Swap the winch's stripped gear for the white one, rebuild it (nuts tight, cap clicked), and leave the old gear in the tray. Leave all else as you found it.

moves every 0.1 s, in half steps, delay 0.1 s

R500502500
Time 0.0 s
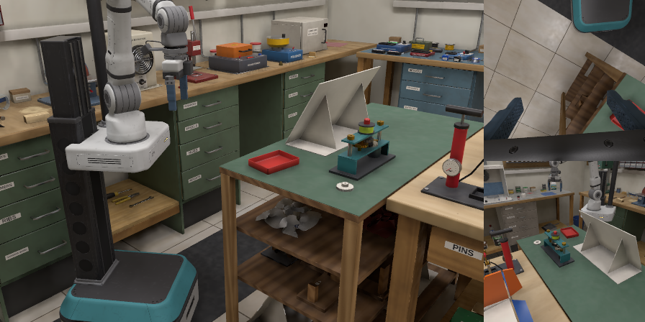C522 R453590579501600500516500599110e401509653

B500500497
B500500491
B500500480
B500500467
R498502499 B500500454
B500500442
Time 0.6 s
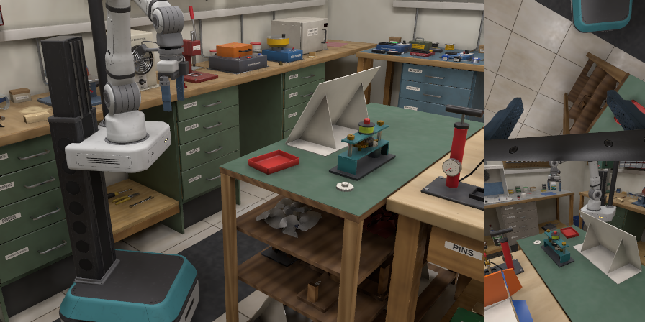C522 R449590576501600500520500598110e400509652

R499502498 B500499430
B501499420
B500499410
B500499400
R498502499 B500498393
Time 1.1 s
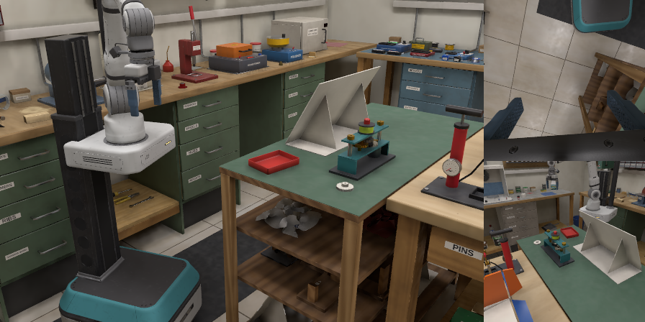C522 R429590564501600500538500592110e397509648

R498502499500502500500 B501497389
R501504498 B500497387
B500497383
B501495383
B502494382
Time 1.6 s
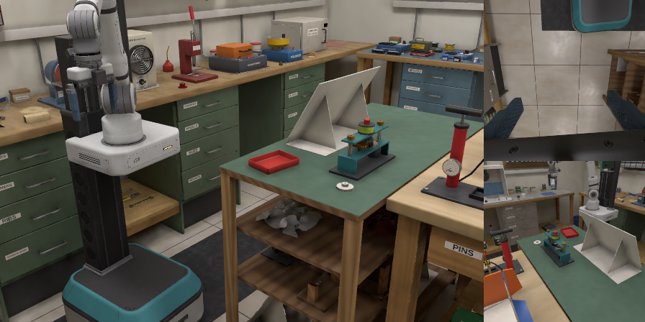C522 R392590553500600499566500575110e388509642

B499497387
B498495391
B500490404
B499492412
B497494420
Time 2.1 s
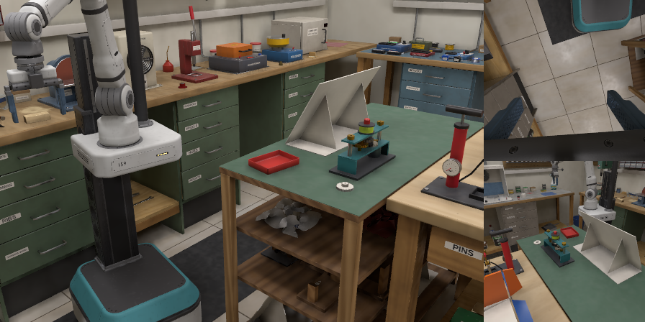C522 R357591552500600500585500552110e380509641

B500490432
B500488440
R502506494 B499490449
B501489459
R500502500500498500500 B502488471
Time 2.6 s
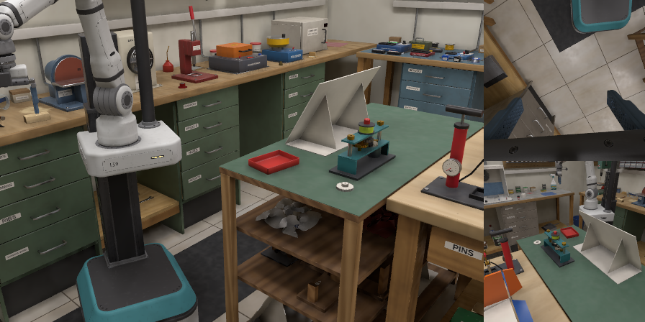C522 R340590559500600499592500538110e375509641

hold
R503500503 B505489488
R504500501 B510488492
B515489498
B520489506
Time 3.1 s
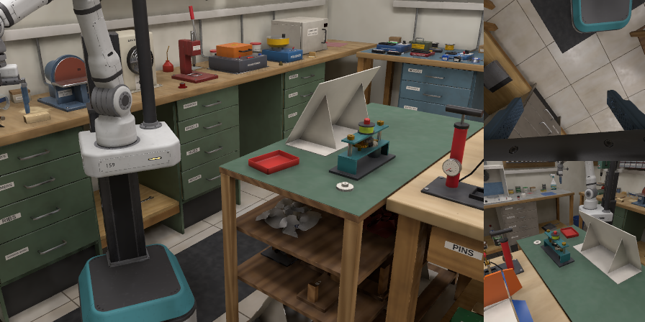C522 R335590558500600499594500534110e374509640

B524490512
B528490516
B532491517
B536492518
B540492518
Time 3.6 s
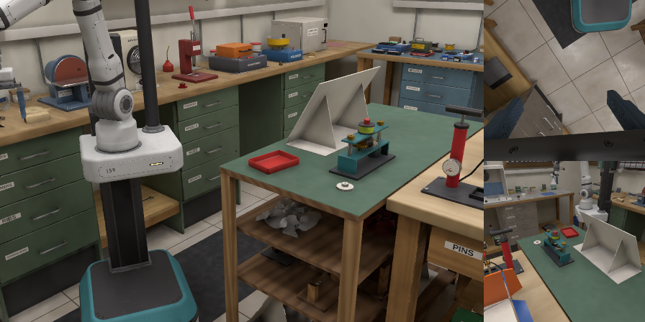C522 R338590546500600499594500533110e378509628

B543493518
B546493518
B549494519
B552495519
B554496519
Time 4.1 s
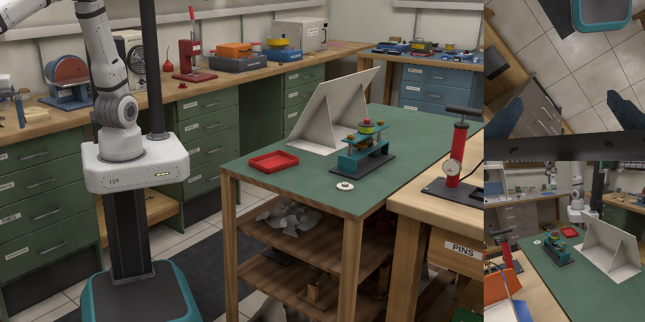C522 R348590521500600499594500533110e387509603

B555496519
B557497519
B558498519
B558499519
B557500519
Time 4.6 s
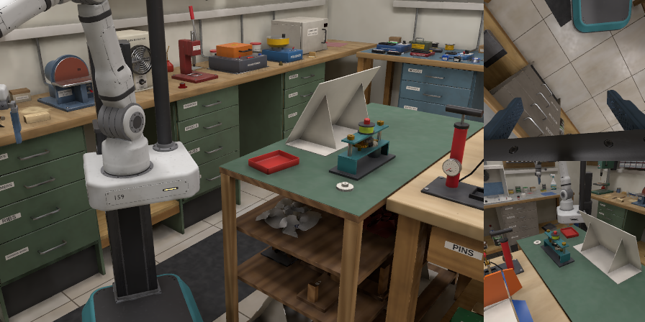C522 R358591492500600500594500533110e397508575

B556500519
B555501519
B554502519
B553503519
B551503519
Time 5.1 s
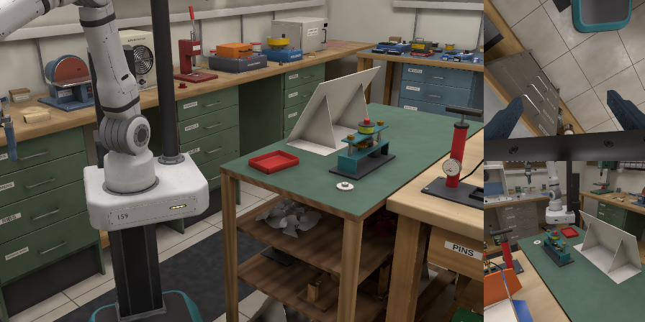C522 R367590468500600499594500533110e406508554

B548504516
B545505513
B543505509
B541506505
B537506500
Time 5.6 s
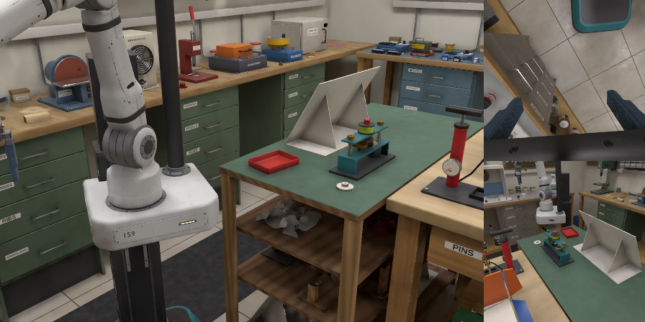C522 R380589443500600499593500538110e417508525

B533507490
B529506486
B525505484
B520506482
B516505482
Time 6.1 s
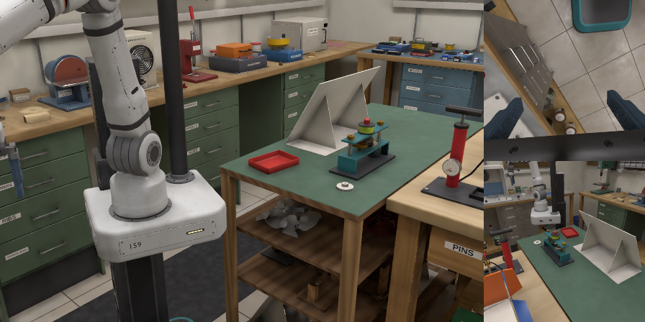C522 R388590427500600499592500539110e422509510

B511505482
B506505482
hold
hold
hold
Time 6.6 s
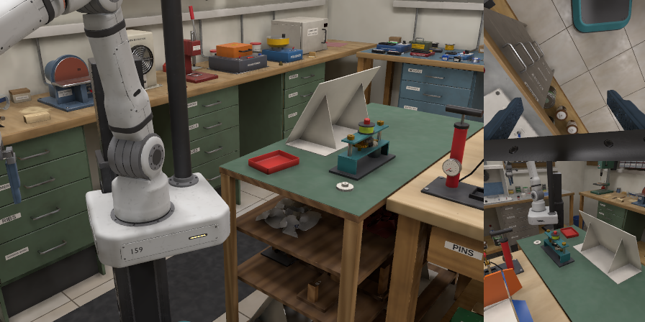C522 R388590423500600499593500538110e424509505

hold
hold
hold
hold
hold
B500500500
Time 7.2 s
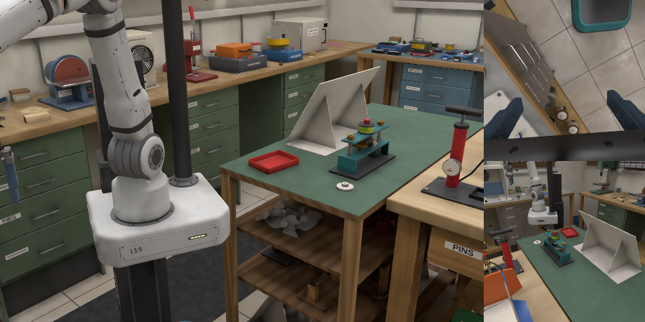C522 R387590423500600499593500537110e424509505

B501500503
B501500508
B502500516
B503500526
R502500499 B505500534
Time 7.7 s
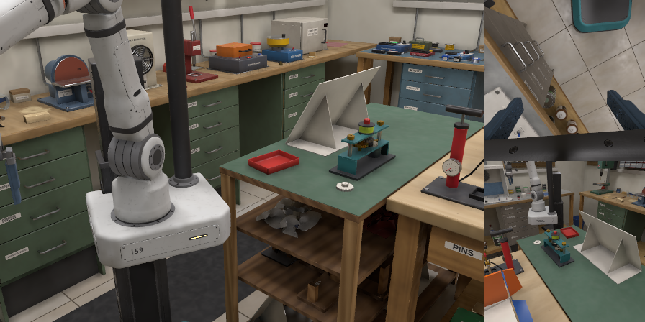C522 R390590421500600499592500539110e425509504

B506500542
B507501548
B509501553
R500500500 B510501560
B511501565
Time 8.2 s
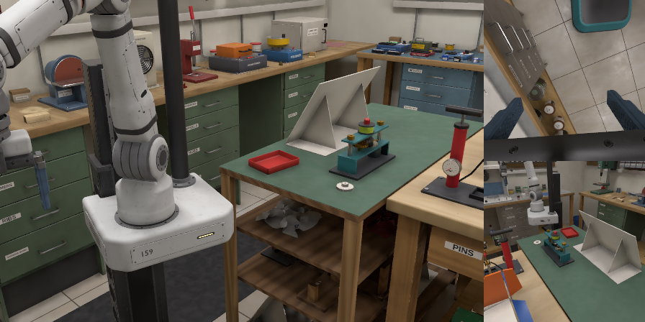C522 R406590414500600499587500549110e430509501

R502500501 B512501572
B513502576
B514502582
B514502587
B516504592
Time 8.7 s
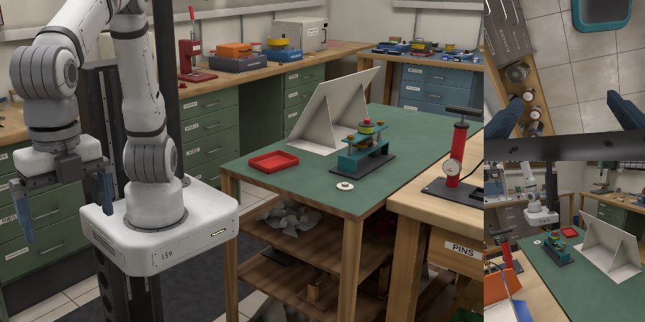C522 R439590406501600500573500569110e443509496

B516504593
B515502596
R490500499 B518506600
B519508597
B515503594
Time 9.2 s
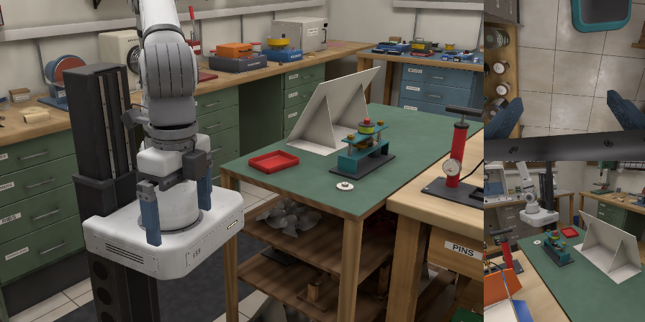C522 R481590407500600500551500586110e457509494

B515505597
B518511587
B517508587
B518508594
B522514586
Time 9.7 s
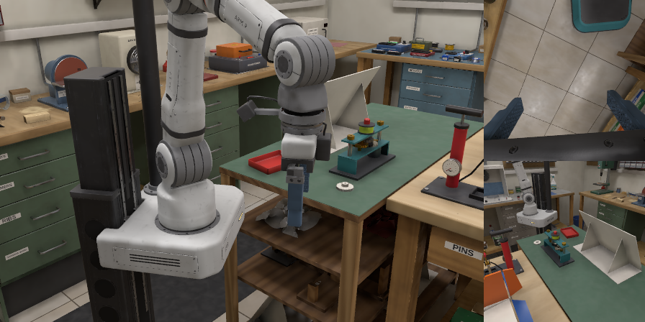C522 R527590422501600500516499599110e477509497

B521511582
B518507582
B521513575
B520514575
B517510577
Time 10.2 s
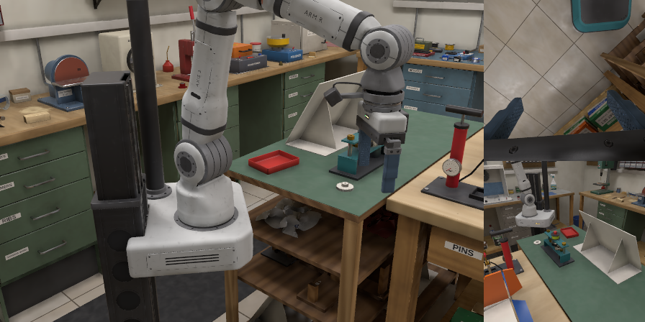C522 R563590451500600500487500599110e490509505

B518514576
B518517572
B514513570
B515516568
B516520560
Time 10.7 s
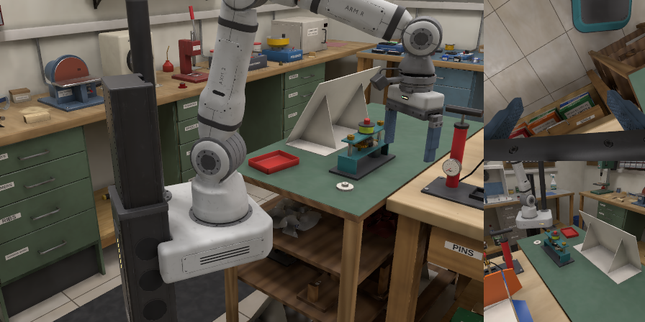C522 R588590484501600501457499590110e504509517

B512516557
B510516556
B509520546
R501500513 B507520545
B506520544
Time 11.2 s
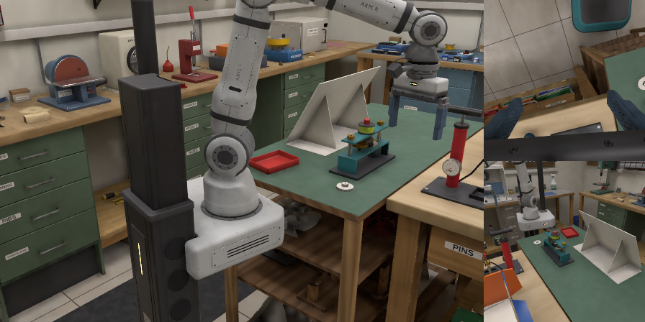C522 R599590512500600500441500581110e510509525

B506522536
B504522528
B502521526
B501522522
B499523519
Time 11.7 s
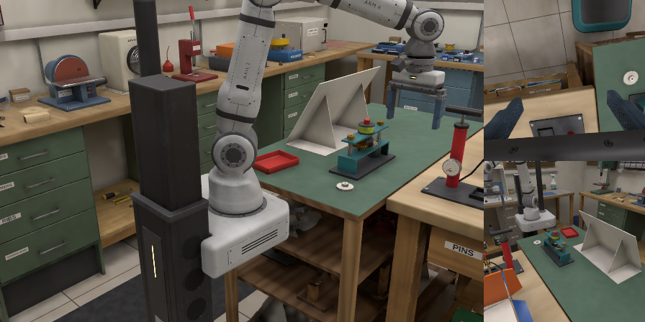C522 R603590528500600500432500573110e513509533

B498523516
hold
R500500500
hold
hold
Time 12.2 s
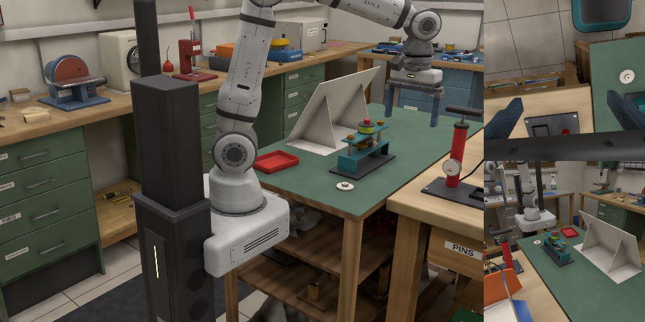C522 R604590531500600500430500572110e513509533

hold
hold
hold
hold
R499502512500500500460 B500500500
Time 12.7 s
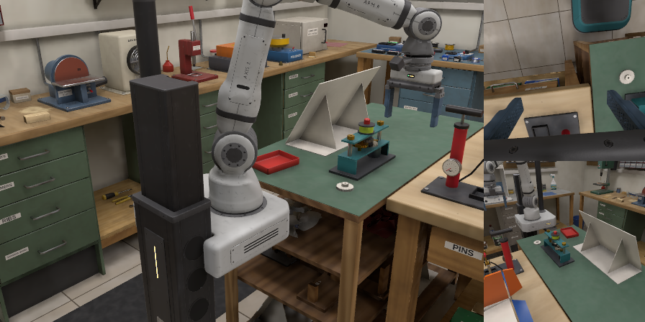C522 R603590531500600500430500572110e513509533

R500504531500500500460
R501510558500498500460
R500514577500498500460
R500516593500498500460
R502518602500500500460
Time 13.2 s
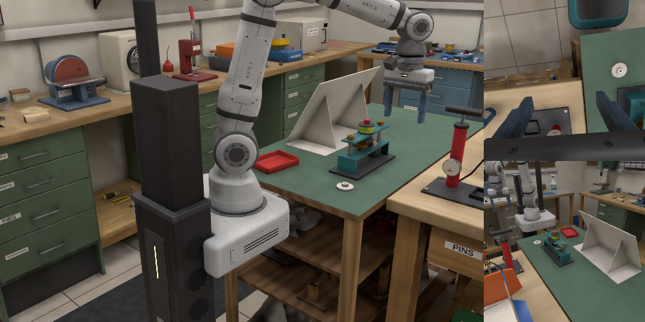C522 R603593545500600500430500571077e514509535

R502518602500500500460
R500516601
R500516601502498501500
R502516602
R502518600502498499500
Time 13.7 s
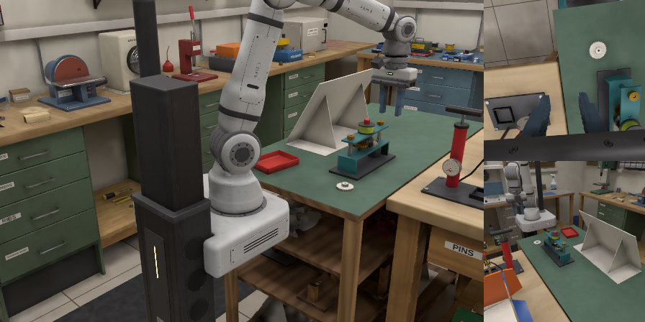C522 R604598576500600500429500571032e521511544

R500518599501498498500
R500518599500498500500
R501518598
R502518592502498501500
R499518589
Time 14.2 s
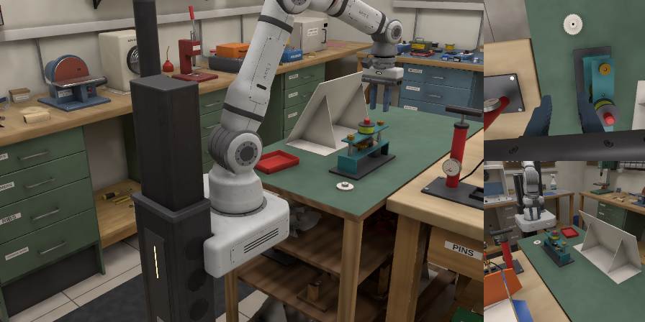C522 R604603603500600500428500569032e529516556

R499518587
R500518585500498500500
R501520579
R502520571
R500518552
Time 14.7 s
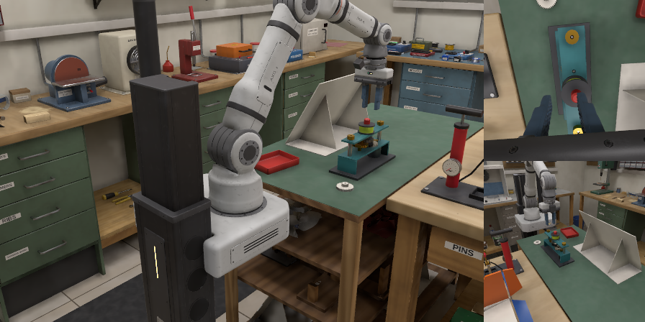C522 R604608623500600499427500568032e534522566

R499516533
R498508514
R501502504
hold
hold
R498500499500498500500
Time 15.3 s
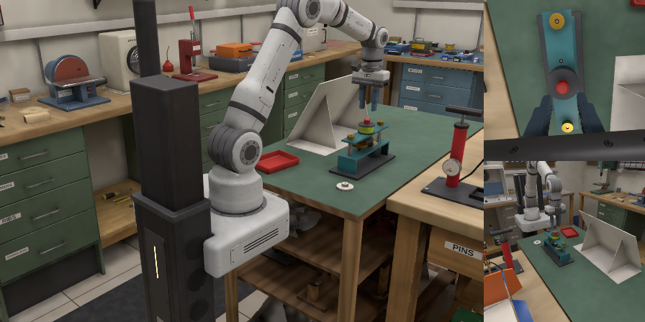C522 R604611629500600500427500568032e537525572

hold
R499506498
R500520494
R500534492
R499548496
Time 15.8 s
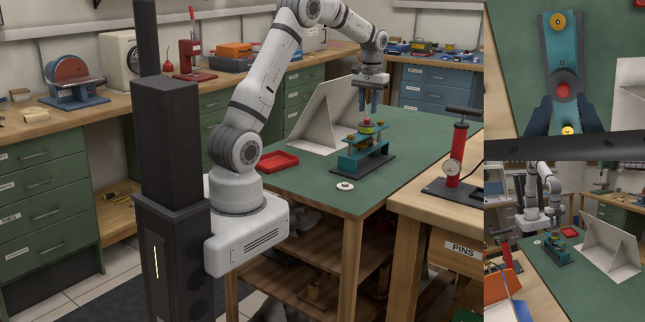C522 R604614629500600500427500568032e537525572

R498546499
R500528500502502501500
R500512500502502499478
hold
R498500499500498500500
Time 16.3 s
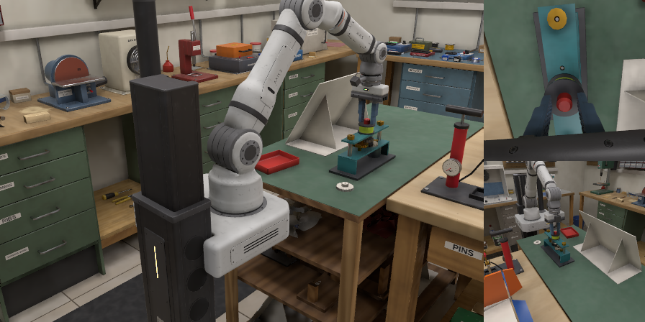C522 R604622628500600501427500569031e539527573

hold
hold
hold
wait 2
R500484500
R497468497
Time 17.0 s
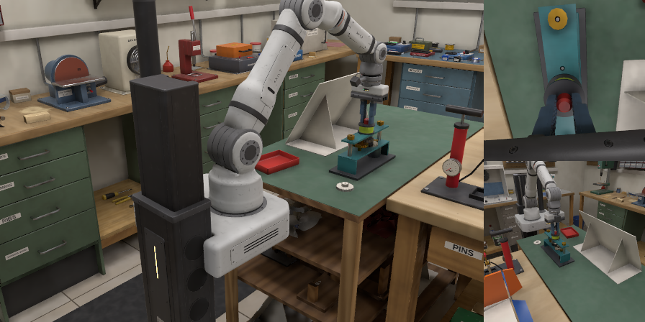C522 R604621628500600500427500568019e539526573

R476452483
R455450467
R433464449
R418484436
R414502433
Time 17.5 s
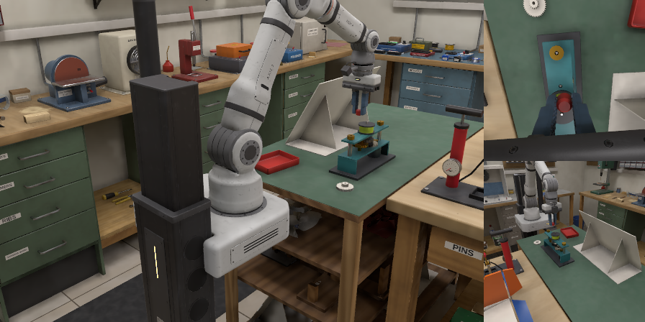C522 R590612618501600501427500568019e525516562

R418516436
R430538446
R442558455
R457572468
R469576477
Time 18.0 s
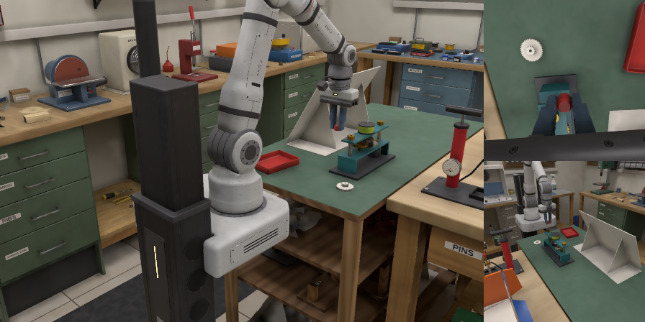C522 R572624604500600501427500568019e516511554

R478578484
R483576487
R488576491
R493574494
R495572497
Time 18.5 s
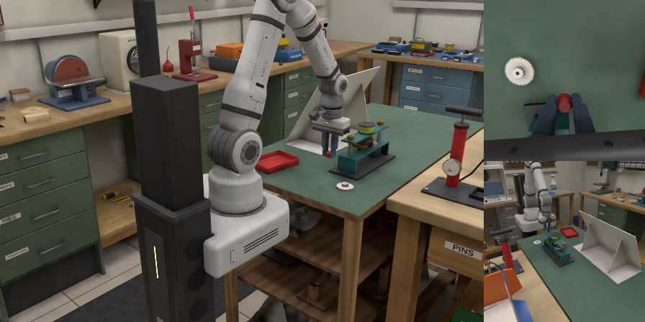C522 R568645601500600500427500568019e524515561

R497568497
R499558498
R500546500
R500530500
R500516500
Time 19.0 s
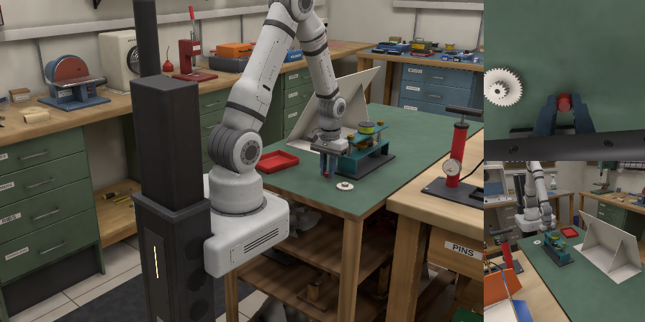C522 R568659601500600500427500568019e531521568

R500506500
hold
hold
R500502500500500500515
R500502500500500500511
hold
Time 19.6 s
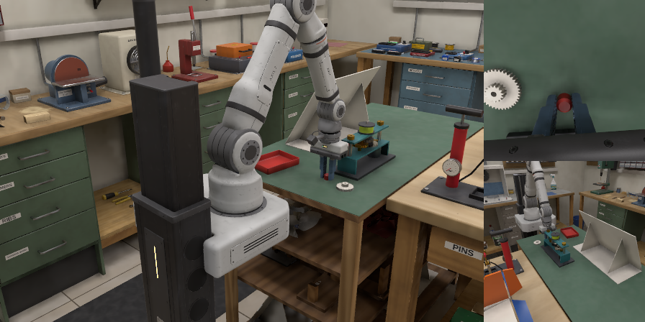C522 R568661601500600500427500568023e533522569

hold
hold
hold
R500490500
R500476500
R500452500
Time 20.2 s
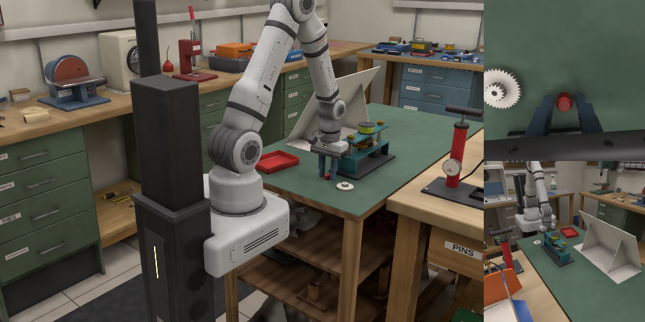C522 R568659601500600500427500568030e532522569

R502424501
R507404506
R515396512
R527400522500500500538
R543406532
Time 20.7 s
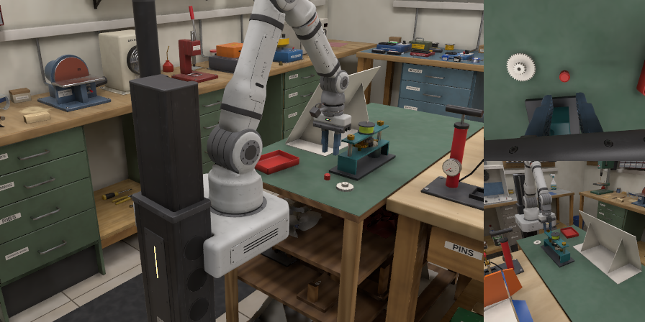C522 R571633604501600501427500568030e519513557

R557420542
R570436554
R579454561
R582468564
R581478561
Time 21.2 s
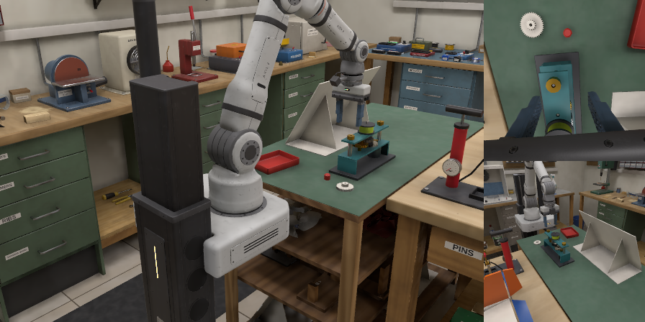C522 R587617616500600501427500568065e524515560

R578488558
R562502546
R538516529500500500500
R517518513
hold
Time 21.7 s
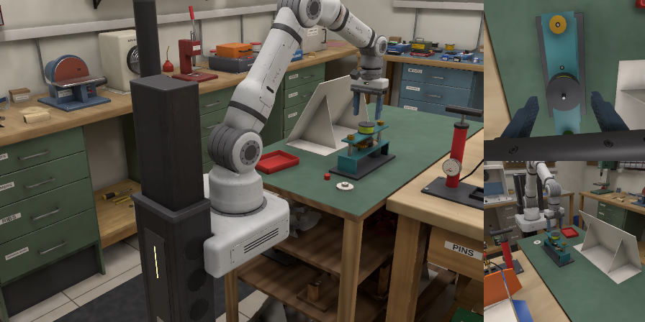C522 R603618628500600500427500568068e538526572

hold
hold
hold
R500514500
R500530500
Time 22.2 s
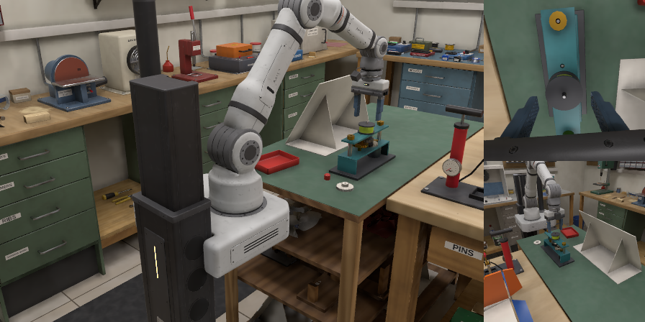C522 R604619628500600500427500568068e538526572

R500546500
R500552500498502499500
R500540500
R500520500501502498480
hold
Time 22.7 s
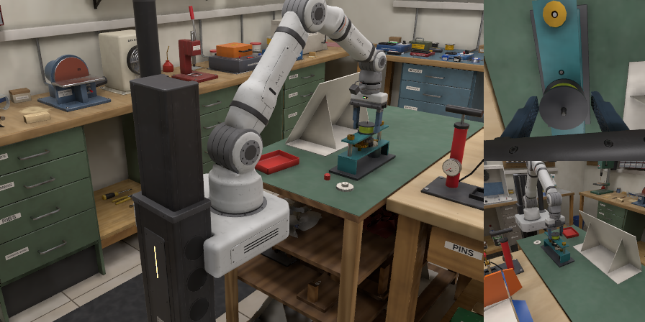C522 R604630628500600500428501569068e541529575

R498500499500498500500
R500500500
hold
hold
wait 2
R500486500500500500490
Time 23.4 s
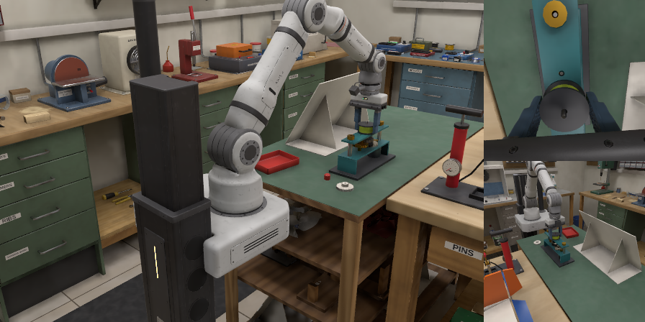C522 R604629628500600500427500568055e541529575

R500468500
R500448500
R498434499500502500500
R489432495500508500500
R476442489500518500500
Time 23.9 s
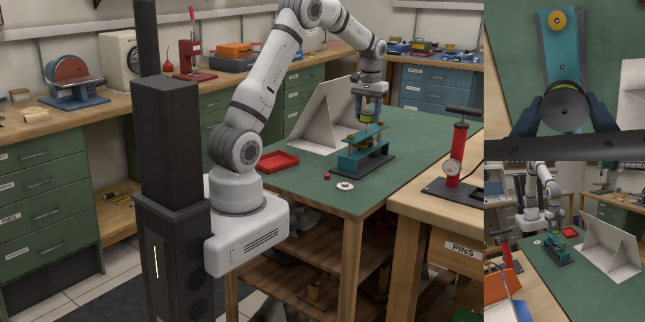C522 R603618628500600500428500569055e538526572

R444476477500536500500
R416510465500554500500
R405530462500564500500
R405538462500570500500
R409546461500574500500
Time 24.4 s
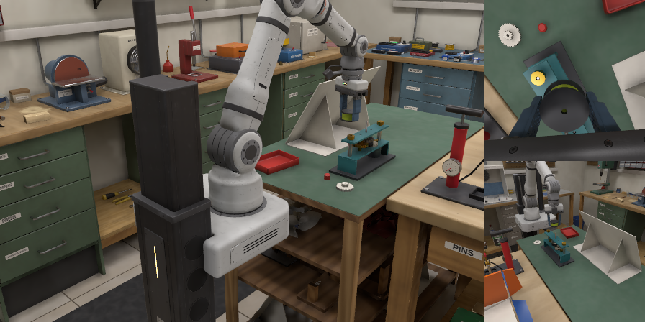C522 R584617621501600500465500594055e526517564

R413552462500576500500
R418560465500576500500
R425570470500574500500
R437580473502570501500
R450590478502566501500
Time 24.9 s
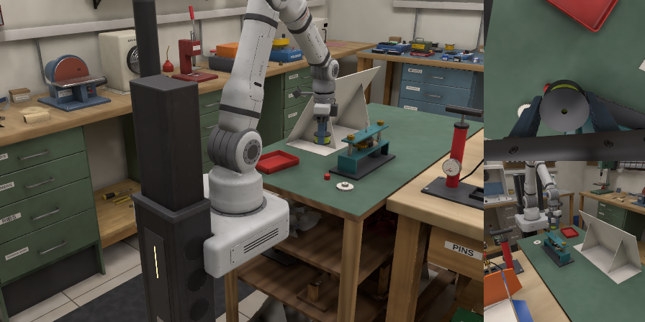C522 R562634611501600500535500594055e516513560

R467594485500556500500
R483592493500544500500
R492574498500524500500
R499552498500508500500
R501530498
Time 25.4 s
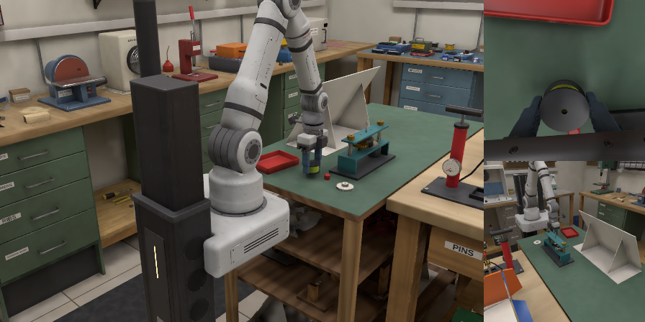C522 R556658609500600499568500573055e524519571

R500516500
hold
R500504500500500500500
hold
hold
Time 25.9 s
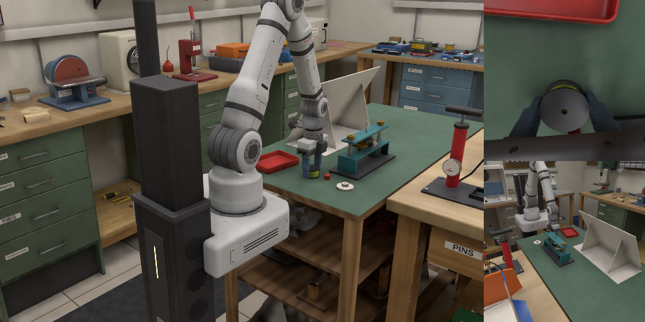C522 R556660608500600500568500573055e526521573

R500500500500500500500
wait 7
R500500500500500500514
R500500500500500500511
hold
hold
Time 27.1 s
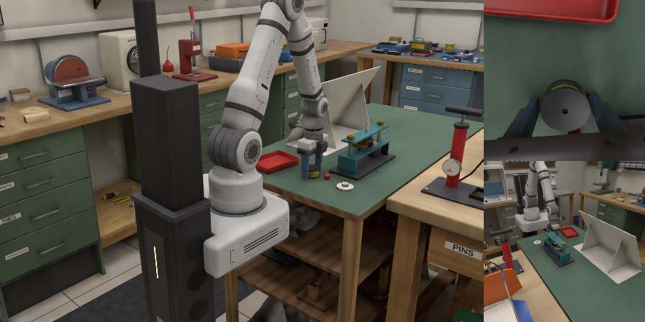C522 R556660609500600501568500573066e526521573

hold
R500492500
R500480500498500499500
R500458500498504499500
R500432500500512500500
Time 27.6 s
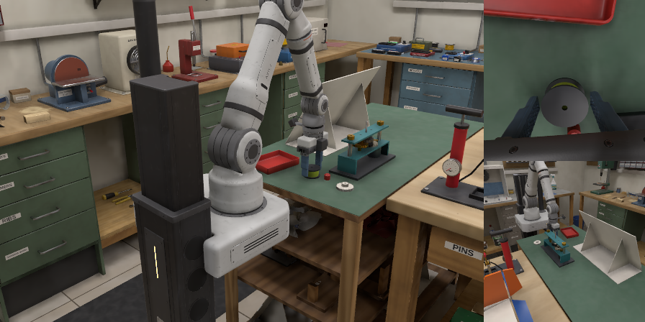C522 R556657609500600500569500573066e525520572

R508412500500526500500
R516404500500544500500
R532406503500558500500
R551412503500566500469
R569428504498570499500
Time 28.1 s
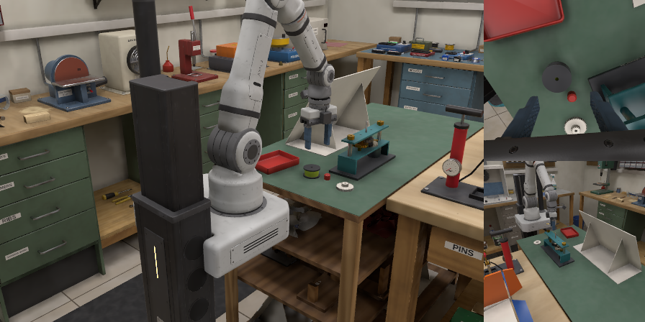C522 R561633609500600500591500542066e515512559

R584446504498572499500
R590464506500570500500
R588480505501568498500
R567498504499562498500
R537516502500556500500
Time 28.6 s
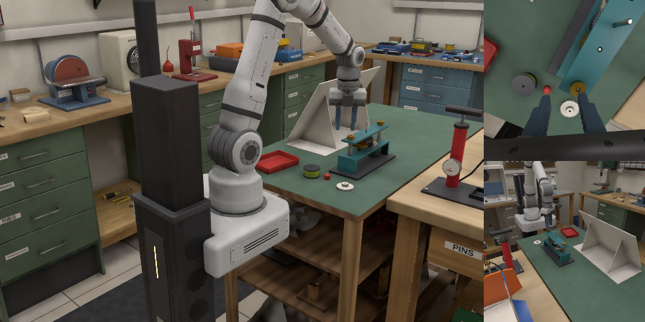C522 R583622610500600500597500477035e522514558

R514518502501538498500
R504508501501516498500
hold
hold
R501506498
R501516498
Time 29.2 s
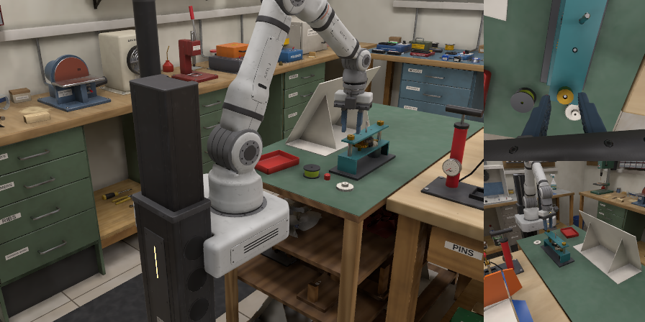C522 R586624610500600500590500456035e526516560

R502522499
R501522498
R499516498
R500510500500500500480
R500506500
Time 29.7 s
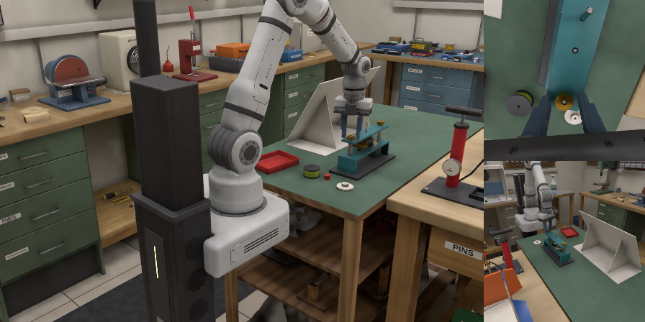C522 R587629610500600500590500456035e528517562

R500502500
hold
hold
hold
R500498500500500500491
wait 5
R500496500
hold
hold
R500496500500452500500
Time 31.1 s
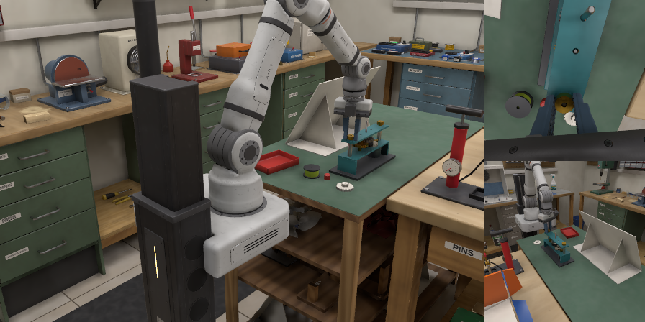C522 R587630610500600500590500456022e528517562

R500496500500406500500
R500496500499392502500
R500496500499390502500
R500496500499390502500
R500496500499390502500
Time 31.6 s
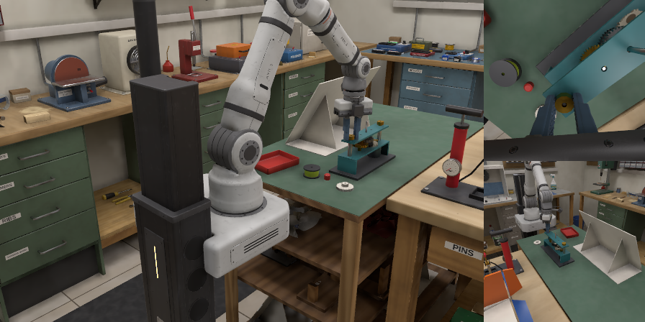C522 R587630610501600500592500540022e528517562

R500496500499390502500
R498496499499390502500
R498496499499390502500
R498496499499390502500
R498496499499390502500
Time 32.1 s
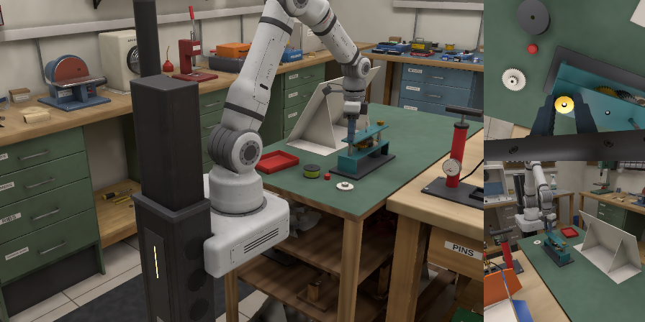C522 R587630610501600500522500598022e528517562

R498496499499390502500
R499496498499390502500
R499496498499390502500
R499496498499390502500
R499496498499390502500
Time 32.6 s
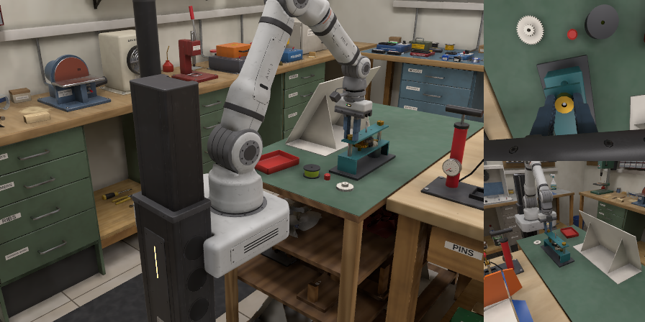C522 R587630610500600500420500560022e528517562

R499496498500390500500
R499496498500390500500
R499496498499390502500
R501496498499390502500
R501496498500390500500
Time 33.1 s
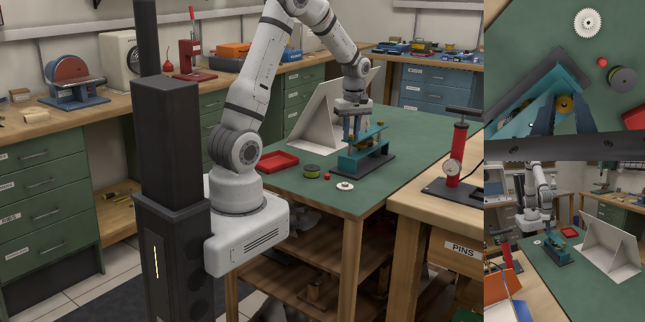C522 R587630610500600500404500471022e528517562

R501496498500390500500
R501496498500390500500
R501496498500390500500
R501496498500390500500
R501496498499396502514
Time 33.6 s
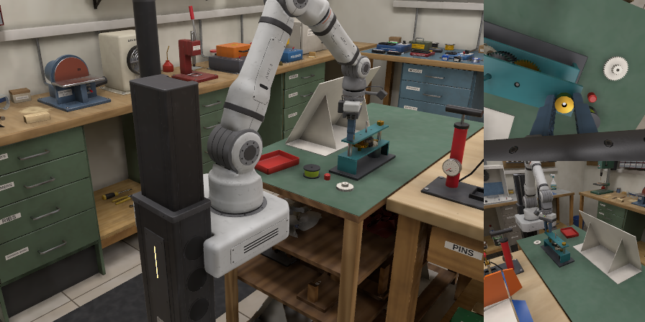C522 R587630610500600500477500403022e528517562

R501496498500434500509
R501496498500484500500
R500498500500542500500
R500502500500588500500
R500500500500606500500
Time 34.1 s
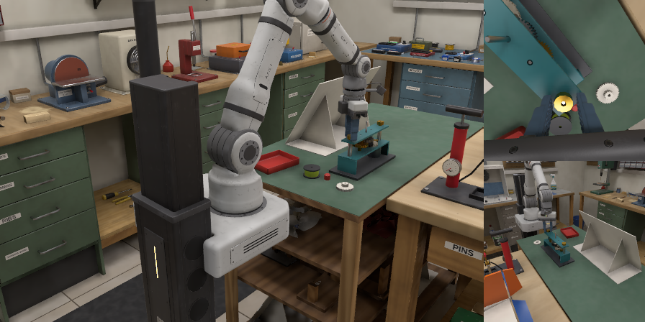C522 R587629610500600500512500401031e528517562

R500500500500610500500
R500500500498610499500
R500500500498610499500
R500498500501610498500
R498500499501610498500
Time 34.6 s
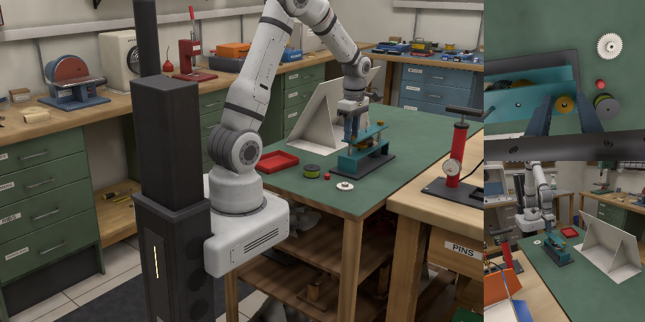C522 R587629610500600500415500447031e528517562

R498500499500610500500
R500500500500610500500
R500500500500610500500
R500500500500610500500
R500498500500610500500
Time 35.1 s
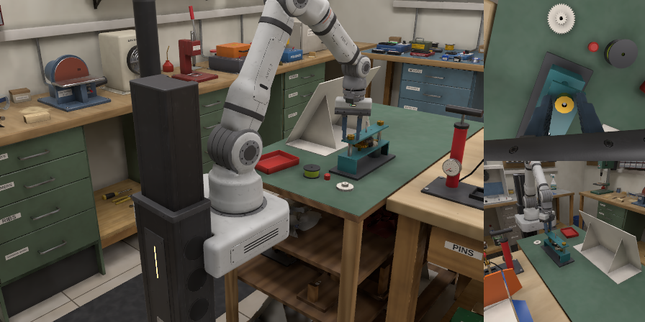C522 R587629610500600500407500537031e528517562

R500498500501610498500
R500500500501610498500
R500500500500610500500
R501500498500610500500
R501500498500610500500
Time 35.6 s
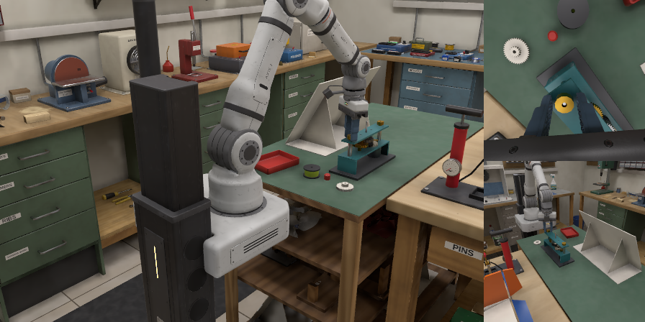C522 R587629610500600500485500599031e528517562

R500498500500610500500
R500500500500610500500
R500500500501610498500
R498500499501610498500
R498498499500610500500
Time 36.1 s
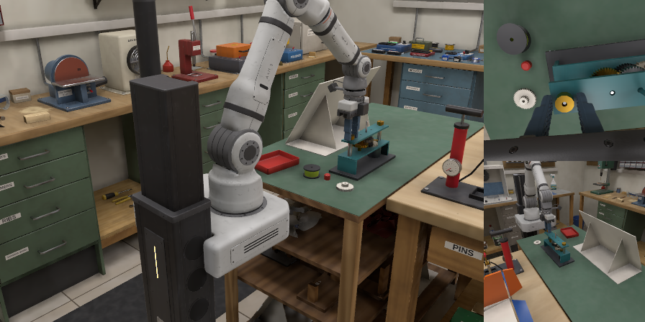C522 R587629610500600500578500563031e528517562

R500500500500610500500
R502500501498610499500
R500500500498602499485
R500500500501564498500
R500500500501524498500
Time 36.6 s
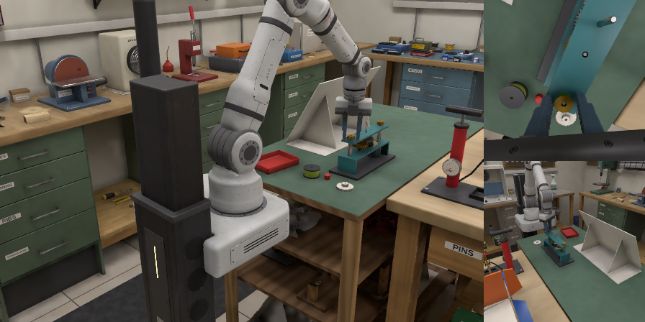C522 R587629610500600500592500461031e528517562

R500498500
R500498500500500500500
hold
R500498500500500500492
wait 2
R500498500500454500500
R500498500500408500500
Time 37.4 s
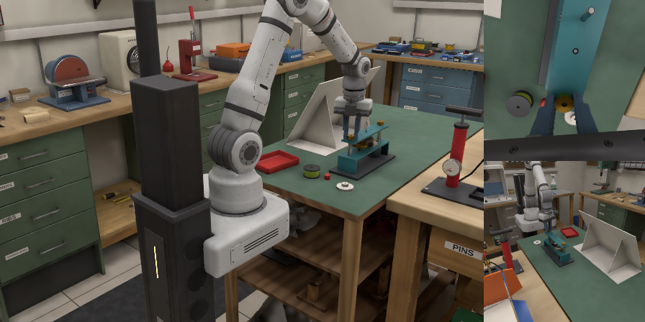C522 R587629610500600500590500456023e528517562

R500498500499390502500
R500498500499390502500
R500498500499390502500
R500498500499390502500
R500498500499390502500
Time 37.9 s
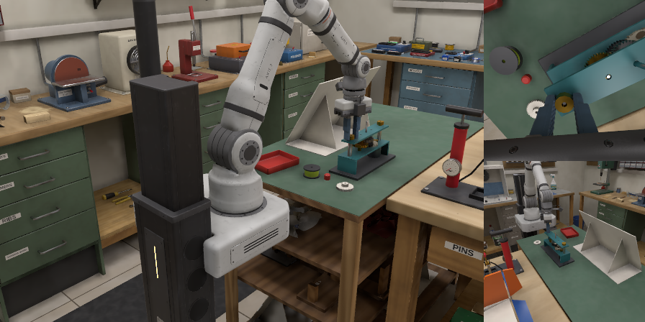C522 R587629610501600500582500558023e528517562

R498498499499390502500
R498498499499390502500
R498498499499390502500
R498498499499390502500
R498498499499390502500
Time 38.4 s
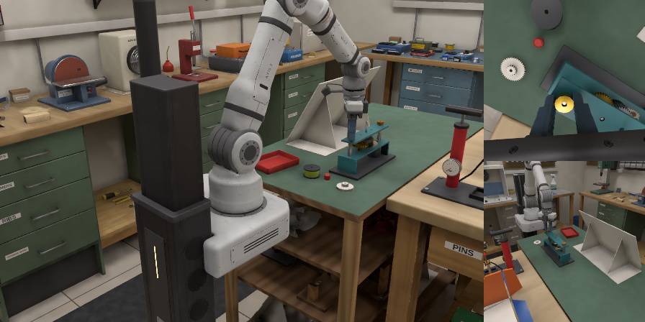C522 R587629610501600500491500600023e528517562

R499498498498390501500
R499498498498390501500
R499498498498390501500
R499498498499390502500
R499498498499390502500
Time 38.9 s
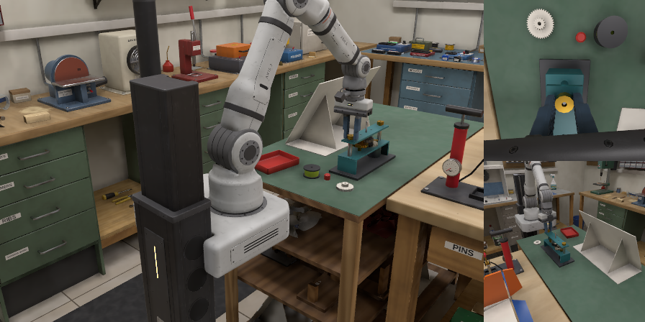C522 R587629610500600500409500542023e528517562

R501498498500390500500
R501498498500390500500
R501498498500390500500
R501498498500390500500
R501498498499390502500
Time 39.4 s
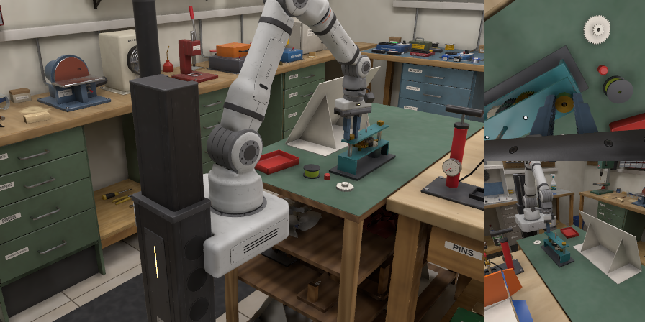C522 R587629610500600500418500443023e528517562

R501498498499390502500
R501498498500390500500
R501498498500390500500
R501498498500396500515
R501498498500434500509
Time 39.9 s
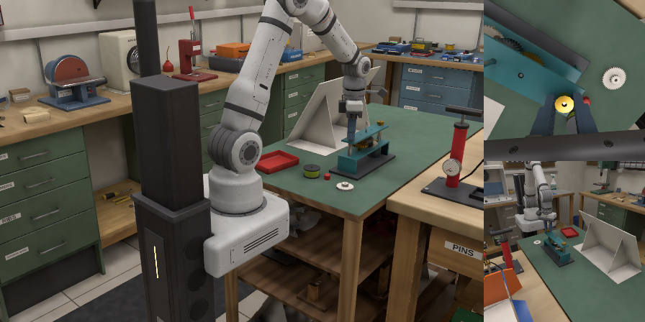C522 R587629610500600500507500400023e528517562

R501498498500484500500
R500498500500542500500
R500500500500588500500
R500500500500606500500
R500500500501610498500
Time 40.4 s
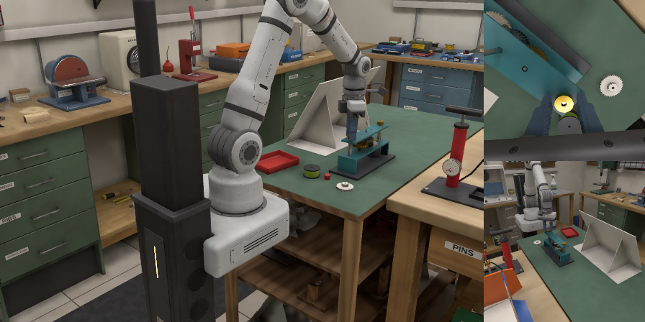C522 R587629610500600500482500402032e528517562

R500500500499610498500
R500500500500610500500
R500500500500610500500
R500500500500610500500
R498500499500610500500
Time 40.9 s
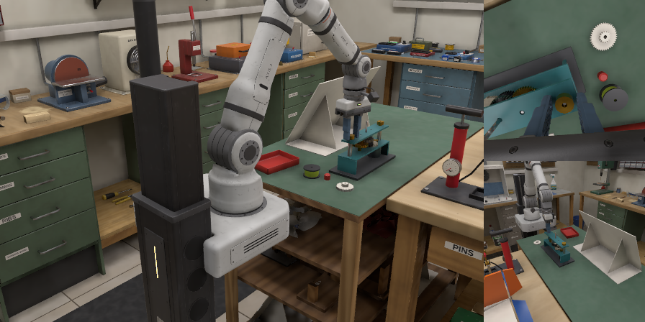C522 R587629610500600500406500466032e528517562

R500500500500610500500
R500500500500610500500
R500500500499610498500
R500500500499610498500
R500498500500610500500
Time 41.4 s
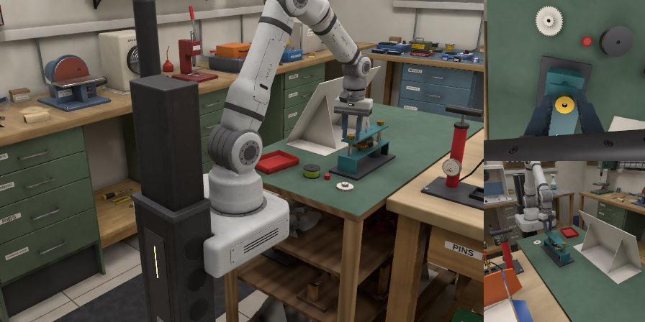C522 R587629610500600500417501556032e528517562

R500500500500610500500
R500500500501610498500
R500500500501610498500
R500500500500610500500
R500500500500610500500
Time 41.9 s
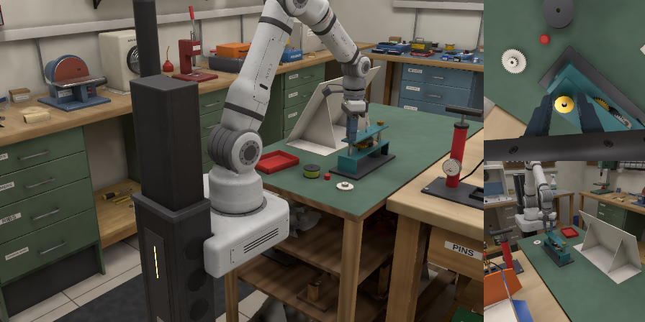C522 R587629610500600500517500599032e528517562

R500500500501610498500
R498498499501610498500
R498498499501610498500
R500500500500610500500
R500500500500610500500
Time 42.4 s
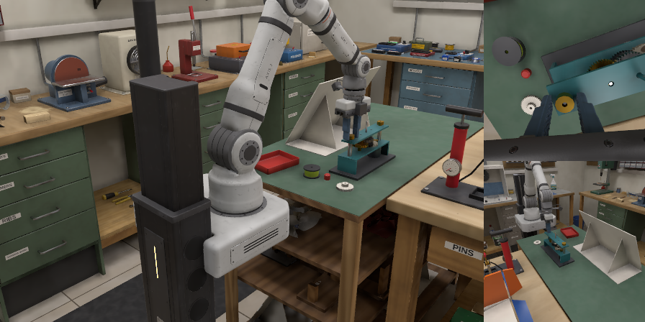C522 R587629610500600500594500535032e528517562

R501500498501610498500
R500500500501602498485
R500500500500564500500
R500500500500524500500
hold
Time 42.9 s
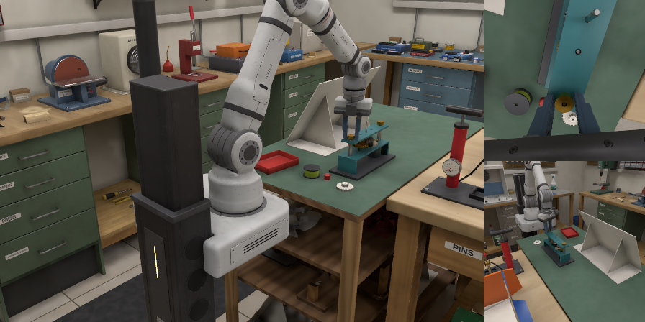C522 R587629610500600500590500457023e528517562

hold
R500500500500500500492
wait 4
R500502500
hold
hold
R500502500500454500500
R500502500500406500500
R500502500500390500500
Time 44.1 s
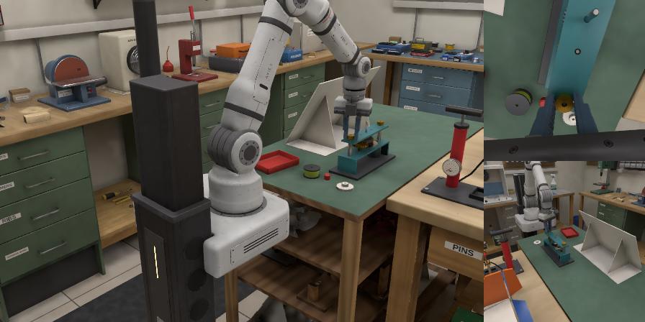C522 R587629610500600500595500468023e528517562

R500502500499390502500
R500502500499388502500
R500502500499388502500
R500502500499388502500
R498502499499388502500
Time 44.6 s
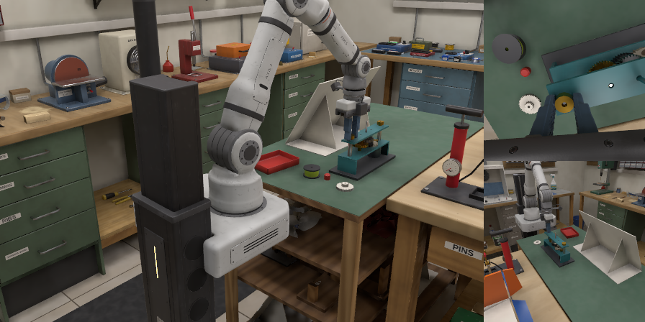C522 R587629610501600500568500573023e528517562

R498502499499388502500
R498502499499390502500
R498502499499390502500
R498502499498388501500
R499502498498388501500
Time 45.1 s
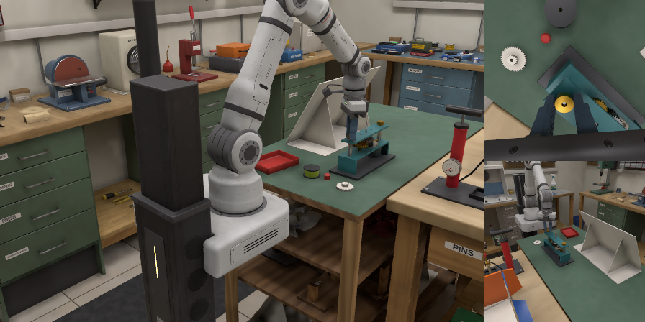C522 R587629610501600501471500596023e528517562

R499502498499388502500
R499502498499390502500
R499502498498390501500
R499502498498388501500
R499500498499388502500
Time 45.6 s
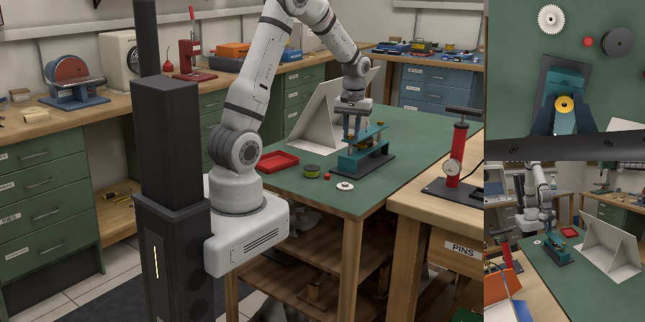C522 R587629610501600500406500533023e528517562

R501500498499390502500
R501500498499390502500
R501500498500388500500
R501500498500388500500
R501500498499390502500
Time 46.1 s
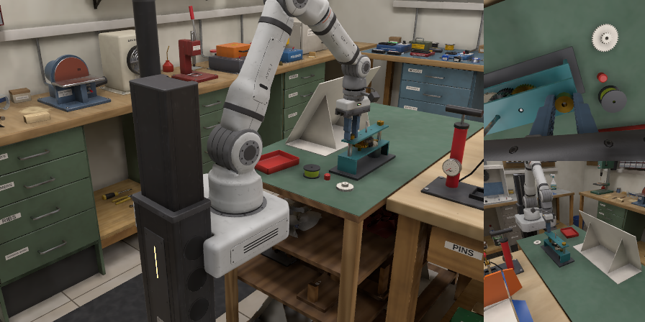C522 R587629610500600500424501435023e528517562

R501500498499390502500
R501500498500390500500
R501500498500398500515
R501500498498436499509
R501500498498484499500
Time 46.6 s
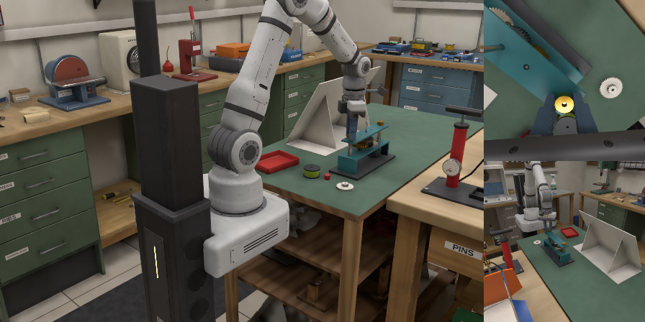C522 R587629610500600500522500402028e528517562

R500500500500540500500
R500500500500586500500
R500500500501608498500
R500500500501610498500
R500500500500610500500
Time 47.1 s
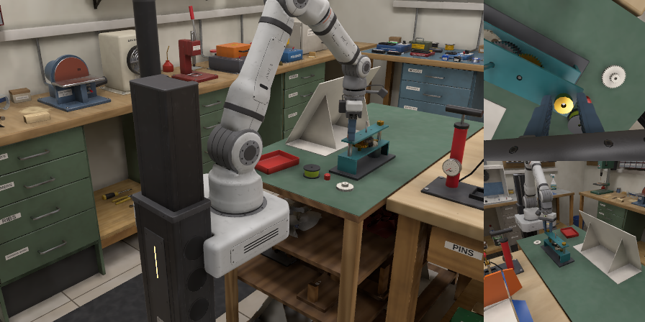C522 R587629610501600500462500407032e528517562

R500500500500610500500
R500500500500610500500
R498500499501610498500
R500500500501610498500
R500500500500610500500
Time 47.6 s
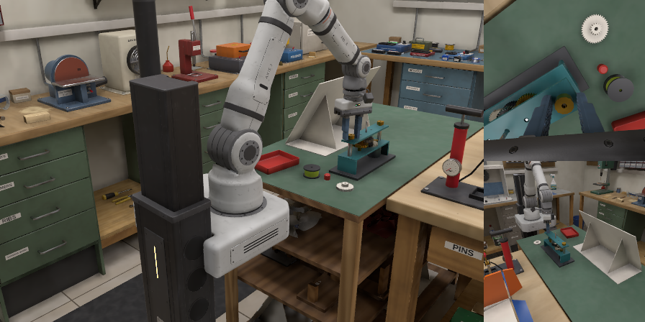C522 R587629610501600500401501486032e528517562

R500500500500610500500
R500500500500610500500
R500500500500610500500
R500500500500610500500
R500500500500610500500
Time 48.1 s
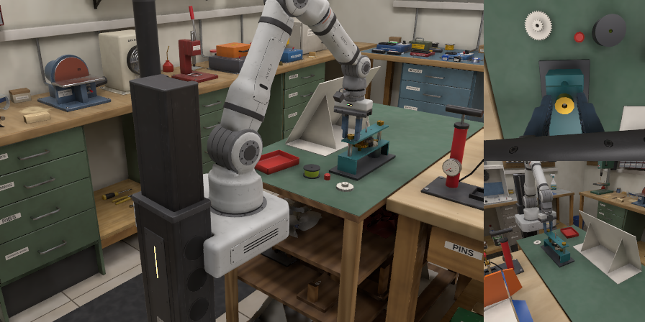C522 R587629610500600500430500571032e528517562

R500498500500610500500
R500500500501610498500
R500500500501610498500
R498500499500610500500
R500500500500610500500
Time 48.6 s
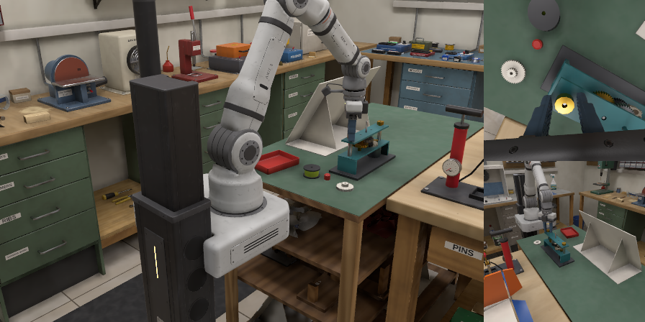C522 R587630610501600500527500596032e528517562

R500500500500610500500
R500500500500610500500
R500500500501610498500
R500500500499610498500
R498498499500610500500
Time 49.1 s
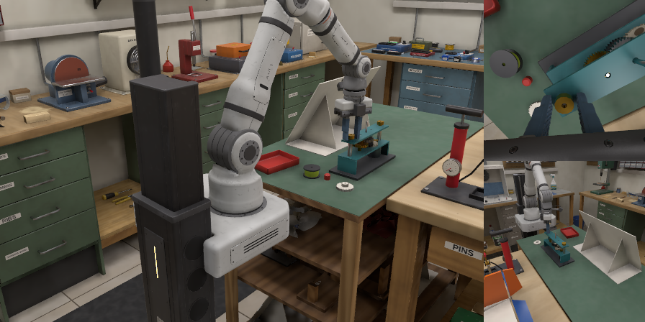C522 R587630610500600500597500525032e528517562

R500500500500602500485
R501500498500564500500
R500500500500524500500
hold
hold
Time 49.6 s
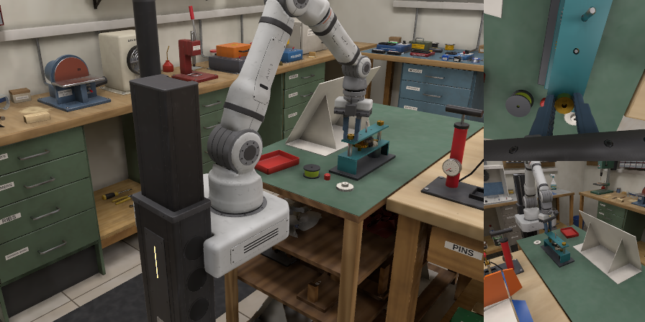C522 R587630610500600500590500456023e528517562

R500498500501500498492
hold
hold
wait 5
R500496500500454500500
R500496500500406500500
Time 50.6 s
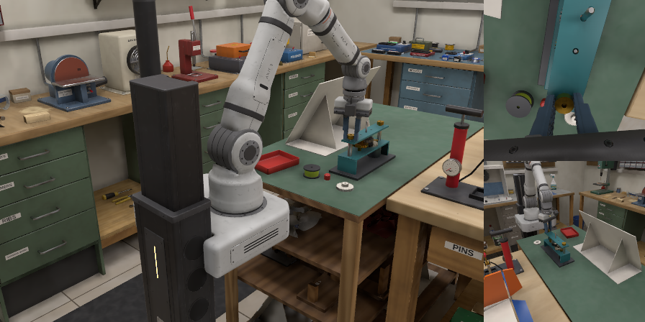C522 R587630610500600500592500460023e528517562

R500496500500390500500
R500496500499390502500
R500496500499390502500
R500496500500390500500
R500496500500390500500
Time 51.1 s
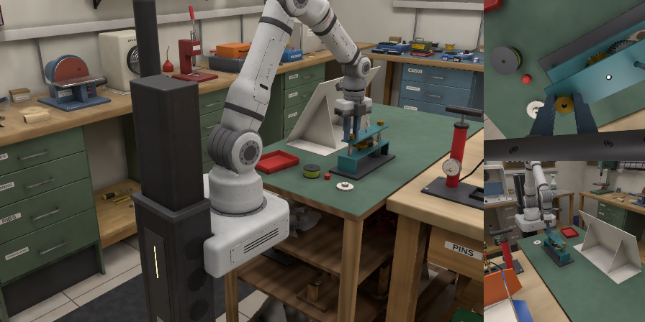C522 R587630610500600500587500549023e528517562

R498496499499390502500
R498496499499390502500
R498496499499390502500
R498496499499390502500
R498496499499390502500
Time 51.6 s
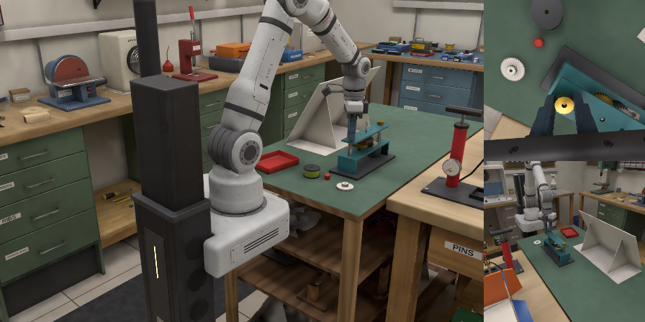C522 R587630610501600500501500600023e528517562

R499496498499390502500
R499496498499390502500
R499496498500390500500
R499496498500390500500
R499496498498390501500
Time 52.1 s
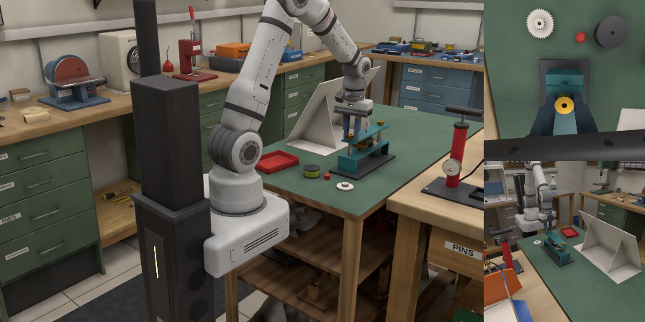C522 R587630610500600500409500542023e528517562

R499496498498390501500
R501496498500390500500
R501496498500390500500
R501496498499390502500
R501496498499390502500
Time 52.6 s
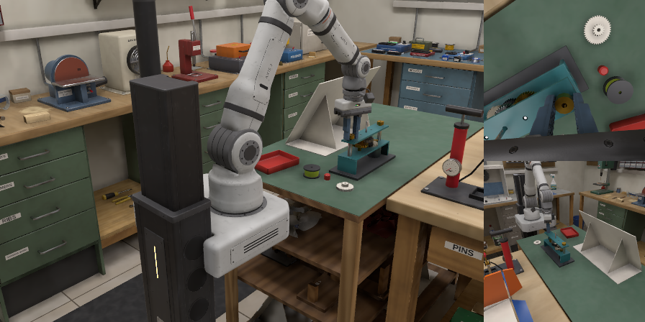C522 R587629610501600500412500452023e528517562

R501496498499390502500
R501496498500390500500
R501496498500390500500
R501496498499398502514
R501496498500434500509
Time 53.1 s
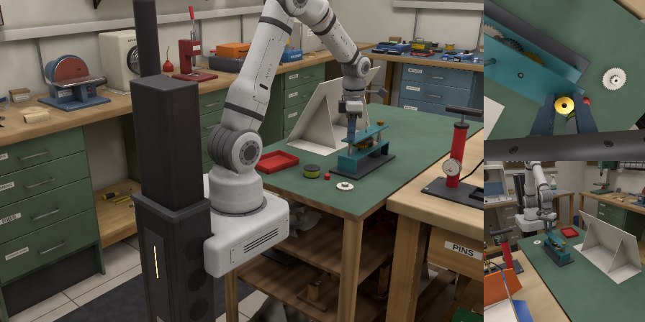C522 R587629610500600500507500400023e528517562

R501496498500482500500
R498500499500542500500
R499502502500588500500
R500500500500608500500
R500498500500610500500
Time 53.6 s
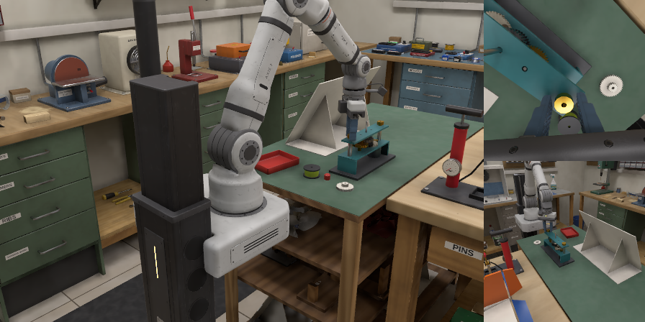C522 R587629610500600500493500400032e528517562

R500498500501610498500
R500500500499610498500
R500500500500610500500
R500500500500610500500
R501500498500610500500
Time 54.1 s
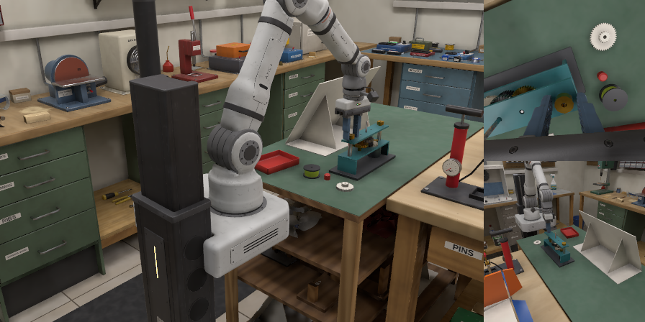C522 R587629610500600500406500466032e528517562

R498500499500610500500
R500500500500610500500
R500498500500610500500
R500498500500610500500
R500498500501610498500
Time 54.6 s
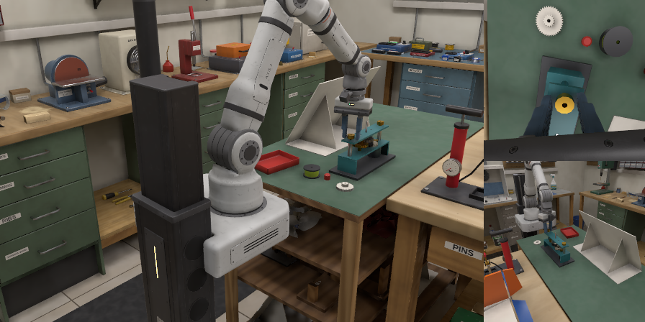C522 R587629610500600500417500555032e528517562

R500500500499610498500
R500500500500610500500
R500500500500610500500
R500500500500610500500
R498500499501610498500
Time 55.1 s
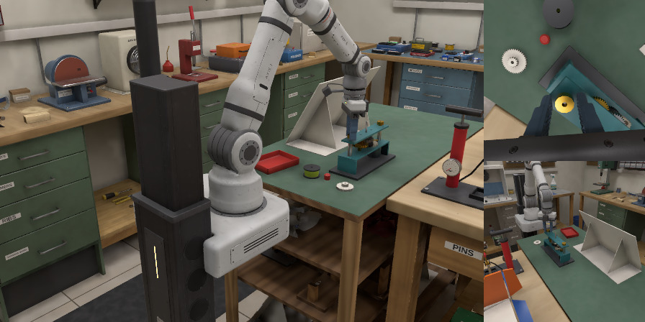C522 R587629610500600500506500600032e528517562

R500498500501610498500
R500498500500610500500
R500500500500610500500
R500500500501610498500
R500498500501610498500
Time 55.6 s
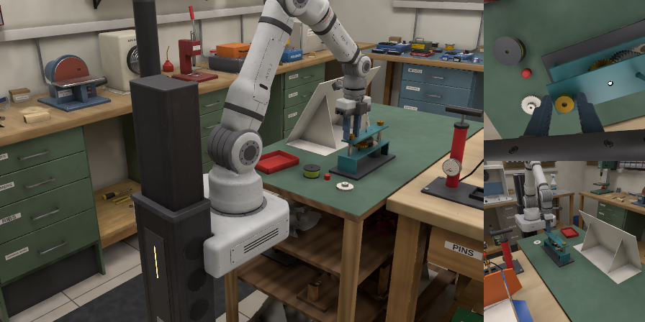C522 R587629610500600500594500535032e528517562

R500498500500610500500
R500500500500602500485
R500500500500564500500
R498500499500524500500
hold
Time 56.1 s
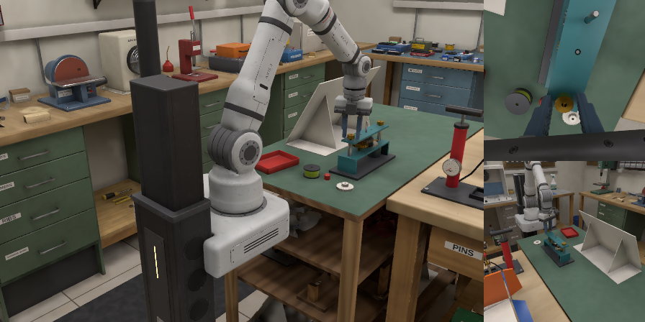C522 R587629610500600500591500458031e528517562

hold
hold
R500500500500500500492
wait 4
R500502500
hold
hold
R500502500500458500500
R500502500500416500500
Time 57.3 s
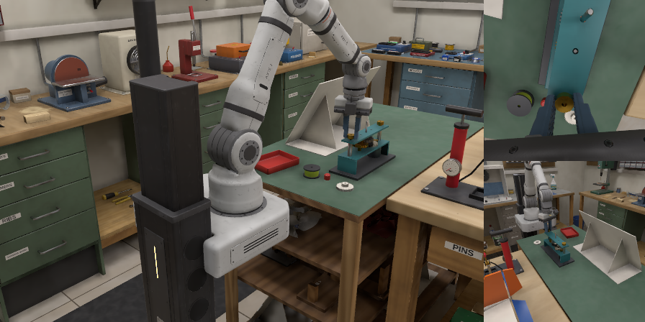C522 R587629610500600500591500460023e528517562

R500502500500402500500
R500502500500400500500
R500502500500398500500
R500502500499398502500
R500502500499400502500
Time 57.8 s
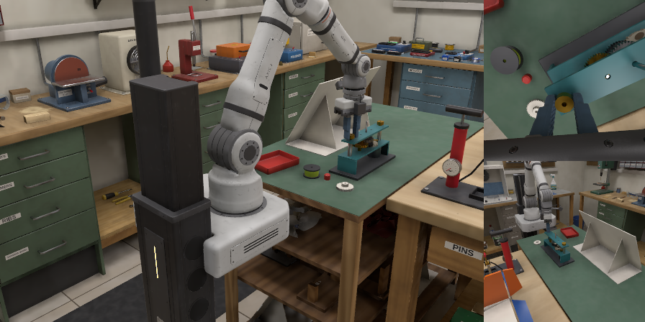C522 R587629610500600500582500557023e528517562

R500502500499400502500
R500502500499400502500
R498502499499400502500
R498502499499400502500
R498502499499398502500
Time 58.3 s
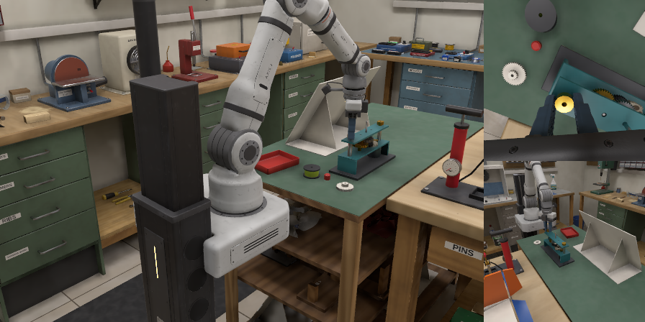C522 R587629610501600500512500599023e528517562

R498502499499398502500
R499502498499400502500
R499500498499400502500
R499500498499400502500
R499500498499400502500
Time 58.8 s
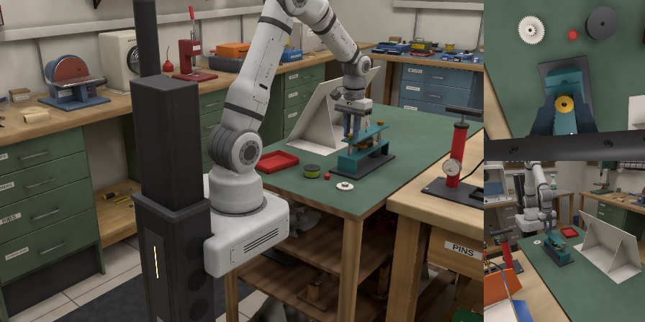C522 R587629610500600500427500568023e527517562

R499500498500400500500
R501500498500400500500
R501500498498398501500
R501500498498394501500
R501498498499392502500
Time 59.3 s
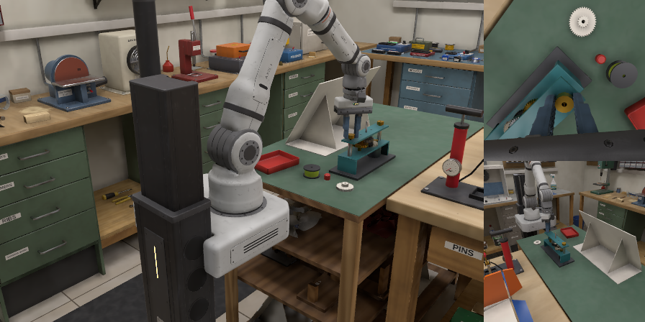C522 R587628610500600500405500470023e528517562

R500498500500392500500
R500498500500392500500
R498496499500390500500
R500496500499390502500
R500496500499390502500
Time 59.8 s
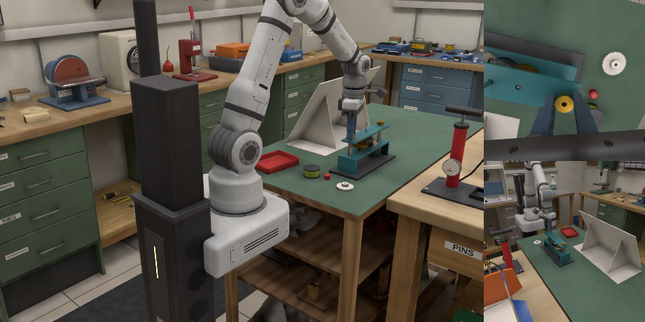C522 R587628610500600500468500405023e527517562

R500498500500398500500
R501498498502438501500
R501498498500478500500
R500500500
R500500500500500500500
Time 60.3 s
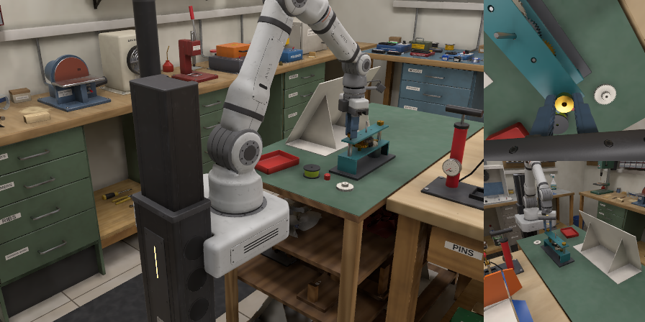C522 R587628610500600500526499404023e527517562

hold
hold
R498484499500504500500
R491472502500510500500
R461482512500530500500
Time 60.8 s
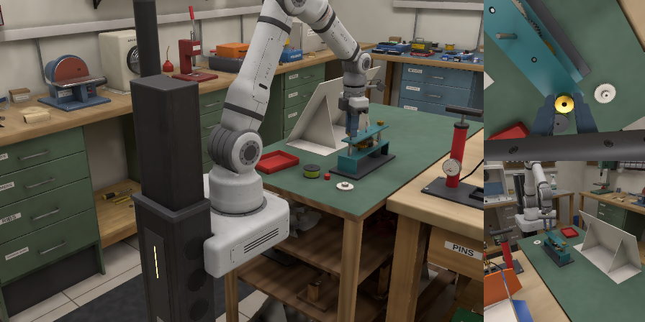C522 R586626610500600500524500403023e527516561

R430504522500552500500
R410528527500568500500
R407544529500576500500
R412556526500580500500
R421562524500584500500
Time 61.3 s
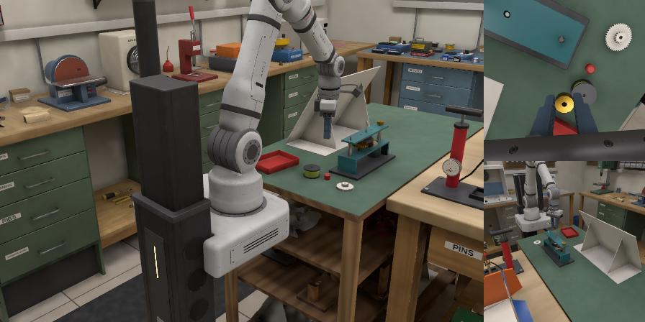C522 R564633617500600500461500408023e518514563

R430566521502584501500
R443568518502582501500
R460570512500576500500
R473570509500568500500
R484560504500550500500
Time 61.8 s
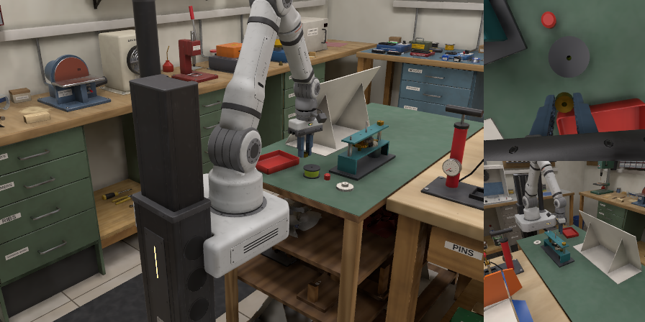C522 R550652622500600500409500458023e520519575

R494548500502530501500
R498530499502514501500
R500516500
R500506500
hold
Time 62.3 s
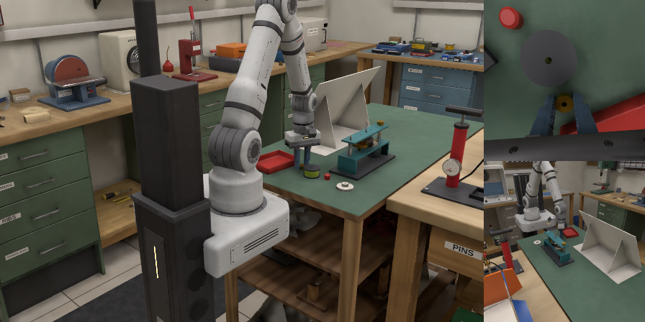C522 R549660622500600500404500471023e522523580

hold
hold
R500502500500500500514
R500502500500500500511
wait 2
R498496499
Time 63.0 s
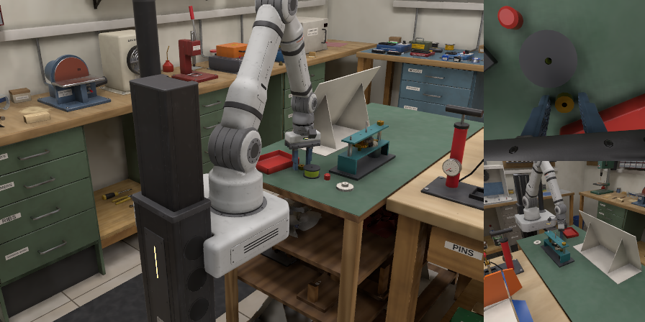C522 R549660622500600500404500471034e523523580

R500484500
R500470500500504500500
R504448501500522500500
R510432503500542500500
R521430506500558500503
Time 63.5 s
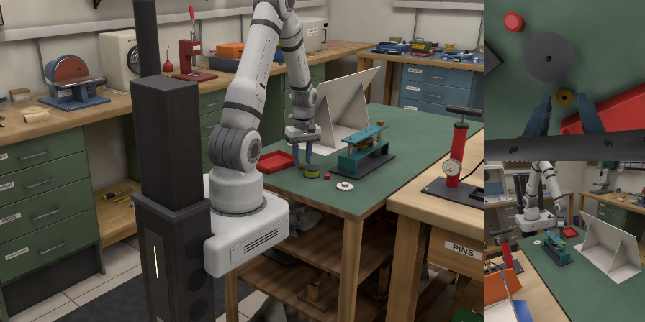C522 R549654622500600500402500478034e520520576

R532434511498570499500
R541442515498578499500
R549448517500582500500
R555454519500586500500
R558458522500590500500
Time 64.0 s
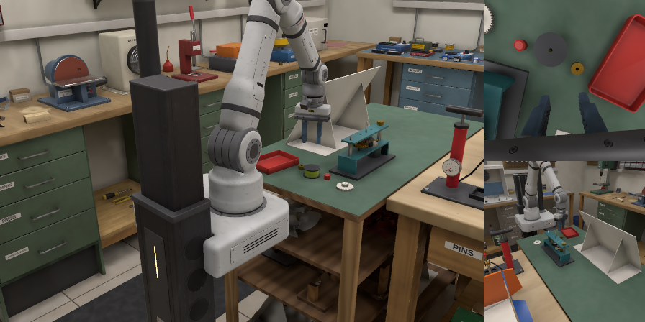C522 R559636625500600500410500544037e518516568

R562464523501594498500
R565470522499596498500
R567474522498598499500
R568476525500600500500
R568478525501600498500
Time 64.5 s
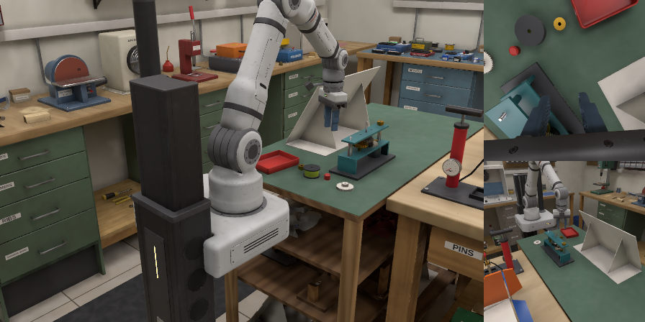C522 R576627631500600500478500597037e525519571

R568480525501600498500
R570482523501600498500
R570484523501598498500
R570484525501596498500
R570486525501594498500
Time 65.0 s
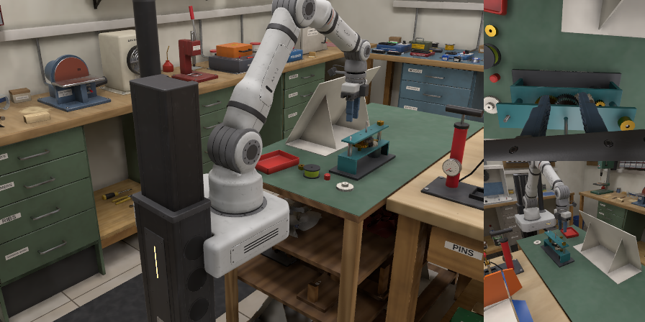C522 R597621638500600500573500569037e537528578

R570490525500590500500
R570494523500586500500
R570504525501580498500
R565514522501576498500
R545522516501570498500
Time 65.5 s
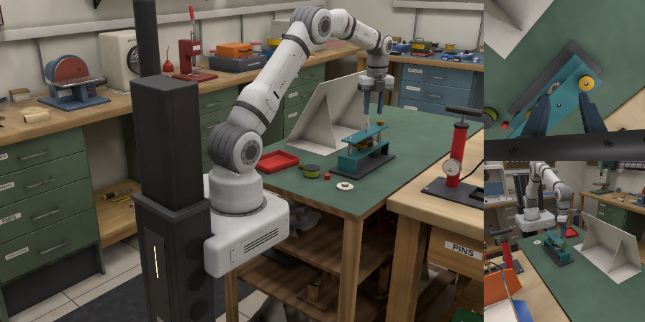C522 R614619644500600500600500501037e548539584

R523524508501560498500
R508516502501536498500
hold
R500500500500502500500
hold
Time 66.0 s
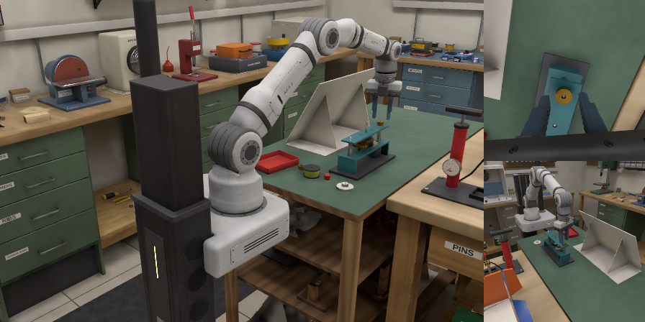C522 R621624646500600500591500459037e553546587

hold
R498506499
R498514499501498498500
R498522499
R500522500500500500500
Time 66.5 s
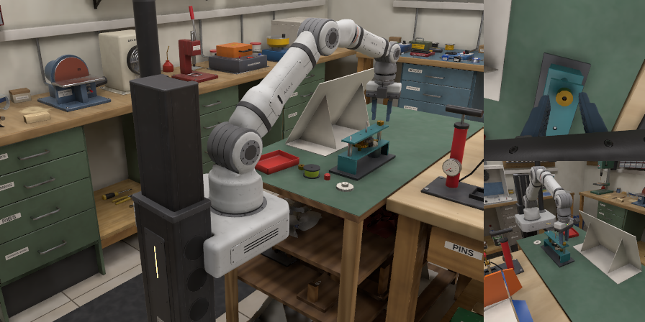C522 R621626646501600500591500459037e553546587

R500518500
R500512500500502500479
R498504499500500500500
hold
R500500500
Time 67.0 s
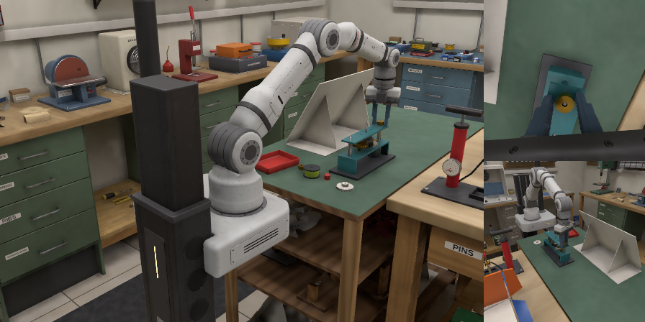C522 R621629647500600500591500459025e553547587

hold
hold
R500500500500500500491
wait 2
R500500500500454500500
R500500500500406500500
R500500500500390500500
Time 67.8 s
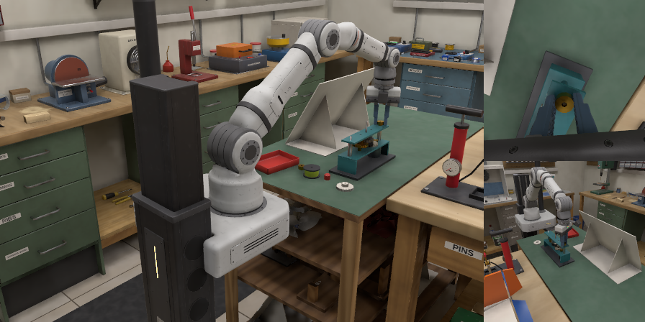C522 R621629646501600500600499492022e553547587

R498500499499390502500
R498500499499390502500
R498500499499390502500
R498500499499390502500
R498500499499390502500
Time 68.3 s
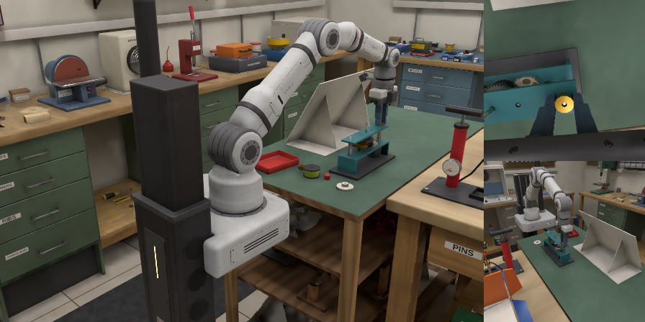C522 R621629646501600501565499576022e553547587

R498500499498390501500
R498500499498390501500
R498500499498390501500
R498500499498390501500
R498500499499390502500
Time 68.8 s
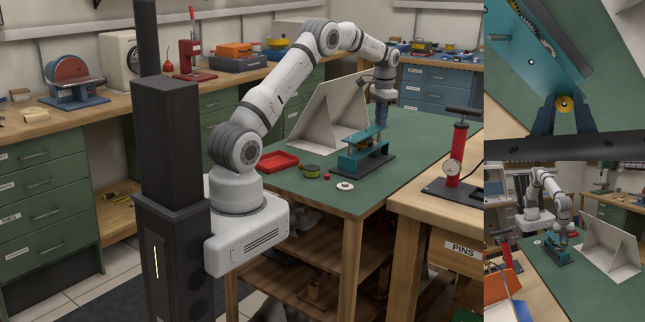C522 R621629647501600500458500591022e553547587

R498500499499390502500
R498500499499390502500
R499500498500390500500
R499500498500390500500
R499498498499390502500
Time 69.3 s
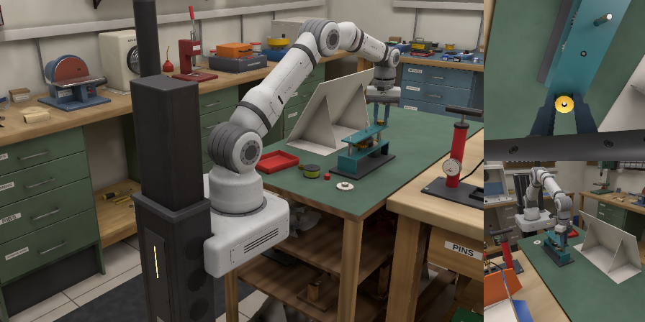C522 R621629647500600501402500519022e553547587

R499498498498390501500
R499498498498390499500
R499498498500390500500
R499498498499390502500
R501498498499390502500
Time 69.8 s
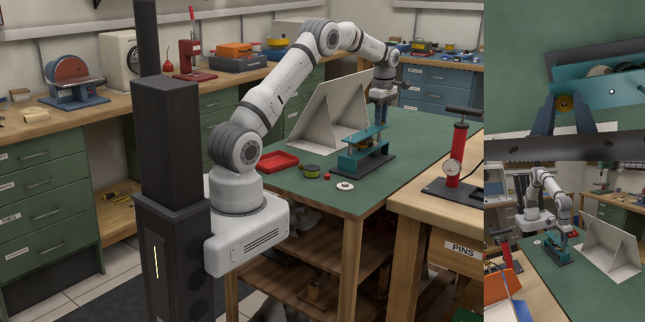C522 R621629647501600500434501425022e553547587

R501498498499390502500
R501498498500390500500
R500498500500398500514
R500498500500434500509
R500498500500482500500
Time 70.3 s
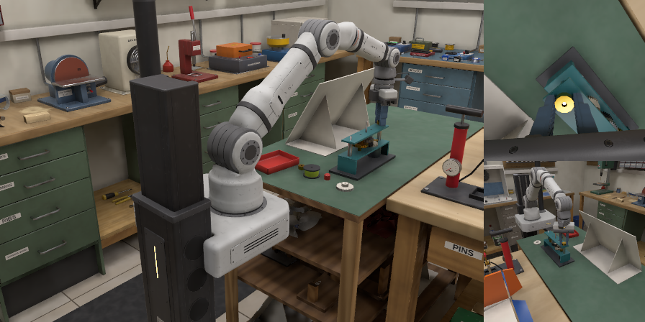C522 R621629647500600500525500403028e553547587

R500500500500542500500
R500500500500588500500
R498500499500608500500
R498500499500610500500
R500500500501610498500
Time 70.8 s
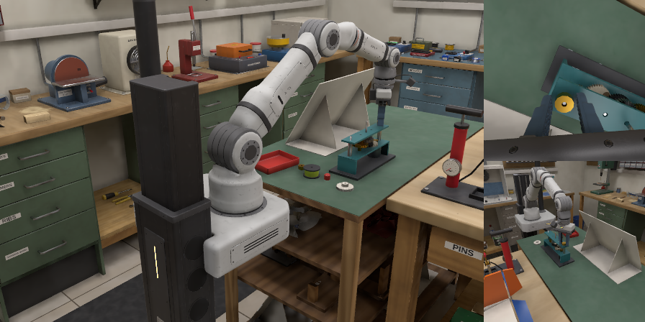C522 R620629647500600500456500410031e553547587

R501500498499610498500
R500498500500610500500
R500498500500610500500
R500500500500610500500
R500500500500610500500
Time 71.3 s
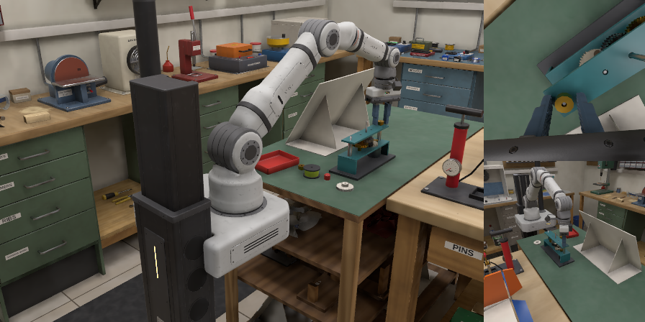C522 R621629647500600500400500493031e553547587

R500500500500610500500
R501500498500610500500
R498500499500610500500
R498498499501610498500
R500498500501610498500
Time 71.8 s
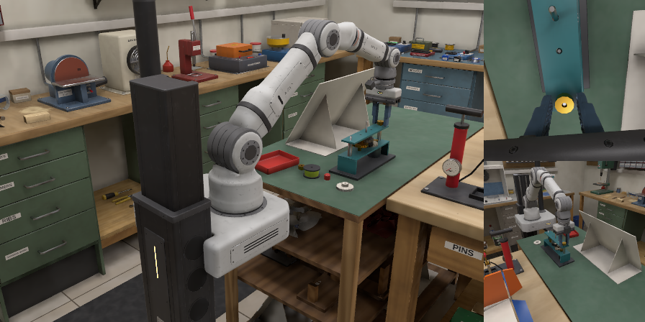C522 R621629646500600500435500576031e553547587

R500500500500610500500
R500500500500610500500
R500500500500610500500
R498498499500610500500
R500500500500610500500
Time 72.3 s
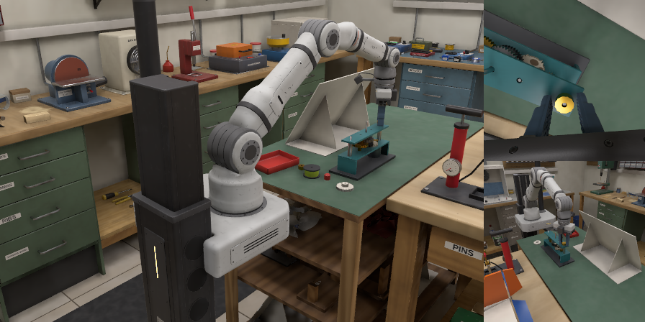C522 R621629646500600500543500590031e553547587

R500500500501610498500
R501500498501610498500
R500498500500610500500
R500498500500610500500
R500500500501610498500
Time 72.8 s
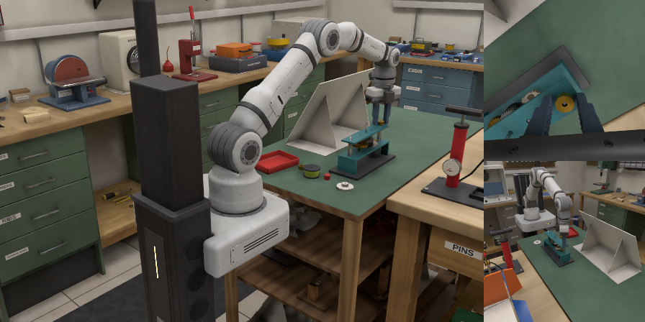C522 R621629647500600500598500518031e553547587

R498500499501602498485
R498500499500564500500
R500500500500524500500
hold
hold
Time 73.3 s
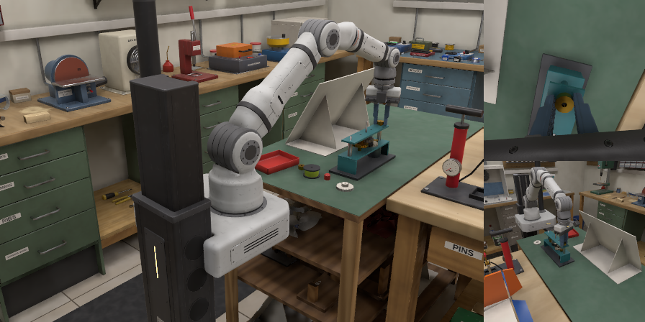C522 R621629646500600500591500459023e553547587

hold
R500498500500500500493
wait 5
R500496500
hold
hold
R500496500500454500500
R500496500500406500500
R500496500500390500500
R500496500499390502500
R498496499499390502500
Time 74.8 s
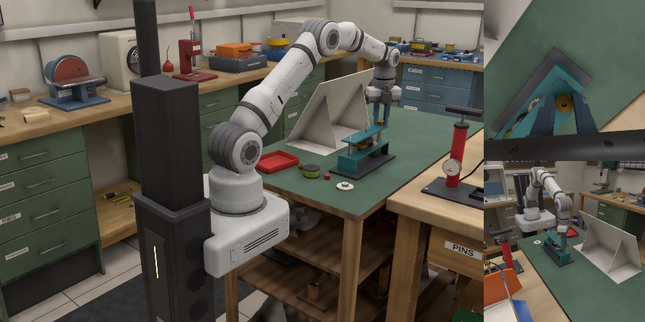C522 R621629646501600500597499524022e553547587

R498496499500390500500
R498496499499390502500
R498496499499390502500
R498496499499390502500
R498496499499390502500
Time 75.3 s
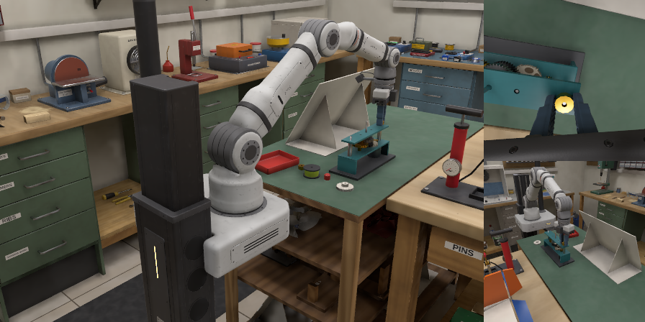C522 R621629647501600500538500592022e553547587

R498496499499390502500
R498496499499390502500
R498496499500390500500
R498496499500390500500
R498496499500390500500
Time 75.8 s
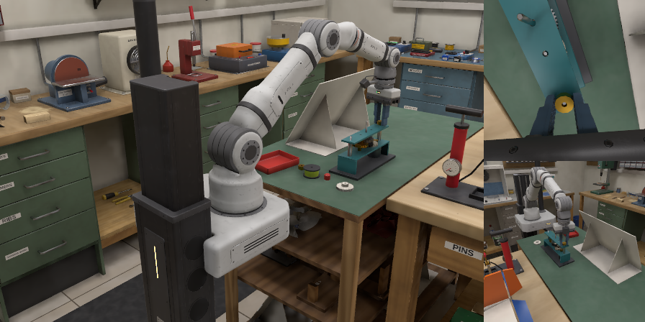C522 R621629647500600500440500580022e553547587

R498496499499390502500
R499496498499390502500
R499496498500390500500
R499496498500390500500
R499496498500390500500
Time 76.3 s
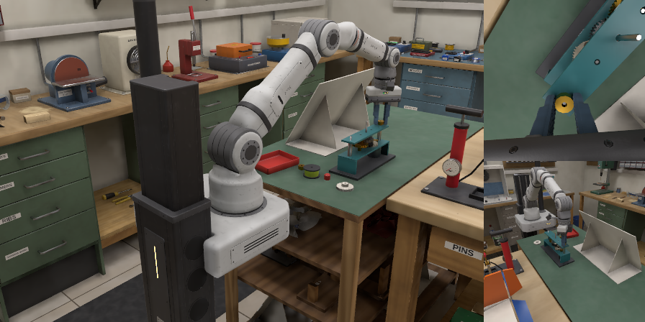C522 R621629647500600500403500478022e553547587

R499496498500390500504
R501496498499390502500
R501496498499390502500
R501496498500390500500
R500496500500390500500
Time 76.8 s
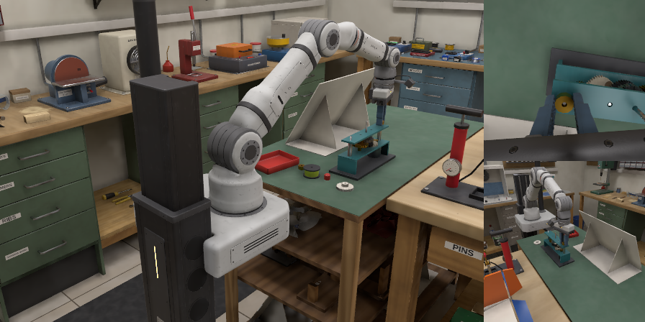C522 R621629647500600500460500408023e553547587

R500496500500398500514
R500496500500434500509
R499500498500482500500
R499500498500542500500
R500500500500588500500
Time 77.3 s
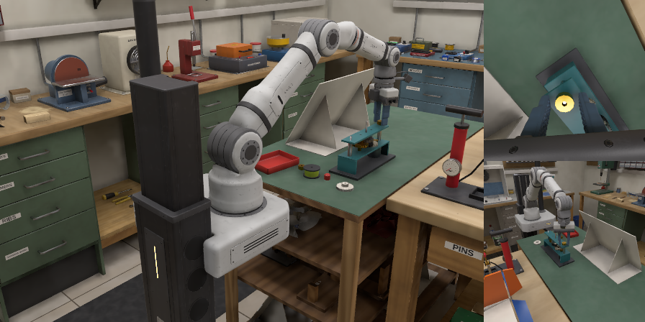C522 R621629646501600500528500404034e553546587

R500500500500608500500
R500500500500610500500
R500500500500610500500
R500500500500610500500
R498500499500610500500
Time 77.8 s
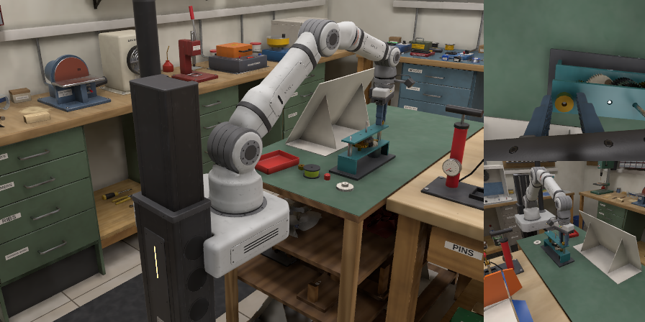C522 R621629646500600500439500421032e553547587

R498498499500610500500
R500498500500610500500
R500500500498610499500
R500500500498610499500
R500500500501610498500
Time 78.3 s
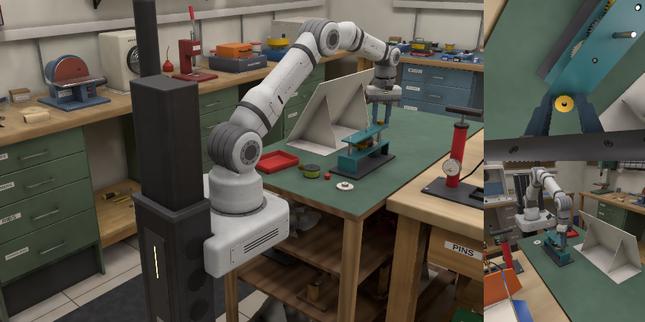C522 R621629646500600500401500513032e553547587

R501500498501610498500
R499498498500610500500
R500498500500610500500
R500500500500610500500
R500500500500610500500
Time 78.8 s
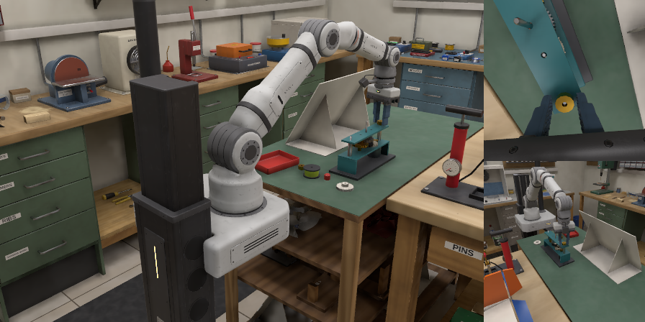C522 R621628646500600500462500592032e553547587

R500500500501610498500
R498500499501610498500
R498498499500610500500
R500498500500610500500
R500500500501610498500
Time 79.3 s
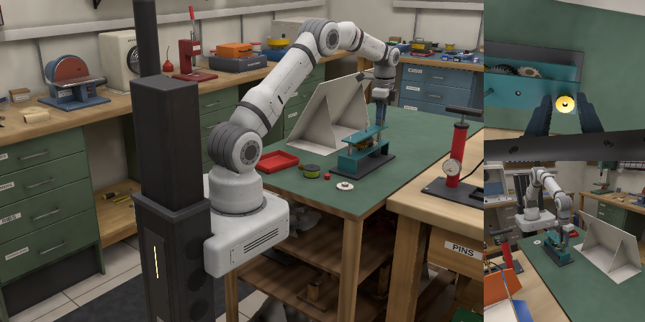C522 R621628646500600500569500573032e553547587

R500500500501610498500
R500498500500610500500
R500500500500610500500
R500500500501602498485
R498498499501564498500
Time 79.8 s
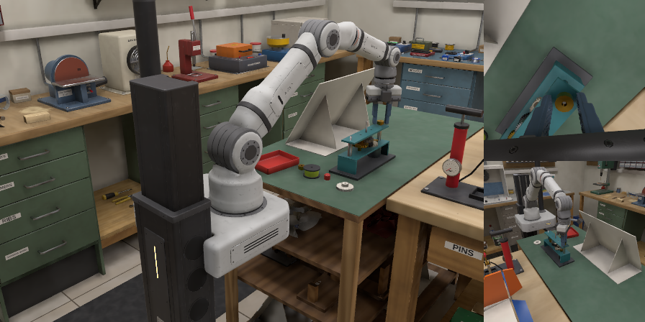C522 R621629647500600500598500478032e553547587

R498498499500524500500
R500500500
hold
hold
R500500500500500500493
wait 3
R500500500500454500500
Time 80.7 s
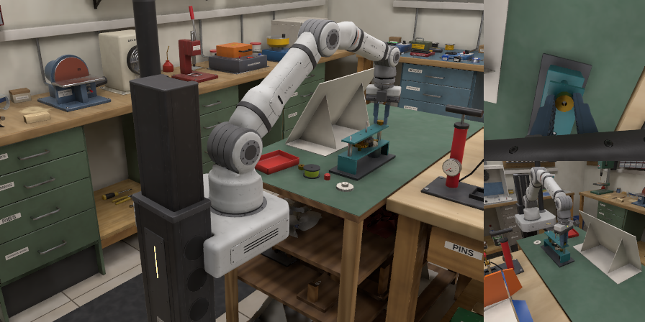C522 R621628646500600500591500459023e553547587

R500500500500408500500
R500500500499390502500
R500500500499390502500
R498500499499390502500
R498500499499390502500
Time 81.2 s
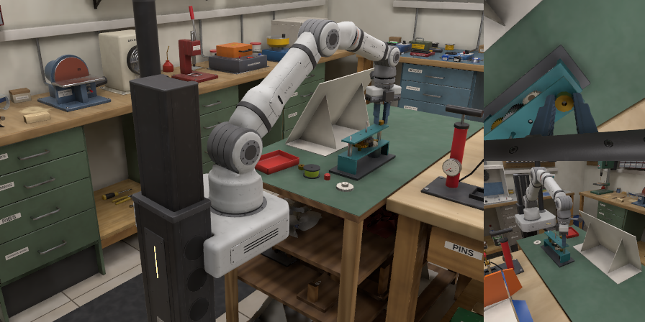C522 R621628646501600500594499533023e553547587

R498500499499390502500
R498500499499390502500
R498500499499390502500
R498500499499390502500
R498500499498390501500
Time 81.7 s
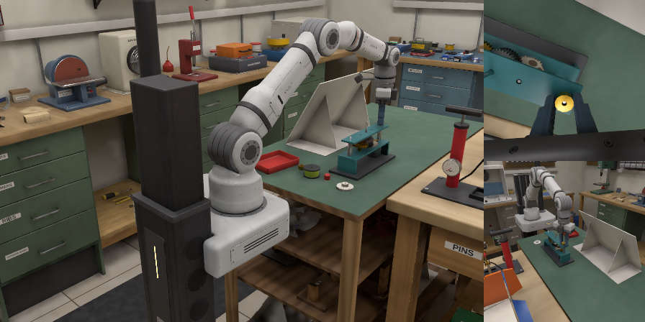C522 R621628647501600501519499598023e553546587

R498500499498390501500
R498500499499390502500
R498500499499390502500
R498500499499390502500
R499500498500390500500
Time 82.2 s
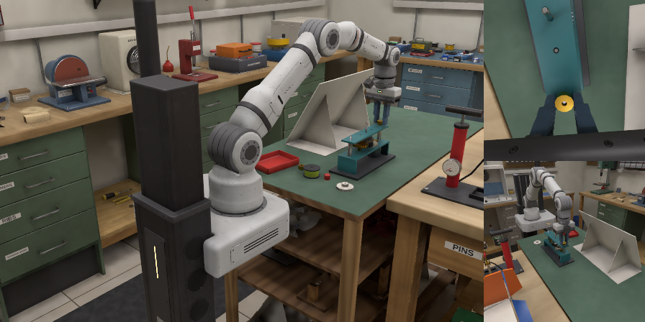C522 R621628647500600500425500566023e553547587

R499500498500390500500
R499500498499390502500
R499500498499390502500
R499500498500390500500
R499500498498390499500
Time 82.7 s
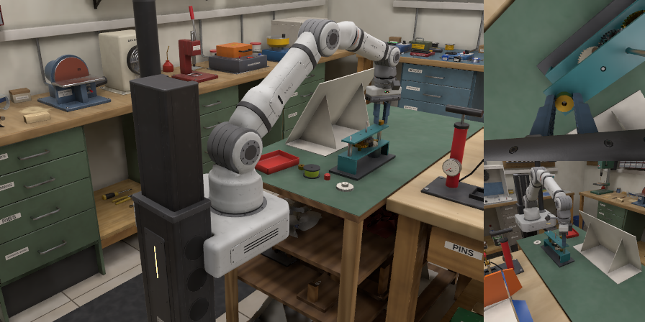C522 R621628647500600501405500468023e553546587

R501500498498390501500
R501500498499390502500
R501500498500390500500
R501500498500390500500
R500500500500396500514
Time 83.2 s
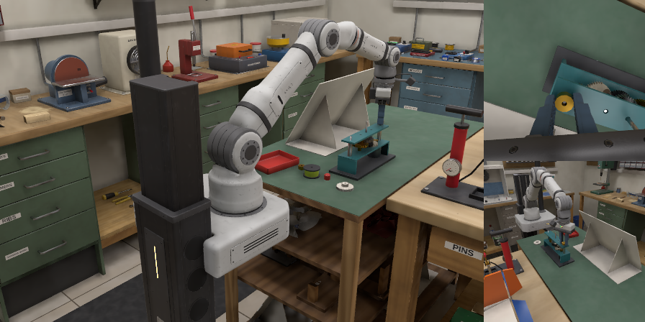C522 R621628647500600500490500400023e553546587

R500500500500434500509
R500500500500484500500
R500498500500542500500
R500498500500588500500
R500500500500608500500
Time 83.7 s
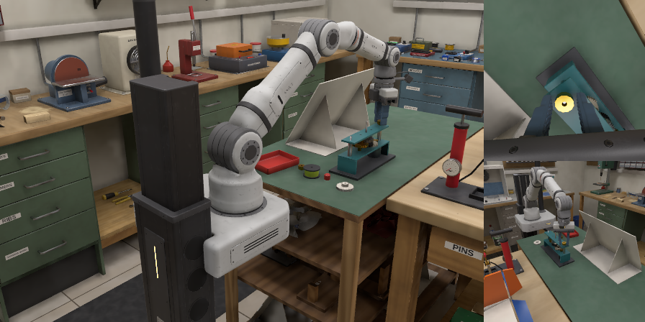C522 R621628647500600500516500401032e553546587

R500500500500610500500
R499500498500610500500
R499500498500610500500
R500500500498610499500
R500498500498610499500
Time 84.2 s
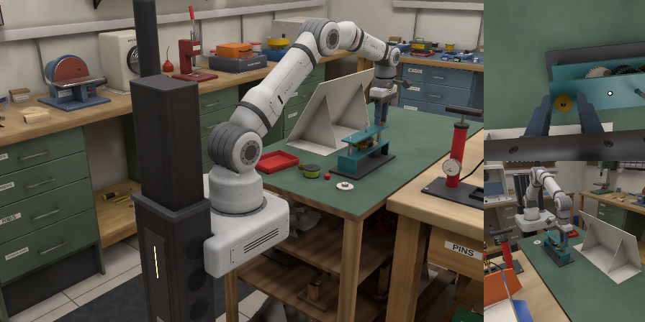C522 R621628646500600500417500444032e553547587

R500500500501610498500
R500500500501610498500
R500500500500610500500
R500500500500610500500
R500498500500610500500
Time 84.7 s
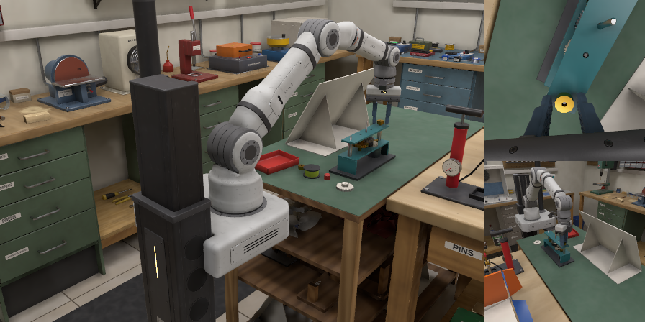C522 R621629647500600500410500543032e553547587

R498498499501610498500
R498500499501610498500
R500500500500610500500
R500500500500610500500
R500500500500610500500
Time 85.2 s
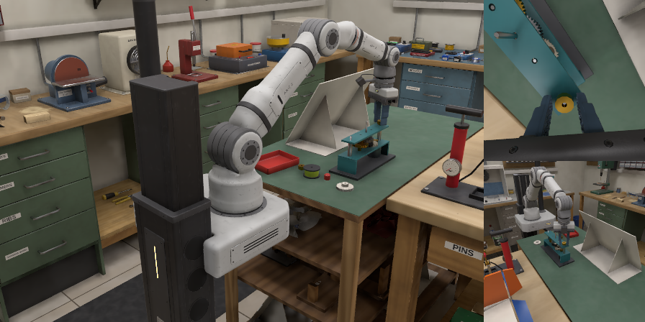C522 R621628646500600500482500598032e553547587

R500500500501610498500
R501500498501610498500
R500500500500610500500
R500498500500610500500
R500500500501610498500
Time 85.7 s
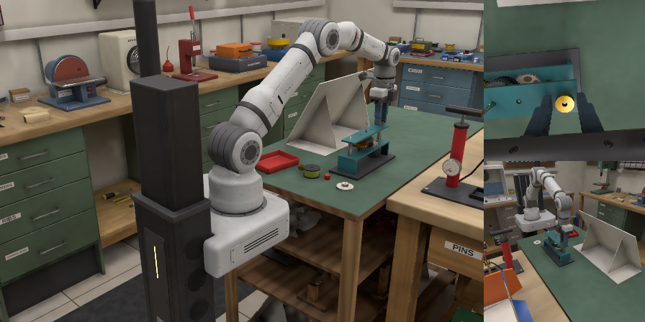C522 R621628646500600500576500565032e553547587

R498500499501610498500
R498500499500610500500
R500500500500602500485
R500500500501564498500
R500498500501524498500
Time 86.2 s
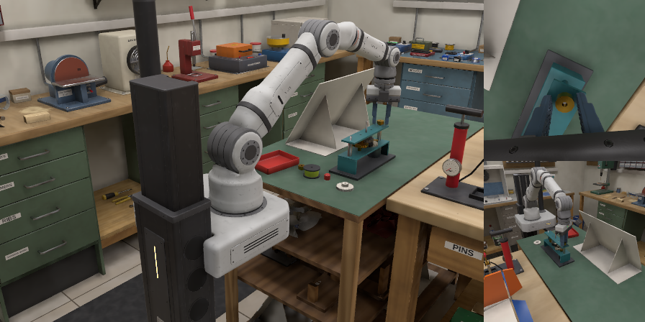C522 R621629647500600500595500469032e553547587

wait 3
R500498500500500500493
hold
hold
R500498500500454500500
R500498500500406500500
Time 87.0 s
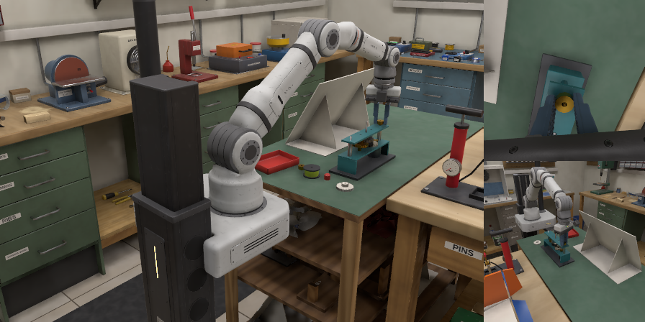C522 R621629646500600500593500463023e553547587

R500498500499390502500
R500498500499390502500
R498498499499390502500
R498498499500390500500
R498498499499390502500
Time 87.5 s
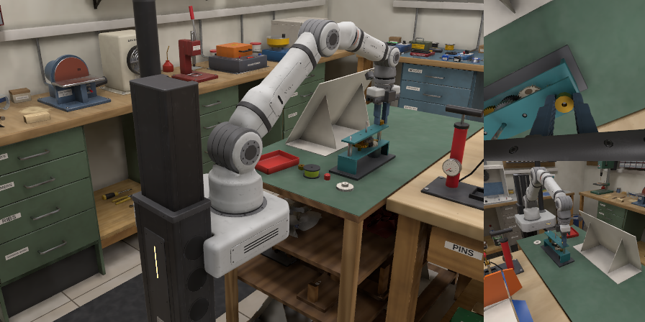C522 R621629646501600500585500552023e553547587

R498498499499390502500
R498498499499390502500
R498498499499390502500
R498498499499390502500
R498498499499390502500
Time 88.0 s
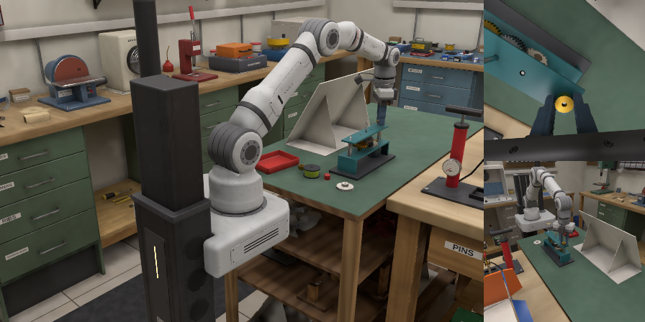C522 R621629647501600500487500599023e553546587

R498498499499390502500
R498498499499390502500
R498498499500390500500
R498498499500390500500
R498498499500390500500
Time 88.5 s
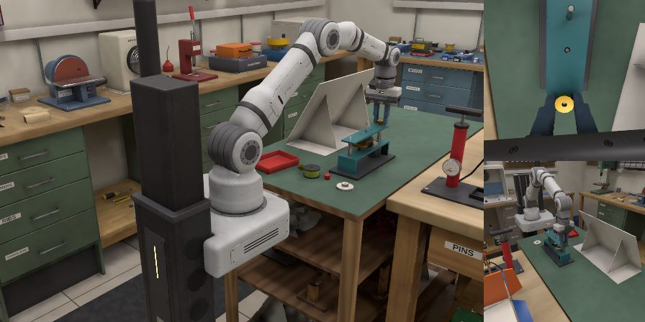C522 R621629647500600500408500539023e553546587

R499498498500390500500
R499498498499390502500
R499498498498390501500
R499498498500390500500
R500498500500390500500
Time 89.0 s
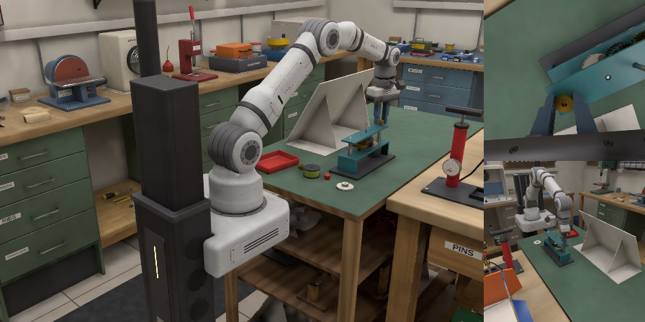C522 R621629647500600500420500440023e553546587

R500498500500390500500
R500498500500390500500
R500498500499390502500
R500498500499396502515
R500498500500434500509
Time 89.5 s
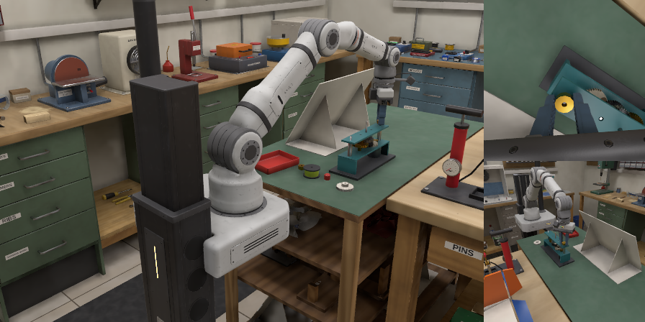C522 R621628647500600500501500400023e553547587

R500498500500484500500
R498498499500542500500
R499500498500588500500
R501500498500608500500
R500500500500610500500
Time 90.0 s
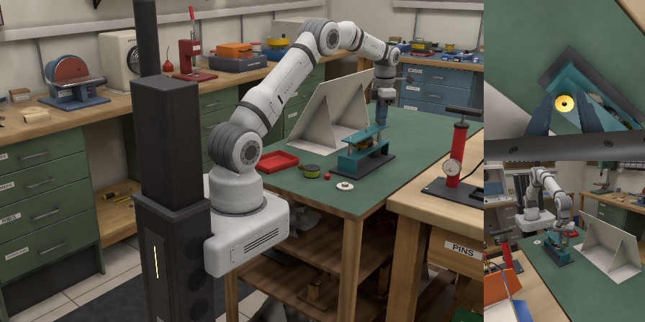C522 R621628646500600500486500401032e553546587

R500500500498610499500
R500498500498610499500
R500500500501610498500
R498500499501610498500
R498498499500610500500
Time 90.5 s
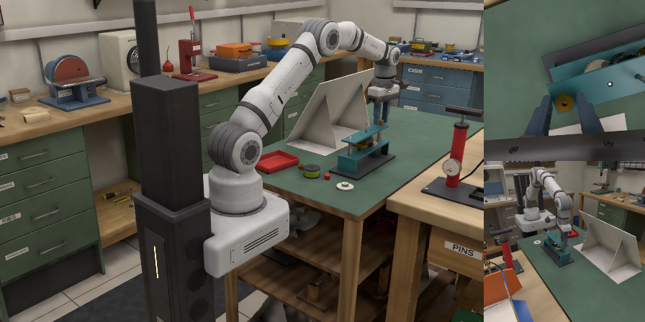C522 R621628647500600500412500453032e553547587

R500498500500610500500
R501500498500610500500
R500500500500610500500
R500500500500610500500
R500500500500610500500
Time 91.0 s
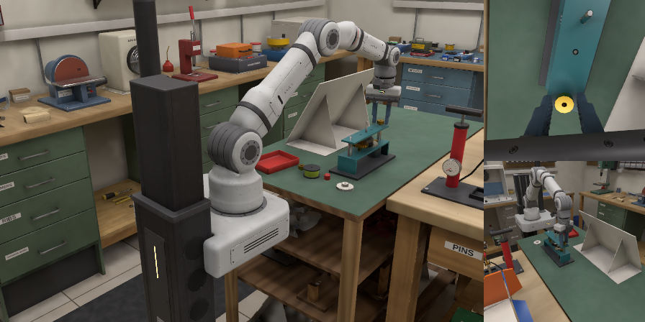C522 R621628646500600500415500553032e553547587

R500500500501610498500
R500500500501610498500
R498498499500610500500
R500498500500610500500
R500500500500610500500
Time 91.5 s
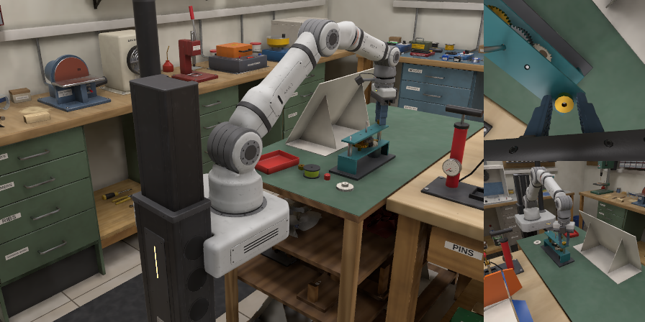C522 R621628647500600500503500600032e553547587

R498500499500610500500
R501500498501610498500
R501498498501610498500
R500498500500610500500
R500500500500610500500
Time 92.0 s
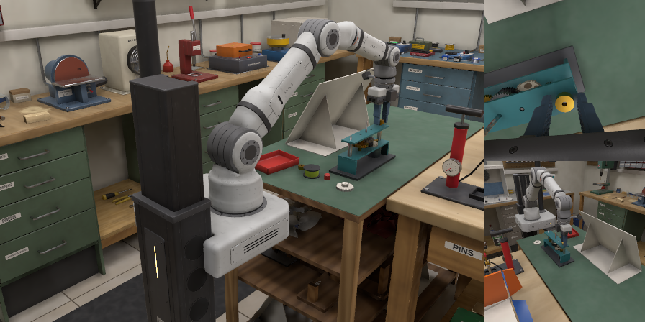C522 R621628646500600500592500538032e553547587

R500500500501610498500
R498500499501602498485
R498498499500564500500
R500500500500524500500
hold
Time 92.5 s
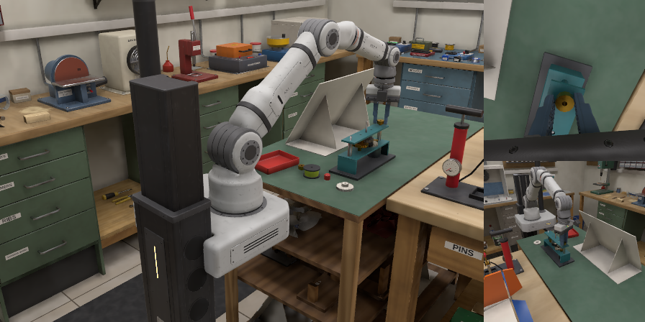C522 R621628646500600500592500461024e553546587

hold
R500500500500500500492
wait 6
R500502500500458500500
R500500500500416500500
R500500500500402500500
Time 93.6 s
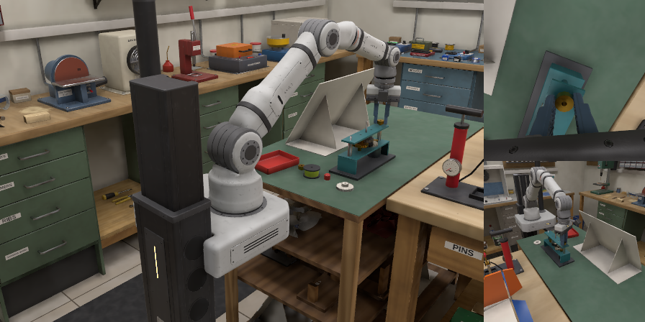C522 R621628646500600500599500489023e553546587

R500500500500400500500
R499500502499400502500
R498500501499400502500
R498500501500400500500
R498500499499402502500
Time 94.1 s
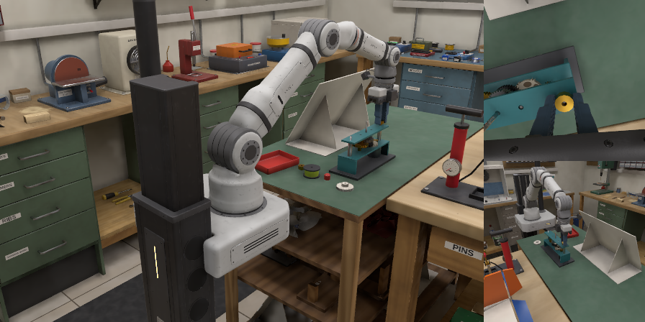C522 R621628646501600500574499567023e553547587

R498500499499402502500
R498500499499400502500
R498500499499400502500
R498500499499400502500
R498500499499400502500
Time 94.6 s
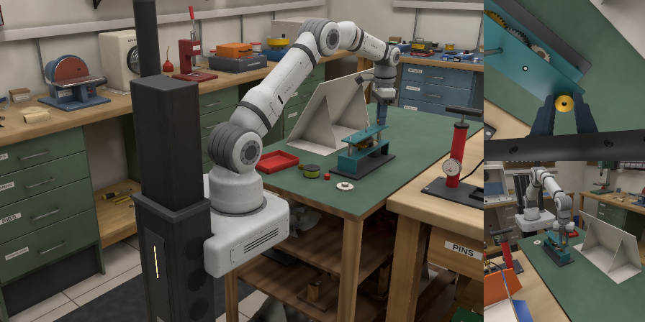C522 R621628647501600501489500599023e553546587

R498500499499402502500
R498500499498402499500
R499500498500400500500
R499500498499400502500
R499500498498400501500
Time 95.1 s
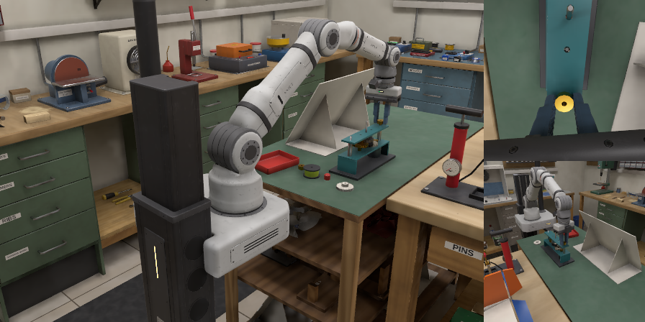C522 R621628647500600501409500541023e553547587

R499500498500400500500
R499500498500400500500
R499500498500398500500
R499498498498394501500
R499496498498390501500
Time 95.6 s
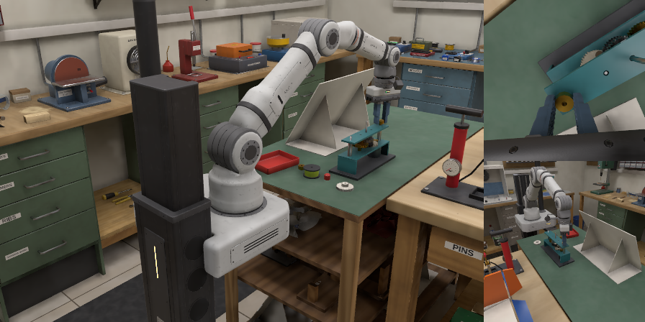C522 R621628647500600501410501457023e553546587

R501496498500390500500
R501496498502392501500
R501496498500392500500
R500496500500390500500
R500496500500398500500
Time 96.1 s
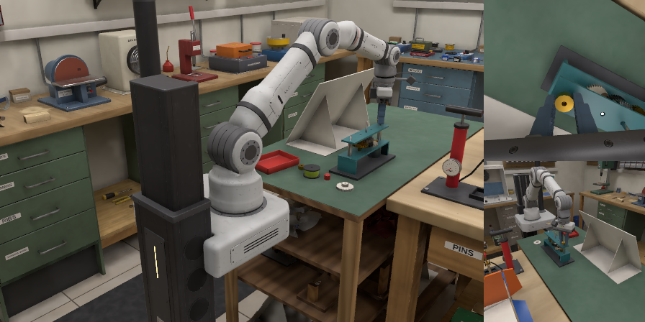C522 R621627646500600500501500400023e553546587

R500498500500436500500
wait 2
R500498500500500500500
hold
R500496500
R500486500500502500500
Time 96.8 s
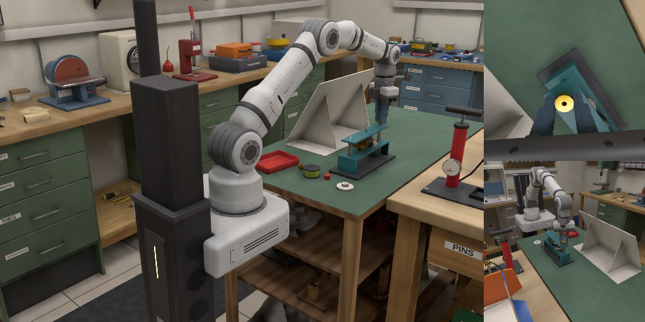C522 R621627647500600500529500404023e553546587

R505478497500506500500
R527484484500522500500
R550500470500538500500
R564530463500548500500
R564552463500552500500
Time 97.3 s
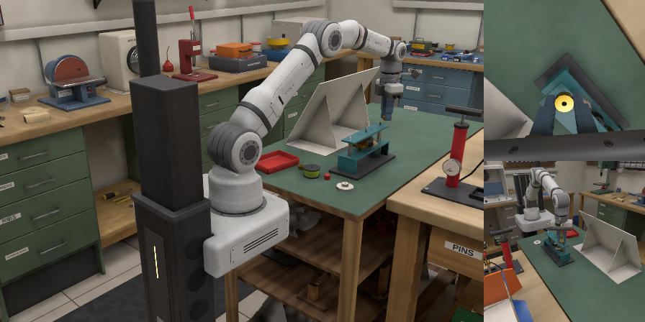C522 R628625642500600500509500400023e558550585

R551568470500556500500
R537572477501558498500
R525572484499558498500
R517570490499556498500
R512570495501552498500
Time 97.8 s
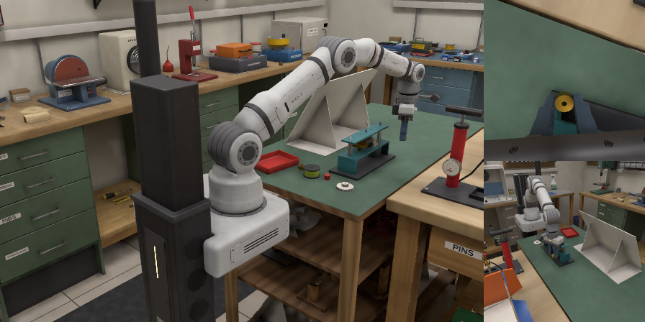C522 R639644636500600500456500410023e566561585

R505564497500546500500
R501552498500530500500
R501538498500514500500
R499524498500506500500
R500512500
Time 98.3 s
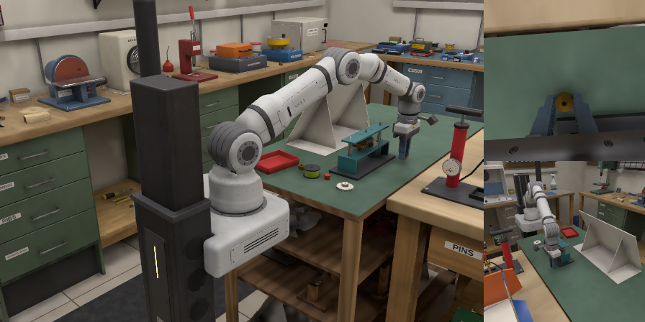C522 R641658635500600500432500426023e569567586

R500504500
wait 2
R498502499
R498504499500500500514
R498504499500500500511
hold
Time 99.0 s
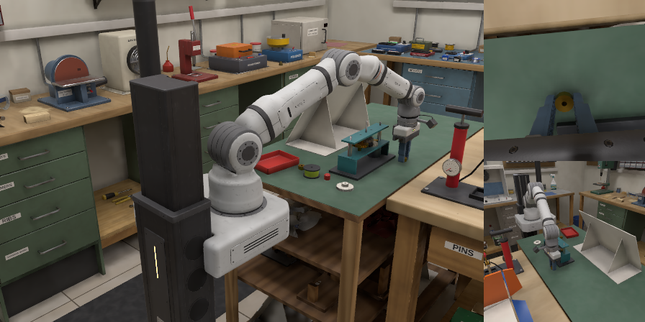C522 R641660635500600500432500427023e569567586

hold
R500496500
R500486500
R500472500500502500500
R500446500500510500500
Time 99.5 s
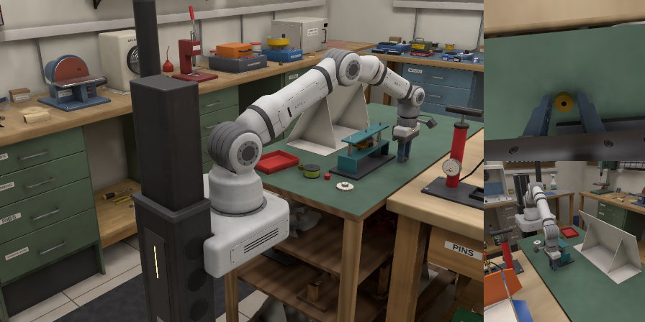C522 R641658635500600500431500427034e569566586

R498424499500520500500
R490410497500538500500
R482406497500552500527
R470406496500562500500
R458412493500568500500
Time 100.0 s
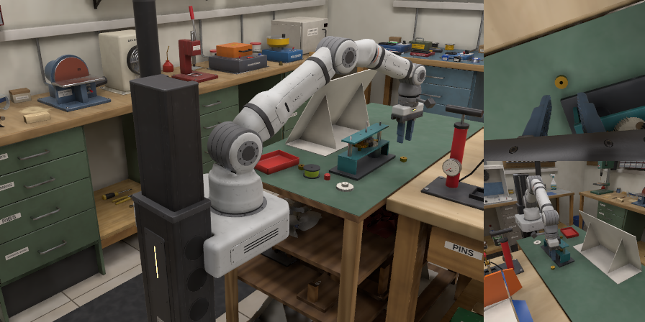C522 R639639635500600500414500448034e565557584

R441424488500570500500
R425438486500572500500
R415454483500574500500
R412468482499572502500
R415478483499568502500
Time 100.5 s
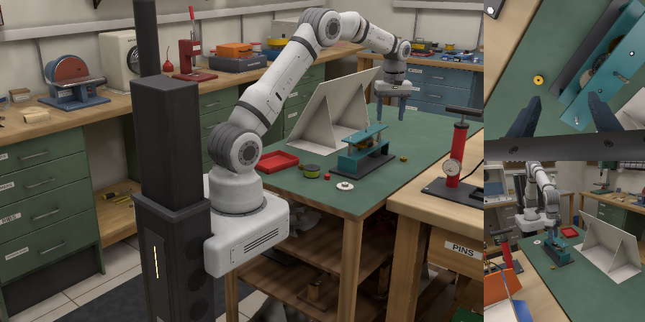C522 R619619631501600501402501520061e546533576

R425486486498564499500
R444496491498558499500
R467504493499550502500
R486506496499530502500
hold
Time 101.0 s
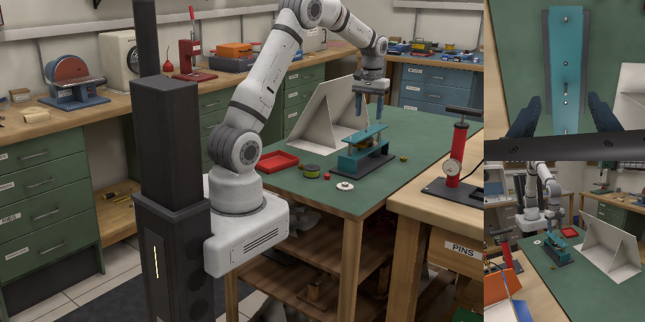C522 R604618628501600500424501565061e538526572

hold
R500500500
R500502500
R500510500502500501500
R500520500
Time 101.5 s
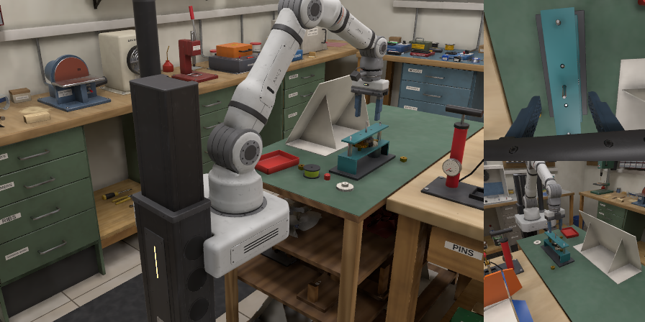C522 R604619628500600500427500568061e538526572

R500538500
R502550501
R500548500
R500534500
R498520499500502500500
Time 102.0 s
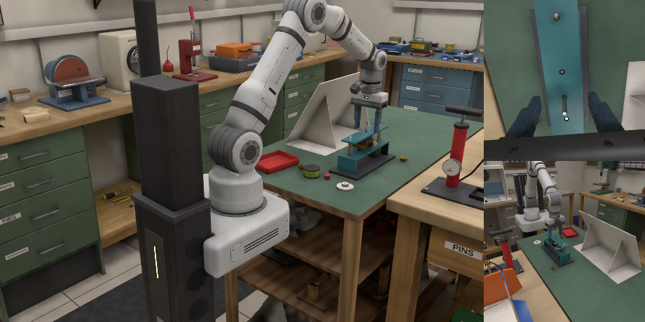C522 R604630628500600500427500568061e541529575

R498512499500502500477
R500506500
hold
R500500500500498500500
hold
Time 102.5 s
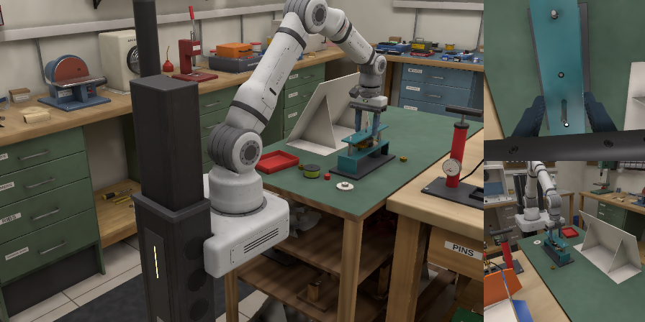C522 R604632628500600500427500569048e541529575

hold
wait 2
R500484500
R500468500
R500448500
R501434498
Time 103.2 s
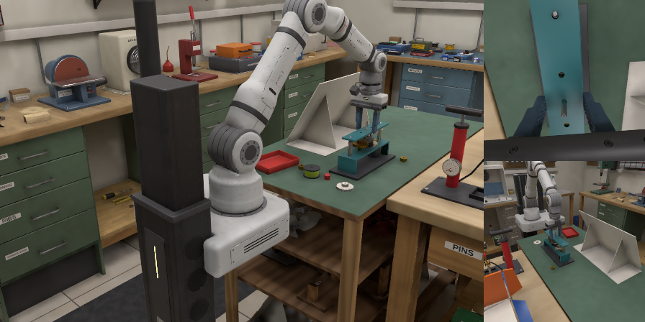C522 R604628629500600500427500568048e541528574

R501426498
R504434493
R525472469
R545516442
R554548432
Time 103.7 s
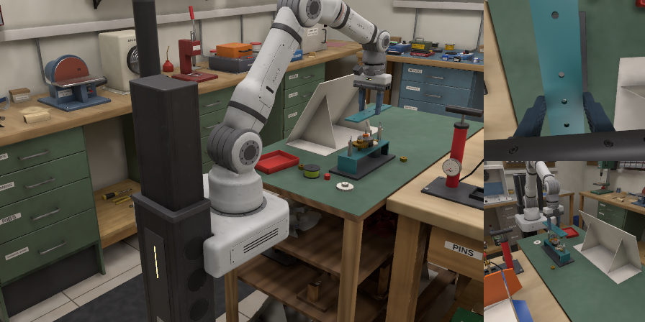C522 R606613626500600500427500568048e538525570

R551562435
R543574441
R539584448
R529592460
R520598472
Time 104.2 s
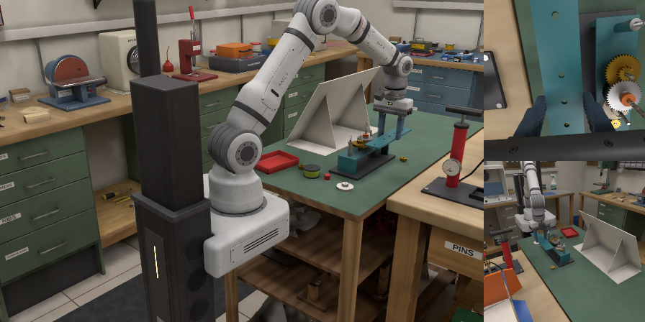C522 R619632609500600500427499568048e548530567

R510598484
R504590493
R501570496
R501548498
R498528499
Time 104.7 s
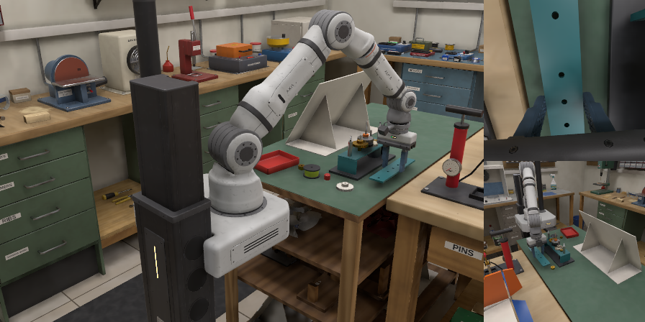C522 R622657605500600500427500568048e559540570

R498514499
hold
R500502500
hold
hold
R500498500
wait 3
R500500500500500500514
R500500500500500500511
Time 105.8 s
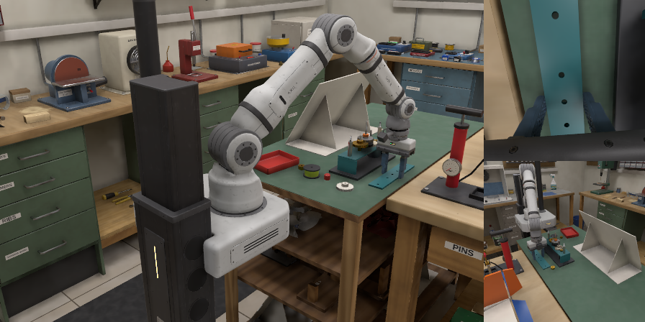C522 R622661605500600500427500568048e560542571

hold
hold
R500494500
R500482500
R500462500
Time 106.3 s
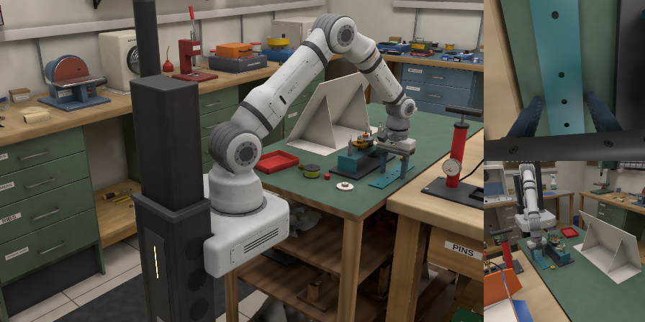C522 R622660605500600500427500568059e560542571

R498432501
R497408503
R494398509
R488396515500500500473
R481398526
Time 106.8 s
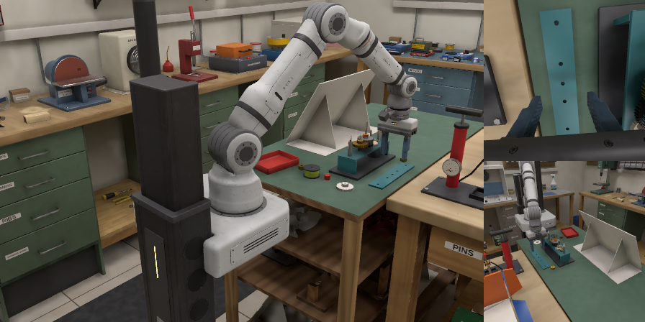C522 R622641606500600500427500568059e553533567

R471408538
R458428555
R446448568
R443468572
R452486564
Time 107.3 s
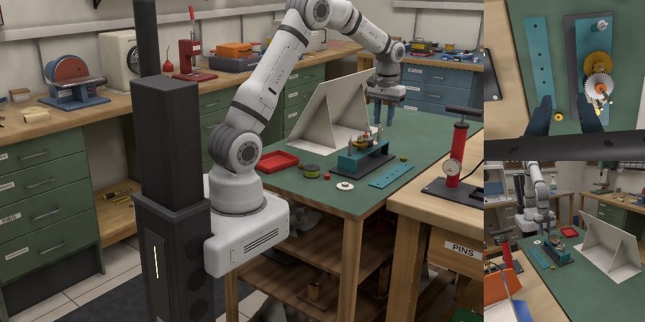C522 R610618620500600500427500568032e540525569

R467500545
R481508526
hold
hold
hold
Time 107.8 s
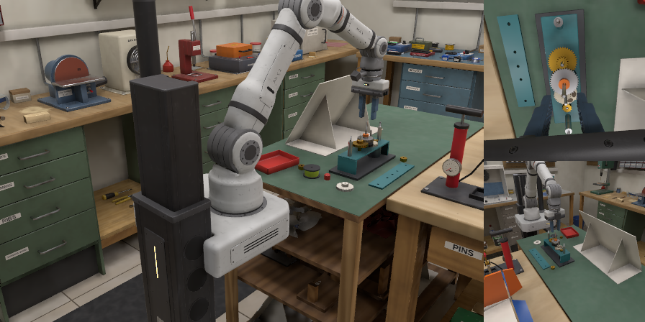C522 R604618629500600500427500568032e538526572

hold
R500510500
R498524499
R500544500
R500556500
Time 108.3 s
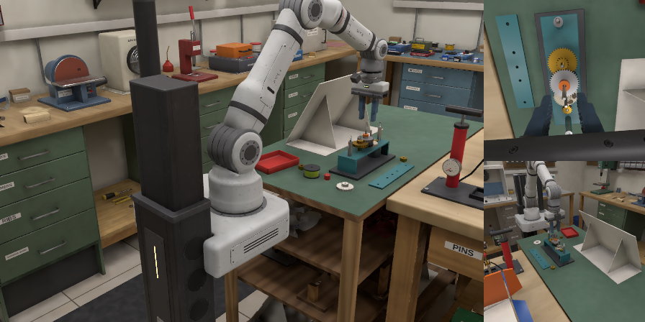C522 R604622628500600500427500568032e539527573

R500554500
R500540500
R498526499
R498514499500502500480
R500504500
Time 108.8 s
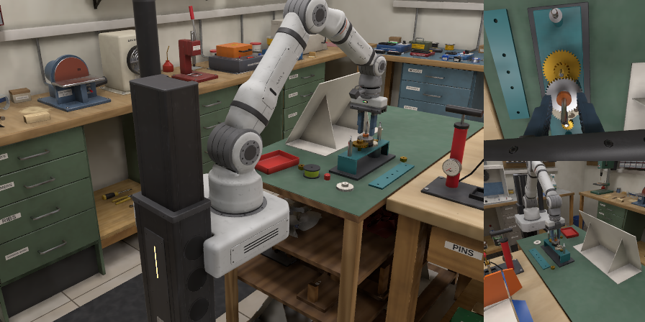C522 R604633629500600500427500568032e542530575

R500500500500498500500
hold
hold
hold
hold
R500486500500500500490
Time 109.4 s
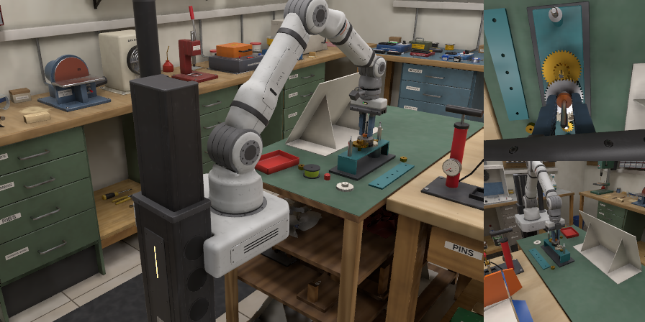C522 R604633629500600500427500568019e542530576

R500470500
R500450500
R500438500
R498432499
R492434500500496500500
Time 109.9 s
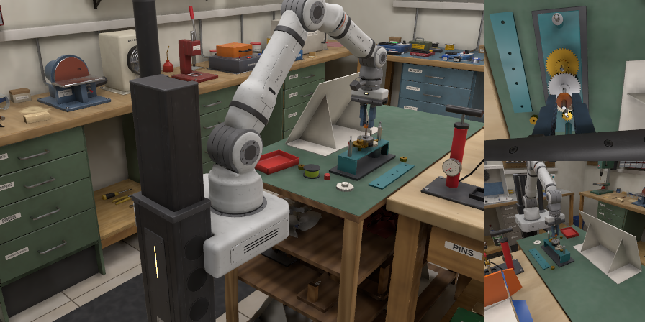C522 R604622628500600500427500568019e538526573

R461454500500484500500
R426478499500472500500
R405502497500466500500
R402522494500462500500
R414544496499460502500
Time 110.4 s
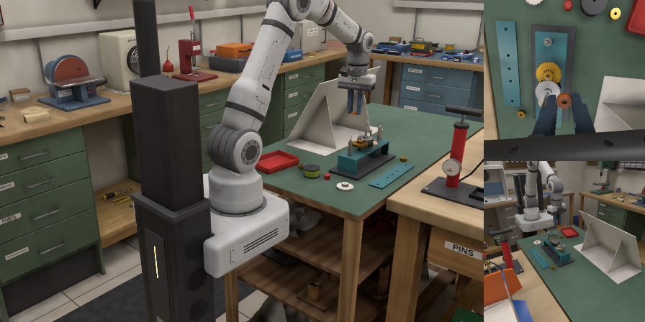C522 R587615628501600500414500551019e526518567

R428558497499458502500
R446568500499456502500
R461572500500456500500
R471574499500456500500
R480574499500456500500
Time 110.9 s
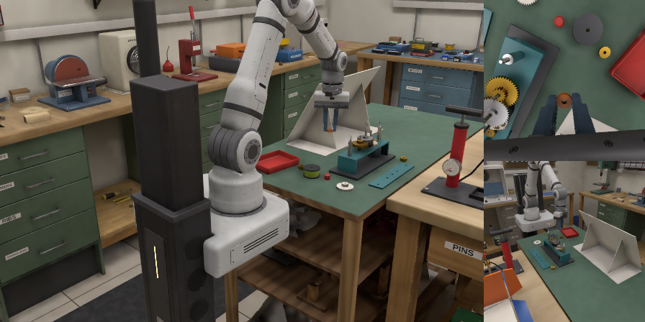C522 R571633628500600500401500512019e524519571

R488572499500460500500
R492570500500462500500
R494566498502466501500
R496562499502472501500
R498554499500482500500
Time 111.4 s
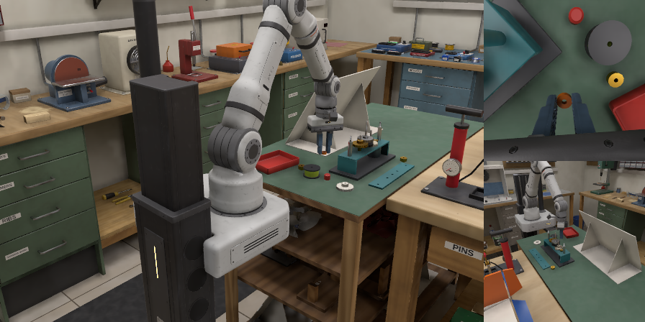C522 R568652628500600500403500476019e530526579

R500542500
R500526500
R501514498
hold
hold
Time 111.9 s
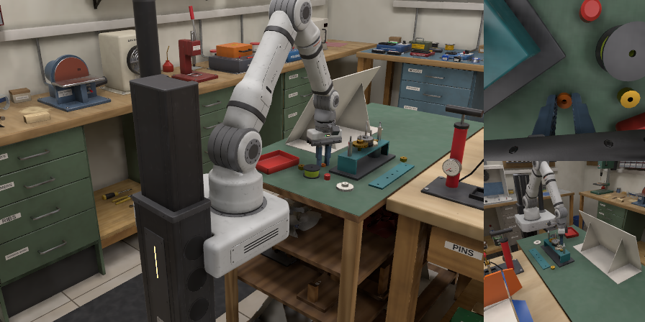C522 R568660628500600500404500471019e532529583

R500500500
hold
hold
R500502500
R500502500500500500515
R500502500500500500511
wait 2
R500498500
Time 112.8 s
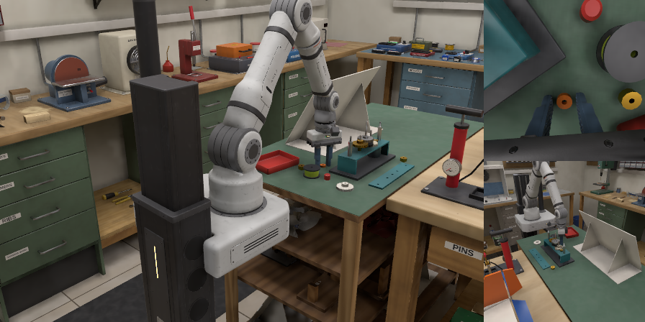C522 R568661628500600500404500471030e533529583

R500484500
R500464500500504500500
R504434501500516500500
R508408500500530500533
R518396501500542500500
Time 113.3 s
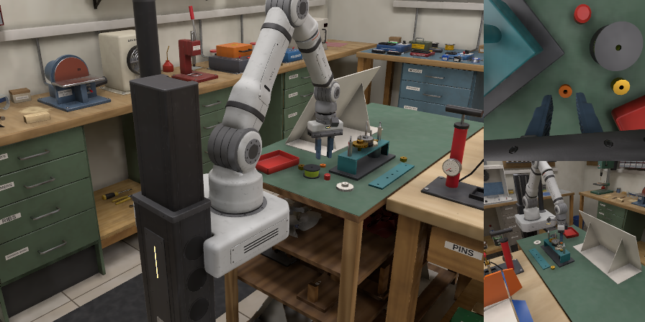C522 R569647628500600500402500483030e528523577

R531396500500546500500
R549404503500548500500
R565412503500552500500
R582426503500554500500
R593442502500552500500
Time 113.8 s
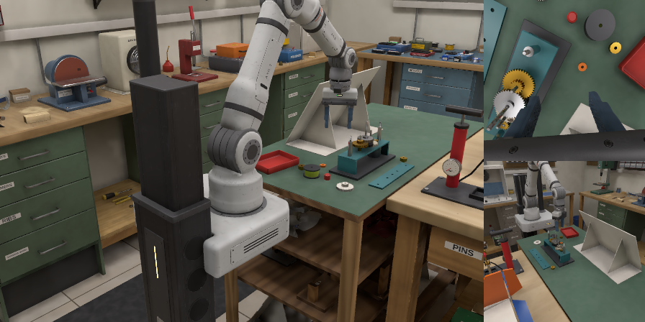C522 R582624628500600501403500525063e526519569

R595460503498550499500
R588476503498548499500
R562496502500542500500
R533512501500536500500
R515512500501520498500
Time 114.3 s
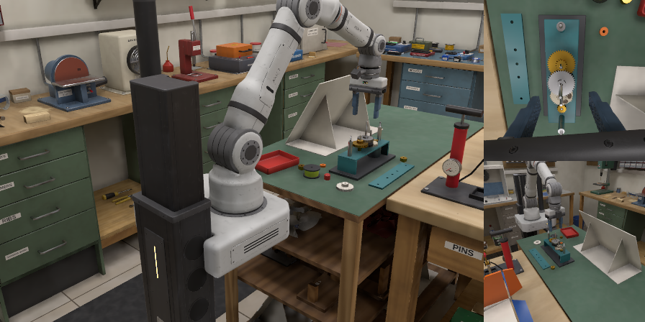C522 R603617629499600500425500566063e538526572

R504506499501506498500
hold
hold
R499512502
R500528500
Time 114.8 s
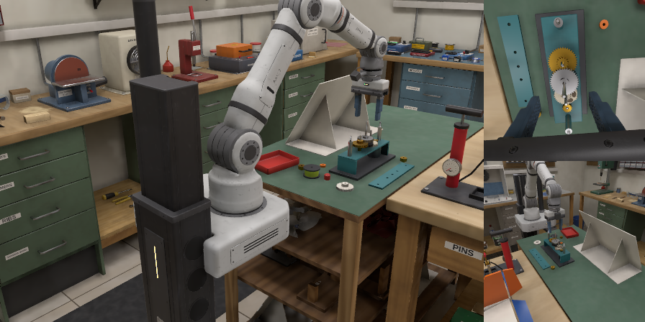C522 R604618629500600500427500568063e538526572

R498552499
R498568499
R500566500
R500552500
R499534498
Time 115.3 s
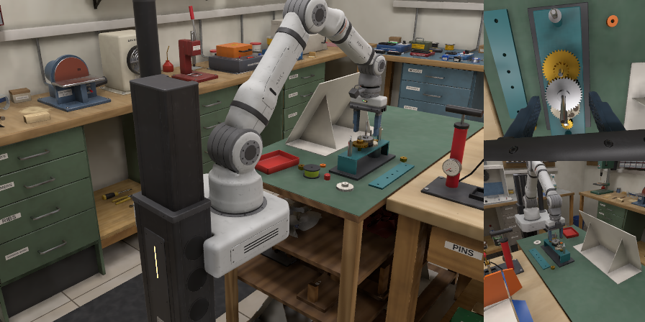C522 R604634629500600500427500568063e542530576

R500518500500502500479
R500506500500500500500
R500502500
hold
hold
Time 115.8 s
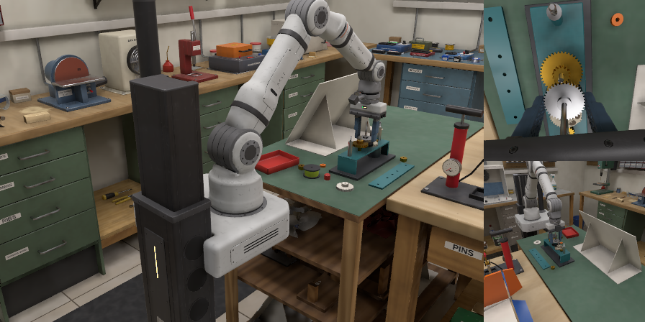C522 R604637628500600500427500568050e543531577

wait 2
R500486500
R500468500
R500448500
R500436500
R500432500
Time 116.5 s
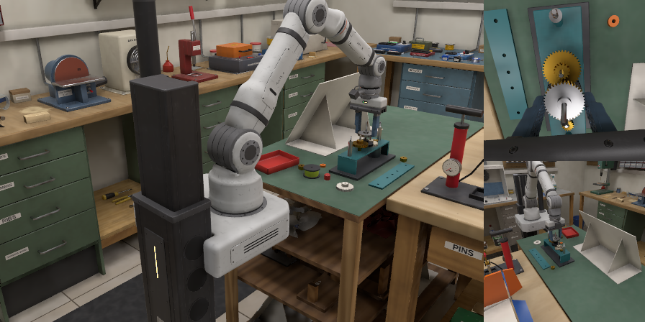C522 R604631628500600500427500568050e541529575

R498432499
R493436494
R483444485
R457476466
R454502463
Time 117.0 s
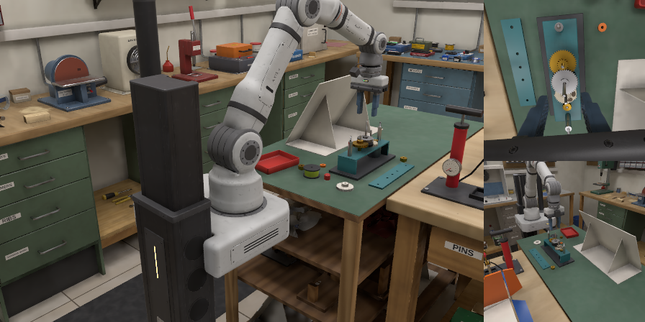C522 R602613627500600500427500568042e535524570

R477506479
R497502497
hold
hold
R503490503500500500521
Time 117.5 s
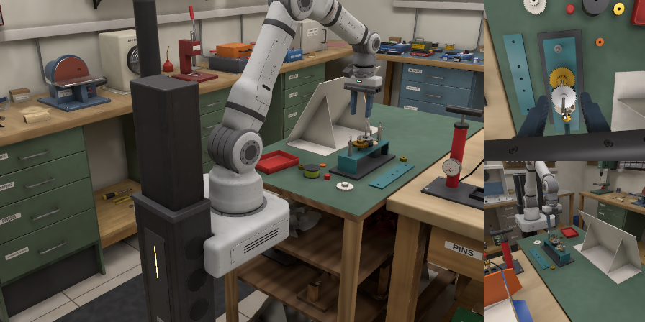C522 R596614622500600500427500568042e531520566

R514486510
R529500524
R543522534
R534550526
R514568510
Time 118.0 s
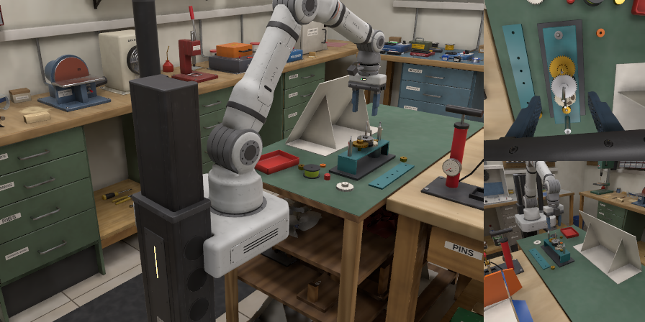C522 R603616628500600500427500568063e538525572

R499570502
R500568500
R500560500
R500546500
R498528499
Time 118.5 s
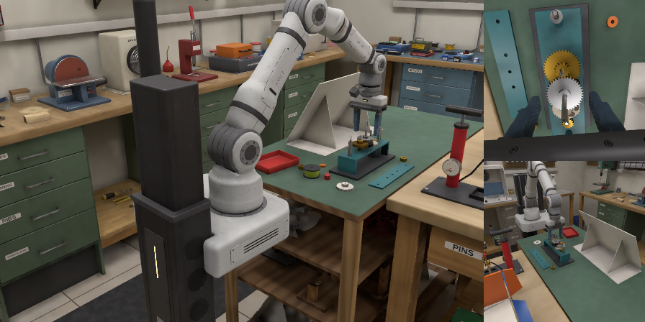C522 R604634628500600500427500568063e542530576

R498516499500502500477
hold
R500500500500498500500
hold
hold
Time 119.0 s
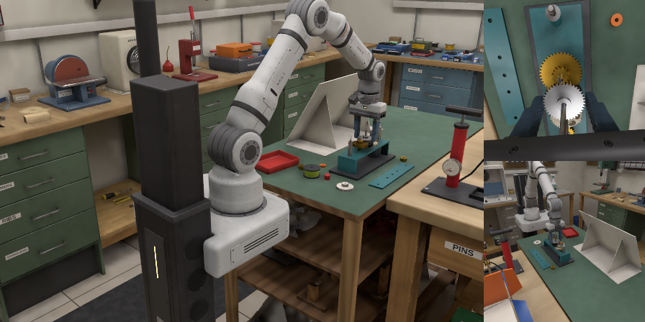C522 R604637628500600500427500568050e543531577

hold
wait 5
R500484500
R500468500
R498448499
R500436500
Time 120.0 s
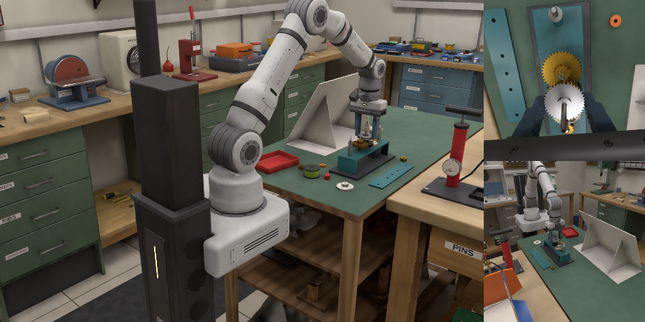C522 R604634628500600500427500568050e542530576

R500430500
R498432499
R493434494
R483444485
R458476464
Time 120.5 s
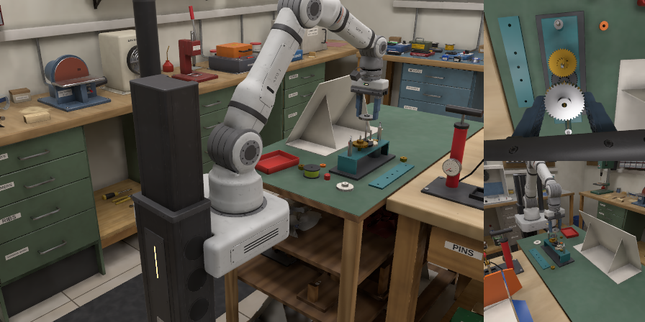C522 R603616628500600500427500568050e537525571

R434508445
R424528438
R424536436
R426542437
R427542439
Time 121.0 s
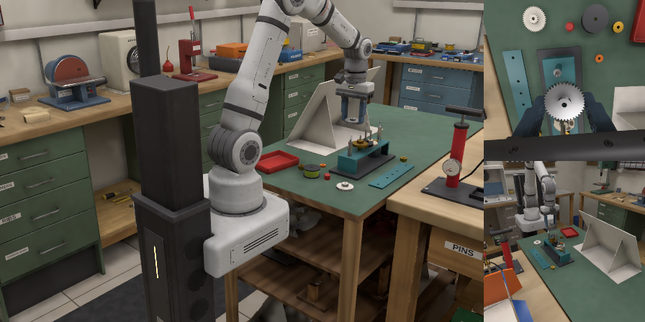C522 R587618614500600500427500568050e524516561

R429544441
R431548442
R433554442
R434560445
R441568451
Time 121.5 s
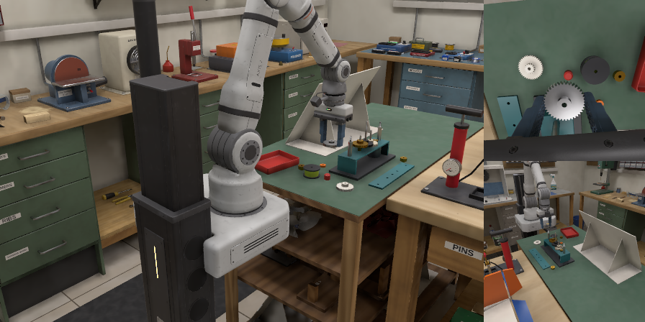C522 R567632598500600500427500568050e515511553

R449574457
R465580470
R479582484
R491566494
R499544498
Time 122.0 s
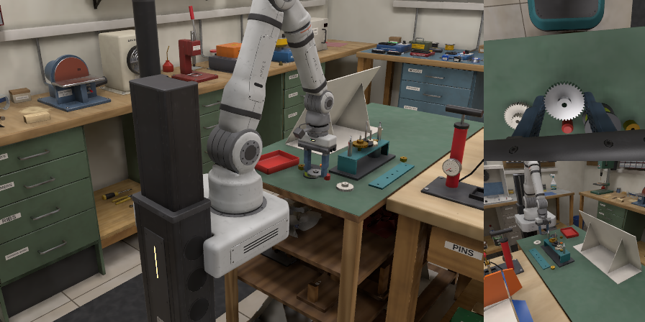C522 R556653588500600500427500568050e521514558

R499526498
R500514500
R500506500
R500500500
hold
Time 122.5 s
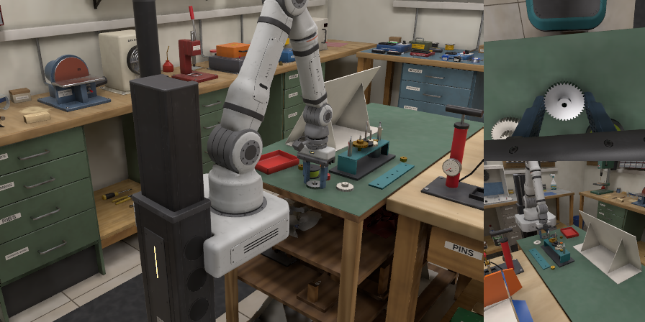C522 R556661588500600500427500568050e527517563

hold
R500500500
R500502500500500500514
R500502500500500500511
hold
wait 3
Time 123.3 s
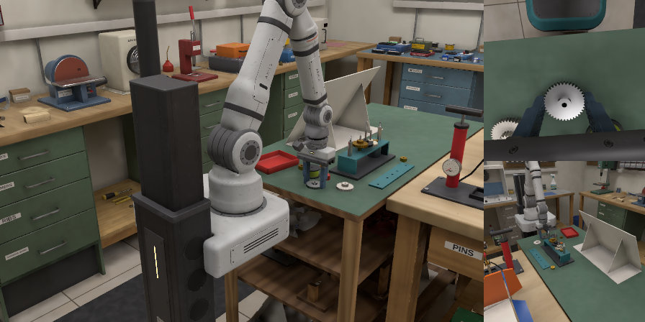C522 R555661588500600500427500568053e527517563

hold
hold
R500496500
R500486500
R500472500
R501446502
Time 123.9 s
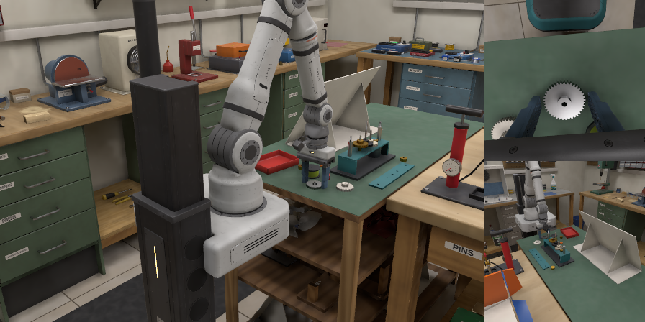C522 R556659588500600500427500568061e525516561

R507422506
R519412513
R534414526
R548424538
R558434547500500500470
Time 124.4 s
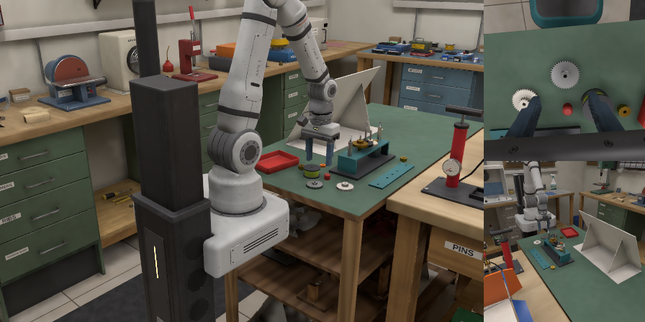C522 R559640591500600500427500568061e514511552

R566446553
R571458559
R575468560
R575474560
R573480559
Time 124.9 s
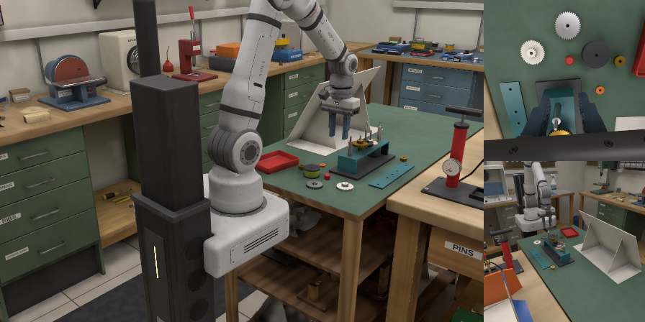C522 R577626606500600500427500568032e520513557

R570488556
R563504552
R554516544
R534524528
R515524512
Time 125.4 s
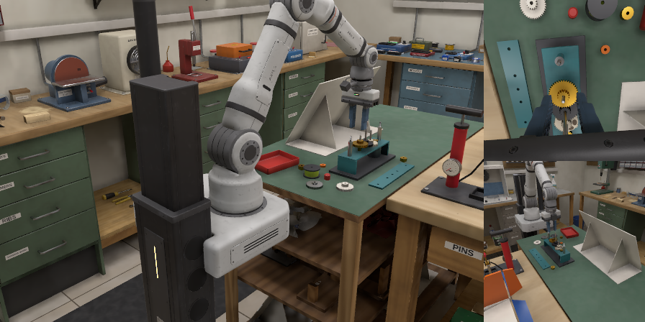C522 R596625621500600500427500568031e535523569

R503514503
R500506500
hold
hold
R500510500
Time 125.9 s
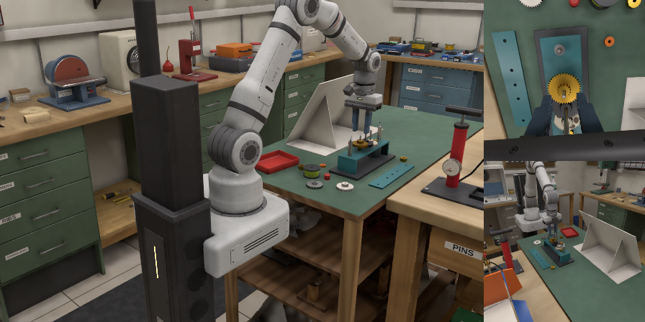C522 R597628622500600500427500568031e536524570

R500524500
R501536498
R501538498500502500500
R500528500
R500516500500502500480
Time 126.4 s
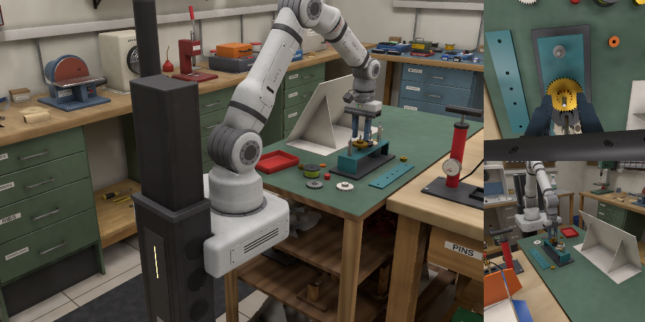C522 R598635622500600500427500569031e538526572

R500506500500500500500
hold
hold
hold
hold
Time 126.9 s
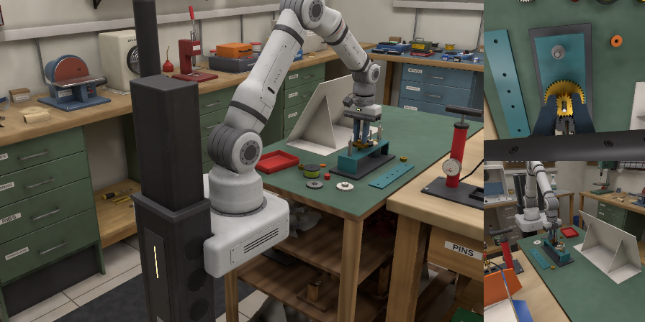C522 R598637622500600500427500569018e539526572

hold
R498486499
R498468499
R500448500
R500434500
R500428500
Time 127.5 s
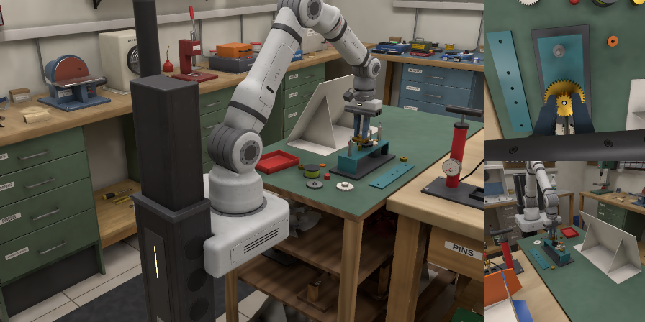C522 R598629622500600500427500569018e536523570

R500428500
R500430500
R492436498
R457466490
R422502481
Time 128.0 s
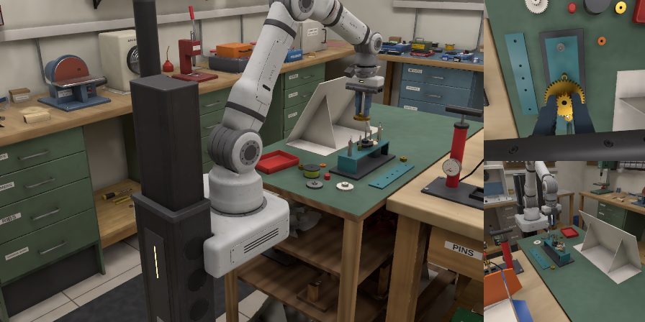C522 R597612622500600500427500569018e531520566

R407526477
R405538476
R407546477
R409548477
R409548477
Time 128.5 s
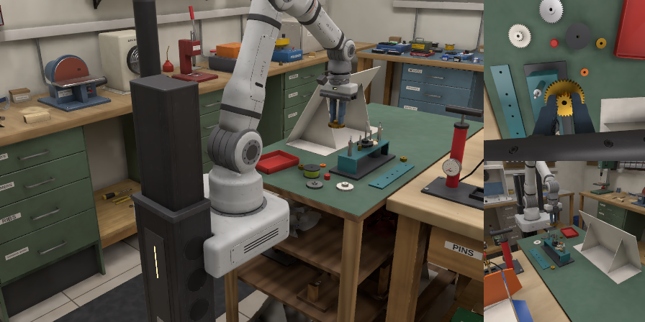C522 R571621615500600500427500569018e516512558

R411550478
R411554478
R415556479
R418562480
R424568482
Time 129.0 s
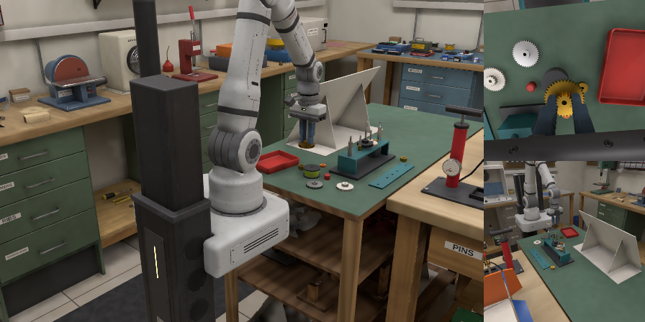C522 R547636610501600500427501569018e509511557

R442574484
R463576490
R483564495
R494548498
R499528498
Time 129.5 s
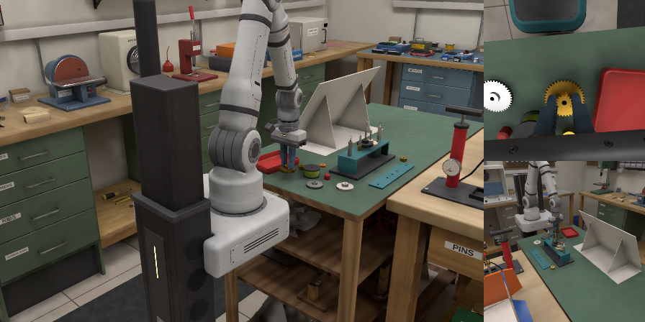C522 R535655607500600500427500569018e514516570

R500514500
R500504500
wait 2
R500500500
R500502500500498500515
R500502500500498500510
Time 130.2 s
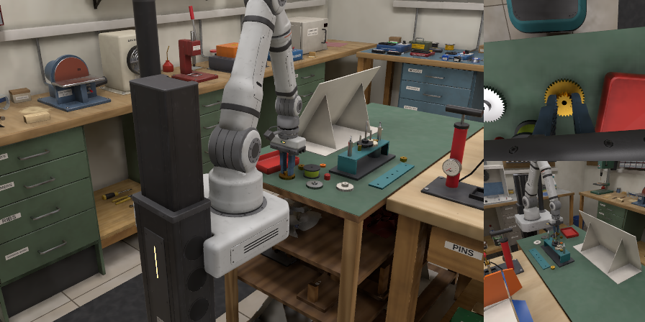C522 R535659607500600500427500569018e515517572

hold
hold
hold
hold
R500496500
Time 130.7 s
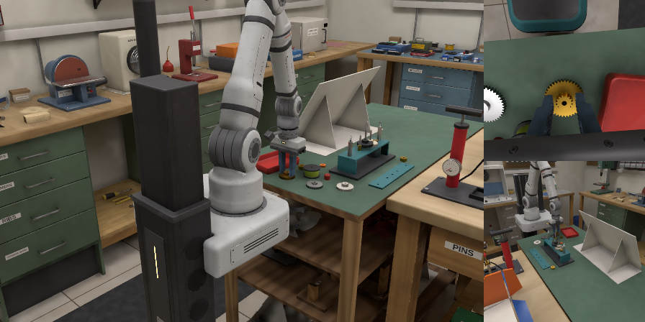C522 R535659607500600500427500568028e515517572

R500484500
R504468501
R521444508
R540428513500500500503
R563428519
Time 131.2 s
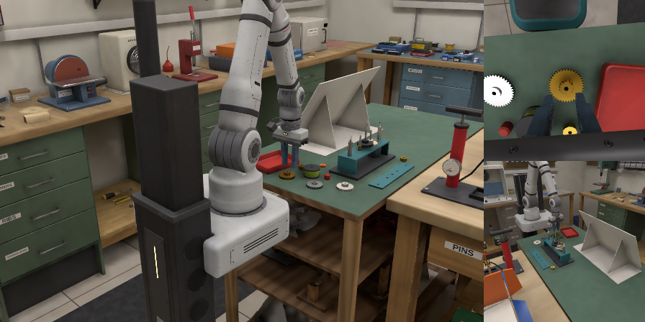C522 R540647609500600500427500568028e512513563

R582436526
R591444531
R594450529
R596454530
R597458530
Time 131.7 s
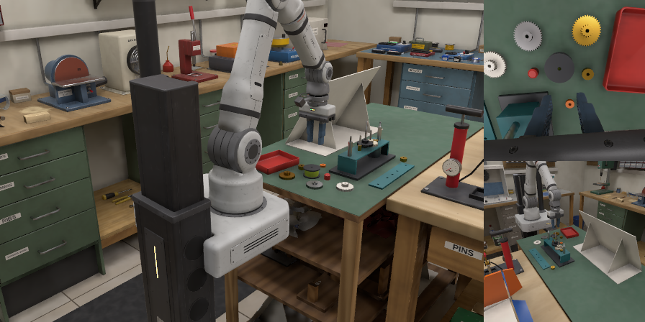C522 R564632616500600500427500568031e518514562

R597460530
R594460529
R592462529
R588466528
R584470527
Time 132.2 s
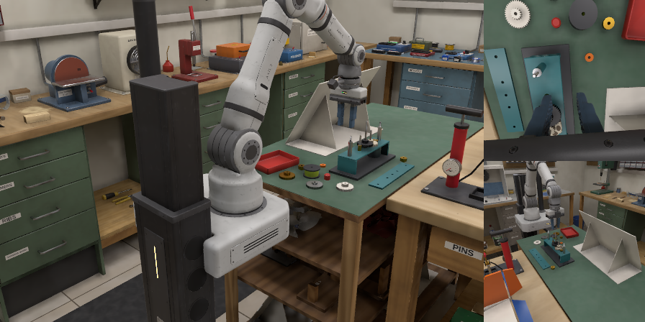C522 R590621624500600500427500568031e530520568

R578476525
R559486518
R538496512
R517500507501502498500
R506500502
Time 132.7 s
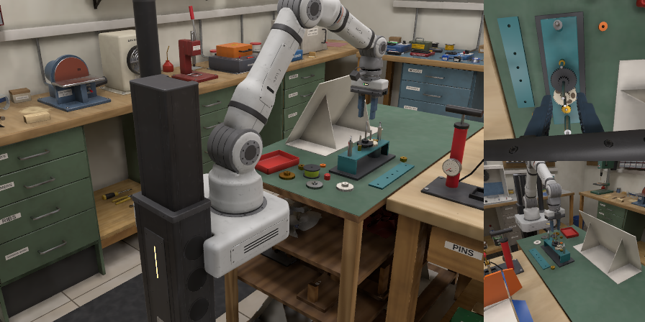C522 R604618628500600500427500568031e538526572

hold
hold
R498514499
R498534499
R500558500
R502574501
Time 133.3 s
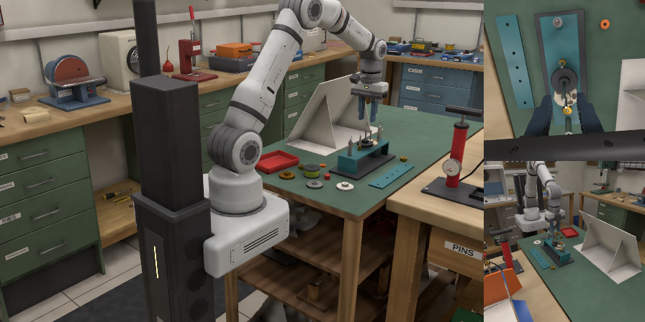C522 R604623629500600500427500569031e539527574

R500574500
R498562499
R498540499
R500520500500500500479
R500508500
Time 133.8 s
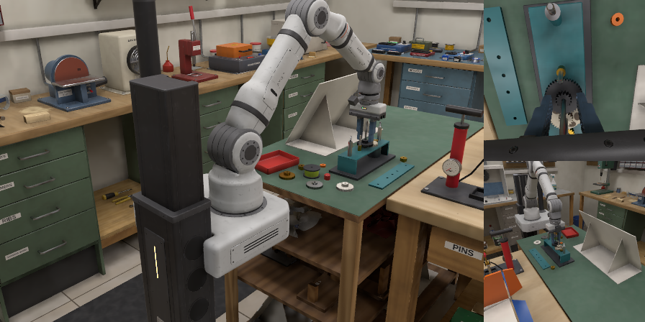C522 R604639629500600500427500569031e544532577

hold
hold
hold
hold
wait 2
R500484500
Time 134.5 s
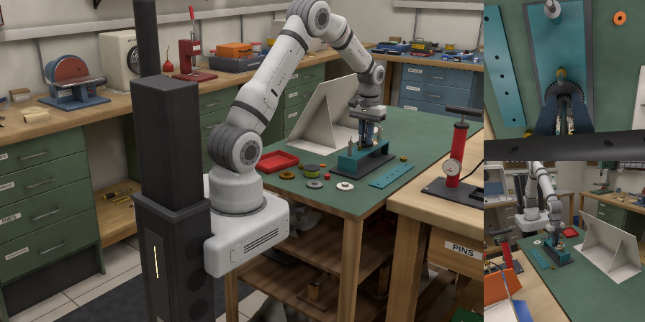C522 R604639629500600500427501569018e544532577

R500466500
R500446500
R500434500
R500428500
R498428499
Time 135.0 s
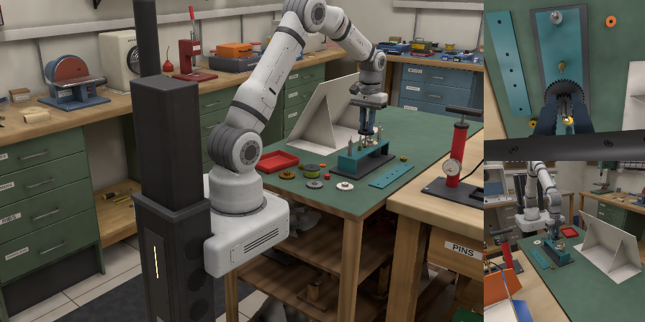C522 R604625628500600500427500569018e540528574

R498428499
R489432501500502500500
R457450507500508500500
R421478510500514500500
R402508511500518500500
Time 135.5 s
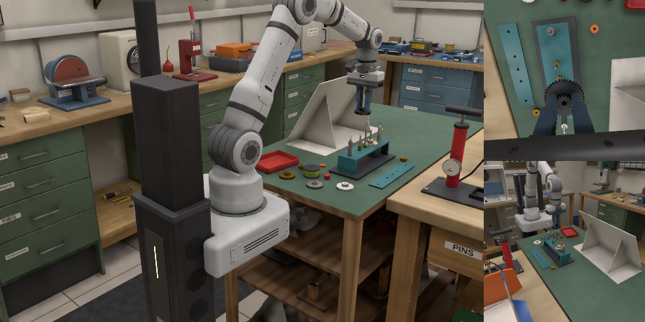C522 R597611629501600500430500572018e534523570

R397530512499518502500
R404544511499520502500
R410550511500520500500
R421558508502520501500
R432564507502522501500
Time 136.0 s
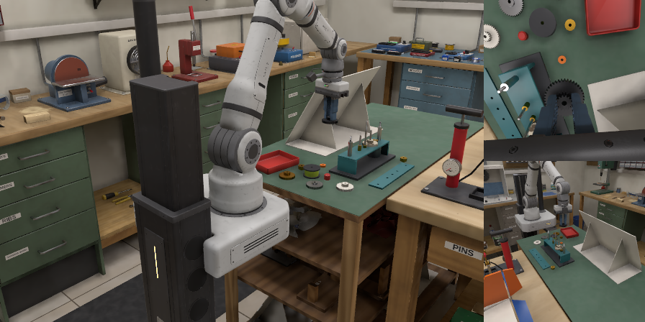C522 R569623633501600500446500584018e520517569

R447572506499522502500
R457574505499520502500
R470574504500520500500
R479574503500518500500
R485572500502516501500
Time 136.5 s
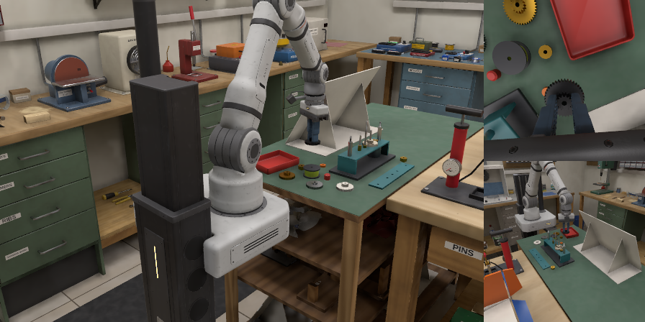C522 R558643634500600499464501593018e522521578

R492568500502514501500
R496558499500510500500
R500546500
R500530500
R500516500
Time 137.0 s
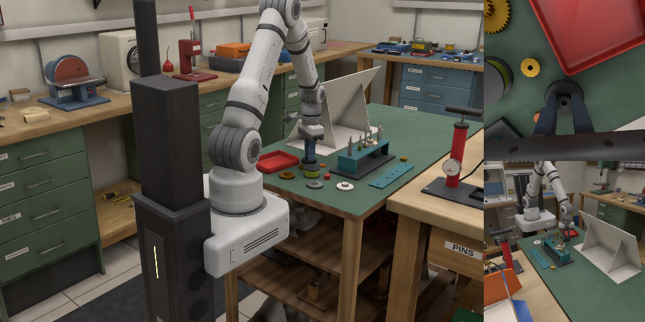C522 R558658634500600500471500596018e526527585

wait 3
R500500500
R500502500500500500515
R500502500500500500511
hold
hold
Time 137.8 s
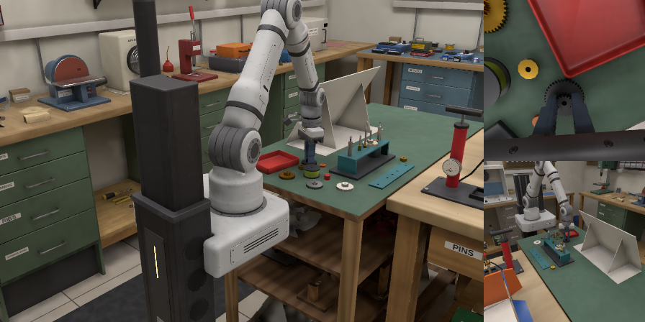C522 R557659634500600500471500596027e526528586

hold
hold
R501496498
R501486498
R500468500
R500442500500496500500
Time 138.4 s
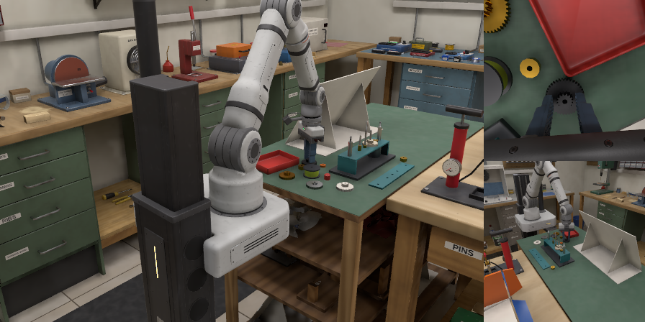C522 R558657634500600500471500596029e526527585

R502418499500492500503
R510404494500488500500
R519400491500486500500
R534408480500486500500
R551420472500484500500
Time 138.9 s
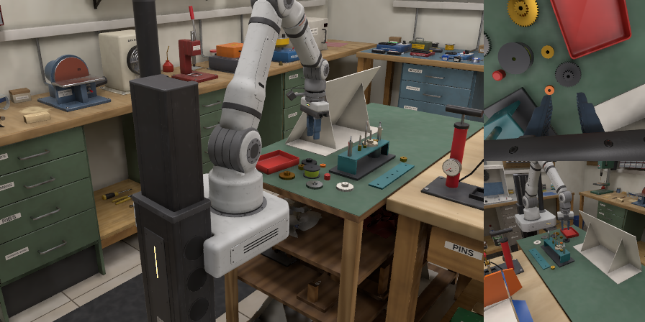C522 R561633633500600500462500592032e520519573

R571442465500484500500
R588464466498484499500
R596474476498482499500
R600476492500482500500
R599476510500482500500
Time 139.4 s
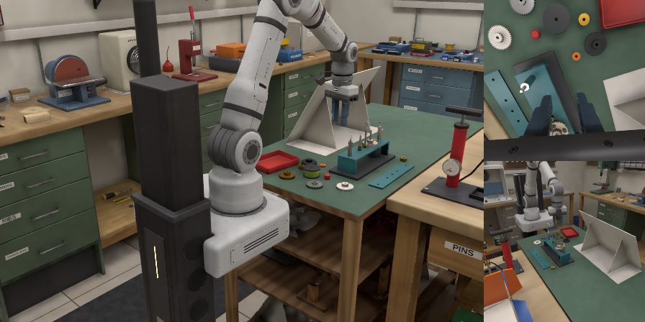C522 R582620625500600500447500585032e524517566

R597478526500482500500
R591490539500482500500
R580506542501484498500
R557534534499486498500
R534554521500486500500
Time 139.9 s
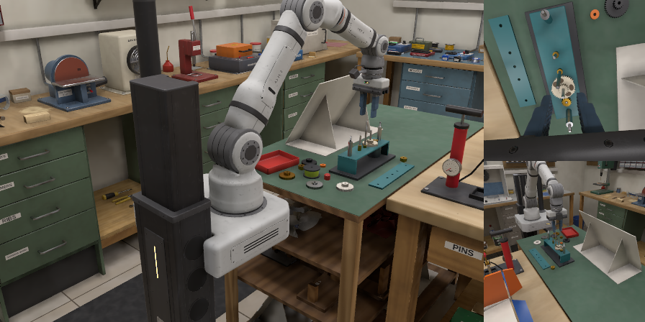C522 R607618633500600500434500575032e539528574

R516552510500486500500
R505536503501488498500
R500518500
R498504499
hold
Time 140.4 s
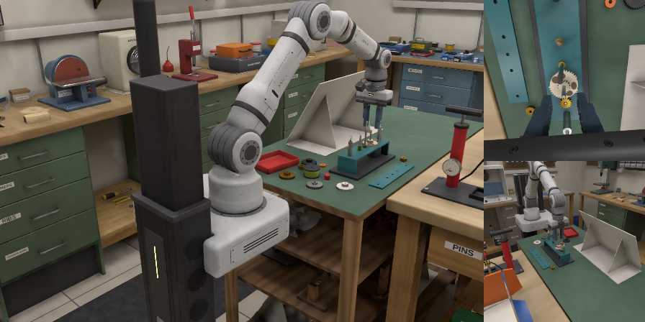C522 R610628635500600500427500568032e545534579

hold
R500516500
R501534498
R501552498
R500558500
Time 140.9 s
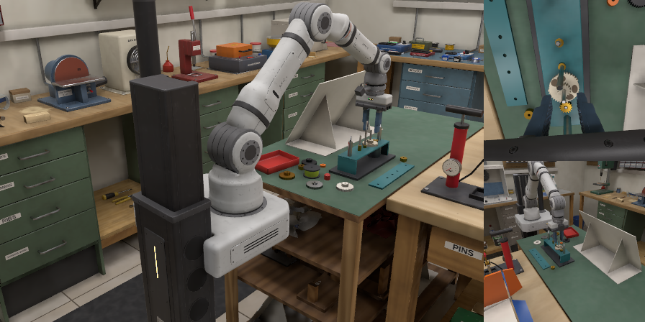C522 R610633635500600500427500569032e546535580

R500544500
R498524499500500500479
R498508499
hold
hold
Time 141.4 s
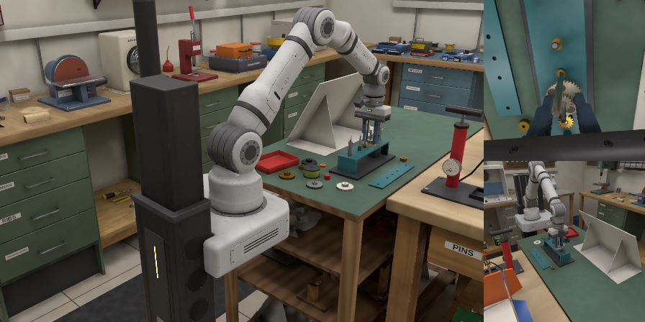C522 R610642635500600500427500569019e548538582

hold
hold
hold
R500484500
R500468500
R500448500
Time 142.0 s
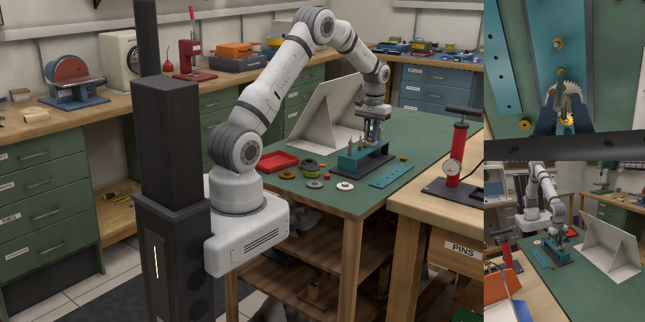C522 R610638635500600500427500569018e547537581

R500436500
R500428500
R500428500
R500430500
R498432501
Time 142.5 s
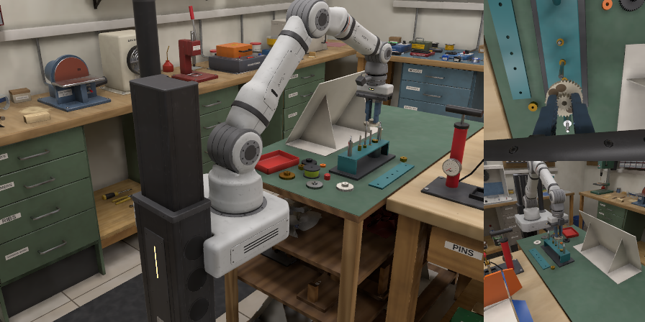C522 R610620635500600500427500568018e543532577

R479442501
R455458498
R424486496
R404512497
R395526497
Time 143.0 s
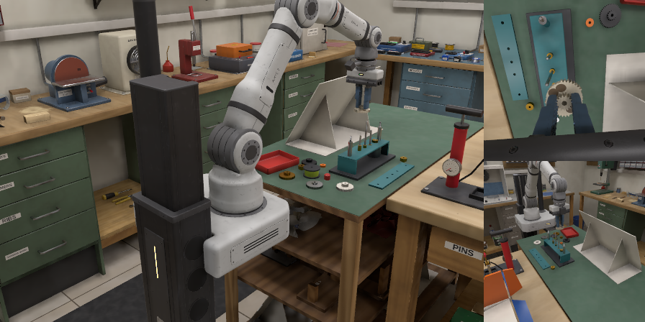C522 R595612635500600500427500569018e532523573

R395532497
R398534495
R400534496
R400536496
R400536496
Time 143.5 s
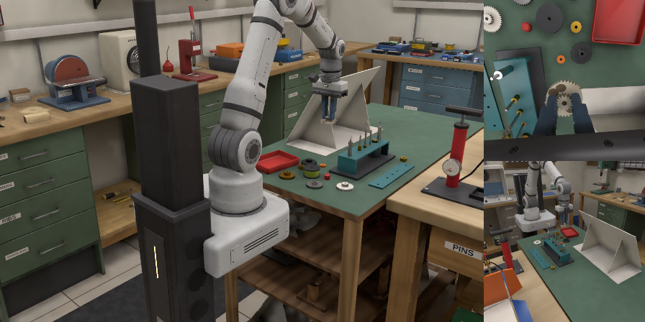C522 R566622634500600500427500569018e519517569

R404538497
R405538497
R410540496
R414540496
R420540497
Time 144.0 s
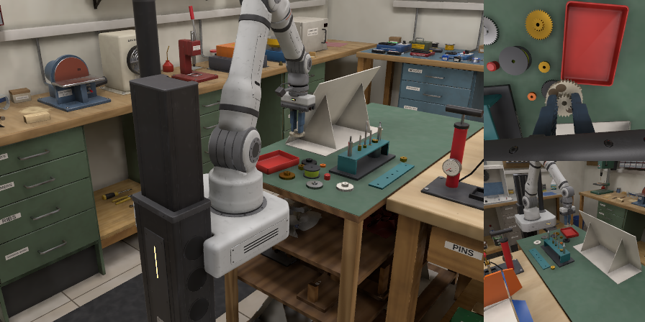C522 R541633633500600500427500569018e510515569

R424542498
R433548496
R443550497
R463544498
R482534499
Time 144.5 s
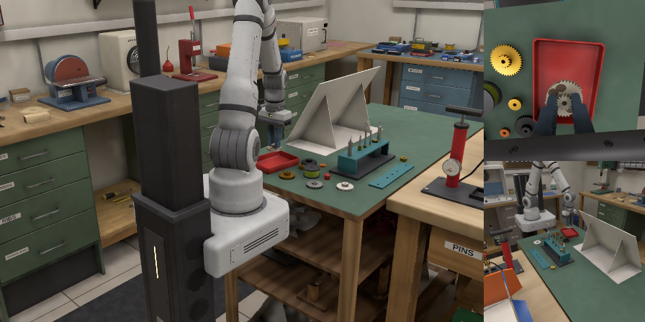C522 R524646632500600500427500569018e506517575

R494516500
R498504499
hold
hold
R500514500
R500530500
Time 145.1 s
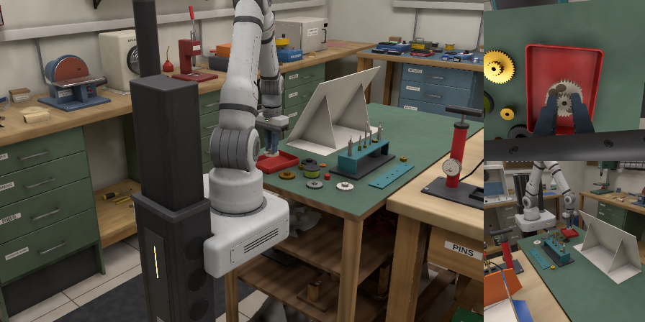C522 R524648632500600500427500569018e507518577

R500538500
R501536498
R501526498
R500516500
R500506500501498498500
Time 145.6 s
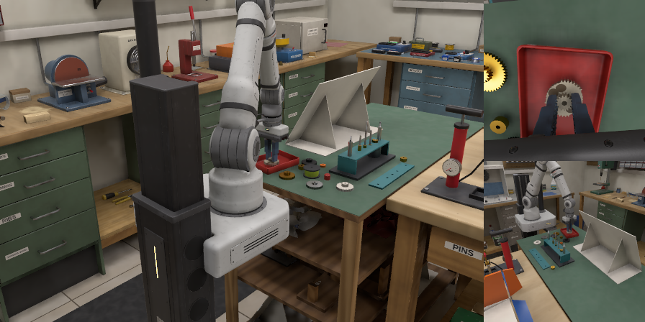C522 R524657632500600500427500569018e508521583

hold
hold
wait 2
R500500500
R500502500500500500514
R500502500500500500511
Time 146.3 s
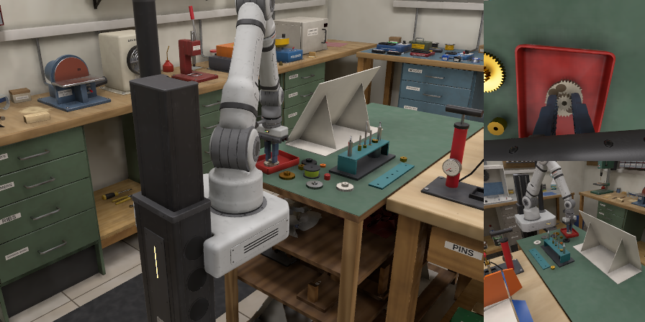C522 R524658632501600500427500568018e508521584

hold
hold
R500498500
R500486500
R503474497
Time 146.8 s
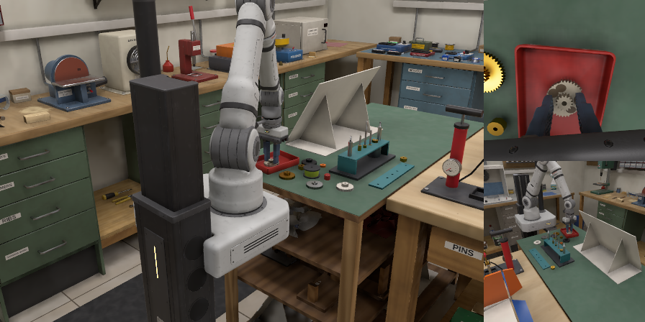C522 R524657632501600500427501568029e508521584

R522464479
R544462458500500500503
R563472444
R572484434
R575492431
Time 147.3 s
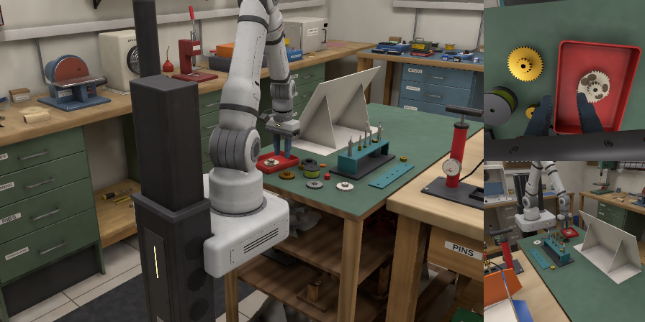C522 R534649623500600500427500568032e510517573

R575494431
R575498431
R576500432
R574500433500500500500
R572502434
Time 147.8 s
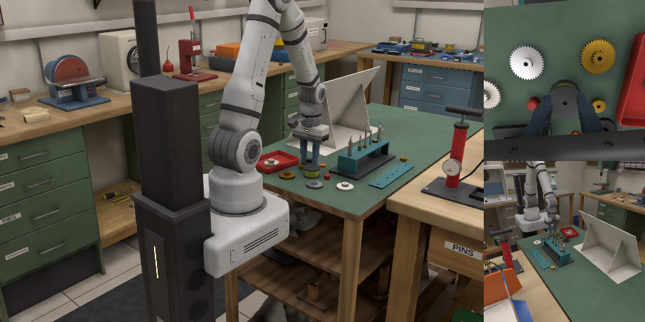C522 R555648604500600501427500568032e518514563

R569504438
R568506442
R565506443
R558508447
R541512461
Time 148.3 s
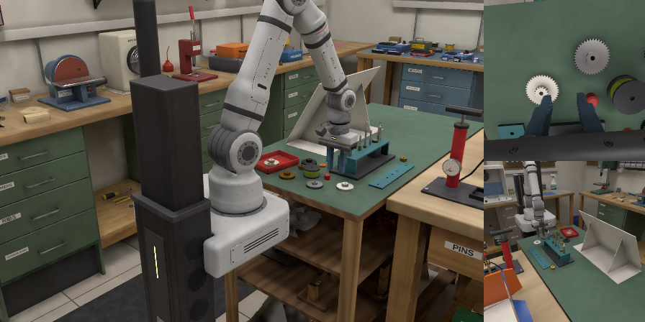C522 R573649587500600501427499568032e527515557

R527512478
R513508491
hold
R500500500
hold
R500502500
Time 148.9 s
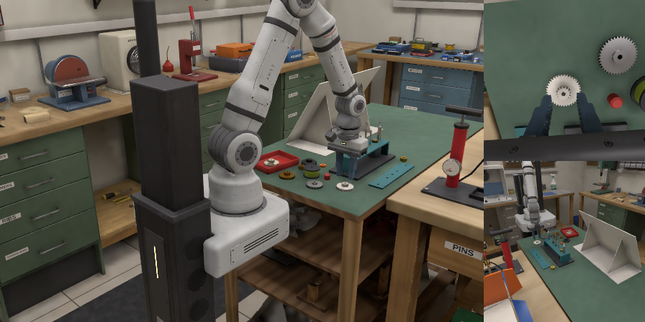C522 R578651583501600500427500568032e532517556

R502510501
R502518501499500502500
R502526501
R502528501
R500522500500502500500
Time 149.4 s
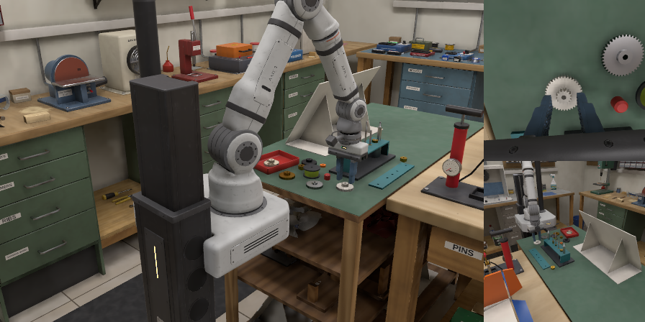C522 R579657583500600500427500568032e536520558

R500512500500502500479
R498506499
hold
hold
hold
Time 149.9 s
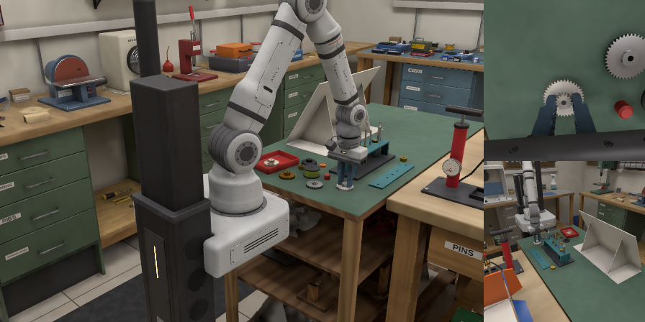C522 R579659583500600500427500569018e537521559

hold
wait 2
R501484498
R502466501
R503438505
R506414510
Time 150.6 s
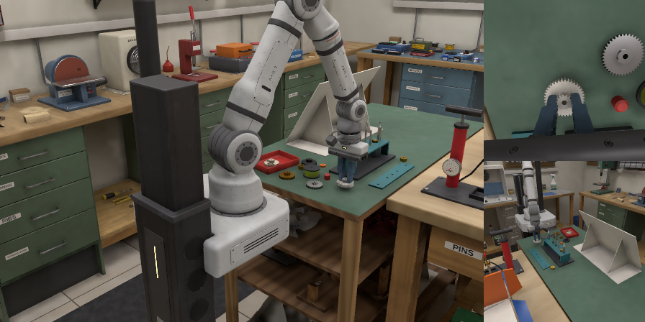C522 R579654583500600500427500569018e535519558

R515402523
R523404537
R533416554
R540426567
R546440575
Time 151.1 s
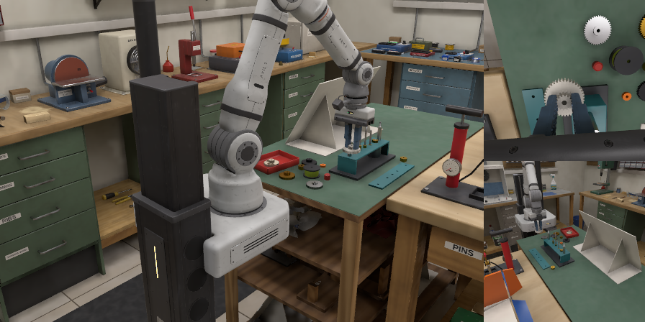C522 R585628593500600500427500569018e523513553

R550452582
R553464589
R554470591501500498500
R556474592
R556478592
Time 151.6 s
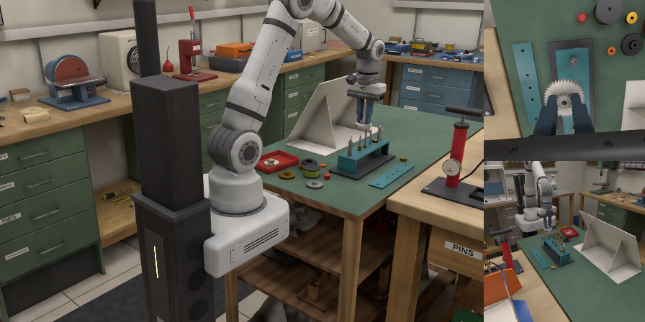C522 R600616619500600500427500568018e534521566

R555486589
R550498582
R530530550
R510560517
R500558500
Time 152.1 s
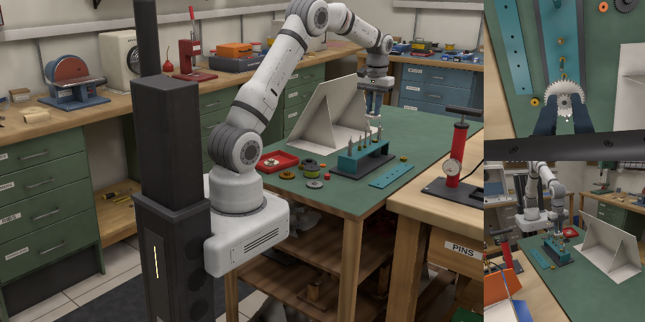C522 R610621636500600500427500568018e544533578

R499540498
R499520498
hold
hold
hold
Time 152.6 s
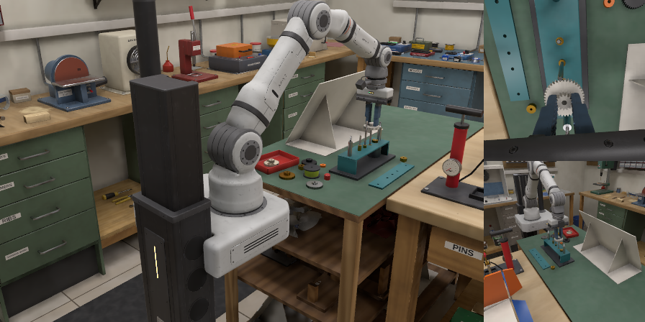C522 R610626635500600500427500568018e545534579

R500508500
R501518498
R501528498
R500538500
R498550499
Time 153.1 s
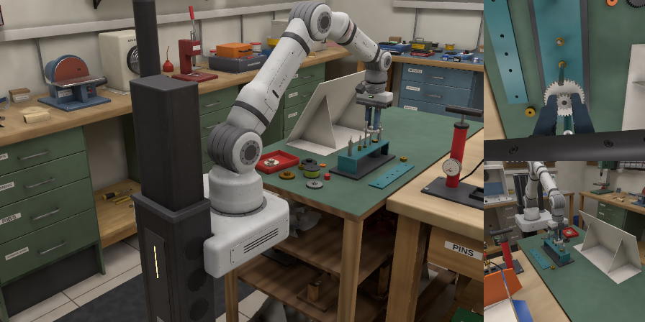C522 R610631635500600500427500568018e546535579

R498556499
R500542500
R500526500
hold
hold
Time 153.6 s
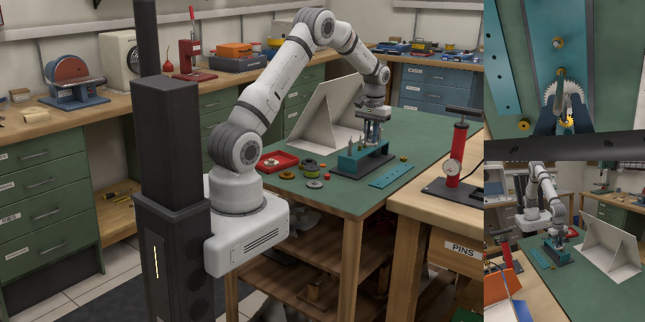C522 R610642635500600500427500568018e548538582

R500502500
hold
R500502500500500500515
R500502500498500499511
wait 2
R499490498
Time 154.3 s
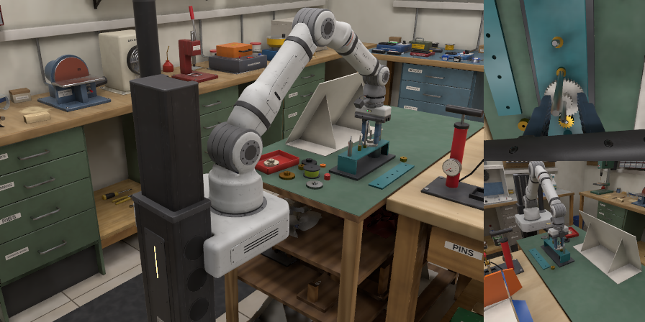C522 R610642635500600499427501569033e548539582

R500476500
R500454500
R500430500
R497414497500502500500
R489404493500506500500
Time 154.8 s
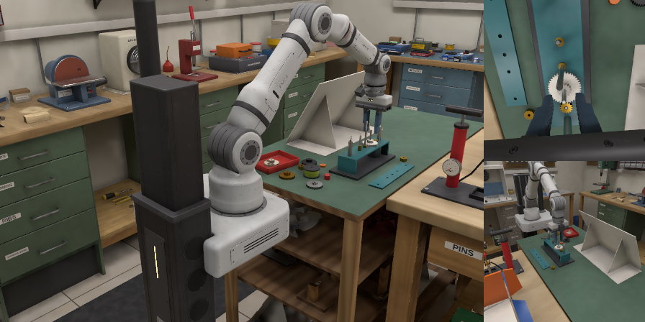C522 R610630635501600500427501569029e546535580

R468424481499512502503
R437462464500516500500
R415500454500516500500
R406524458500518500500
R403540474499520502500
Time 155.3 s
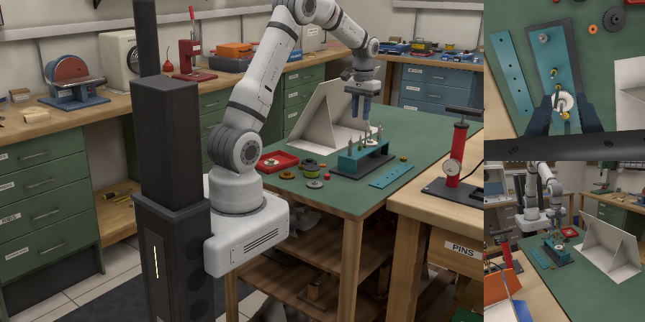C522 R592620626501600500438501578032e531521569

R403546490499520502500
R403546507500520500500
R404542524500520500500
R412548534500518500500
R426556536500518500500
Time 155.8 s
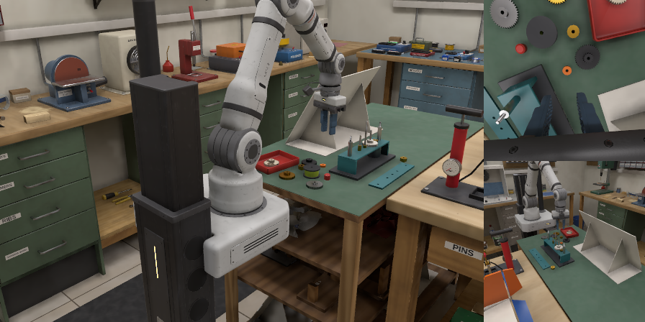C522 R567633629501600500454501589032e521518571

R445564529499518502500
R464570519501518502500
R480566511502516501500
R493550504500514500500
R498528499500512500500
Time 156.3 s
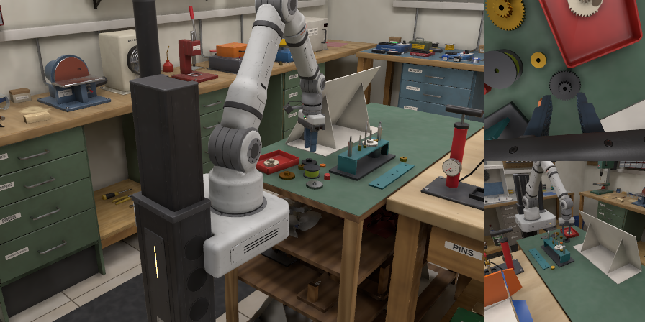C522 R557649634500600499467501595032e522523580

R500512500
hold
R500498500
hold
R500504500
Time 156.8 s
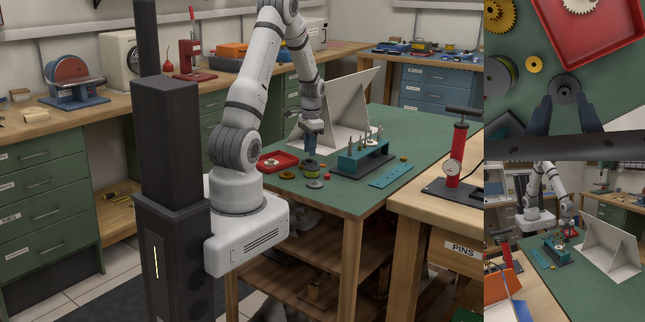C522 R557651634500600499471500596032e524524582

R500514500
R500524500
R500528500
R500526500
R500518500
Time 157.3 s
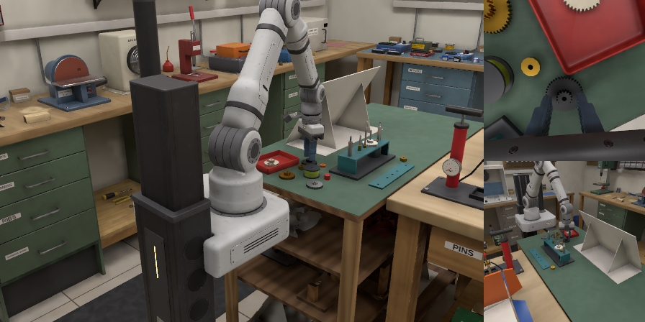C522 R558657634500600499471501596032e525526584

R498508499502500501479
R498502499
hold
hold
hold
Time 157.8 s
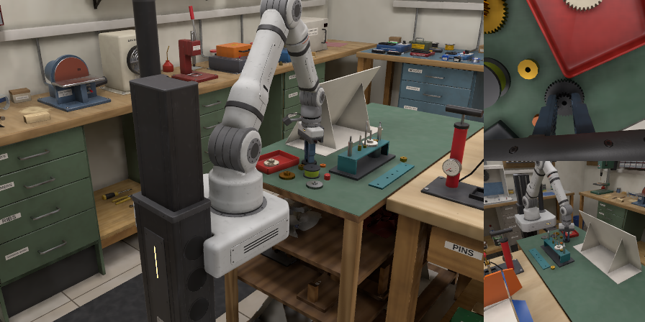C522 R557658634500600500471500596018e526527585

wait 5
R500502500
hold
hold
R500486500
R502468501
R502438499500496500500
R502414499498494499500
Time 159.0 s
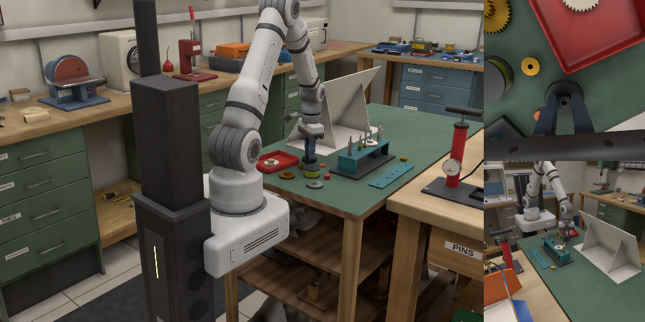C522 R558654634500600500471500596018e525526584

R504398499498490499500
R508394500500486500500
R517394498500482500500
R528396497500480500500
R545404495500480500500
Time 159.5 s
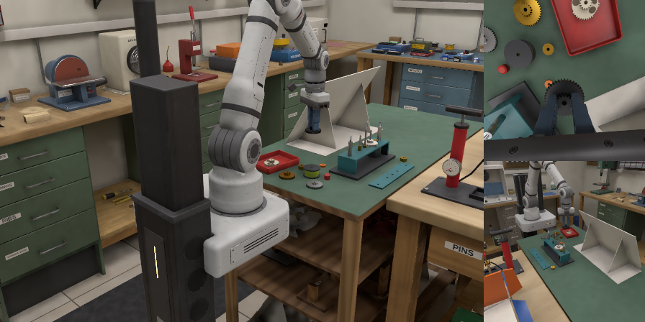C522 R560625634500600500459500591018e517517570

R562416494499480502500
R581444491498480501500
R598472489498478499500
R605498487500478500500
R603514486501480498500
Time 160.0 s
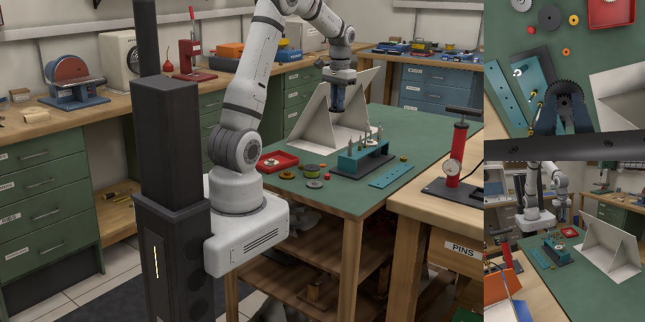C522 R584610631499600500440500580018e525518568

R594522488501482498500
R583524491501482498500
R560524493500484500500
R535520495500486500500
R515512498501492498500
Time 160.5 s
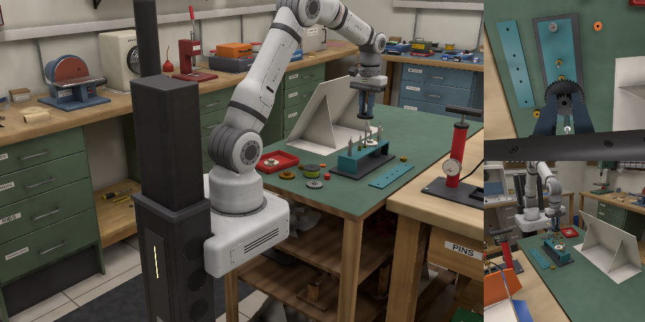C522 R603616629499600500428500569018e537525572

hold
hold
hold
R498506499
R498516499
R500530500
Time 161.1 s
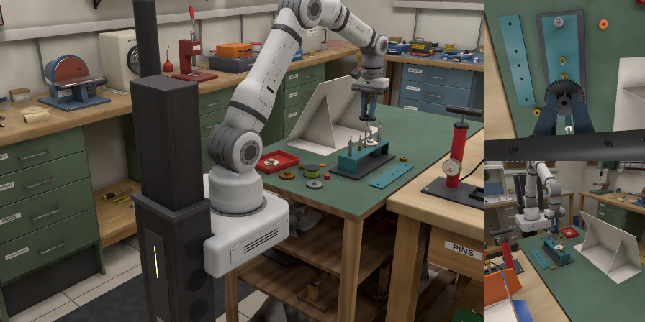C522 R604617629500600500427500568018e538526572

R500542500
R500556500
R500564500
R499564502
R500558500
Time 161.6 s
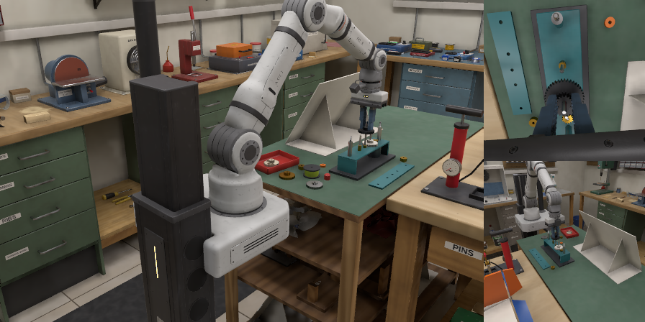C522 R604630628500600500427500568018e541529575

R500542500
R500526500
R500510500
hold
hold
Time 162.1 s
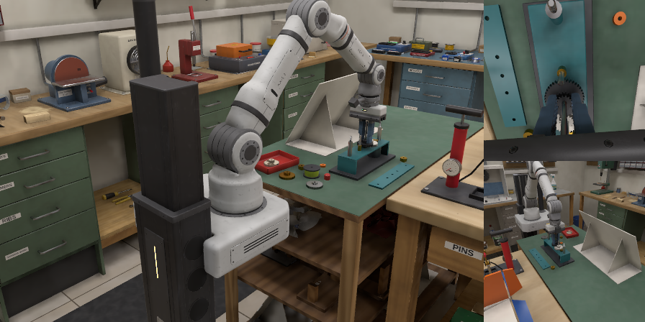C522 R604639628500600500427500568018e544532577

R500502500500500500514
R500502500500500500511
hold
hold
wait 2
R500490500
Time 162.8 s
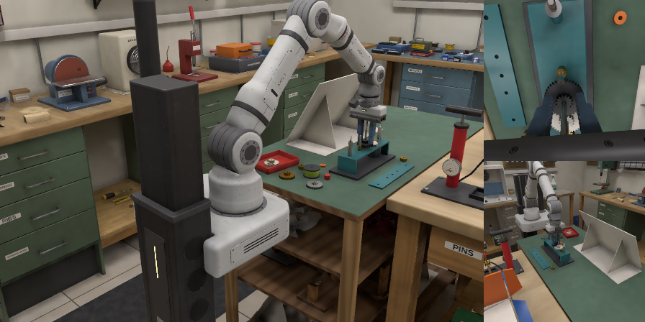C522 R604640629500600500427500568029e544532577

R500476500
R500452500
R500428500
R500414500
R498410499
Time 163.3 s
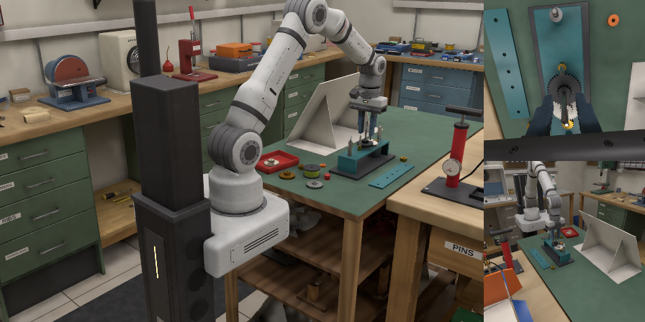C522 R604630629500600500427500568029e541529575

R475432493
R435472480
R406506471500500500503
R397526466
R399536467
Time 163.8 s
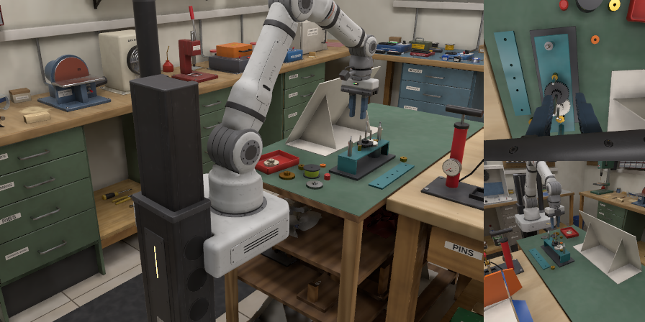C522 R592617625501600500427500568029e530520567

R401540467
R401542467
R403544470
R406544471
R412544472
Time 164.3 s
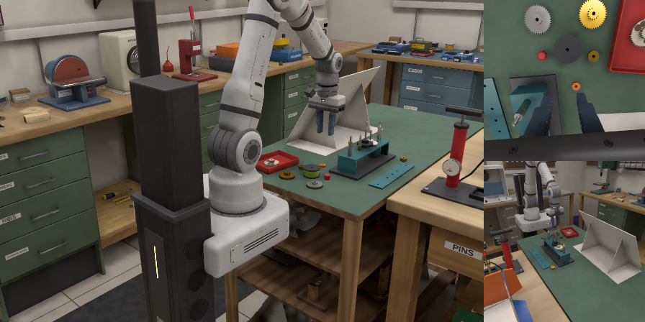C522 R562630615501600500427500568032e514512559

R416546473
R422548475
R430550477
R439554479
R455552484
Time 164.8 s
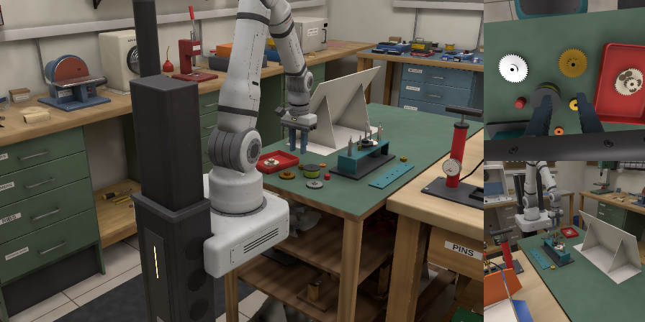C522 R540643609501600500427500569032e510512561

R473544491
R488528497
R496512499
hold
hold
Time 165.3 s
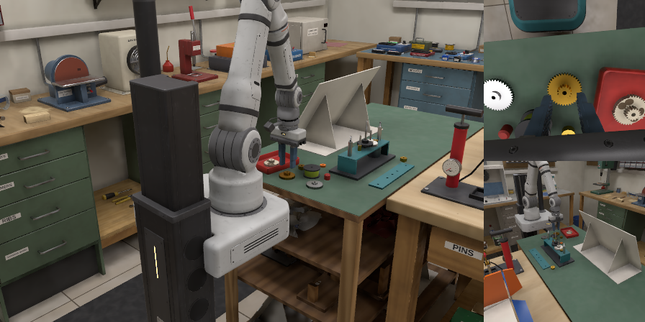C522 R535652607500600500427500568032e511514565

hold
R500508500
R500518500
R500526500
R500528500
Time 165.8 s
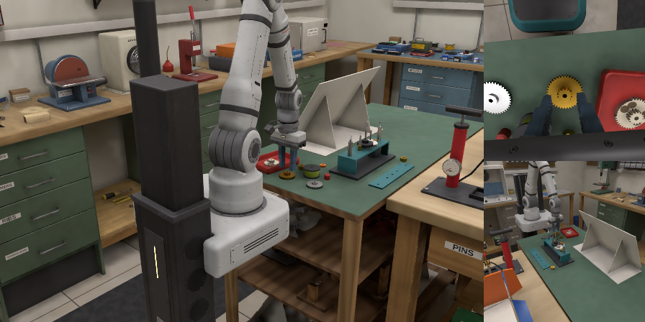C522 R535654607500600500427500569032e512514567

R500522500
R500514500500500500479
hold
hold
hold
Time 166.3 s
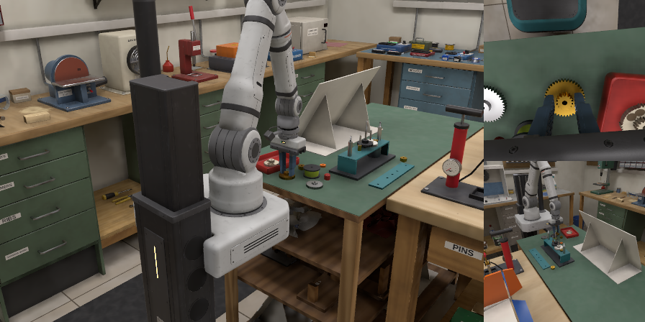C522 R535659607500600500427500569021e515517571

hold
hold
hold
R500486500
R504470501
R521448506
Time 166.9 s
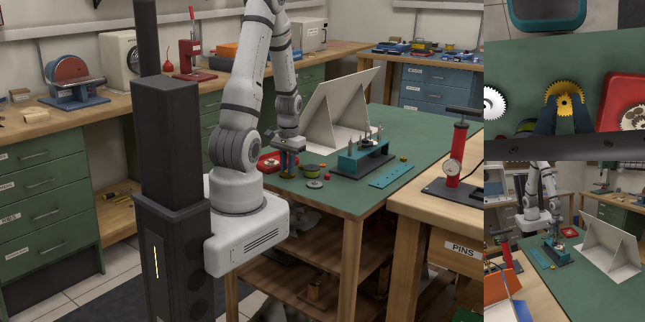C522 R536656607500600500427500568018e513515569

R542434511
R562432515
R576436518
R584440520498500499500
R587444522
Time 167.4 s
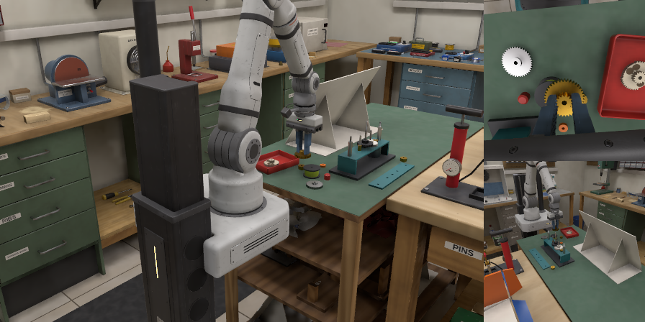C522 R551640611500600500427500568018e513512561

R587446523
R587446523
R587448522
R589450522
R589450522
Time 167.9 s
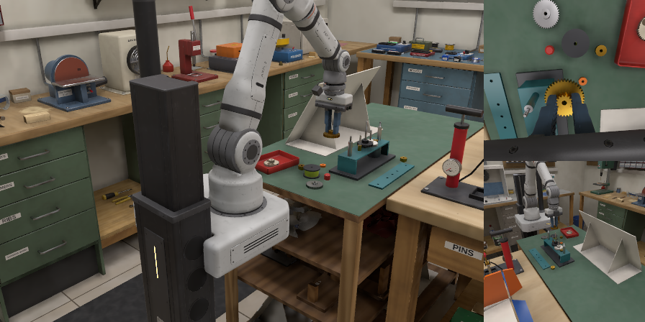C522 R577623617500600500427500568018e522515562

R589452522
R587462522
R580478519
R546518513
R514554502
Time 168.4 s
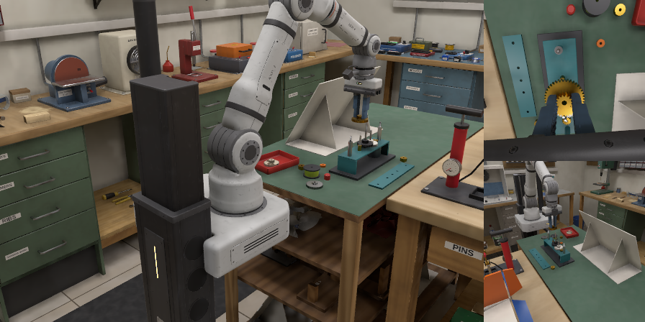C522 R597616622500600500427500568018e531520566

R498556499
R498536499
R498516499
R498504499
hold
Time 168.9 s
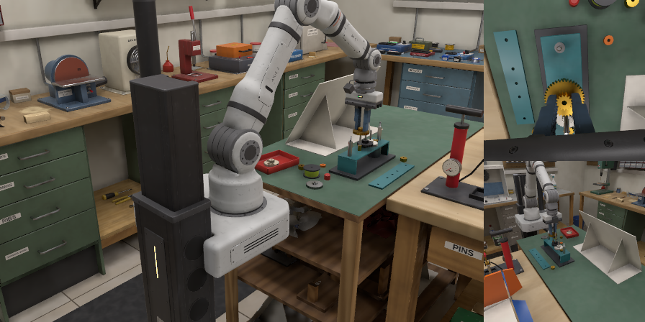C522 R598626622500600500427501568018e535523570

hold
R501506498
R501512498
R500518500
R498524499
R500534500
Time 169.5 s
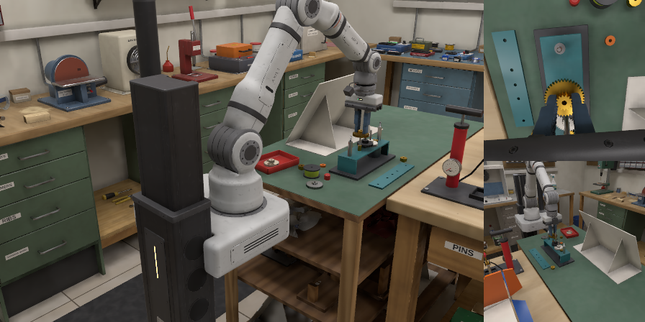C522 R598629622500600499427500568018e536524570

R500538500
R500528500
R500516500
R500506500
hold
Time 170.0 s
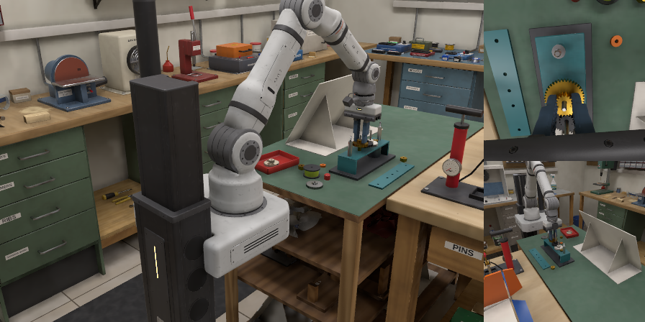C522 R598637622500600500427501568018e539527573

hold
R500502500499500502514
R500502500499500502510
hold
hold
R498492499
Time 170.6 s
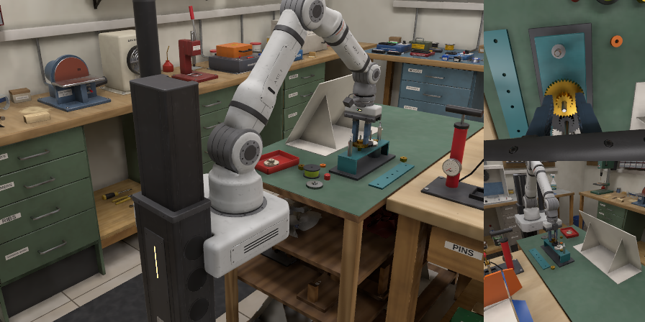C522 R598637622500600499427500568028e539527573

R500478500
R500456500
R498432499
R479432484
R449456459
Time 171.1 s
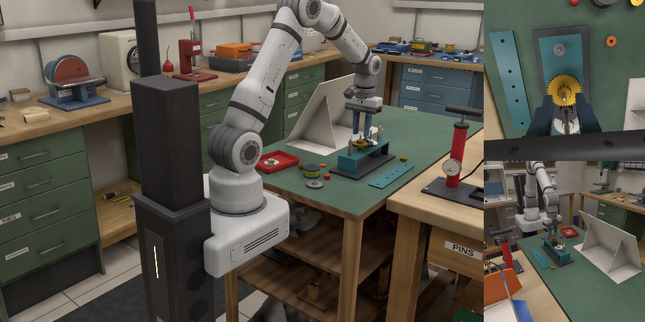C522 R598628622500600499427500568028e536524570

R427484441500500500535
R420508435
R422526435
R424534438
R425536440
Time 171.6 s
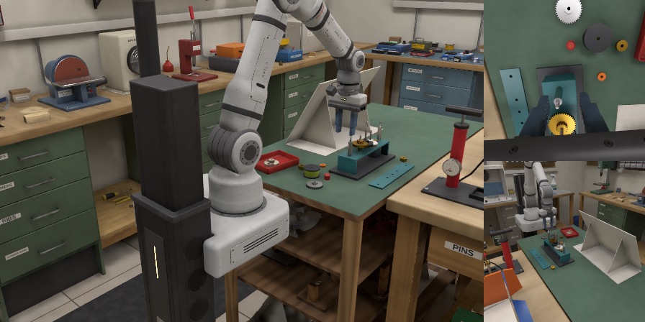C522 R580626607500600500427500568043e522514558

R428540443
R435546447
R444552454
R454558463
R464562472
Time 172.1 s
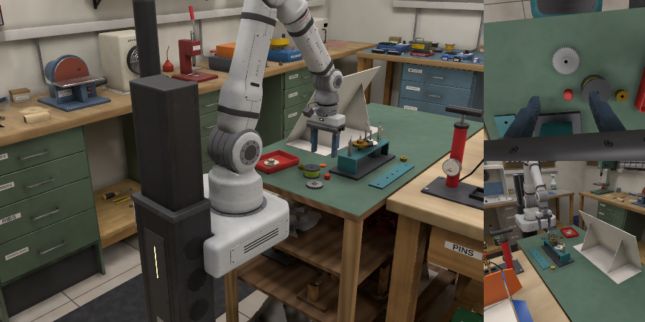C522 R560640592500600500427500568063e515511552

R478558482
R488544491
R495526495
R499510498
hold
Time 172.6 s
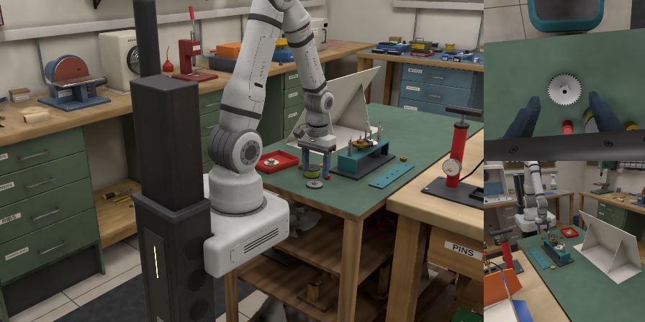C522 R556651588500600499427500568063e520513557

hold
R499512502502498501500
R499524502
R500536500
R500538500
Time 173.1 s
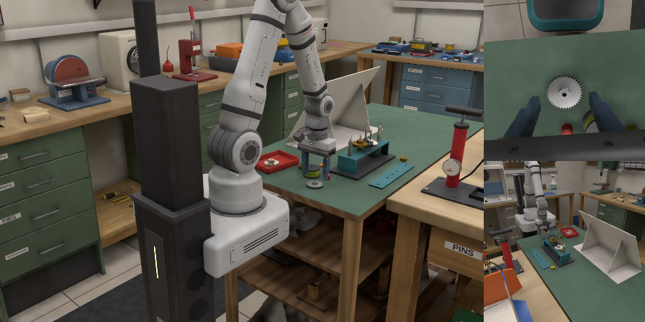C522 R556654588500600500427500568063e522514559

R500530500501502498500
R500516500501502498477
R500506500
hold
hold
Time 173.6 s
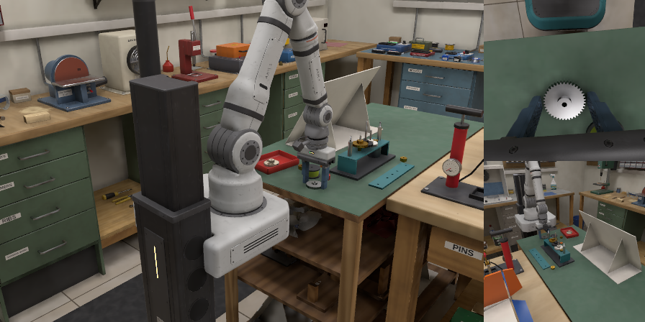C522 R556661588500600500427500569051e527517563

hold
hold
hold
R500484500
R500466500
R505438503
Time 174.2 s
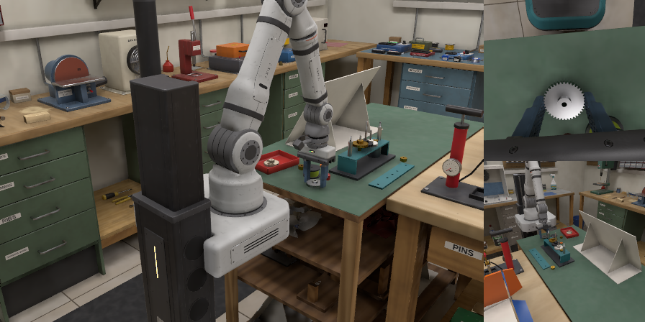C522 R556657588500600500427500569050e524516561

R512414509
R525404521
R539406533
R552418545
R563430552
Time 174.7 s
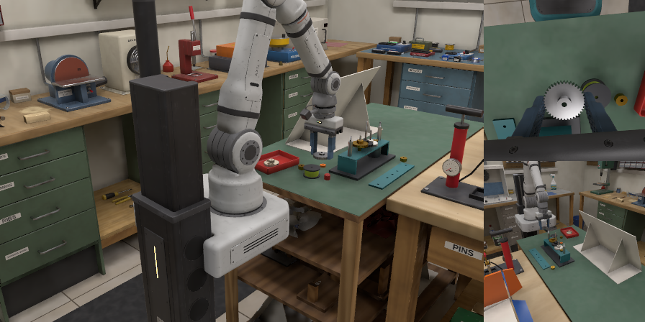C522 R564633595500600501427500568050e513510551

R571446559
R576456564
R577466566
R577472566
R578476565
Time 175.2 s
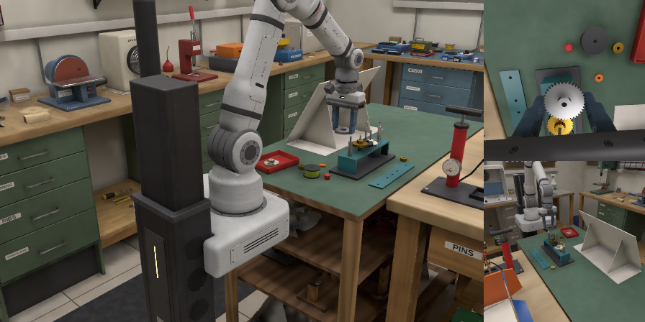C522 R584621612500600500427500568050e524515560

R575478562
R569482558
R564486555
R547496540
R529504524
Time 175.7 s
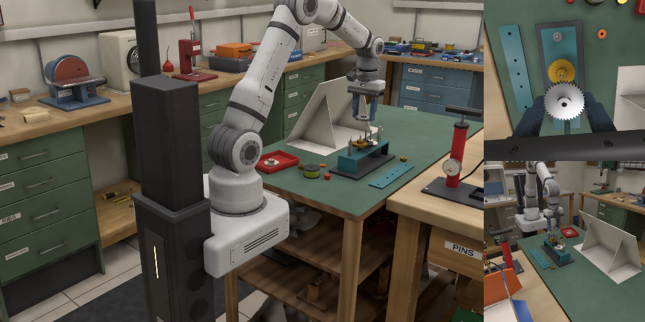C522 R601617627500600500427500568050e535523569

R513502512
hold
hold
hold
hold
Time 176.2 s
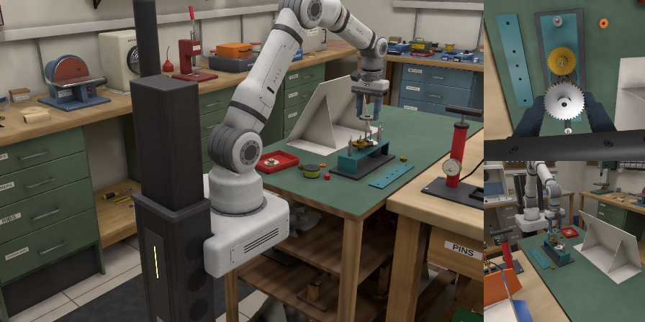C522 R604618629500600501427500568050e538526572

R499506498
R499514498
R501520498498500499500
R500528500
R498542499
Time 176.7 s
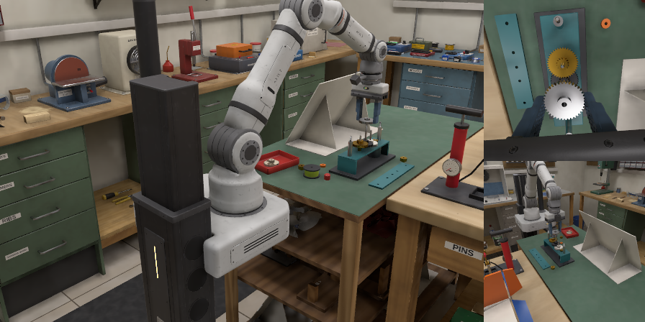C522 R604622629500600500427500568050e539526573

R498552499
R498554499
R498550499
R498536499
R498520499
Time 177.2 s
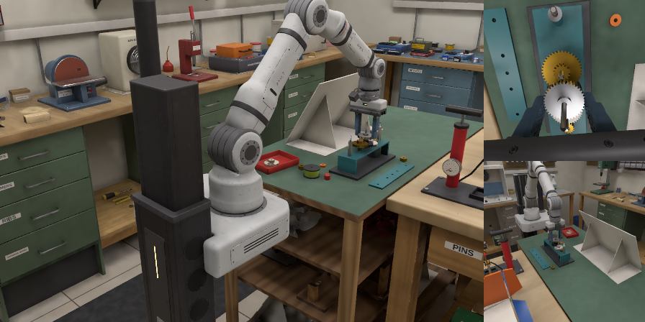C522 R604636629501600500427501568050e543531576

hold
hold
R498502499499498502515
R498502499499498502511
hold
hold
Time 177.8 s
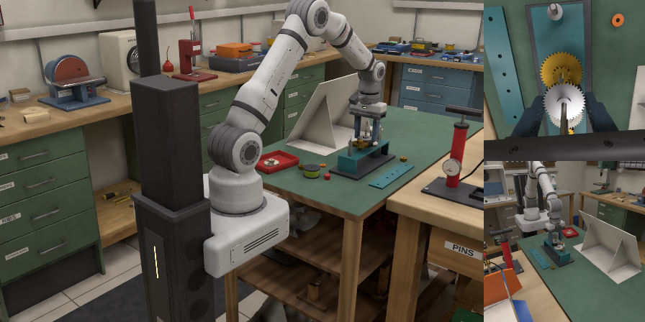C522 R604637628500600500426500568057e543531577

R500496500
R500484500
R500468500
R500446500
R500428500
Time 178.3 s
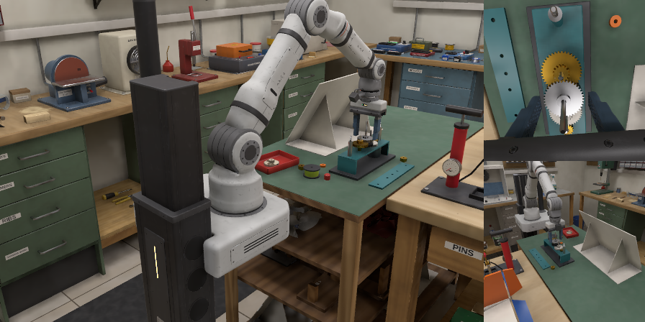C522 R604632629500600500426500568061e541529575

R500416500
R492422500
R459462497
R426508497
R412540497
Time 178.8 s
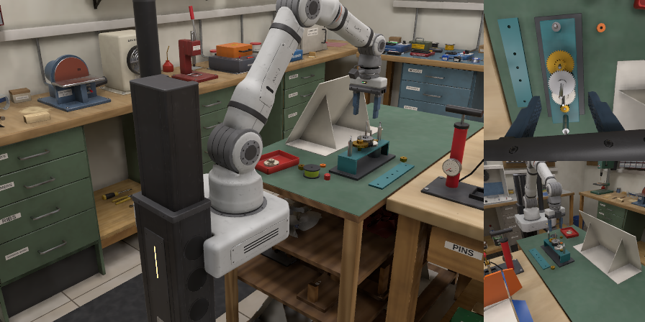C522 R600616628500600500426500568061e535524571

R414554497500500500471
R420562497
R426564497
R439566496
R451568497
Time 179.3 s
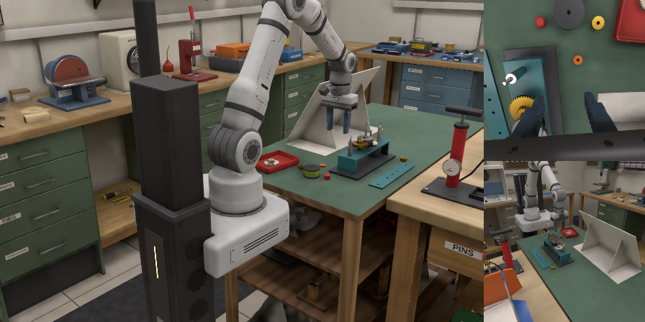C522 R577631628500600500426500568047e526520571

R463570498
R473566499
R486554498
R494536498
R498518499
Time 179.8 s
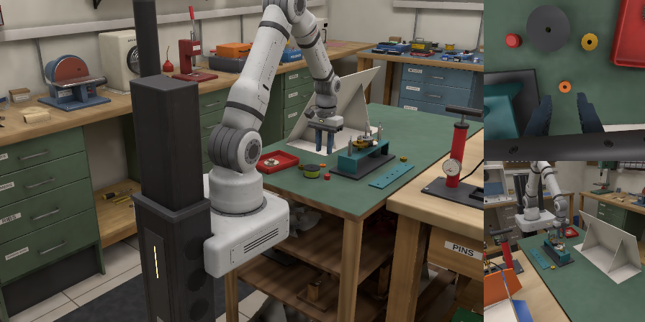C522 R568650627500600499427500568032e529524578

R500504500
hold
hold
R500512500
R500524500
R500536500
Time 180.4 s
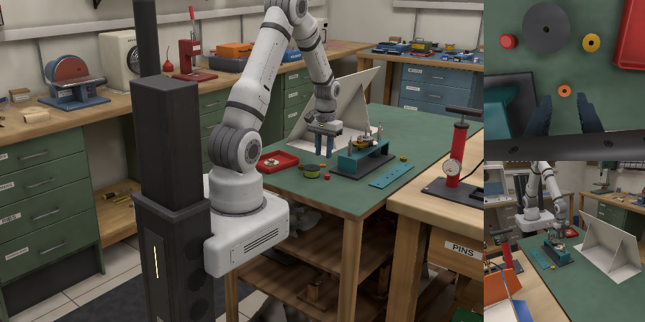C522 R568652627500600500427500568032e529525579

R500538500
R500528500502502499500
R500516500502502499480
R500506500500500500500
hold
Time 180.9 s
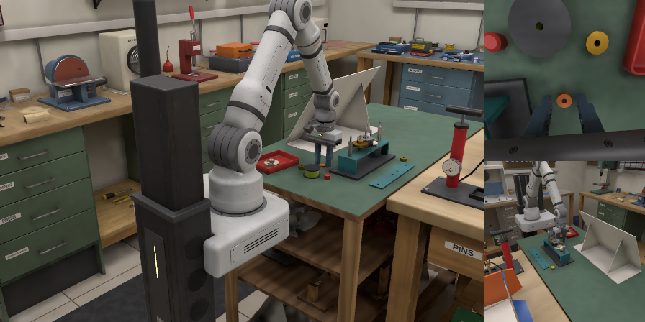C522 R568660627500600500427500568032e532529582

R500500500
hold
hold
R500500500500500500492
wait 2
R500484500
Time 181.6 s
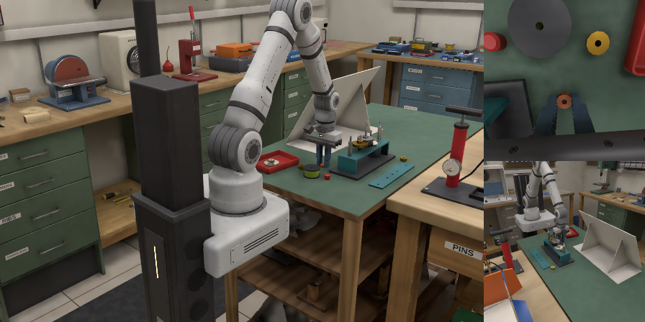C522 R568660627500600500427500568018e532529583

R500464500
R502434499
R506408500
R516396500
R525394500
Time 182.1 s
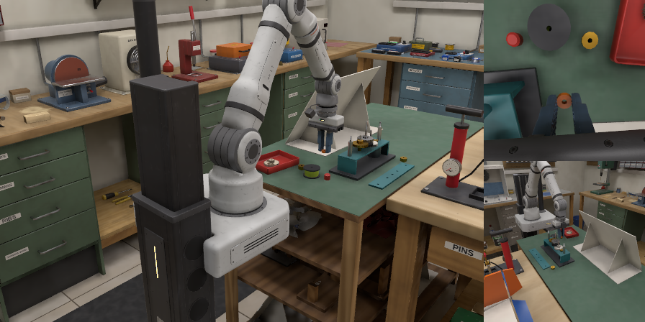C522 R570641627500600500427500568018e526521574

R541400503
R557408503
R580430503
R595452503
R600472504
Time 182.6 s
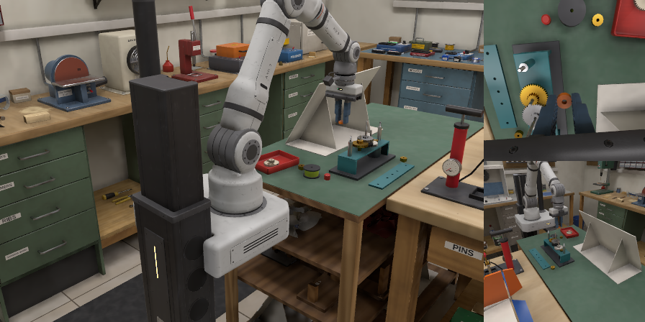C522 R585620628500600500427500568018e526519568

R594484505
R568498502
R541508501
R516506500
R504502499
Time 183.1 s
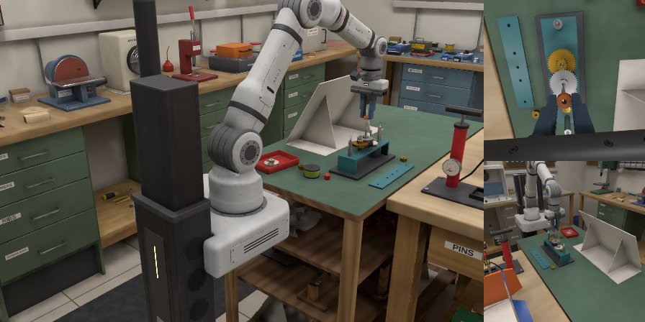C522 R604618628500600500427500568018e538526572

R500500500
hold
hold
R500508500
R498516499
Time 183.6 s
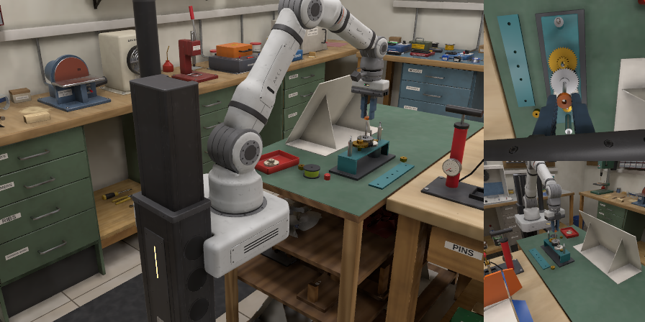C522 R604618628500600500427500568018e538526572

R500528500
R500538500
R500550500
R500556500
R500542500
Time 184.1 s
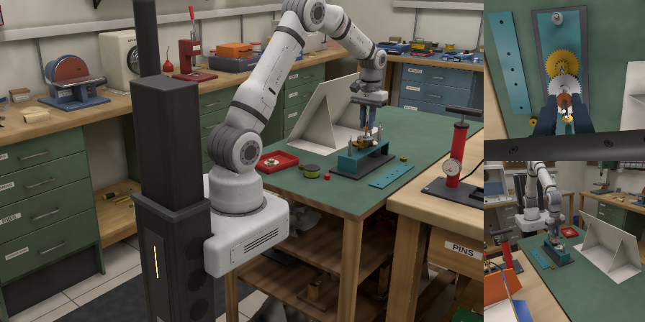C522 R604629628500600500427500568018e540528574

R498524499
R498510499
hold
hold
R500500500
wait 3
R500500500500500500514
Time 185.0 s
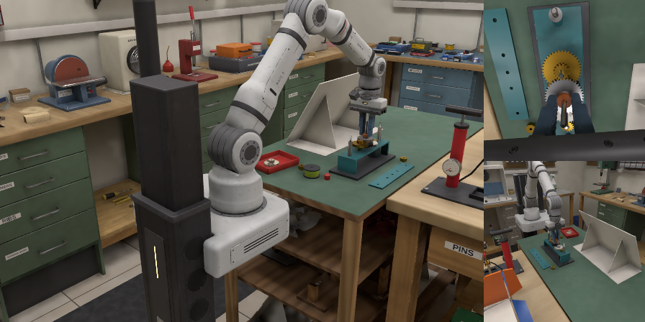C522 R604633629500600500427500568018e542530576

R500500500500500500512
hold
hold
R500494500
R500484500
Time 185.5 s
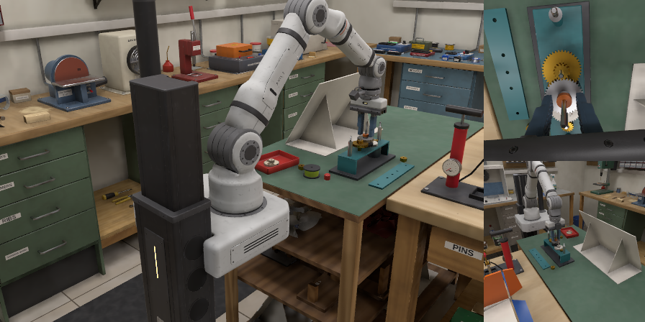C522 R604633629500600500427500568030e542530576

R500466500
R500440500
R501422498
R503416495
R513436483
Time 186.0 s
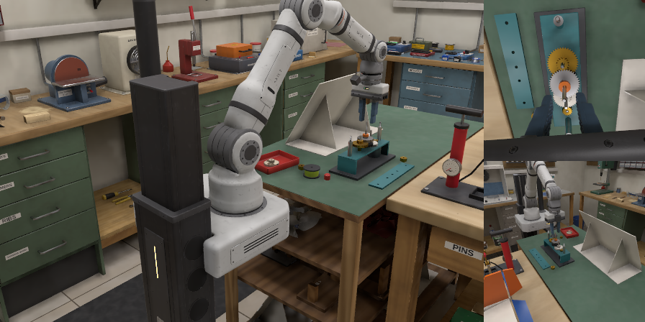C522 R604617628500600500427500568030e538526572

R535484456
R551530435500500500531
R554556432
R546564438
R539570448
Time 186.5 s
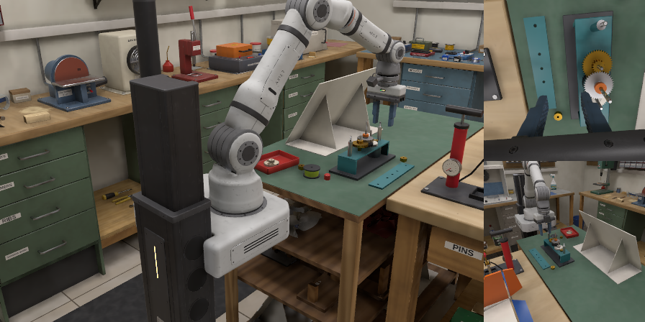C522 R616623613500600500427500568051e544527567

R532574459
R523574469
R516572479
R510572486
R505566491500500500500
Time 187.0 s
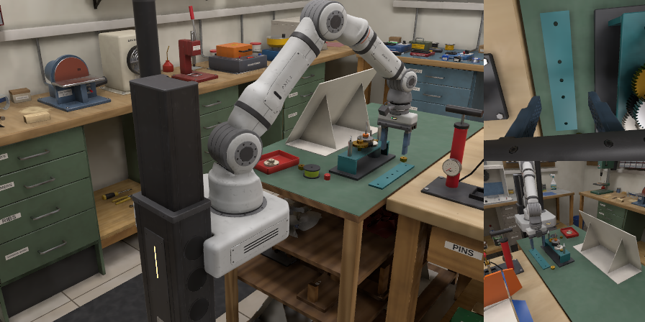C522 R622644605500600500427500568061e554534568

R501548496
R501530498
hold
R500504500
hold
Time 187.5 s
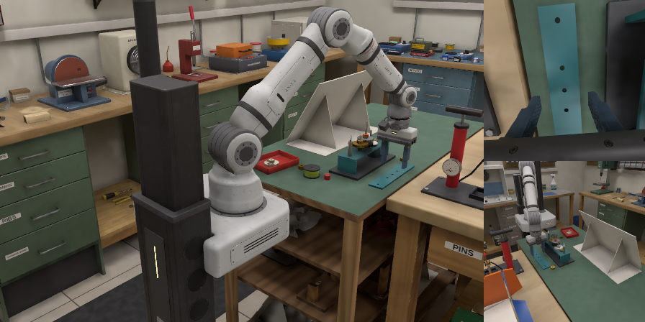C522 R622651605500600500427500568061e557538569

hold
R500510500
R498524499
R498534499
R500538500
R500530500
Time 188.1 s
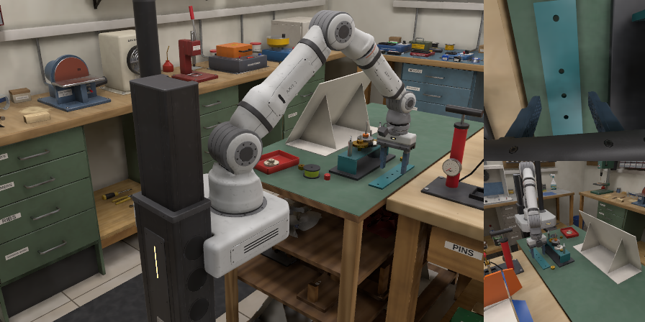C522 R622658605500600500427500568061e559541570

R500516500500500500477
hold
hold
R500500500
hold
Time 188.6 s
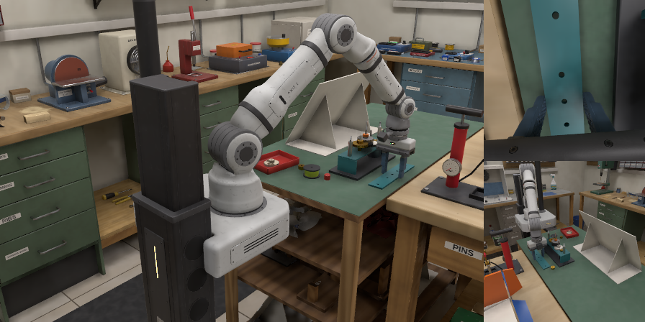C522 R622660605500600500427500568048e560542571

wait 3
R500486500
R500468500
R499438502
R497412503
R494400509
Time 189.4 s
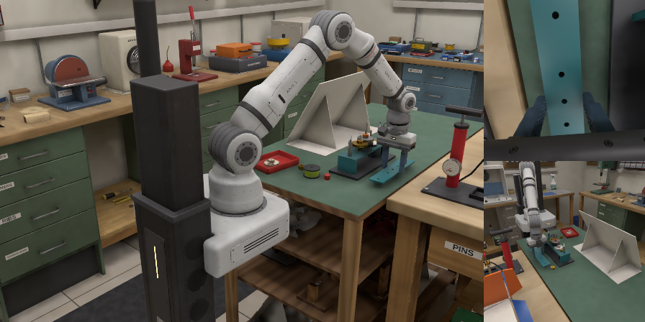C522 R622653605500600500427500568048e557538569

R488396513
R481398524
R474404534
R462422550
R452442564
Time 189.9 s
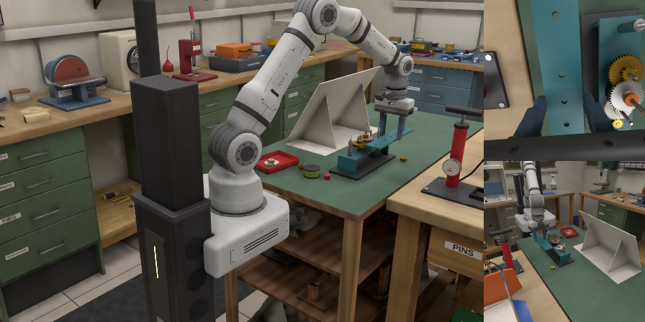C522 R618626610500600500427500568048e546528566

R446462570500502500500
R449478567
R462494548
R476504529
R489506511
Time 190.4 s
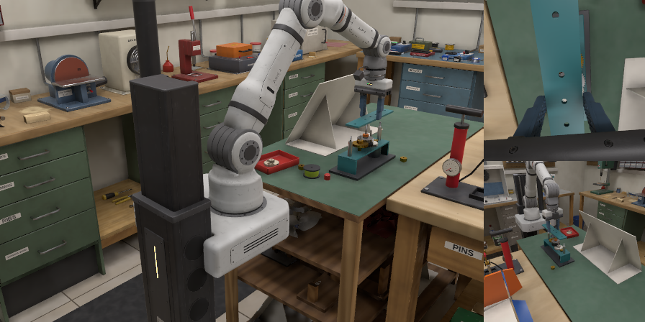C522 R605617627500600500428500569048e538526571

hold
hold
hold
R500504500
R500512500
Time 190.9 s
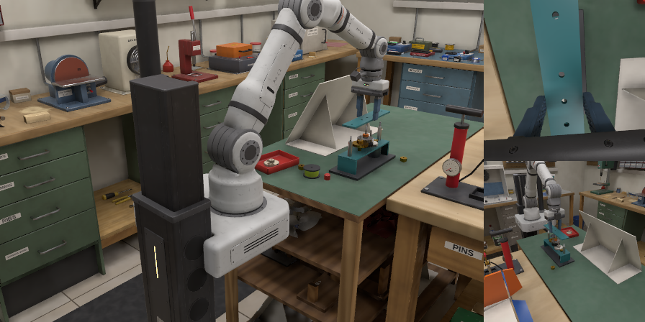C522 R604618628500600500427500569048e538526572

R501522498
R501526498
R500530500
R500532500
R500530500
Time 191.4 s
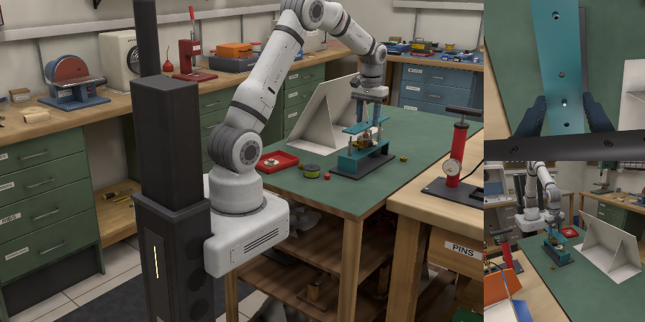C522 R604625628500600500428500569048e540528574

R500524500
R500520500
R498516499
hold
hold
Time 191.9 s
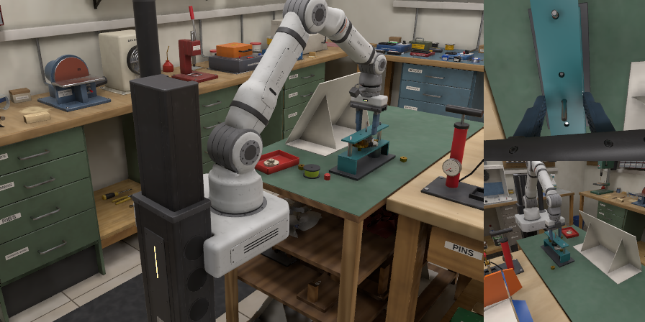C522 R604631628500600500428500569048e541529575

hold
R500500500500500500514
R500500500500500500511
hold
hold
R501498498
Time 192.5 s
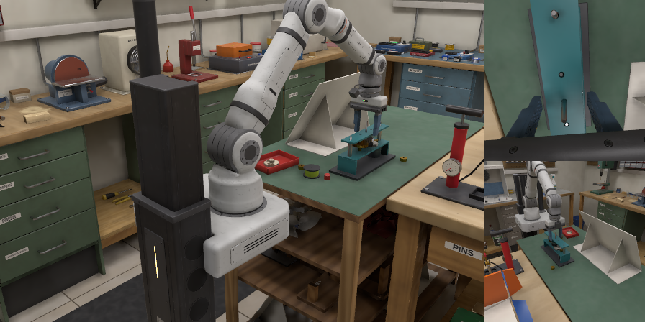C522 R604631628500600500428500569059e541529575

R501484498
R500466500
R500440500500498500500
R506424502500494500500
R540434507500478500500
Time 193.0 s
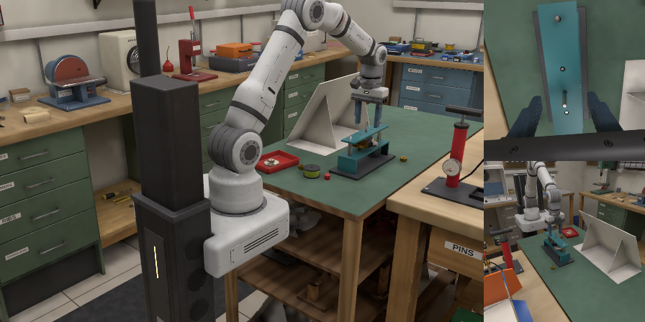C522 R604622628500600500427500568059e539527573

R579458515500462500500
R602486519498450501500
R607508518500442500477
R595534517500438500500
R581554514500434500500
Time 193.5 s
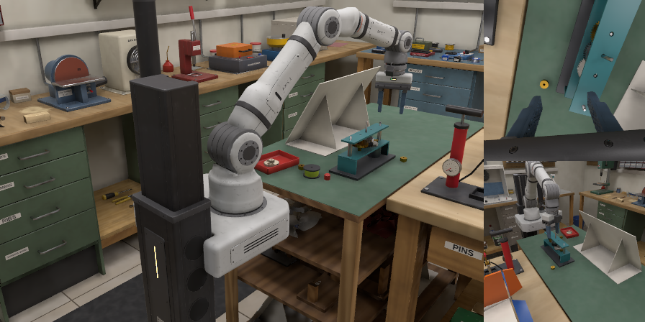C522 R626615632500600500405500532055e551538577

R561570512500432500500
R544578508500432500500
R528582503501432498500
R520580503502434499500
R512576501502438501500
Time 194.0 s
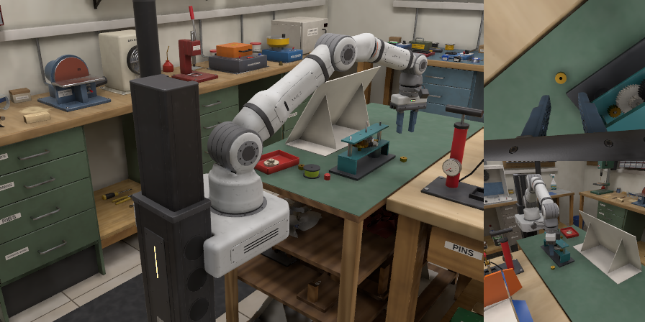C522 R640637635500600500407500463036e565558584

R506572500500442500500
R502558501500446500500
R500538500500454500500
R501520498500474500500
R500506500
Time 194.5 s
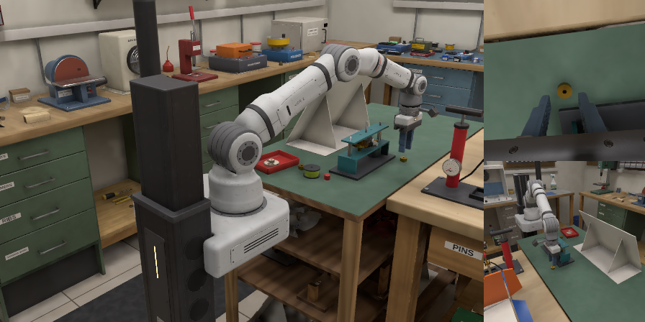C522 R641651635500600499431499428036e568564585

hold
hold
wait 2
R498510499
R498524499501500498500
R500536500
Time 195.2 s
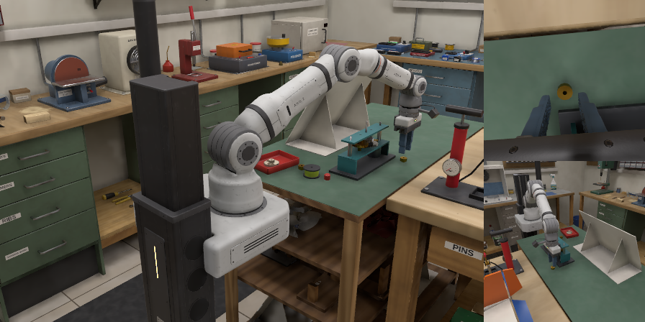C522 R641653635500600500432500427036e568565586

R500538500
R501530498
R500516500500502500480
R498504499500500500500
hold
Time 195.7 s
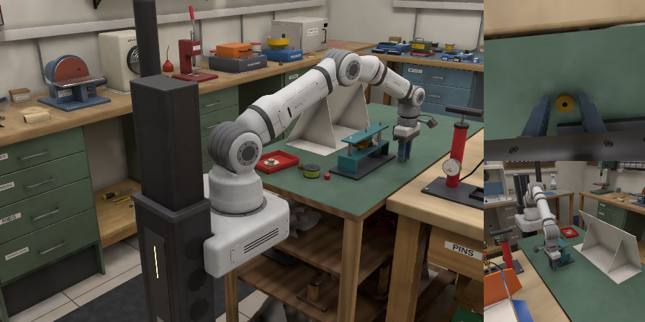C522 R641660635501600500431500427036e569568586

hold
hold
hold
hold
hold
R500486500500494500490
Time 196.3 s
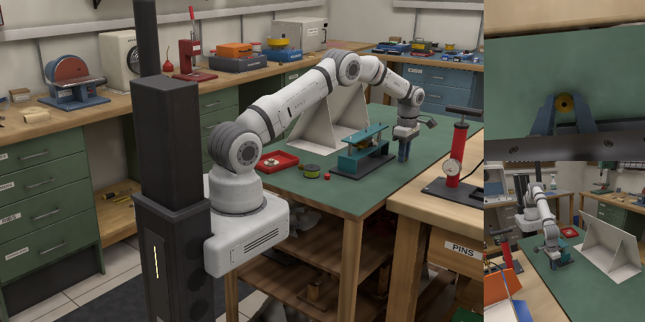C522 R641660635501600500432500427023e569567586

R500468500500486500500
R498440501500474500500
R495416503500460500500
R488402507499448502500
R476402512499444502500
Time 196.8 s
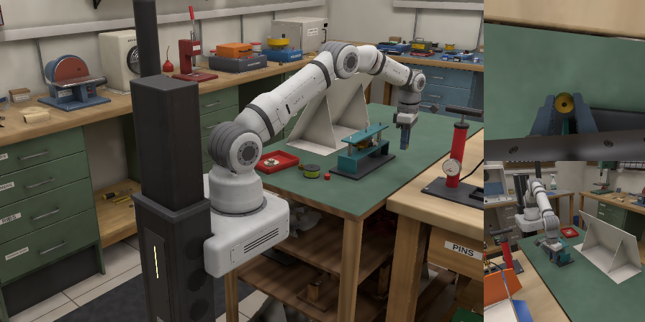C522 R640642636501600500457500410023e566560585

R461410521500442500500
R447420529500442500500
R434442536499442502500
R431464539499446502500
R447488529499452502500
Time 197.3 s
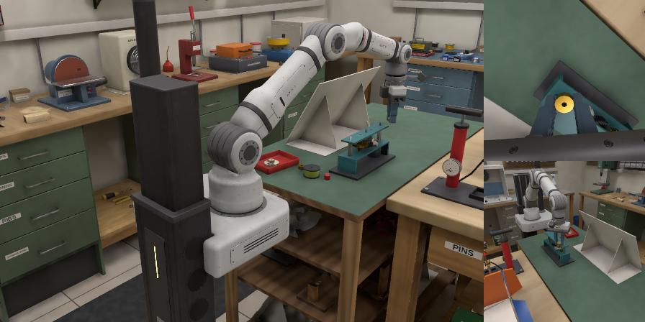C522 R626625643500600500505500400023e557549585

R469502516500458500500
R488506507502476501500
hold
R500498500500500500500
hold
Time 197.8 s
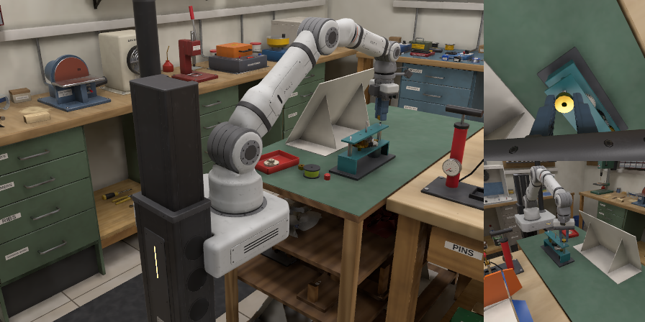C522 R620624646500600500529500404023e552545586

hold
R500504500
R500510500
R500514500
R498514499
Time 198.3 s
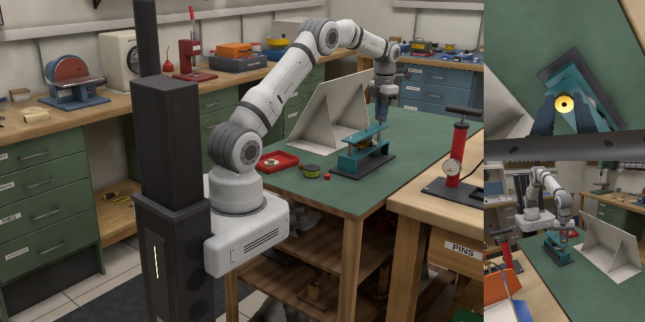C522 R621626647500600500529500404023e553546587

R498514499
R500512500
hold
hold
R500502500500546500500
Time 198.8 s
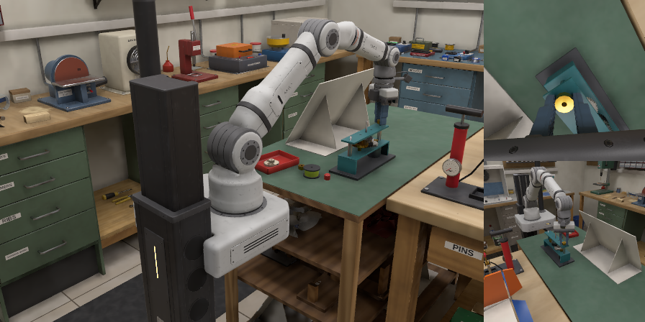C522 R621629646501600500529500404023e553547587

R500502500500592500500
R500502500500608500500
R500502500500610500500
R498502499500610500500
R498504499501610498500
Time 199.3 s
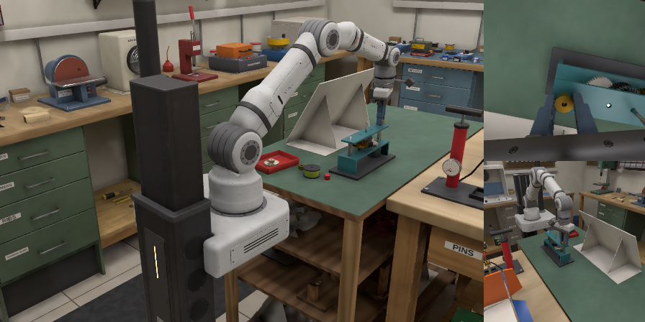C522 R621629647500600500446500416023e553547587

R499504498501610498500
R499502498500610500500
R499502498500610500500
R499502498500610500500
R499502498500610500500
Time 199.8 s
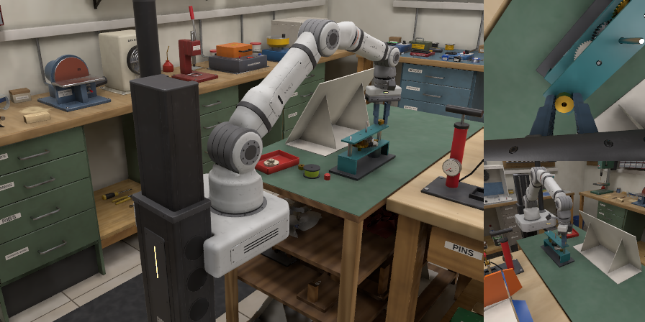C522 R621629647501600500400501504023e553546587

R497502497500610500500
R497504497500610500500
R497504497500610500500
R496504499498612499500
R496504499500612500500
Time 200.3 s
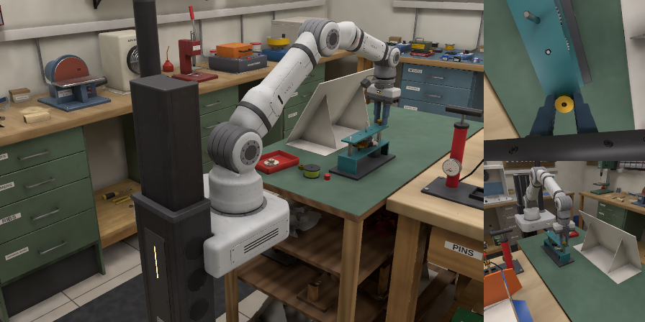C522 R621629647501600500453500588023e553546587

R496504499500610500500
R496504499500610500500
R496504499500610500500
R496504499500610500500
R496504501500610500500
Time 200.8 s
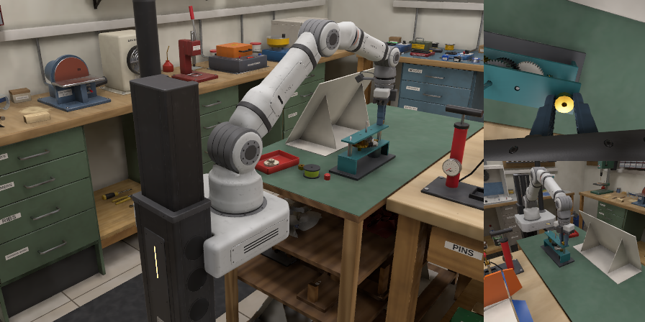C522 R621629646501600500561500579023e553547587

R496504501500610500500
R496504501500610500500
R498504501500610500500
R498504501501610498500
R498504501501602498514
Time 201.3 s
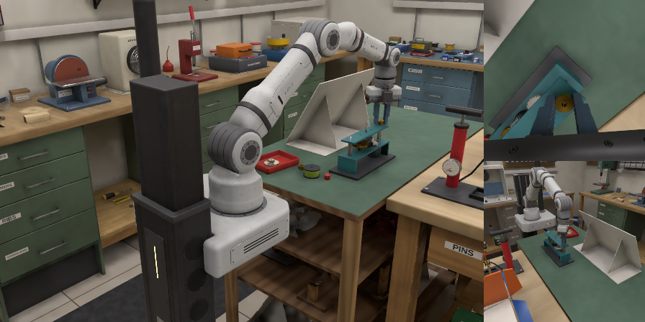C522 R621629646500600500600500497023e553547587

R498504501500564500509
R498504501500516500500
R500500500500458500500
R501496498500412500500
R500498500500394500500
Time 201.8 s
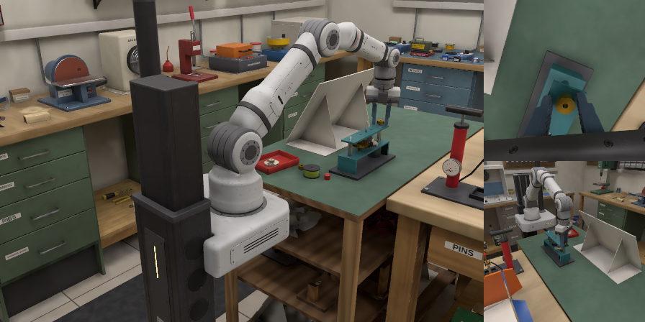C522 R620629646500600500600500492032e553547587

R500500500500390500500
R500500500500390500500
R500498500499390502500
R500498500499390502500
R500500500499390502500
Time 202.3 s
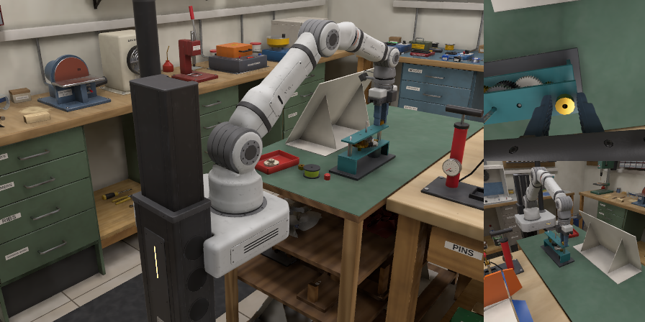C522 R620629647500600500566500575032e553547587

R499500498500390500500
R501500498500390500500
R500498500499390502500
R500498500499390502500
R500500500499390502500
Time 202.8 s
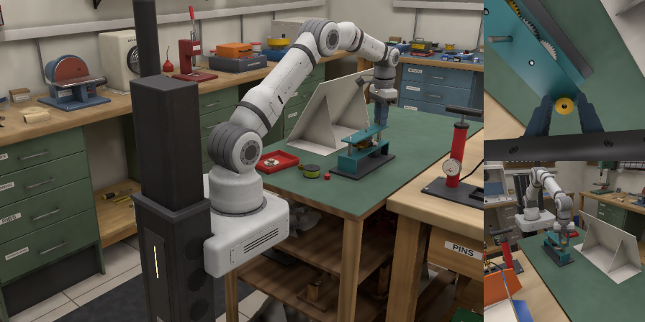C522 R621629647500600500468500595032e553547587

R498500499499390502500
R500500500500390500500
R500500500500390500500
R500498500499390502500
R500498500499390502500
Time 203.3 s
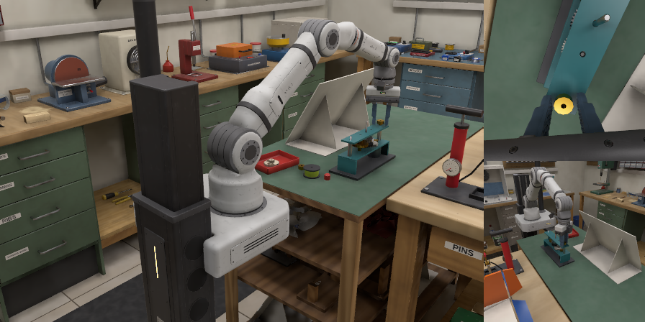C522 R620629646500600500402500520032e553547587

R500500500500390500500
R499500498500390500500
R498498499499390502500
R500498500499390502500
R500500500502390501500
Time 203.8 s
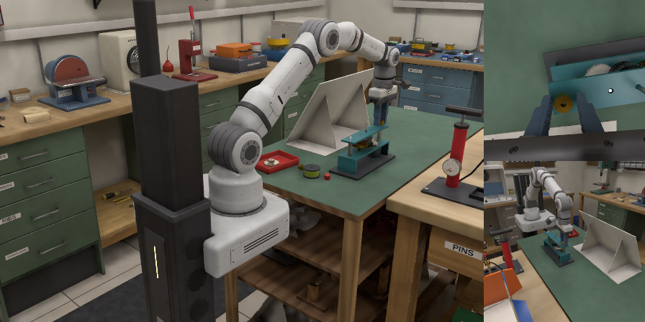C522 R620629647500600500434500425032e553547587

R500500500502390501500
R500498500500390500500
R500500500500398500485
R500500500500436500500
R501498498500476500500
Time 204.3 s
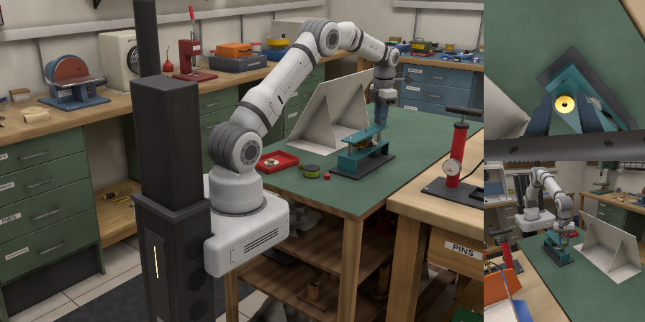C522 R620629647500600500527500404030e553547587

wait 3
R500500500500500500493
hold
hold
R500500500500548500500
R500500500500594500500
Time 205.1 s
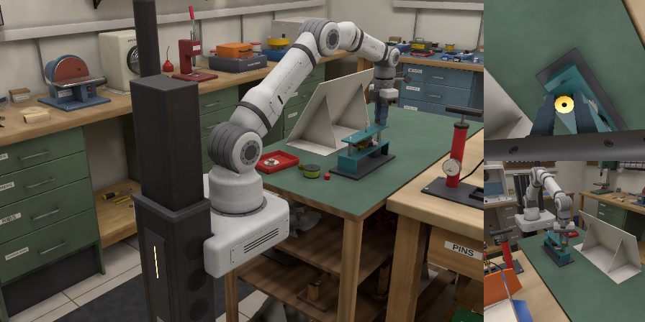C522 R621629646500600500525500403022e553547587

R500500500500608500500
R500500500500608500500
R500500500501610498500
R499500498501610498500
R499500498500610500500
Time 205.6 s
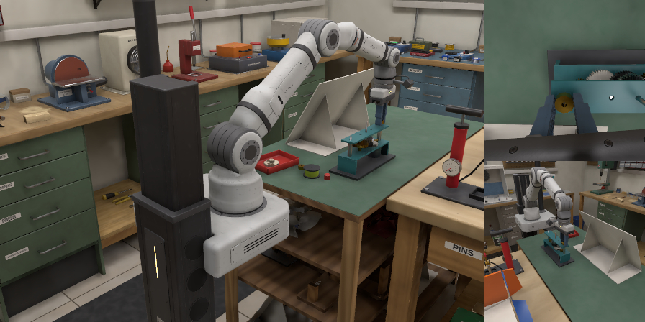C522 R621629647500600500430500428023e553547587

R499500498500610500500
R499500498498610499500
R499500498498610499500
R499500498500610500500
R497500497500610500500
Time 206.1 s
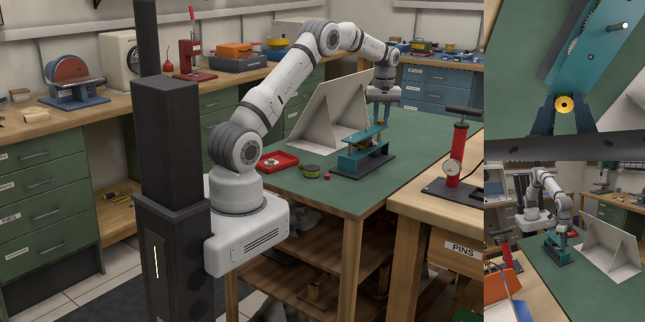C522 R621629647500600500403500524022e553547587

R497500497498612499500
R497500497498610499500
R496500499499610498500
R496500499500610500500
R496500499500610500500
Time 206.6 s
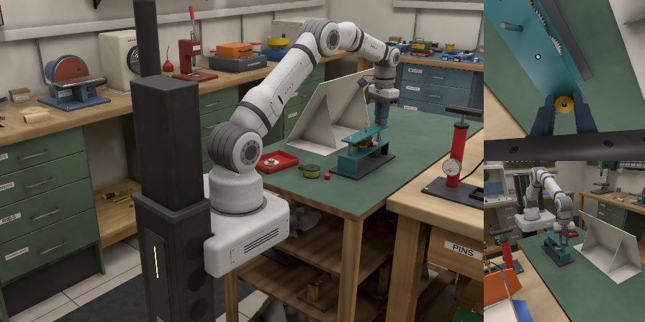C522 R621629647501600500472500596023e553547587

R496500499500610500500
R496500499500610500500
R496500499500610500500
R496500501500610500500
R496500501501610498500
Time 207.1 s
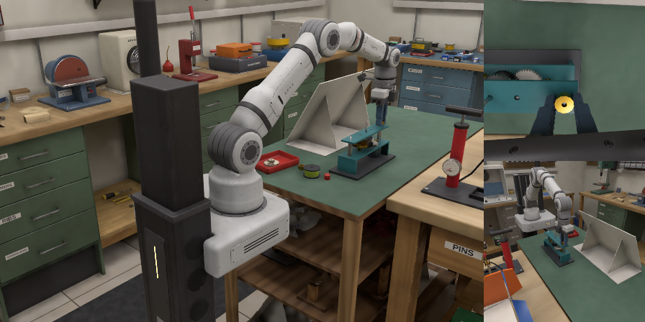C522 R621629646500600500569500572022e553547587

R496500501501610498500
R498500501500610500500
R498500501500610500500
R498500501501602498515
R498500501500564500509
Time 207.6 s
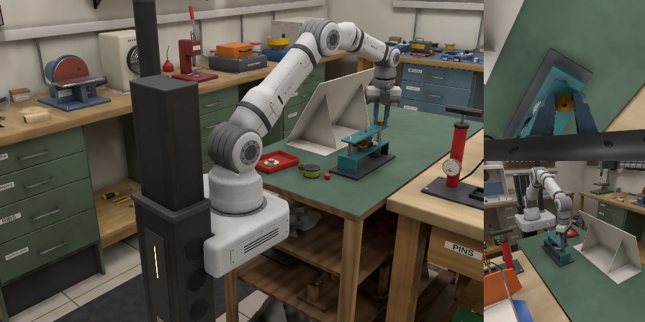C522 R621629646500600500597500477022e553547587

R498500501500516500500
R500500500500460500500
R501498498500414500500
R500498500500392500500
R500500500500390500500
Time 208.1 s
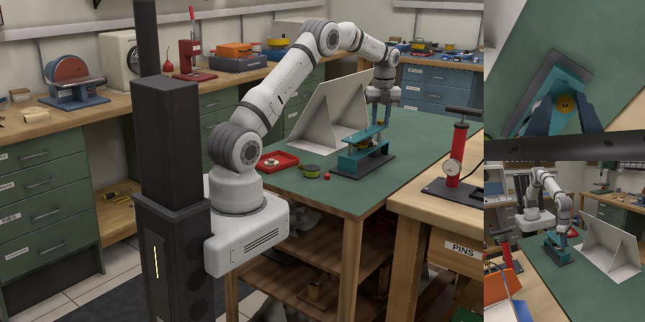C522 R620629646500600500599500512031e553547587

R500500500500390500500
R500498500499390502500
R500498500499390502500
R500500500500390500500
R499500498500390500500
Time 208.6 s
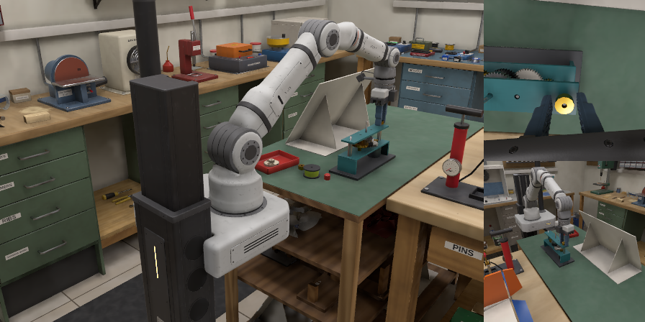C522 R621629647500600500539500592031e553547587

R498498499499390502500
R500500500499390502500
R500500500500390500500
R501500498500390500500
R500498500499390502500
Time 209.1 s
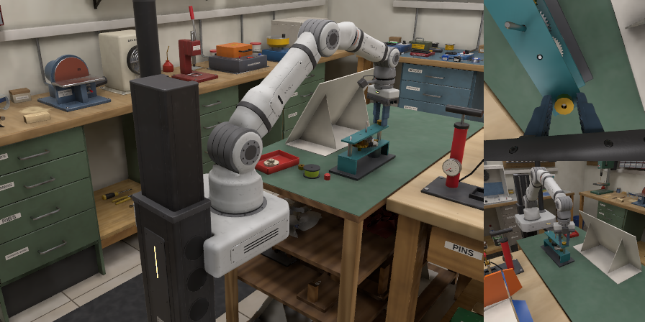C522 R620629646501600500449500586031e553547587

R500500500499390502500
R500500500500390500500
R498498499500390500500
R500498500500390500500
R500500500499390502500
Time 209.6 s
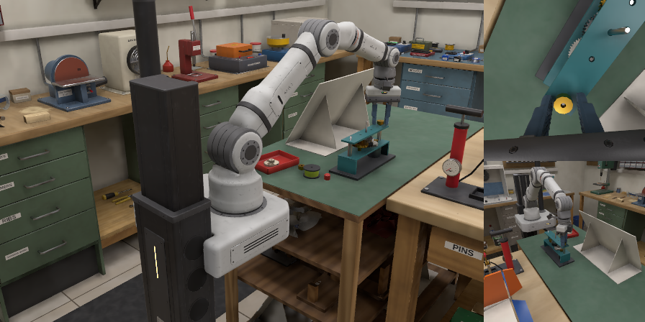C522 R620629647500600500400500499031e553547587

R500500500499390502500
R500500500500390500500
R500498500500390500500
R498498499500390500500
R500500500499390502500
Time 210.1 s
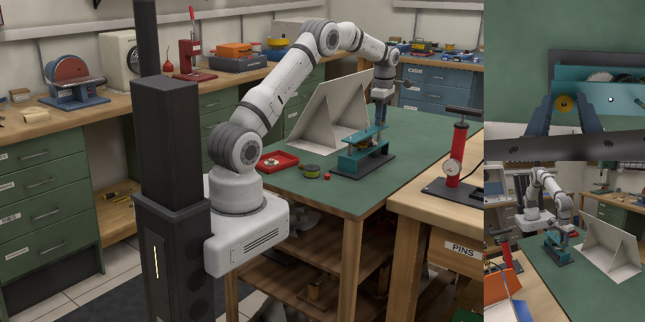C522 R620629647500600500460500408031e553547587

R501500498499390502500
R501500498500398500485
R498498499502436501500
R498498499500476500500
R500500500500496500500
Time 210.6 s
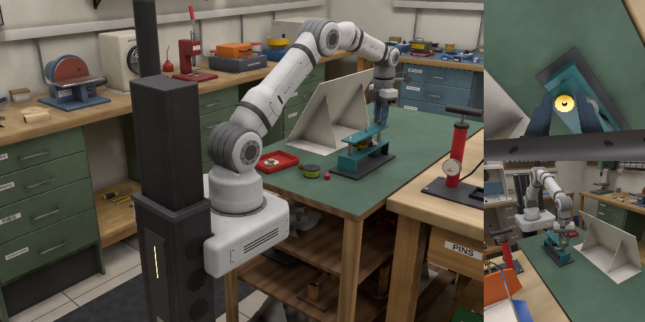C522 R620629646500600500529500404026e553547587

R500500500
hold
R500500500500500500493
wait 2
R500500500500546500500
R500500500500592500500
R500500500501608498500
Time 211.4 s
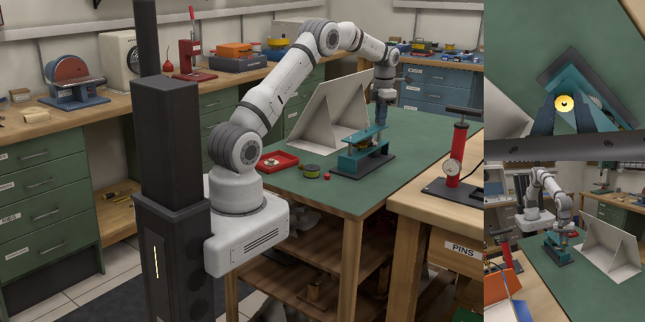C522 R620629647500600500496500400023e553547587

R500500500501610498500
R501500498500610500500
R501500498500610500500
R501500498500610500500
R499500498500610500500
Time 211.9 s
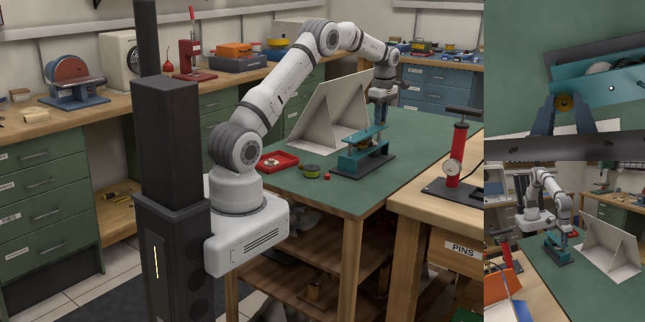C522 R620629647500600500417500444023e553547587

R499500498499612498500
R499500496498612499500
R499500498500610500500
R497500497500610500500
R497500497500610500500
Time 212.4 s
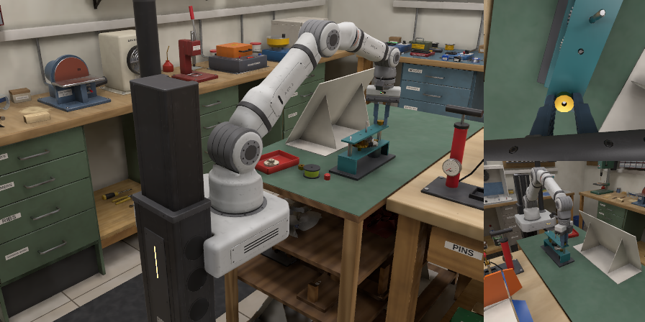C522 R621629647500600500415500553023e553547587

R497500497500610500500
R495500497500610500500
R494500498498610499500
R494500498498610499500
R494500498500610500500
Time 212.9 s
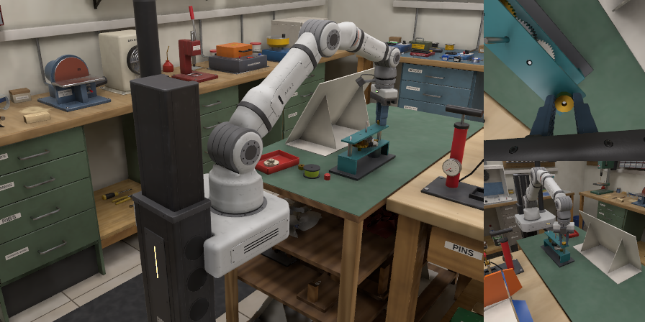C522 R621629647500600500493500600023e553547587

R494500498500610500500
R496500501500610500500
R496500501500610500500
R496500501500610500500
R496500501500610500500
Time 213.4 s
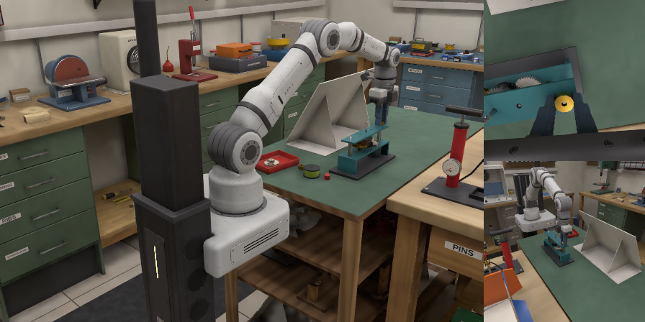C522 R621629646500600500588500547023e553547587

R496500501501610498500
R498500501501610498500
R498500501500602500515
R498500501500564500509
R499500502500516500500
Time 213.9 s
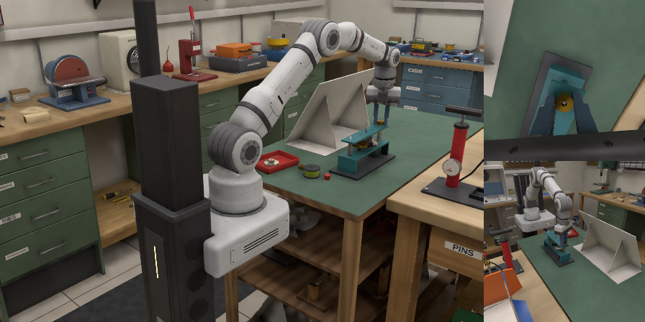C522 R621629646500600500593500463024e553547587

R499500502500458500500
R500500500500412500500
R498500499500394500500
R500498500500390500500
R500498500499390502500
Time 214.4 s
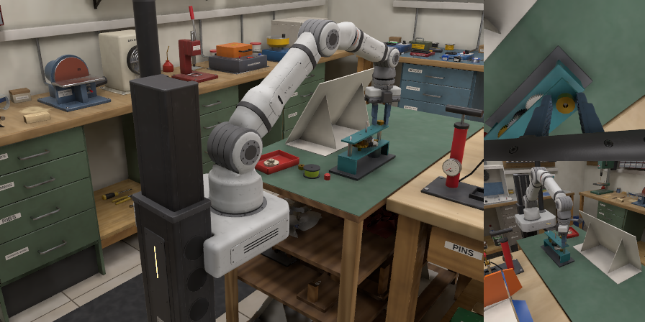C522 R620629647500600500597500523032e553547587

R501500498499390502500
R501500498499390502500
R500500500500390500500
R500500500500390500500
R498500499499390502500
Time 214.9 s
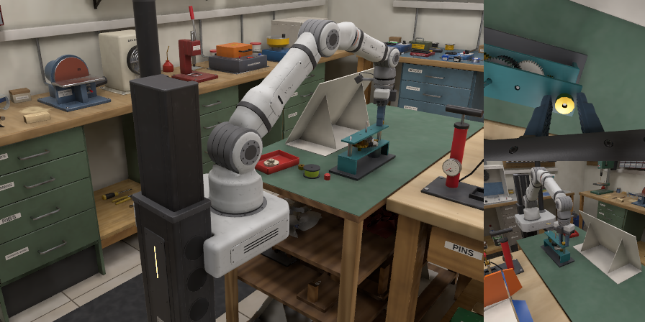C522 R621629647501600500529500596032e553547587

R500498500499390502500
R500500500499390502500
R500500500499390502500
R500500500500390500500
R500498500502390501500
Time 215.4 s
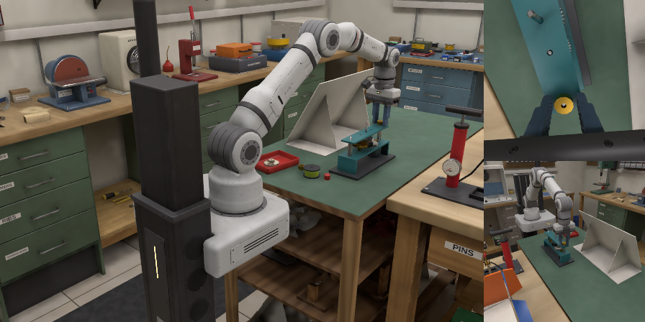C522 R621629647500600500432500573032e553547587

R498498499499390502500
R501500498499390502500
R500500500500390500500
R500500500500390500500
R498498499500390500500
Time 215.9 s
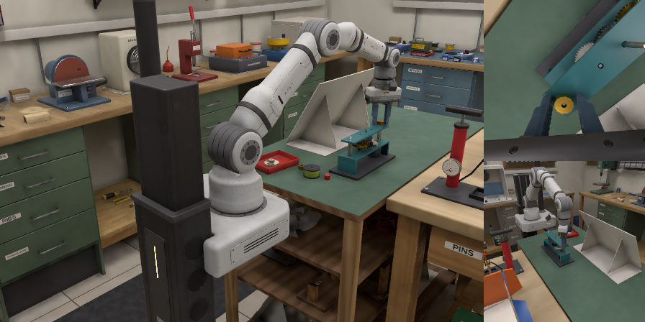C522 R621629647500600500402500478032e553547587

R500500500500390500500
R500500500499390502500
R500500500499390502500
R500500500500390500500
R499498498500390500500
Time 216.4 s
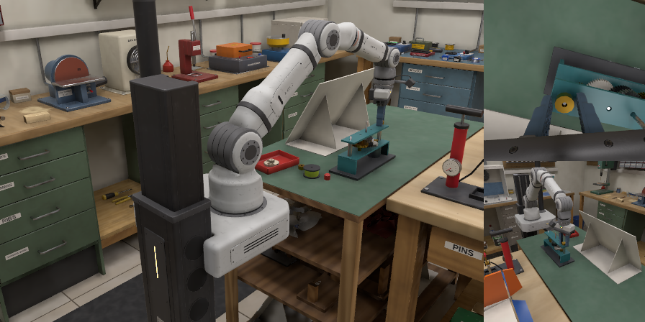C522 R621629647500600500480500402032e553547587

R498498499500398500485
R500500500500436500500
R500500500500476500500
hold
hold
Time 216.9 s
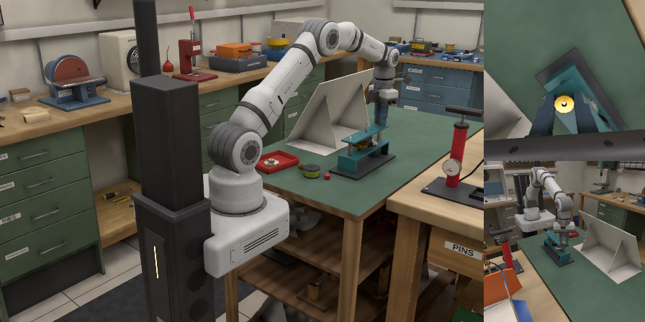C522 R620629646501600500530499404023e553547587

hold
R500498500500500500492
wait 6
R500496500502546501500
R500496500502594501500
R500498500500610500500
R501498498500610500500
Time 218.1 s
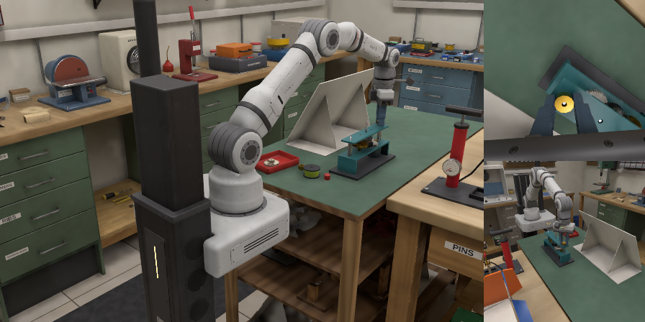C522 R620629647500600500485500401023e553547587

R501498498501610498500
R501498498501610498500
R501498498500610500500
R501498498498610499500
R499498498498610499500
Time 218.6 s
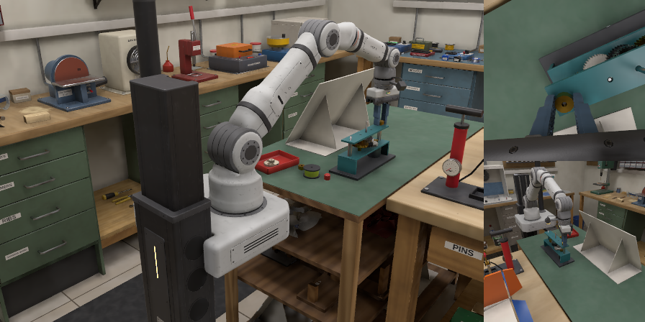C522 R621629647500600500404500473023e553547587

R499498498500610500500
R499498498501610498500
R499498498501610498500
R497498497500610500500
R497498497500610500500
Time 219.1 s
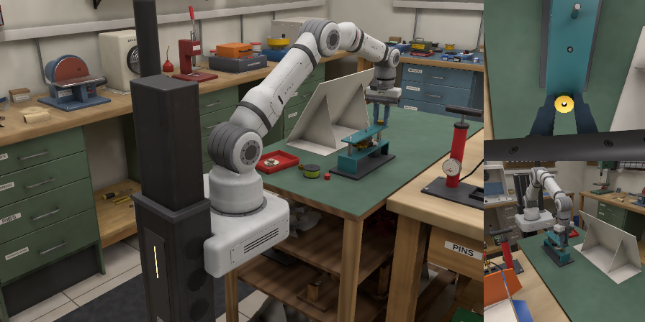C522 R621629647500600500421500562023e553547587

R497498497500610500500
R497498497500610500500
R496498499500610500500
R496498499500610500500
R496498499500610500500
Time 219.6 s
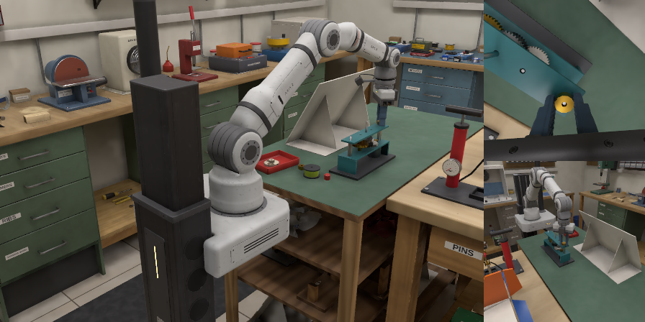C522 R621629646500600500524500597023e553547587

R496498499500610500500
R496498501500610500500
R496498501500610500500
R496498501500610500500
R498498501500610500500
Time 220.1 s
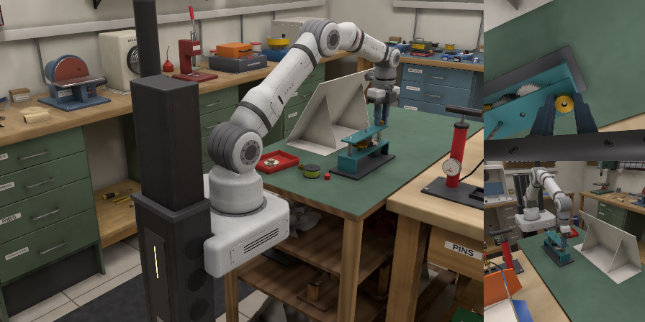C522 R621630646500600500596500528023e553547587

R498498501499610498500
R498498501499602498515
R498498501500564500509
R499498502500518500500
R500500500500460500500
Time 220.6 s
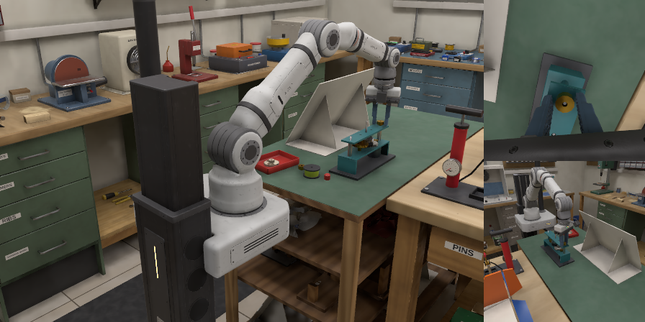C522 R621629646500600500592500460032e553547587

R500500500500412500500
R498500499500392500500
R498500499500390500500
R500500500499390502500
R500498500499390502500
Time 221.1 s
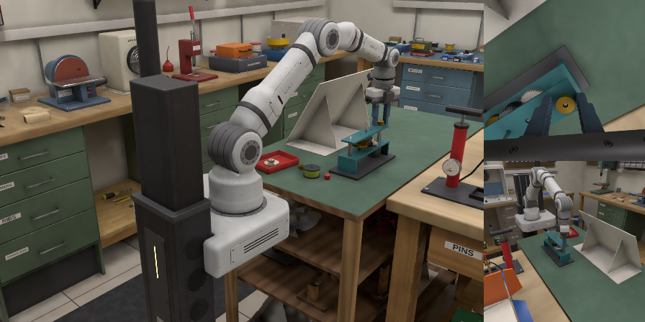C522 R620629646501600500591500542032e553547587

R500500500501390502500
R501498498501390502500
R501498498500390500500
R500500500500390500500
R498500499500390500500
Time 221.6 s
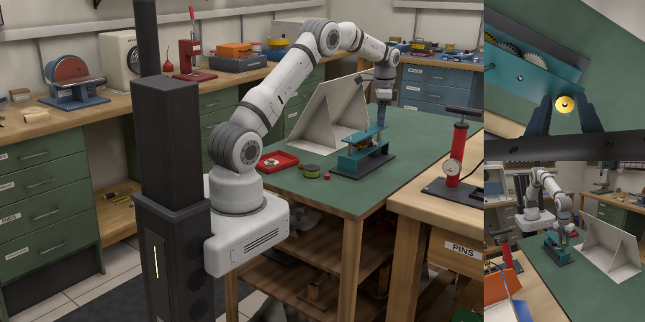C522 R620629646500600500499500600032e553547587

R500500500499390502500
R500498500499390502500
R500500500500390500500
R500500500500390500500
R500498500500390500500
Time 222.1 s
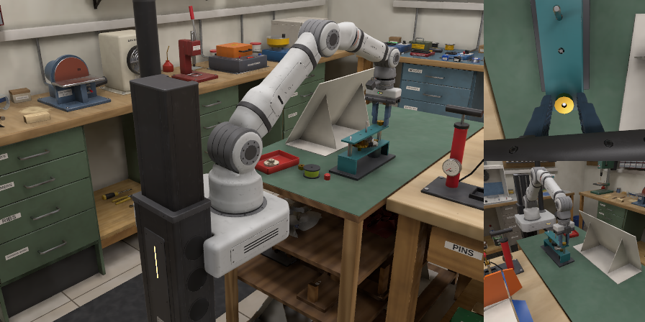C522 R621629646500600500418500558032e553547587

R500498500499390502500
R498498499499390502500
R500500500500390500500
R500500500500390500500
R500500500500390500500
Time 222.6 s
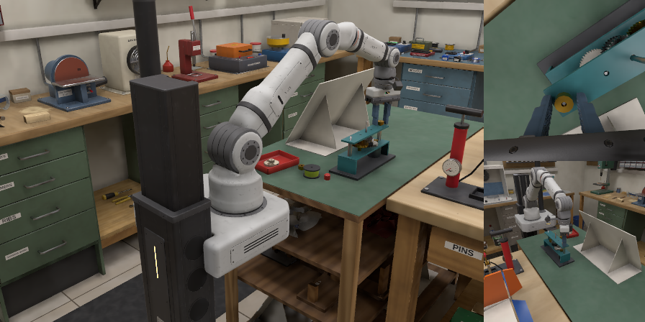C522 R621629647500600500409500459032e553547587

R500500500500390500500
R498498499499390502500
R498498499499390502500
R501500498500390500500
R501500498500398500479
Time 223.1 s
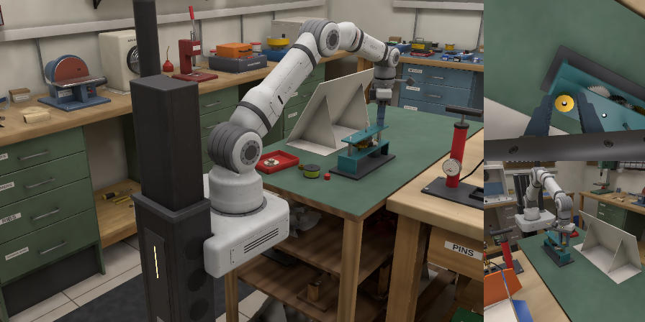C522 R620629646500600500500500400032e553547587

R500498500500436500500
R500498500500476500500
hold
hold
R500500500
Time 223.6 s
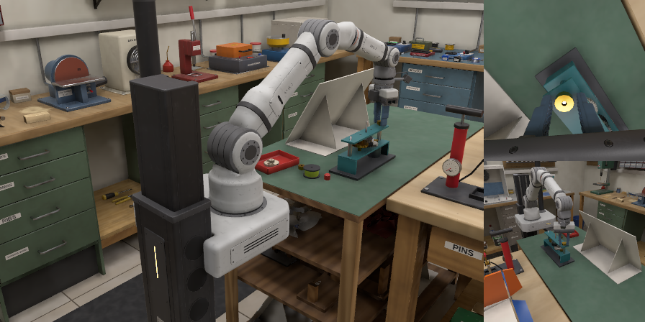C522 R620629646501600500529499404032e553547587

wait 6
R500502500
hold
hold
R500502500500546500500
R500502500500592500500
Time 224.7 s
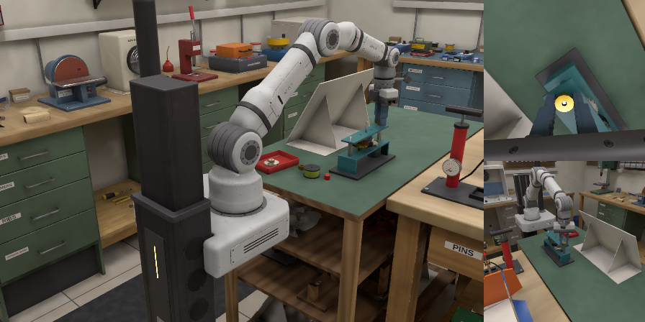C522 R621629646501600500525500403023e553547587

R500502500500608500500
R500502500501610498500
R501502498501612498500
R501502498501612498500
R499502498500610500500
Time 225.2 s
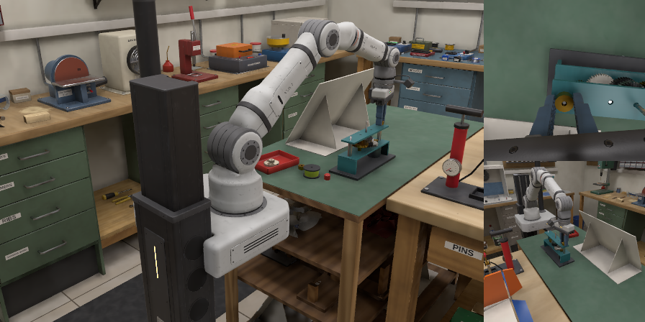C522 R621629647500600500430500428023e553547587

R499502498500610500500
R499502498501610498500
R499502498501610498500
R499502498500610500500
R499502498500610500500
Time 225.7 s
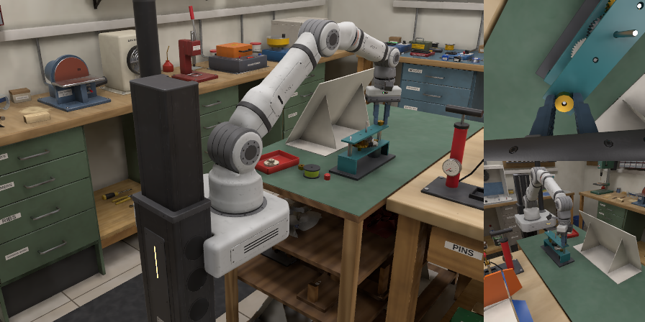C522 R621629647500600500403500524023e553547587

R497502497500610500500
R497502497500612500500
R497502497500612500500
R497502497498606499500
R496502499500580500500
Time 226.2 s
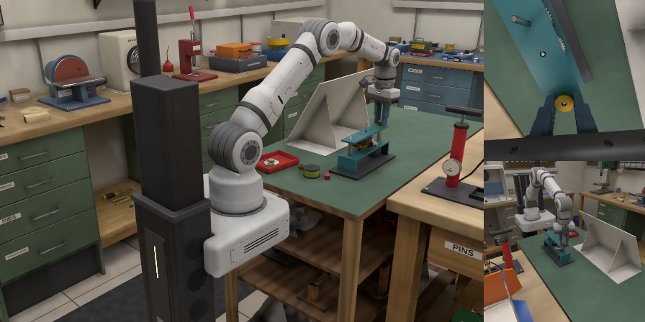C522 R621629647501600500472500596023e553547587

R496502499500554500500
R496502499500542500500
R496502499499540502500
R496502499499540502500
R496502499500540500500
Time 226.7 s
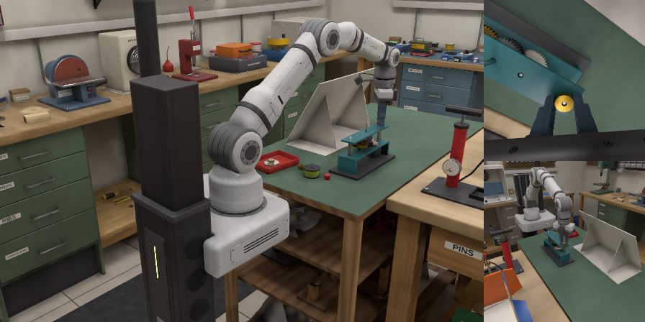C522 R621629646501600500517500599023e553547587

R496502499500542500500
R496502499500540500500
R496502499500530500500
R496502499500518500500
R496502499499514502500
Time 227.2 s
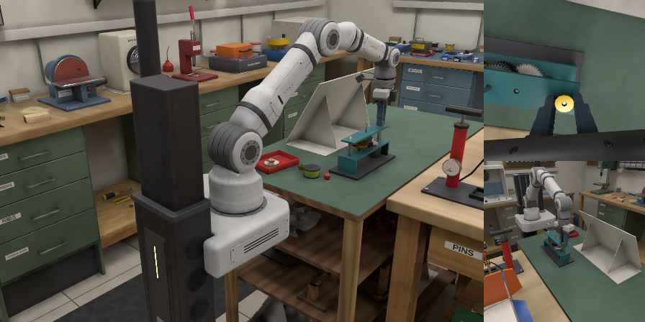C522 R621629646501600500551500586023e553547587

R496502499499514502500
R500500500500494500500
hold
hold
hold
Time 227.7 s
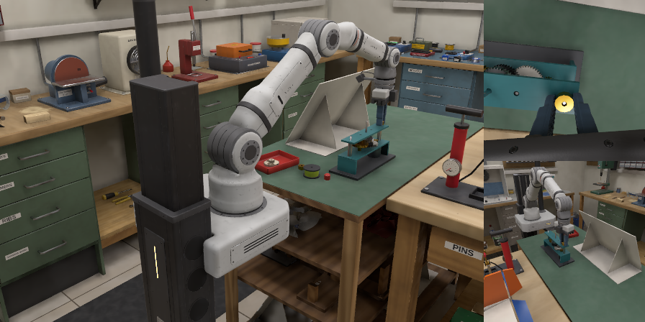C522 R621629646501600500553500585023e553547587

hold
R500500500500512500500
R500500500500522500500
R500500500500528500500
R500498500500528500515
R500498500500518500511
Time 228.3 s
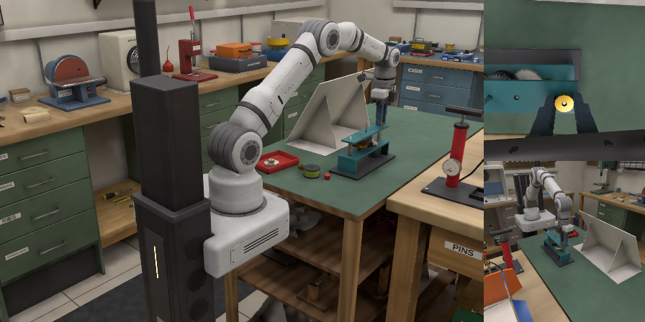C522 R621629646501600500565500576023e553547587

hold
hold
hold
hold
hold
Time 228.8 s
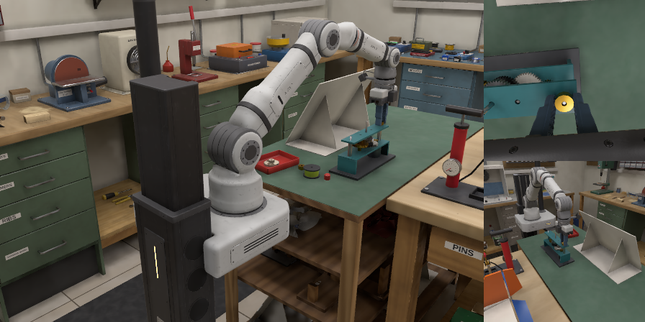C522 R621629646501600500569500573031e553547587

hold
R498498499
R498486499
R496472499500498500500
R475462491500482500500
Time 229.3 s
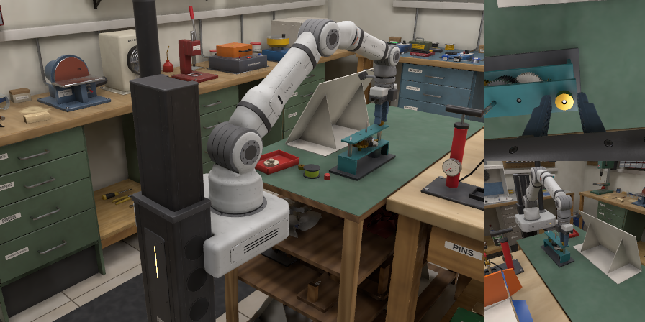C522 R621627646500600500569500573034e553546587

R451462483500464500500
R426480474500448500500
R411506468500434500503
R407522467500424500500
R407524467499420502500
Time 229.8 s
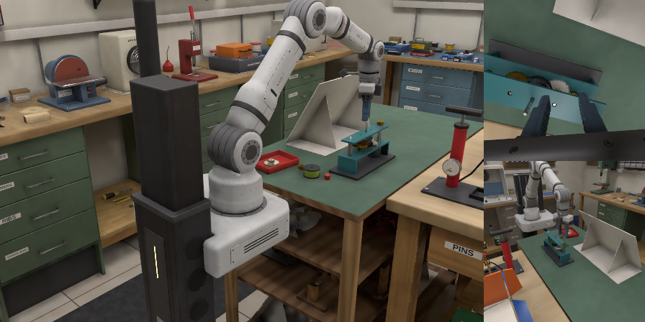C522 R601624640501600501522499597037e539530579

R409526467499416502500
R409530469499412502500
R409530469498408501500
R409532467498408501500
R411534468499408502500
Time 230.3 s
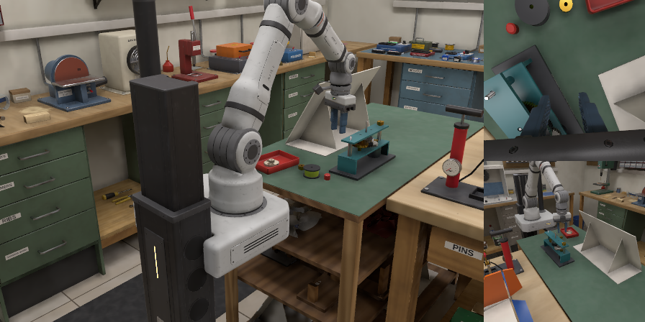C522 R578631632501600500450500586037e529522574

R415536471499408502500
R419538472499412502500
R424542473499414502500
R432546475500418500500
R444548479500424500500
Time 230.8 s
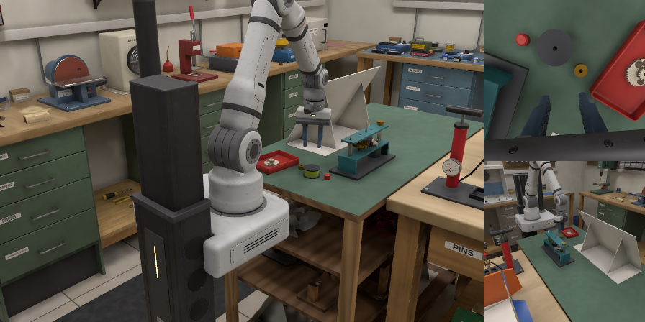C522 R554644624501600500401501512037e519517571

R464544486499432502500
R483534493499442502500
R494518498500466500500
R498506499500488500500
hold
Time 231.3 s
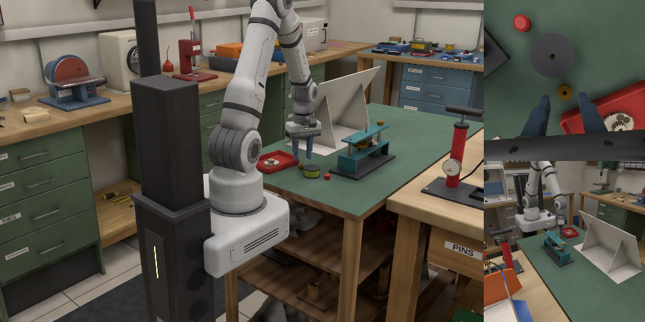C522 R549651622500600500404500471037e519519574

hold
R500510500
R500522500
R500534500
R500538500
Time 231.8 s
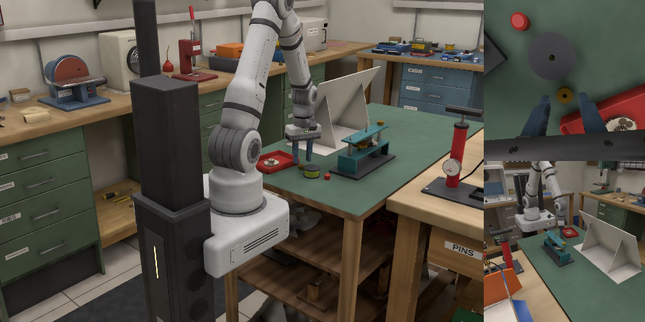C522 R549655622500600500404500471037e520520576

R500528500
R500516500500502500479
hold
R500500500500500500500
R500500500500498500500
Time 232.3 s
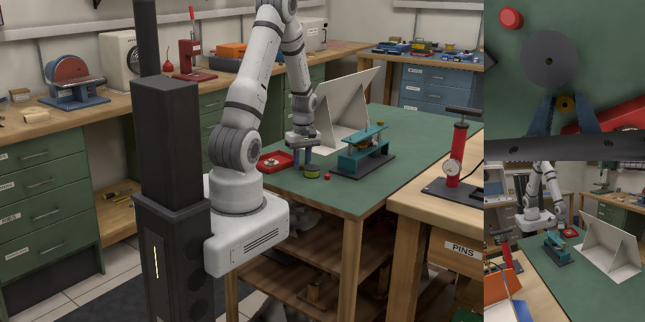C522 R549660622500600500404500471024e523523580

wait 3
R500500500500500500490
hold
hold
R500486500500496500500
R501468498500488500500
R505442497500468500500
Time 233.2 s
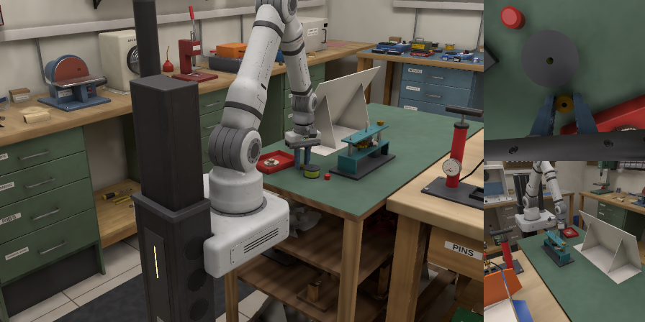C522 R549658622500600500405500468023e521522578

R514420495500450500500
R531410492500438500500
R547412486500430500500
R563426480499426502500
R577438477500424500500
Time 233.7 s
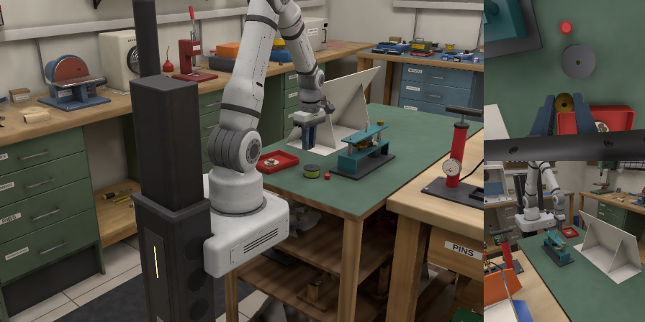C522 R557637619500600500435500424023e517514564

R585450475500424500500
R588460474498424499500
R586470473498428499500
R577478475500434500500
R555490482500444500500
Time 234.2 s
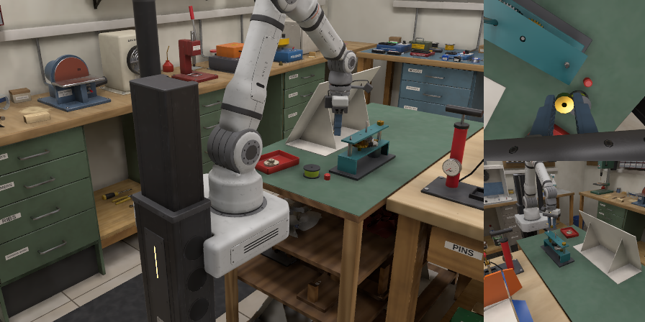C522 R578626613500600500493500400023e522515561

R532500490501456498500
R513504497501476498500
R504500499500492500500
hold
R500500500
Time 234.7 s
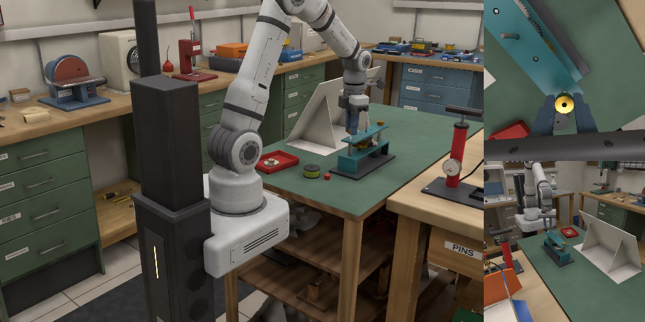C522 R587625610500600500526500403023e526516561

hold
R500506500
R500510500
R500514500
R500514500
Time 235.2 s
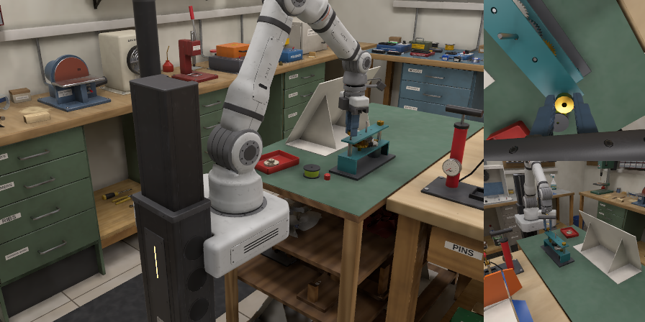C522 R587626610500600500526500403023e527516561

R498514499
R498512499
R500508500
hold
hold
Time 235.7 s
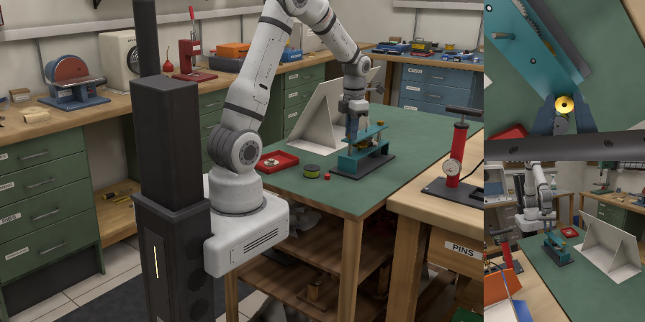C522 R587629610500600500526500403023e528517562

R500504500501546498500
R500504500501594498500
R500504500500610500500
R500506500500610500500
R500506500500610500500
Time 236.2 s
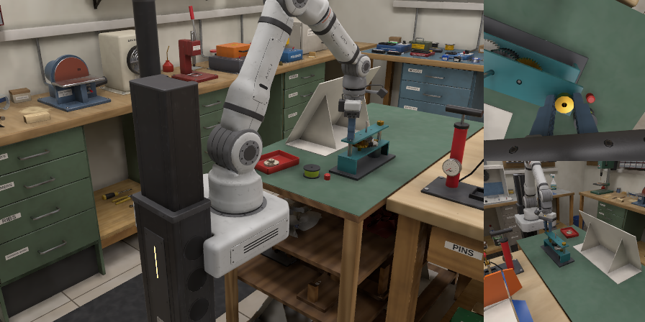C522 R587629610501600500453501412023e528517562

R500506500500612500500
R500506500500612500500
R500506500500612500500
R500506500500612500500
R500506500500612500500
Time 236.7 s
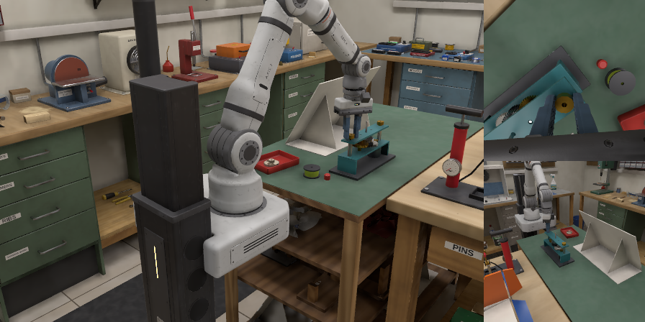C522 R587629610500600500401500487023e528517562

R500506500500610500500
R500506500499610498500
R500506500499612498500
R500506500500612500500
R500506500500612500500
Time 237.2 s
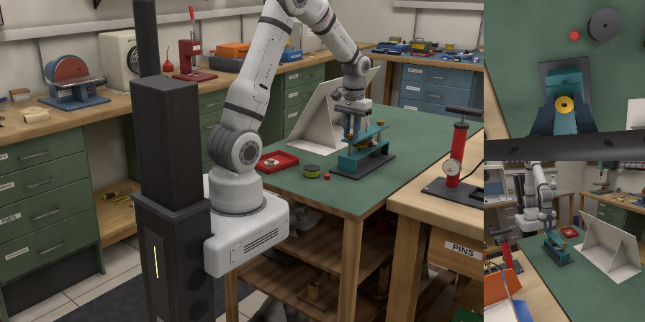C522 R587629610500600500438500579023e528517562

R500506500500612500500
R500506500501612498500
R500506500501612498500
R500506500500610500500
R500506500500610500500
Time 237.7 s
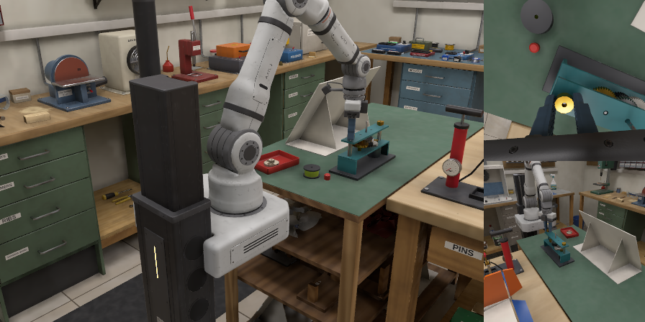C522 R587629610500600500537500593023e528517562

R500506500500612500500
R500506500500612500500
R500506500501612498500
R500506500501612498500
R500506500500610500500
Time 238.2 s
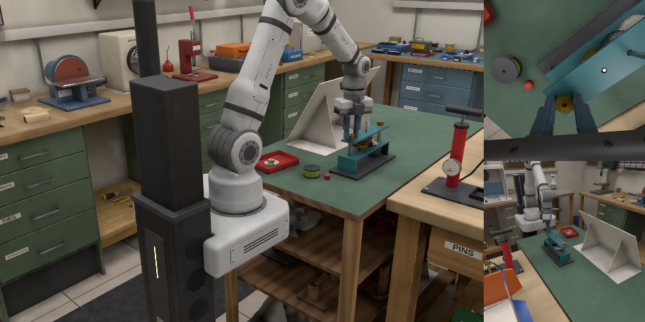C522 R587629610500600500600500504023e528517562

R500506500500604500514
R500506500500566500509
R500506500500518500500
R500504500500460500500
R500498500500414500500
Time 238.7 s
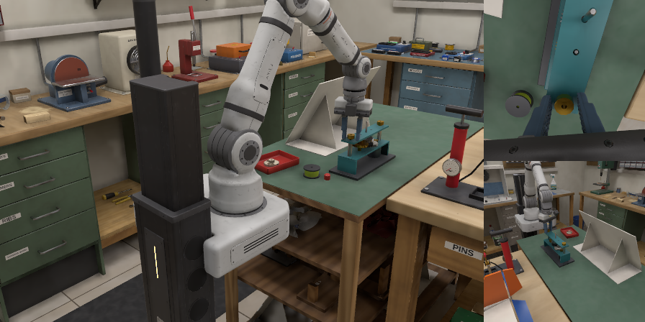C522 R587630610500600500592500461032e528517562

R498498499500394500500
R500500500500390500500
R500500500500390500500
R501498498500390500500
R501498498499390502500
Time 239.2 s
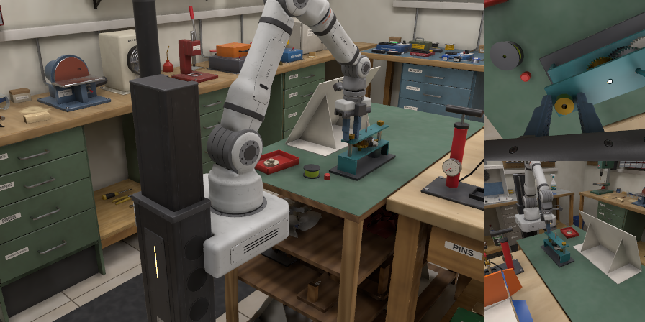C522 R587630610501600500582499557032e528517562

R500498500499390502500
R500500500500390500500
R500500500500390500500
R500500500500390500500
R500500500499390502500
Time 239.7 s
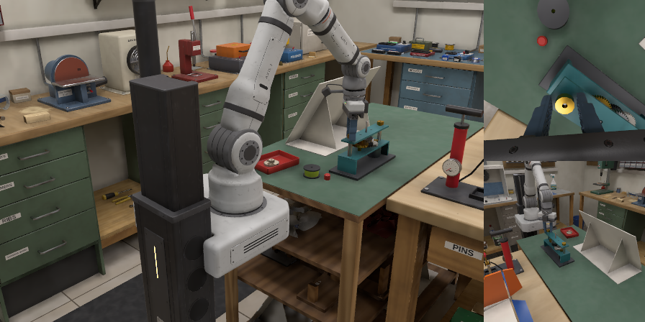C522 R587629610501600500482500598032e528517562

R498498499499390502500
R500498500500390500500
R500500500500390500500
R500500500500390500500
R500500500500390500500
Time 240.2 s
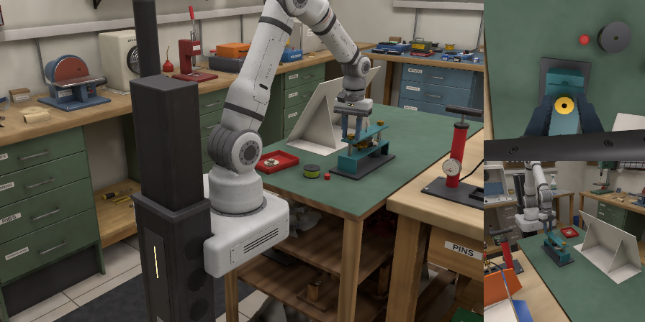C522 R587629610500600500406500534032e528517562

R500498500500390500500
R500498500499390502500
R500500500499390502500
R500500500500390500500
R500500500500390500500
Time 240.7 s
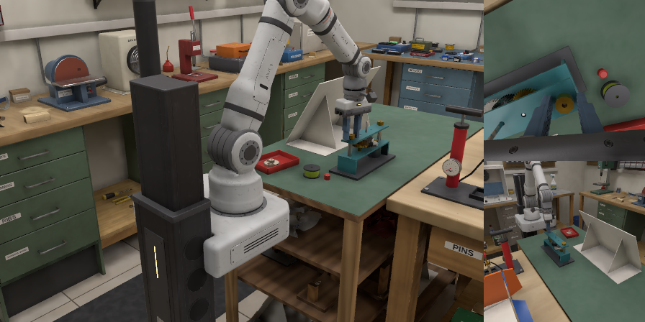C522 R587629610500600500417500444032e528517562

R500498500500390500500
R500500500500390500500
R501500498500390500500
R499500498500398500485
R500498500500436500500
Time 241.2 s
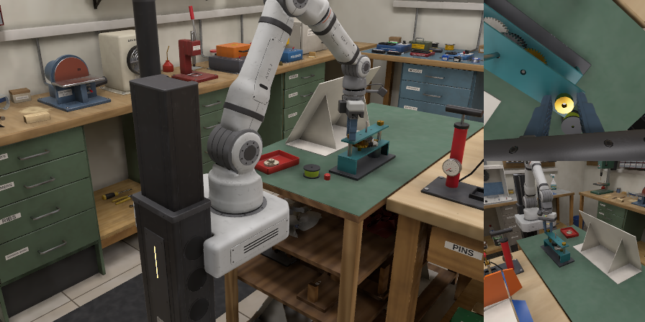C522 R587629610501600500515500401028e528517562

R500498500500476500500
hold
hold
R500498500500500500492
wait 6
R500496500500546500500
R500498500500592500500
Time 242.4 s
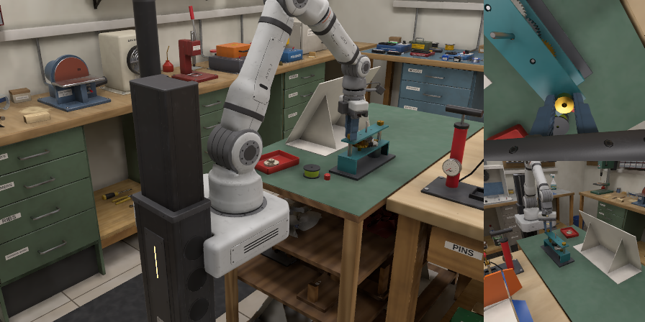C522 R587629610501600500521500402023e528517562

R500498500500610500500
R500498500501610498500
R500498500501610498500
R500498500500610500500
R500498500500610500500
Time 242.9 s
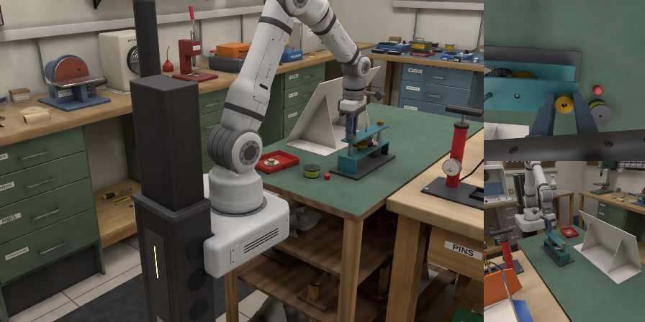C522 R587629610500600500427500431023e528517562

R500498500501610498500
R500498500501610498500
R500498500501610498500
R500498500500610500500
R500498500500610500500
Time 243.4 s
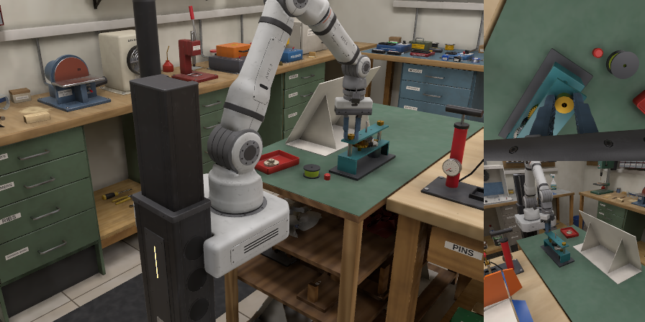C522 R587629610500600500404500528023e528517562

R500498500501610498500
R500498500501610498500
R500498500500610500500
R500498500500610500500
R500498500499610498500
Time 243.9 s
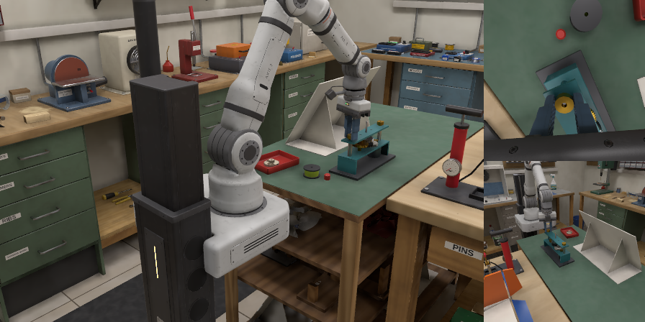C522 R587629610500600500476500597023e528517562

R500498500498610499500
R500498500500610500500
R500498500501610498500
R500498500501610498500
R500498500500610500500
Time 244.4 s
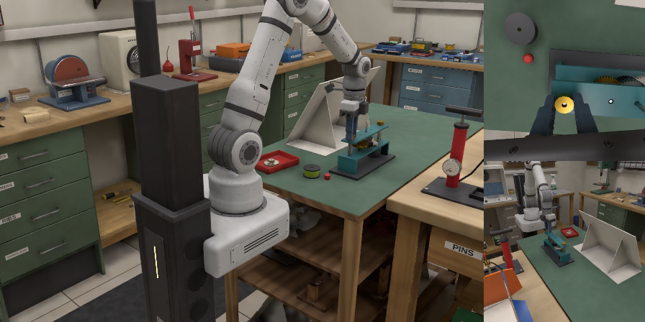C522 R587629610500600500564500577023e528517562

R500498500500610500500
R500498500501610498500
R500498500501612498500
R500498500501604498515
R500498500501564498509
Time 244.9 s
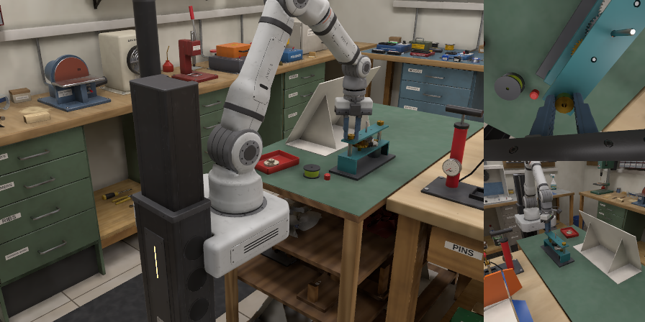C522 R587629610500600500596500473023e528517562

R500498500500516500500
R498500499498458499500
R500500500498412499500
R500500500500394500500
R501500498499390502500
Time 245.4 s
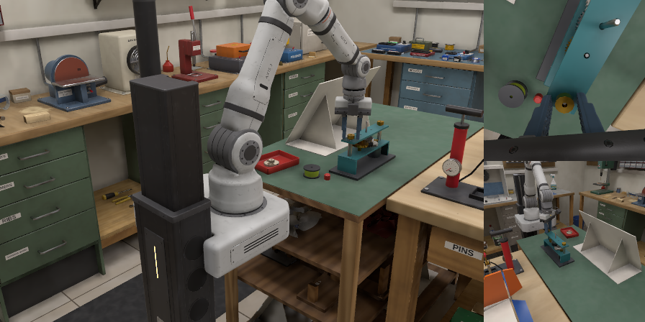C522 R587629610501600500600499498032e528517562

R501500498499390502500
R500500500500390500500
R500498500500390500500
R500498500499390502500
R500500500499390502500
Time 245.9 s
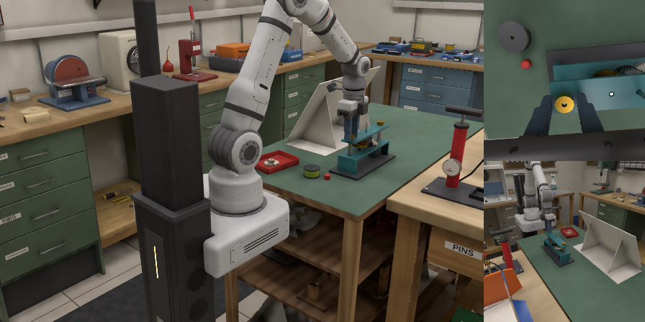C522 R587629610501600500552500585032e528517562

R500500500499390502500
R498498499500390500500
R500500500500390500500
R500500500499390502500
R500500500499390502500
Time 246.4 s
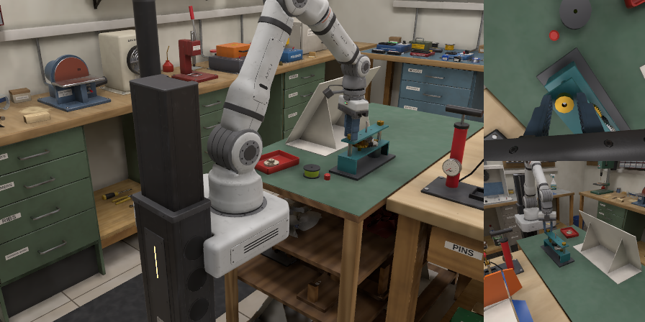C522 R587629610501600500462500592032e528517562

R500500500500390500500
R500498500500390500500
R500498500499390502500
R500500500499390502500
R500500500500390500500
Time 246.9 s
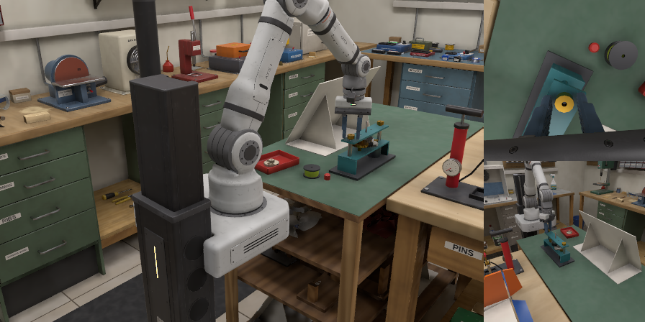C522 R587629610500600500400500503032e528517562

R500500500500390500500
R498498499500390500500
R500500500500390500500
R501500498500390500500
R501500498499390502500
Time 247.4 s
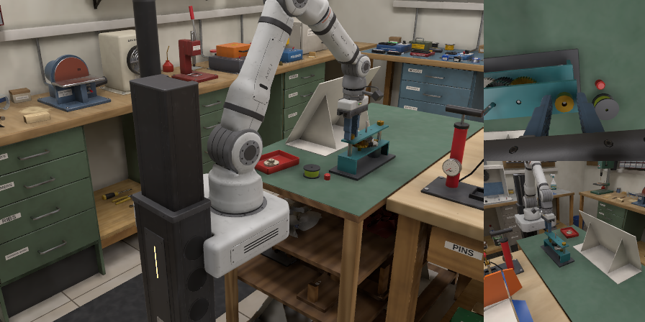C522 R587629610501600500439500421032e528517562

R500498500499390502500
R500498500500398500485
R500500500500436500500
R500500500500476500500
hold
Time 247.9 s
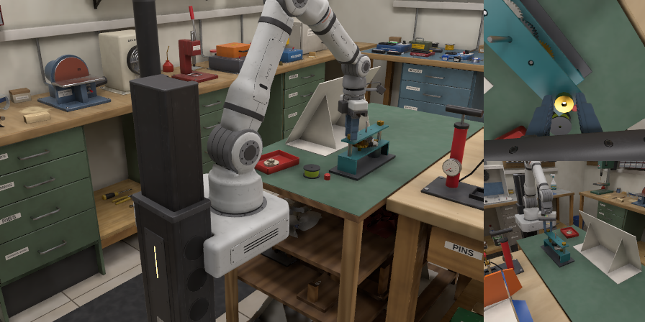C522 R587629610501600500523500403025e528517562

hold
hold
R500500500500500500492
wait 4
R500502500
hold
hold
R500502500500546500500
R500502500500594500500
R500502500500610500500
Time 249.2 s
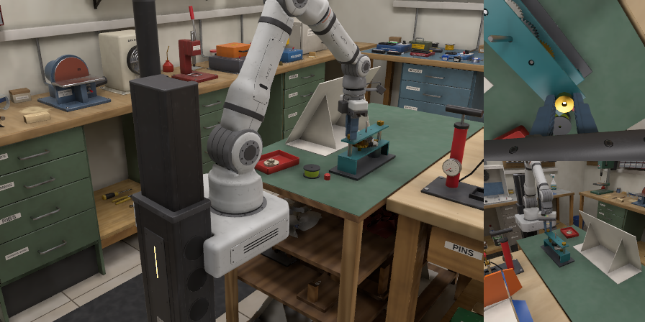C522 R587629610500600500512500401023e528517562

R500502500501610498500
R500502500501612498500
R500502500501612498500
R500502500500610500500
R500502500500610500500
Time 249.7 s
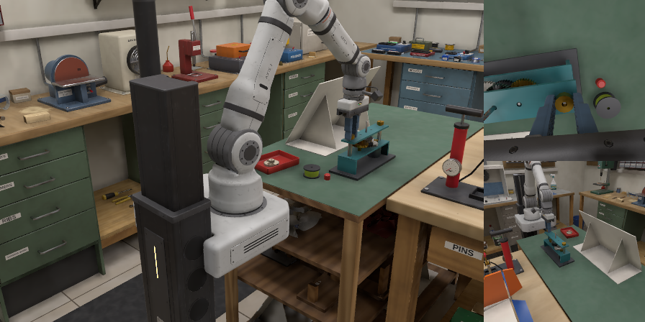C522 R587629610500600500421500439023e528517562

R500502500501612498500
R500502500501612498500
R500502500500610500500
R500502500500610500500
R500502500501610498500
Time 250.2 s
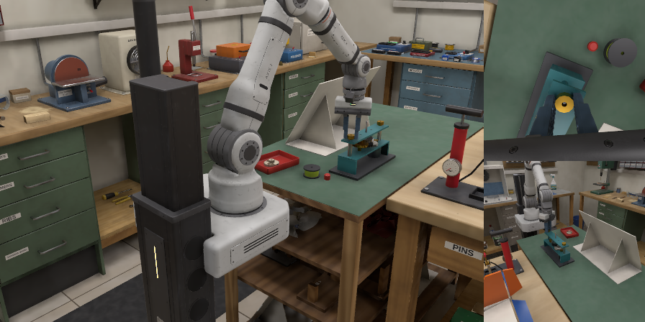C522 R587629610500600500407500538023e528517562

R500502500501610498500
R500502500500610500500
R500502500500610500500
R500502500500610500500
R500502500500610500500
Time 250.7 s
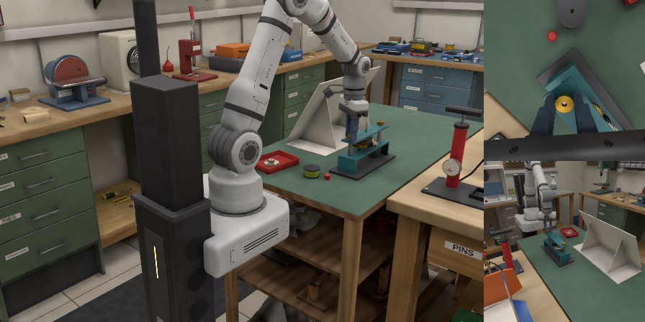C522 R587629610500600500486500599023e528517562

R500502500500610500500
R500502500501610498500
R500502500499612498500
R500502500500612500500
R500502500500610500500
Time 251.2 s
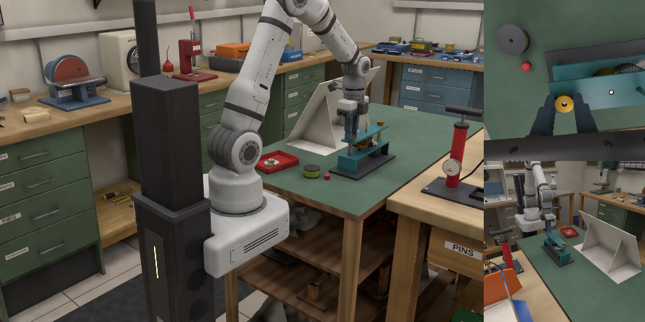C522 R587629610500600500585500553023e528517562

R500502500500610500500
R500502500501610498500
R500502500501602498514
R500502500500564500509
R500502500500516500500
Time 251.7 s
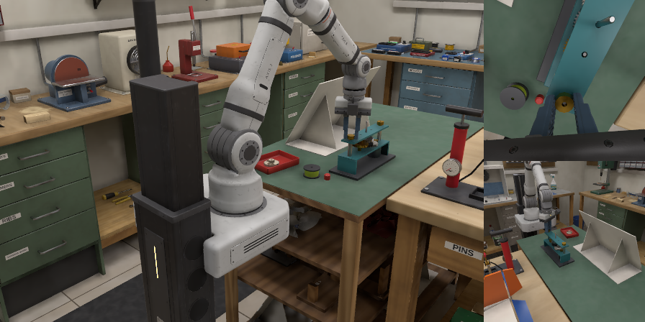C522 R587629610500600500594500465023e528517562

R500502500500458500500
R500500500500412500500
R500500500500394500500
R500500500500390500500
R500500500500390500500
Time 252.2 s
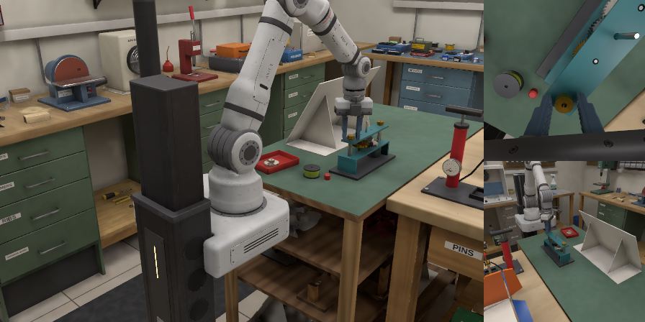C522 R587630610500600500600500508032e528517562

R500498500500390500500
R498498499499390502500
R499500498499390502500
R501500498500390500500
R500500500500390500500
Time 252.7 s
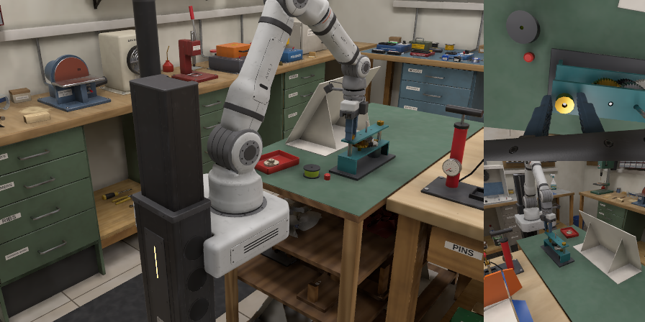C522 R587629610500600500543500590032e528517562

R500500500499390502500
R500500500499390502500
R500500500500390500500
R500500500500390500500
R500500500500390500500
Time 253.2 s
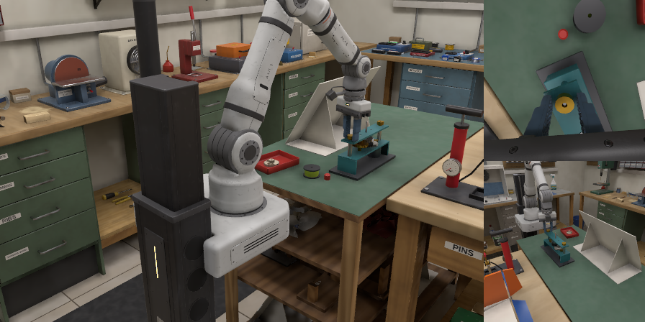C522 R587630610501600500435500576032e528517562

R500500500499390502500
R500500500499390502500
R500500500500390500500
R500500500500390500500
R500500500500390500500
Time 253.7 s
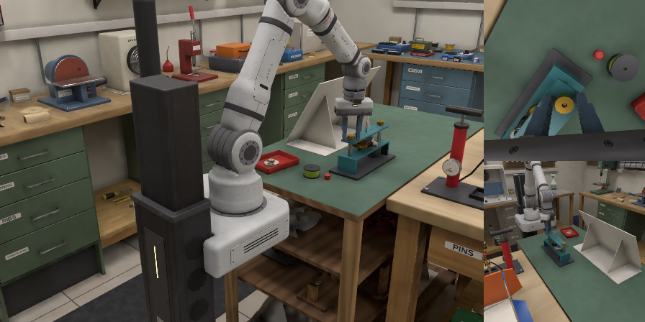C522 R587630610500600500400500492032e528517562

R500500500500390500500
R500500500500390500500
R500498500500390500500
R500500500500390500500
R500500500499390502500
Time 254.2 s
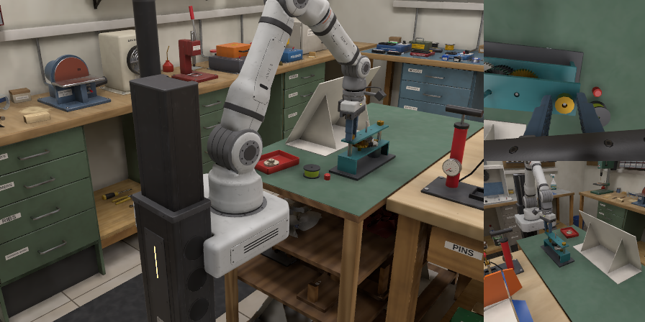C522 R587630610501600500456500410032e528517562

R499500498499398502485
R501500498500436500500
R500500500500476500500
R500500500500496500500
hold
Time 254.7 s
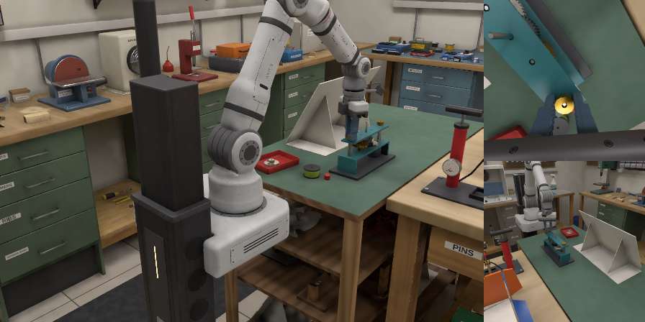C522 R587630610500600500526500403023e528517562

R500500500500500500493
hold
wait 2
R500500500500548500504
R500500500500594500500
R500500500501608498500
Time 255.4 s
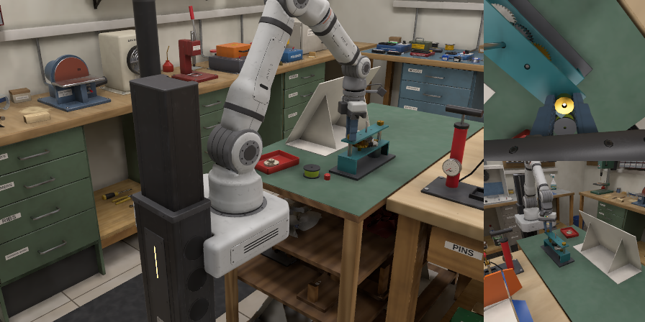C522 R587630610500600500501500400022e528517562

R500500500501610498500
R500500500501610498500
R500500500500610500500
R500500500500610500500
R500500500501610498500
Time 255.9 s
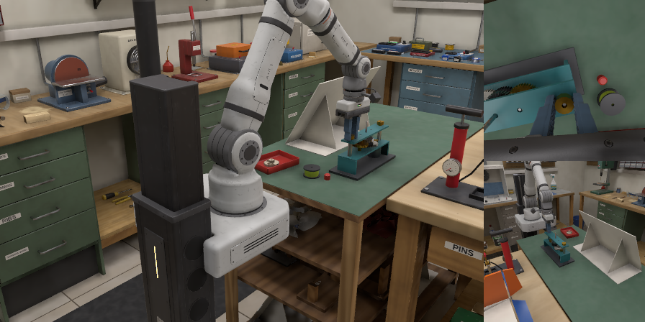C522 R587630610500600500415500448023e528517562

R500500500501610498500
R500500500500610500500
R500500500500610500500
R500500500501610498500
R500500500501610498500
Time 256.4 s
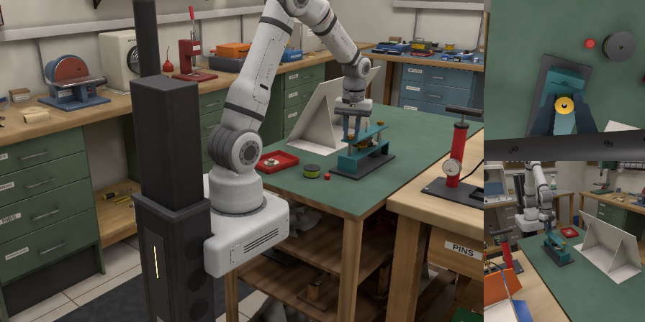C522 R587630610500600500417500556023e528517562

R500500500500610500500
R500500500500610500500
R500500500498610499500
R500500500498610499500
R500500500501610498500
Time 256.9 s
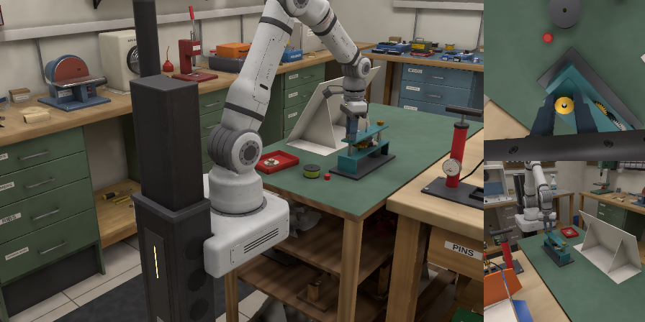C522 R587630610500600500497500600023e528517562

R500500500501610498500
R500500500500610500500
R500500500500610500500
R500500500500610500500
R500500500500610500500
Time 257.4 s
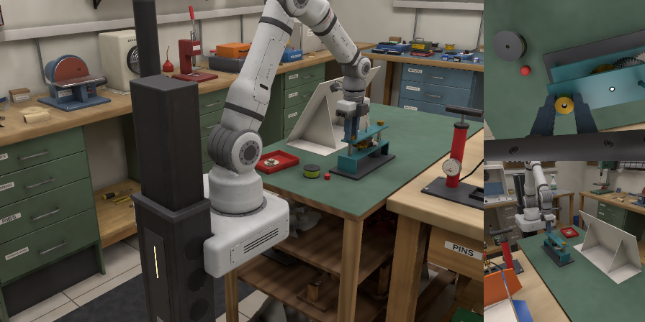C522 R587630610500600500590500544023e528517562

R500500500501610498500
R500500500499610498500
R500500500498604499515
R500500500500566500509
R500500500501516498500
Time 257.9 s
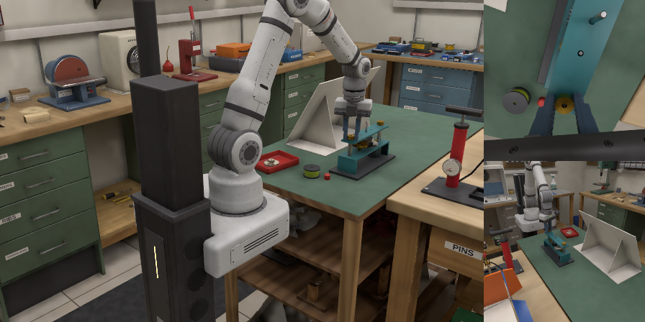C522 R587630610500600500591500459029e528518562

R501500498501458498500
R500498500500412500500
R500498500499394502500
R500500500499390502500
R500500500500390500500
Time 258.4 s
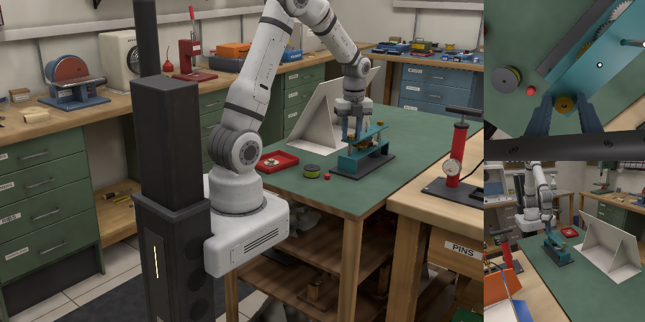C522 R587630610500600500596500529032e528517562

R500500500500390500500
R498500499500390500500
R500500500499390502500
R500498500499390502500
R500498500500390500500
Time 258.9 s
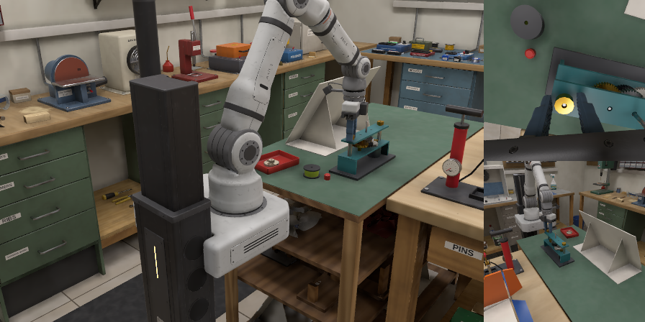C522 R587630610500600500523500597032e528517562

R499500498500390500500
R501500498499390502500
R500500500499390502500
R500500500500390500500
R500498500500390500500
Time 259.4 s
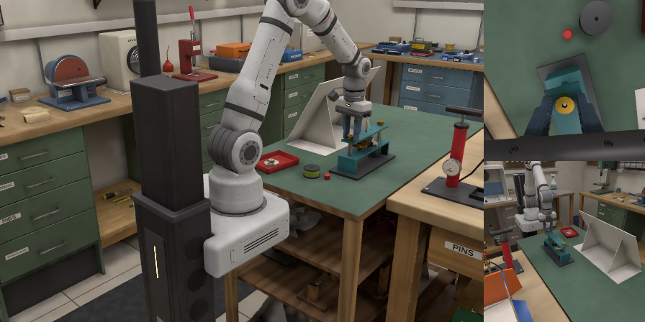C522 R587630610500600500435500576032e528517562

R500498500500390500500
R500500500500390500500
R500500500500390500500
R500498500499390502500
R500500500499390502500
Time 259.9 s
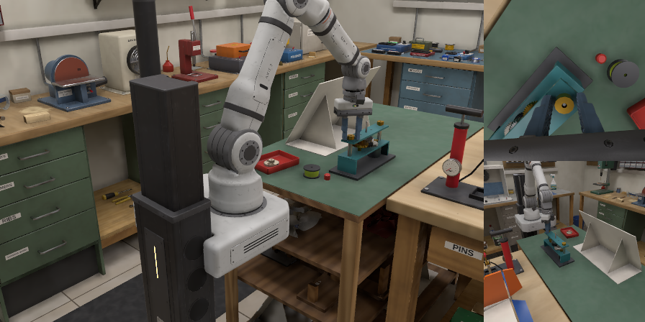C522 R587630610500600500404500472032e528517562

R500500500500390500500
R500500500500390500500
R498498499500390500500
R500500500500390500500
R500500500500390500500
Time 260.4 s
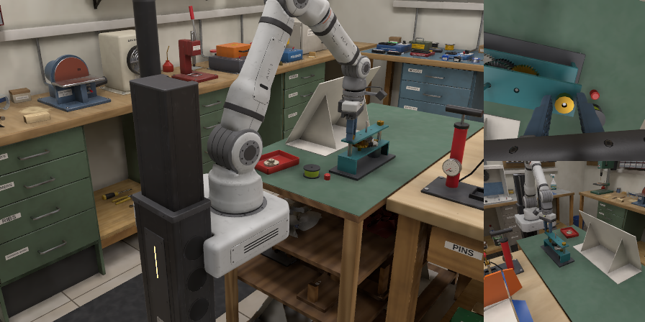C522 R587630610500600500476500403032e528517562

R500500500500398500479
R500498500500436500500
R500498500500476500500
hold
hold
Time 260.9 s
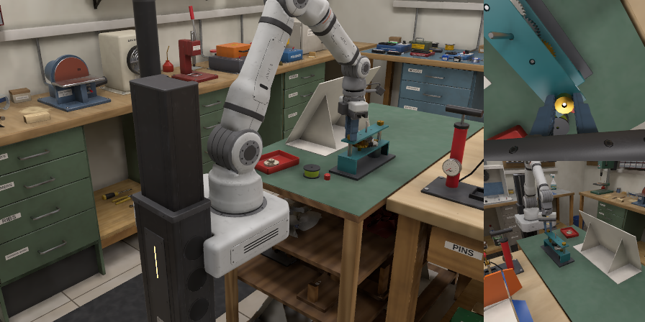C522 R587630610501600500525500403022e528517562

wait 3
R500498500
hold
hold
R500498500500546500500
R500498500500592500500
R500498500500608500500
R500498500500610500500
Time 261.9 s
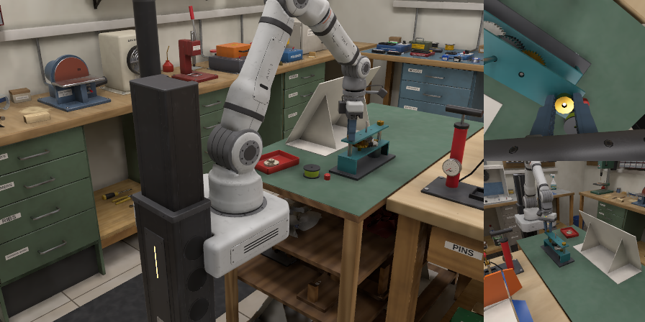C522 R587630610500600500481500402022e528517562

R500498500501610498500
R500498500501610498500
R500498500501610498500
R500498500501610498500
R500498500501610498500
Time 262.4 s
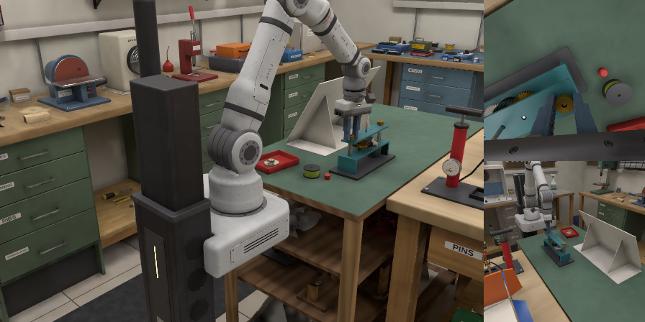C522 R587630610500600500406500467022e528517562

R500498500501610498500
R500498500501610498500
R500498500501610498500
R500498500501610498500
R500498500501610498500
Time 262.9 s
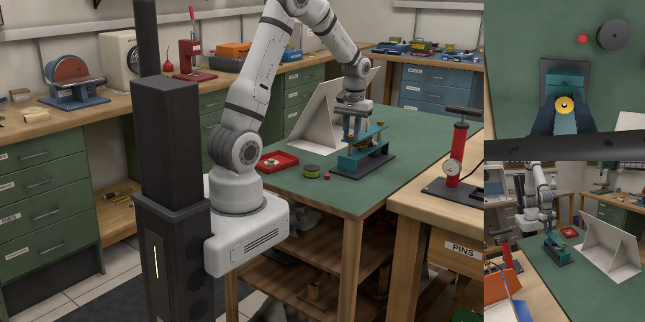C522 R587630610500600500431500572022e528517562

R500498500501610498500
R500498500500604500500
R500498500500580500500
R500498500498556499500
R500498500498544499500
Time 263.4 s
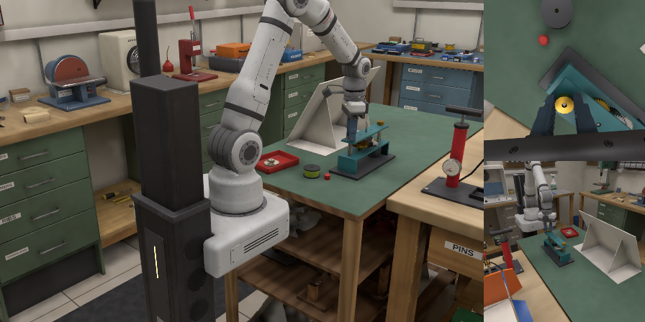C522 R587630610500600500502500600022e528517562

R500498500500540500500
R500498500500538500500
R500498500500540500500
R500498500501540498500
R500498500499540498500
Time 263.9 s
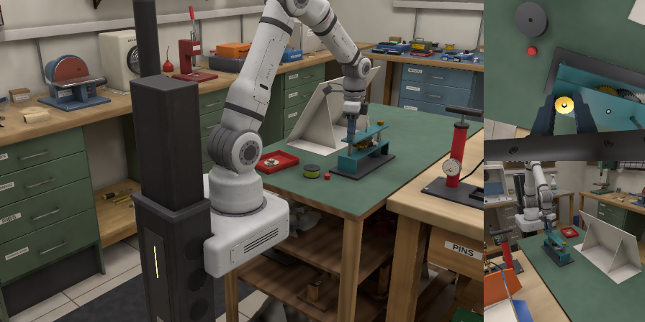C522 R587630610500600500540500592022e528517562

R500498500500540500500
R500498500500538500500
R500498500500530500500
R500498500500520500500
R500500500500500500500
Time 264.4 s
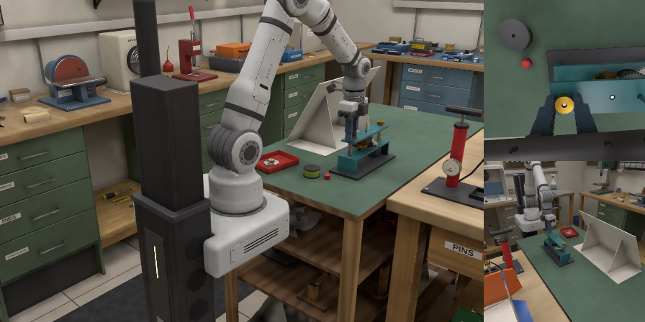C522 R587630610500600500567500575022e528517562

hold
hold
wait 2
R500500500500500500500
R500500500500510500500
R500500500500522500500
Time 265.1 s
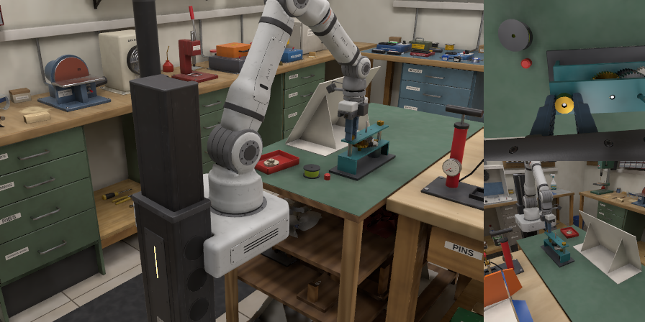C522 R587630610500600500566500575022e528517562

R500500500500528500500
R500500500500528500514
R500500500500518500511
hold
hold
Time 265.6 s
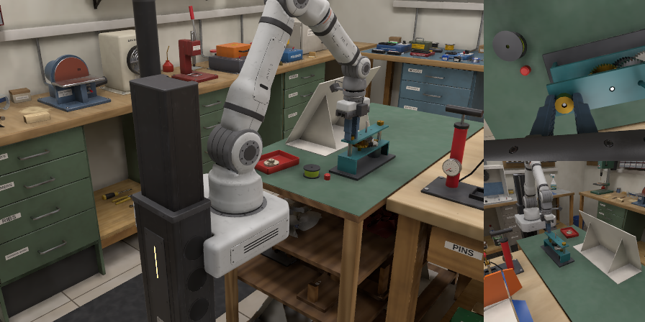C522 R587630610500600500579500561028e528517562

hold
hold
R500496500
R500484500
R496468499500498500500
R478452498500488500500
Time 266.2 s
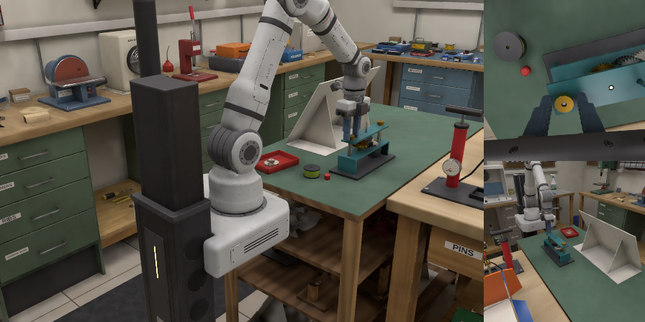C522 R587629610500600500580500560033e528517562

R453448498500476500534
R424478496500466500500
R408518494500458500500
R410548494499454502500
R422562496499450502500
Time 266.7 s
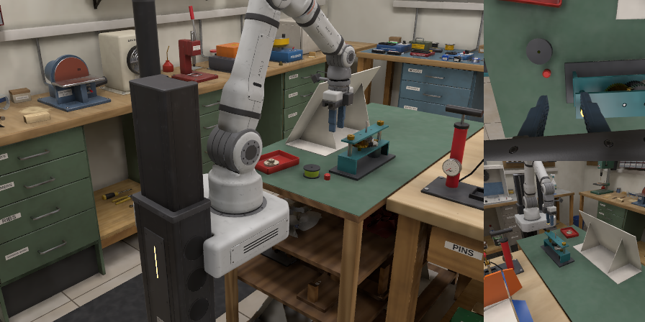C522 R569624609501600500559499581050e515512556

R441570496499450502500
R457574497499450502500
R474574497500452500500
R484572498500454500500
R490558497501458502500
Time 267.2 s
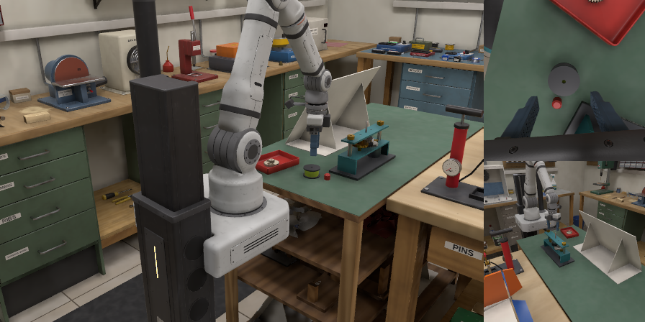C522 R557642608500600500520500598067e517514562

R496538499501466502500
R500518500500480500500
hold
R500500500
hold
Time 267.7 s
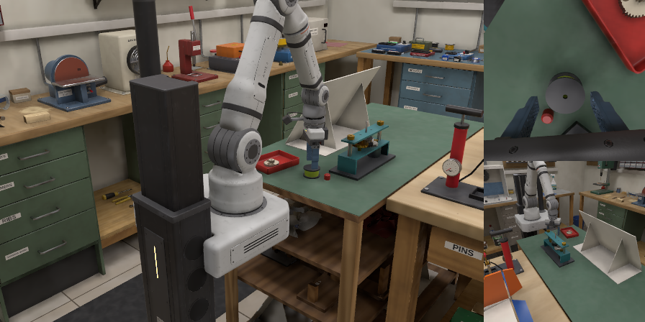C522 R556651608500600500494500600067e521517567

hold
hold
R500512500
R499526502
R501536502
R500538500
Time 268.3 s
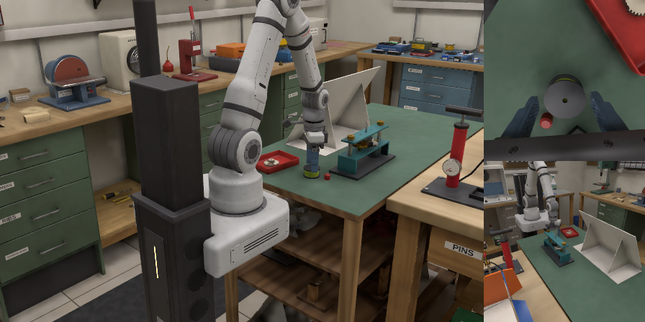C522 R556656609500600500495500600067e524519571

R500530500
R500518500501502498481
hold
R500500500502498501500
hold
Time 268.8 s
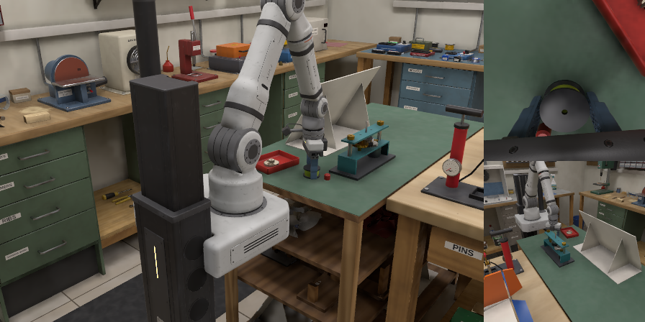C522 R556660609500600500495500600054e526521573

hold
hold
R500500500500500500493
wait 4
R498502499
hold
hold
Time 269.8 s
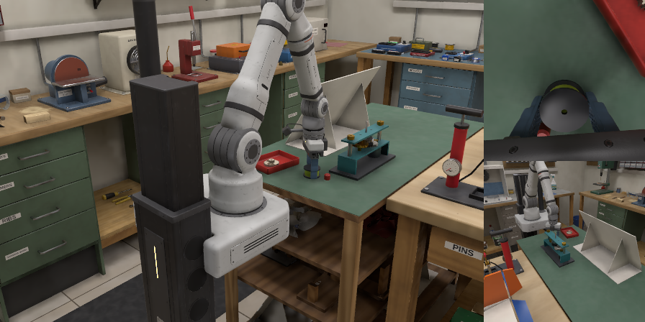C522 R556660609500600500494500600054e526521573

R500486500
R500466500
R504434501500492500500
R512410503498482499500
R524400511500474500500
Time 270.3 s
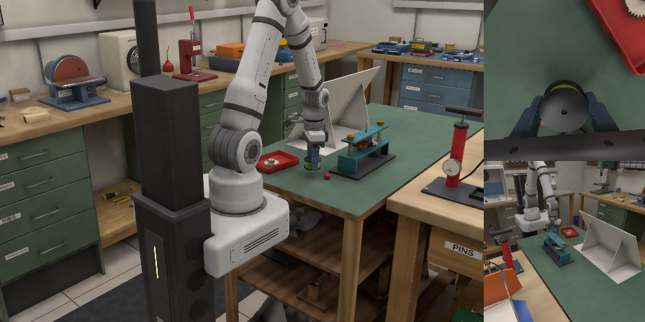C522 R557650609500600500490500599054e522518568

R539402517500472500500
R558412524498470501500
R573424530498468501500
R586442536500468500500
R593456540500468500500
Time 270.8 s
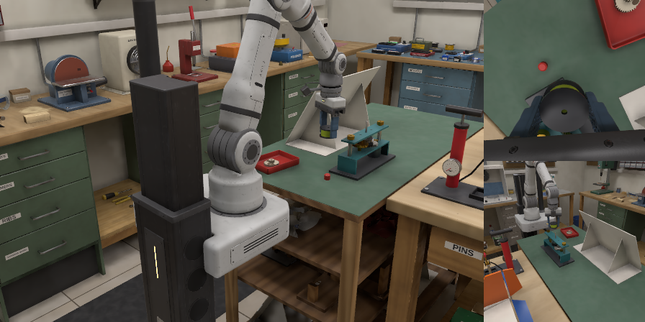C522 R574625616500600500460500591054e520514561

R595466540500468500500
R595474540501468498500
R589480539501470498500
R582486535501472498500
R562496525500474500500
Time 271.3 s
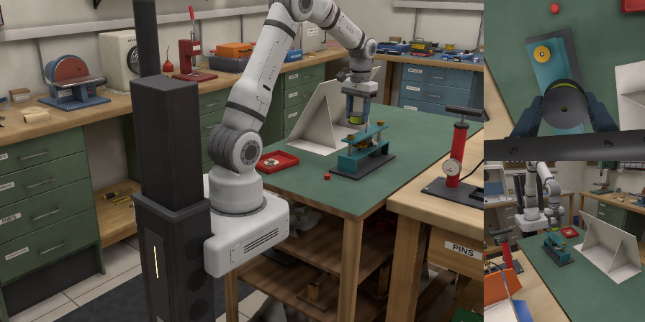C522 R596618625500600500437500577054e531521568

R538502514500478500500
R517502507502486499500
hold
R498498499500500500500
hold
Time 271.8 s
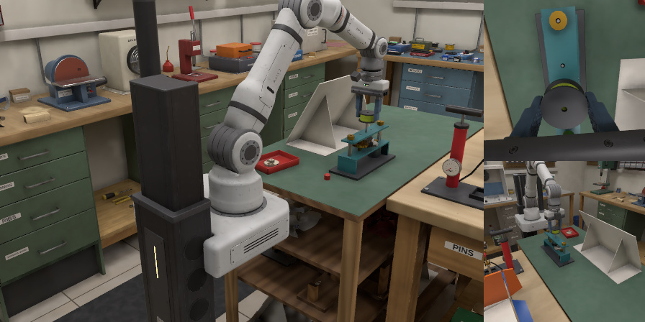C522 R604618628500600500427500568054e538526572

R500500500
hold
R502506501
R505512503
R503520503
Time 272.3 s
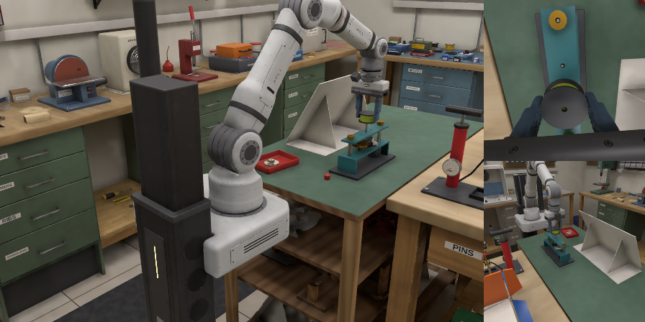C522 R604619628500600500427500568054e538526572

R503528503
R503540503
R503544503
R503536503
R503522503
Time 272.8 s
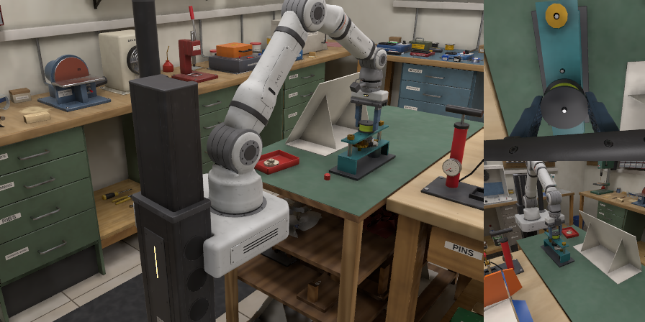C522 R604628628500600500427500568054e541528574

R503514503
hold
hold
R501502502
hold
R501502502500500500500
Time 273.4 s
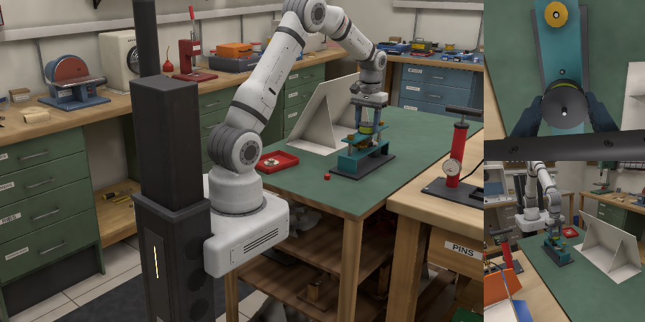C522 R604628628500600500427500568054e541529574

hold
R500500500
hold
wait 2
R500500500500500500514
R500500500500500500512
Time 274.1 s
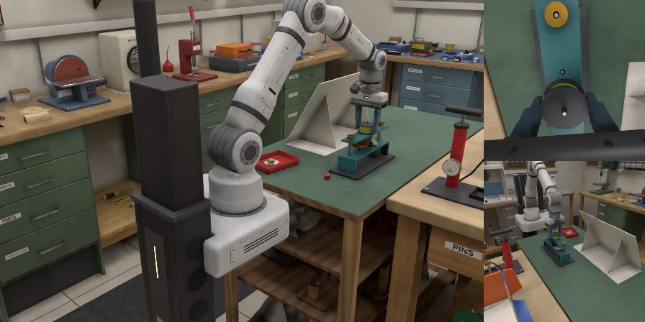C522 R604628628500600500427500568054e541529574

hold
hold
R500498500
R501492502
R503480503
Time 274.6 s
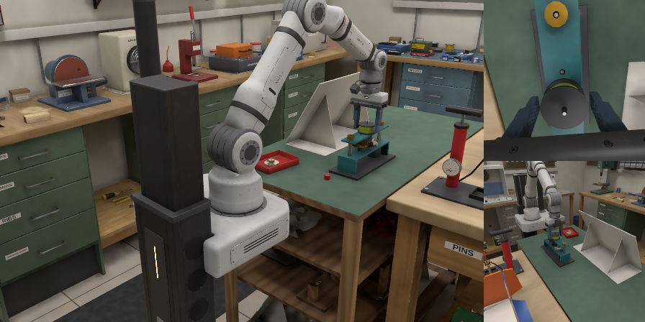C522 R604628628500600500427500568066e541529574

R502454501
R495436495
R474440481
R452460464
R433486449
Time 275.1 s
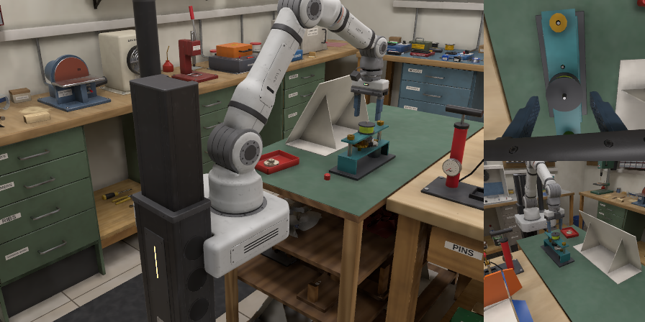C522 R602617627500600500427500568066e536524571

R423510440
R421526439
R424532442500500500466
R433542449
R442550455
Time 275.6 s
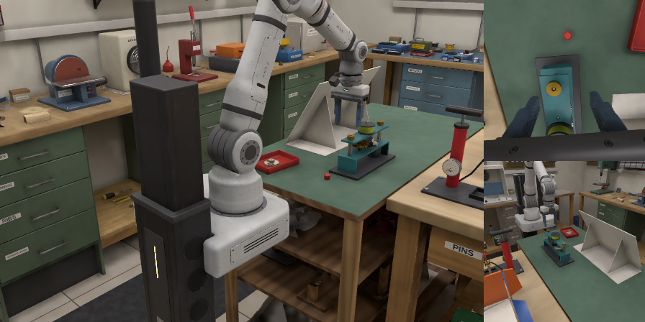C522 R582619612500600500427500568066e522514559

R452560464
R460564471
R471568478
R479568484
R486568490
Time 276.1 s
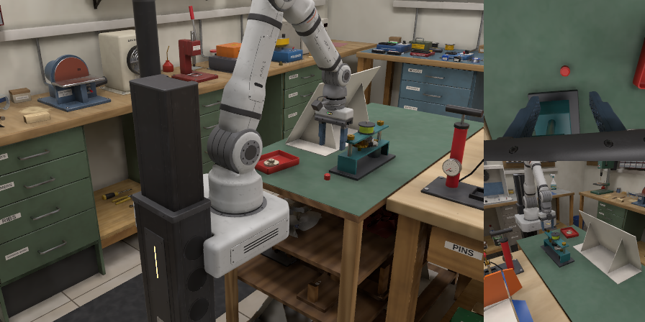C522 R569638602500600500427500568055e521514559

R491562494
R497550497
R499534498
hold
R500502500
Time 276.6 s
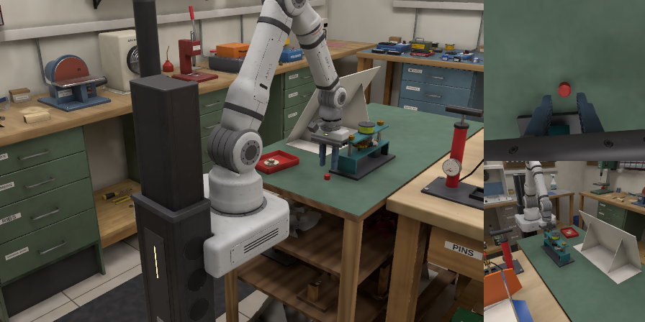C522 R568651601500600500427500568032e527518564

hold
hold
R500512500
R498524499
R500534500
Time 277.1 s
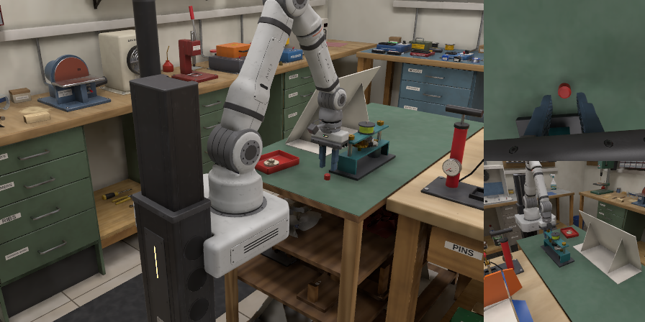C522 R568653601500600500427500568032e529519566

R500536500
R500528500500502500500
R500516500500502500479
R498506499
R500502500500498500500
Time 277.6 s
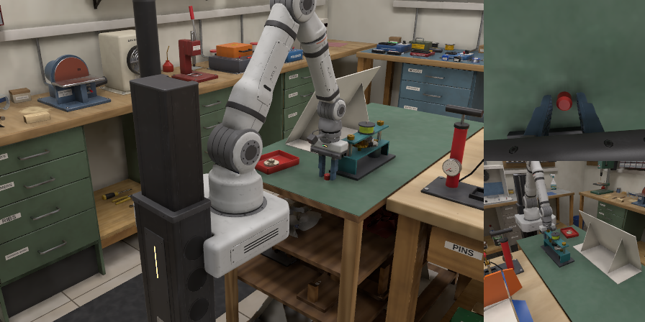C522 R568660601500600500427500569029e533522569

R500500500
hold
hold
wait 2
R500486500
R500466500
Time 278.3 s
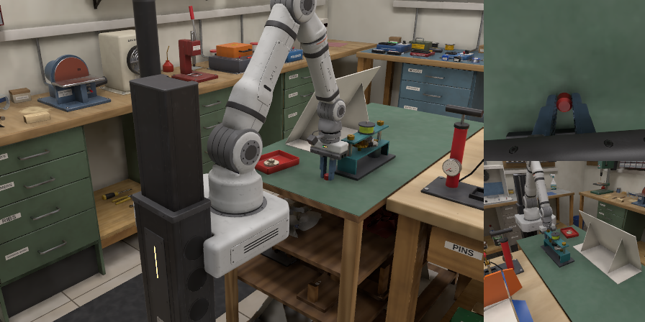C522 R568661601500600500427500568019e533522569

R501438502
R507414506
R514400510
R521398514
R534404526
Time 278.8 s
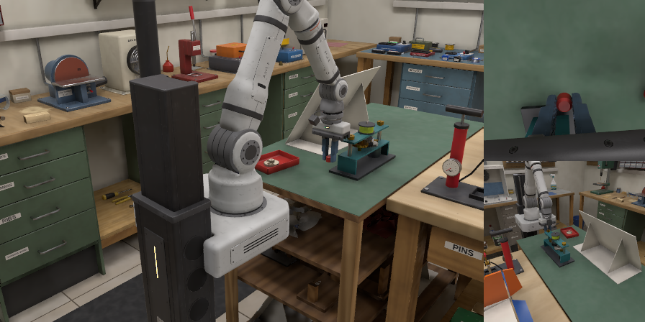C522 R570639603500600500427500568019e521514558

R546414535
R562432548
R572448555
R579466561
R583480562500502500500
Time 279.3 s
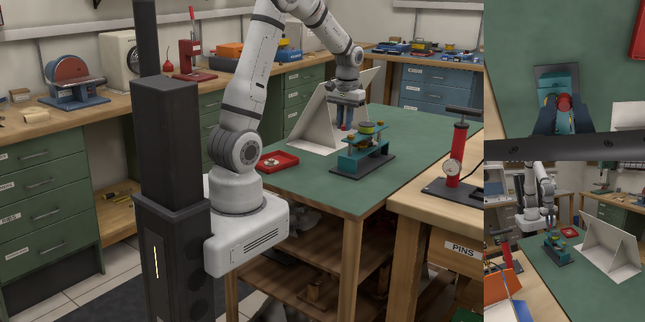C522 R585619614500600500427500568019e526517562

R579488559
R570494554
R550502538501500498500
R529508522
R512506509
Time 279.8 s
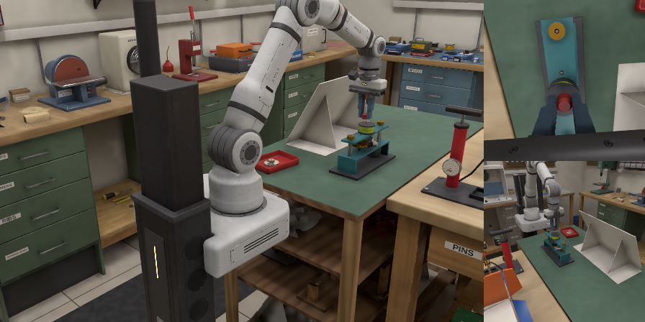C522 R602617627499600499427500569019e537525571

hold
hold
hold
hold
R500506500
R500514500
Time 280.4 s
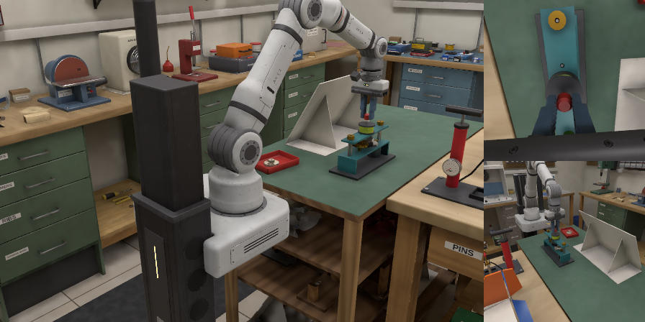C522 R604618629500600500427500569019e538526572

R500516500
R500514500
R500514500
R500514500
R500512500
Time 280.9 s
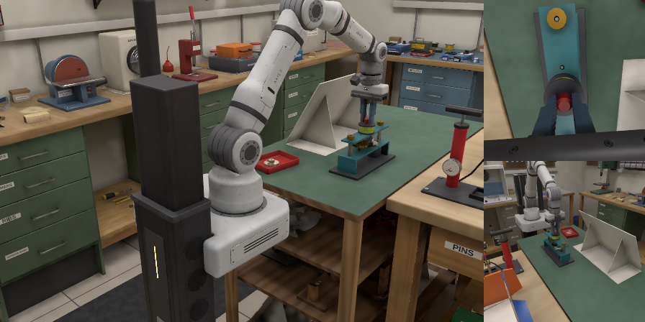C522 R604622628500600500427500569019e539527573

R500516500
R500516500
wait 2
R500510500
R500504500500500500514
R500502500500500500513
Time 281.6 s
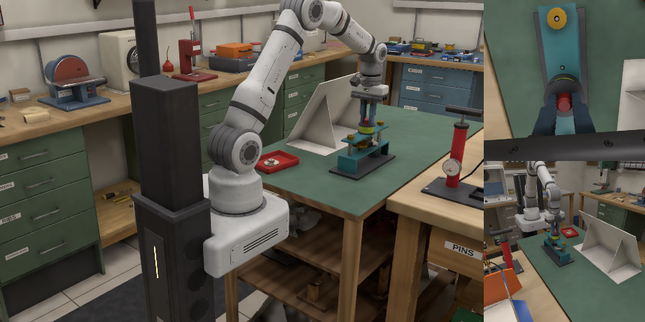C522 R604622628500600500427500569019e539527573

hold
hold
hold
hold
R500496500
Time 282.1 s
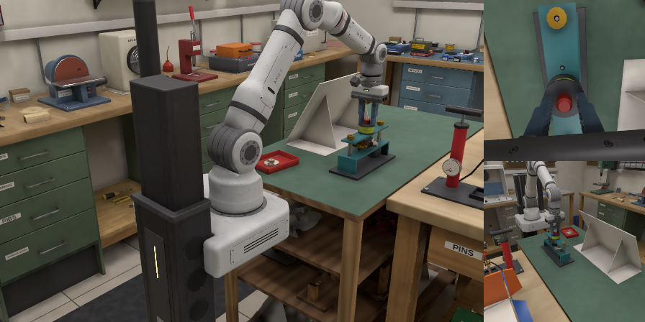C522 R604622628500600500427500569032e539527573

R500484500
R498466499500500500528
R490438491
R478418482
R457424461
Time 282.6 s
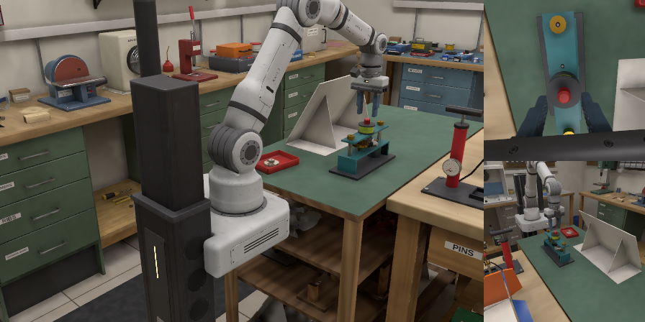C522 R601610626500600500427500569053e534523569

R441446449
R448468455
R467484470
R485494488
R495498497
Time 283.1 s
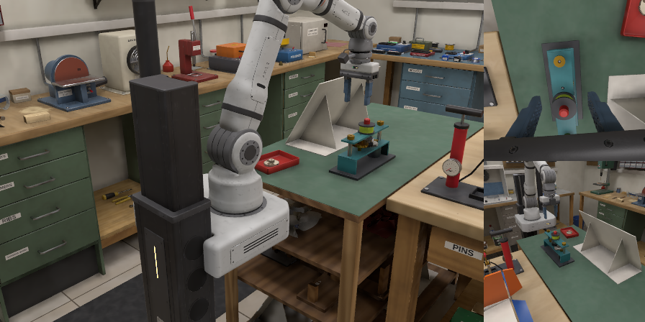C522 R591602617500600500427500569060e523515559

hold
hold
hold
hold
hold
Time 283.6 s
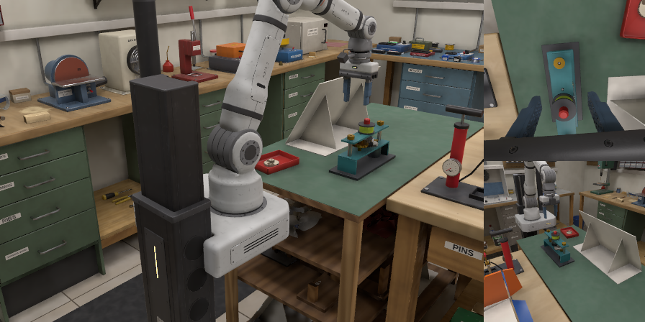C522 R590602617500600500427500569060e523515559

hold
hold
hold
hold
hold
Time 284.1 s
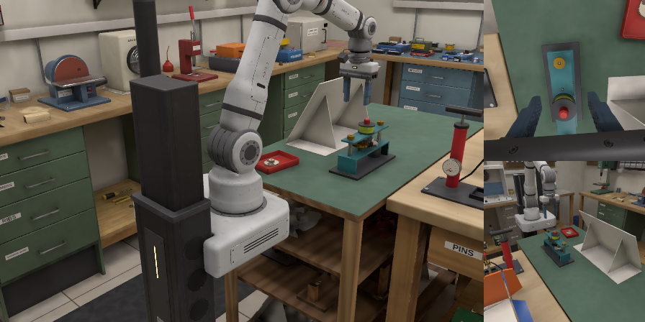C522 R590602617500600500427500569060e523515559

done
